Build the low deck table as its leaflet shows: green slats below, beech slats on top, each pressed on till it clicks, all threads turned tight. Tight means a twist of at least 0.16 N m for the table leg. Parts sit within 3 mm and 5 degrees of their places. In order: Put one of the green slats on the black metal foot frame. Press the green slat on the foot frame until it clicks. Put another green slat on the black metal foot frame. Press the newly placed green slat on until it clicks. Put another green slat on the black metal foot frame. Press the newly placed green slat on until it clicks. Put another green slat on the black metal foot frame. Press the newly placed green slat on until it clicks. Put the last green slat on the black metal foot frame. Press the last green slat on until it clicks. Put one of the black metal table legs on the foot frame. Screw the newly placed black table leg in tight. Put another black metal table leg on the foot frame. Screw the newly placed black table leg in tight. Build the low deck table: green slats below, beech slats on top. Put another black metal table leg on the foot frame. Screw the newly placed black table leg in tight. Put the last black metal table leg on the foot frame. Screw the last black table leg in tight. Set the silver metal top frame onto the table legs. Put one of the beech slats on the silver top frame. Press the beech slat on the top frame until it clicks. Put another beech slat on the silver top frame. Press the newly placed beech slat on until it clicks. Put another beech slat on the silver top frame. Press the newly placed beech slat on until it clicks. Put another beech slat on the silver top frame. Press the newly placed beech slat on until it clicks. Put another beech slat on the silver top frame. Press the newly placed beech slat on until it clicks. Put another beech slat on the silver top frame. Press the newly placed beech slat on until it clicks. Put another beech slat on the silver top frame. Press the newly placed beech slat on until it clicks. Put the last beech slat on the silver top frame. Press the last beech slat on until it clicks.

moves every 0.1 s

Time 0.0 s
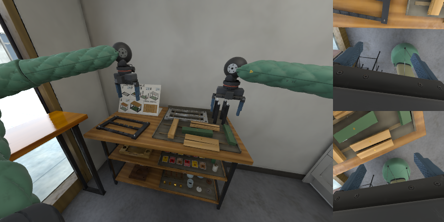C526 R573566380500600500591500458110e657526286 L448551395500600500591500458110e340525334 E524525

R500499498 L500498498
hold
R501498499 Le503506507
R501498499 L501499499e504510510
Le504511510
Le504510509
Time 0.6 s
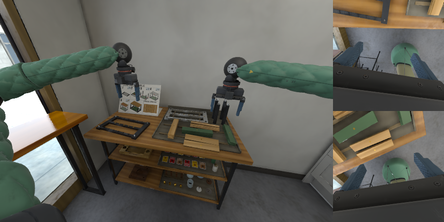C526 R573567380500600500591500458110e657526286 L447552395500600500591500458110e340528336 E524525

Le505509509
Le504508508
Le504509508
Le504509508
hold
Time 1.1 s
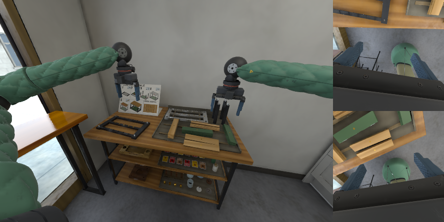C526 R573566380500600500591500458110e657526286 L447551395500600500591500458110e341534338 E524525

hold
hold
L501497498
R501495499e497500505 L501494498e503497504
R501490499e497494505 L500489499e503492504
R500483498e497487505 L500484499e503485504
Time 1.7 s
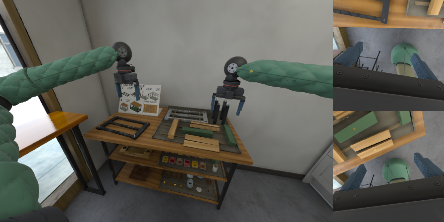C526 R573566380500600500591500458110e656526286 L447551395500600500591500458110e341534339 E524525

R500478498e497482505 L500478498e503479503
R500473498e497480505 L501473497e504476504
R501471498e497479505 L501470498e504475504
R501472499e497479505 L501472499e504475504
R501475499e497480505 L500475499e503476503
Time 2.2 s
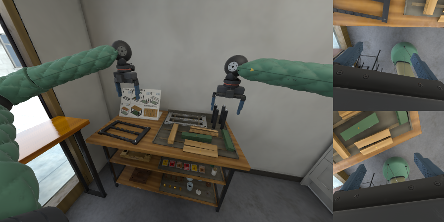C526 R573564380500600500591500458110e656525286 L448550394500600500591500458110e341534339 E524525

R500477499e497481505 L500477499e503477503
R500477498e497481505 L500476499e503477503
R500478498e497482505 L501477498e503478503
R501479498e497483505 L501479498e503479503
R501479498e497483505 L501478498e503479504
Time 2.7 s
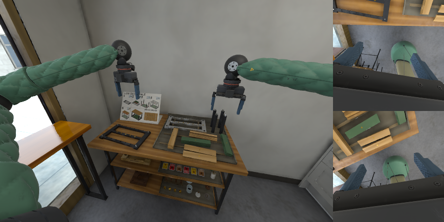C526 R573564380500600500591500458110e656525286 L447549394500600500591500458110e341534339 E524525

R501478498e497482505 L501477498e503478504
R500478499e497482505 L501477498e503477503
R500479499e497483505 L500479498e503479503
R500479498e497484505 L500479498e503480504
R501478498e497483505 L500478499e503479504
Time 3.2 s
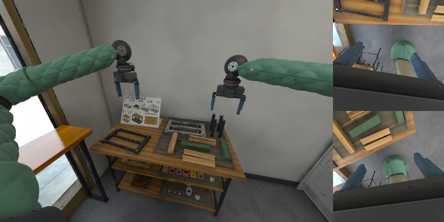C526 R573565380500600500591500458110e656525286 L447549394500600500591500458110e341534339 E524525

R501478498e497483505 L501478499e503478504
R501479498e497483505 L501479498e503478504
R500483498e497484506 L501483498e502479503
R500490499e497491506 L500489498e502486503
hold
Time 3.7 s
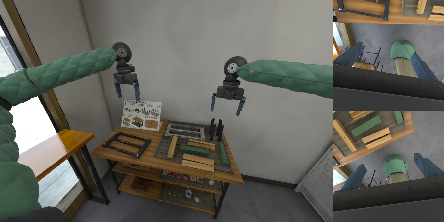C526 R573566380500600500591500458110e657526286 L447551394500600500591500458110e341535338 E524525

hold
hold
hold
hold
B501499501
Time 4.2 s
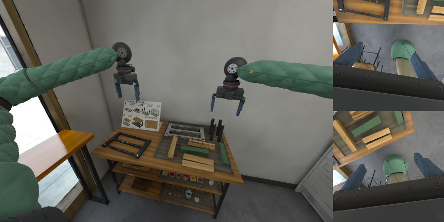C526 R573566380500600500591500458110e657526286 L447551394500600500591500458110e341535338 E524525

L501498498 B504497504
B508493510
B513488517
B518483523
B523479527
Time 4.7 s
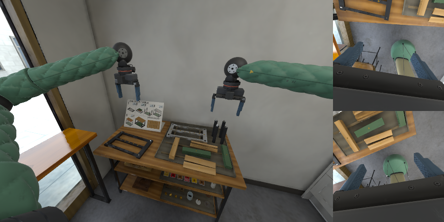C526 R574566380500600500591500458110e658526286 L448551395500600500591500458110e342534339 E524525

B527476532
B530473537
B532471540
B535470542
B536469543
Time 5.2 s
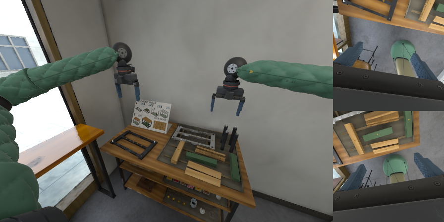C526 R573566380500600500591500458110e656526286 L447551394500600500591500458110e341535339 E524525

R500498498 B537468544
B536469543
B535469542
B533470540
B530473536
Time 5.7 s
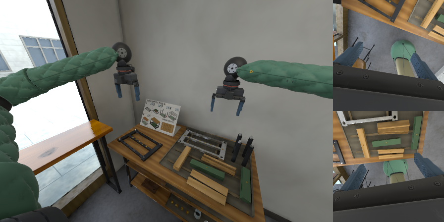C526 R573566380500600500591500458110e656526286 L447551394500600500591500458110e340535338 E524525

B526477532
B522480528
B517484522
B513488516
B508493510
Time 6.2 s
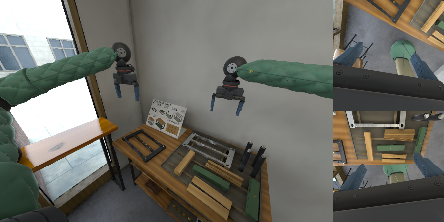C526 R572566380500600500591500458110e656525285 L447551394500600500591500458110e340535338 E524525

hold
hold
hold
hold
hold
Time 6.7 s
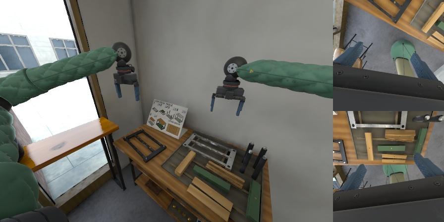C526 R573566380500600500591500458110e657526286 L447551394500600500591500458110e341535338 E524525

hold
E488510
R500498498 L500498498 E464530
E439552
E427562
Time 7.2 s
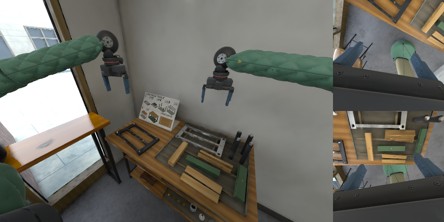C531 R556564388500600500595500469110e649524303 L429549388500600500595500468110e329533321 E518530

E438553
hold
hold
hold
hold
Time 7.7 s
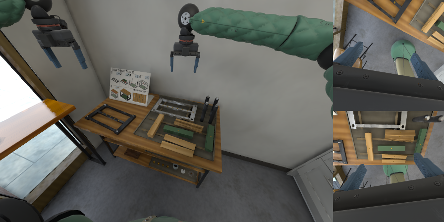C541 R520560398500600500599500490110e630520335 L397546371500600500599500489110e314529284 E506541

hold
hold
hold
R508498495 L503491498
R518498491 L506483498500501500496
R533498484 L518481499500506500500
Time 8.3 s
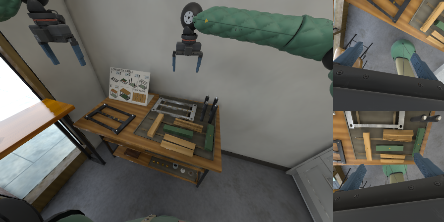C542 R525560396500600500599500490110e633520333 L398542371500600500599500488106e315527284 E506541

R544498479 L530484499500512500492
R551497475e537506473 L540490500500517500500
R552497474e537505470 L544495500500519500495
R551497472e537507468 L546498500500520500500e520479528
R551497471e537510465 L546499501500520500496e522479530
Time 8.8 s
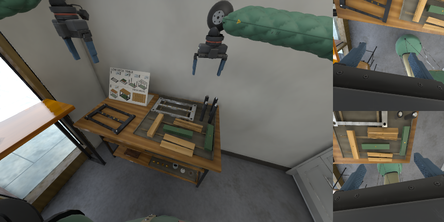C541 R550560383500600500599500490110e653523317 L419539372500600500591500458093e321518296 E506541

R550497470e536510463 L547499501500520500500e524480532
R549497469e534510462 L547499500500519500495e525483533
R549498466e533511460 L548498500501520500500e527483533
R548498464e531512458 L548498500500520500495e528484533
R545497461e529512456 L547499500500519499500e530485533
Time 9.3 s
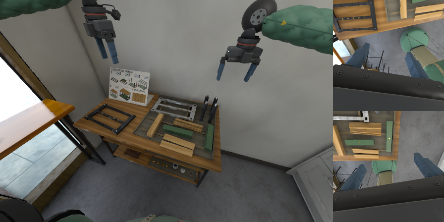C541 R574559366500600500599500490110e672528294 L442539372500600500570500429083e333508310 E506541

R542497459e527513455 L547498500500519499496e531486533
R539497456e526513453 L547498500500520500500e533487533
R536498455e523514453 L545499500500520500495e535489533
R535498453e521515451 L545499501500520500500e536491533
R533498453e518515451 L545498501501519499496e536492531
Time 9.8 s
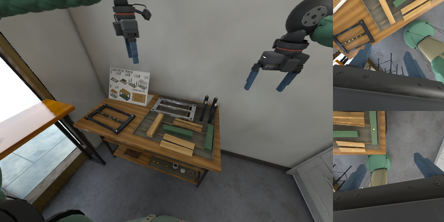C541 R594558343500600500599500490110e685535267 L466538373500600500541500409070e348501325 E506541

R531498453e516516450 L546500501500519499500e538493531
R528498457e512515454 L544499500500519500495e538495530
R521498466 L543501500500520500500e538497530
R512498478 L540503500500519499495e536500527
R504498489 L536506501500519499500e534502525
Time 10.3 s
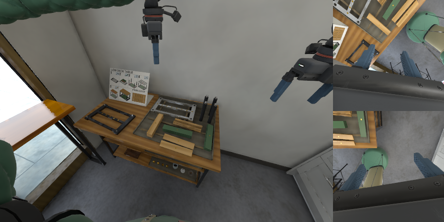C541 R605558327500600500599500490110e691541244 L489540374500600500507500400060e366498339 E506541

L533509502500519500496e533505524
L531511501501519500500e531506522
L530514499500519499496e529509521
L528517499500519499500
L526522499500516500500
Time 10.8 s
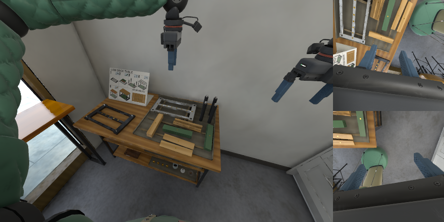C541 R605558326500600500599500490110e691542243 L506548375500600500472500404052e381500349 E506541

L526532500501509500500
L525543500e526518520
L520551500e522521518
L513552499500500499500e516524516
L506554499e510527514
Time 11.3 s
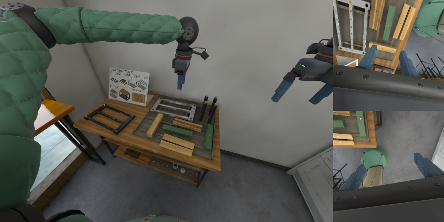C541 R605558326500600500599500490110e690542243 L516572375500600500468500405052e391510357 E506541

L501554498
L499556498
L499556499e507531512
L499556499e509530511
L499556499e509529510
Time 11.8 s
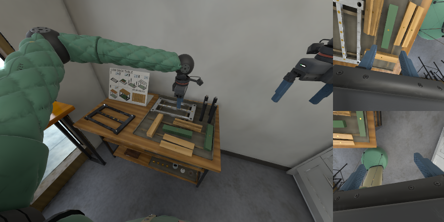C541 R605558326500600500599500490110e691542243 L517602375500600500467500405052e393523362 E506541

L499556499
L499555499
L498555499e510533509
R498498499 L498556499e510531508
L499552500
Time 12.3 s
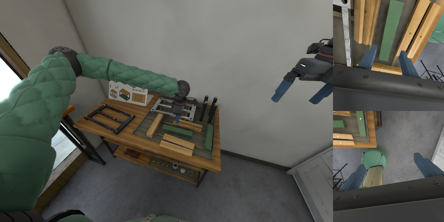C541 R605558326500600500599500490110e691541243 L517632375500600500468500405052e395538366 E506541

L500550499
L500536499
L499525499
L498511499
hold
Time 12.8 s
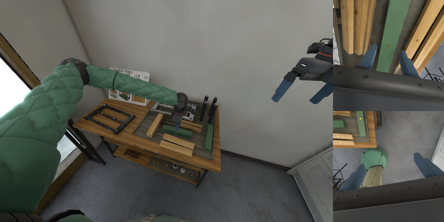C541 R605558326500600500599500490110e691541243 L517647375500600500468500405052e398550368 E506541

hold
hold
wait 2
R498498499
R497497498 L498497499
hold
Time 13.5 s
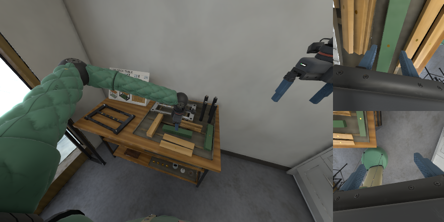C541 R604558326500600500599500490110e690541243 L517646375500600500468500405052e397549368 E506541

hold
hold
R499498499 L499504499
L499509499e506506502
L499515499e509507503
Re500500503 L499517500e508511502
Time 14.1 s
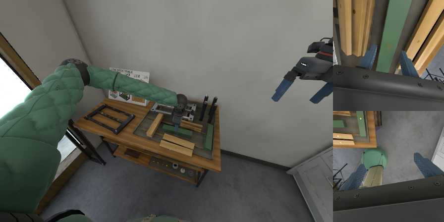C541 R604558326500600500599500490110e691541243 L517650375500600500468500405052e398551368 E506541

L499515499
L498513499
L500503500
hold
hold
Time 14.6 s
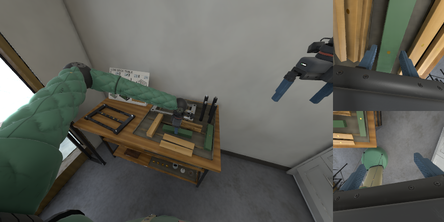C541 R604558326500600500599500490110e691541243 L517655375500600500468500405052e399554368 E506541

L499498499500500500478
hold
hold
L499499499
hold
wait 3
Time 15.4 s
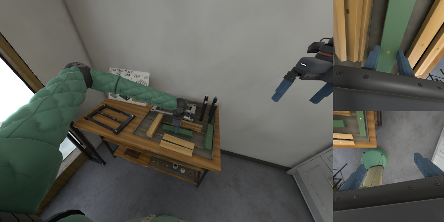C541 R604558326500600500599500490110e690541243 L517655375500600500468500405039e399554369 E506541

L499491499
L496483500
L483476505500496500500
L467476509500492500500
L454484513500488500500e462491486
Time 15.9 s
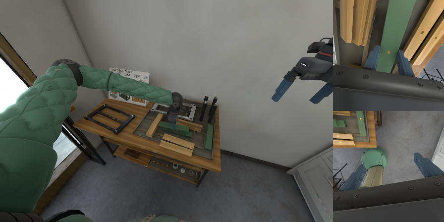C541 R604558326500600500599500490110e690541243 L507647378500600500475500403039e391550366 E506541

L446494516500486500500e459496483
L445498516500486500500e458500481
L445500516500486500500e458503479
L444498517500485500500e460500478
L445499517500485500500
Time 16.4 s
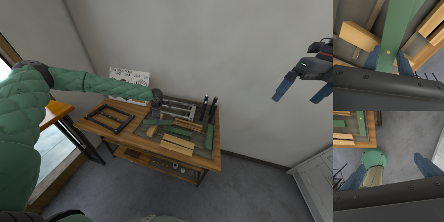C541 R605558326500600500599500490110e691542243 L480647387501600500501500400039e368548354 E506541

L445498517500486501500
L444500516500486501500e468502477
L445499517500486500500e470501477
L444498517500485500500e469503475
L444498517500485500500e472503476
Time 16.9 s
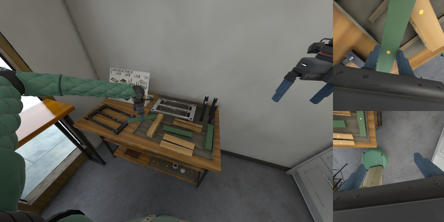C541 R605558326500600500599500490110e691541243 L451646396500600500527500404039e348548341 E506541

L445499516501486500500e474504476
L445498517501486500500e478503478
L444499517500485500500e481503480
L445499516500486500500e483503481
L446498516500486501500e484503482
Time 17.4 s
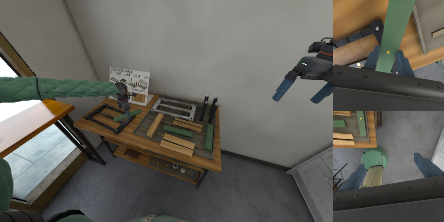C541 R605557326500600500599500490110e692541243 L423646406501600500551500414039e335548327 E506541

L446499516500486501500e487505485
L445498517500485500500e487503484
L445500516500485500500e490504487
L444499517500485500500e491506488
L446497517501486501500e493501490
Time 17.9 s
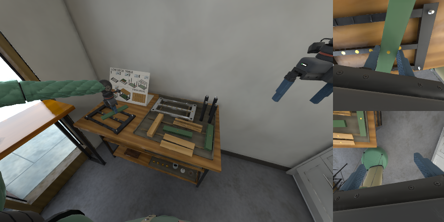C541 R605557326500600500599500490110e692542243 L395646415501600500572499430039e327550317 E506541

L445499516501486501500e495502493
L446498516500486500500e497504496
L445498517500486500500e498503497
L449504515500486500500e500505500
L455509513500487501500e503507505
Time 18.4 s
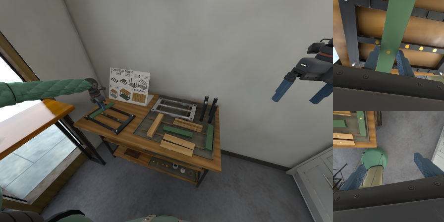C541 R605558326500600500599500490110e692542243 L367648424501600500587499451039e324552312 E506541

L471514508500492501500e505507508
L489514504e506506509
L498509501e506504509
hold
hold
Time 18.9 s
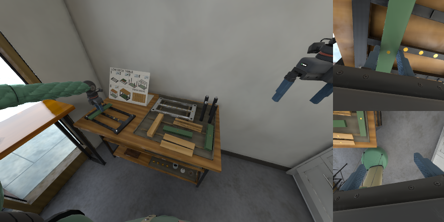C541 R605557326500600500599500490110e692542243 L362653426500600500589500455039e324554313 E506541

hold
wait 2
L502498499
hold
L502498498
hold
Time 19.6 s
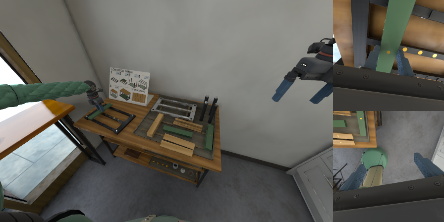C541 R605558326500600500599500490110e692542243 L362653426500600500589500454039e324554313 E506541

hold
hold
L500502500
L500506501
L500508501
L500507500501500500510
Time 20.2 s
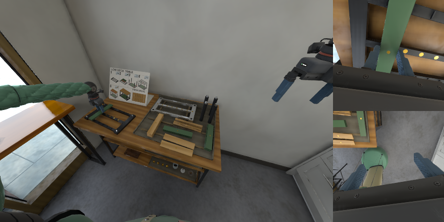C541 R605558326500600500599500490110e692542243 L362656426500600500589500454039e325555314 E506541

L500504499501500500508
hold
hold
hold
hold
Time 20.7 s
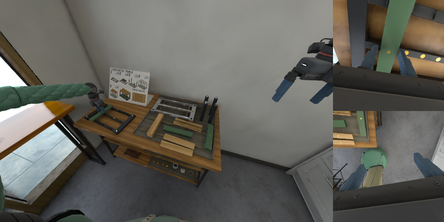C541 R605557326500600500599500490110e692542243 L362657426500600500589500454047e325555314 E506541

hold
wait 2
L501495499
L501493499500500500496
L500493499
L500495499
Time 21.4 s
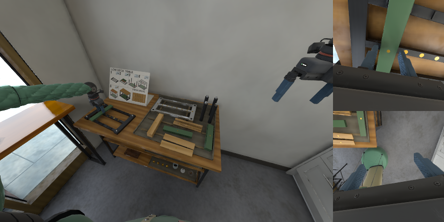C541 R605558326500600500599500490110e692542243 L362656426500600500589500454043e325555313 E506541

L500496499
L501497499500500500477
hold
hold
hold
L500499499
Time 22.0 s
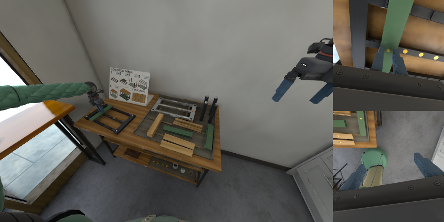C541 R605558326500600500599500490110e692542243 L362655426500600500589500454020e325555313 E506541

L500505499
L500511499
L500514499
L500514499e507503510
L500515498
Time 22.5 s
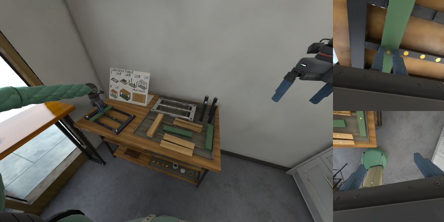C541 R605558327500600500599500490110e691542244 L362658427500600501589500454020e325556316 E506541

hold
hold
hold
L500508498
L500498498
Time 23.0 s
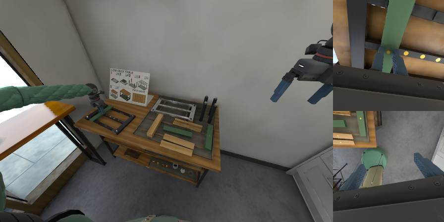C541 R605558327500600500599500490110e691542245 L362658428500600500589500454020e325556316 E506541

L503480497
L510461495500501500503
L524457490501505500500e499486498
L539466485501511500505e502487502
L549482483500514500500
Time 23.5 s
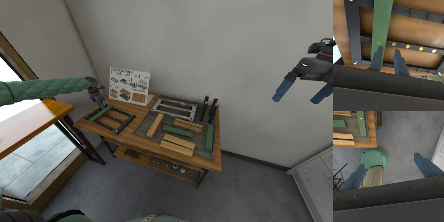C541 R605557326500600500599500490110e692542243 L369645424500600501587500450025e324550311 E506541

L553493483499515500500
L555499483499515500500
L553501482500514500504e513497519
L554499481500514500500e514496520
L555497481500514499500e515497521
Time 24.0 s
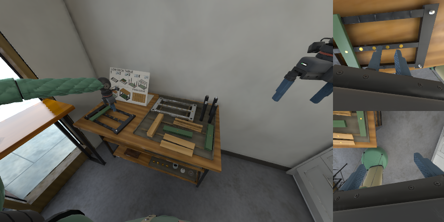C541 R605557326500600500599500490110e692542243 L399642414499600501569501427029e327549317 E506541

L553499481500514499500e517500523
L553499481500514500505e518500524
L552499482500514500500e520500525
L553499482500514499500e522499526
L553499482500514499500e524499527
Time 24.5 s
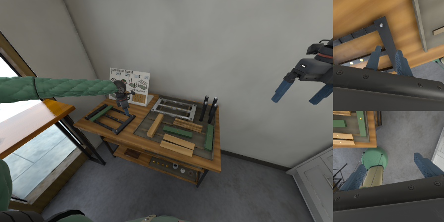C541 R605558326500600500599500490110e692542243 L426643405500600501548501412034e335548327 E506541

L554497482500514500504e528498530
L553499482500514500500e529499530
L554499482500515500503e530500530
L553499482500514500500e534501531
L553499481499514500500e536501531
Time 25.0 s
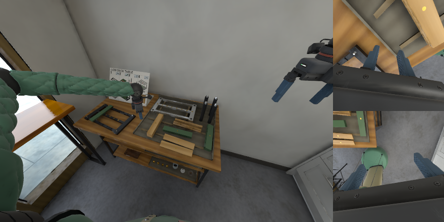C541 R605558326500600500599500490110e691542243 L455643396499600501524501403041e348546341 E506541

L552499482499514499500e536501529
L552499482500514499504e537501528
L552499481500514499500e540502528
L553499481500514500500e542503528
L553499482500514500500e544503527
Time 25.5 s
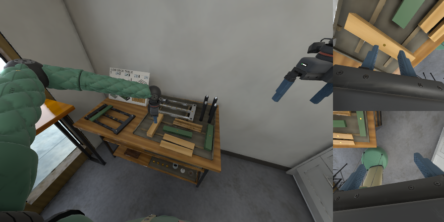C541 R605558326500600500599500490110e691542243 L482643386500600500499500400045e367546354 E506541

L552498482500514500505e548503526
L552498482500514499500e549503524
L551499482500514499500e547504521
L549505483500514499500e549508520
L542510485500512500500
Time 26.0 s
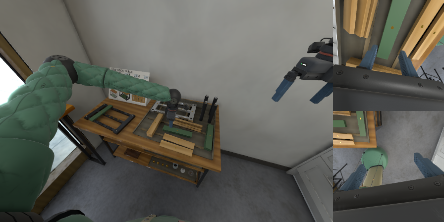C541 R605558326500600500599500490110e691541243 L509643377500600500474500404050e391546366 E506541

L526512491501507500500
L511517494500503500503
L501509499
L499503499500500499500
hold
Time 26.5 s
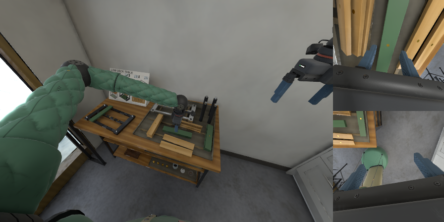C541 R604559326500600500599500490110e691542243 L516650375500600500467500406053e398551368 E506541

hold
hold
hold
hold
hold
hold
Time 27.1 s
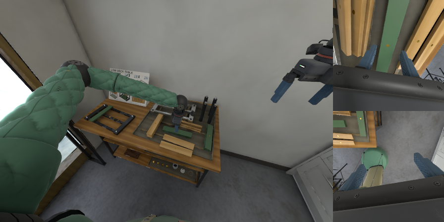C541 R604559326500600500599500490110e691542243 L517650375500600500467500406053e398551368 E506541

hold
L497499499
hold
hold
hold
L499503500
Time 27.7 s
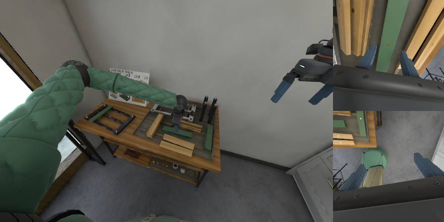C541 R604559326500600500599500490110e691542243 L516650375500600500467500406053e397552368 E506541

L500508500
L500514500
L500518500
L499516500
L499512499e506508502
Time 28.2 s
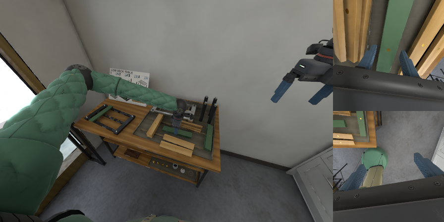C541 R604559326500600500599500490110e691542243 L516658375500600500467500406053e399556368 E506541

L499505499
hold
hold
L500498499500500500477
hold
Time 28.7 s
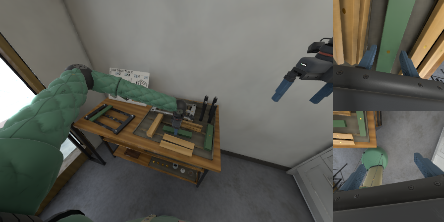C541 R604558326500600500599500490110e690541243 L516658375500600500467500406053e399556369 E506541

L499499499
hold
hold
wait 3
L499492499
L497482500
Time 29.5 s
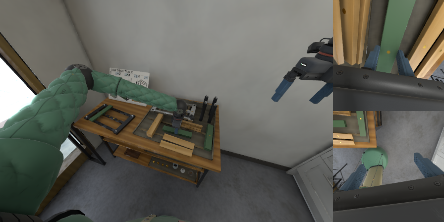C541 R604558326500600500599500490110e690541243 L516658375500600500467500406039e399555369 E506541

L491469502500499500500
L481461505500497500500e483479494
L467466509500491500500e470481489
L455479512500486500500e462490485
L448492515500484500500e457499482
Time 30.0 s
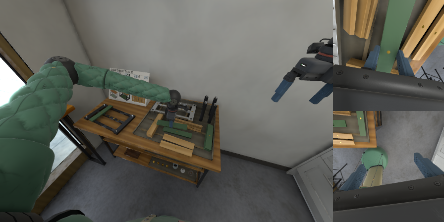C541 R604558326500600500599500490110e690541244 L504643379500600500478500402039e386546364 E506541

L445496517500484500500e456500480
L445499516500485500500e461502480
L446499515500485500500e463502479
L446498515500485500500e462502477
L446499515500485500500e466503477
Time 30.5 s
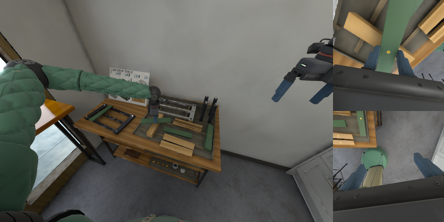C541 R605558326500600500599500490110e691542243 L477643388501600500506500400039e362546351 E506541

L445498516500485500500e467503476
L445499516500485501500e470504477
L446498516500485501500e470503476
L445499516501485500500e474503477
L446499516501485500500e474504476
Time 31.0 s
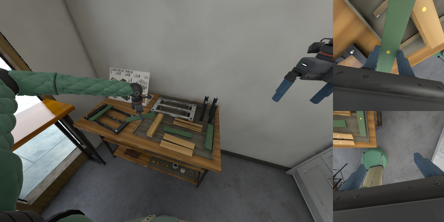C541 R605558326500600500599500490110e691542243 L449643397500600500533500406039e344547337 E506541

L446498516500485500500e478503478
L445499515500484500500e479504478
L446498516500485500500e482503480
L447499515500485501500e485504483
L446500516500485501500e485505482
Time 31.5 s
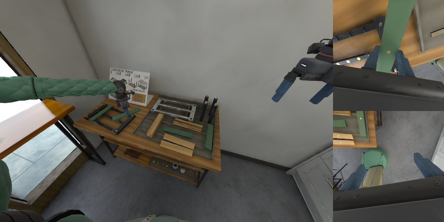C541 R605558326500600500599500490110e692542243 L421643405500600500557500418039e332548324 E506541

L445499516500485500500e488503485
L446499515500485500500e489503485
L446497516501485500500e492502489
L446499516501485500500e492506489
L446497516500485500500e495503493
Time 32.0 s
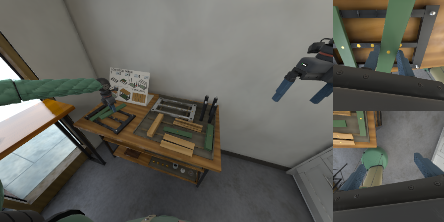C541 R605558326500600500599500490110e692542243 L393643415501600500578500437039e325550314 E506541

L448503514500485501500e497505496
L454511514500486501500e500506500
L466521510500490500500
L479525506500494500500
L492518502
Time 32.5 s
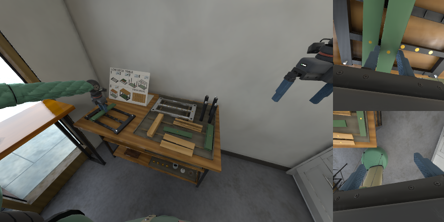C541 R605558326500600500599500490110e692542243 L372651421501600499589499454039e324553312 E506541

L499508499501500501500
L501501498
hold
L501498499
hold
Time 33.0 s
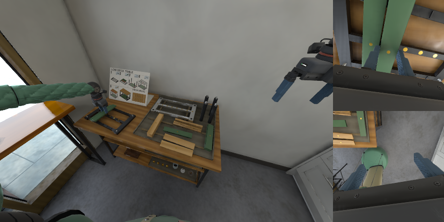C541 R605558326500600500599500490110e692542243 L372653421500600500589500454039e324554312 E506541

hold
L501498499
L502498499
hold
hold
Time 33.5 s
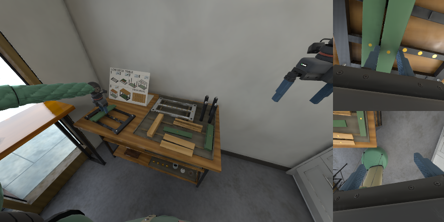C541 R605558326500600500599500490110e692542243 L372653421500600500589500454039e324554312 E506541

hold
L500503498
L500507498
L500509498
L500507499500500500510
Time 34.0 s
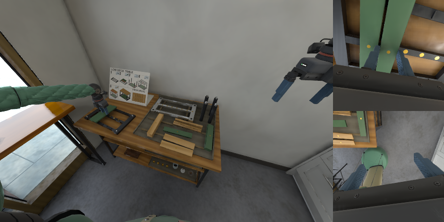C541 R605558326500600500599500490110e692542243 L372657421500600500589500454039e324555313 E506541

L500504499500500500508
hold
L500499499
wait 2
L500495499
L500493499500500500496
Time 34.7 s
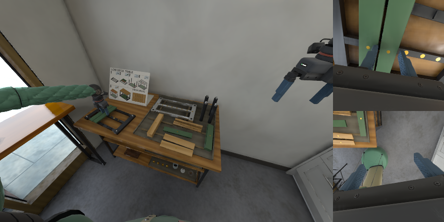C541 R605558326500600500599500490110e692542243 L372657421500600500589500454047e324555313 E506541

L500493499
L501495499
hold
hold
L500498499500500500477
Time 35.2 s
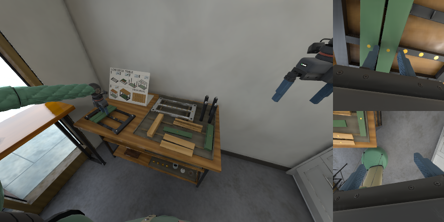C541 R605558326500600500599500490110e692542243 L372656421500600500589500454043e324555313 E506541

hold
hold
hold
L500499499
L500505499e506500508
L500510499
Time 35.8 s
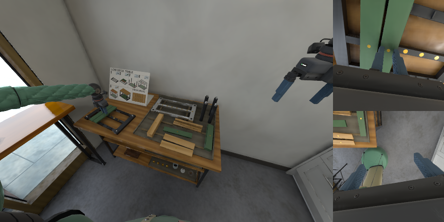C541 R605558326500600500599500490110e692542243 L372657421500600500589500454020e324554313 E506541

L500513499
L500515499
L500516499
hold
hold
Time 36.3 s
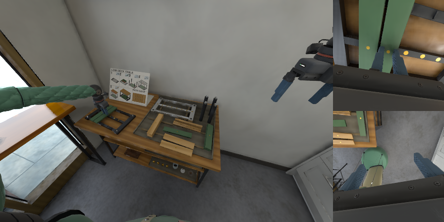C541 R605558327500600500599500490110e691542245 L372658423500600500589500454020e325555316 E506541

hold
L500508499
L500499498
L505481497
L512464495501501500503e498487496
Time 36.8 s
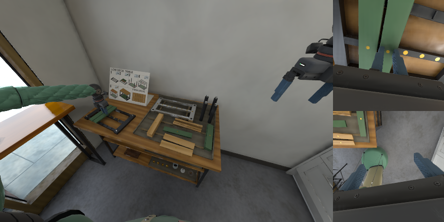C541 R605558327500600499599500490110e692541244 L373656421500600499589500454020e325554313 E506541

L527463489501507500500e501485501
L542476484500513500505
L552489482500516500500
L554497483500516500503
L554500484500515500500e514497520
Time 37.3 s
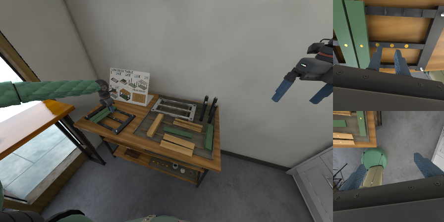C541 R605558326500600500599500490110e692542244 L394646414500600501577501437028e325551315 E506541

L553500484500515499500e516496522
L553499482500515500500e517497523
L553498481499515500505e519499525
L554498482499515500500e520499526
L554499483500515499500e524499528
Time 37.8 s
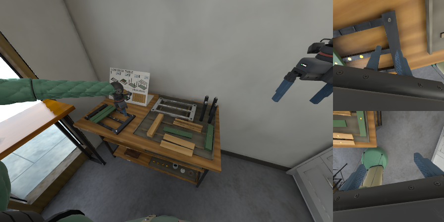C541 R605558326500600500599500490110e692542243 L421646405500600500558500418033e333549325 E506541

L554499483500515499500
L552499483500515500505
L554497482500516500500
L554499482500516500500e533499532
L553499482500515499500e534499531
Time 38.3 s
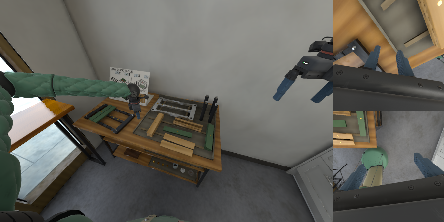C541 R605557326500600500599500490110e691541243 L449645397500600500533500406038e345547338 E506541

L553499482500515499504e535500530
L552500482500515500500e538503530
L554499483500515500503e542502531
L552498483500515499500e541502528
L551499483500515499500e543504527
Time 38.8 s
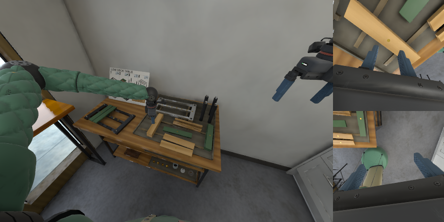C541 R605557326500600500599500490110e691541243 L477645388500600500506500400045e364547352 E506541

L552499482500515500500e546504527
L552498483500515500505e548502526
L553499483500515499500e550505524
L551499483500515499500e548505521
L548506483500515500500e547511519
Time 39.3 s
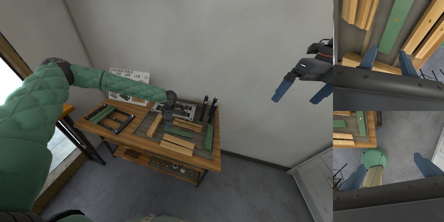C541 R605558326500600500599500490110e691542243 L505646379500600500479500402050e387548364 E506541

L542509486500513500500e543512516
L526515491e531512511
Re499498504 L510514496500502499503
L500510498
L498504498
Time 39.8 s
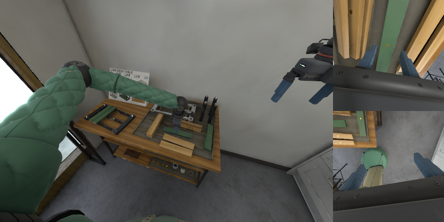C541 R604558326500600500599500490110e690541244 L516653375500600500467500405053e398552368 E506541

hold
hold
hold
hold
hold
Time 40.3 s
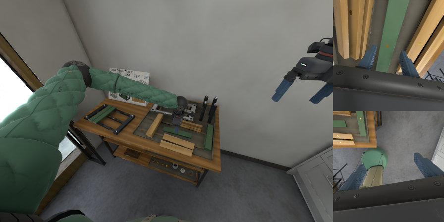C541 R604558326500600500599500490110e690541243 L517652375500600500467500405053e399552368 E506541

hold
hold
hold
L498498499
hold
hold
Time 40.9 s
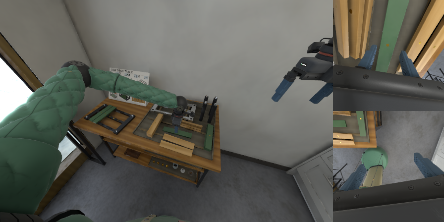C541 R604558326500600500599500490110e691541243 L516652375500600500468500405053e398552368 E506541

L499499499
hold
L499500499
L499503499
L499508500
L499514501
L500518501
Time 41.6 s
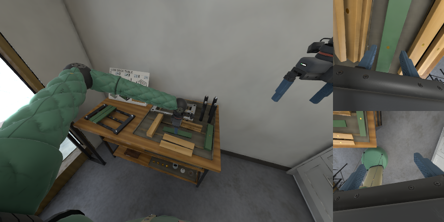C541 R604558326500600500599500490110e690541243 L516657375500600500468500405053e399554369 E506541

L500517500e509510503
L500512499e508507502
L499505499
hold
hold
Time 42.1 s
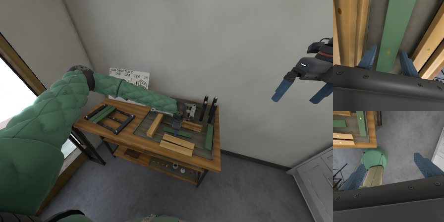C541 R604558326500600500599500490110e690541243 L516662375500600500468500405053e400557369 E506541

L499498499501501500477
hold
L499499499500500500500
hold
hold
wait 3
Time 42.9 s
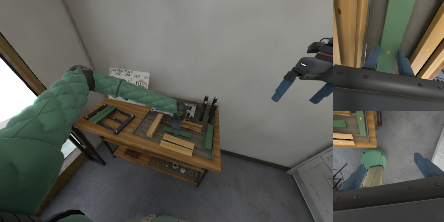C541 R604558326500600500599500490110e690541243 L516662375500600500467500406039e400557369 E506541

L499491499
L498481500
L492467502
L484458503500499500500
L470460507500492500500e473479490
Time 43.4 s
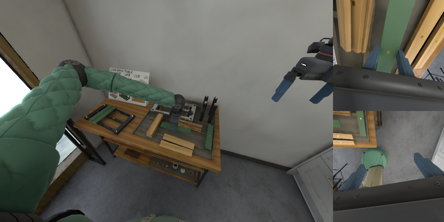C541 R604558326500600500599500490110e690541243 L512648377500600501468501405039e395551367 E506541

L459473510500485500500e464485486
L449486514500482500500e459493483
L446495515499483500500e457500481
L444497516500483500500e457501479
L445500515500483500500e460503478
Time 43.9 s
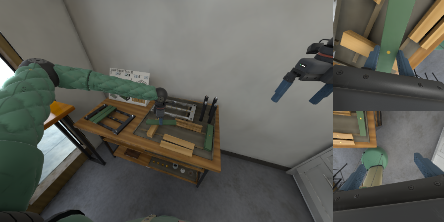C541 R605558326500600500599500490110e691542243 L486644384500600500499500400039e372547357 E506541

L445498515500484500500e462501477
L444498515500484500500e464502476
R499498499 L444498515500483501500e464502475
L443500515500483501500e467504475
L444499516500483500500e469504475
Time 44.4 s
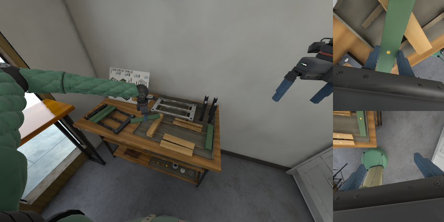C541 R605557326500600500599500490110e691541243 L458643393500600500529500404039e352546343 E506541

L443498516500483500500e470503474
L444498515500483500500e473503475
L444499516501483500500e476504476
L445499516501484501500e479504478
L443499515500483501500e479504477
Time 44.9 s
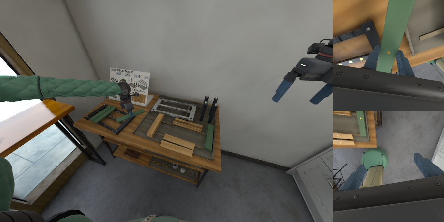C541 R605558326500600500599500490110e692542243 L429643402500600500556500417039e336548328 E506541

L444498515500483500500e483505480
L445499515500483500500e484503480
L445499515500484500500e487503483
L446498515500484500500e488503484
L446498516500483500500e490502486
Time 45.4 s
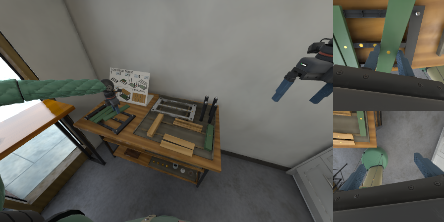C541 R605558326500600500599500490110e692542243 L401643410501600500578499438039e326549316 E506541

L446503514500483501500e493505490
L453511513500486501500e497507496
L463520510501489501500e500508501
L479525505e503509505
L492519502501498500500e505506508
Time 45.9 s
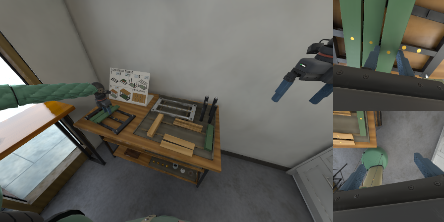C541 R605558326500600500599500490110e692541243 L382652416500600500589500454039e324552312 E506541

L499510500e505505508
hold
hold
hold
hold
hold
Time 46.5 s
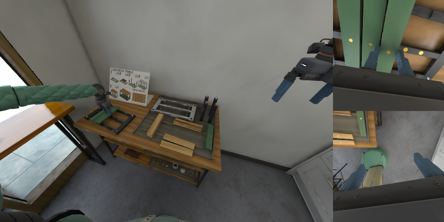C541 R605558326500600500599500490110e692542243 L382654416500600500589500454039e324553312 E506541

L502498499
L502498499
hold
L501498499
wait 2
L500502499
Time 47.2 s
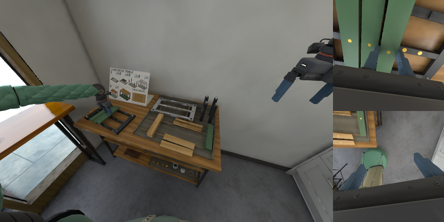C541 R605558326500600500599500490110e692542243 L382654416500600500589500454039e324553312 E506541

L500506499
L500508499
L499507499500500500510
L499504499500500500508
hold
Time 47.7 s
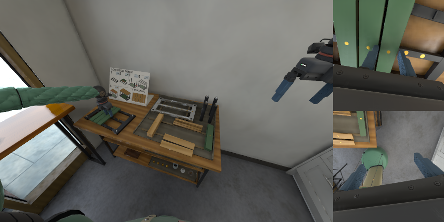C541 R605558326500600500599500490110e692542243 L382658416500600500589500454047e324554313 E506541

hold
hold
hold
L500496499
L500493499500500500496
L500493499
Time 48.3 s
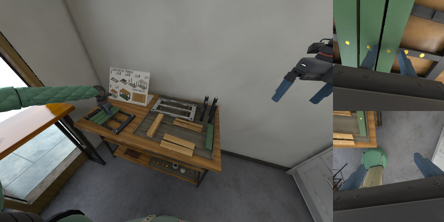C541 R605558326500600500599500490110e692542243 L382656416500600500589500454047e324554313 E506541

L500495499
hold
L501497499500500500477
L501498499
hold
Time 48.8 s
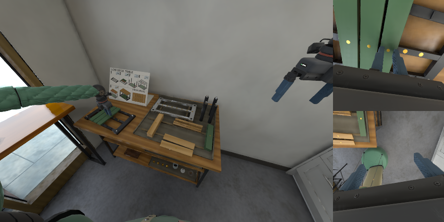C541 R605558326500600500599500490110e692542243 L382656416500600500589500454020e324554313 E506541

hold
L500502499
L500508499
L500512499
L500513499
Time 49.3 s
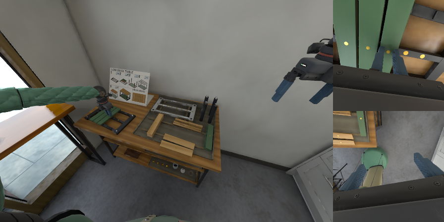C541 R605558326500600500599500490110e692542244 L382658416500600500589500454020e324555314 E506541

L500515499
L499516499
hold
hold
hold
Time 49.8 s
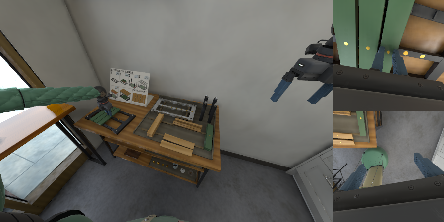C541 R605558328500600500599500490110e691542246 L382658418500600500589500454020e324555316 E506541

L499508498e503500506
L500498498
L503479498
L509460496
L523454491501499500500e502486502
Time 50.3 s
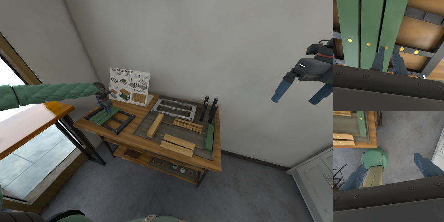C541 R605558326500600499599500490110e692542243 L385649415500600500589500455020e324553311 E506541

L538463486500499500504e506486508
L549479485e513492519
L553491486500499500506e515495522
L555499485e517498524
L556501484e520499527
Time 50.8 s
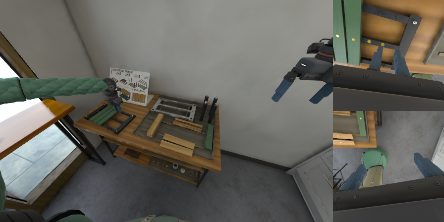C541 R605557327500600500599500490110e692541243 L410641408500600501590500456026e328547318 E506541

L554499484e521498527
L555497484500499500503e523498529
L556499483e526500531
L555498484e529499532
L554500484500499499500e531500532
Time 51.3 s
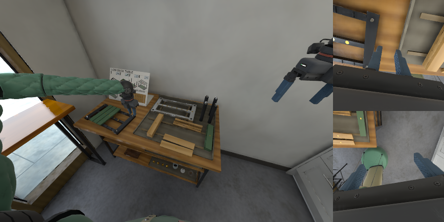C541 R605558326500600500599500490110e691541243 L439641400499600500590501457029e338546331 E506541

L555499485500499499504e531500531
L555499484e534499532
L555500484500499500500
L554498484
L554499484500499500504e541502531
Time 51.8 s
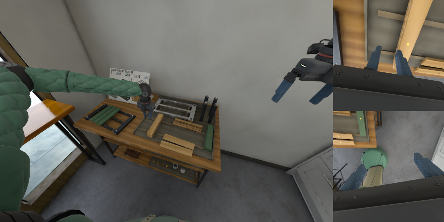C541 R605558326500600500599500490110e691542243 L468641392499600500591501459037e355546346 E506541

L554499484e543501530
L553498485500499499500e544502528
L554498484e545504527
L554499484500499499504e547504526
L554499484e550504525
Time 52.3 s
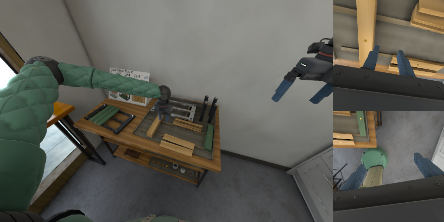C541 R605558326500600500599500490110e691542243 L496641384500600500592500460041e376545359 E506541

L554499484e551504523
L555498484
L554499484500499500503
L554498484e555506517
L553499484e554504514
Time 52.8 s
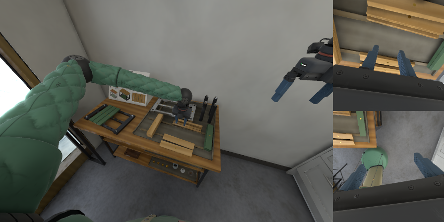C541 R604558326500600500599500490110e691541243 L524641376500600500592500461044e402546369 E506541

L555498484500499499500e556506513
L554499484500499499504e555509510
L554497484e556507508
L553501484501499500500e558510505
L554497485e556509503
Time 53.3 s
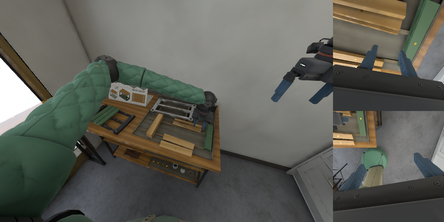C541 R604558326500600500599500490110e690540244 L553641368500600500593501463048e430547374 E506541

L553500484500499500504e556512500
Re500498502 L551502485e554511497
L544511486e549516497
L528512491
L511517495
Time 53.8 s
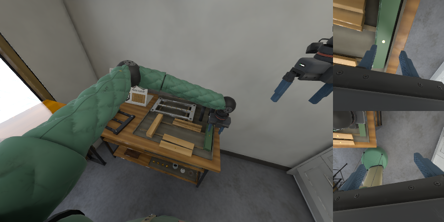C541 R604558326500600500599500490110e689541244 L573646362499600500593501463052e452553373 E506541

L501510499
hold
hold
hold
hold
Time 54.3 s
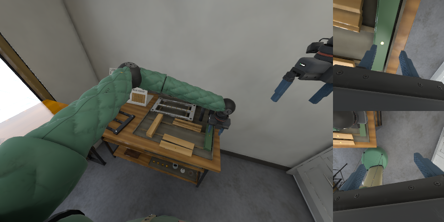C541 R604558326500600500599500490110e690541244 L574648362500600500593500463052e454555373 E506541

L499499499
L498499499
L497499499
hold
hold
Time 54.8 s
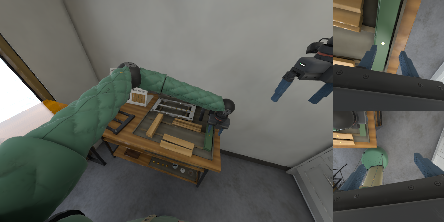C541 R604558326500600500599500490110e690541244 L574648362500600500593500463052e453555373 E506541

hold
L498500500501500502500
L496502501503500506500
L495504501505500511500
L494506501506500515500
L493511501505500513500e530497494
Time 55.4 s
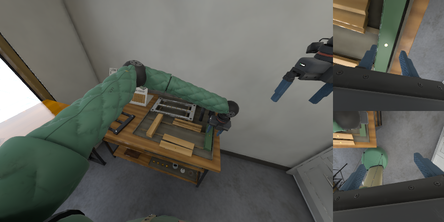C541 R604558326500600500599500490110e690541244 L572650363486599506592515464052e461552371 E506541

L493514502503500508500e520504496
Re500503502 L493515502e511510499
L494515502501500501500e506513499
L496510500e505513499
Le505507499
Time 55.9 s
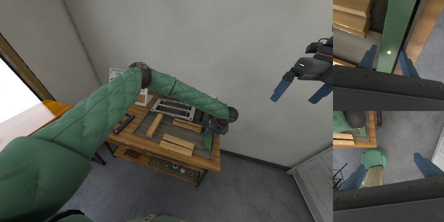C541 R604558326500600500599500490110e690541244 L570658364479597509591523464052e465554370 E506541

hold
L500498499500500500478
hold
L499499499
hold
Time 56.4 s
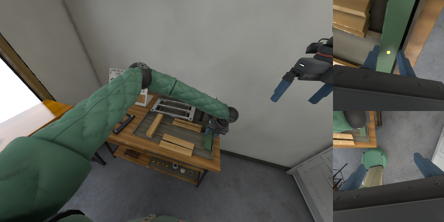C541 R604558326500600500599500490110e690541244 L570658364478597509590523464040e465554371 E506541

hold
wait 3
L498491499
L496481500
L488467502e488484502
L476460505500500499500e478476503
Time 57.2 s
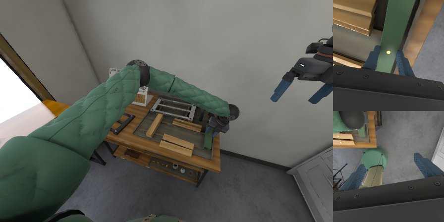C541 R604558326500600500599500490110e689541244 L568652364478597509590523464039e462550371 E506541

L461468510e461481505
L449483512499501498500e451490505
L444494513498501498500e448496504
L441497515498501498500e446498502
L442499514
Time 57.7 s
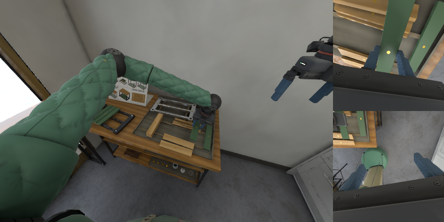C541 R604558326500600500599500490110e690541244 L544642371482598507591519463039e436541373 E506541

L442500513499501499500
L443499513499501498500e447502495
L442498514e445499492
L443498514499501498500e446498489
L442500514499501498500e447503487
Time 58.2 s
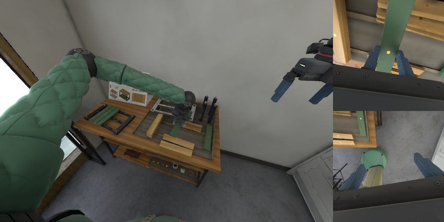C541 R604558326500600500599500490110e690541244 L514643378485599506591516461039e406540369 E506541

L442498514e447501485
L442498513499501498500e447502482
L443499514e451503481
L442499514499501498500e450502478
L442498514e453502477
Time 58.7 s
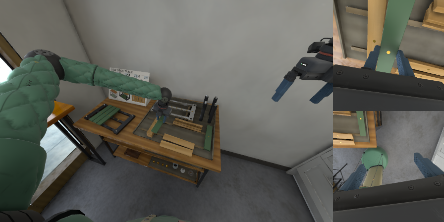C541 R605558326500600500599500490110e691541243 L485643386489599505590512459039e377540359 E506541

L443499513499500498500e457503476
L443499514499501498500
L443499514
L443498514500501499500e463504473
L443498513499500498500e465503472
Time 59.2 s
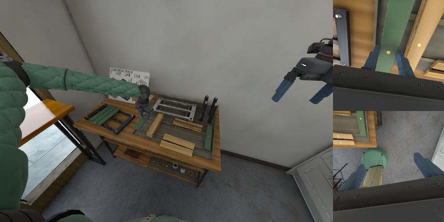C541 R605558326500600500599500490110e691542243 L456643394492600504590509458039e353541344 E506541

L443498513499500498500e467505472
L443499514499501498500e470507473
L443499514e472505473
L443499514500501499500e476506475
L442499514499501498500e478505475
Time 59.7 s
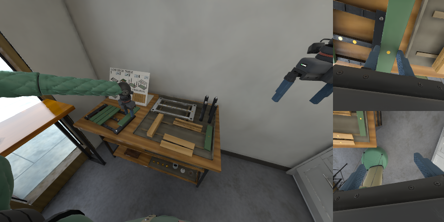C541 R605558326500600500599500490110e692542243 L427643402496600502590505456039e336543328 E506541

L442498514
L443499513499500498500
L445501513500501498500e485507481
L449511512500501499500e490508487
L459521510500501499500e497509497
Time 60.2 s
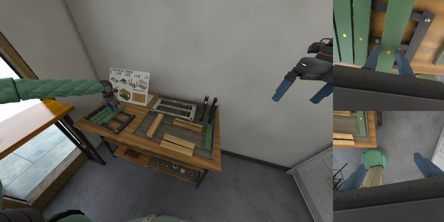C541 R605557326500600500599500490110e692542243 L398645410500600501589501455039e326546315 E506541

L475525505
L489519502500500500500
L499511500
hold
hold
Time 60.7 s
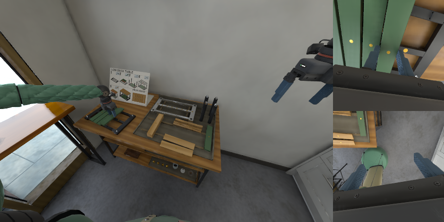C541 R605558326500600500599500490110e692542243 L392654411500600500589500455039e325550314 E506541

hold
hold
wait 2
L501498499
hold
hold
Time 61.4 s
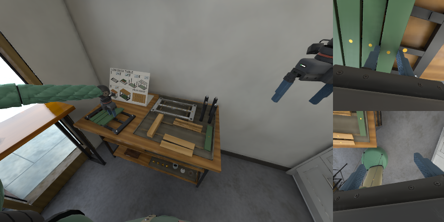C541 R605558326500600500599500490110e692542243 L392654411500600500589500455039e325550315 E506541

hold
L500503498
L501507498
L501509498
L500507499500500500510
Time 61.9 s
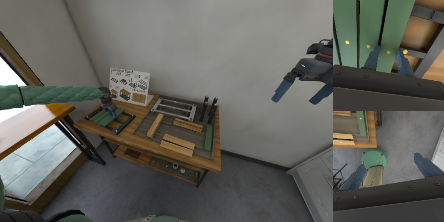C541 R605558326500600500599500490110e692542243 L392657411500600500589500455039e326551315 E506541

L500504499500500500508
L500500499
hold
hold
hold
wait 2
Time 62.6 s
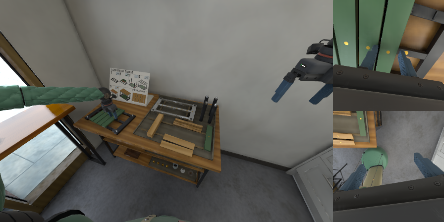C541 R605558326500600500599500490110e692542243 L392658411500600500589500455047e326552316 E506541

L500496499
L500493499500500500496
L500493499
L500495499
hold
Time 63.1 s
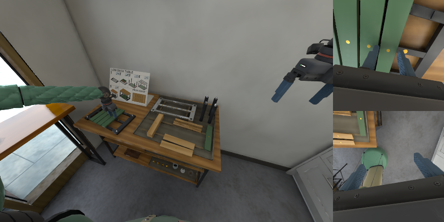C541 R605558326500600500599500490110e692542243 L392656411500600500589500455043e326551315 E506541

L500497499500500500477
L500498499
hold
hold
L500499499
L500504499
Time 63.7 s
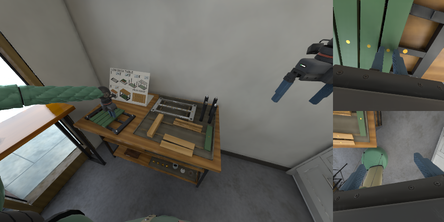C541 R605558326500600500599500490110e692542243 L392656411500600500589500455020e326551315 E506541

L500511499
L500514499e507503510
L500515499
L500516499500500500500
hold
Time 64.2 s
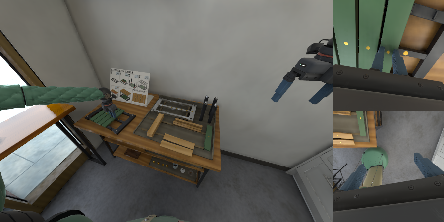C541 R605558327500600500599500490110e691542245 L392658412500600501589500455020e326551318 E506541

hold
hold
L499508499
L500498498
L504480498
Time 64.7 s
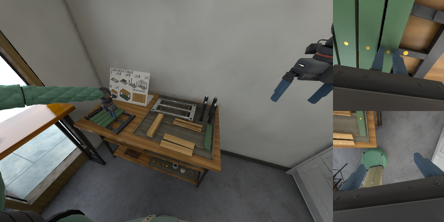C541 R605558327500600500599500490110e691542245 L392658412500600500589500455020e326551317 E506541

L510462496e498487496
L526459490e503484503
L542471486500499500500e511489515
L552486485e517495524
L554496486500499500500e520496527
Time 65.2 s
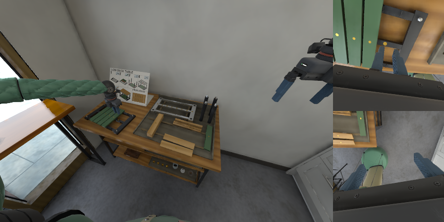C541 R605558326500600500599500490110e692542244 L408644407500600500589500455020e328546319 E506541

L554500486e522497528
L553500485500499500500e524498529
L555498485e528498532
L554497485e528499531
L554498484500499499500e530499531
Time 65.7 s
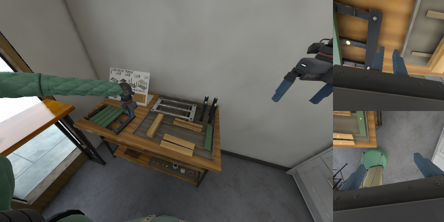C541 R605558326500600500599500490110e692542243 L436644399500600500590501456020e339544331 E506541

L554499484e533500532
L553500485e535499532
L554499485500499500500e537500532
L554499485e539500531
L553499485e541502530
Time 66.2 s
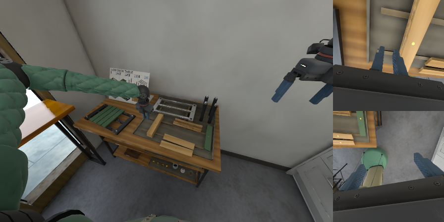C541 R605558326500600500599500490110e691542243 L465644391499600500591501458020e356542346 E506541

L554498485500499499500e542502529
L553498485e544502528
L554499485e548504528
L555499485e548505526
L555499485500499500500e551506525
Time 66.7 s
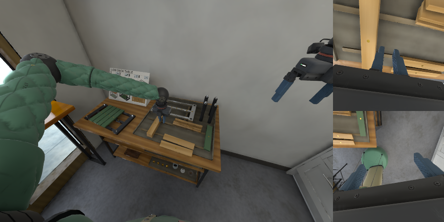C541 R605558326500600500599500490110e691542243 L493644384500600500591500459020e378542360 E506541

L552499485e551504522
L554498485500499499500e551503520
L553499484
L554498484
L553499485500499500500e553507514
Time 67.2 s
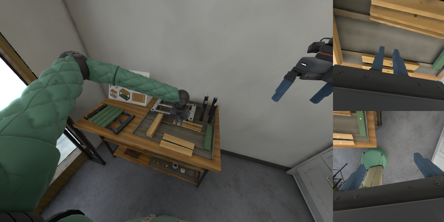C541 R604558326500600500599500490110e690541243 L521643376500600500592500460020e403543369 E506541

L555499485e556506512
L554498485501499500497e557507510
L554498485501499500497e557508507
L554498485500499499500e555510505
L553501484e556512502
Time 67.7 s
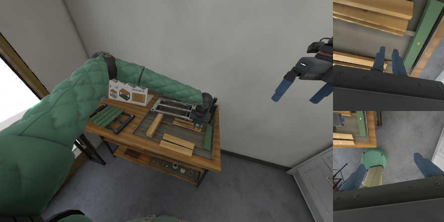C541 R604558326500600500599500490110e690541244 L550644369499600500593501462017e431545373 E506541

L552497486
L550505486501499500500
L543509488
L527514491
L512514496500500499500e518514499
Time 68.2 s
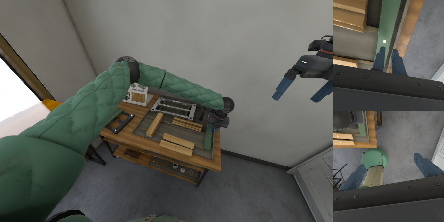C541 R604557326500600500599500490110e689541244 L573646362499600500593501463017e453550373 E506541

L501509499
hold
hold
hold
hold
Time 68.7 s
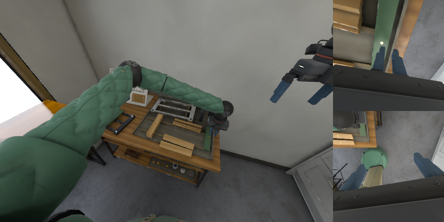C541 R604559326500600500599500490110e690542244 L573652362500600500593500463017e455553372 E506541

hold
L498499499
L497498499
hold
hold
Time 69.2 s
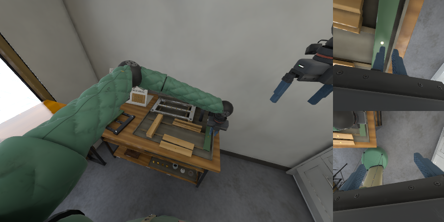C541 R604559326500600500599500490110e690541244 L573652362500600500593500463017e454553372 E506541

hold
L499500500501500503500
L497501501503500506500
L495501501505500511500
L494501501506500514500
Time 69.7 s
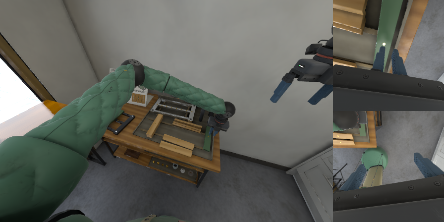C541 R604559326500600500599500490110e690542244 L572653363491600504593509464017e459551372 E506541

L496501501505499513500
L496500501503499509500
L497499500502500505500
hold
hold
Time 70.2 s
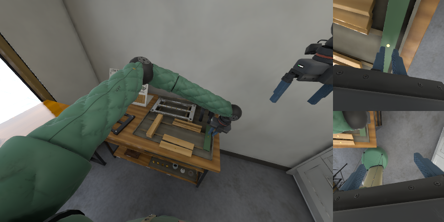C541 R603559326500600500599500490110e689541244 L571653364477597509590525465017e468548370 E506541

hold
L498503500
L496508500
L495513500e507511499
L495515500
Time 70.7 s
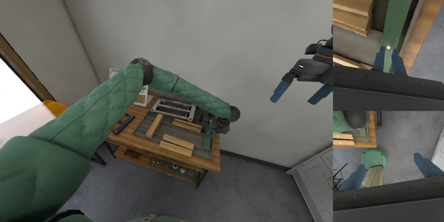C541 R604559326500600500599500490110e690541244 L570657364477597509590525465017e468550370 E506541

L496513500500500500500
L495510500
L494503501
L493499502
L491499503
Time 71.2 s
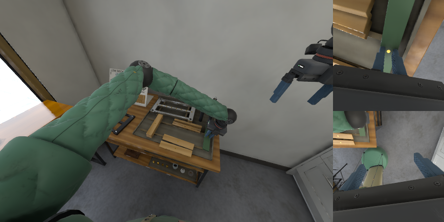C541 R604559326500600500599500490110e690541244 L568661365477597509590525465017e467552370 E506541

L492497502
L496491500
L501484499
L504478498e507490498
L504478497
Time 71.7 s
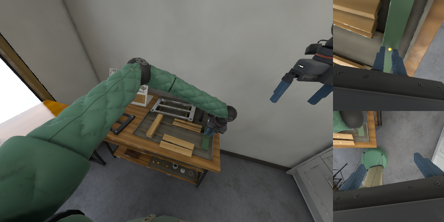C541 R604559326500600500599500490110e690541244 L567656365477597509590525465017e465549370 E506541

L502485497
L500494498
hold
hold
L500502499501500503519
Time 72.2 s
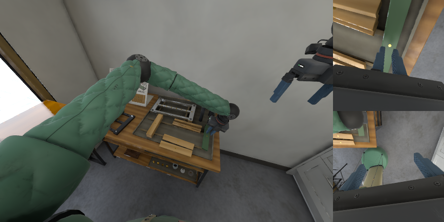C541 R604559326500600500599500490110e690541244 L568652365477597509590525465017e465546370 E506541

L500505499503500506535
L500510499503501507500
L498515501503501506500
L495518501
L493515502
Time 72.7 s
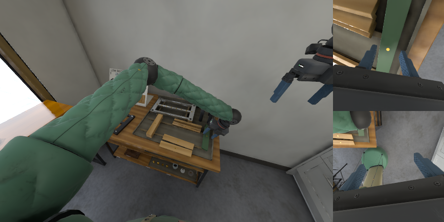C541 R604559326500600500599500490110e689541244 L567659365468594513587535465052e472549369 E506541

L494508501
L497503499500500500500
hold
L500498499500500500478
L499498499
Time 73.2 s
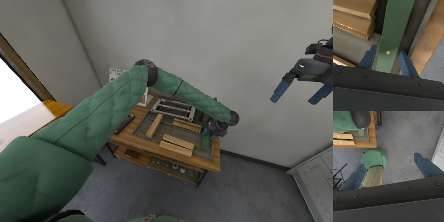C541 R604559326500600500599500490110e690541244 L566661365468594513587535465052e472551369 E506541

hold
hold
hold
hold
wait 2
L499490500
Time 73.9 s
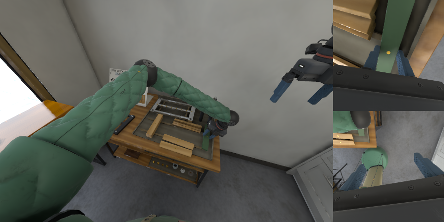C541 R604559326500600500599500490110e690541244 L566661365468594513587535465039e472551369 E506541

L497480500e502490499
L490466501
L480457503
L465463507499500498500
L452476511498500497500e452484507
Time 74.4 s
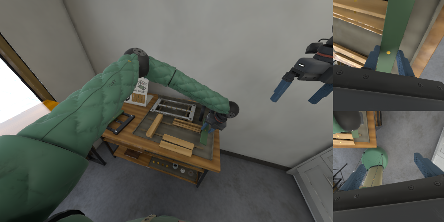C541 R603558326500600500599500490110e689541244 L558646367469594513587534465039e461540371 E506541

L444489513498501497500
L443495513498501497500
L442499512498501497500e443501503
L444499512499501497500e445499500
L443498513499501497500e445499497
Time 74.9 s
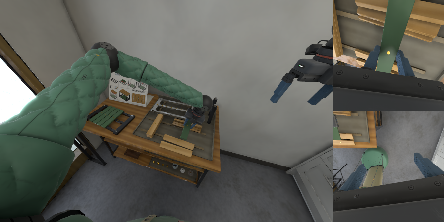C541 R604559326500600500599500490110e690542243 L530644374475596511589527462039e430535372 E506541

L443499512499501497500e445500494
L443498512499500497500e445499491
L444499512498500497500e444501489
L442499513498501497500e445504487
L442499513498501497500e445503484
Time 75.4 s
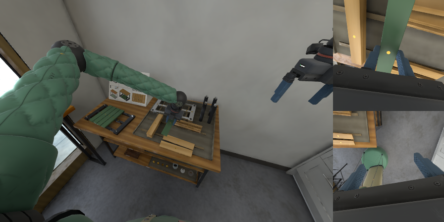C541 R604559326500600500599500490110e690542243 L501644381481598508590521461039e398534366 E506541

L443499513499501497500e449504482
L443499513499501497500e448504479
L442498512499501497500e450504477
L442499512498501498500e452506476
L444498512499501497500e454506474
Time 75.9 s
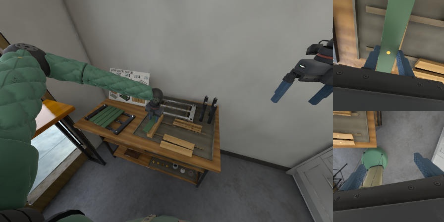C541 R605559326500600500599500490110e691542243 L472644388486599506590515458039e370534354 E506541

L443499513499500497500e455506472
L442499513499500497500e458507471
L444499513499501497500e463508472
L444499512499501497500e463507470
L443499512498501497500e467508471
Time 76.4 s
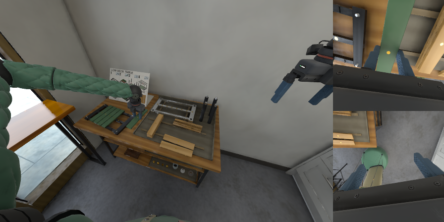C541 R605559326500600500599500490110e691542243 L443644396492600504590509457039e346537337 E506541

L443499512498501497500e471507472
L442499513499501497500e473507472
L443498513499501497500e473518472
L444500513499501497500e475523473
L449512510499500498500
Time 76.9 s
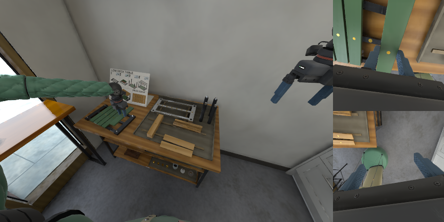C541 R605559326500600500599500490110e692542243 L414645403498600501589502455039e330544320 E506541

L459522508499500498500
L475523506
L490520503
L499510500
L500503498
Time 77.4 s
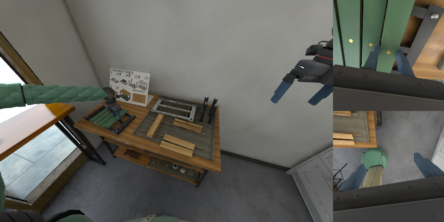C541 R605559326500600500599500490110e692542243 L402655406500600500589500455039e327550317 E506541

hold
hold
hold
hold
L501499500
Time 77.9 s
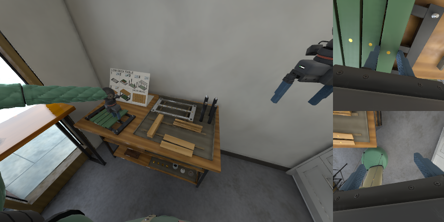C541 R605559326500600500599500490110e692542243 L402655406500600500589500455039e327550317 E506541

hold
L501498499
hold
hold
hold
L500503499
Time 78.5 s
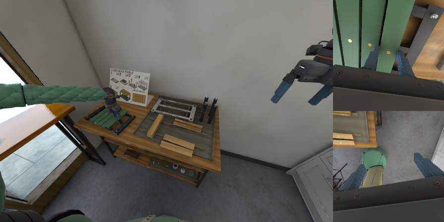C541 R605559326500600500599500490110e692542243 L402655406500600500589500455039e327550317 E506541

L499507498
L499508498
L499507499500501500510
L500504499500501500508
hold
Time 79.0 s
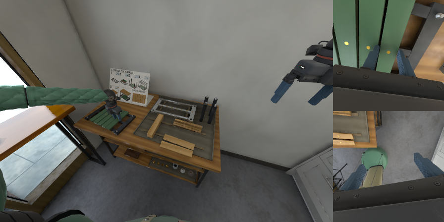C541 R605559326500600500599500490110e692542243 L402659406500600500589500454049e327551318 E506541

hold
hold
hold
hold
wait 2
L499496499e503497504
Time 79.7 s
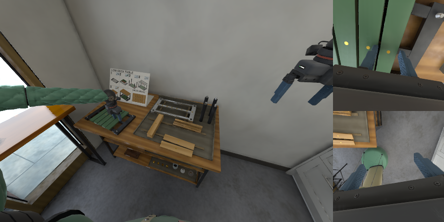C541 R605559326500600500599500490110e692542243 L402659406500600500589500454047e327551318 E506541

L499493499500500500496e503496504
L500493500
L500495499
hold
L500498499500500500477
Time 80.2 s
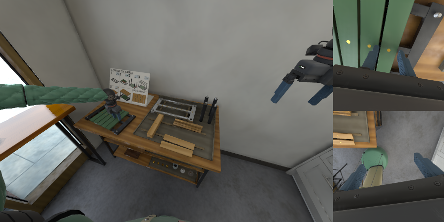C541 R605559326500600500599500490110e692542243 L402657406500600500589500454033e327550317 E506541

hold
hold
L500498499
L500499499
L500504499
L500511499
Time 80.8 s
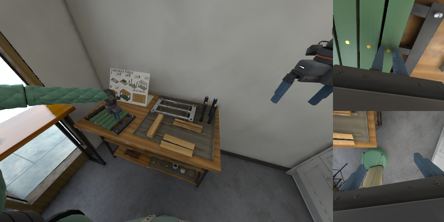C541 R605559326500600500599500490110e692542243 L402659406500600500589500454020e327550318 E506541

L500514499
L500515499
L499516499
hold
hold
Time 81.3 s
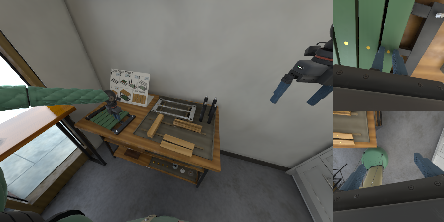C541 R605560327500600500599500490110e691542245 L402659407500600500589500454020e328552320 E506541

hold
L499509499
L499499499
L499480499e499493498
L500459499e495485492
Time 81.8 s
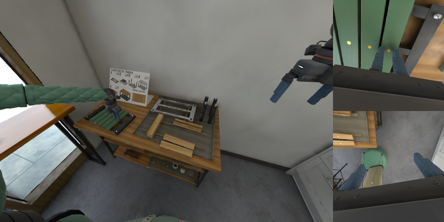C541 R605559327500600499599500490110e692542243 L402654406500600499589500454020e328550317 E506541

L502443497e494481490
L503440496e496482492
L508442498e500483498
L514446500e505484505
L522449501500499500500e509482510
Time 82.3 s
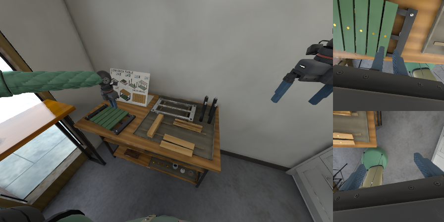C541 R605559327500600500599500490110e692542243 L406625406500600500589500454020e325541313 E506541

L528454500500498500500e512482514
L532462499500492500500e515484518
L535469499500485500503e518484521
L539478498500481500500e522485525
L544482499500480500500
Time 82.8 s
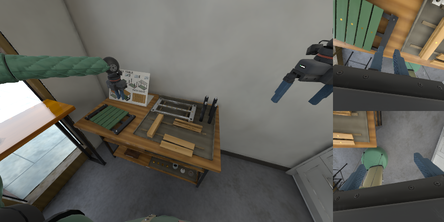C541 R605559326500600500599500490110e692542243 L424609406500600501597500475023e331532320 E506541

L549487500500480500500
L553491500500481499504e534488535
L554495499500482499500
L556497499500482500500
L555499498500482500500e541491535
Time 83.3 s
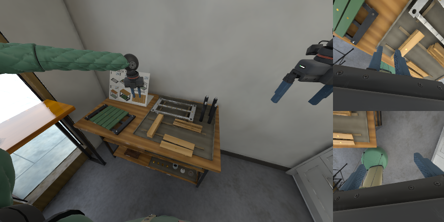C541 R605559326500600500599500490110e691542243 L452606406499600500600501508027e347526335 E506541

L555499499500482499503e542491533
L555498500500482499500e544493532
L555499499500482500500e547495532
L556498499501482500500e548494530
L556499499501482499503e550496529
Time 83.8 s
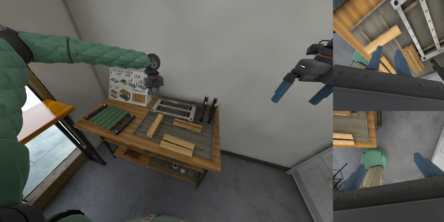C541 R605559326500600500599500490110e691542243 L482606405500600500592500540033e369521350 E506541

L555499499500482499500e549497526
L554499499500482500500e552498525
L555499499500482500500e553499523
L555499500501482499503e554500521
L555498500501482499500e555501519
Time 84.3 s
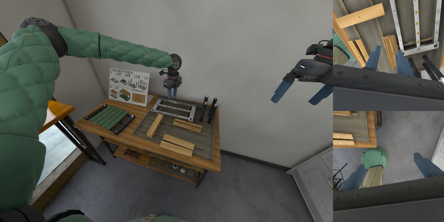C541 R605559326500600500599500490110e691542243 L510606406500600500574500567036e393518361 E506541

L555497499500482499500e557500517
L554498499500483500500e557503515
L554498499501483500503e559504513
L555499499501482499500e558504510
L554498499501482499500e559505508
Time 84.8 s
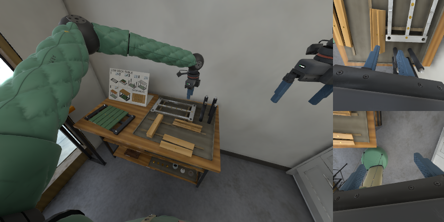C541 R604559326500600500599500490110e690542243 L540606405500600500548500588039e420516367 E506541

L555498499500482500500e561506506
L553499499500483500503e560508504
L550505499501483499500e557512503
L541511499501486499500e549516502
L526514499500491499500
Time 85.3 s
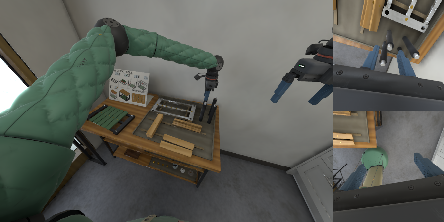C541 R604559326500600500599500490110e690541243 L565609405500600500522500598042e446518368 E506541

L510514500
L500508500
L498502499
hold
hold
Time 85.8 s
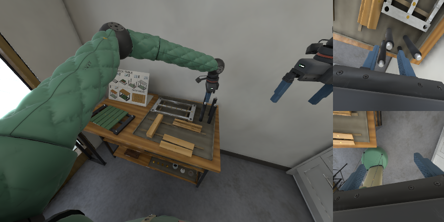C541 R604559326500600500599500490110e690541243 L566613406500600500521500598042e449521368 E506541

hold
hold
L498499499
hold
hold
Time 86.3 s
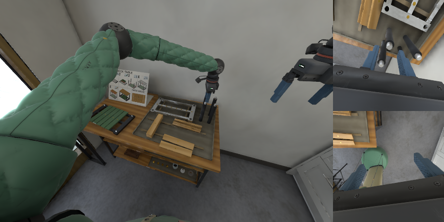C541 R604559326500600500599500490110e690541243 L566613406500600500521500598042e449521368 E506541

L498498498
hold
L499498499
L499503500
L499510500
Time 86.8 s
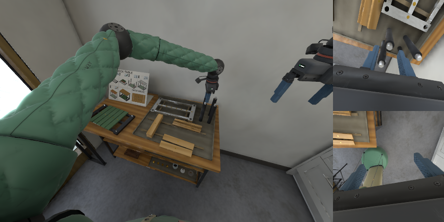C541 R604559326500600500599500490110e690541243 L566614406500600500521500598042e449521369 E506541

L499520500
L499529500e513521504
L498531500
L498525500
L499515500
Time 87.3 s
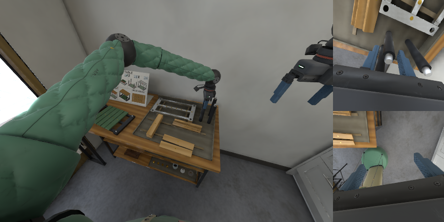C541 R604559326500600500599500490110e690542243 L566628406500600500521500598042e451529370 E506541

L499505499
L499500499
hold
L499498499501500500474
hold
L499498499500500500500
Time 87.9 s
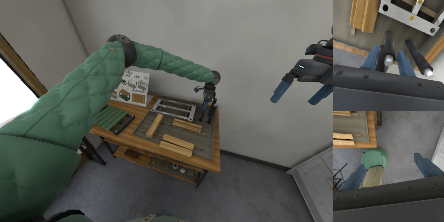C541 R604559326500600500599500490110e690542243 L566629406500600501521499598037e451529370 E506541

hold
hold
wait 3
L498491499
L497481500
L491466501500499500500e497486497
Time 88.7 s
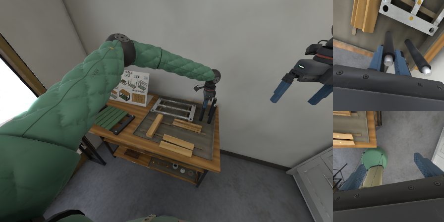C541 R604559326500600500599500490110e690542243 L565626406500600500521500598026e450528370 E506541

L481458502500498500500
L464464505500495500500
L450480508500492500500
L443494509500491500500e459496499
L442497510500491500500e461497498
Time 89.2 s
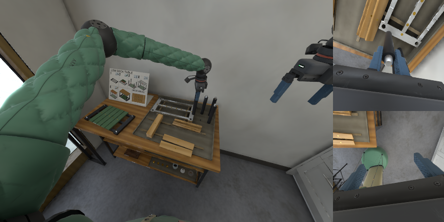C541 R604559326500600500599500490110e690541244 L547613410500600501511499599026e433518369 E506541

L442498510500491500500e460498497
L442499509499491500500e460501496
L443498509500492500500
L441498510500492501500
L442498509500491501500e462503492
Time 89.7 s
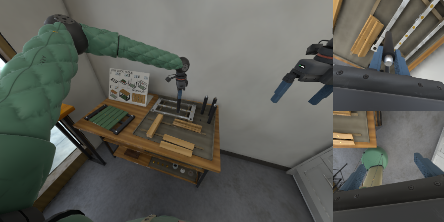C541 R604559326500600500599500490110e690542243 L518613415500600501496499600026e408516365 E506541

L441498510500491500500e463502491
L441498509500491500500e462502489
L442499508500491500500e464504489
L441499507500491500500e463505487
L442498506500492500500e465504486
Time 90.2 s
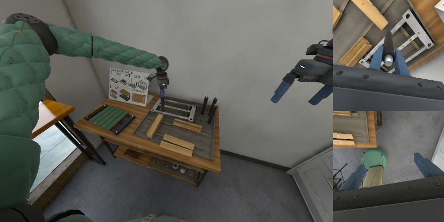C541 R605559326500600500599500490110e691542243 L488613420500600500479500598026e385515357 E506541

L442498506500492500500
L442498505500491500500
L442499503500491501500e468506484
L440499502500491501500e469504482
L441498502500491500500e470506482
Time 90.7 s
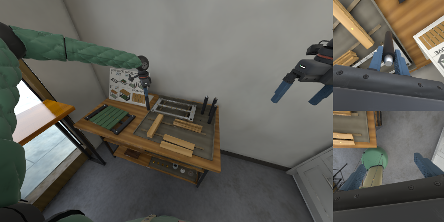C541 R605559326500600500599500490110e691542242 L458613423500600501464499593026e365516346 E506541

L441499501500491500500e469507480
L442498500500491500500e471507480
L441499499500491500500e472509480
L441499498500491500500e472511479
L441498497500492500500e469522478
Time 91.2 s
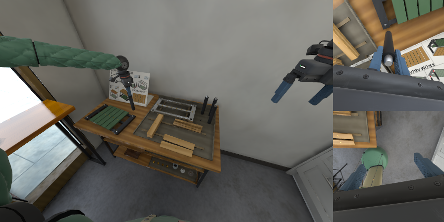C541 R605559326500600500599500490110e691542242 L428613424501600500449500586026e347520333 E506541

L442498496500492500500e470525478
L441499496500491500500e474519478
L441499495500491500500e478511478
L443499493500491501500e479511477
L443499492500491501500e478521477
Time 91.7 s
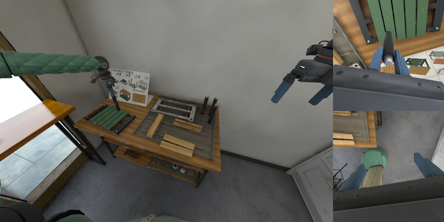C541 R605559326500600500599500490110e692542243 L398613422500600500436500577026e331528317 E506541

L443499492500491500500
L443499493500492500500
L441498493500492500500
L443498492500492500500e488509482
L442498492500491500500e489507482
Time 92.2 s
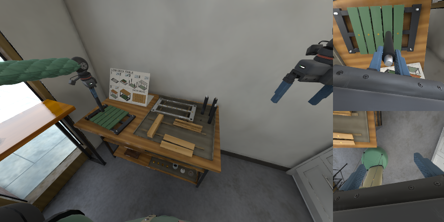C541 R605559326500600500599500490110e692542243 L367614419501600500425501566026e320537302 E506541

L444497492500491501500e491506484
L444499492500491501500e492507486
L447504493500492501500e494507489
L452509493500492500500
L470513495
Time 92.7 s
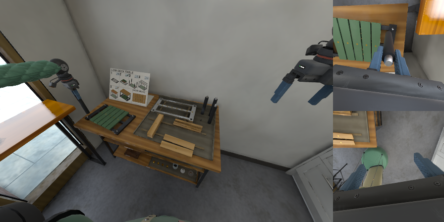C541 R605559327500600500599500490110e692542243 L339616416501600500416501554026e314542293 E506541

L487514498e500512502
L499509499
hold
hold
hold
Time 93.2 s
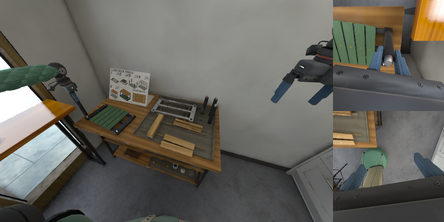C541 R605559326500600500599500490110e692542243 L336620415500600500415500553026e314545292 E506541

hold
hold
hold
L503497499
hold
hold
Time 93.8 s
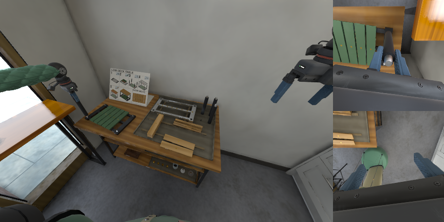C541 R605559327500600500599500490110e692542243 L336620415500600500415500553026e314545292 E506541

hold
L500502497
L500505496
L500507496
L501507498
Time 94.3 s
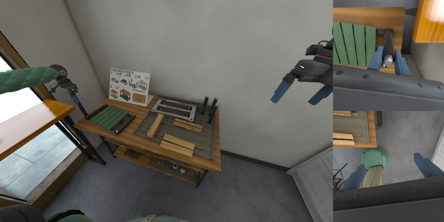C541 R605559327500600500599500490110e692542243 L336623414500600500415500553026e313546291 E506541

L501507498
L501505499
L501502499
hold
hold
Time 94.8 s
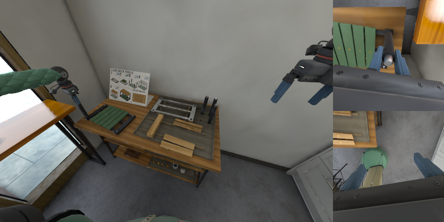C541 R605559327500600500599500490110e692542243 L336625415500600500415500553026e313546292 E506541

L501500499500522500500
L501500499500545500500e503498506
L501500499501557500500
L501500499500559500500
L501500498500557500500e503500507
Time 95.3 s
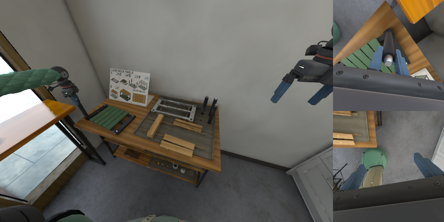C541 R605559327500600500599500490110e692542243 L336625415500600500481500598026e313547292 E506541

L501500498500559500500
L501500499500558500500
L501500499500558500500e503500507
L501500498500558499500
L501500498500558499500e502500505
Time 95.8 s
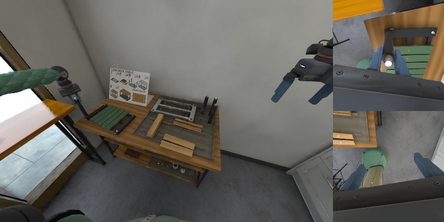C541 R605558327500600500599500490110e692542244 L336625415500600500574500567026e313546292 E506541

L501500499500558500500
L501500499500558500500e503497506
L501500498500558499500
L501500499500558500500
L501500498500558500500
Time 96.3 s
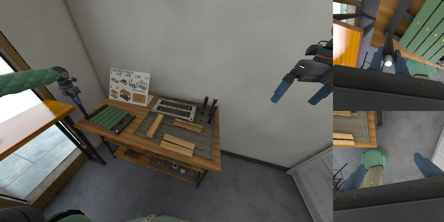C541 R605559327500600500599500490110e692542243 L336625415500600500596500471026e313547292 E506541

L501500498500557499500e503498507
L501500498500558500500
L501500498500557500500
L501500499500558500500
L501500499500558500500e503500507
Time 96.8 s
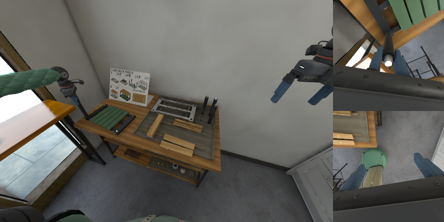C541 R605559327500600500599500490110e692542243 L336625415500600500525500403026e313548292 E506541

L501500498500558500500
L501500498500558500500e503498507
L500500499500558500500
L501500499500559500500
L501500498500558500500e503499507
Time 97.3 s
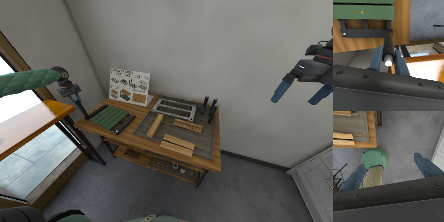C541 R605559327500600500599500490110e692542243 L336625415500600500429500430026e313548292 E506541

L501500498500557500500
L501500499500558500500
L501500499500553500500
L501500498500535500500
L501500498500514500500
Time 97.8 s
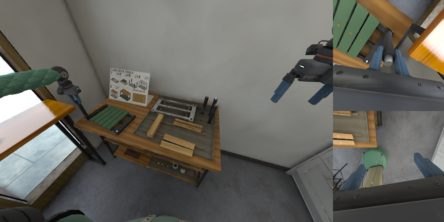C541 R605559327500600500599500490110e692542244 L336625415500600500400500504026e313549292 E506541

hold
hold
L501499499500500500510
L501498499500496500500e503496506
L501498499500477500500e503497507
L500498499500455500500
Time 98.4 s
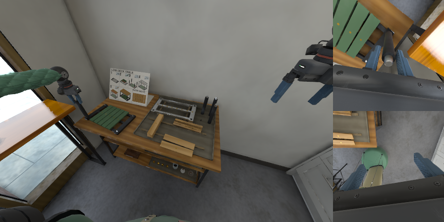C541 R605559327500600500599500490110e692542243 L336625415500600500400500492036e313548291 E506541

L500498498500444500500e503497507
L501497498500442500500
L501496499500442500500
L501498499500443500500
L501498499500443500500e503497506
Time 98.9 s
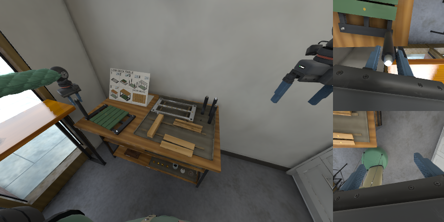C541 R605559327500600500599500490110e692542243 L336625415500600500455500411036e313549291 E506541

L501498499500443500500
L501497499500442500500
L501498498500441500500e503498507
L500498498500441500500
L501498499500443500500
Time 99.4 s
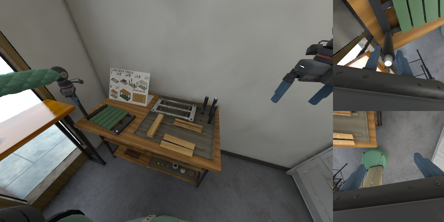C541 R605559326500600500599500490110e692542243 L336625414500600501554500416036e313547291 E506541

L501499499499442500500e504498509
L501498499499442500500
L501497499500442500500
L501498498500443500500e503497507
L501498499500443500500
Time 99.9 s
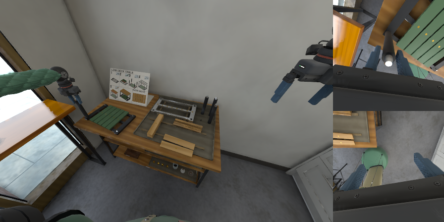C541 R605559327500600500599500490110e692542243 L336626414501600500600499504036e313547291 E506541

L501497499500443500500
L501498499500442500500
L501498499500443500500e503497506
L501498499500442500500
L501497499500442500500
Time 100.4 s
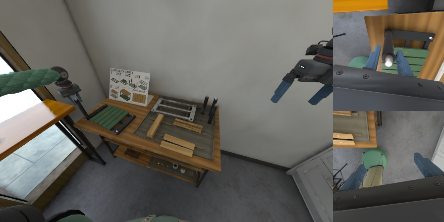C541 R605559327500600500599500490110e692542243 L336625415501600500548499588036e313547291 E506541

L501498499500442500500e503499507
L500498499500442500500
L501498499500441500500e504495509
L501498498500441500500
L501497499500442500500
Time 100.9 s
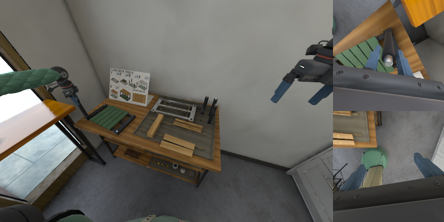C541 R605559327500600500599500490110e692542243 L336625415500600501449500586036e313546292 E506541

L501498498500446500500
L501498499500465500500
L501498499500486500500
hold
hold
L501497499500500500480
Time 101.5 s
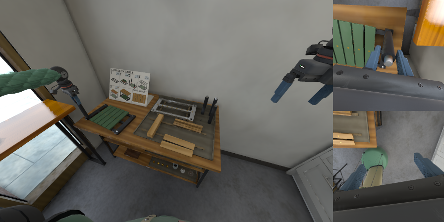C541 R605559327500600500599500490110e692542243 L336625415501600500413500549036e313547291 E506541

hold
hold
hold
L501498498500504501500e503496506
L501498498500523501500e503496506
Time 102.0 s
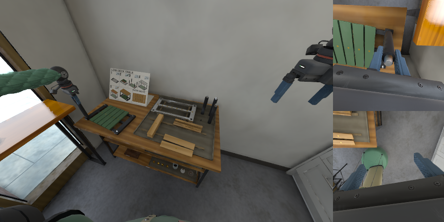C541 R605559327500600500599500490110e692542243 L336625415500600500414500551026e313546291 E506541

L501498499500544500500
L501498499500555500500
L501498498500558500500e503499507
L501498499500558500500
L501498499500558500500
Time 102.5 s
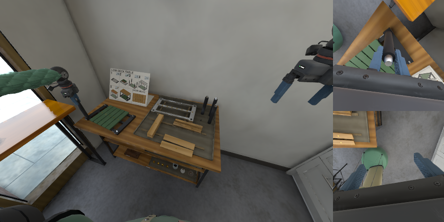C541 R605559327500600500599500490110e692542243 L336626415500600500489500599026e313547292 E506541

L501498499500557500500e503499506
L501498499500557500500
L501498499500558500500
L501498499500557500500e503500507
L501498498500558500500
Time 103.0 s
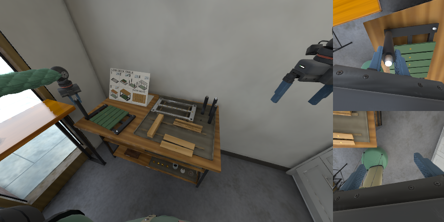C541 R605559327500600500599500490110e692542243 L336625415500600500580500560026e313547292 E506541

L501498499500557500500e503497506
L501498499500557499500
L501498499500558500500
L501498498500557500500e503500507
L501498498500557500500
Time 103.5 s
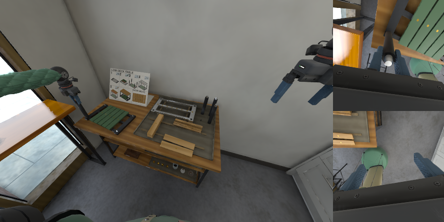C541 R605559327500600500599500490110e692542243 L336625415500600500593500463026e313547291 E506541

L501498499500558500500
L501498499500558500500e503499507
L501498498500558500500
L501498499500557500500
L501498499500557500500e503500507
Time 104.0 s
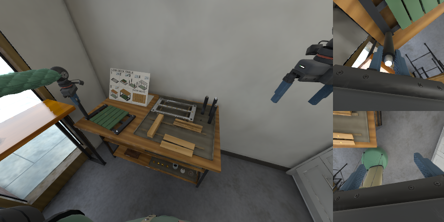C541 R605559327500600500599500490110e692542243 L336625415500600500514500401026e313548291 E506541

L501498499500557500500
L501498498500557500500
L501498498500558500500e503500508
L501498498500559500500
L501498499500557500500
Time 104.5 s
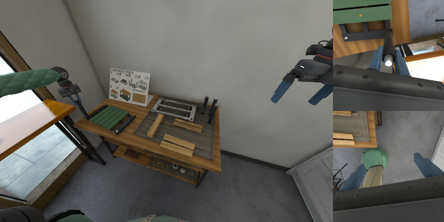C541 R605559327500600500599500490110e692542243 L336626414500600501422500437026e313548291 E506541

L501498499500557500500e503498506
L501498499500554500500
L501498499500534500500
L501498498500514500500
hold
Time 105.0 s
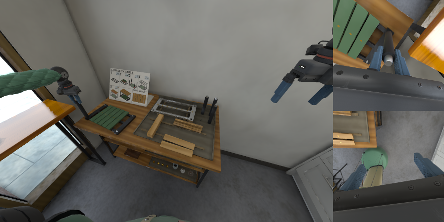C541 R605559327500600500599500490110e692542243 L336626415500600501400500504026e313548291 E506541

hold
L501498499500499500510
hold
hold
hold
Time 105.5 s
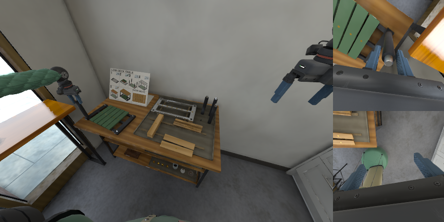C541 R605559327500600500599500490110e692542243 L336626415500600500400500504036e313548291 E506541

L500498499500497500500
L501498499500477500500
L501498498500456500500e503498507
L501498498500445500500
L501497499500443500500
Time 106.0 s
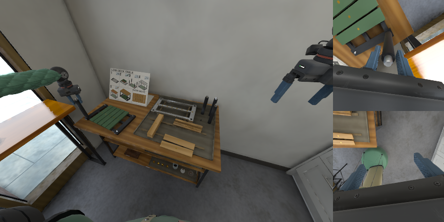C541 R605559327500600500599500490110e692542243 L336626414500600500411501454036e313548291 E506541

L501498499500443500500e503499507
L500498499500442500500
L501498499500443500500e504496509
L501498499500443500500
L501497499500443500500
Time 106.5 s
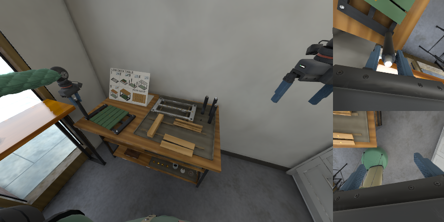C541 R605558326500600500599500490110e692542243 L336625415500600501494501400036e313547291 E506541

L501498498499442500500e503498507
L501498498499442500500
L501497499500442500500
L500499499500443501500e503499506
L501498499500442501500
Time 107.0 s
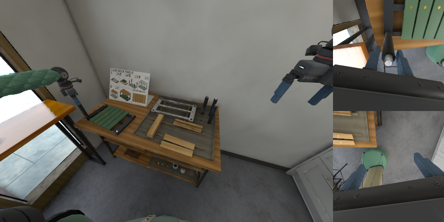C541 R605559327500600500599500490110e692542243 L336626414500600500583500445036e313548291 E506541

L501497499500442500500e503496506
L501497499500442500500
L501497499500443500500
L501499498500443500500e503497506
L501498499500443500500
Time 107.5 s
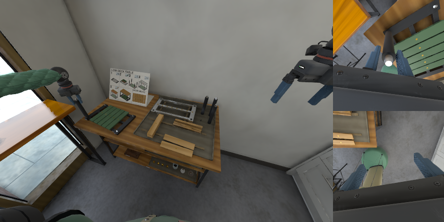C541 R605559327500600500599500490110e692542243 L336626414500600500590500543036e313547291 E506541

L501497500500442500500
L501498499500441500500
L501498498500442500500e503498507
L501498498500442500500
L501497499500443500500
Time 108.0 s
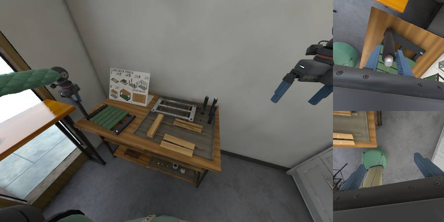C541 R605559327500600500599500490110e692542243 L336626414500600500508500600036e313547292 E506541

L501498499500442500500e503497506
L501498499500442501500
L501498499500443501500
L501499498500447500500e503498507
L500498499500465500500
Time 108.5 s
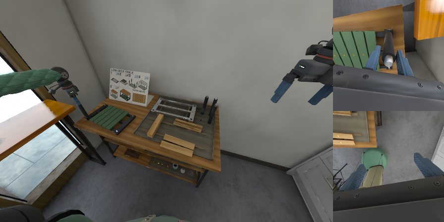C541 R605559327500600500599500490110e692542243 L336626414500600500419500559036e313546292 E506541

hold
L501498498500498500500
hold
L501498499500500500480
hold
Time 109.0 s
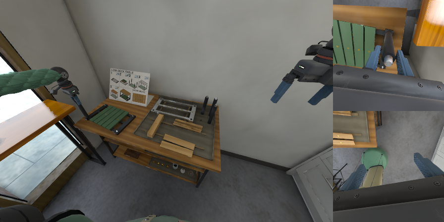C541 R605559327500600500599500490110e692542243 L336626414500600500413500549036e313546292 E506541

hold
hold
L501498499501504500500
L501498499501523500500
L501498499500544500500
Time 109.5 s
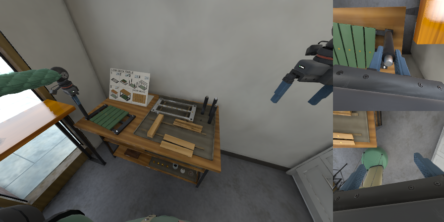C541 R605559327500600500599500490110e692542243 L336626415500600500420500560026e313546292 E506541

L501498499500555500500e503499506
L501498499500558500500
L501498499500558500500
L501498499500558500500e503498506
L501498499500558500500
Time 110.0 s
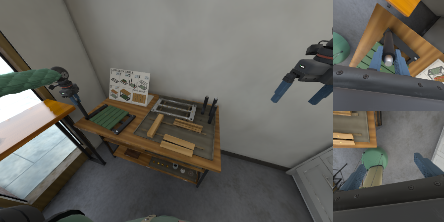C541 R605559327500600500599500490110e692542243 L336626415500600500508500600026e313547292 E506541

L501498499500558500500
L501498498500557500500e502501505
L501498499500557499500
L501498499500558499500e503498506
L501498498500558500500
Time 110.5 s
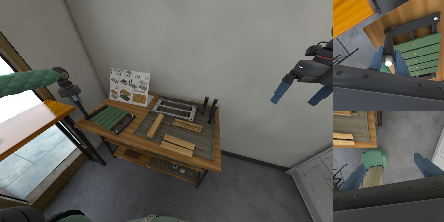C541 R605559327500600500599500490110e692542243 L336626415500600500590500544026e313547292 E506541

L501498499500558500500
L501498499500558500500e503499507
L501498499500557500500
L501498499500557500500
L501498498500559500500e503499507
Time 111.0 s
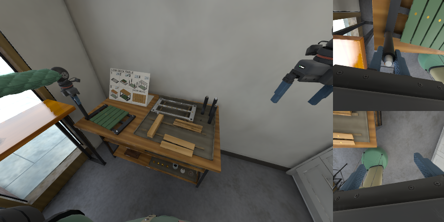C541 R605559327500600500599500490110e692542243 L336626415500600500583500445026e313548292 E506541

L501498498500559500500
L501498499500557500500
L501498499500557500500e503500507
L501498499500557500500
L501498499500557500500
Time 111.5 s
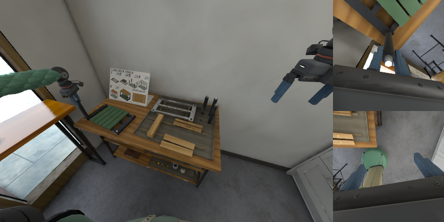C541 R605559327500600500599500490110e692542243 L336626415500600500494500400026e313548292 E506541

L501498499500557500500e503499507
L501498498500558500500
L501498499500557500500
L501498499500558500500e503500507
L501498499500558500500
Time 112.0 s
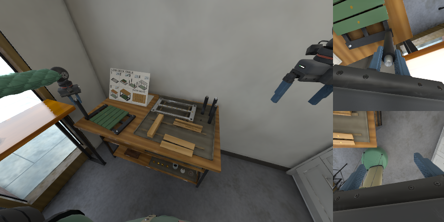C541 R605559327500600500599500490110e692542243 L336626415500600501411500454026e313548291 E506541

L501498499500554500500
L501498498500534500500
Le503497507
hold
L501498499
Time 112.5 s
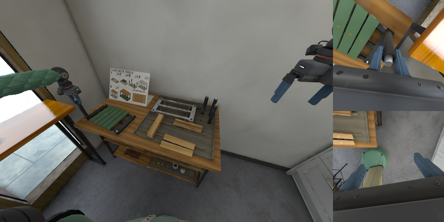C541 R605559327500600500599500490110e692542243 L336626414500600501400500504026e313548291 E506541

L501498499500500500510
hold
hold
hold
L501497499500497500500
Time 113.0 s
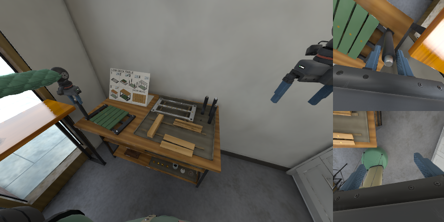C541 R605559327500600500599500490110e692542243 L336626415500600500400500504036e313548291 E506541

L501497499500479500500
L500498499500458500500
L500498498500447500500e503498507
L501498498500446500500
L501497499500446500500
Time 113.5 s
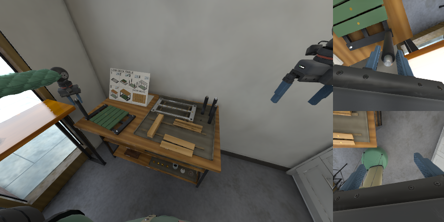C541 R605559327500600500599500490110e692542243 L336626415500600501420501440036e313548291 E506541

L501499499500445500500e503499507
L501498499500446500500
L501497499500445500500
L501498498500445500500e503497506
L501498499500449500500
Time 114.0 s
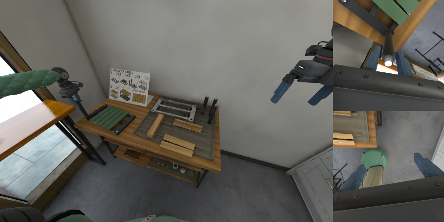C541 R605559327500600500599500490110e692542243 L336626414500600501505500400036e313548291 E506541

L501497499500467500500
L501498499499487500500
hold
hold
L501497499501501500480
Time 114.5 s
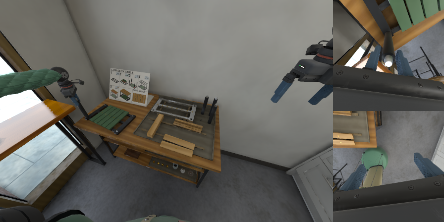C541 R605559327500600500599500490110e692542243 L336626415500600500535500406036e313548292 E506541

hold
L500498498500500500500
hold
L501498499500503501500
L501498499500522501500
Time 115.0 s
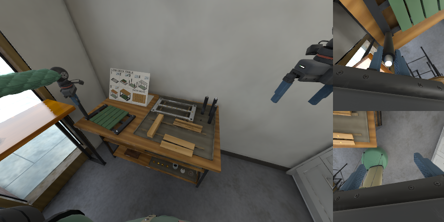C541 R605559327500600500599500490110e692542243 L336626415500600501533500406026e313548291 E506541

L500498499500542500500e503499507
L500498499500552500500
L501498498500555500500
L501498499500554500500e503499506
L501498499500554500500
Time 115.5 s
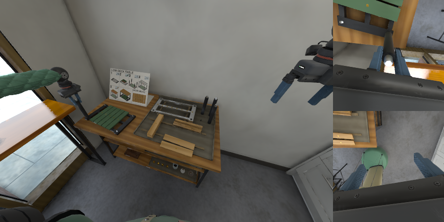C541 R605559327500600500599500490110e692542243 L336626415500600500449500414026e313548291 E506541

L501498499500554500500
L501498499500554500500e503499506
L501498499500555500500
L501498499501552500500
L501498499501535500500
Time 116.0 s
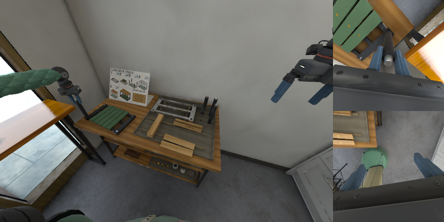C541 R605559327500600500599500490110e692542243 L336626415500600500400500491027e313549291 E506541

L501498498500514500500
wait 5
L501498498
hold
hold
L501498498500501500516
hold
hold
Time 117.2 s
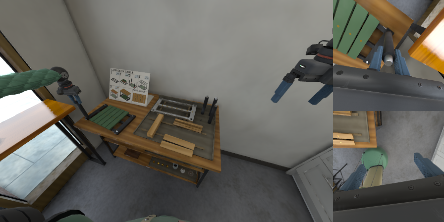C541 R605559326500600500599500490110e692542243 L336626414500600500400500503027e313549291 E506541

hold
hold
hold
hold
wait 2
L500490498e503494507
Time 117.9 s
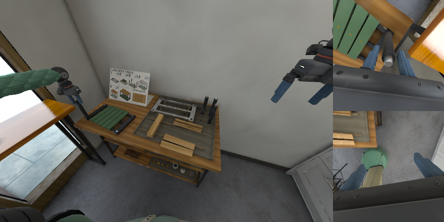C541 R605559327500600500599500490110e692542243 L336626414500600500400500504042e313549291 E506541

L501480498
L502464499
L506454499500499500500
L520458498500494500500
L536470497500488500500
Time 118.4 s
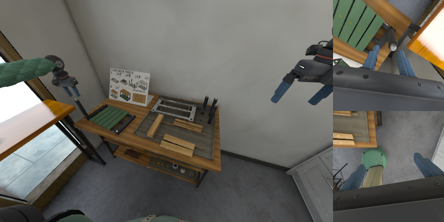C541 R605559327500600500599500490110e692542243 L341609414500600501400500498042e313546290 E506541

L549485496500484500500e507491515
L556494496500482500500e509490519
L559498496500482500500e511492523
L559498496500482500500e512493524
L559498495500481500500e513492525
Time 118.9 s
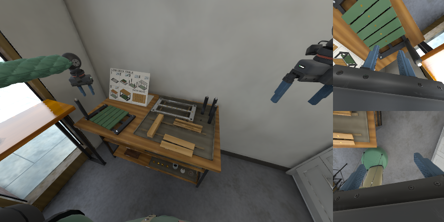C541 R605559327500600500599500490110e692542243 L370606412500600501406500467042e316542296 E506541

L559497495500481500500e514491526
L557498496500482499500e516491528
L557498496500482499500e518491530
L559499496500481499500e520491532
L557499496500482500500e521491532
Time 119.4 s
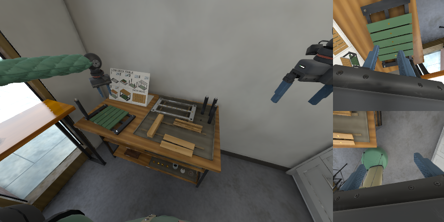C541 R605559326500600500599500490110e692542243 L400607410500600500422500437042e323537308 E506541

L557498496500482500500e523490533
L556498496500482500500e525489533
L557498496500482499500e528490535
L557498495500482499500e529493535
L558498495500481500500e532491536
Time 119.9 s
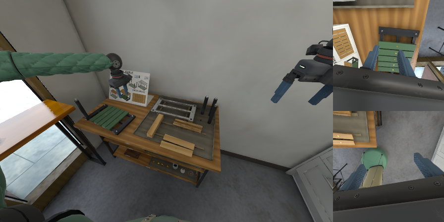C541 R605559326500600500599500490110e692542243 L429606409500600500446500416042e334532323 E506541

L557499496500481500500e535490536
L557499496500482500500e536491535
L558498496500482499500e537492534
L557499495500482499500e540493534
L556499495500481500500e542493533
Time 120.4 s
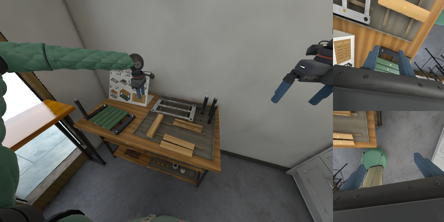C541 R605559326500600500599500490110e691542243 L459606407500600500476500403042e352526339 E506541

L555499496500481500500e544494532
L556498496500482499500e545494530
L556498496500482499500e547495529
L556498496501482500500e549496528
L557498496501482500500e552497527
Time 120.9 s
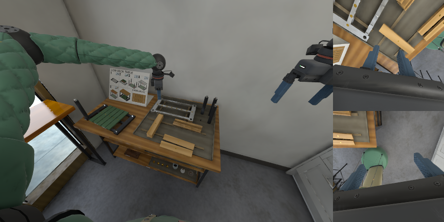C541 R605559326500600500599500490110e691542243 L489606405499600500509500400042e374522353 E506541

L556498496500482499500e552497524
L556499496500481499500e553498522
L555499496500481500500e553498520
L555499496500482500500e556500519
L556498496500482499500e557501517
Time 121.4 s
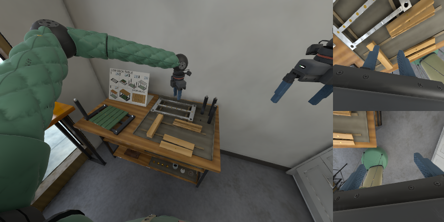C541 R605559326500600500599500490110e691542243 L518606403500600500542500409042e399519363 E506541

L557498495501482499500e557501514
L556498495501482500500e558503512
L557498496500482500500e560504510
L556499496500482499500e558504507
L556498496501482499500e560505505
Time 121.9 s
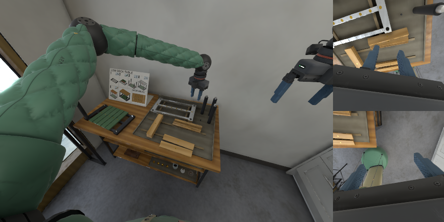C541 R604559326500600500599500490110e690542243 L548606401500600500569500427042e427517368 E506541

L556498496501482500500e561508503
L556498496500481500500e562507500
L554500495500482499500e560509498
L550503496501483499500
L544508496501485499500
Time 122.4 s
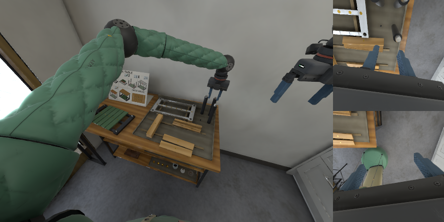C541 R604559326500600500599500490110e690541243 L576607400500600500588500453042e455519367 E506541

L526513498501491500500
L510516499
L501510499e512511500
L499502499500500499500
hold
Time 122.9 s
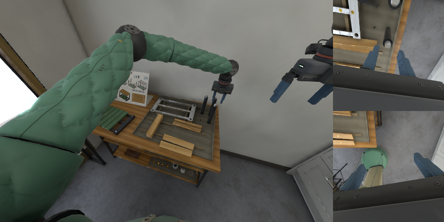C541 R603559326500600500599500490110e690541244 L581613399500600500591500458042e463522366 E506541

hold
hold
L499499499
L498499500
L496499500
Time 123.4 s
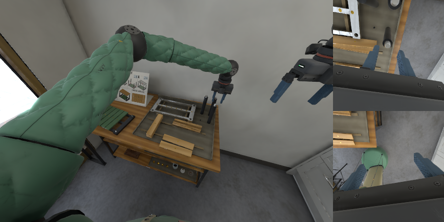C541 R604559326500600500599500490110e690541244 L581613400500600500591500458042e463522367 E506541

hold
hold
hold
L499500499
L499507499
L499515500
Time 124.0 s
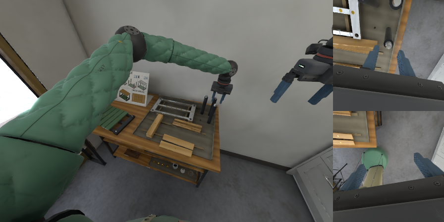C541 R604559326500600500599500490110e690541244 L581614400500600500591500458042e462523367 E506541

L499525501
L499531501e512526503
L499530501e512524502
L500521500e513519501
L500510499
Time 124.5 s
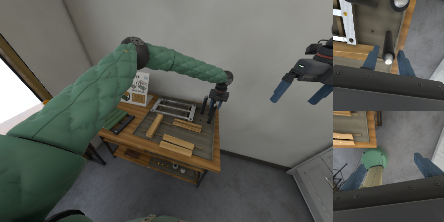C541 R604559326500600500599500490110e690541243 L581628400500600500591500458042e465531368 E506541

hold
hold
L498498499500500500474
hold
hold
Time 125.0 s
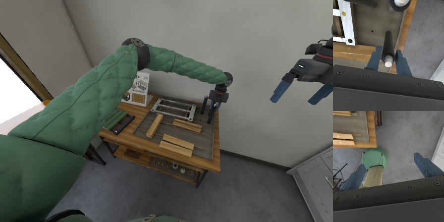C541 R604559326500600500599500490110e690541244 L581629401500600500591500458032e465532368 E506541

hold
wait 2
L499490499
L498480499
L491466501500499500500e496488498
L481459503500496500500e488483499
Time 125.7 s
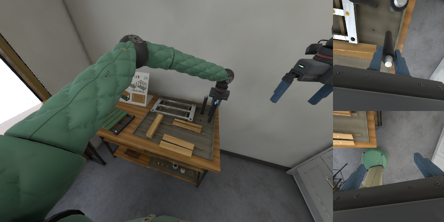C541 R604559326500600500599500490110e690542243 L581625400500600500591500458026e463528368 E506541

L466467507500490500500e475482500
L454480509500484500500e466488502
L446493511500481500500e462494503
L444497512500481500500e460496502
L443499512500482500500e460495500
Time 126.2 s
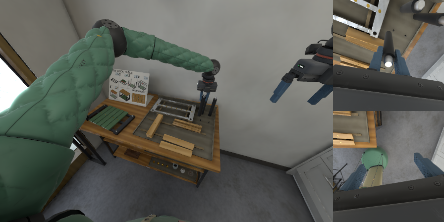C541 R604559326500600500599500490110e690541244 L557614406500600500599500484026e442518368 E506541

L443498512500482500500e460497499
L442498512500481500500e461498498
L443498512500481500500e462499497
L441498513500481500500e461499496
L442499512500482500500e463500495
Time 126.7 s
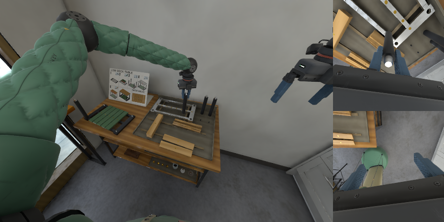C541 R604559326500600500599500490110e690542243 L528613413500600501598499518026e418513366 E506541

L442499512500482500500e464500493
L442498512500481500500e465500492
L443497512500481500500e466502492
L441498512500481500500e465503491
L441499512500482500500e467503490
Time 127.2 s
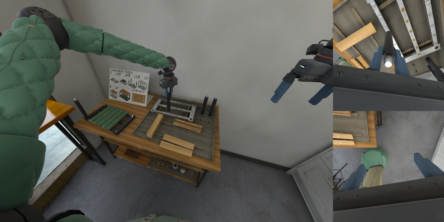C541 R604559326500600500599500490110e691542243 L499614420501600501587499549026e396511360 E506541

L442498512500482500500e470503490
L442498512499481501500e466514491
L442499512500481501500e463522491
L441499513500481500500e465519489
L441499512500482500500e471510488
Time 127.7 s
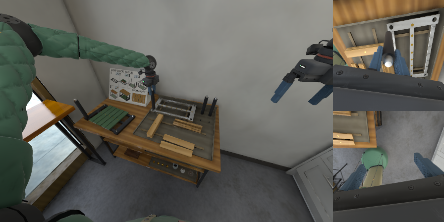C541 R605559326500600500599500490110e691542243 L469614427500600500565500576026e375515352 E506541

L443498512500482500500e471515488
L443498512500481500500e469522488
L442499512500481500500
L442498512500482500500
L442499512500482500500e481508488
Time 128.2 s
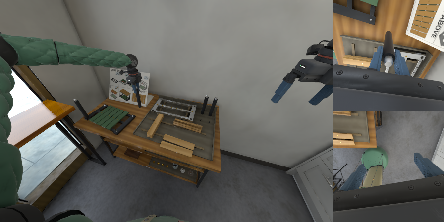C541 R605559326500600500599500490110e691542242 L439613434501600500537500593026e358522343 E506541

L444499512501482501500e484508490
L443498512501481501500e481519490
L442499512500481500500
L440500512500481500500
L443498512500482500500
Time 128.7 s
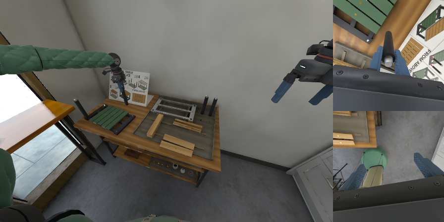C541 R605559326500600500599500490110e692542242 L410614441500600500504500600026e346528335 E506541

L443498512500482500500e493506495
L444498512500482500500e496505497
L442498512501481501500e497506499
L443499511500481501500e498509500
L443498512500481500500e501507503
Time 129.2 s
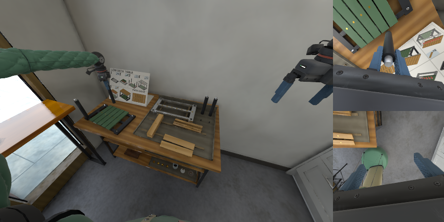C541 R605559326500600500599500490110e692542243 L380614448500600500470500595026e340531330 E506541

L444499512500482500500e503508505
L447503511501483501500e504510507
L456509509501485501500e506511509
L472513505501490500500
L487515502500496500500
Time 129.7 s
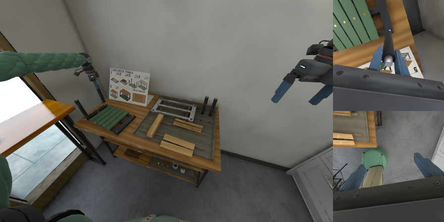C541 R605559326500600500599500490110e692542242 L356617454501600500445500584026e340535330 E506541

L497510499
L501502499
hold
hold
hold
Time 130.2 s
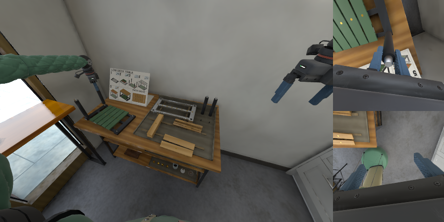C541 R605559326500600500599500490110e692542242 L355620454500600500445500584026e340536330 E506541

hold
L501498499
L502497498
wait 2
L500498499
hold
L500500499
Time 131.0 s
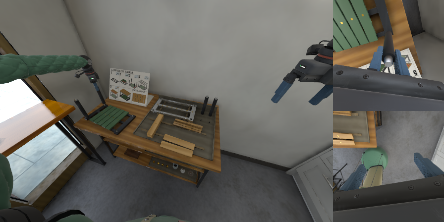C541 R605559326500600500599500490110e692542242 L356620454500600500445500584026e340536330 E506541

L499504498
L499507497
L499508497
L499507498
L500506499
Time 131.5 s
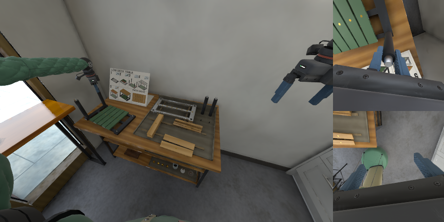C541 R605559326500600500599500490110e692542242 L355625453500600500445500584026e340538330 E506541

L501503499
L501500499
hold
hold
L500500499500522500500e507504508
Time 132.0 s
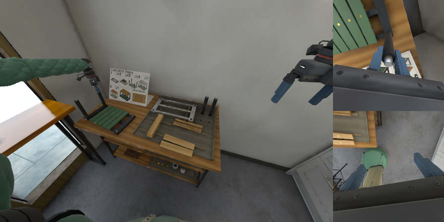C541 R605559326500600500599500490110e692542243 L355625454500600500445500584026e340539331 E506541

L500500499500545500500
L500500499501557500500e504508506
L500500499501557500500
L500500499500557500500e506506507
L500500499500557500500
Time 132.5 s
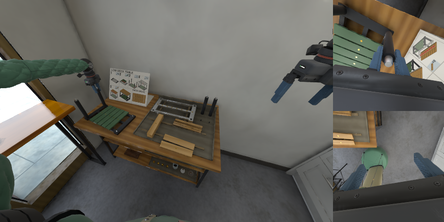C541 R605559326500600500599500490110e692542243 L355625454500600500532500595026e339541330 E506541

L501500499500558500500e506507507
L501500499500558500500
L501500499500558500500e505508505
L500500498500556500500
L500500498500558500500e505506506
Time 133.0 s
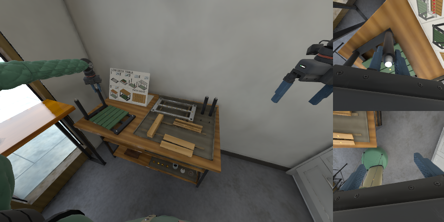C541 R605559326500600500599500490110e692542243 L355625454500600500597500523026e338543330 E506541

L500500498500557500500
L500500499500557500500e506507507
L500500499500557500500e506507507
L500500498500557500500
L500500498500558500500e505506506
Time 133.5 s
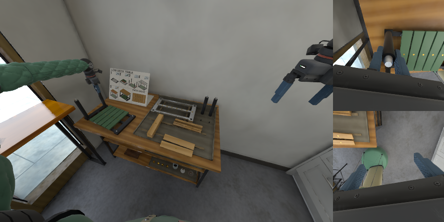C541 R605559326500600500599500490110e692542243 L355625454500600500571500430026e338545330 E506541

L500500499500558500500
L500500499500558500500e506505506
L500500498500557500500
L500500499500556500500e506506507
L499500499500557500500
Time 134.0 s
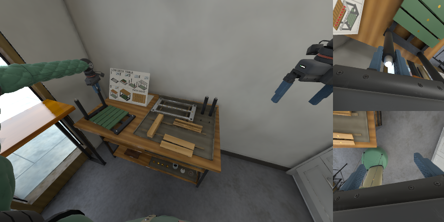C541 R605559326500600500599500490110e692542243 L355625454500600500477500403026e337547329 E506541

L500500499500557500500e506506507
L499500499500557500500e506505507
L500500499500558500500
L500500499500556500500e506506507
L500500499500553500500
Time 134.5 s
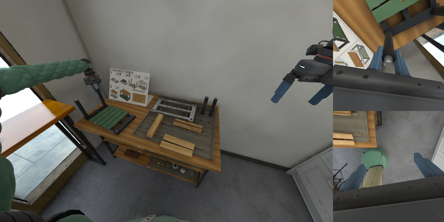C541 R605559326500600500599500490110e692542243 L355626454500600500405500469026e337548329 E506541

L500500499500534500500
hold
hold
hold
L500500499500500500510
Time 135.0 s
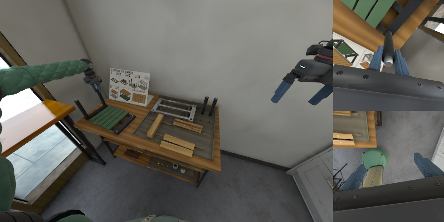C541 R605559326500600500599500490110e692542243 L355626454500600500400500499026e337549329 E506541

L500499499500496500500e507500508
L500499499500477500500e507498507
L501497499500456500500
L501497499500445500500e508499509
L500497498500443500500
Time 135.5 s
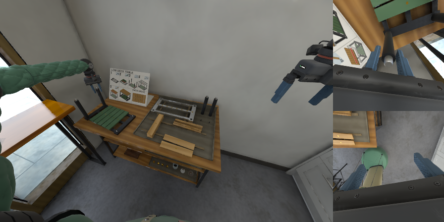C541 R605559326500600500599500490110e692542242 L355626453500600500420500440036e337548329 E506541

L500497499500442500500e508499509
L500498499500443500500
L501498499500443500500e508498509
L500499498500442500500
L500498498500442500500
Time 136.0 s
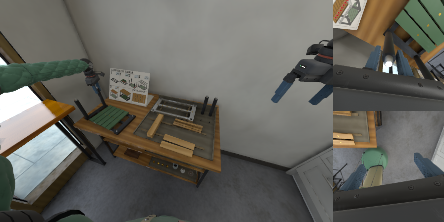C541 R605559326500600500599500490110e692542242 L355626453500600500510500400036e338546329 E506541

L500498498500442500500e507500508
L500498499500442500500
L501498499500443500500e508499509
L500499499500442500500
L500497499500443500500e508497508
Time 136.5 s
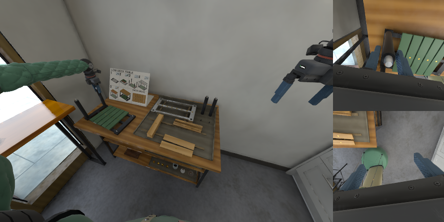C541 R605559326500600500599500490110e692542242 L355626453500600500591500459036e338545329 E506541

L500498499500443500500
L501497499500443500500e509497510
L501499498500442500500
L500498499500442500500e509498510
L500498499500443500500
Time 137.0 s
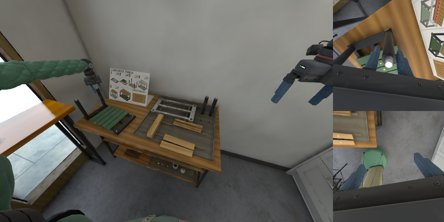C541 R605559326500600500599500490110e692542242 L355626454500600500582500557036e339542330 E506541

L501497499500443500500e508499508
L501498498500443500500
L500498499500442500500e509498509
L500498499500441500500
L500498499500441500500e509496508
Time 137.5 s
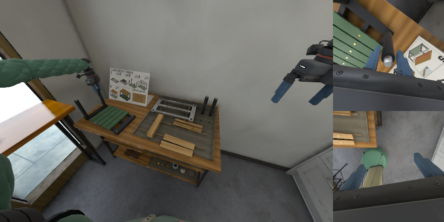C541 R605559326500600500599500490110e692542242 L355626453500600500492500600036e340540331 E506541

L501498498500442500500
L501498498500443500500e508497507
L500499498500443500500
L499498499500446500500e509498509
L500498499500465500500
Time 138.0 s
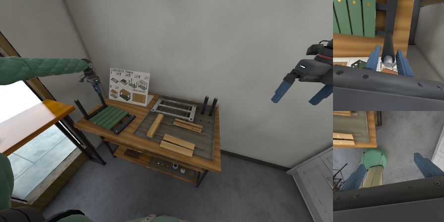C541 R605559326500600500599500490110e692542242 L355626453501600500413501549036e340537331 E506541

hold
hold
hold
L500498499500500500480
hold
hold
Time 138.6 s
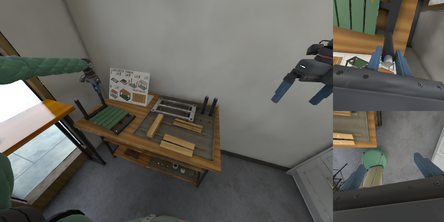C541 R605559326500600500599500490110e692542243 L355625453501600500410501544026e341537331 E506541

hold
hold
hold
L500498498500513501500
L500499498501535500500e502513506
L500499499500551500500
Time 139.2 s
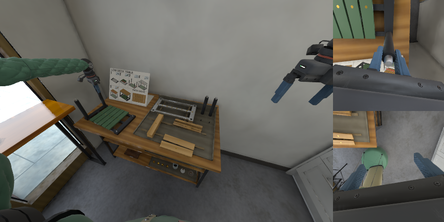C541 R605559326500600500599500490110e692542242 L355626453500600500428500570026e340539331 E506541

L500499499500556500500
L500498499501558500500
L500498499500558500500
L500498499500557500500e505507505
L500498499500557499500
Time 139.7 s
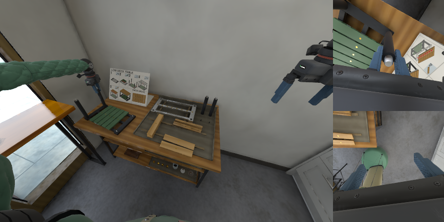C541 R605559326500600500599500490110e692542242 L355626453500600500523500597026e338543330 E506541

L500498499500558499500e506505506
L500498499500558499500
L500499499500558500500e506506507
L500499499500557499500
L500499499500557500500e506506507
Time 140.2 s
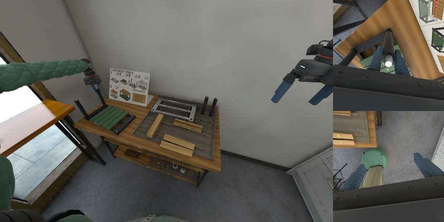C541 R605559326500600500599500490110e692542243 L355626453500600500596500529026e338545330 E506541

L500499499500558500500
L500499499500557500500e506505507
L500499499500558500500
L500499499500558500500e506506507
L500499499500558500500
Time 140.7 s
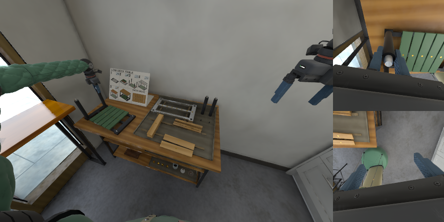C541 R605559326500600500599500490110e692542243 L355626454500600500574500433026e337547329 E506541

L500498499500558500500e506505507
L500498499500558500500
L501499499500558500500e507503508
L501499499500557500500
L501499499500557500500
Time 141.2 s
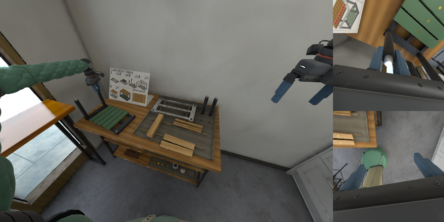C541 R605559326500600500599500490110e692542243 L355626454500600500480500402026e337548329 E506541

L500499499500558500500e506505507
L500499498500559500500
L501499498500558500500
L500499499500557500500e507504508
L500499499500558500500
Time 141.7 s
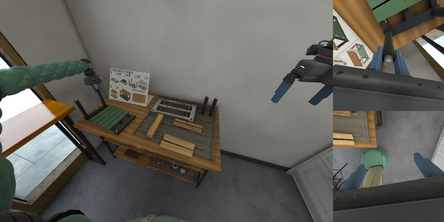C541 R605559326500600500599500490110e692542243 L355626454500600500405500468026e337549329 E506541

L501499498500546500500
L500499498500523500500
hold
L500498498500501500500
hold
hold
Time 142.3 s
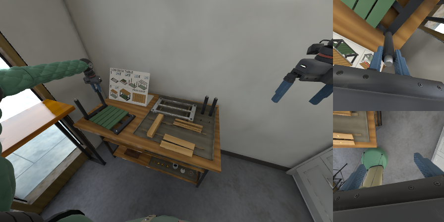C541 R605558326500600500599500490110e692542243 L355625453500600501400500498026e337550328 E506541

L500498499500500500510
hold
hold
hold
L501499499500487500500
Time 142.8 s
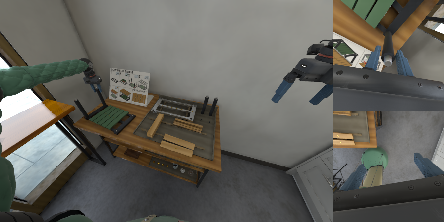C541 R605558326500600500599500490110e692542243 L355625454500600500400500497036e337550329 E506541

L501499499500465500500e508498509
L501498498500449500500
L500497499500444500500
L500498498500442500500e507499508
L500498499500441500500
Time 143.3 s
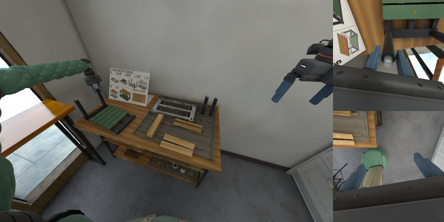C541 R605558326500600500599500490110e692542243 L355626453500600500442500418036e337549329 E506541

L501497499500442500500
L500499498500443500500e507501509
L500498499500443500500
L501497499500442500500e508499510
L500499498500442500500
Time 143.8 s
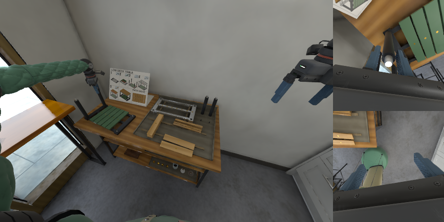C541 R605559326500600500599500490110e692542242 L355626453500600500540500408036e337548329 E506541

L500498499500442500500e508498509
L500498499500442500500
L501497499500444500500
L500499498500442500500e507501508
L500498498500442500500
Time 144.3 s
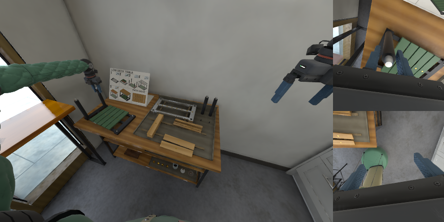C541 R605559326500600500599500490110e692542242 L355626453500600500599500488036e338546329 E506541

L500497499500443500500e508497508
L500498499500442500500
L500498499500442500500e508498508
L501499499500443500500
L501498499500443500500e508499508
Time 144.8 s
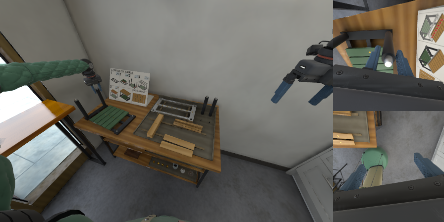C541 R605559326500600500599500490110e692542242 L355626454500600500560500580036e338545330 E506541

L500498498500443500500
L500497499500442500500e508497507
L500498499500443500500
L501498499500443500500e508498507
L501498498500442500500
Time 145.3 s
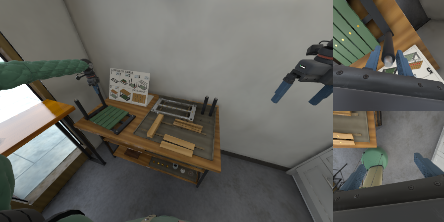C541 R605559326500600500599500490110e692542242 L355626453500600500462500592036e339542330 E506541

L501498499500442500500e509497509
L500499499500443500500
L500498499500455500500
L500498498500477500500
hold
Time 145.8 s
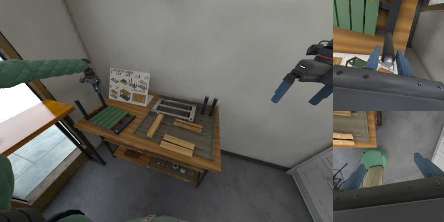C541 R605559326500600500599500490110e692542242 L355626453501600500410501544036e339541330 E506541

hold
hold
L500498499500500501480
hold
hold
hold
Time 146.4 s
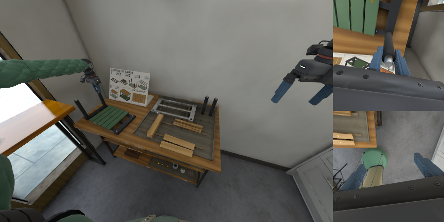C541 R605559326500600500599500490110e692542242 L355626453500600500410500544026e339541330 E506541

hold
hold
L500498499500513500500e507502507
L500498499500535500500
L500498499500551499500e506505506
L500498498500556499500
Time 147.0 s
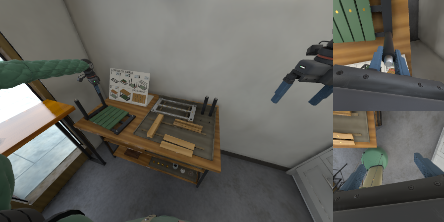C541 R605559326500600500599500490110e692542242 L355626453500600500436500576026e339541330 E506541

L500498499500558500500
L500498499500558499500e505509506
L500498499500558499500
L500498499500558500500e506506507
L500498499500558500500
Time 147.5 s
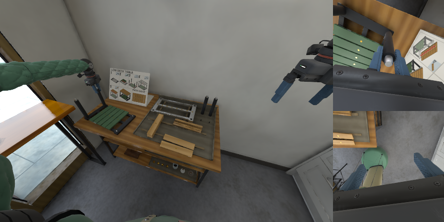C541 R605559326500600500599500490110e692542243 L355626453500600500533500595026e338544330 E506541

L500498499500558500500e506504506
L500498499500557500500
L500498499500557500500e506506507
L500498499500557500500
L500498499500557500500e507505509
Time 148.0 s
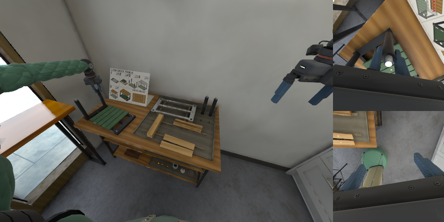C541 R605559326500600500599500490110e692542242 L355626453500600500598500519026e338546329 E506541

L500498499500558500500
L500498499500558500500e507505509
L500498499500558500500
L500498499500558500500e506505506
L500498499500557500500
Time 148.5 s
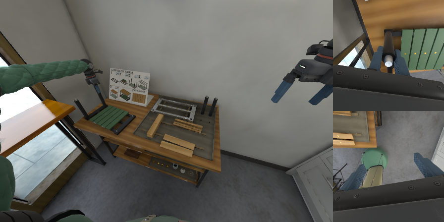C541 R605559326500600500599500490110e692542243 L355626453500600500567500426026e337547329 E506541

L500498499500558500500e506505506
L500498499500558500500
L501498499500559500500e507505508
L500498498500557500500
L501498499500558500500e507504508
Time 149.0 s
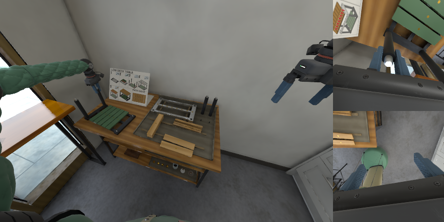C541 R605559326500600500599500490110e692542243 L355626453500600500470500404026e337549329 E506541

L500498499500559500500
L501498499500558500500e507503507
L500498498500558500500
L500498498500557500500e506505507
L500498498500546500500
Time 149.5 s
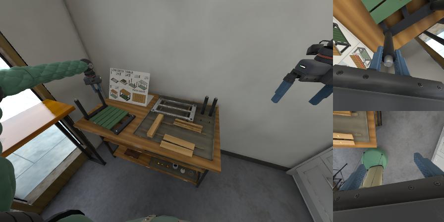C541 R605559326500600500599500490110e692542242 L355626453500600500402500478026e337550329 E506541

L500498498500523500500
hold
hold
L500498499500500500510
hold
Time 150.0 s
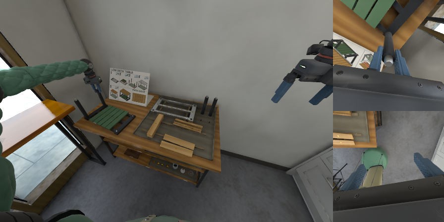C541 R605559326500600500599500490110e692542242 L355626453500600500400500499031e337550329 E506541

hold
L501499498
L501499499500496500500
L501499499500477500500e507500507
L501498499500456500500
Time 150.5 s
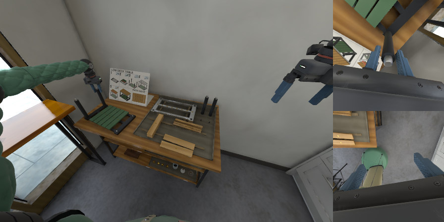C541 R605559326500600500599500490110e692542242 L355627453500600500401500486036e337550329 E506541

L500497498500446500500e507500509
L500498498500445500500
L500498499500443500500e507499507
L500498499500443500500
L500497499500443500500e507498507
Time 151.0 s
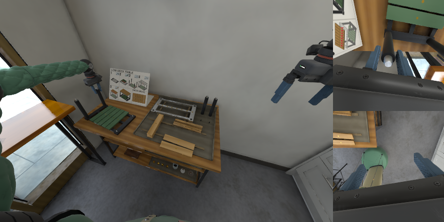C541 R605559326500600500599500490110e692542242 L355627453500600500458500409036e337549329 E506541

L501498499500443500500
L501497499500443500500e508499510
L500499499500443500500
L500498499500444500500e507499507
L500498498500446500500
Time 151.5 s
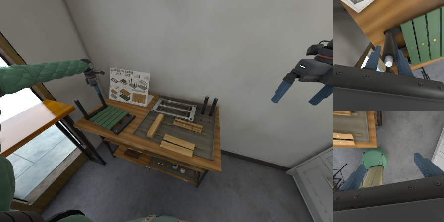C541 R605559326500600500599500490110e692542242 L355626453500600501555500417036e337548329 E506541

L501497498500466500500
L500499498499487500500
L500498499
L500498499500500500500
hold
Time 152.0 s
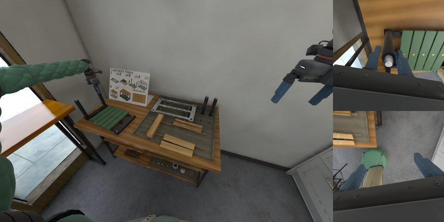C541 R605559326500600500599500490110e692542242 L355626453500600500578500437036e337547329 E506541

L500498499500500500480
hold
hold
hold
hold
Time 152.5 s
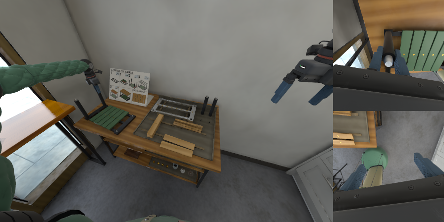C541 R605559326500600500599500490110e692542242 L355626453500600500578500437026e338548329 E506541

hold
L500498499501504500500
L500498499501523500500e506503508
L500498499501543500500
L501498499501554500500e506504508
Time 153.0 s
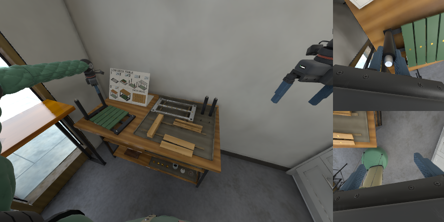C541 R605559326500600500599500490110e692542242 L355626453500600500546500411026e337548329 E506541

L501499499501556500500
L501498499500557500500e507503507
L500498499500557500500
L500498499500557500500
L500498498501557500500e504505505
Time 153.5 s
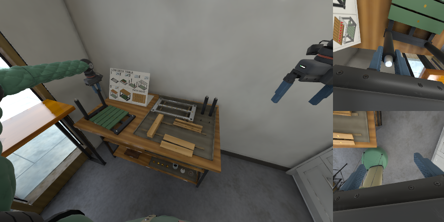C541 R605559326500600500599500490110e692542242 L355626453500600500458500409026e337549329 E506541

L500498498500558500500
L500498499500557500500e507504508
L501498499500557500500
L501498498500554500500e506503506
L501499498500535500500
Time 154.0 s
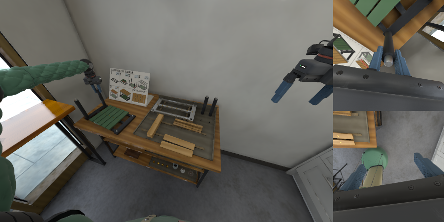C541 R605559326500600500599500490110e692542242 L355626453500600500400500493026e337550329 E506541

hold
hold
hold
L500499499500502500516
hold
L500499499500501500500
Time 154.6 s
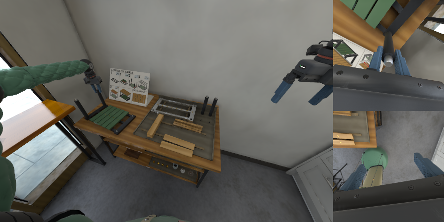C541 R605559326500600500599500490110e692542243 L355626453500600500400500498038e337550329 E506541

hold
hold
hold
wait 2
L501490499
L500481499
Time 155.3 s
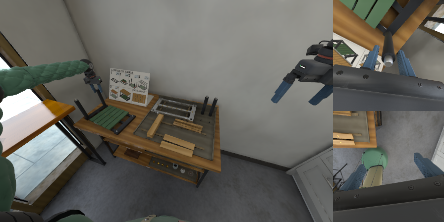C541 R605559326500600500599500490110e692542242 L355626453500600500400500499042e337550329 E506541

L500467498
L499457496500499500500e503488502
L497460491500495500500e500486498
L494471486500490500500
L492483483500486500500
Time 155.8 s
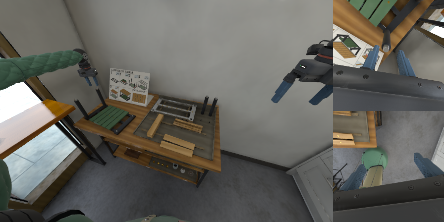C541 R605559326500600500599500490110e692542243 L354609451500600500400500492042e334544325 E506541

L492490483500483500500
L492497482500482500500
L491498480500481500500
L490498478500481500500
L490498479500481500500e492499488
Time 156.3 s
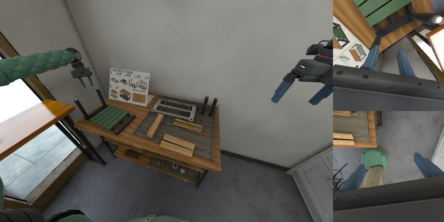C541 R605559326500600500599500490110e692542243 L349607441500600501408500460042e327544316 E506541

L490498479500481500500
L491498479499481500500
L491498479499482500500
L491498480500482500500
L490498479500481500500
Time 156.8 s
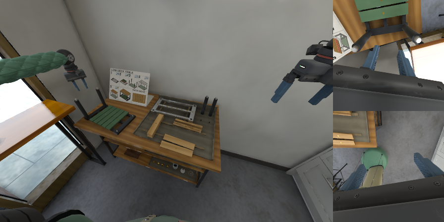C541 R605559326500600500599500490110e692542243 L344607431500600500427500432042e321545306 E506541

L491498479500481500500
L491498478500481500500
L491498479500482500500e493501486
L491499480500482500500e494500487
L492501481500482500500
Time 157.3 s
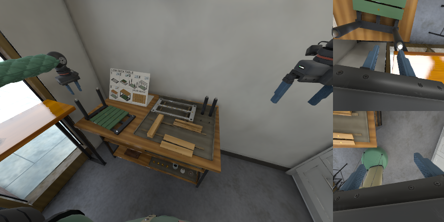C541 R605559326500600500599500490110e692542243 L339607421500600501454500411042e315546296 E506541

L493505482500483500500
L494508485500486500500
L496513489500492500500
L498513494
L500509497
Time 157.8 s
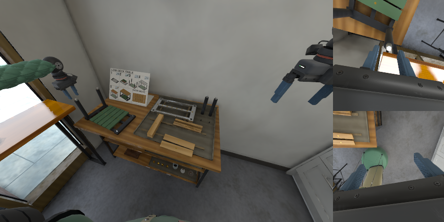C541 R605559327500600500599500490110e692542243 L336613415500600501473501404042e313549290 E506541

hold
L501498499500500500500
hold
hold
hold
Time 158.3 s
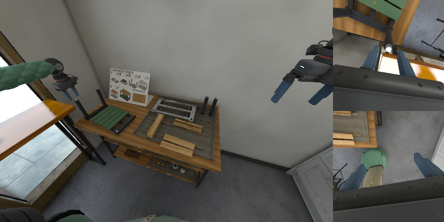C541 R605559327500600500599500490110e692542243 L336614415500600501472500404042e312549290 E506541

L502504499
L502511499
L502519498
L502524498
L502523498
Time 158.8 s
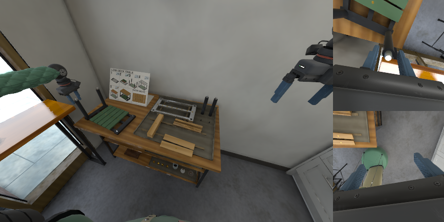C541 R605559327500600500599500490110e692542243 L336623414500600500472500404042e313551290 E506541

L501515499e504498509
L501506499e503498507
hold
hold
hold
L501498499500500500474
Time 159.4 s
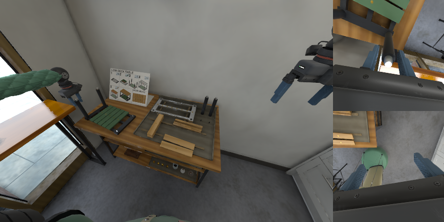C541 R605559327500600500599500490110e692542243 L336626415500600501472501404042e313551291 E506541

hold
hold
hold
hold
hold
L501498499500512500500
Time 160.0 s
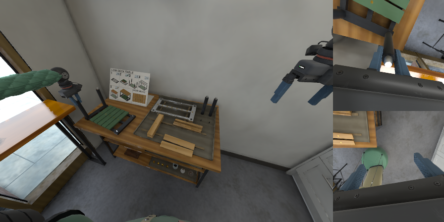C541 R605559327500600500599500490110e692542243 L336626415500600500472500404026e313551291 E506541

L501498499500534500500
L501498499500552500500
L500498499500558500500e503499506
L501498499500560500500
L501497499500559500500
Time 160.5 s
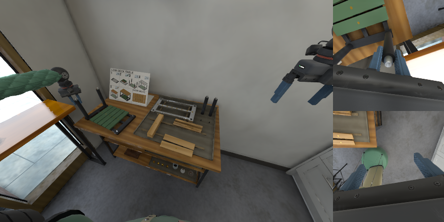C541 R605559327500600500599500490110e692542243 L336626415500600500411500454027e313551291 E506541

L501498499500548500500e503500507
L501497500501525500500
hold
L502497499
hold
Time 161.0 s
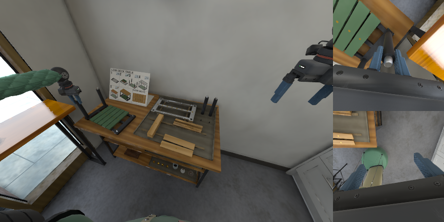C541 R605559327500600500599500490110e692542243 L336626415500600500400500494026e313551291 E506541

L502497499500501500516
hold
hold
hold
hold
hold
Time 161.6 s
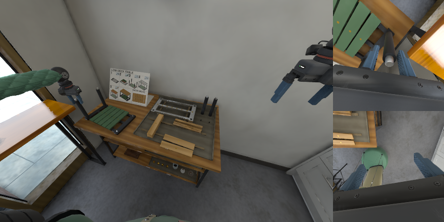C541 R605559327500600500599500490110e692542243 L336626415500600500400500495042e313551291 E506541

L500490499
L501480499
L503464498
L507453498500499500500e502489503
L521456500500494500500
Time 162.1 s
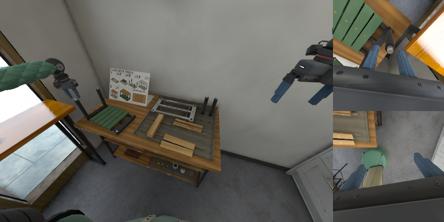C541 R605559326500600500599500490110e692542243 L338611414500600501400500494042e313549290 E506541

L538470502500488500500
L551487502500484500500
L556495502500482500500e511492523
L559498502499481500500
L559497502500481500500
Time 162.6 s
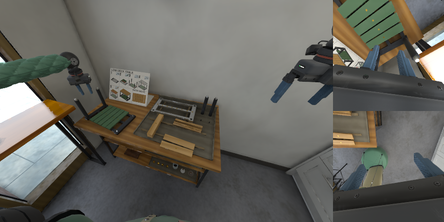C541 R605559327500600500599500490110e692542243 L365606416500600500407500464042e316545297 E506541

L560498502500481500500
L559498502500481500500e518494532
L558498502500482499500e520491533
L559498502500482499500e521491533
L559498502500481500500e522493533
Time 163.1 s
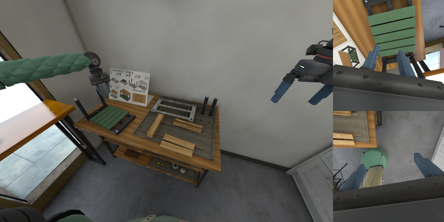C541 R605559326500600500599500490110e692542243 L395606418500600500424500435042e324542311 E506541

L559498502500481500500e525492535
L558499502500481500500
L557498502500482500500
L559498502500482500500e531493536
L558498502501482499500e533494536
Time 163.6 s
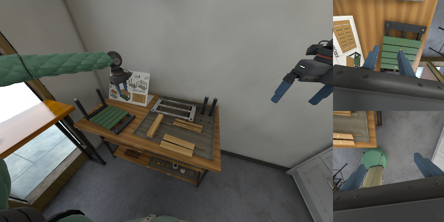C541 R605559326500600500599500490110e692542243 L423606419500600500447500415042e336538327 E506541

L557498502501481499500e535493535
L557499502500481500500
L557499503500482500500
L558499502500481499500e542496535
L556499502500481499500e542495532
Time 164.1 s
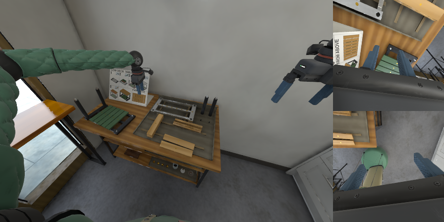C541 R605559326500600500599500490110e691542243 L456606420500600500481500402042e354534343 E506541

L556497502500482500500e545496532
L557498502500482500500e547498531
L558498502501481500500e550498530
L557499502501481499500e549500527
L557499502500482499500e551498525
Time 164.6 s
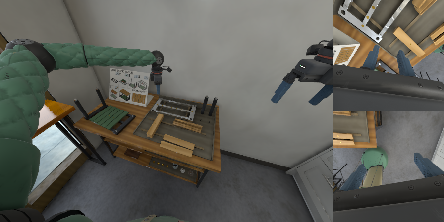C541 R605559326500600500599500490110e691542242 L486606422500600500515500401042e376531357 E506541

L556498503500482499500
L558498502500481500500
L556498502500481500500e556501520
L556499502501482500500e557502518
L557498502501482500500e559503516
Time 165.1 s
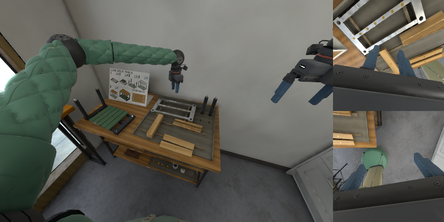C541 R605559326500600500599500490110e691542243 L516606423500600500546500411042e401529366 E506541

L558499502501481499500e560505514
L557498502500481499500e560504511
L557499502500481499500e562506509
L558498502501482500500e566507507
L557498502501482500500e565509504
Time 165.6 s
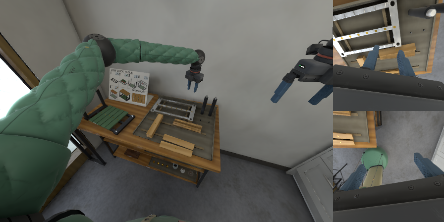C541 R604559326500600500599500490110e690542243 L547606425500600500573500432042e430529371 E506541

L557498502501481500500e566510501
L555499502500482499500e564512498
L552503502500483499500e563515496
L543508502501485500500e557519495
L526514500501491500500e540518496
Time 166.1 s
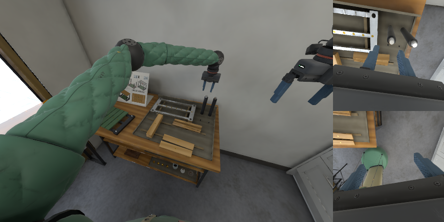C541 R604559326500600500599500490110e690541243 L573609426499600500590500457042e458533370 E506541

L510515499
L501509500
hold
hold
hold
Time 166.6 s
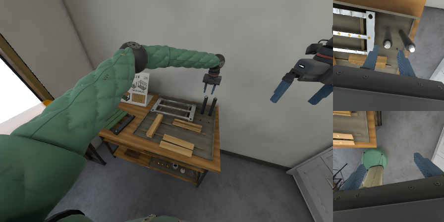C541 R604559326500600500599500490110e690541243 L575613426500600500591500458042e462535369 E506541

hold
hold
L497499500
L496499500
L497498499500499500500
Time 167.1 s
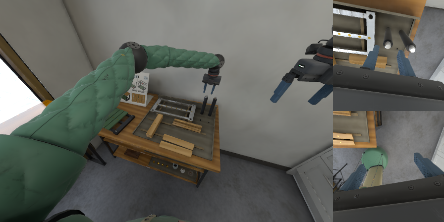C541 R604559326500600500599500490110e690541243 L574613427500600500591500458042e462535369 E506541

hold
hold
hold
L498507499
L498516500
L498527500
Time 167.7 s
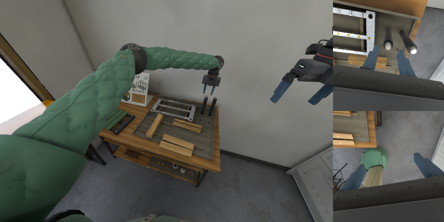C541 R604559326500600500599500490110e690541243 L574616427500600500591500459042e462537370 E506541

L499532501e514527500
L499529501e514523499
L499521500
L498509499
hold
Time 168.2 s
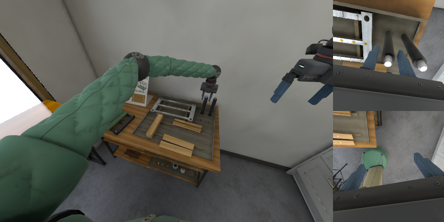C541 R604559326500600500599500490110e690541243 L574629427500600500591500458042e463544370 E506541

L498498499
L498498499500500500474
hold
hold
hold
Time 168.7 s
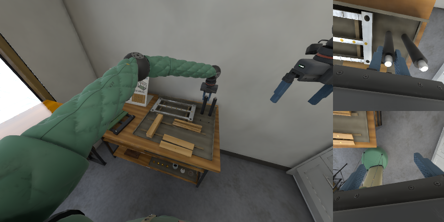C541 R604559326500600500599500490110e690541243 L574629427500600500591500458026e463544370 E506541

L499499499
hold
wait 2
L499491499
L498482499
L492468497e499489499
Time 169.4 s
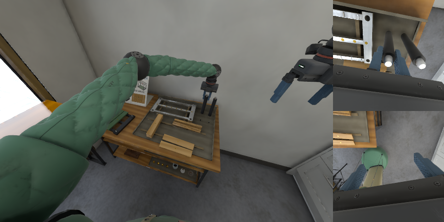C541 R604559326500600500599500490110e690541243 L574626427500600500591500458026e463543370 E506541

L484460494500498499500e489481500
L471465490500491499500e475479501
L458478487500485500500
L450491485500482500500
L446497485500482500500e455491501
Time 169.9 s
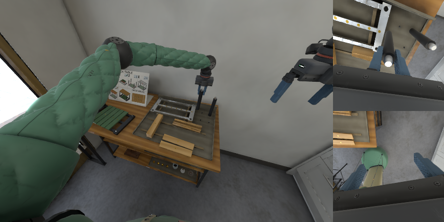C541 R604559326500600500599500490110e690541244 L558613422501600501597500475026e443531371 E506541

L445500484499482500500
L445498483499482500500
L445499482499482501500e455493495
L446498483500482501500e457492493
L445498482500481500500e455492491
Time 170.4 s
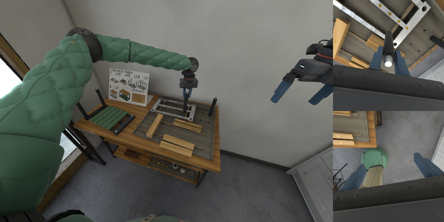C541 R604559326500600500599500490110e690542243 L531613414500600501600500507026e416524368 E506541

L445499483500482500500e455496490
L445499483499483500500e456496488
L445499483499482500500e456496486
L445498483500482500500e458498485
L446498483500483501500e459499484
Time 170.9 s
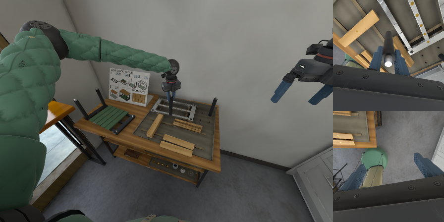C541 R604559326500600500599500490110e691542243 L503613406501600501592499539026e390519360 E506541

L445499483500482501500e457499481
L446498483500482500500e460499480
L446499484499482500500e459501478
L446498484499483500500e459502476
L446500483500483500500e459504474
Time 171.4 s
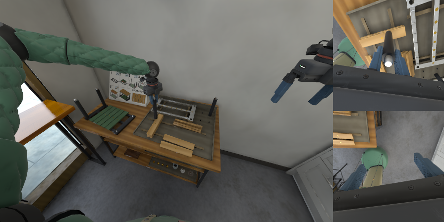C541 R605559326500600500599500490110e691542243 L475614398500600500575500566026e366518347 E506541

L445498483500482500500e458504471
L446498483500482500500e462506471
L445499483500482500500e461508468
L445499483500482500500e462509466
L447499483499483500500e460520465
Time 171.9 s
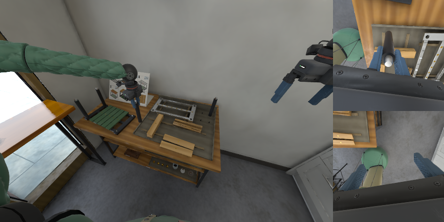C541 R605559326500600500599500490110e691542243 L447614390501600501550499587026e342520329 E506541

L445499483500482501500e458530462
L446500483500482501500e463525461
L445498484500482500500e466520458
L448499483500483500500e470517458
L452504484500484500500e474522462
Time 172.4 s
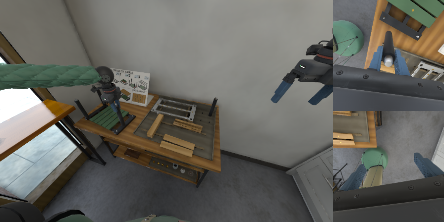C541 R605559326500600500599500490110e692542243 L419614381501600501519499598026e321533305 E506541

L460511487500486500500e481528471
L475515492499492500500
L488516496
L498508499500500501500
hold
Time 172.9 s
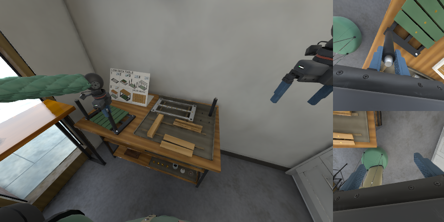C541 R605559327500600500599500490110e692542243 L408621378500600500507500600026e315542296 E506541

L501498499
hold
hold
L500499499
L501500499
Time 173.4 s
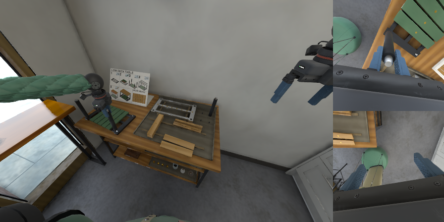C541 R605559327500600500599500490110e692542243 L408621378500600500507500600026e315542296 E506541

hold
L501499499
hold
hold
hold
L501501499
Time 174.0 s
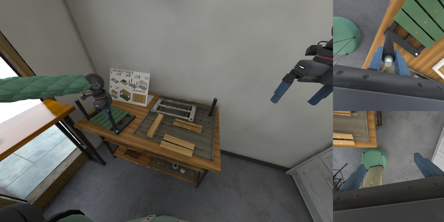C541 R605559327500600500599500490110e692542243 L408621378500600500507500600026e315542296 E506541

L501504498
L501506498
L500506499
L500506499
L500505499
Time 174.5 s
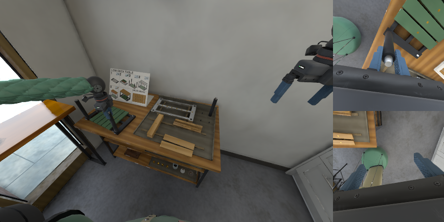C541 R605559327500600500599500490110e692542243 L409625378500600500507500600026e316542297 E506541

L500503499
hold
hold
L500499499500523500500
L500499499500546500500e502497504
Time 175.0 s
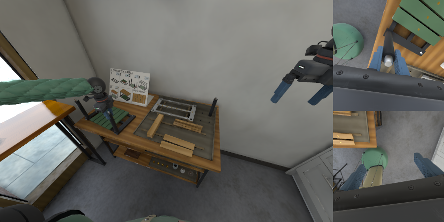C541 R605559327500600500599500490110e692542243 L409626378500600500528500596026e316543297 E506541

L500499499500556500500
L500499499500556500500
L500499499500557500500e502499505
L500499499500557500500
L500499499500557500500e503498506
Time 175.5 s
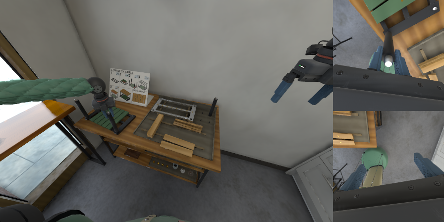C541 R605559327500600500599500490110e692542243 L409625378500600500597500526026e316542297 E506541

L500499498500557500500
L500499498500557500500e503497505
L500499499500558500500
L500499499500558500500
L500499499500557500500e503500506
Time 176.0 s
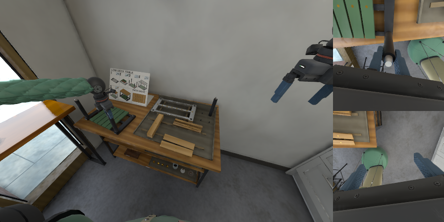C541 R605559327500600500599500490110e692542243 L409625378500600501572500431026e316543297 E506541

L500499498500557500500
L500499499500558500500e503498506
L500499499500557500500
L500499499500558500500e503496505
L499499499500557500500
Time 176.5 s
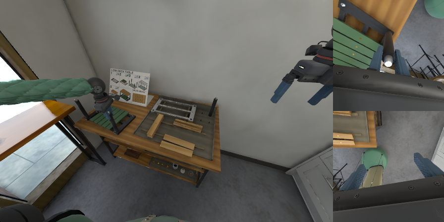C541 R605559327500600500599500490110e692542243 L409625378500600500477501403026e316542297 E506541

L500499499500558500500
L500499499500557500500e503498506
L500499499500558500500
L500499499500558500500e503497506
L499499499500557500500
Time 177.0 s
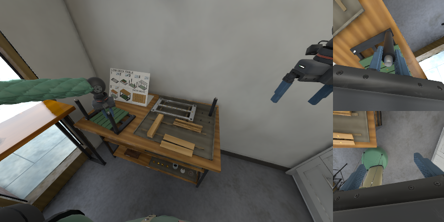C541 R605559327500600500599500490110e692542244 L409625378500600500405500469026e316542297 E506541

L500499499500558500500e503499506
L500499499500559500500
L500499499500558500500e503497506
L500499499500553500500
L500499499500535500500
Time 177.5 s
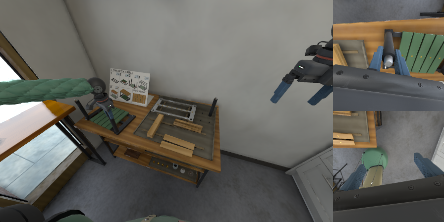C541 R605559327500600500599500490110e692542243 L409626378500600500422500563026e316543297 E506541

hold
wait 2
L500499499500500500510
hold
L500498499
hold
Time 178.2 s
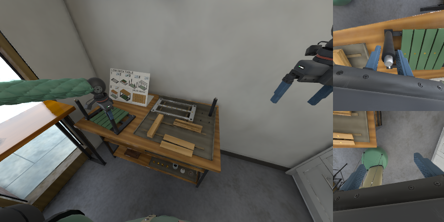C541 R605559327500600500599500490110e692542243 L409626378500600500425500566036e316543297 E506541

hold
hold
L500499499500488500500
L500499499500466500500e503496505
L500499499500448500500
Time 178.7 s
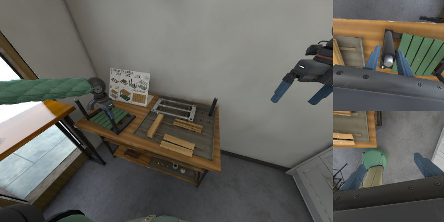C541 R605559327500600500599500490110e692542243 L409625378500600500408500540036e316542297 E506541

L500498499500443500500
L500498498500443500500e502498504
L499499499500443500500
L500499499500442501500
L500499499500441501500e503500507
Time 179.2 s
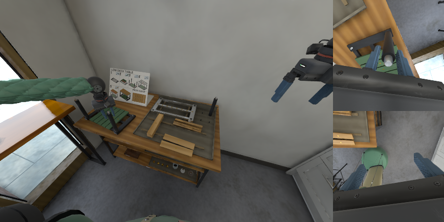C541 R605558327500600500599500490110e692542244 L409625378500600500419500441036e316542297 E506541

L500499499500442500500
L500499499500443500500e502498505
L499499498500443500500
L500498499501443500500e503498505
L500499499500441500500
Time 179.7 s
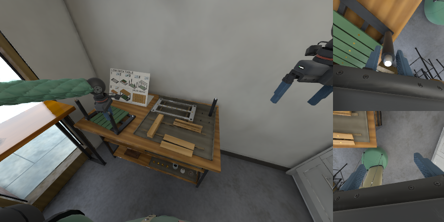C541 R605559327500600500599500490110e692542243 L409626378500600500509500400036e316543297 E506541

L500498500500442500500e503498506
L500499499500442500500
L500498499500443500500e503497505
L500499498500442500500
L500498499500443500500
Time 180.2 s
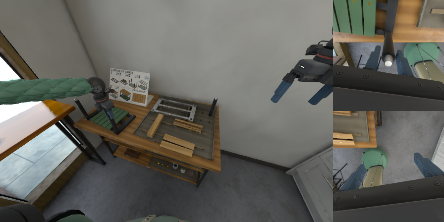C541 R605559327500600500599500490110e692542243 L409625378500600500590500457036e316542297 E506541

L500499499500441500500e503499506
L499499499500442500500
L500498499500442500500e503496505
L500499499500443500500
L500498499500442500500
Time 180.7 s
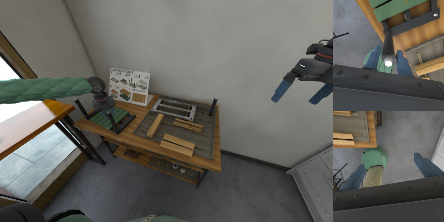C541 R605558327500600500599500490110e692542244 L409625378500600500583500555036e316542297 E506541

L500499499500442500500e502499505
L500499499500441500500
L500498499500443500500e503498506
L499499499500443500500
L500499499501443500500e503498505
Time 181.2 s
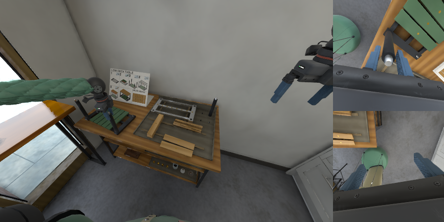C541 R605559327500600500599500490110e692542243 L409626378500600500493500600036e316543297 E506541

L500499499500454500500
L500498499500477500500
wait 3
L500499499500500500480
hold
hold
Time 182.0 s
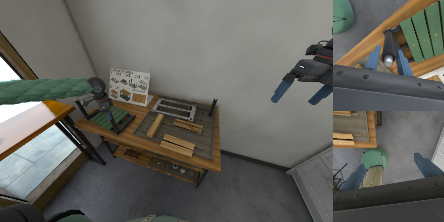C541 R605559327500600500599500490110e692542243 L409626378500600500463500593036e316543297 E506541

hold
hold
hold
hold
hold
L500498499500513500500
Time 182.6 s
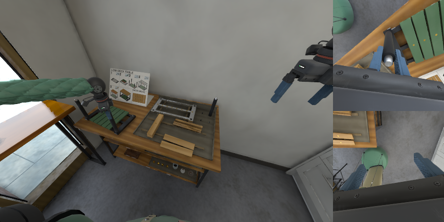C541 R605559327500600500599500490110e692542243 L409626378500600500463500593026e316543297 E506541

L500498499500535500500e503499506
L500498499500551500500
L500499499500556500500e503497506
L500498499500558500500
L500498499500557500500e502497504
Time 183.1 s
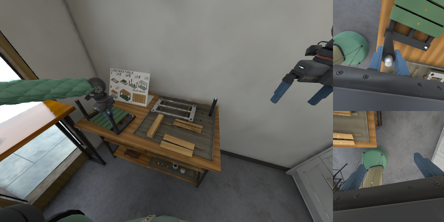C541 R605559327500600500599500490110e692542243 L409626378500600500544500590026e316543297 E506541

L500498499500557500500
L500498499500557500500e502500505
L500498499500559499500
L500498499500558499500e503496505
L500498499500557500500
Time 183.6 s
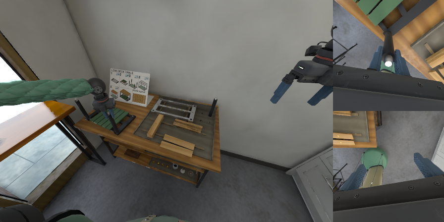C541 R605559327500600500599500490110e692542243 L409626378500600500600500508026e316543297 E506541

L500498499500559500500
L500499499500558500500e502500505
L500499499500557500500
L500499499500558500500e502498505
L500499499500557500500
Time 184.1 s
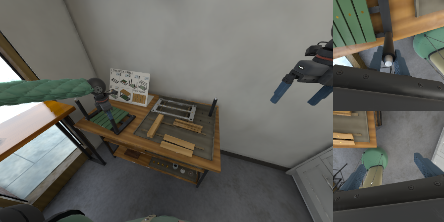C541 R605559327500600500599500490110e692542243 L409626378500600500557500418026e316543297 E506541

L500499499500557500500e503498505
L500498499500559500500
L500498499500559500500e503497505
L500498498500558500500
L500498498500558500500e503496505
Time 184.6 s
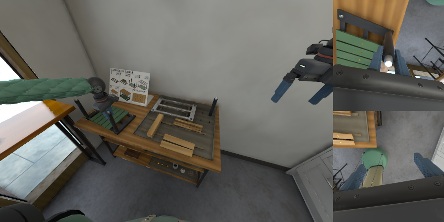C541 R605558327500600500599500490110e692542243 L409625378500600500458501409026e316542297 E506541

L500498499500557500500
L500498499500559500500
L500498499500558500500e502498505
L500499499500558500500
L500499499500557500500
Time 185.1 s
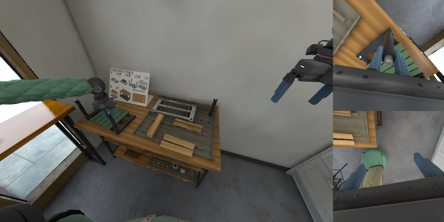C541 R605559327500600500599500490110e692542243 L409626378500600500401500490026e316542297 E506541

L500499499500557500500e503500506
L500499499500557500500
L500499499500545500500
L500498499500523500500
L500498499500507500500
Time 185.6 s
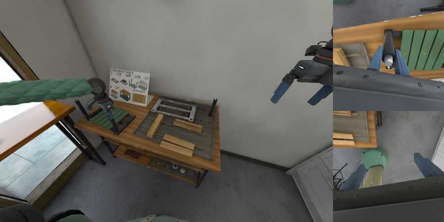C541 R605559327500600500599500490110e692542243 L409626378500600500425500566026e316543297 E506541

hold
hold
L500498499500500500510
hold
hold
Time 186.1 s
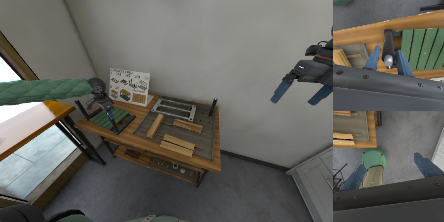C541 R605559327500600500599500490110e692542243 L409626378500600500425500567036e316543297 E506541

hold
L500499499500487500500e503495505
L500499499500465500500
L500499499500448500500
L499499498500443500500e502498504
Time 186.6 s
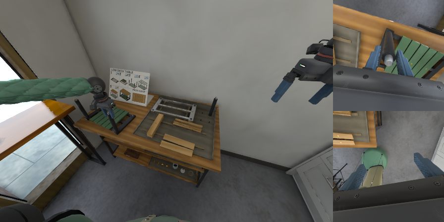C541 R605558327500600500599500490110e692542244 L409625378500600500402500521036e316542297 E506541

L499499498500444500500
L500498499500441500500
L500499499500443500500e503499506
L500499499500443500500
L500499499500442500500
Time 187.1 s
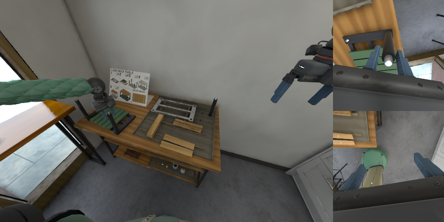C541 R605559327500600500599500490110e692542243 L409626378501600500432501426036e316543297 E506541

L500499499500442500500e503499506
L500498499500442500500
L500498499500442500500e503495505
L499500498500442500500
L500498499500442500500
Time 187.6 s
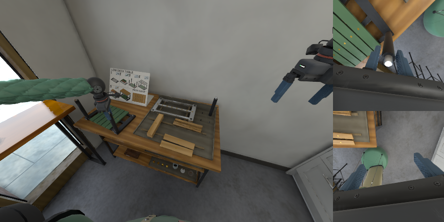C541 R605558327500600500599500490110e692542243 L409625378500600501530501405036e316542297 E506541

L500498499499442500500e503500507
L500499499500443500500
L500499499500442500500e503498506
L500499499500441500500
L500498500500442500500e503496505
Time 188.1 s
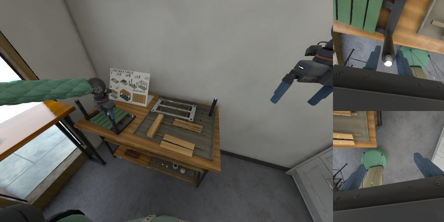C541 R605559327500600500599500490110e692542243 L409626378500600500597500478036e316543297 E506541

L500499499500442500500
L500498499500444500500
L500498499500443500500e502499505
L499499499500442500500
L500499499500441500500e502498505
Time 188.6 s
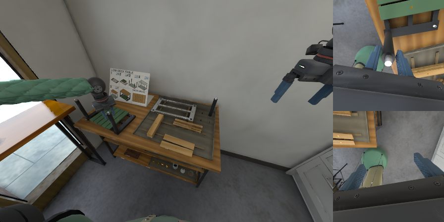C541 R605559327500600500599500490110e692542243 L409626378500600500569500572036e316542297 E506541

L500499498500442500500
L500498499500443500500e503497505
L500499499500443500500
L500499499501442500500
L500499499500454500500e502500505
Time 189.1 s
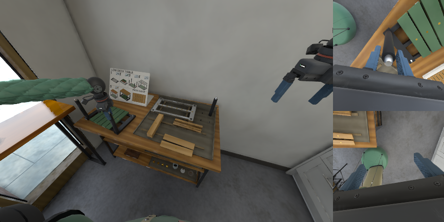C541 R605558327500600500599500490110e692542243 L409625378500600500475500597036e316542297 E506541

L499499499500476500500
L500498499
hold
hold
hold
L500499499500500500480
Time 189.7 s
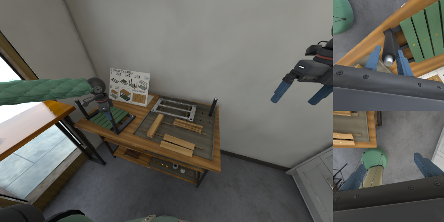C541 R605559327500600500599500490110e692542243 L409626378500600500464500593036e316543297 E506541

hold
hold
hold
L500498499500504500500
L500499499500523500500
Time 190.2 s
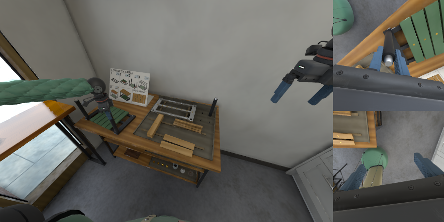C541 R605559327500600500599500490110e692542243 L409626378500600500468500595026e316543297 E506541

L500499499500544500500e503499506
L500499499500555500500
L500499499500558500500e503498506
L500499499500558500500
L500499499500559500500e502496504
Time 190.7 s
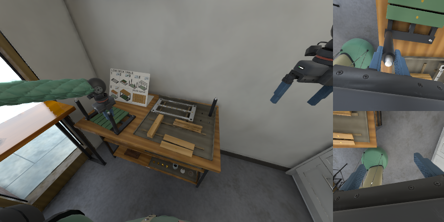C541 R605560327500600500599500490110e692542243 L409626378500600500561500579026e316543297 E506541

L500499499500559500500
L500499499500558500500
L500499499500557500500e502499505
L500499499500558500500
L500499499500557500500e503498506
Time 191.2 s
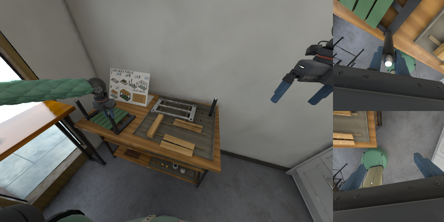C541 R605559327500600500599500490110e692542243 L409626378500600500599500487026e316543297 E506541

L500499499500558500500
L500499499500558500500e503497505
L500499499500557500500
L500499499500558500500e503497505
L500499499500557500500
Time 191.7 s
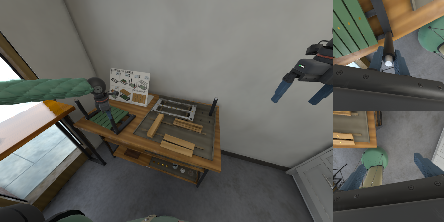C541 R605559327500600500599500490110e692542244 L409626378500600501540500408026e316542297 E506541

L500499499500559500500
L500499499500559500500e502500505
L500499499500559500500
L500499499500557500500e503498506
L500499498500557500500
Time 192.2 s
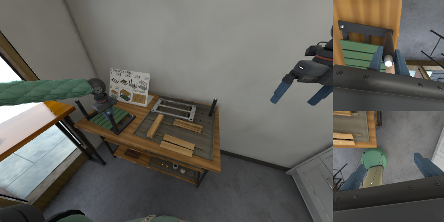C541 R605560327500600500599500490110e692542243 L409627378500600501440501420026e316543297 E506541

L500499499500558500500e503498505
L500499499500557500500
L500499499500558500500e503496505
L500499499500559500500
L500499499500558500500
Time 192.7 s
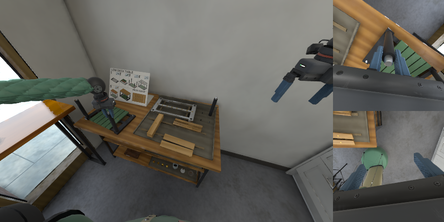C541 R605558327500600500599500490110e692542244 L409625378500600500401500510026e316541297 E506541

L500499498500557500500e502499505
L500499499500554500500
L500499499500535500500
hold
hold
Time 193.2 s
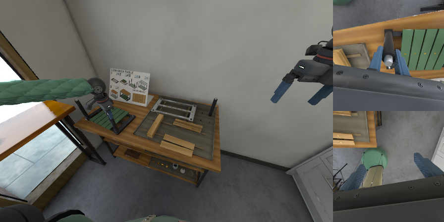C541 R605559327500600500599500490110e692542243 L409626378500600500425500566026e316543297 E506541

L500499499500500500500
L500499499500500500510
hold
hold
hold
L499498499500497500500
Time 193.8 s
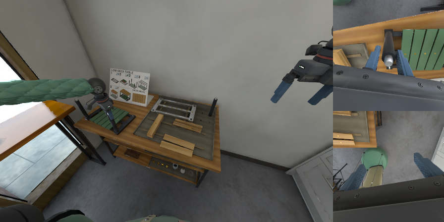C541 R605559327500600500599500490110e692542243 L409626378500600500425500566036e316543297 E506541

L499498499500480500500
L500498499500461500500e503496505
L500499499500450500500
L500498499500448500500
L500499498500448500500e502498505
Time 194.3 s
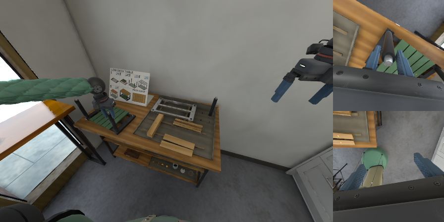C541 R605558327500600500599500490110e692542244 L409625378501600500400501499036e316542297 E506541

L500499499500447501500
L500499499500448501500
L500500499500449500500e503499505
L500498499501449500500
L500498499500448500500
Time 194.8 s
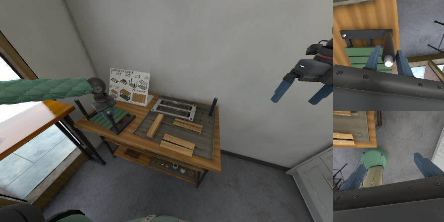C541 R605559327500600500599500490110e692542243 L409626378500600500442500419036e316542297 E506541

L500498499500448500500e502499505
L499499499500449500500
L500499499500449500500
L500499498500448500500e503498505
L500498499500448500500
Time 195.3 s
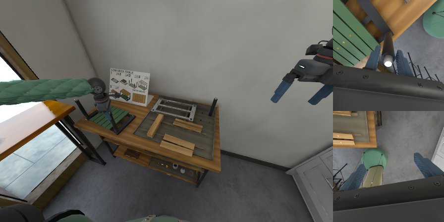C541 R605559327500600500599500490110e692542243 L409626378500600500530500405036e316542297 E506541

L500498499500452500500
L500499499500469500500
L500499499500488500500
hold
hold
L500499499500500500480
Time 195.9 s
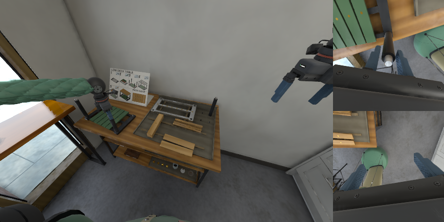C541 R605558327500600500599500490110e692542244 L409626378500600500563500422036e316542297 E506541

hold
hold
hold
hold
hold
L500498499500504500500
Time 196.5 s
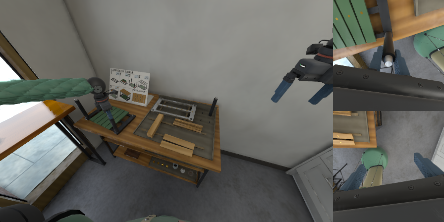C541 R605558327500600500599500490110e692542244 L409626378500600500563500422026e316542297 E506541

L500499499500521500500e503496506
L500499499500539500500
L500499499500549500500
L499499499500551500500e502498504
L500499499500552500500
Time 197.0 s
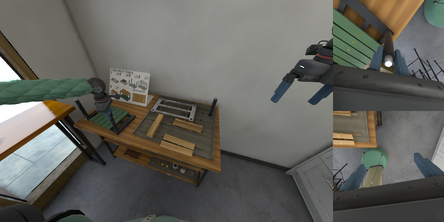C541 R605559327500600500599500490110e692542244 L409626378500600500494500400026e316542297 E506541

L500499499500551500500
L500499499500552500500e502500505
L500499499500551500500
L500499499500552500500e502498505
L500499499500551500500
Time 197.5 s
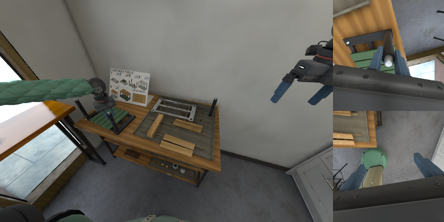C541 R605559327500600500599500490110e692542243 L409627378500600500416500445026e316543297 E506541

L500499499500551500500e503498505
L500499499500552500500
L500498499500553500500e503496505
L500498499500553500500
L500498499500553500500
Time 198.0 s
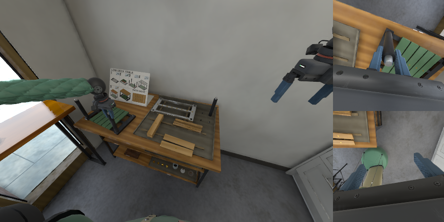C541 R605559327500600500599500490110e692542244 L409626378500600500405500532027e316542297 E506541

L500499499500550500500e502499505
L500499498500532500500
L499499498500513500500
hold
hold
L500499499500501500516
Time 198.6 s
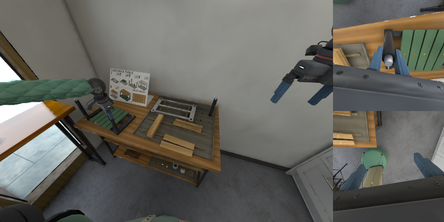C541 R605559327500600500599500490110e692542243 L409626378500600500424500565026e316543297 E506541

hold
hold
hold
hold
hold
L500490499
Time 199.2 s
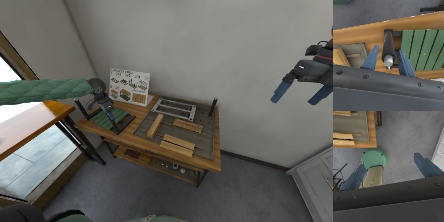C541 R605559327500600500599500490110e692542243 L409627378500600500424500565042e316543297 E506541

L500480499
L501465499
L505455500500499500500e503487503
L518459503500494500500e511482517
L534470507500489500500e521477533
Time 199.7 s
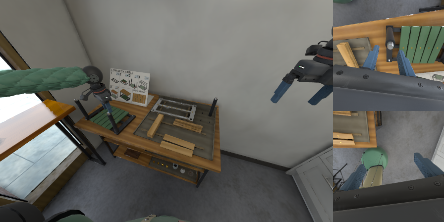C541 R605559327500600500599500490110e692542244 L412610379500600501422500562042e317538297 E506541

L547485511500485500500e529476545
L555493513500482500500
L557498513500481500500
L554499512500482500500e541482550
L554498511500482500500e543483548
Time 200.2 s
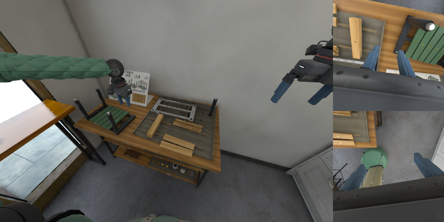C541 R605559327500600500599500490110e691542243 L438606385500600500407500536042e333527320 E506541

L555498511500482500500e544485546
L556499512501482499500e547489545
L555499513501482499500e548490542
L555499513500481500500e550490540
L554499512500482500500e551492537
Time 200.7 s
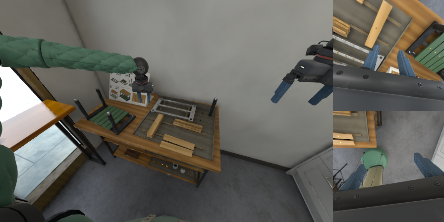C541 R605559326500600500599500490110e691542243 L467606392500600500400500504042e356520341 E506541

L556498512501482499500e553494535
L555498512501482499500e554496533
L553498512500482500500e554497530
L554499512500482500500e556498528
L555499513501481499500e556500525
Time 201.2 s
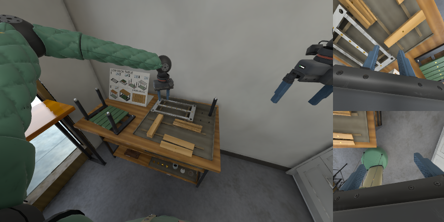C541 R605559326500600500599500490110e691542243 L496606398499600500404499471042e382516356 E506541

L555498513501481499500e558501523
L554498512500482500500e558503521
L553498512500483500500e559502518
L555498513501482499500e561503516
L553499512501482499500e559505513
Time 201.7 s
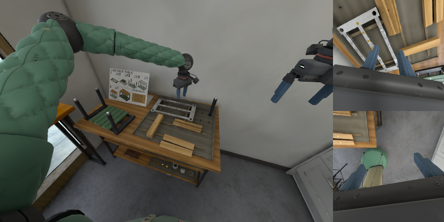C541 R604559326500600500599500490110e690542243 L525606405500600500419500441042e410514364 E506541

L554499512501482500500e561509512
L554498512500482500500e562512510
L555498513500481499500e563512507
L554498513501481499500e563512504
L555498512501482500500e566515502
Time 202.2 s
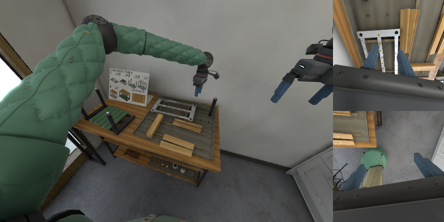C541 R604559326500600500599500490110e690542243 L554606412500600500443500418042e439516368 E506541

L554498512501482500500e566516499
L555498512501482499500e568519497
L552499512501482499500e566521494
L549504511501483500500e567527492
L541509510501485500500e559529491
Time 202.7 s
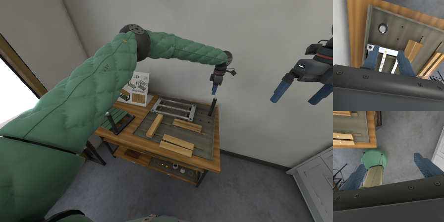C541 R604559326500600500599500490110e690542243 L580606418500600500469500405042e469523365 E506541

L526514506501491499500e543527494
L510515502
L500510500
hold
L498498499500500500500
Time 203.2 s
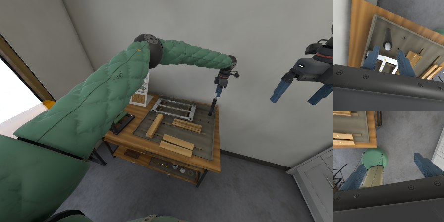C541 R603559326500600500599500490110e690541244 L589613421500600500480500402042e478528364 E506541

hold
hold
hold
hold
L497498499
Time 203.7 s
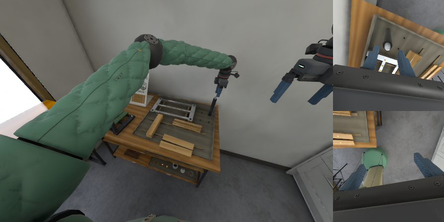C541 R603559326500600500599500490110e689541244 L589613421500600500480500402042e478528364 E506541

L496497499
hold
hold
hold
L499506499
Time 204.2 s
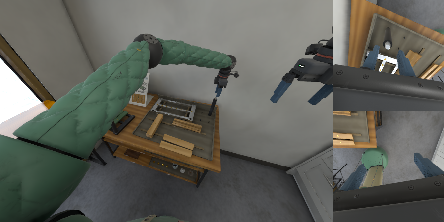C541 R604559326500600500599500490110e690541244 L589613421500600500480500402042e477528364 E506541

L499516500
L499527500e515526500
L500532500e516528499
L500528500e515527499
L499523499e514525499
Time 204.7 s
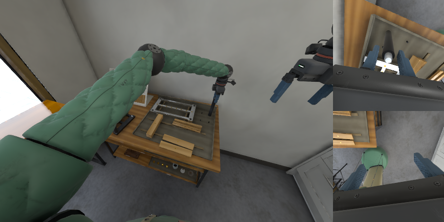C541 R604559326500600500599500490110e689541243 L589627421500600500480500402042e479536365 E506541

L499510499
hold
hold
L498498499500500500474
hold
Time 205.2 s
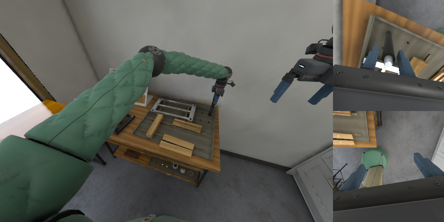C541 R603559326500600500599500490110e690541244 L589629421500600500480500402040e480537365 E506541

hold
hold
hold
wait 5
L499491499
L498482498
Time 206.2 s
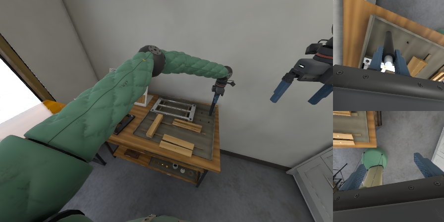C541 R603559326500600500599500490110e689541243 L589627421500600500480500402026e480537365 E506541

L493468498
L484459498500498500500e491482499
L470464499500492500500e479479502
L458477498500485500500e470483505
L449491498500482500500e462488506
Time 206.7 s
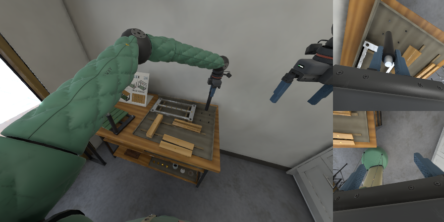C541 R603559326500600500599500490110e690541244 L576613421500600501494501400026e467524366 E506541

L445497498500482500500e460489505
L443498498499482500500e458490504
L444498497499482500500e460491502
L443498497500482500500e459491501
L443498496500482500500e460491499
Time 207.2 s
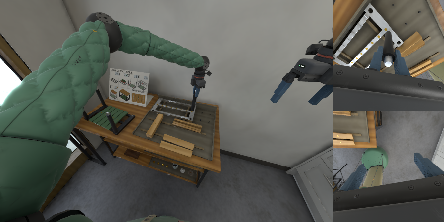C541 R604559326500600500599500490110e690542243 L547613420501600501526500404026e441515367 E506541

L444498497500483500500e462493498
L442499497499482500500e461494496
L443498498499482500500e462494495
L443498498500482501500e463495494
L444498498500483501500e463496493
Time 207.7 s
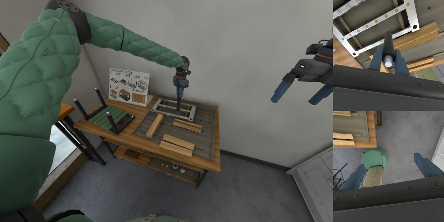C541 R604559326500600500599500490110e690542243 L518613419500600501556500417026e418507363 E506541

L444499497500483500500e457506494
L443498497500482500500e452514494
L442499497500482500500e455510491
L443498498500482500500e456512490
L444497498500482500500e455517489
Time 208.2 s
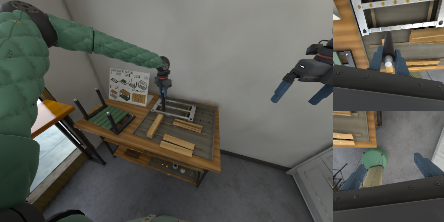C541 R604559326500600500599500490110e691542243 L490613419500600501579500439026e392509357 E506541

L444499497499483500500e457515487
L443499497500483500500e457517485
L444498497500482500500e457520484
L443499497500482500500e460518483
L443499498500482500500e466508481
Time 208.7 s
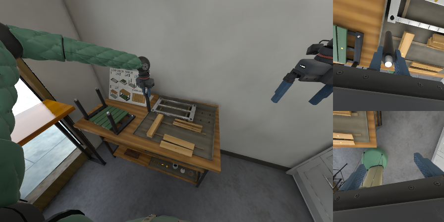C541 R605559326500600500599500490110e691542243 L461613418501600500595500468026e366516347 E506541

L444499497500483501500e464515480
L444498497500483500500e463522479
L444500498500482500500
L449505498500483500500
L457510498500486500500
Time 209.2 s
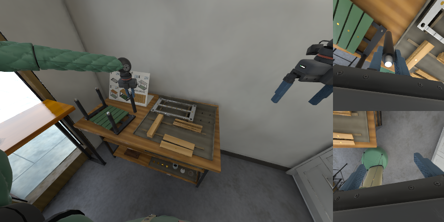C541 R605559326500600500599500490110e692542243 L433615417500600501600500498026e347523334 E506541

L474514498500492500500
L488515499
L497510499e504510507
Le504507506
L500498499500500500500
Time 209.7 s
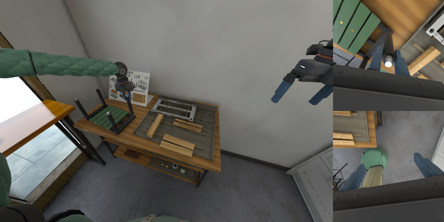C541 R605559326500600500599500490110e691542243 L428620417500600500600500503026e342527331 E506541

hold
hold
hold
hold
L500499499
hold
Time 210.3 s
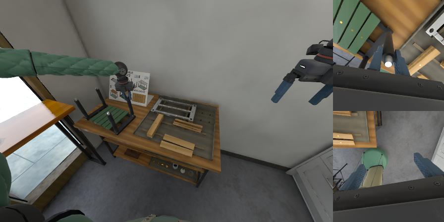C541 R605559326500600500599500490110e692542243 L429620417500600500600500503026e343527331 E506541

hold
hold
L498502499
L497507499
L498509499
L499509499
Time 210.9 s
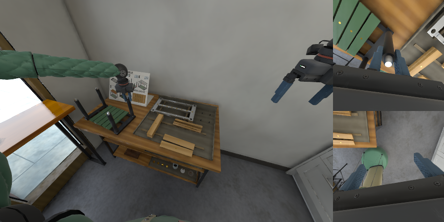C541 R605559326500600500599500490110e692542243 L428623417500600500600500503026e343528331 E506541

L499507499
L499506499
L499503499
hold
hold
hold
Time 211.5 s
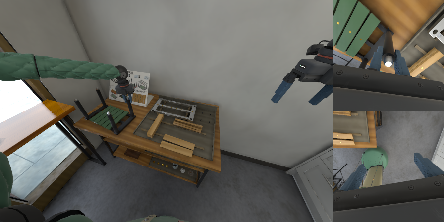C541 R605559326500600500599500490110e692542243 L428625417500600500600500503026e343530332 E506541

L499500499500523500500
L499501499500546500500e503506505
L499501499500558500500
L499501499500557500500e503507505
L499501499500558500500e503505504
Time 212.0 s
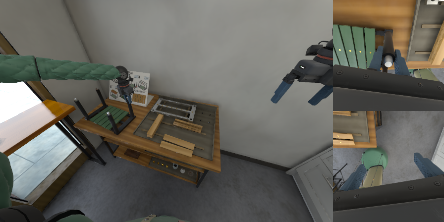C541 R605559326500600500599500490110e692542243 L428625417500600500577500436026e342532332 E506541

L499501499500558500500
L499501499500558500500e502508504
L498501499500558500500e504504505
L498501499500558500500
L499501500500559500500e503508505
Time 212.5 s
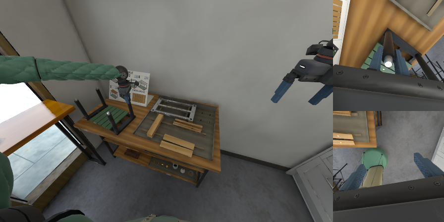C541 R605559326500600500599500490110e691542243 L428625417500600500483500401026e341534332 E506541

L498501500500558500500e503507505
L498501500500558500500
L499501500500558500500e504505505
L499501500500558500500
L499501500500558500500e504504505
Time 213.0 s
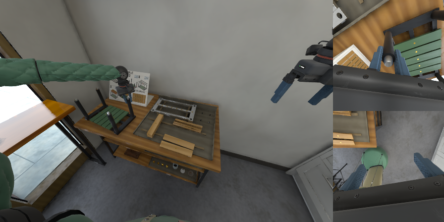C541 R605559326500600500599500490110e691542243 L428625417500600500407500463026e341536332 E506541

L499501500500559500500
L499501500500560500500e504504505
L499501500500554500500
L499500500500536500500
L499500500500514500500
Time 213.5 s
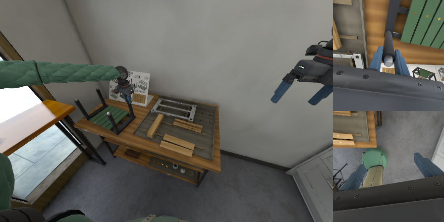C541 R605559326500600500599500490110e692542243 L428626417500600500414500551026e340538332 E506541

hold
hold
L500500500500500500510
L500499500500497500500
L500498500500478500500e505498505
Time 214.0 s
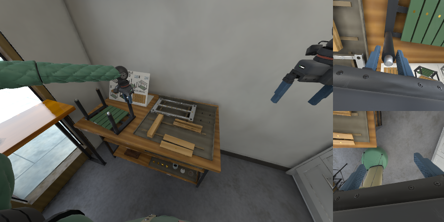C541 R605559326500600500599500490110e692542243 L428626417500600500413500550036e340538332 E506541

L499499500500456500500e506495505
L499498499500444500500
L499498498500443500500e505499505
L499498498500442500500
L499499499500442500500e506498506
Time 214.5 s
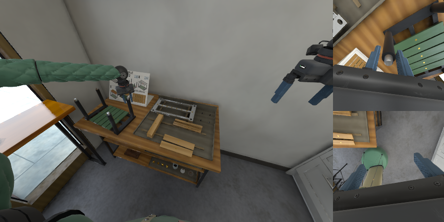C541 R605559326500600500599500490110e692542243 L428626417500600500411500455036e340536331 E506541

L499499499500444500500
L500498500500444500500e507496506
L500499499500443500500
L500499499500443500500e507495506
L499499499500442500500
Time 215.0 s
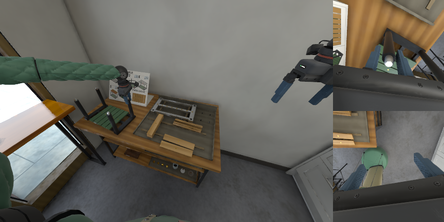C541 R605559326500600500599500490110e692542243 L428625417500600500491500400036e341534332 E506541

L499498499500442500500e506498506
L499499498500443500500
L499498499500442500500e507496506
L499499499500442500500
L500499499500443500500e507496506
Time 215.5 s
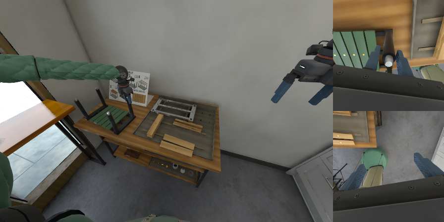C541 R605559326500600500599500490110e692542243 L428625417500600500581500442036e342532332 E506541

L500499499500444500500
L499498499500443500500e507496506
L498499499500442500500
L499498499500443500500e507496506
L499499499500444500500e507496506
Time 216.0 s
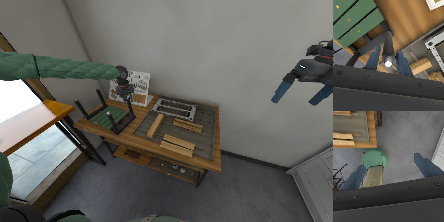C541 R605559326500600500599500490110e692542243 L428625417500600500592500539036e343529332 E506541

L499499499500443500500e507493505
L499499499500442500500
L500498499500443500500e507497506
L500499499500444500500
L499499499501443500500e508494506
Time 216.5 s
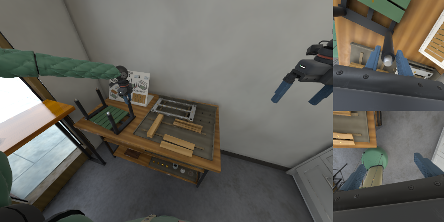C541 R605559326500600500599500490110e691542243 L428626417500600500515500599036e344526333 E506541

L499499499501442500500
L499498499500446500500e508494506
L499499498500465500500
hold
L499499499500498500500
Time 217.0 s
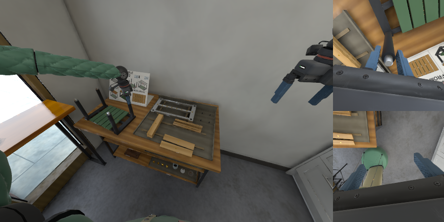C541 R605559326500600500599500490110e691542243 L428626417500600500455500589036e345523333 E506541

hold
L499499499500500500480
hold
hold
hold
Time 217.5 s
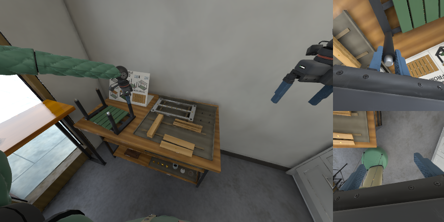C541 R605559326500600500599500490110e691542243 L428626417500600500455500589026e345524333 E506541

L499498499500504500500
L499498499500523500500
L499498499500544500500e502507504
L499498499500555500500
L499498499500557500500e503507505
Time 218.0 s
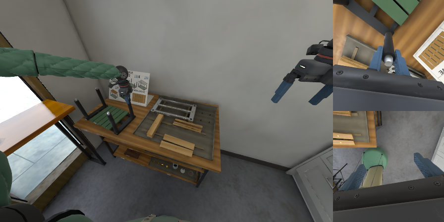C541 R605559326500600500599500490110e691542243 L428625417500600500515500599026e344525332 E506541

L499498499500558500500
L499498499500558500500e503507505
L499498499500558500500
L499498499500558500500e503507505
L499498499500557500500
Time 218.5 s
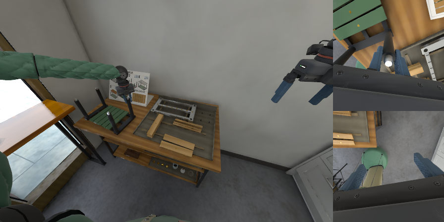C541 R605559326500600500599500490110e692542243 L428625417500600501593500537026e343529332 E506541

L499498499500557500500e504506506
L499498499500557500500
L499498499500558500500e505504506
L499498499500559500500
L499498499500558500500e505505506
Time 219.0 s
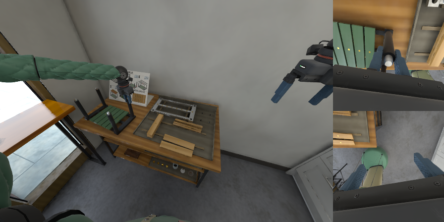C541 R605559326500600500599500490110e692542243 L428626417500600501579500439026e342531332 E506541

L499498499500558500500
L500498499500558500500e504507506
L499498499500558500500
L499498499500557500500e505504506
L499498499500558500500
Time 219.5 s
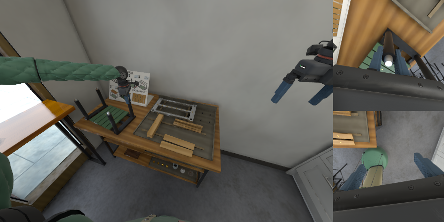C541 R605559326500600500599500490110e692542243 L428626417501600500488500401026e341534331 E506541

L500498499500558500500e505504506
L500498499500558500500
L499498499500558500500e504504505
L499498499500558500500
L499498499500558500500e504504505
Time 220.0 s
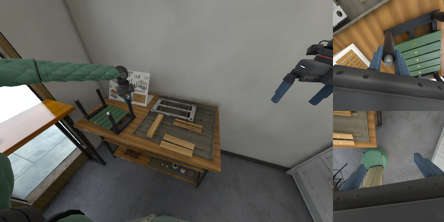C541 R605559326500600500599500490110e692542242 L428626417500600500413500451026e341536331 E506541

L499498499500557500500
L499498499500559500500e504504505
L499498499500557500500
L499498499500553500500e504504505
L499498499500535500500
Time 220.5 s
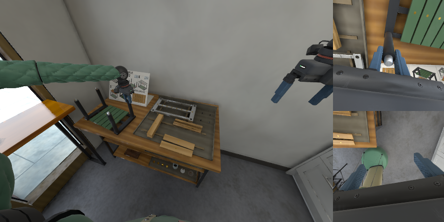C541 R605559326500600500599500490110e692542242 L428626417500600500416500554026e340538331 E506541

hold
hold
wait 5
L499498499500500500510
hold
hold
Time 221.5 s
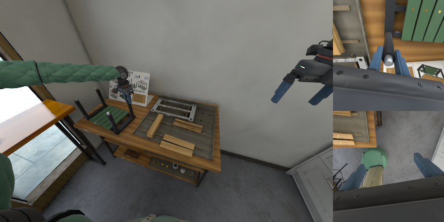C541 R605559326500600500599500490110e692542243 L428626417500600500419500558036e340538331 E506541

hold
L499499498500488500500
L499499499500466500500e504499504
L499499499500449500500
L499498499500443500500e506495505
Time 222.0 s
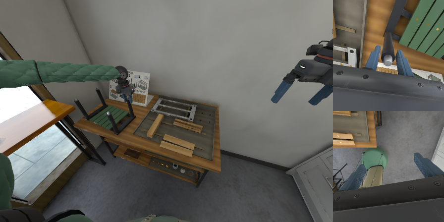C541 R605559326500600500599500490110e692542243 L428626417500600500402500521036e340537331 E506541

L499498499500442500500
L500498499501442500500e505498505
L500499499500442500500
L499499499500442500500e506498506
L499499499500442500500
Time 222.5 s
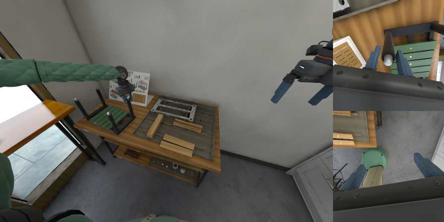C541 R605559326500600500599500490110e692542243 L428626417500600500432500427036e341536331 E506541

L499498499500442500500e507495506
L499499499500443500500
L499498499500443500500e507496506
L500499499500442500500
L500498499500443500500e507496506
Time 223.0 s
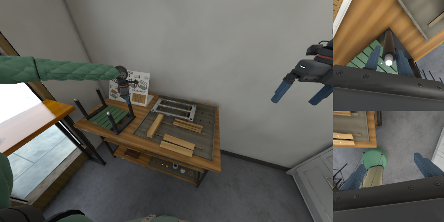C541 R605559326500600500599500490110e692542243 L428625417500600500529500404036e341533332 E506541

L499499498500442500500
L499499499500443500500e507496506
L499499499500442500500
L500498499500442500500e507496506
L499499499500443500500
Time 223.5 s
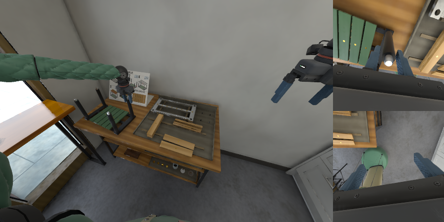C541 R605559326500600500599500490110e692542243 L428625417500600500597500477036e342530332 E506541

L499499499500443500500e507496506
L499499499500442500500
L499498499500443500500e507496506
L499499499500443500500
L499498499501443500500e507494505
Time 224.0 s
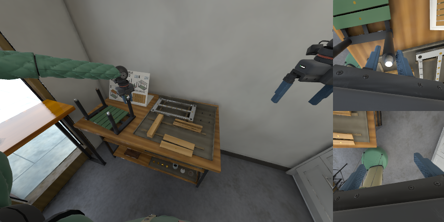C541 R605559326500600500599500490110e692542243 L428626417500600500570500572036e343528332 E506541

L500499499501443500500
L500498499500443500500e507496506
L499498499500443499500e508494506
L499498499500441500500
L499499499500455500500
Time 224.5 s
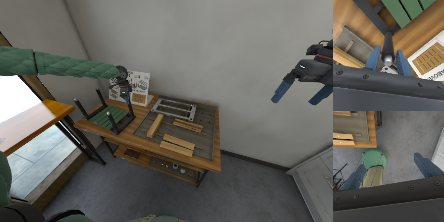C541 R605559326500600500599500490110e692542243 L428625417500600500474500597036e345524332 E506541

L499499499500477500500
hold
hold
L499499499500500500500
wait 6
L500499499500500500480
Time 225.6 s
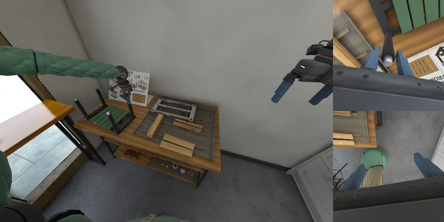C541 R605559326500600500599500490110e692542243 L428625417500600500455500589036e345524333 E506541

hold
L499499499
hold
hold
hold
L499499499501512500500e505500505
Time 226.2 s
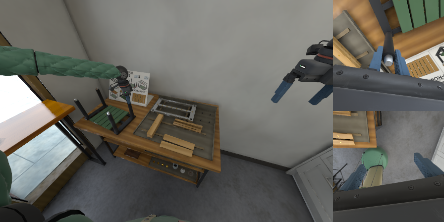C541 R605559326500600500599500490110e691542243 L428626417500600500456500590026e345524333 E506541

L499499499500534500500
L499499499500551500500e501508504
L498499499500558499500
L499499499500559500500e502507504
L499499499500558500500
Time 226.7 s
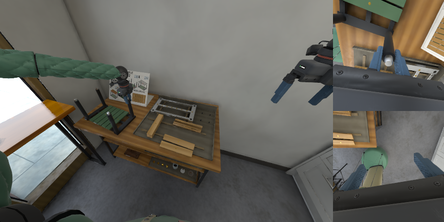C541 R605559326500600500599500490110e692542243 L428626417500600500544500590026e344527332 E506541

L499499499500558500500e502507504
L499499499500558499500
L499499499500558500500e503507505
L499499499500558500500
L499499499500558500500e503507505
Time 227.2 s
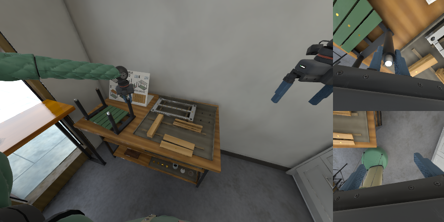C541 R605559326500600500599500490110e692542243 L428626417500600501600500507026e343530332 E506541

L499499499500558500500e503507505
L499499499500558500500e504504505
L499499499500557500500
L499499499500558500500e503507505
L499499499500559500500
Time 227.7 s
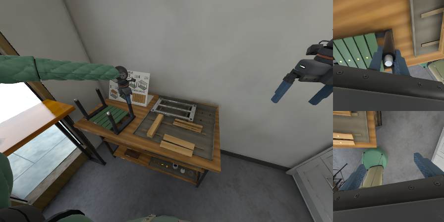C541 R605559326500600500599500490110e691542243 L428626417500600501557500418026e341533332 E506541

L499499499500557500500e505504506
L499499499500559500500
L499499499500557501500e504504505
L499499499500557500500
L499499499500559500500e504505505
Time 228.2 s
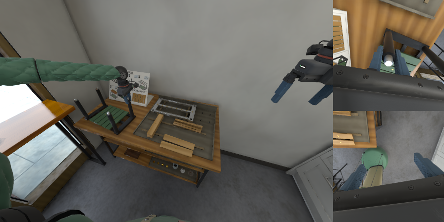C541 R605559326500600500599500490110e691542243 L428626417501600500459500409026e341535331 E506541

L499499499500559500500
L499499499500559500500e504504505
L499499499500558500500
L499499499500557500500e504504505
L499499499500558500500
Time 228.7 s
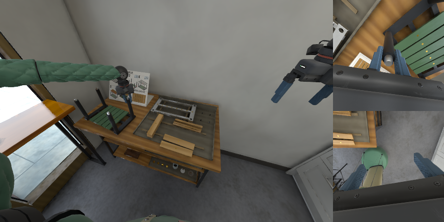C541 R605559326500600500599500490110e692542243 L428626417500600500401500490026e340536331 E506541

L499499499500558500500e504504505
L499499499500558500500
L499499499500546500500e504503505
L499499499500523500500
hold
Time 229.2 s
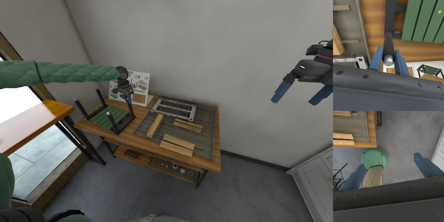C541 R605559326500600500599500490110e692542243 L428626417500600500419500559026e340538332 E506541

hold
hold
L499499499500500500510
hold
hold
hold
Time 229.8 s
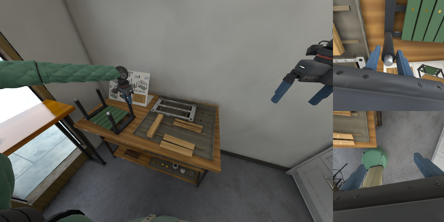C541 R605559326500600500599500490110e692542243 L428626417500600500419500559036e340538331 E506541

L499499498500487500500
L499499498500465500500e504499504
L499499499500449500500
L500498499501444500500e505498505
L499499499501442500500e506496505
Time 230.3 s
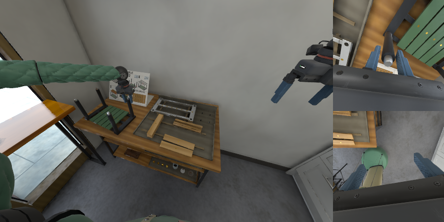C541 R605559326500600500599500490110e692542243 L428626417500600500400500501036e340537331 E506541

L499498499500442500500
L499498499500441500500e506499506
L500498499500441500500
L500499499500442500500e506498506
L499500499500443500500e507496506
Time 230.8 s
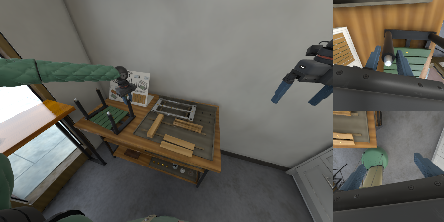C541 R605559326500600500599500490110e692542243 L428626417500600500449500414036e341536332 E506541

L499498500500442500500
L499498499500442500500e505499505
L499498499500441500500e505498505
L500499499500443500500e507496506
L500499499500443500500
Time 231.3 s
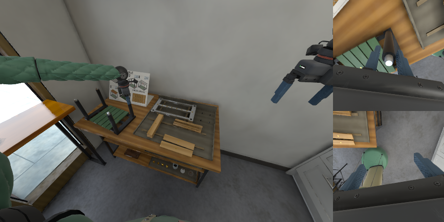C541 R605559326500600500599500490110e692542243 L428626417500600500549500413036e342533332 E506541

L499499499500443500500e507496506
L499498499500443500500
L499498499500443500500e506496505
L499500498500442500500
L499499499500442500500e506496505
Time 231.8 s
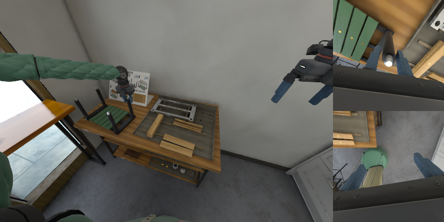C541 R605559326500600500599500490110e692542243 L428626417500600500600500497036e343530332 E506541

L499499499500442500500
L499498499500443500500e507496506
L499499499500454500500
L500498499501476500500
hold
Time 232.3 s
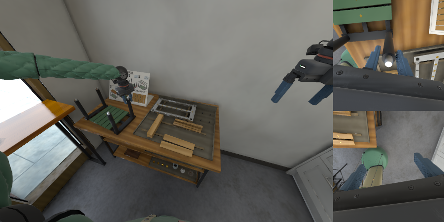C541 R605559326500600500599500490110e692542243 L428626417500600500570500572036e343528332 E506541

hold
hold
L499499499500500500480
hold
hold
hold
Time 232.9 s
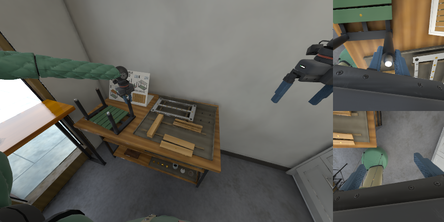C541 R605559326500600500599500490110e691542243 L428626417500600500569500572026e343528332 E506541

L499499499500512500500
L499499499500532500500e504504505
L499499499500547500500
L499499499500553500500e503506505
L499499499500554500500
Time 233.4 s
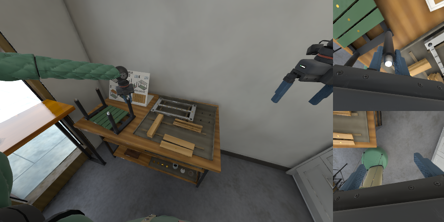C541 R605559326500600500599500490110e692542243 L428626417500600501598500522026e343530332 E506541

L499499499500553500500e504504505
L499499499500553500500
L499499499500554500500e504505505
L499499499500553500500
L499499499500553500500e503507505
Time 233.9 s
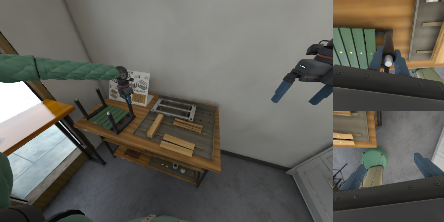C541 R605559326500600500599500490110e691542243 L428626417500600501574500433026e342532332 E506541

L499499499500553500500
L499499499500554500500e504503505
L499499499500553500500
L499499499500554500500
L499499499500554500500e504505505
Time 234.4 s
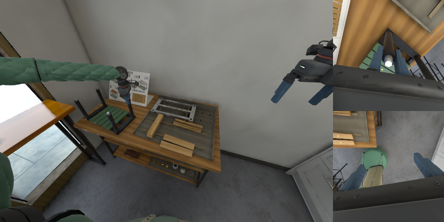C541 R605559326500600500599500490110e691542243 L428626417500600500489500401026e341535332 E506541

L499499499500554500500
L499499499500553500500e504503505
L499499499500553500500
L499499499500554500500e504504505
L499499499500553500500
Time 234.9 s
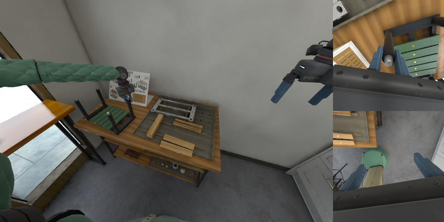C541 R605559326500600500599500490110e692542243 L428626417500600500412500452026e341536332 E506541

L499499499500554500500e504504505
L499499499500554500500
L499499499500554500500e503504504
L499499498500555500500
L499499498500542500500e503504504
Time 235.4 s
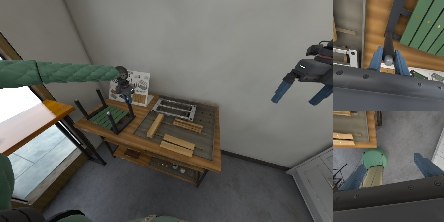C541 R605559326500600500599500490110e691542243 L428626417500600500410500544027e340538331 E506541

L499499499500522500500
hold
L499499499
hold
L499499499500501500510
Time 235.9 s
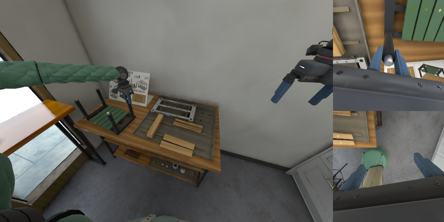C541 R605559326500600500599500490110e692542243 L428626417500600500420500560026e340538332 E506541

hold
hold
hold
L499499499500488500500
L499499499501467500500e504499504
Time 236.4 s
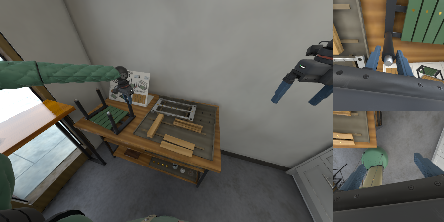C541 R605559326500600500599500490110e692542243 L428626417500600500414500551036e340538332 E506541

L499499499501451500500
L499498499500445500500e506496505
L499498499500445500500
L500498499500445500500e505498505
L500499499500457500500
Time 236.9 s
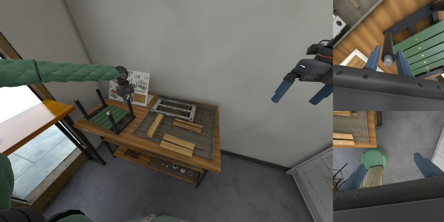C541 R605559326500600500599500490110e691542243 L428626417500600500409500459036e340537331 E506541

L500499499500477500500
hold
L499498499
hold
L499499499500500500480
hold
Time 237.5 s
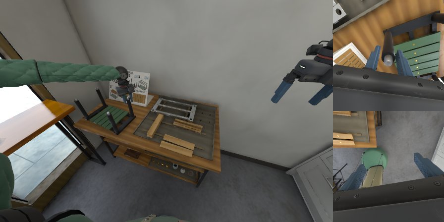C541 R605559326500600500599500490110e692542243 L428626417500600500414500448027e341537332 E506541

hold
hold
L499499499500512500500e504500504
L499499499500534500500
L499499499500550500500e503504504
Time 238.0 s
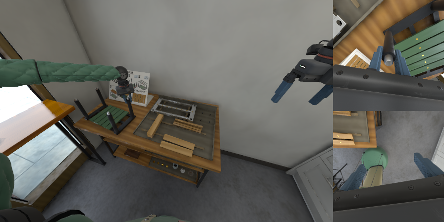C541 R605559326500600500599500490110e691542243 L428626417500600500403500476027e341536331 E506541

L499499498500556500500
L499499498500556500500e504503505
L499499498500557500500
L499499498500545500500
L499499499500524500500e505501505
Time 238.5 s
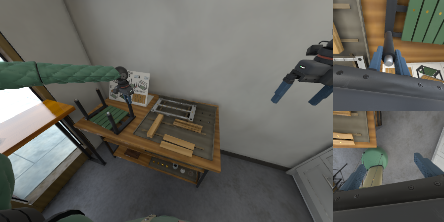C541 R605559326500600500599500490110e692542243 L428626417500600500419500559026e340539331 E506541

hold
hold
hold
L499499499500501500510
hold
hold
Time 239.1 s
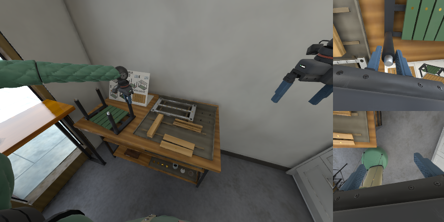C541 R605559326500600500599500490110e692542243 L428626417500600500421500561036e340537331 E506541

hold
L499498499500488500500
L499498499500467500500
L499499499500451500500e505498505
L499499499500445500500
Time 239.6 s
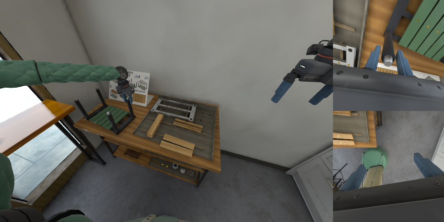C541 R605559326500600500599500490110e692542243 L428626417500600500401500516036e340537331 E506541

L499498499500444500500e506498506
L499499499500445500500
L500499499500445500500e506499506
L500499499500443500500
L499498499500443500500e507495506
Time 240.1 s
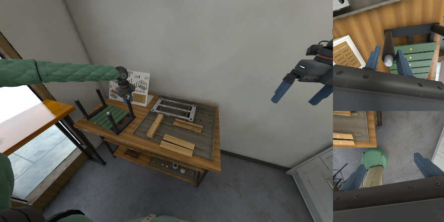C541 R605559326500600500599500490110e692542243 L428626417500600500433500425036e341536332 E506541

L499499499500444500500
L499498499500445500500
L499499499500445500500e506499506
L499499499500456500500
L500499499500477500500
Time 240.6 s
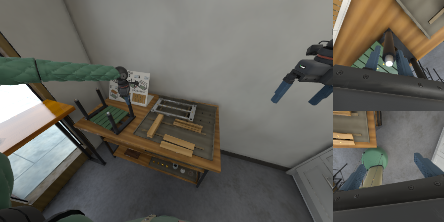C541 R605559326500600500599500490110e692542243 L428627417500600500515500401036e341534332 E506541

hold
hold
L499498499
L499498499500500500480
hold
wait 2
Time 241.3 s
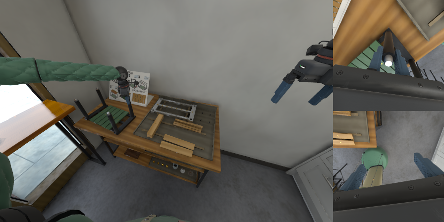C541 R605559326500600500599500490110e692542243 L428626417500600500517500401026e341534332 E506541

hold
hold
L499499499500512500500
L499499499500533500500e505501505
L499499499500550500500
L499499499500557500500e504505505
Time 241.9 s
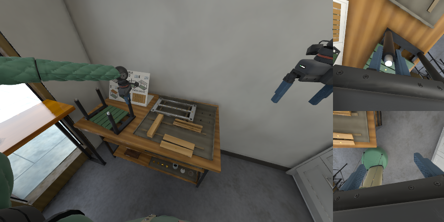C541 R605559326500600500599500490110e692542243 L428626417500600500477500403027e341534332 E506541

L500499499500556500500
L500499499500557500500e504504505
L499499499500557500500
L499499499500557500500e504504505
L499499498500557500500
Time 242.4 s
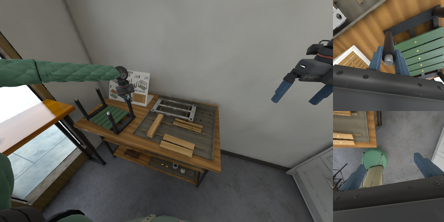C541 R605559326500600500599500490110e692542243 L428626417500600501406500465027e341536331 E506541

L499499498500557500500e504504505
L499499498500557500500
L499499499500558500500e504504505
L499499499500545500500
L498499499500524500500
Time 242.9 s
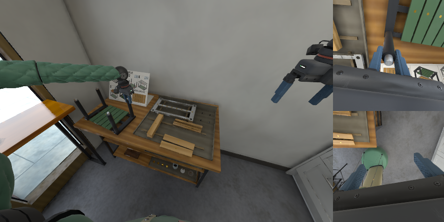C541 R605559326500600500599500490110e691542243 L428626417500600501417500556027e340538331 E506541

hold
hold
L498499499500501500510
hold
hold
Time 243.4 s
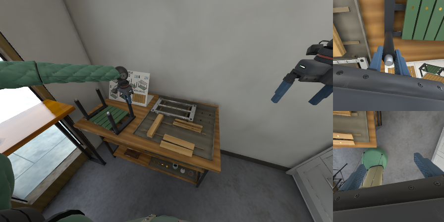C541 R605559326500600500599500490110e691542243 L428626417500600500421500561034e340538331 E506541

hold
L499499499500496500500
L499499499500477500500e506499506
L500499499500457500500
L500499499500447500500e506498506
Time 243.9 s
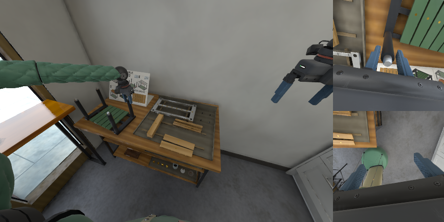C541 R605559326500600500599500490110e692542243 L428626417500600500406500534036e340538331 E506541

L499499499500446500500
L499498499500445500500e505498505
L499499499500444500500
L500498499500445500500e507496506
L499499499500445500500
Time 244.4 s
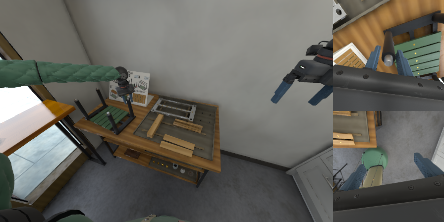C541 R605559326500600500599500490110e692542243 L428627417500600500420500440036e341536332 E506541

L500498499500444500500e506496505
L499499498500445500500
L499499499500444500500e506498506
L499499499500445500500
L500498499500444500500e506498506
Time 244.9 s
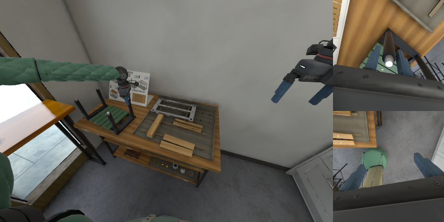C541 R605559326500600500599500490110e692542243 L428627417500600500507500400036e341534332 E506541

L500499499500445500500e507496506
L500498500500445500500
L499499499500444500500e506499506
L499499499500444500500e506496505
L499499499500448500500
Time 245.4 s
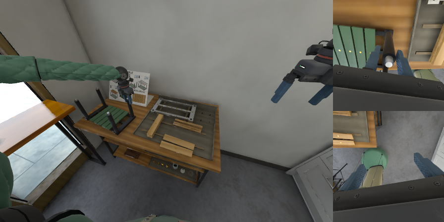C541 R605559326500600500599500490110e692542243 L428627417500600500588500452036e342532332 E506541

L499498499500467500500
hold
L499499498500498500500
hold
L499499499
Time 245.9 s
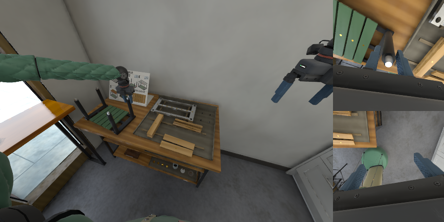C541 R605559326500600500599500490110e692542243 L428626417500600500598500480036e342531332 E506541

L499499499500500500480
L499499499
hold
hold
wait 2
L499498499500504500500
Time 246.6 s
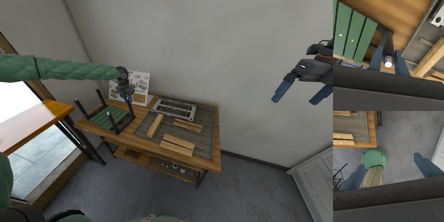C541 R605559326500600500599500490110e691542243 L428626417500600500598500479026e342531332 E506541

L499498499500522500500e504502505
L499498499500543500500
L499499499500554500500e503503504
L498499499500558500500
L499499500500557500500e504504505
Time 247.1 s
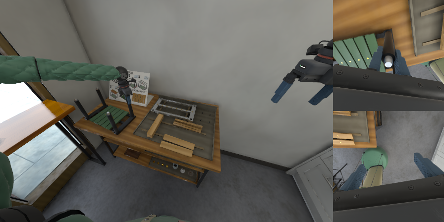C541 R605559326500600500599500490110e691542243 L428626417500600500555500416027e342533332 E506541

L498499500500556500500
L499499500500557500500e502507504
L498499499500557499500e503505504
L499499500500558499500
L499499500500558500500e504505505
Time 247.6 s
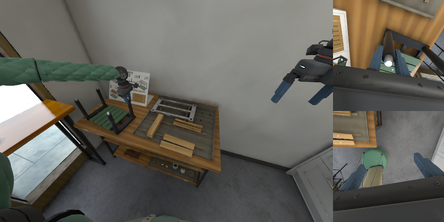C541 R605559326500600500599500490110e692542243 L428626417500600500459500409027e341535332 E506541

L500499499500557500500
L500499499500558500500e504504505
L499499499500558500500
L499499499500557500500e504504505
L499499498500556500500
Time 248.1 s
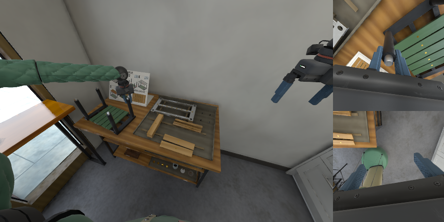C541 R605559326500600500599500490110e691542243 L428626417500600500401500486027e340537331 E506541

L499499498500557500500e504504505
L499499498500556500500
L499499499500554500500e504504505
L498499499500535500500
hold
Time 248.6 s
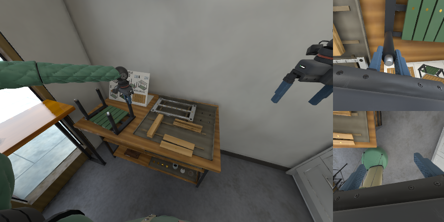C541 R605559326500600500599500490110e691542243 L428626417500600500421500561026e340538331 E506541

L498499499500503500500
hold
L498499499500501500500
L498499499500504500500
L498499499500506500500
hold
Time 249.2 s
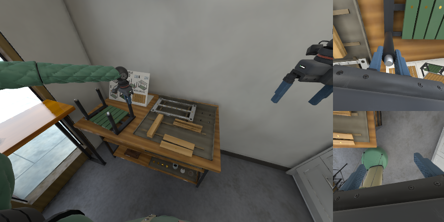C541 R605559326500600500599500490110e691542243 L428626417500600500424500565026e340539331 E506541

L498499500500502500500
hold
hold
L498499499500501500516
hold
hold
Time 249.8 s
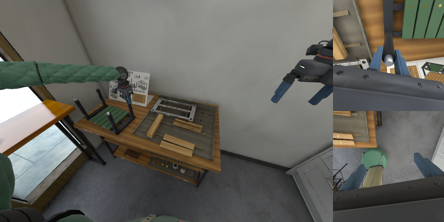C541 R605559326500600500599500490110e691542243 L428626417500600500425500566027e340539332 E506541

hold
L499499499
hold
hold
L499491499
L499481499
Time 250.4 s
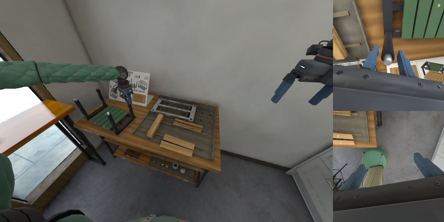C541 R605559326500600500599500490110e692542243 L428625417500600500425500566042e340538331 E506541

L501464499e504486501
L504455500500498500500e506481502
L511460502501493500500
L519475503500487500500
L525489505500483500500
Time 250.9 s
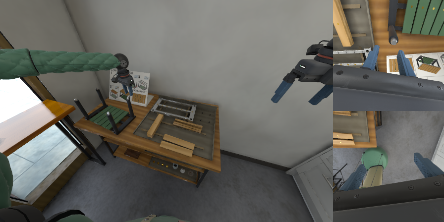C541 R605559326500600500599500490110e692542243 L434608419500600500417500556042e342531332 E506541

L529495507500481500500
L530499507500480500500e526495523
L530498506500480500500e528493523
L530498506500480500500e528494522
L530498506500480500500
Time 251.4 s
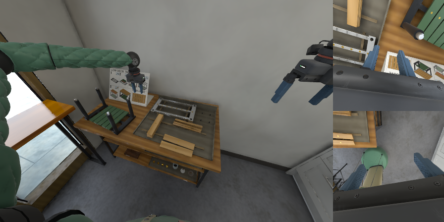C541 R605559326500600500599500490110e691542243 L450608422500600500403500523042e353527341 E506541

L530498506500481500500
L531499506501480500497
L529499507501480500500e529498520
L529499507500480499500e531497520
L530499506500481499500
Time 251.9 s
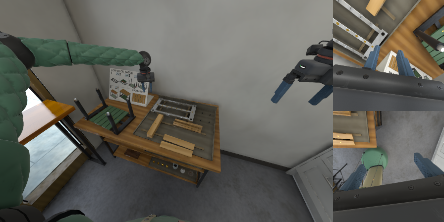C541 R605559326500600500599500490110e691542242 L466608426500600500401500487039e366525350 E506541

L530499506500481500500
L530498506500480500500
L529498507501480500500e533499517
L529500506501480500500e533498516
L529500506500480500500e534500516
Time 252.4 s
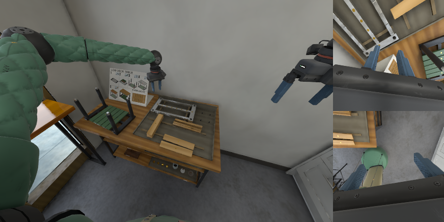C541 R605559326500600500599500490110e691542242 L482608430500600500412500453039e380523357 E506541

L527502505500481499500e531503515
L526503505500480499500e531504514
L524504505501480500500
L523505505501480500497
L521507505500480500500
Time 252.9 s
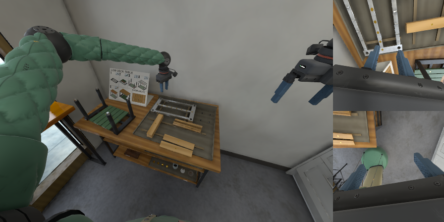C541 R605559326500600500599500490110e691542243 L495611433500600500434500425039e392523362 E506541

L520509504500480500500e529507511
L519510504500480500500e529505510
L518512503500481500500
L519516504501484500500
L521524504501487500500
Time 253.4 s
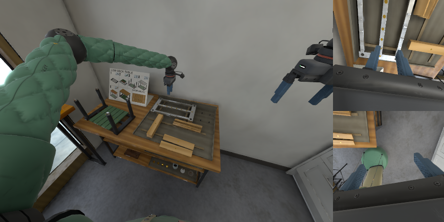C541 R604559326500600500599500490110e691542243 L504617435500600500460500409036e404525366 E506541

L523535505e534526513
L522546505500497499500e535534514
L516551503e530536512
L510549501e523535509
L504537500e518530507
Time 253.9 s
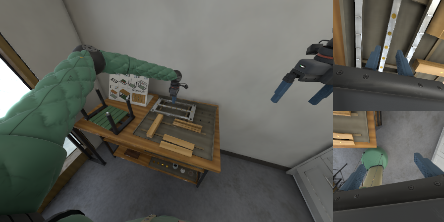C542 R604559326500600500599500490110e690542243 L514643437500600500466500406036e416538371 E506541

L500524499e514522505
L499511499
hold
hold
hold
L499506499
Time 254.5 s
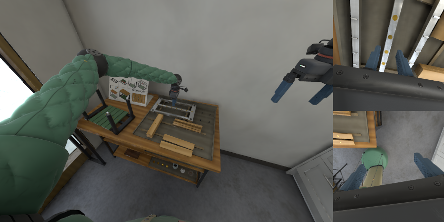C541 R604559326500600500599500490110e690542243 L515647438500600500466500406036e417541371 E506541

L498514499
L498523499
L498526500
L499524500e514520503
L499519499
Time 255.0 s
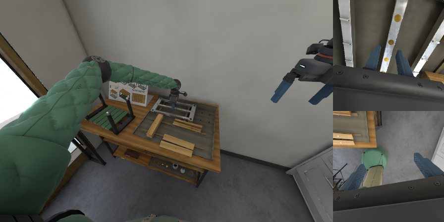C541 R604559326500600500599500490110e691542243 L514659438500600500466500406036e419549372 E506541

L500508499
hold
hold
L498498499500500500473
hold
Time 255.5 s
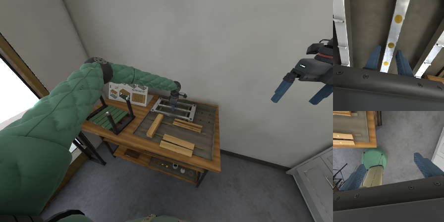C541 R604559326500600500599500490110e690542243 L514661438500600500466500406036e420550372 E506541

hold
hold
hold
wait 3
L499491499
L499481499
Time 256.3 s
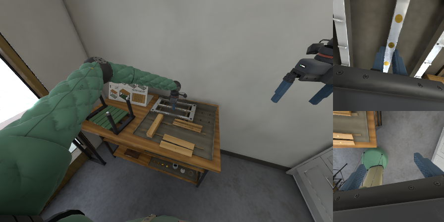C542 R604559326500600500599500490110e690542243 L514659438500600500466500406018e419549372 E506541

L499465500
L499452499e500481499
L498443498e499475498
L495441499e498473497
L490444498e494477496
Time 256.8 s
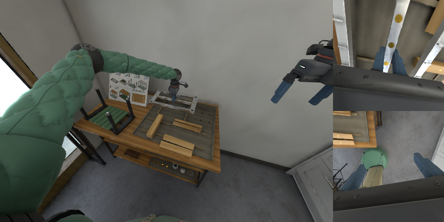C541 R604559326500600500599500490110e690542242 L514638438500600500466500406018e415536370 E506541

L485444497e489476494
L477448495e482478492
L469452494500501500500e477480491
L461460493e471485489
L454466492500501500500e467489488
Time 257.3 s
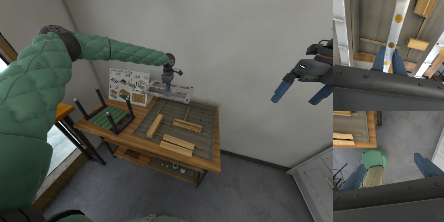C541 R604559326500600500599500490110e691542243 L499611435500600501465501406018e401522364 E506541

L449475490500501500500e463493486
L447482490500502500500e462496485
L444490490e462500484
L444494490499501500500e464502484
L444497490499501500500e464505483
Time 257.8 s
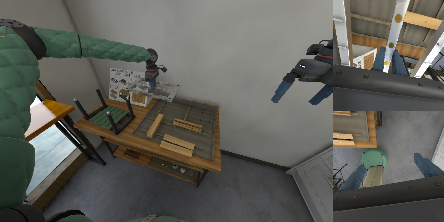C541 R605559326500600500599500490110e691542243 L471606431500600500462500407018e377518354 E506541

L445497490500502500500e464506482
L444498489e464507480
L443498489500501500500e465507479
L444498490500501500500e468508479
L444498490e469508478
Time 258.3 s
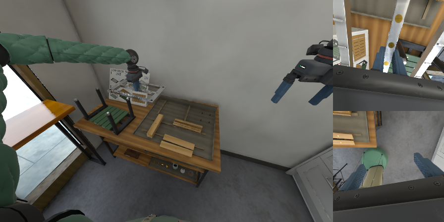C541 R605559326500600500599500490110e691542242 L443605426501600500460501409018e356520341 E506541

L444498490500501500500e469508476
L444498489e471508476
L444498490500501501500e472511476
L444498490500501501500e473511475
L444499489500502500500e475511475
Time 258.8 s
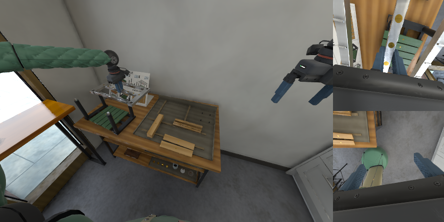C541 R605559326500600500599500490110e692542242 L415606421500600500457500409018e338524325 E506541

L444498489e476510474
L444498490500501500500e478511475
L446498490e480511476
L449504490500501500500e483512479
L456510491
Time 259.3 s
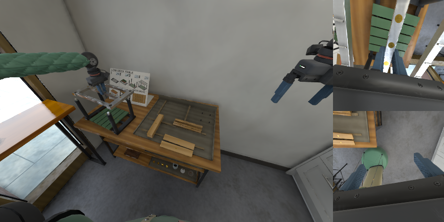C541 R605559326500600500599500490110e692542243 L387607417501600501455501411018e325530309 E506541

L473514495e493516494
L488514497e498517502
L498508499e502512507
Le503503506
hold
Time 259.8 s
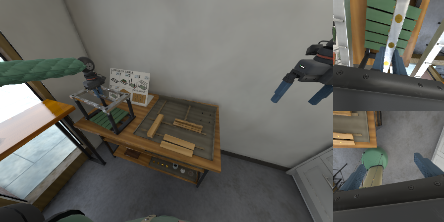C541 R605559326500600500599500490110e692542243 L382613416500600501455501411018e322537306 E506541

L501497498
hold
hold
hold
L502498499
hold
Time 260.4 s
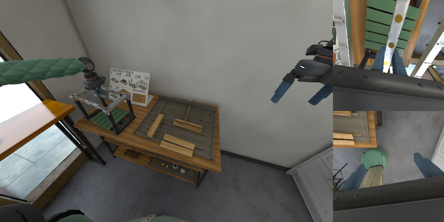C541 R605559326500600500599500490110e692542243 L382613416500600501455501411018e322537306 E506541

L501497499
hold
hold
L501502498
L501506497
L500509497500501500500
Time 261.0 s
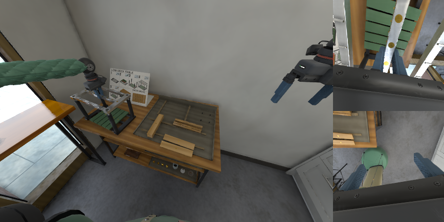C541 R605559326500600500599500490110e692542243 L382614416500600500455501411018e322537306 E506541

L500510499
L500509499
L501508499
hold
L500501499
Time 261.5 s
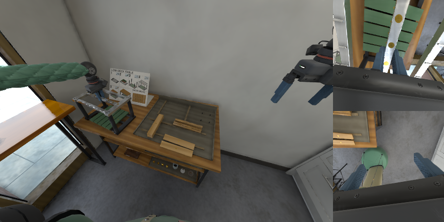C541 R605559326500600500599500490110e692542243 L382619416500600500455501411018e322539307 E506541

L500501499
hold
L500502499500500500518
hold
hold
hold
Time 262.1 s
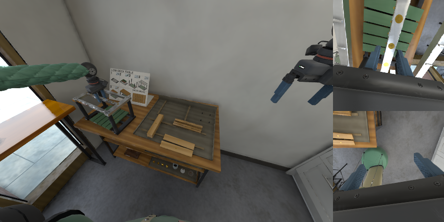C541 R605559327500600500599500490110e692542243 L382620416500600500454500411036e322539307 E506541

hold
hold
L500497498
hold
hold
hold
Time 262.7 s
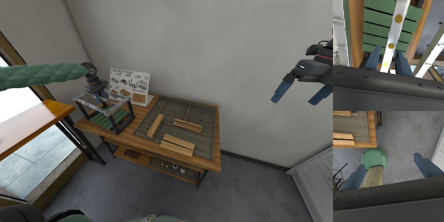C541 R605559326500600500599500490110e692542243 L382620416500600500454500411036e322539307 E506541

L500491499
L501482499500499500500
L507472497500497500500
L515469494500494500503e506488507
L525476492500489500500
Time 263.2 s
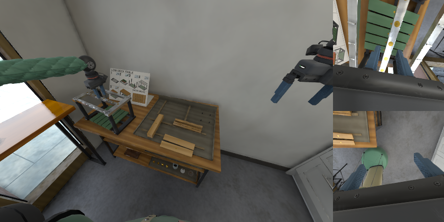C541 R605559326500600500599500490110e692542243 L386609415500600500460501408036e322536306 E506541

L532488491500484500500
L537496490500481500500
L539498489500480500500e513492518
L539499489500481500500e514491519
L539498488500481500503e515492520
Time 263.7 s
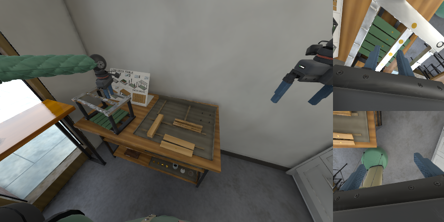C541 R605559326500600500599500490110e692542243 L405608410500600501493501400042e326532311 E506541

L539498488500481500500e516493521
L538498488500480500500e517492521
L538498489500481500500e518493522
L539499489500481499503e519492522
L539499489500481499500e520492523
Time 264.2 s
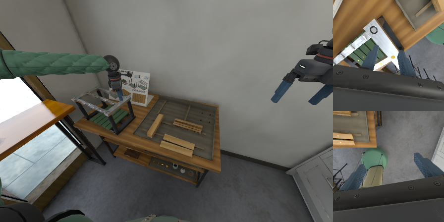C541 R605559326500600500599500490110e692542243 L425608404500600501528501404045e332528320 E506541

L538499489500480500500e521492523
L538499488500481500500e522492523
L539499488500481499503e523492523
L538499489500481499500e524491523
L535500489500480500500
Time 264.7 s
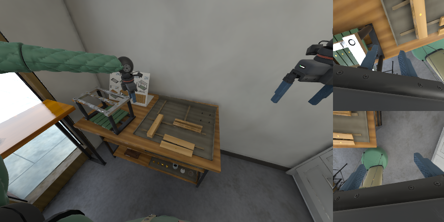C541 R605559326500600500599500490110e691542243 L445608399500600500559500419048e342523329 E506541

L534503490500481500500
L532505490500481499500
L530507491500481499500
L527508492500480500504e524497520
L525511492500480500500e525497520
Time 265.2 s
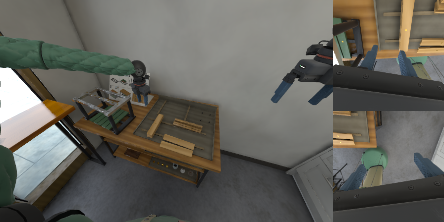C541 R605559326500600500599500490110e691542243 L462612395500600500583500445048e352520338 E506541

L524514492500481499500e524500519
L525520492500484499500
L524526492500488500500
L523536493500493500500
L521545494e527521524
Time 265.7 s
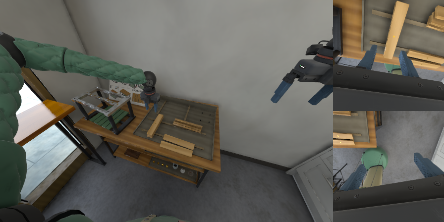C541 R605559326500600500599500490110e691542243 L474626391500600500593500464052e363523348 E506541

L515551495e525523522
L509547496
L503535497
L501523498
L499509499
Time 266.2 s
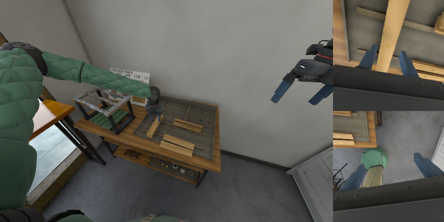C541 R605559326500600500599500490110e691542243 L478646390500600500593500464052e371533354 E506541

L499503499
hold
hold
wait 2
L498498499
hold
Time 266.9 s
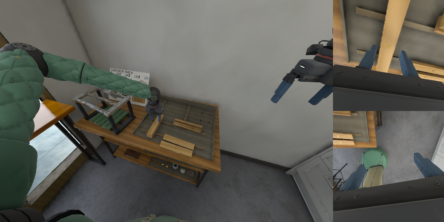C541 R605559326500600500599500490110e691542243 L478646390500600500593500464052e371533355 E506541

L498498499
hold
hold
hold
L499503499
L499508499
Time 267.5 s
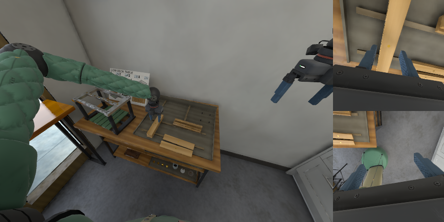C541 R605559326500600500599500490110e691542243 L478647390500600500593500464052e371534355 E506541

L499515499e507510506
L500518499e509510507
L499516499
L499511499
L499505499
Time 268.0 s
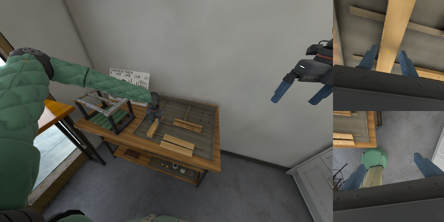C541 R605559326500600500599500490110e691542243 L478655390500600500593500464052e372537356 E506541

hold
hold
L499498499500500500478
hold
L499499499
hold
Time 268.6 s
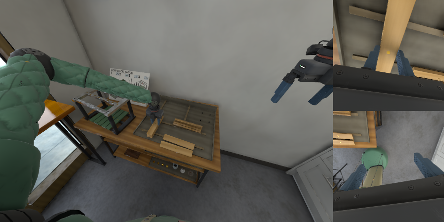C541 R605559326500600500599500490110e691542243 L478655390500600500593500464039e373538356 E506541

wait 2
L499492499
L499482499
L499466499e497485496
L499453499e497478494
L497444500e494475491
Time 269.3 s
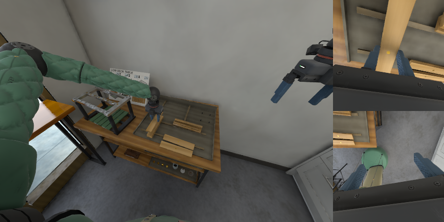C541 R605559326500600500599500490110e691542243 L478643390500600500593500464039e370531354 E506541

L495444500e491477489
L489445502e489478487
L483446505e486480485
L475450508e481484482
L467455510e478488480
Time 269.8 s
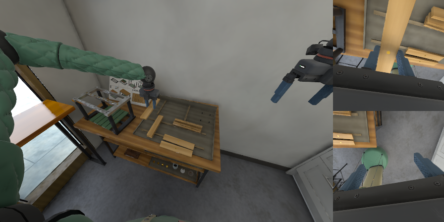C541 R605559326500600500599500490110e691542243 L471615392500600500593500464039e361519344 E506541

L460464512500501500500e474494478
L455470513e474498478
L450479515500502500500e472503477
L448485516e475506479
L447493516e477510481
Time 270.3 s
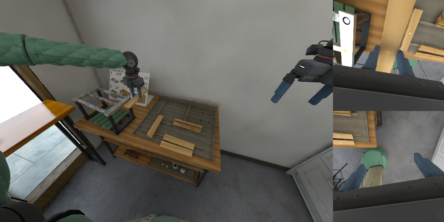C541 R605559326500600500599500490110e691542243 L448601400501600500592499462039e345518331 E506541

L445496517500501500500e478511481
L445498517e481511483
L445498517501501501500e483511484
L445499517501501501500e485511486
L447499516500502500500e487511488
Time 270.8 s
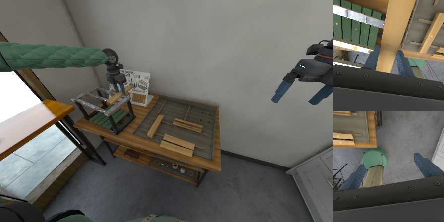C541 R605559326500600500599500490110e692542243 L420601409500600500592500460039e333523319 E506541

L447498517e489509489
L446499517e490510490
L447499516501501501500e492507491
L447499516e494507494
L447498517500501501500e496507496
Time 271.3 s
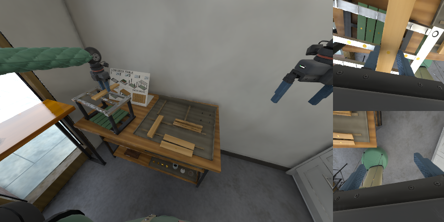C541 R605559326500600500599500490110e692542243 L393601419500600500591500458039e326528311 E506541

L447498516500501500500e497507498
L446498516500501500500e498506499
L447498516e500504502
L448499516501501501500e502504505
L448500517501502501500e504504508
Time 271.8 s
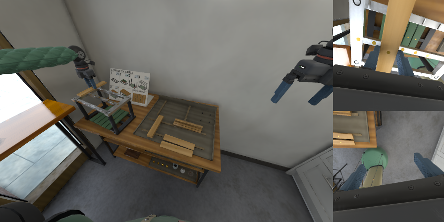C541 R605559326500600500599500490110e692542243 L365601428501600500590499456039e324531308 E506541

L451504515e505505510
L457509513500501500500e506506512
L473513508e506506512
L489514503
L499508500
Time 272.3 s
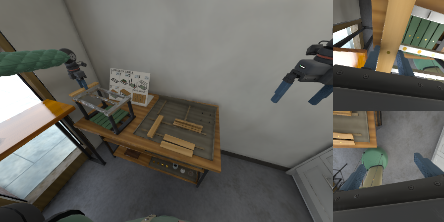C541 R605559326500600500599500490110e692542243 L347607434501600500589499455039e325534310 E506541

hold
hold
hold
hold
hold
L502498498
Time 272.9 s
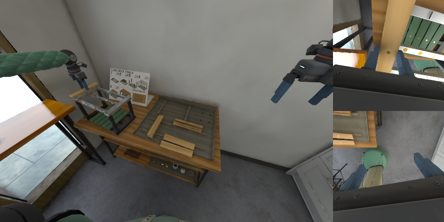C541 R605559326500600500599500490110e692542243 L347608434501600500589500455039e324534310 E506541

L503498498
hold
hold
hold
L500502498
L500506498
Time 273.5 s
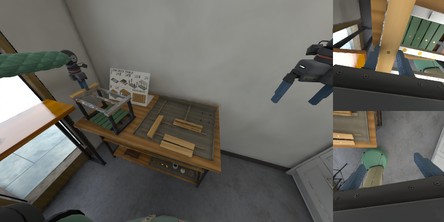C541 R605559326500600500599500490110e692542243 L347609434500600500589500455039e324535310 E506541

L500508498
L500508499500500500510
L500504499500500500508
hold
hold
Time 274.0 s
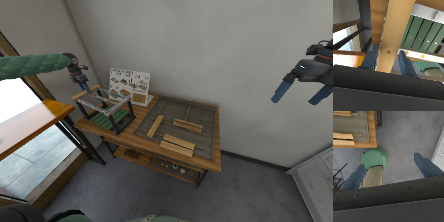C541 R605559326500600500599500490110e692542243 L347612434501600500589499455047e324536310 E506541

hold
hold
L501495498
L501493499500500501496
L501492499
hold
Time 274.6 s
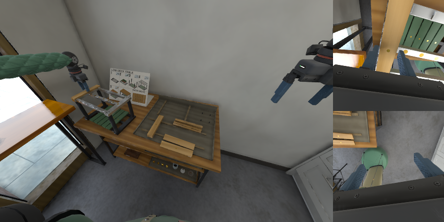C541 R605559326500600500599500490110e692542243 L347610434500600500589500455043e324536310 E506541

hold
L500498499500500500477
hold
hold
L501498498
L501499498
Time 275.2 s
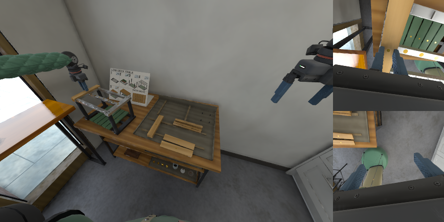C541 R605559326500600500599500490110e692542243 L347610434500600500589500455020e324536310 E506541

L501504498
L501510499
L500513499e506502510
L500514499
L500515499500500500500
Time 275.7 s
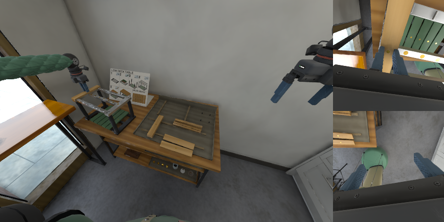C541 R605559327500600500599500490110e691542244 L347612435500600501589500455020e324536312 E506541

hold
hold
hold
L499508498
L500499498
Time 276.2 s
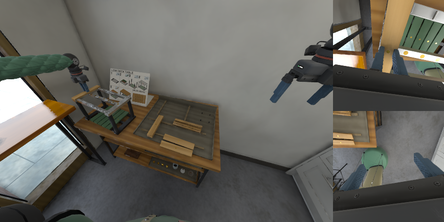C541 R605559327500600500599500490110e691542245 L347612435500600500589500455020e324536312 E506541

L506482496
L516467493500500500503e502487499
L532467487
L546482482500499500506
L553494480e504496505
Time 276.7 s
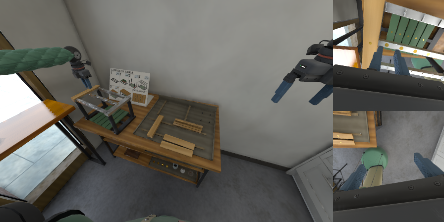C541 R605559326500600500599500490110e692542243 L362602429500600500590500455026e324532308 E506541

L555498481500499500503e506494508
L554500482500499500500e508494511
L553500482500498499500e509494512
L553499481e510493513
L555497481500499499505
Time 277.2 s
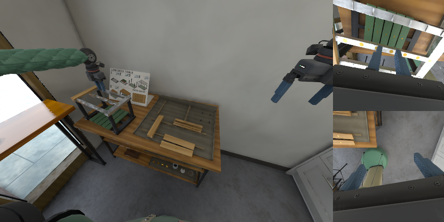C541 R605559326500600500599500490110e692542243 L389602419500600500590500457034e326529310 E506541

L554497481500499500500
L554499481500499500503e516491520
L553499482500499500500
L553498482500499499503
L552499481499499499500e520492523
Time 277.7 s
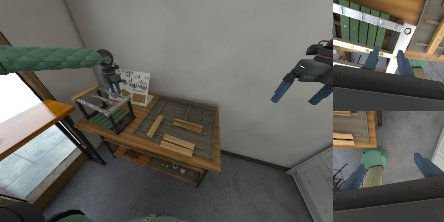C541 R605559326500600500599500490110e692542243 L417602410500600501591500459040e331525317 E506541

L553499481499499499500e523489525
L554498481500498500500e525488526
L552499482500498500505e525491526
L551500482e528491527
L552502481500499499504e530493528
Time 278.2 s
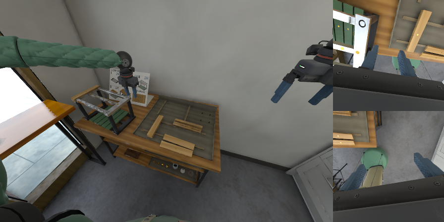C541 R605559326500600500599500490110e691542243 L445602401500600500592500462049e343519329 E506541

L550507482e532496529
L550514482500499500503e533498530
L546521484500498500500e535502531
L543529484e534506530
L535537487e531513528
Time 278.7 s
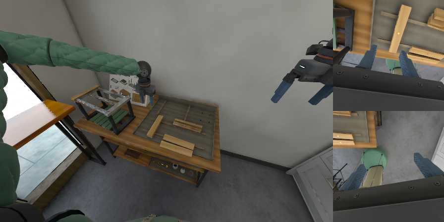C541 R605559326500600500599500490110e691542243 L469613393499600500593501464052e358518342 E506541

L529544489e529518527
L520548492e524523524
L513551494e521526521
L507552496e517529518
L503547498e515527515
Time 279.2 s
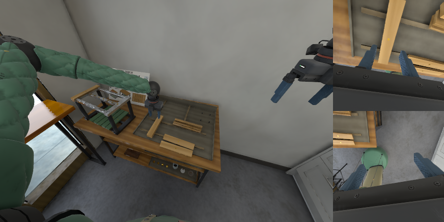C541 R605559326500600500599500490110e691542243 L478640390500600500593500464052e369528353 E506541

L500536499e510523511
L499523499e509515508
L499510499
L499502499
hold
hold
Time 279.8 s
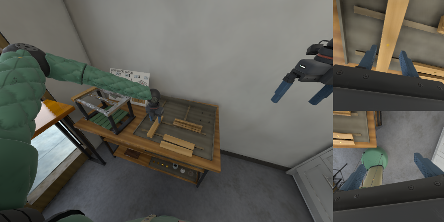C541 R605559326500600500599500490110e691542243 L478649390500600500593500464052e372534355 E506541

hold
hold
L498499499
L497499499
hold
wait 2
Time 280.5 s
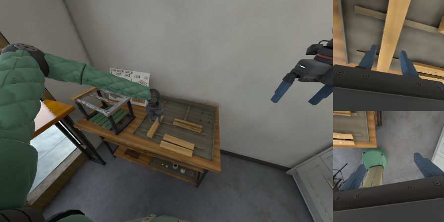C541 R605559326500600500599500490110e691542243 L478649390500600500593500464052e371534355 E506541

L499503500
L500508500
L500515500
L500518500
L499517499
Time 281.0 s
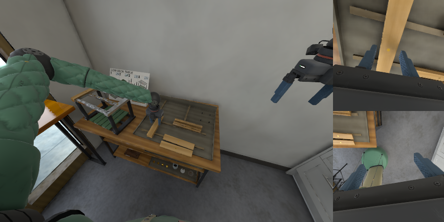C541 R605559326500600500599500490110e691542243 L478655390500600500593500464052e373538356 E506541

L499510499
L499505498
hold
L499499499
L499498500500500500478
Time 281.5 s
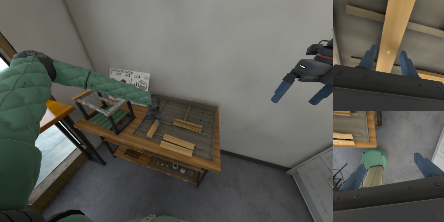C541 R605559326500600500599500490110e691542243 L478658390500600500593500464052e373540357 E506541

hold
hold
L499499499
hold
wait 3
L499491499e502497501
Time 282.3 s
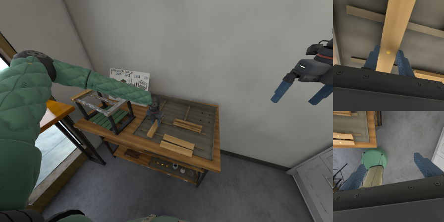C541 R605559326500600500599500490110e691542243 L478658390500600500593500464039e373540357 E506541

L499481499e500491499
L499465499e497483496
L499452499e494478493
L498444500e493475491
L496442500e491475489
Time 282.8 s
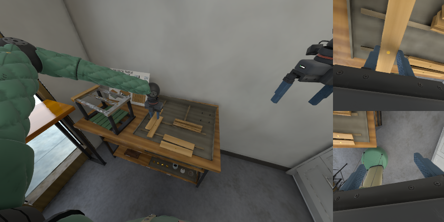C541 R605559326500600500599500490110e691542243 L477636390500600500593500464039e369529353 E506541

L491443501e488477487
L485443504e484478484
L477447506e482481482
L469453508e477485479
L462460511500501500500e475491478
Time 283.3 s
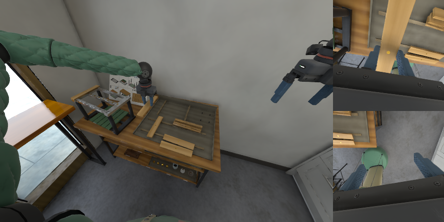C541 R605559326500600500599500490110e691542243 L467610393500600500593500464039e359518343 E506541

L455466514e473497477
L451477514500501500500e473503478
L446484516500502500500e474506478
L445491516e475509479
L445496517500501500500e478511481
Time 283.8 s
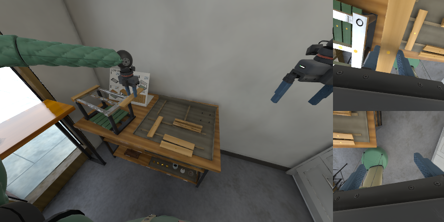C541 R605559326500600500599500490110e691542243 L441601402501600500592500461039e343519329 E506541

L444498516500501500500e480511482
L445498516e481513483
L445498516501502501500e483512484
L444499517e486511486
L445499517e488509487
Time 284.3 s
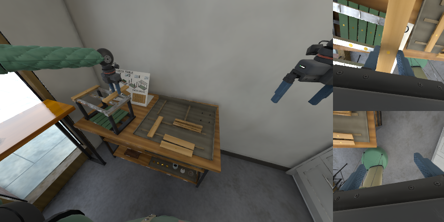C541 R605559326500600500599500490110e692542243 L413601411500600500591500459039e331525317 E506541

L445498516500501500500e489509488
L445498516500502500500e491507490
L446499516
L446499516500501501500
L446499516500501501500e496507496
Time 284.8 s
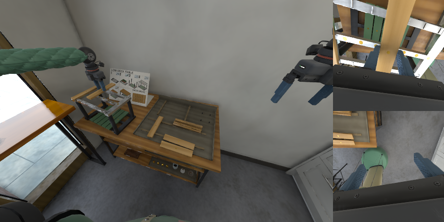C541 R605559326500600500599500490110e692542243 L384601420500600500590500457039e325530310 E506541

L446498516500502500500e498504498
L447499516e500504501
L449504515e501505503
L456509513501501501500e503505507
L472513508
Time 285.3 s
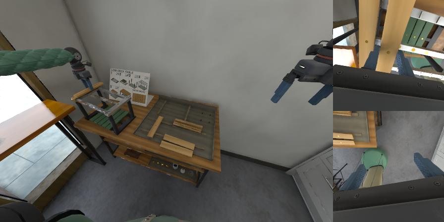C541 R605559326500600500599500490110e692542243 L358604429501600500589500454039e323532307 E506541

L488515503
L499509500
hold
hold
hold
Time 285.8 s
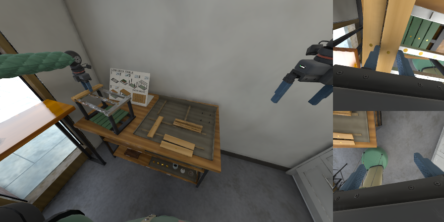C541 R605559326500600500599500490110e692542243 L357608429500600500589500454039e323534308 E506541

hold
hold
L501498499
L502497498
L502497498
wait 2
L501503499
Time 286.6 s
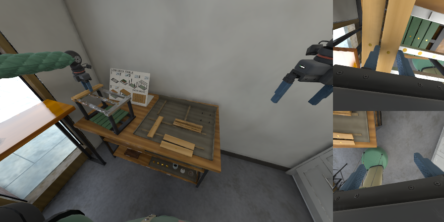C541 R605559326500600500599500490110e692542243 L357608429500600500589500454039e323534308 E506541

L501507498
L501508498
L501506498500500500510
L501503499500500500508
hold
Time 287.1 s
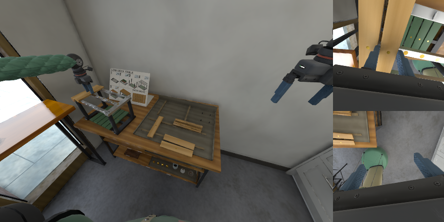C541 R605559326500600500599500490110e692542243 L358612429500600500589500454042e323535308 E506541

hold
hold
hold
L500496498
L500493498500500500496
L500493499
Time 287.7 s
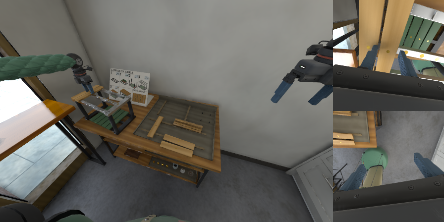C541 R605559326500600500599500490110e692542243 L358611429500600500589500454046e323535308 E506541

L501494499
hold
hold
L500498499500500500477
hold
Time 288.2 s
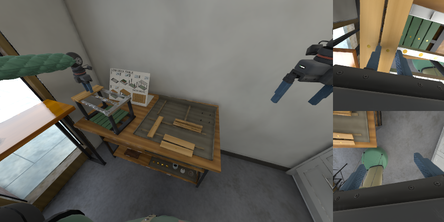C541 R605559326500600500599500490110e692542243 L358610429500600500589500454022e323535308 E506541

hold
hold
L501499499
L501505499
L501510499
L500513498
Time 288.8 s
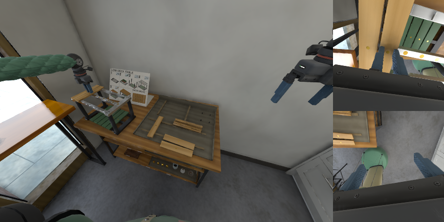C541 R605559326500600500599500490110e692542243 L358612429500600500589500454020e323536308 E506541

L500515498e502512506
L500516498e502513506
hold
hold
hold
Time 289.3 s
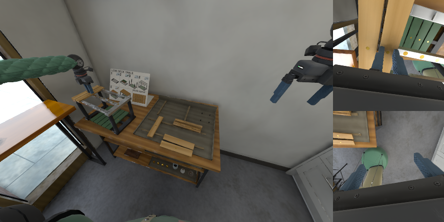C541 R605559327500600500599500490110e691542245 L357612430500600501589500454020e323538310 E506541

L499508498
L500499498
L507482496
L517467492500500500504
L533467486501499500500e503488502
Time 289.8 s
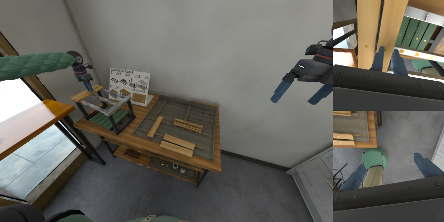C541 R605559326500600499599500490110e692542243 L361606428500600500589500454020e323537307 E506541

L547482482501499500507e505491506
L554494481500499500500e508493511
L555499482499498500503e510495515
L555500483e511494516
L555499482500499499503e512494517
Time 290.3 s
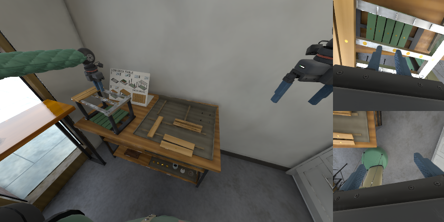C541 R605559327500600500599500490110e692542243 L387602420499600500590501457030e324533310 E506541

L555498481500499499500e513492517
L554498481500499500503e515492520
L554498481500498500500e517492522
L554499481500498499503e519493524
L553499482e520492524
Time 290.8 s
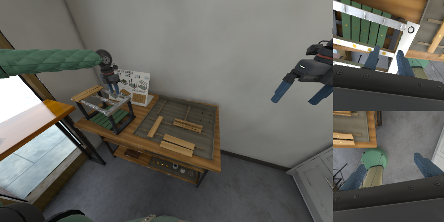C541 R605559326500600500599500490110e692542243 L415602410500600500591500459039e330529317 E506541

L554499483500499499503e523491526
L553499482500499500500e525491527
L553499482500499500503e527492528
L555500481500499500500e529493530
L553504482500498499504e531494530
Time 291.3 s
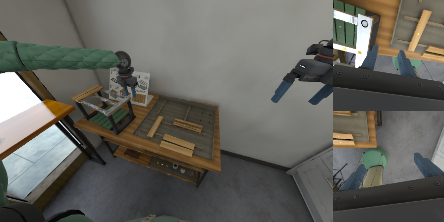C541 R605559326500600500599500490110e691542243 L444602401499600500592501461045e342524329 E506541

L552509482e532495530
L550515483500498499503e535499531
L547524484e536505532
L540532486500499500500e533510530
L533540488e530516528
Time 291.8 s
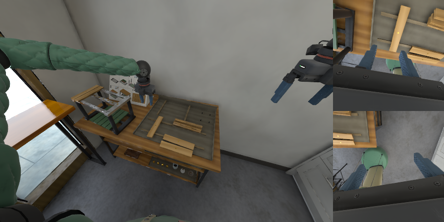C541 R605559326500600500599500490110e691542243 L469613393500600500593500464052e357523343 E506541

L527547490e528521526
L517551493e524525522
L510553495e518527518
L505554497e516530516
L502550498e515529514
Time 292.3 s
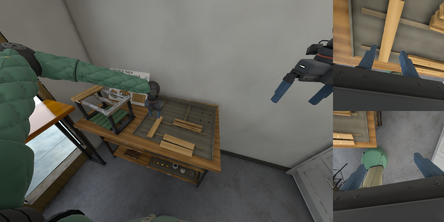C541 R605559326500600500599500490110e691542243 L478639390500600500593500464052e367534353 E506541

L500538499e510524510
L499524499e508516507
L499511499
L499502499
hold
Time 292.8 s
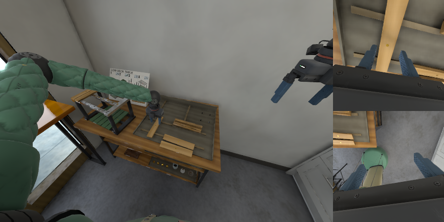C541 R605559326500600500599500490110e691542243 L478652389500600500593500464052e370541355 E506541

hold
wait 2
L498499499
L497499500
hold
hold
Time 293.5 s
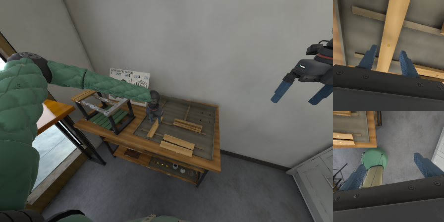C541 R605559326500600500599500490110e691542243 L478652390500600500593500464052e369541355 E506541

hold
L499503499
L499508499
L499514498
L499518498
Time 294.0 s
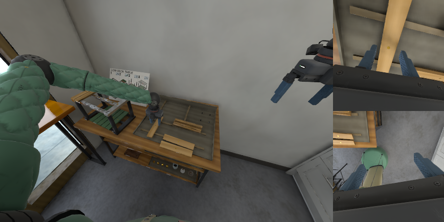C541 R605559326500600500599500490110e691542243 L478656390500600500593500464052e370543356 E506541

L499517498
L499511499e508507505
L500505499
hold
L499499499
L498499500500500500478
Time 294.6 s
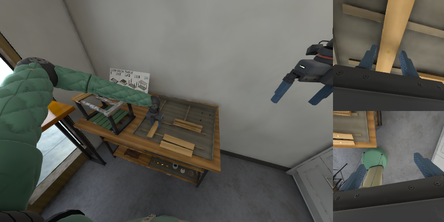C541 R605559326500600500599500490110e691542243 L478661390500600500593500464052e371545357 E506541

hold
L499499499
hold
hold
hold
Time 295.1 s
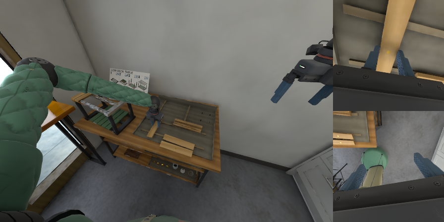C541 R605559326500600500599500490110e691542243 L478661390500600500593500464039e371546356 E506541

L499490499
L499480499
L499464499
L499451499e494478494
L498443499e495474493
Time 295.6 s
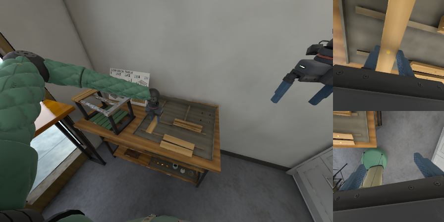C541 R605559326500600500599500490110e691542243 L477645390500600501593500464039e368539354 E506541

L497440500e493472491
L493442501e490476489
L487442504e489476487
L479445506e483479483
L472450507e480484481
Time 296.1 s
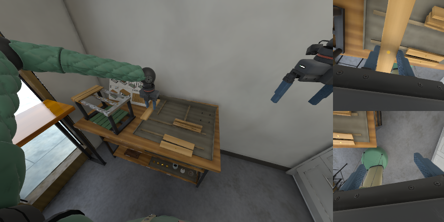C541 R605559326500600500599500490110e691542243 L471616392500600500593500464039e360525346 E506541

L462456510e474488477
L455464511500501500500e474495477
L449473514500502500500e471500475
L446482515500502500500e473504476
L445490516500502500500e475508478
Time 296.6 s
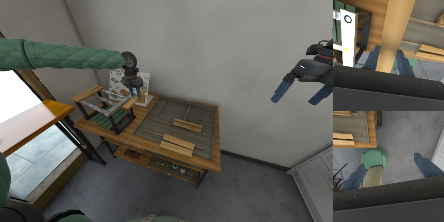C541 R605559326500600500599500490110e691542243 L447601399501600500592499461039e344522332 E506541

L445495516e477510479
L443497516500501501500e479511480
L442499515500501501500e480511480
L443499515500502500500e482512482
L443499515e485511484
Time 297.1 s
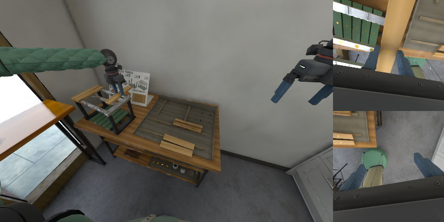C541 R605559326500600500599500490110e692542243 L418601408501600500591499459039e332528319 E506541

L443499516500502500500e487509485
L443499516e489509487
L444498516501501501500e491508489
L444498516501501501500e492507490
L444498516500502501500e494505492
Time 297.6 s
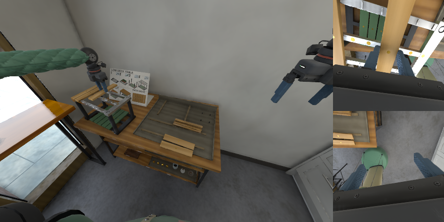C541 R605559326500600500599500490110e692542243 L389601417500600500590500456039e324532309 E506541

L446499515500502500500e496505495
L448504514e498507499
L453509513e499506500
L470514508500501501500
L487515503
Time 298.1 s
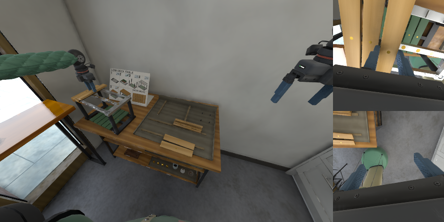C541 R605559326500600500599500490110e692542243 L367606423500600499589499454039e322536306 E506541

L498509500
hold
hold
L501498498
hold
hold
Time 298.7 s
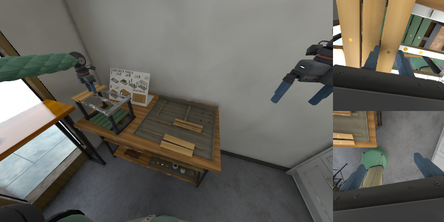C541 R605559326500600500599500490110e692542243 L367608423500600500589500454039e321537306 E506541

L501498499
L502498498
hold
hold
hold
L501502500
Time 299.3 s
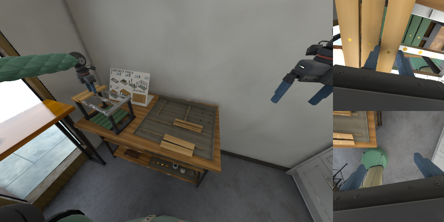C541 R605559326500600500599500490110e692542243 L367608423500600500589500454039e321537306 E506541

L501506500
L501508500
L500506499501500500510
L500503499501500500508
hold
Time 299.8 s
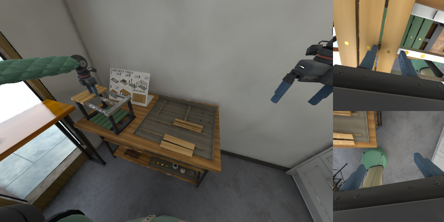C541 R605559326500600500599500490110e692542243 L367612424500600500589500454048e321538306 E506541

hold
hold
hold
L501495499
L501493498500500500496
L501493498
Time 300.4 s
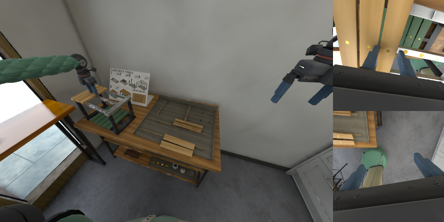C541 R605559326500600500599500490110e692542243 L368611424500600500589500454043e321538306 E506541

L500495499
L500496499
hold
L500498499500500500477
hold
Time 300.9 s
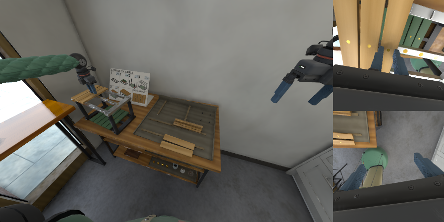C541 R605559326500600500599500490110e692542243 L367610424500600500589500454020e321538306 E506541

hold
hold
L501500498
L501505498
L500510499
L500513499
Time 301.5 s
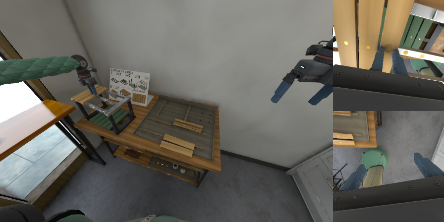C541 R605559326500600500599500490110e692542243 L367612424500600500589500454020e321538306 E506541

L500515499
L500515499
hold
hold
hold
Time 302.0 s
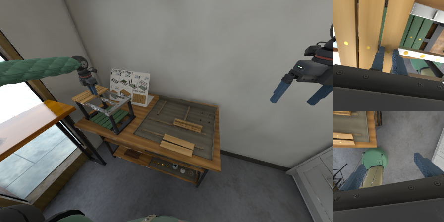C541 R605559327500600500599500490110e691542245 L367612425500600500589500454020e321539309 E506541

L500507499e503498504
L501497498
L508481494500502500500
L517466488501505500503
L532468478501509500500e500491498
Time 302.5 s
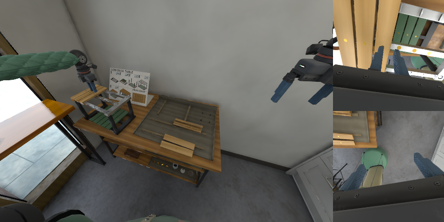C542 R605559326500600499599500490110e692542243 L372604421500600501587500450023e322536305 E506541

L544484471501513500500e501493500
L551494469501515500500e503495504
L551499470500515500505e505497508
L552500470500515500500e506495509
L551500470500515500500
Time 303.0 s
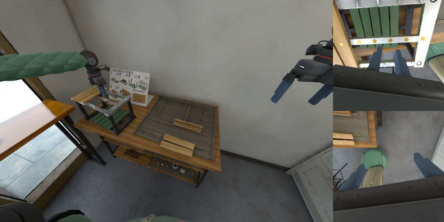C541 R605559327500600500599500490110e692542243 L398602406499600502571502429028e321534304 E506541

L551499469500515500500
L551498469500514500505e510495516
L550498470501514500500e512491517
L551499469501515500500e514492520
L550499469500515500500e516492522
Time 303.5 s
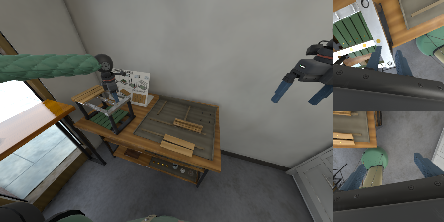C541 R605559326500600500599500490110e692542243 L424602390499600504549504413033e325531310 E506541

L550499470500515499504e519489524
L550499470500515499500
L550499470500515500500
L550499469501515500503
L550499470501514500505e529488531
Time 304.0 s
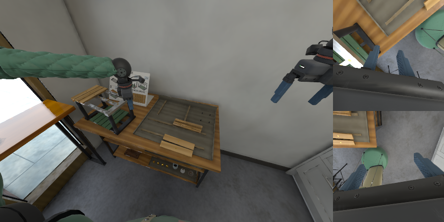C541 R605559326500600500599500490110e691542243 L450602374500600505524505403042e334526322 E506541

L550499469500514500500e532486532
L550498469500515500500e535487533
L549499470500515499500e538491533
L550499469501515499505e542491534
L550501469501515500500e545491535
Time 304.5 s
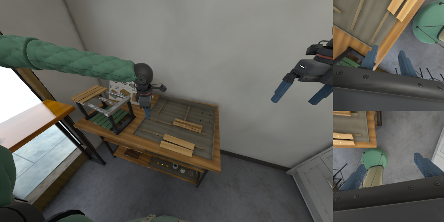C541 R605559326500600500599500490110e691542243 L477602359501600506498506400047e352519338 E506541

L549504470501516500503e547492534
L548511470500518500500e551498535
L545517472500518500500e551506534
L542526474500516499500e551510532
L537534477501513499500e550517530
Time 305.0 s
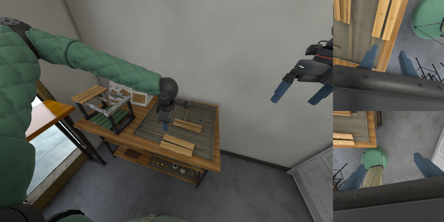C541 R605559326500600500599500490110e691542243 L501612345502600506468506405050e378517355 E506541

L529542481501508500500e544526528
L522548485500503500503e541531524
L514553490e532535519
L509555493e525539516
L504555496e518542513
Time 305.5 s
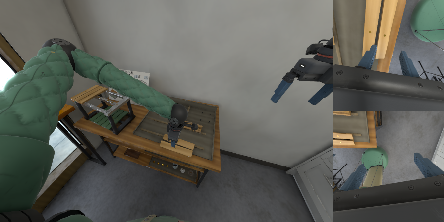C541 R604559326500600500599500490110e690542244 L510638339502600506464506407053e397532366 E506541

L501551498e513538510
L499539499e509530506
L499526499e506520504
L499511499
L499502499
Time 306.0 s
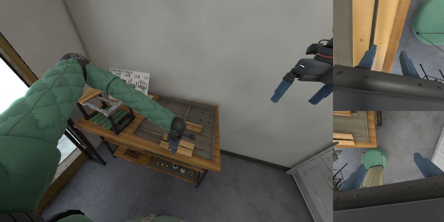C541 R604559326500600500599500490110e691542243 L510654338502600506464506407053e401545369 E506541

hold
hold
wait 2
L498499499
L497499500
hold
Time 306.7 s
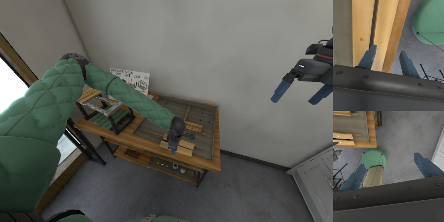C541 R604559326500600500599500490110e691542243 L510654339502600506464506407053e400545369 E506541

hold
hold
L500499500503500499500
L500500501506500497500
L500502502510500496500
L501504504514500495500
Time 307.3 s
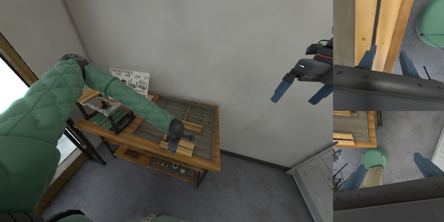C541 R604559326500600500599500490110e691542243 L510654340505599514464515408053e400546369 E506541

L502504504517500494500
L502504504516500494500
L502508504512500495500
L502512506507500497500
L501515506e504510502
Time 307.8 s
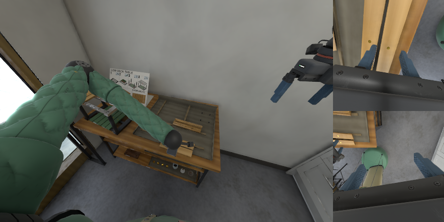C541 R604559326500600500599500490110e691542244 L512659343514592536467538414053e401553369 E506541

L501514505
L501508503
hold
hold
L499498498500500500477
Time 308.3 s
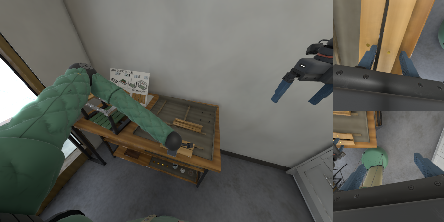C541 R604559326500600500599500490110e691542243 L512663344514592536467539414053e402555370 E506541

hold
L499499499
hold
hold
hold
L499491500
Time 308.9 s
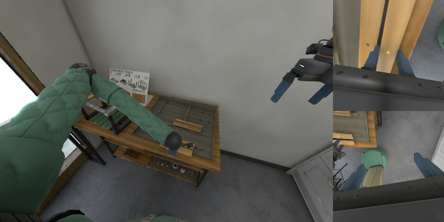C541 R604559326500600500599500490110e691542244 L512662344514592536467539414039e402555370 E506541

L499481500
L499466499
L499452498e495466496
L499445499e492458495
L498442499e491456492
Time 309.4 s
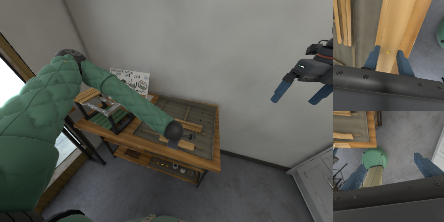C541 R604559326500600500599500490110e691542243 L512642344514592536467539414039e399541368 E506541

L496443501e485457490
L492444503e481459486
L486443508e472460481
L480446510e465465477
L472452514499495499500e459473474
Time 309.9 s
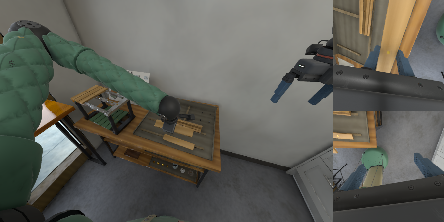C541 R604559326500600500599500490110e690542244 L506613348514592536467539414039e387519359 E506541

L467460516498490499500e456481474
L462470519496486498500e455491473
L457476523495483498500e453498471
L453484525495482498500e454505471
L450490525495483499500e456509471
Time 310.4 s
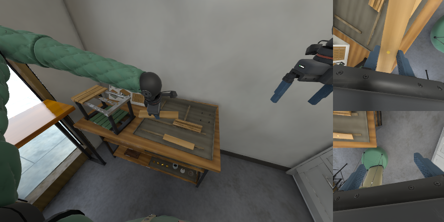C541 R605559326500600500599500490110e691542244 L485601359508595532494532405039e362514344 E506541

L448494526496483499500e457512471
L448497526496484499500e459514471
L450499525496485499500e465515473
L449500527496484498500e467515472
L450499526496485498500e472514474
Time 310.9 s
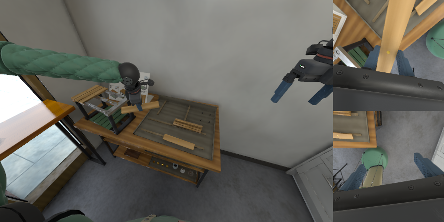C541 R605559326500600500599500490110e691542243 L459600374503597525522524405039e340521327 E506541

L448499527496485499500e474514475
L448499526496484499500e477514477
L448499526496484499500e480514479
L449499527496484499500e484510482
L449499527496485499500e486510484
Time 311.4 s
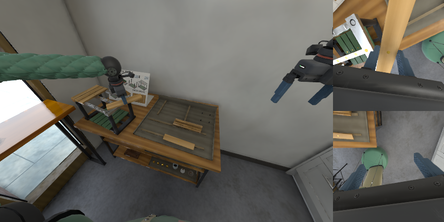C541 R605559326500600500599500490110e692542243 L433600388499598517548516414039e328528314 E506541

L449498527496485498500e489509486
L448499526496484498500e491508488
L449499526496484499500e494506492
L451499525496485499500e496505495
L452498525496485499500e498504498
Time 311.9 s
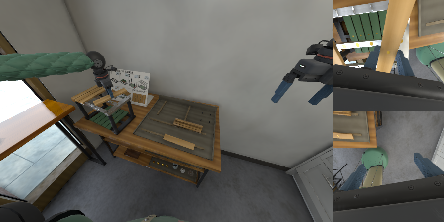C541 R605559326500600500599500490110e692542243 L407600402499600509570507429039e322532305 E506541

L451498526497485499500e499504500
L450498526496485499500e501503503
L451500525496485499500e503502506
L454504524496485499500e504503508
L461509521497487499500e505503510
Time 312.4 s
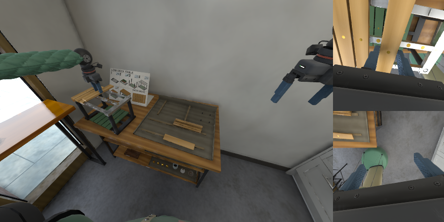C541 R605559326500600500599500490110e692542243 L382602416500600501587500450039e321534304 E506541

L476513513498492500500
L490515505
L498509500
L500502499
hold
hold
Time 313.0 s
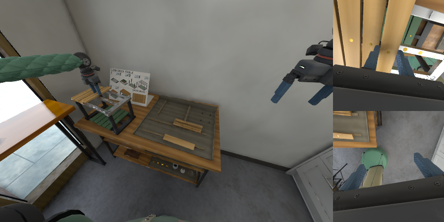C541 R605559326500600500599500490110e692542243 L377607419500600500589500454039e321536306 E506541

hold
hold
L501498498
L502498498
hold
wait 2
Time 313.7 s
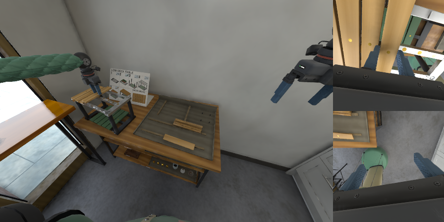C541 R605559326500600500599500490110e692542243 L378607419500600500589500454039e321536306 E506541

L500503499
L500508499
L500510499
L500508499501500500510
L501503499501500500508
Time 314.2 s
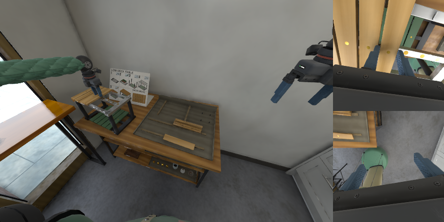C541 R605559326500600500599500490110e692542243 L377612419500600500589500454040e321537306 E506541

hold
hold
L500499499
hold
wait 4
L500495499
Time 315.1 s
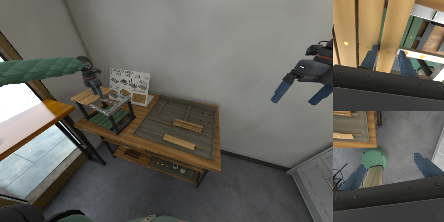C541 R605559326500600500599500490110e692542243 L378612419500600500589500454047e321538306 E506541

L500493499500500500496
L500493499
L500495498
hold
hold
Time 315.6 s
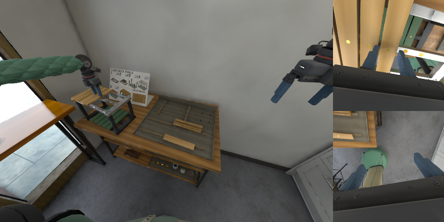C541 R605559326500600500599500490110e692542243 L377610419500600500589500454043e321537306 E506541

L501498499500500500477
hold
hold
L500498499
L500499499
L500504499
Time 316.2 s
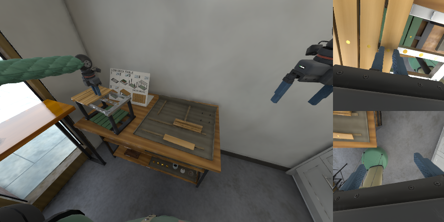C541 R605559326500600500599500490110e692542243 L378610419500600500589500454020e321537306 E506541

L500510499e505499508
L500514499
L500515499
L500516499
hold
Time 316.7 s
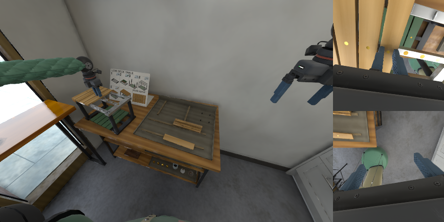C541 R605559327500600500599500490110e691542245 L377612420500600501589501454020e321537308 E506541

hold
hold
L500508498
L501498498
L507482495500502499500
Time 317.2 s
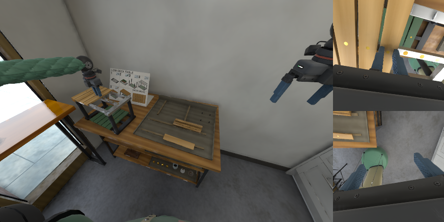C541 R605559327500600499599500490110e692542244 L378611419500600500589500454020e322537307 E506541

L517466490500505499503e502488500
L532468481501510500500
L546483474501514501506
L553495472500516500500
L553498474500516500500e510494515
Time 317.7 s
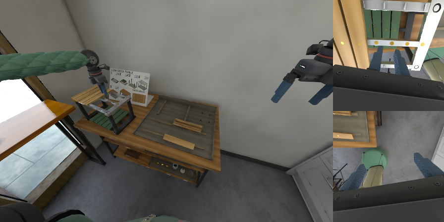C541 R605559326500600500599500490110e692542243 L398602409500600501577500436026e322534307 E506541

L552500475500516500500e512491517
L553500474500517500505e514491519
L553499473500517499500e515492520
L552498473500516499500e517492522
L552498473500516500500e519492525
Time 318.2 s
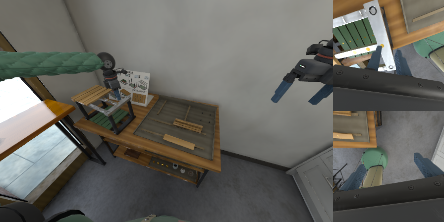C541 R605559326500600500599500490110e692542243 L425602395500600501555501417031e327529313 E506541

L552499473500516500505e522491527
L552499473500516500500e522492527
L552499474500516499500e525491528
L551499474499516499500e528491530
L551499473499516500505e530491531
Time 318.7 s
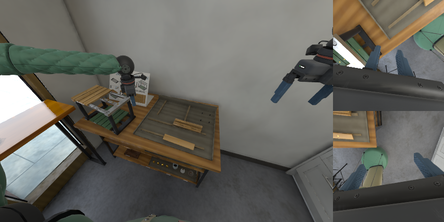C541 R605559326500600500599500490110e691542243 L452602382500600501529501404041e338524326 E506541

L552499473500517500500e535492533
L552499473500517500500e535492532
L551498474500516499500e537492531
L551500473500516499505e542493532
L550501474500516499500e545496532
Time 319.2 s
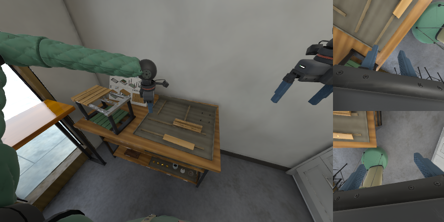C541 R605559326500600500599500490110e691542243 L479602368500600501499501400046e356519341 E506541

L551503473500517500503e546496532
L549508474500519500500e549500531
L547514476500519499503e550506530
L542522478500519499500e547512528
L538529480500517499500e546517527
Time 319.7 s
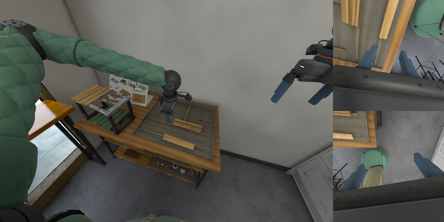C541 R605559326500600500599500490110e691542243 L504610356500600501466501406052e380519356 E506541

L531538483500510500500e542521524
L526546486e540528523
L519553489e533534520
L512553493e524535516
L505555495e519536512
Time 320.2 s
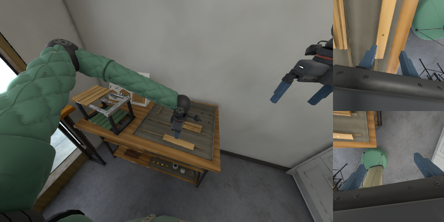C541 R604559326500600500599500490110e690542243 L515637350500600501461501408052e398532366 E506541

L501550498e514534509
L500539498e509528507
L499524499e506518504
L499511499
hold
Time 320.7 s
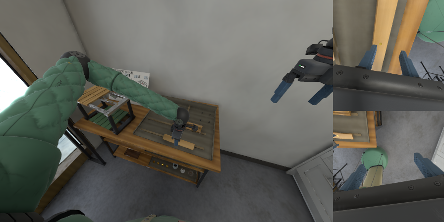C541 R604559326500600500599500490110e691542243 L515651350500600501461501408052e402543369 E506541

hold
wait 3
L498499500
hold
hold
hold
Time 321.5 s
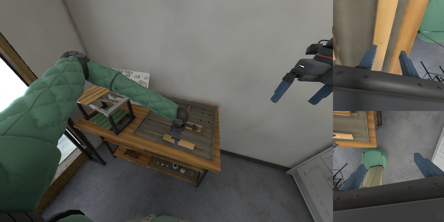C541 R604559326500600500599500490110e691542243 L515651350500600501461501408052e402543369 E506541

L499500500502500499500
L499501501505500497500
L500503503510500496500
L501504504514500495500
L502504505516500494500
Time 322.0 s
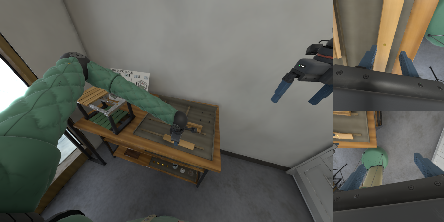C541 R604559326500600500599500490110e691542243 L515653352506598517462518409052e402544369 E506541

L502505505515500494500
L501509505510500496500
L501513505505500498500
L501515505502500499500e507512502
L501514504e508510502
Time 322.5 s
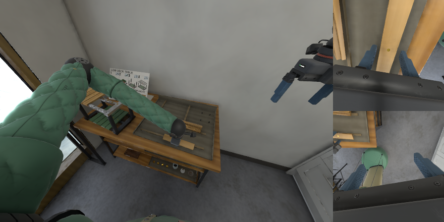C541 R604559326500600500599500490110e691542243 L517659355511595529463531412052e403549369 E506541

L500508502
hold
hold
L499498499500501500478
hold
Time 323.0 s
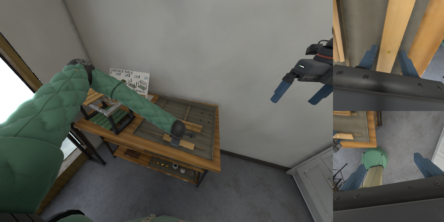C541 R604559326500600500599500490110e691542243 L517661355511595529462531413049e403550370 E506541

L500499499500500500500
hold
hold
L499499499
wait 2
L499491499
L499481499
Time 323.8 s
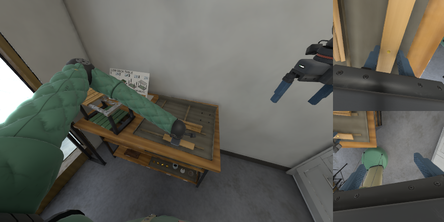C541 R604559326500600500599500490110e691542243 L517659355511595529462531413039e403550370 E506541

L499465499
L499453499e494468496
L498444500e494461493
L497442500e492461491
L494441501e484462489
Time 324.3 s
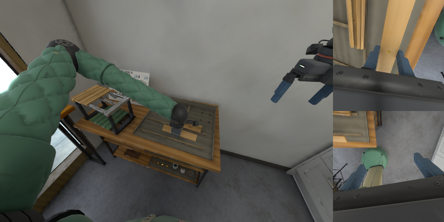C541 R604559326500600500599500490110e691542243 L516634355511595529462531413039e398533367 E506541

L490442503e482463486
L482445507
L476450510500499500500
L470458512499494499500
L466465514497488499500e465486479
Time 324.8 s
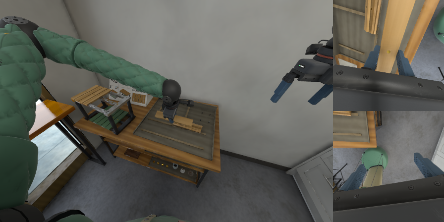C541 R604559326500600500599500490110e691542244 L505609360511595528468530410039e382517357 E506541

L462474516496483499500e465493480
L459480517496481499500e463497479
L453485520496480498500e459503476
L449489521496481498500e458506474
L446494522496482499500e458510474
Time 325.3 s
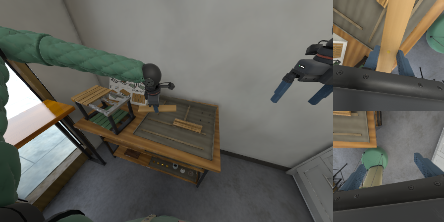C541 R605559326500600500599500490110e691542243 L482601371505597523500523403039e360515343 E506541

L447498521497483499500e465513476
L447499522497483499500e466512475
L447499522497483499500
L448499522497483499500
L447499522496483499500e472514476
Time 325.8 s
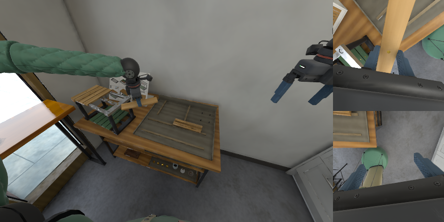C541 R605559326500600500599500490110e691542243 L455601383501598518530517406039e341522328 E506541

L446499522496483499500e476512477
L447499521497483499500e480509479
L446499522497482499500e481511480
L446498523497482499500e483511482
L446499522496483499500e486510484
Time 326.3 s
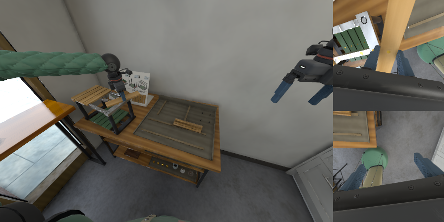C541 R605559326500600500599500490110e692542243 L431601394499599512556510418039e329528315 E506541

L448499521496483499500e489508487
L449499521497483499500e491508489
L448498522497483499500e493506491
L448498522497483499500e495506494
L448499522497483499500e497506497
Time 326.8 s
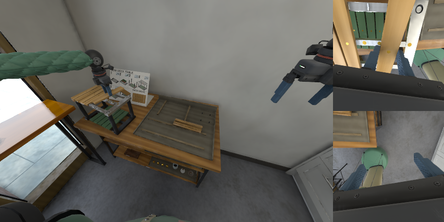C541 R605559326500600500599500490110e692542243 L401601407499600504580503441039e323532307 E506541

L453504520497484499500e499505500
L459509517497486499500e500506502
L475514510498492500500e502505505
L488515504500497500500e504504508
L498510500
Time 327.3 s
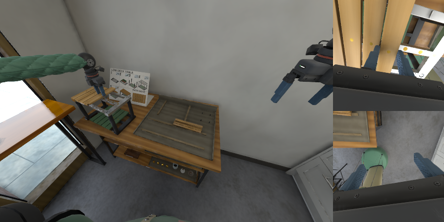C541 R605559326500600500599500490110e692542243 L387607413500600500589500454039e322535306 E506541

hold
hold
hold
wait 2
L501498499
L502498498
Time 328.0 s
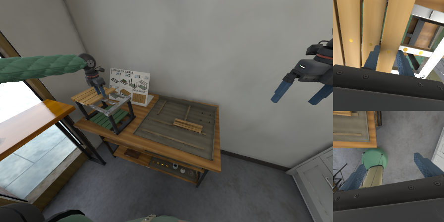C541 R605559326500600500599500490110e692542243 L387608413500600500589500454039e322535306 E506541

hold
hold
hold
L500503499
L500507499
L500509499
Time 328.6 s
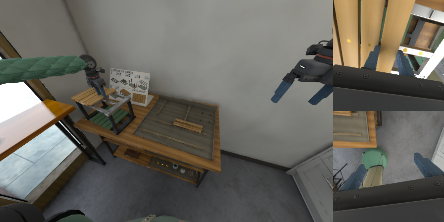C541 R605559326500600500599500490110e692542243 L387609413500600500589500454039e322536306 E506541

L500507499500500500510
L500504498500500500508
hold
hold
hold
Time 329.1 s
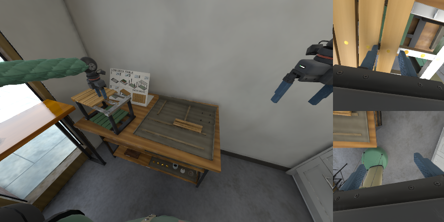C541 R605559326500600500599500490110e692542243 L387612413500600500589500454047e321537306 E506541

hold
L500496499
L500493499500500500496
L500493499
L500495499
hold
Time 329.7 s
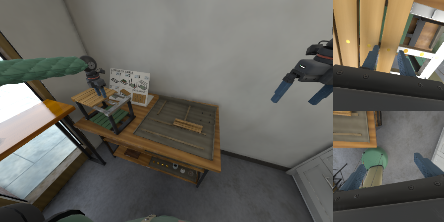C541 R605559326500600500599500490110e692542243 L387610413500600500589500454043e321536306 E506541

L501498499500500500477
hold
L500498499
hold
L500502499
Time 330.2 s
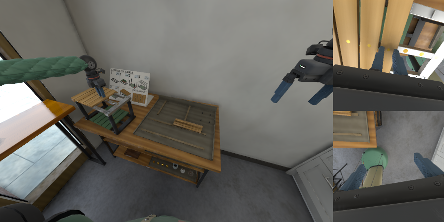C541 R605559326500600500599500490110e692542243 L387610413500600500589500454020e321536306 E506541

L500508499
L500513499
L500514499
L500515499
L500516499
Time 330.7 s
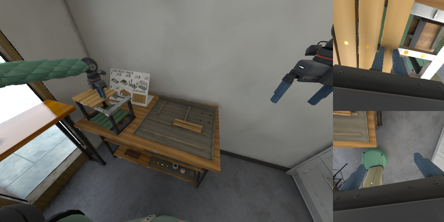C541 R605559327500600500599500490110e691542244 L387612415500600501589500454020e321537308 E506541

hold
hold
hold
L499508498e502499503
L500499498e502495502
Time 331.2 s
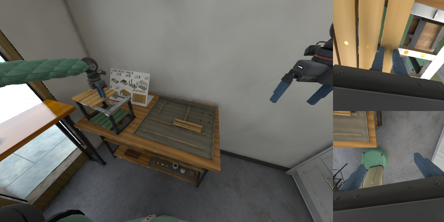C541 R605559328500600500599500490110e692542245 L387612414500600500589500454020e322537308 E506541

L507483498500501500500
L516467497499503500503
L533468495498508499500
L549482494496513499505e521486529
L557495495495515499500e527486536
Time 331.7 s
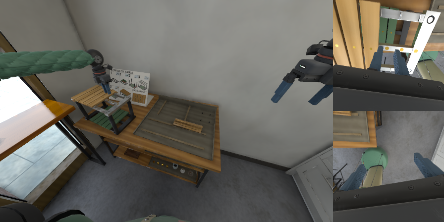C541 R605559326500600500599500490110e692542243 L403602412501600496582497443025e326532312 E506541

L558497497495515499500e530488538
L557499497496515498500e530493537
L556498496496514498504e532494537
L555499495496514498500e534495537
L556499494495515499500e538493538
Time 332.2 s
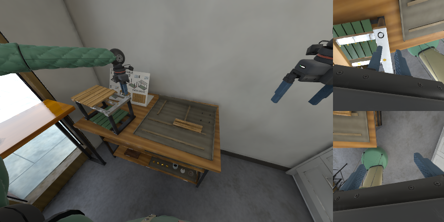C541 R605559326500600500599500490110e692542243 L432602410501599488564490424029e340527328 E506541

L556498495495515499500e539495537
L556498496496514498504e540498536
L556499496496514498500e541501535
L555498496496514498500e545499535
L556499495495515498500e547500534
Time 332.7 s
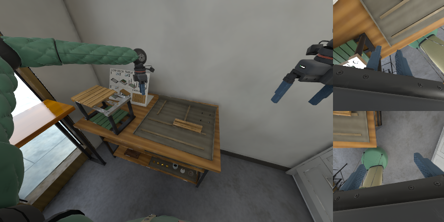C541 R605559326500600500599500490110e691542243 L461602408498598479542482411033e359524345 E506541

L555499496495515498504e548502532
L554498496496514499500e548505530
L554498496496514499500e551505529
L555499496496515498500e553507528
L554499496496515498504e554506525
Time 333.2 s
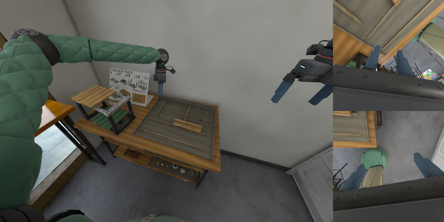C541 R605559326500600500599500490110e691542243 L490602407494596472516474405041e383524359 E506541

L553499495496514498500e555507523
L553499496496514499503e558510522
L554501496495515499500e561514521
L554505496495516498500e563516519
L551511496495517498500e561521516
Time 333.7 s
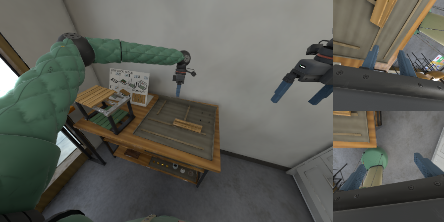C541 R604559326500600500599500490110e690542243 L519604405488593466490465407044e410528368 E506541

L548517496495517498504e559524513
L542526497496515498500e556528511
L538533497497512499500e553529508
L530541497498507499500e545531506
L523546498
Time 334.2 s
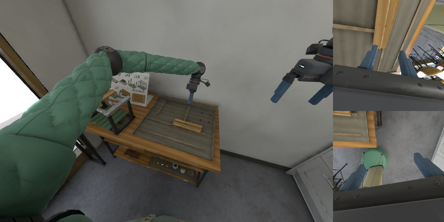C541 R604559326500600500599500490110e690542243 L537618404482591463470459414048e434539373 E506541

L516551499
L510552499e523536501
L504553499e520535501
L501548499e518533500
L500537498e514528499
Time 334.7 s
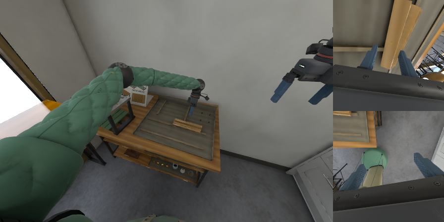C541 R604558326500600500599500490110e690541243 L543647404482591463470459414048e442555373 E506541

L499522499e512518499
L498509500e509511499
hold
hold
hold
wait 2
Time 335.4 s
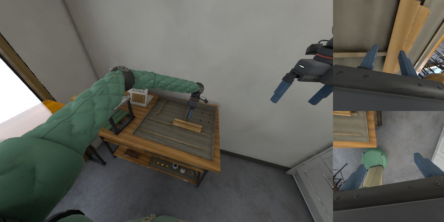C541 R604559326500600500599500490110e690542243 L543652404482591464470460413048e443559373 E506541

hold
L498498499
hold
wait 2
L498499498498500501500
L498500496495500502500
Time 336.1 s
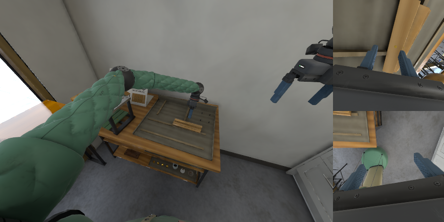C541 R604559326500600500599500490110e690542243 L543652404482591464470460414048e443560373 E506541

L497501493489499504500
L496501491485499505500
L496502491484499506500
L496502492486500505500e527523496
L495506490491500503500e519516497
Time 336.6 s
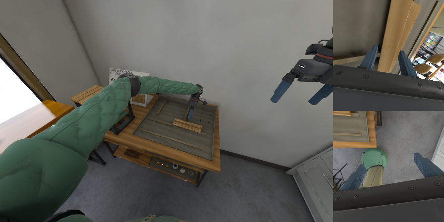C541 R604559326500600500599500490110e690542243 L541654400475578442476437426048e450568372 E506541

L494510488496500502500e509513497
L494511489
L495510490
L497506493
hold
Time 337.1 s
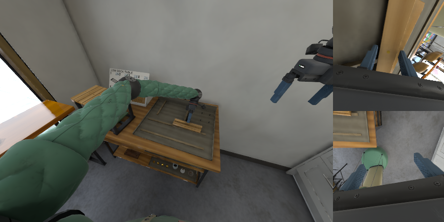C541 R604559326500600500599500490110e690542243 L539659396474575440477434428048e449571372 E506541

hold
L499498499500500500482
hold
hold
hold
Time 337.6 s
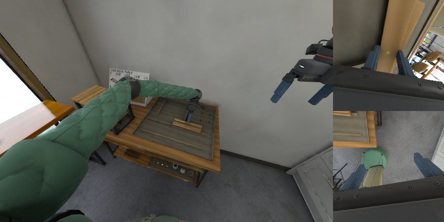C541 R604559326500600500599500490110e690542243 L539659396474575440477434428039e449571372 E506541

hold
hold
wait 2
L499490499
L499480499
L499464499e502485501
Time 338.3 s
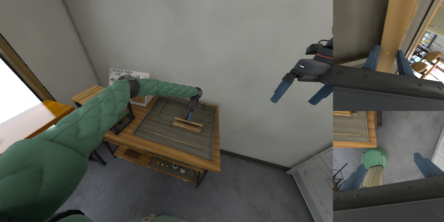C541 R604559326500600500599500490110e690542243 L539654395474575440477434428039e448570372 E506541

L498452499e501477502
L498442500e497472501
Re500501502 L497441499e497474501
L493441499e495474500
L487442500e492473500
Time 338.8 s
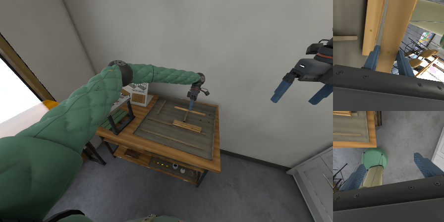C541 R604559326500600500599500490110e690541243 L537625396474576440477435428039e442553373 E506541

L479445500e484474499
L472449500500499500500e477475498
L467460501503493501500e470478497
L464467502506487502500e464479496
L460476502508484503500e459482494
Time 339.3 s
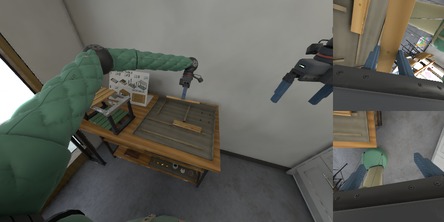C541 R604559326500600500599500490110e690541243 L522604397479579442487439422039e424538372 E506541

L455481502509483503500e453483491
L450487503509483503500e449486488
L447492503509484503500e450488486
L444496504509484503500e450491484
L443497504509484503500e450493482
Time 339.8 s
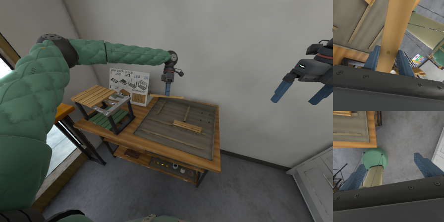C541 R604559326500600500599500490110e691542243 L496600399492587452515453413039e395528364 E506541

L443499504508485503500e452495480
L442500503508485503500e453496478
L443500504508485503500e455498477
L442499504508484503500e456498475
L443499504508484502500e457500473
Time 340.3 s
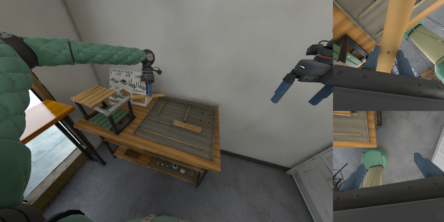C541 R605559326500600500599500490110e691542242 L467601401499593464542467415039e368525351 E506541

L442499504509485503500e459501472
L442500504509485503500e461502471
L443499504508485503500e464502471
L442500504508485503500e465505470
L442498505509485503500e467505469
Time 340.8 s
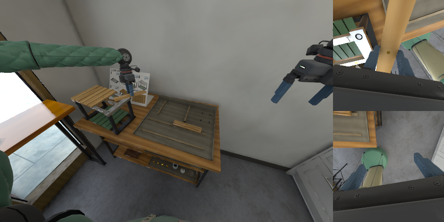C541 R605559326500600500599500490110e692542242 L437601404503598479565482426039e345526333 E506541

L442499504509484503500e469506469
L441499504508484503500e471507469
L441499504508485503500e473508469
L442501504508485503500e475511470
L446504504509485503500e478511472
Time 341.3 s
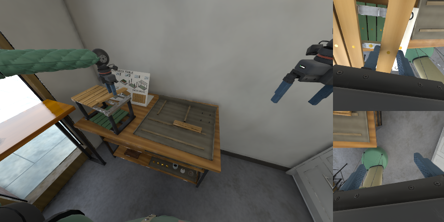C541 R605559326500600500599500490110e692542243 L407602407502600495584495446039e328530314 E506541

L454509503507487503500e483512478
L471513502504492502500e492509490
L488515501e499504500
L497510500e503502506
hold
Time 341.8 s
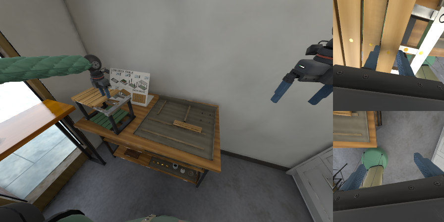C541 R605559327500600500599500490110e692542243 L397608409500600500589500455039e323534307 E506541

hold
L501498498
hold
hold
L501499499
hold
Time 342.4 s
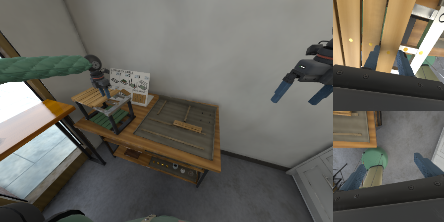C541 R605559326500600500599500490110e692542243 L397608408500600500589500454039e323534307 E506541

L501499498
hold
L500498498501500500500
L500498499
L500500499
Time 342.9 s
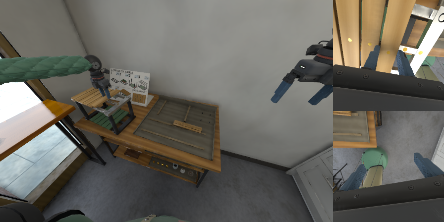C541 R605559326500600500599500490110e692542243 L397608408500600501589500454039e322534307 E506541

L501504500
L501507500
L500508500
L500505499500500500510
L500501499500500500508
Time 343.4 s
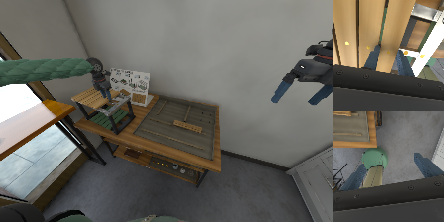C541 R605559326500600500599500490110e692542243 L397612408500600500589500454039e323535308 E506541

hold
hold
hold
L500499499
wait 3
L500496499
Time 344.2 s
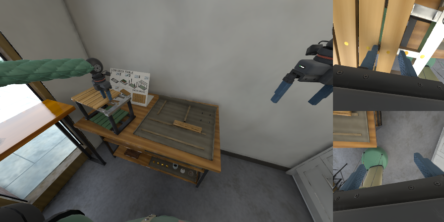C541 R605559326500600500599500490110e692542243 L397612409500600500589500454047e323535308 E506541

L500493499500500500496
L500493499
L500495498
hold
L500498499
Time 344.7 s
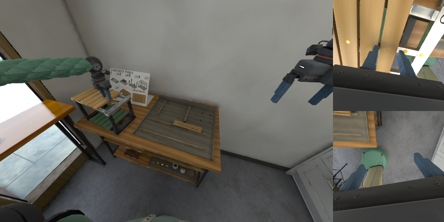C541 R605559326500600500599500490110e692542243 L397610408500600500589500454043e323535308 E506541

L500498499500500500477
L500498499
hold
hold
L500499499
L500505499
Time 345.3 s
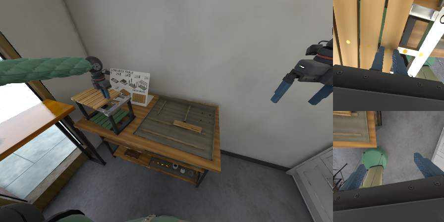C541 R605559326500600500599500490110e692542243 L397610409500600500589500454020e323535308 E506541

L500511499
L500514499
L499515499e505500508
L499516499e504501507
hold
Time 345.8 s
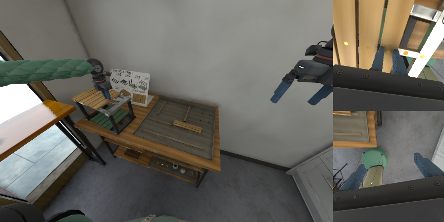C541 R605559327500600500599500490110e691542244 L397612410500600501589500454020e323535310 E506541

hold
hold
L499508498
L500499498
L505483498500501500500
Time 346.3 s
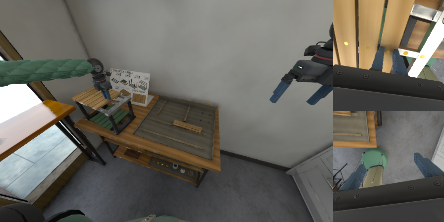C541 R605559327500600500599500490110e692542244 L397612409500600500589500455020e323535309 E506541

L514468497500504500503e506488506
L532468494499509499500e513485516
L547481493499514499505e521485527
L555494494498517499500e526488534
L556499496498517500503e529489536
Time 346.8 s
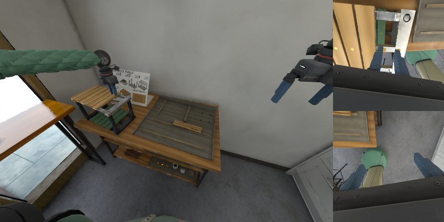C541 R605559326500600500599500490110e692542243 L415602407501600498579498439025e329529316 E506541

L556500496497517499500e531491537
L554499495498516499500e531494535
L556498494498517499500e534493536
L555499493498516499505e536494535
L554498494498516499500e538495535
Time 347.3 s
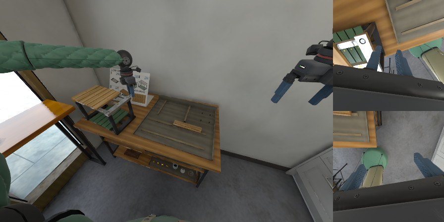C541 R605559326500600500599500490110e692542243 L444602404500600494558495418033e345524332 E506541

L556499494498517499500e540497535
L554499495498517499500e541499534
L554500495498516498505e543498532
L554499495498516498500
L554498494498516499500
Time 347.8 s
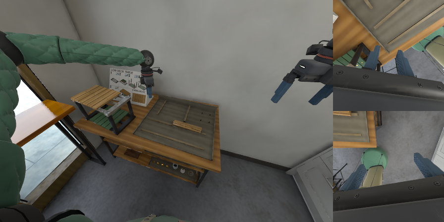C541 R605559326500600500599500490110e691542243 L473602402499599490531491405038e365521348 E506541

L553498494498517499500e548502529
L554499495498517499504e551502528
L555498495498517499500e553504527
L553499495498516499503e551507524
L553502494498517499500e553509523
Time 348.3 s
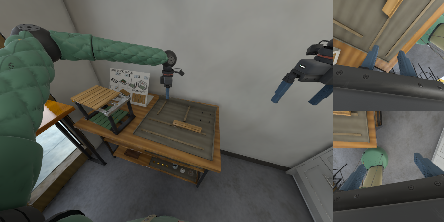C541 R605559326500600500599500490110e691542243 L502602400496599486501486401045e388522360 E506541

L552506495498518498503e553512521
L549511495498519498500e552515519
L545517495498519499500e550520517
L540522496498517499500e547522515
L536528496498514499500e544525513
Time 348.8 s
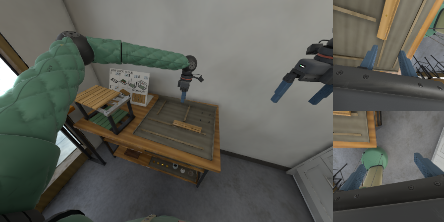C541 R604559326500600500599500490110e690542243 L527609397493598484469482407048e412528369 E506541

L530536497499508499500e539528511
L526545497500503499503e536532510
L518549498e529533508
L512552498e524534506
L506552498e521535505
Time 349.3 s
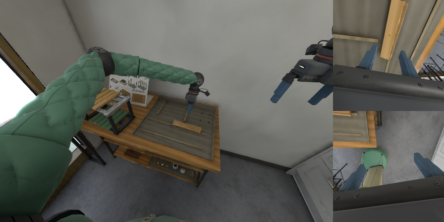C541 R604559326500600500599500490110e690541243 L539633397492598483462481410051e426541372 E506541

L502549499e517535504
L499536499e511526502
L499523498
L499509499
hold
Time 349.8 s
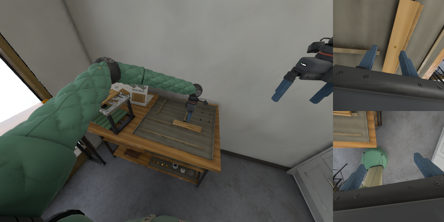C541 R604558326500600500599500490110e690541243 L540649396493598483462482409051e429550373 E506541

hold
L499499500
hold
L499500498498500501500
L498500496494500503500
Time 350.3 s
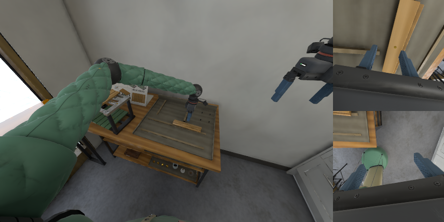C541 R604558326500600500599500490110e690541243 L540650396492598481462479410051e430551373 E506541

L497502495489500505500
L496503494486500506500
L496504493485500506500
L496504492486500506500e522520500
L495508492491500504500e517517500
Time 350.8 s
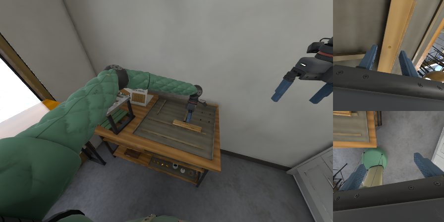C541 R604558326500600500599500490110e690541243 L538652393482589459466455418051e436558373 E506541

L495512491496500502500e509514499
L495513492499500500500e507514500
L496511493
L497509495
hold
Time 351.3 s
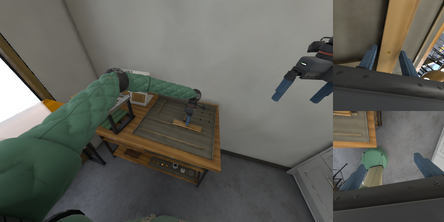C541 R604557326500600500599500490110e690541243 L537658390481588457466453419051e436562373 E506541

hold
L499498499500500500479
hold
hold
L499499499
hold
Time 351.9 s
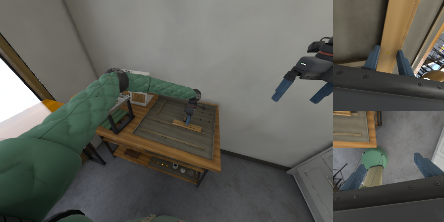C541 R604557326500600500599500490110e690541243 L537658390481588457466453419039e436562373 E506541

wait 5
L498499499
L497499499
hold
hold
hold
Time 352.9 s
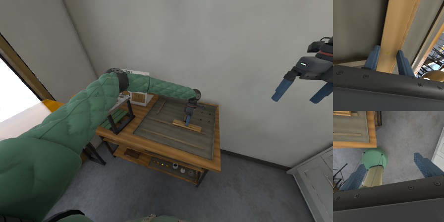C541 R604557326500600500599500490110e690541243 L536658390481588457466453419039e435562373 E506541

L499491499
L499480499
L499464499e501483500
Re500500502 L499450499e500475500
L498442499e500471500
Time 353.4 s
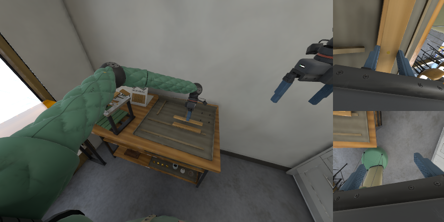C541 R604558326500600500599500490110e690541243 L536643390481589457466453418039e433554374 E506541

L496442498e497475499
L492439500e493473498
L486444500e489474497
L477446501e483474496
L471449501500499500500e477477495
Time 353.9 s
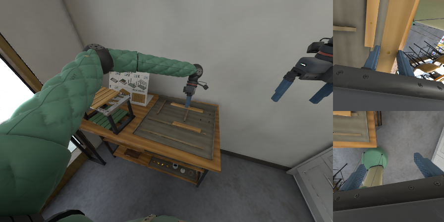C541 R604558326500600500599500490110e690541243 L529614391481589457466454418039e424537372 E506541

L467460501502492501500e472481494
L465469502505485502500e467482492
L462478503506482503500e463485490
L459483503506481502500e462488489
L453487503506481502500e457489486
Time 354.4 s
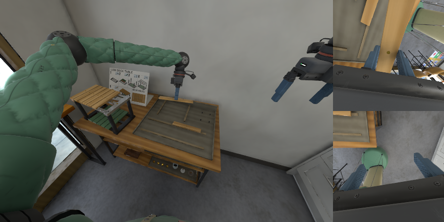C541 R604558326500600500599500490110e690541243 L510601393490592462492461408039e403526366 E506541

L449491504507481502500e455491484
L446495504506482503500e454494482
L443497504506482503500e454496480
L443499504506482502500e455498478
L441499505507481502500e454498475
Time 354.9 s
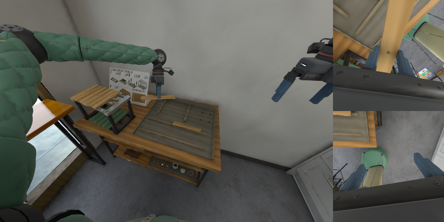C541 R605558326500600500599500490110e691541243 L482600395498596470524472407039e376521355 E506541

L441499504506481502500e456500474
L442499504506482503500e459501474
L441499505506482503500e461503473
L443499504507482503500e462503471
L442499505507482502500e464504470
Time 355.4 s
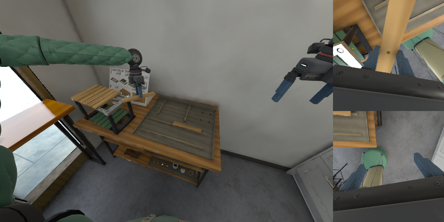C541 R605558326500600500599500490110e691542243 L453600398502598482555484418039e352521338 E506541

L441499505506482502500
L440499505506481502500
L440499504506481503500e469509469
L441499504507482503500e472507469
L443499504507482503500e475510471
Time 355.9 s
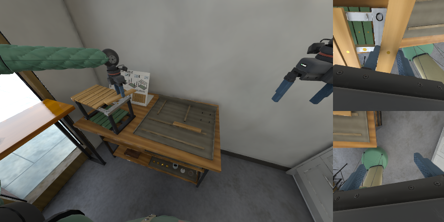C541 R605558326500600500599500490110e692542243 L422600401502600494580495440039e333525320 E506541

L446504504506483502500e478513474
L455509504505485502500e484511480
L471514503503491502500e492508491
L486516501e499507501
L498509499e502503505
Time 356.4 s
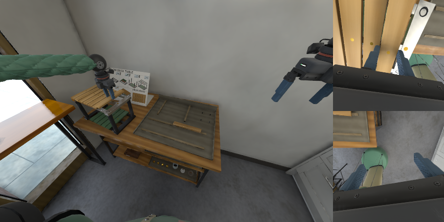C541 R605558327500600500599500490110e692542243 L406607403500600500589500454039e325530309 E506541

L500503499500500500500e503501505
hold
L500498498
hold
hold
hold
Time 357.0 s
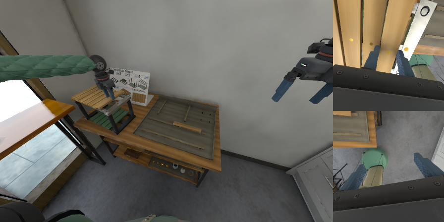C541 R605558326500600500599500490110e692542243 L406607403500600500589500454039e324531309 E506541

L501498499
hold
hold
hold
L501503499
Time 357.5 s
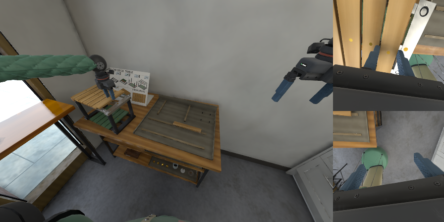C541 R605558326500600500599500490110e692542243 L407607403500600500589500454039e324531309 E506541

L502507500
L502509500
L501507500501500500510
L500504499501500500508
hold
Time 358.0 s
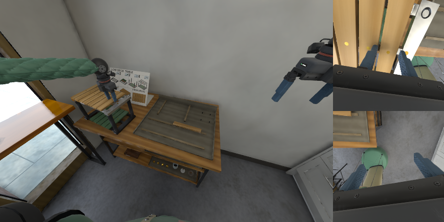C541 R605558326500600500599500490110e692542243 L407611404500600501589500454047e325532310 E506541

hold
L500499499
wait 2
L500496499
L500493499500500500496
L500493499
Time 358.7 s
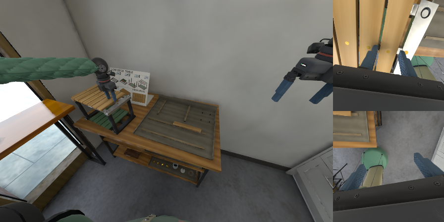C541 R605558326500600500599500490110e692542243 L407610404500600500589500454047e325532310 E506541

L500495499
hold
L500498499500500499477
hold
L499498499500500500500
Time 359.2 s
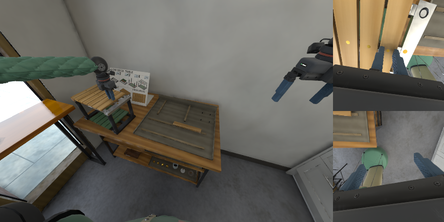C541 R605558326500600500599500490110e692542243 L408609404501600500589500454020e324532310 E506541

hold
L500502499
L500508499
L500513498e505501508
L500514499
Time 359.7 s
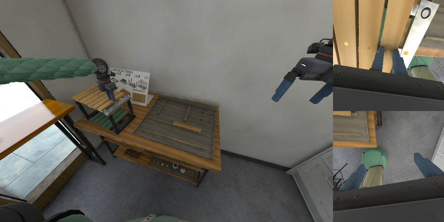C541 R605558327500600500599500490110e692542244 L407611404500600501589500454020e325532310 E506541

L499516499
hold
hold
L499516498
hold
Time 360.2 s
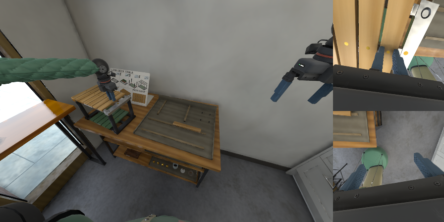C541 R605558328500600500599500490110e691542245 L407611405500600500589500454020e325532312 E506541

L499512498
L499505498
L503492498
L509475498500502500500e505488504
L522467496500507500503
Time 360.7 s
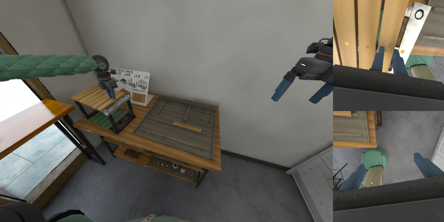C541 R605558327500600499599500490110e692541243 L410605404500600500588500452020e326530310 E506541

L539474493500513500500
L551489492500517500506
L556497494500519500500e529488535
L557500495500519499503e532488536
L557500495500519499500e534489536
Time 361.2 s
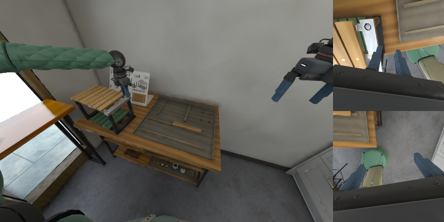C541 R605558327500600500599500490110e691542243 L437601401500600500569500428029e336523323 E506541

L555499494500519499503e535492535
L556498493500519499500e537493535
L555498494500518499503e538495534
L557499494499519500500e543496536
L555499495499518500503e544496534
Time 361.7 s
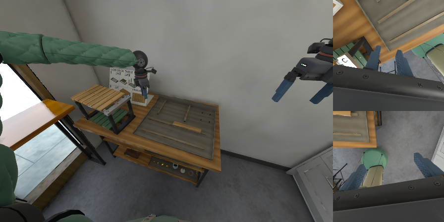C541 R605558326500600500599500490110e691542243 L466601398500600499541499409038e355519340 E506541

L555499494500518499500e544498532
L555499494500518499503e546500531
L555499494500519499500e546501529
L555499494500519499503e549502528
L554499494500518499500e549504526
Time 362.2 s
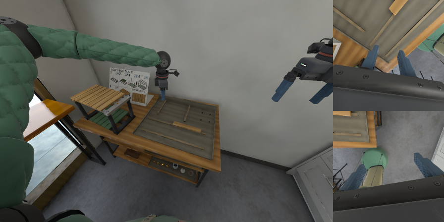C541 R605558326500600500599500490110e691541243 L493601396500600498512498401044e377517353 E506541

L553501495500519499503e550506525
L550505495500519499500e548510523
L547509495500519499503e547512521
L543514495500520499500e545515519
L539518496500519499500e542518517
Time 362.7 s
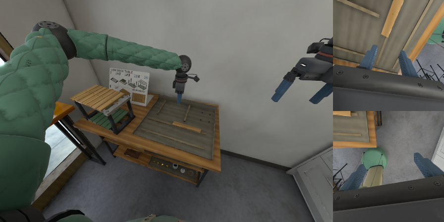C541 R604558326500600500599500490110e690541243 L521606393500600497473497404050e399520364 E506541

L536524495500516499500e540522516
L531531496500511500500e537523514
L528541496500506500500e537529514
L522548498500501500503e532532512
L515552498501500499500e526534510
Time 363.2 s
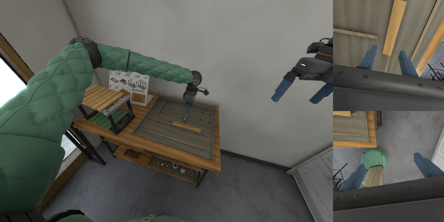C541 R604558326500600500599500490110e690541243 L535627392499600497461497408050e416531370 E506541

L508553498e520535508
L503552498e518536507
L501544499e514530505
L500529499
L499516499
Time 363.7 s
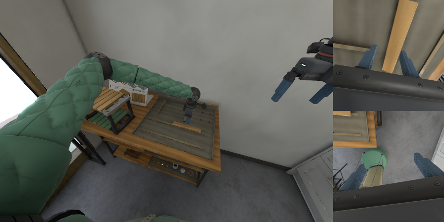C541 R604558326500600500599500490110e690541243 L538649391500600497460497408053e422545372 E506541

L498505500
hold
hold
hold
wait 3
L498498500
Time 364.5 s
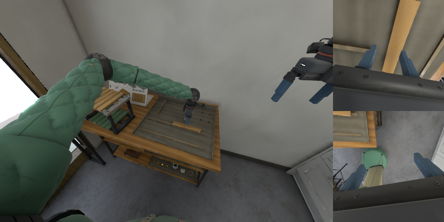C541 R604558326500600500599500490110e690541243 L537650392500600498460498408053e422546373 E506541

hold
hold
hold
L499500498497500501500
L499501496494500502500
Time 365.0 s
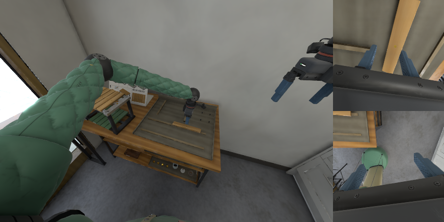C541 R604558326500600500599500490110e690541243 L537650392499600495460495408053e422546373 E506541

L498504495489500504500
L497505494486500506500
L497505494485501507500e520518502
L498505493486501506500e521519502
L497509493490500504500e514517501
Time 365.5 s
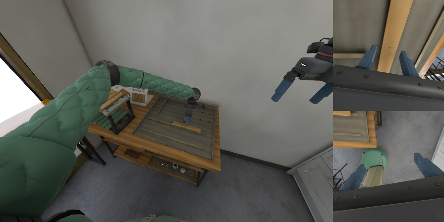C541 R604558326500600500599500490110e690541243 L536654389489595471462469413053e428553373 E506541

L496513493
L496515494
L497513495
L499507496
hold
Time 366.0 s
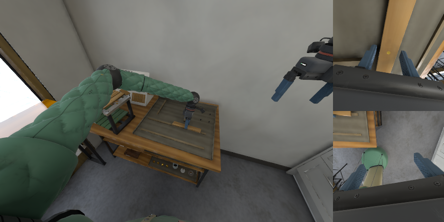C541 R604558326500600500599500490110e690541243 L535660387488595470462468413053e429558373 E506541

hold
L499499499500500500477
hold
hold
hold
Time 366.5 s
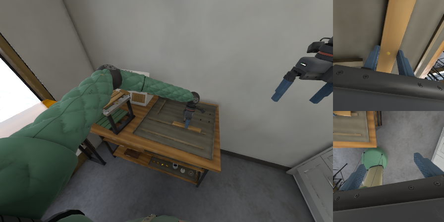C541 R604558326500600500599500490110e690541243 L535660387488595470462468413039e429558373 E506541

hold
hold
L499490499
L499480499
L499464500e501484500
L499451499e498475499
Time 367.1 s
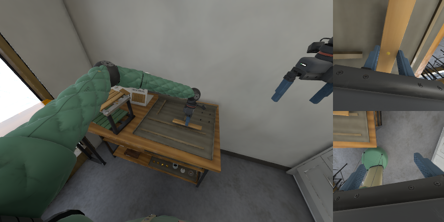C541 R604558326500600500599500490110e690541243 L535650387488595470462468413039e427554373 E506541

L498443499e498473499
L496441499e496473498
L493441500e494472497
L488444500e490475496
L480445501e484477495
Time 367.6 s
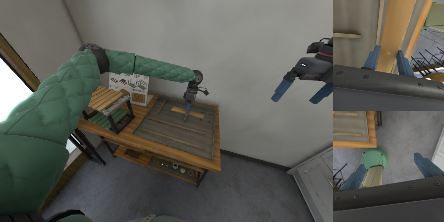C541 R604558326500600500599500490110e690541243 L532621387488595470462468413039e421537372 E506541

L473448501500499500500e477476493
L469459501501494500500e474480492
L468468501502487501500e473483491
L466476502503483502500e470486490
L464480503504481502500e468488489
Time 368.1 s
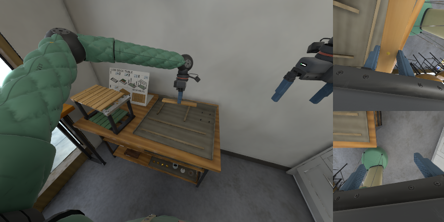C541 R604558326500600500599500490110e690541243 L516604388493596472480471407039e404524366 E506541

L460485503505481502500e465490487
L456489503504481502500e462492485
L452494503504481502500e461495484
L449495504504481502500e460496482
L447498504504480502500e457498479
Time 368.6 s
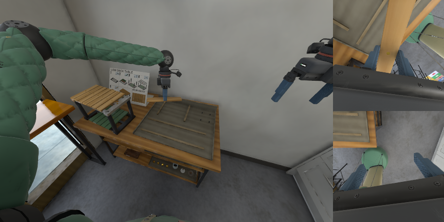C541 R604558326500600500599500490110e691541243 L492600391498598478514478403039e381519356 E506541

L446498504504481502500e459499478
L446499504504481502500e461500477
L446499504505481502500e462501476
L446499503505481502500e463503475
L446498504504481502500e464504474
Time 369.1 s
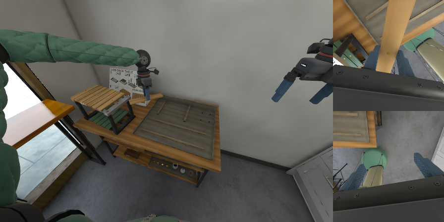C541 R605558326500600500599500490110e691542243 L465600393502599486548487413039e358518342 E506541

L446499504504481502500e467505474
L445499505504481502500e468506473
L445498505505481502500e469507472
L446499504504481502500e470509472
L446499504504481502500e473507472
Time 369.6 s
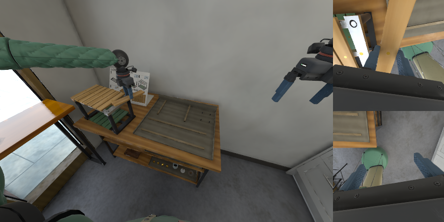C541 R605558326500600500599500490110e691542243 L438600396502600494575494434039e339521325 E506541

L446500504504481502500
L450504504504482502500
L459509502504485502500
L474514501502490502500
L488515500501496501500e499505501
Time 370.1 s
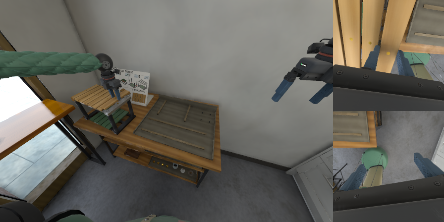C541 R605558326500600500599500490110e692542244 L418605398500600500589500455039e328527312 E506541

L498510500e504500506
L500503499
hold
hold
hold
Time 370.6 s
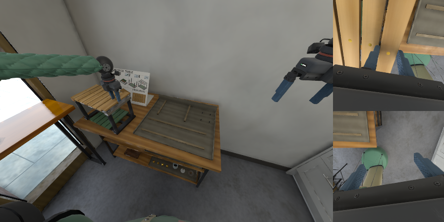C541 R605558326500600500599500490110e692542243 L417607398500600500589500455039e327527312 E506541

hold
hold
L501499499
hold
hold
hold
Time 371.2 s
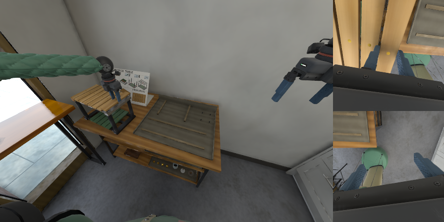C541 R605558326500600500599500490110e692542243 L418607398500600500589500455039e327527312 E506541

L499501499
L499505500
L500508500
L500507499500500500510
L500503499500500500508
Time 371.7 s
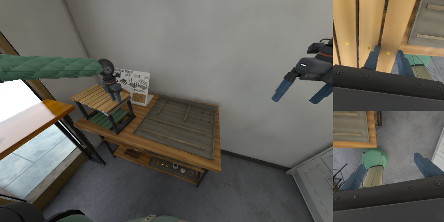C541 R605558326500600500599500490110e692542243 L418610398500600500589500455039e328528313 E506541

hold
hold
hold
L499499499
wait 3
L500496499
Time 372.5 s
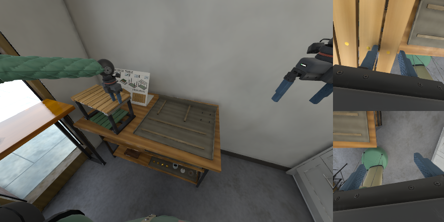C541 R605558326500600500599500490110e692542243 L417611399500600500589500455047e328528313 E506541

L500493499500500500496
L500493499
L499495499
hold
hold
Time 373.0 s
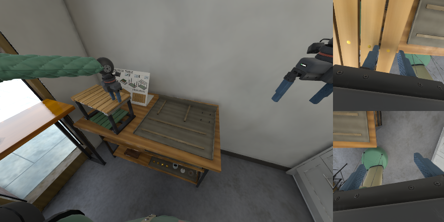C541 R605558326500600500599500490110e692542243 L417609399500600500589500455043e327528313 E506541

L500499499500500500477
hold
hold
hold
L499500498
L499505498
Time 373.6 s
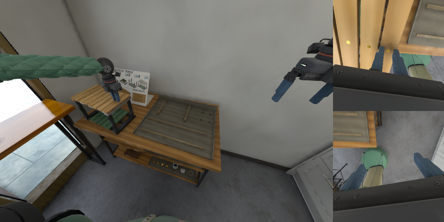C541 R605558326500600500599500490110e692542243 L417609399500600500589500455020e327528313 E506541

L500510499
L500514499
L500515499e505502508
L499516499
hold
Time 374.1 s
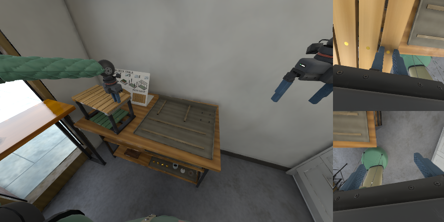C541 R605558327500600500599500490110e691542245 L417611400500600501589500455020e328529315 E506541

hold
L499516499500500500500
hold
hold
L499510499
L499502499
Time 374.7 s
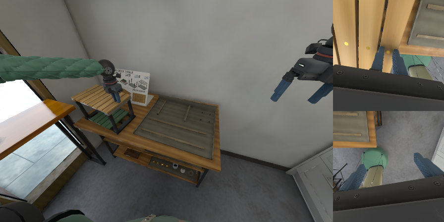C541 R605558328500600500599500490110e691542245 L417611400500600500589500455020e328528315 E506541

L499486498
L500468496500500500538e500490497
L503454489e499486494
L506450482501500500540e500483493
L507455479501500500540
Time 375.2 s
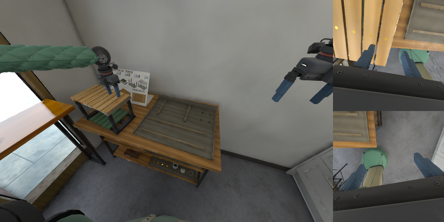C541 R605558326500600500599500490110e692542243 L419593394500600501589500455070e326524310 E506541

L508459481500500500540
L506472487499500500529
L503483492
L501492496
hold
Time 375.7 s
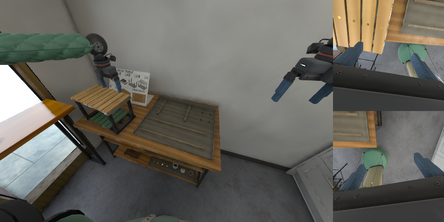C541 R605558327500600500599500490110e692542243 L421583389500600500589500455110e325521307 E506541

hold
hold
hold
hold
hold
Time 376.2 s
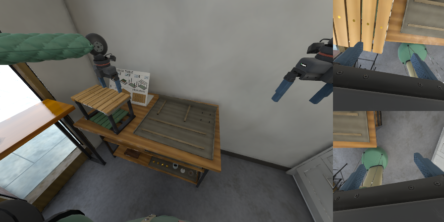C541 R605558327500600500599500490110e692542243 L421583389500600500589500455110e326521307 E506541

hold
hold
hold
hold
hold
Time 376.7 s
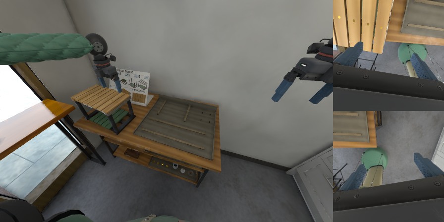C541 R605558326500600500599500490110e692542243 L422583389500600500589500455110e326521307 E506541

done
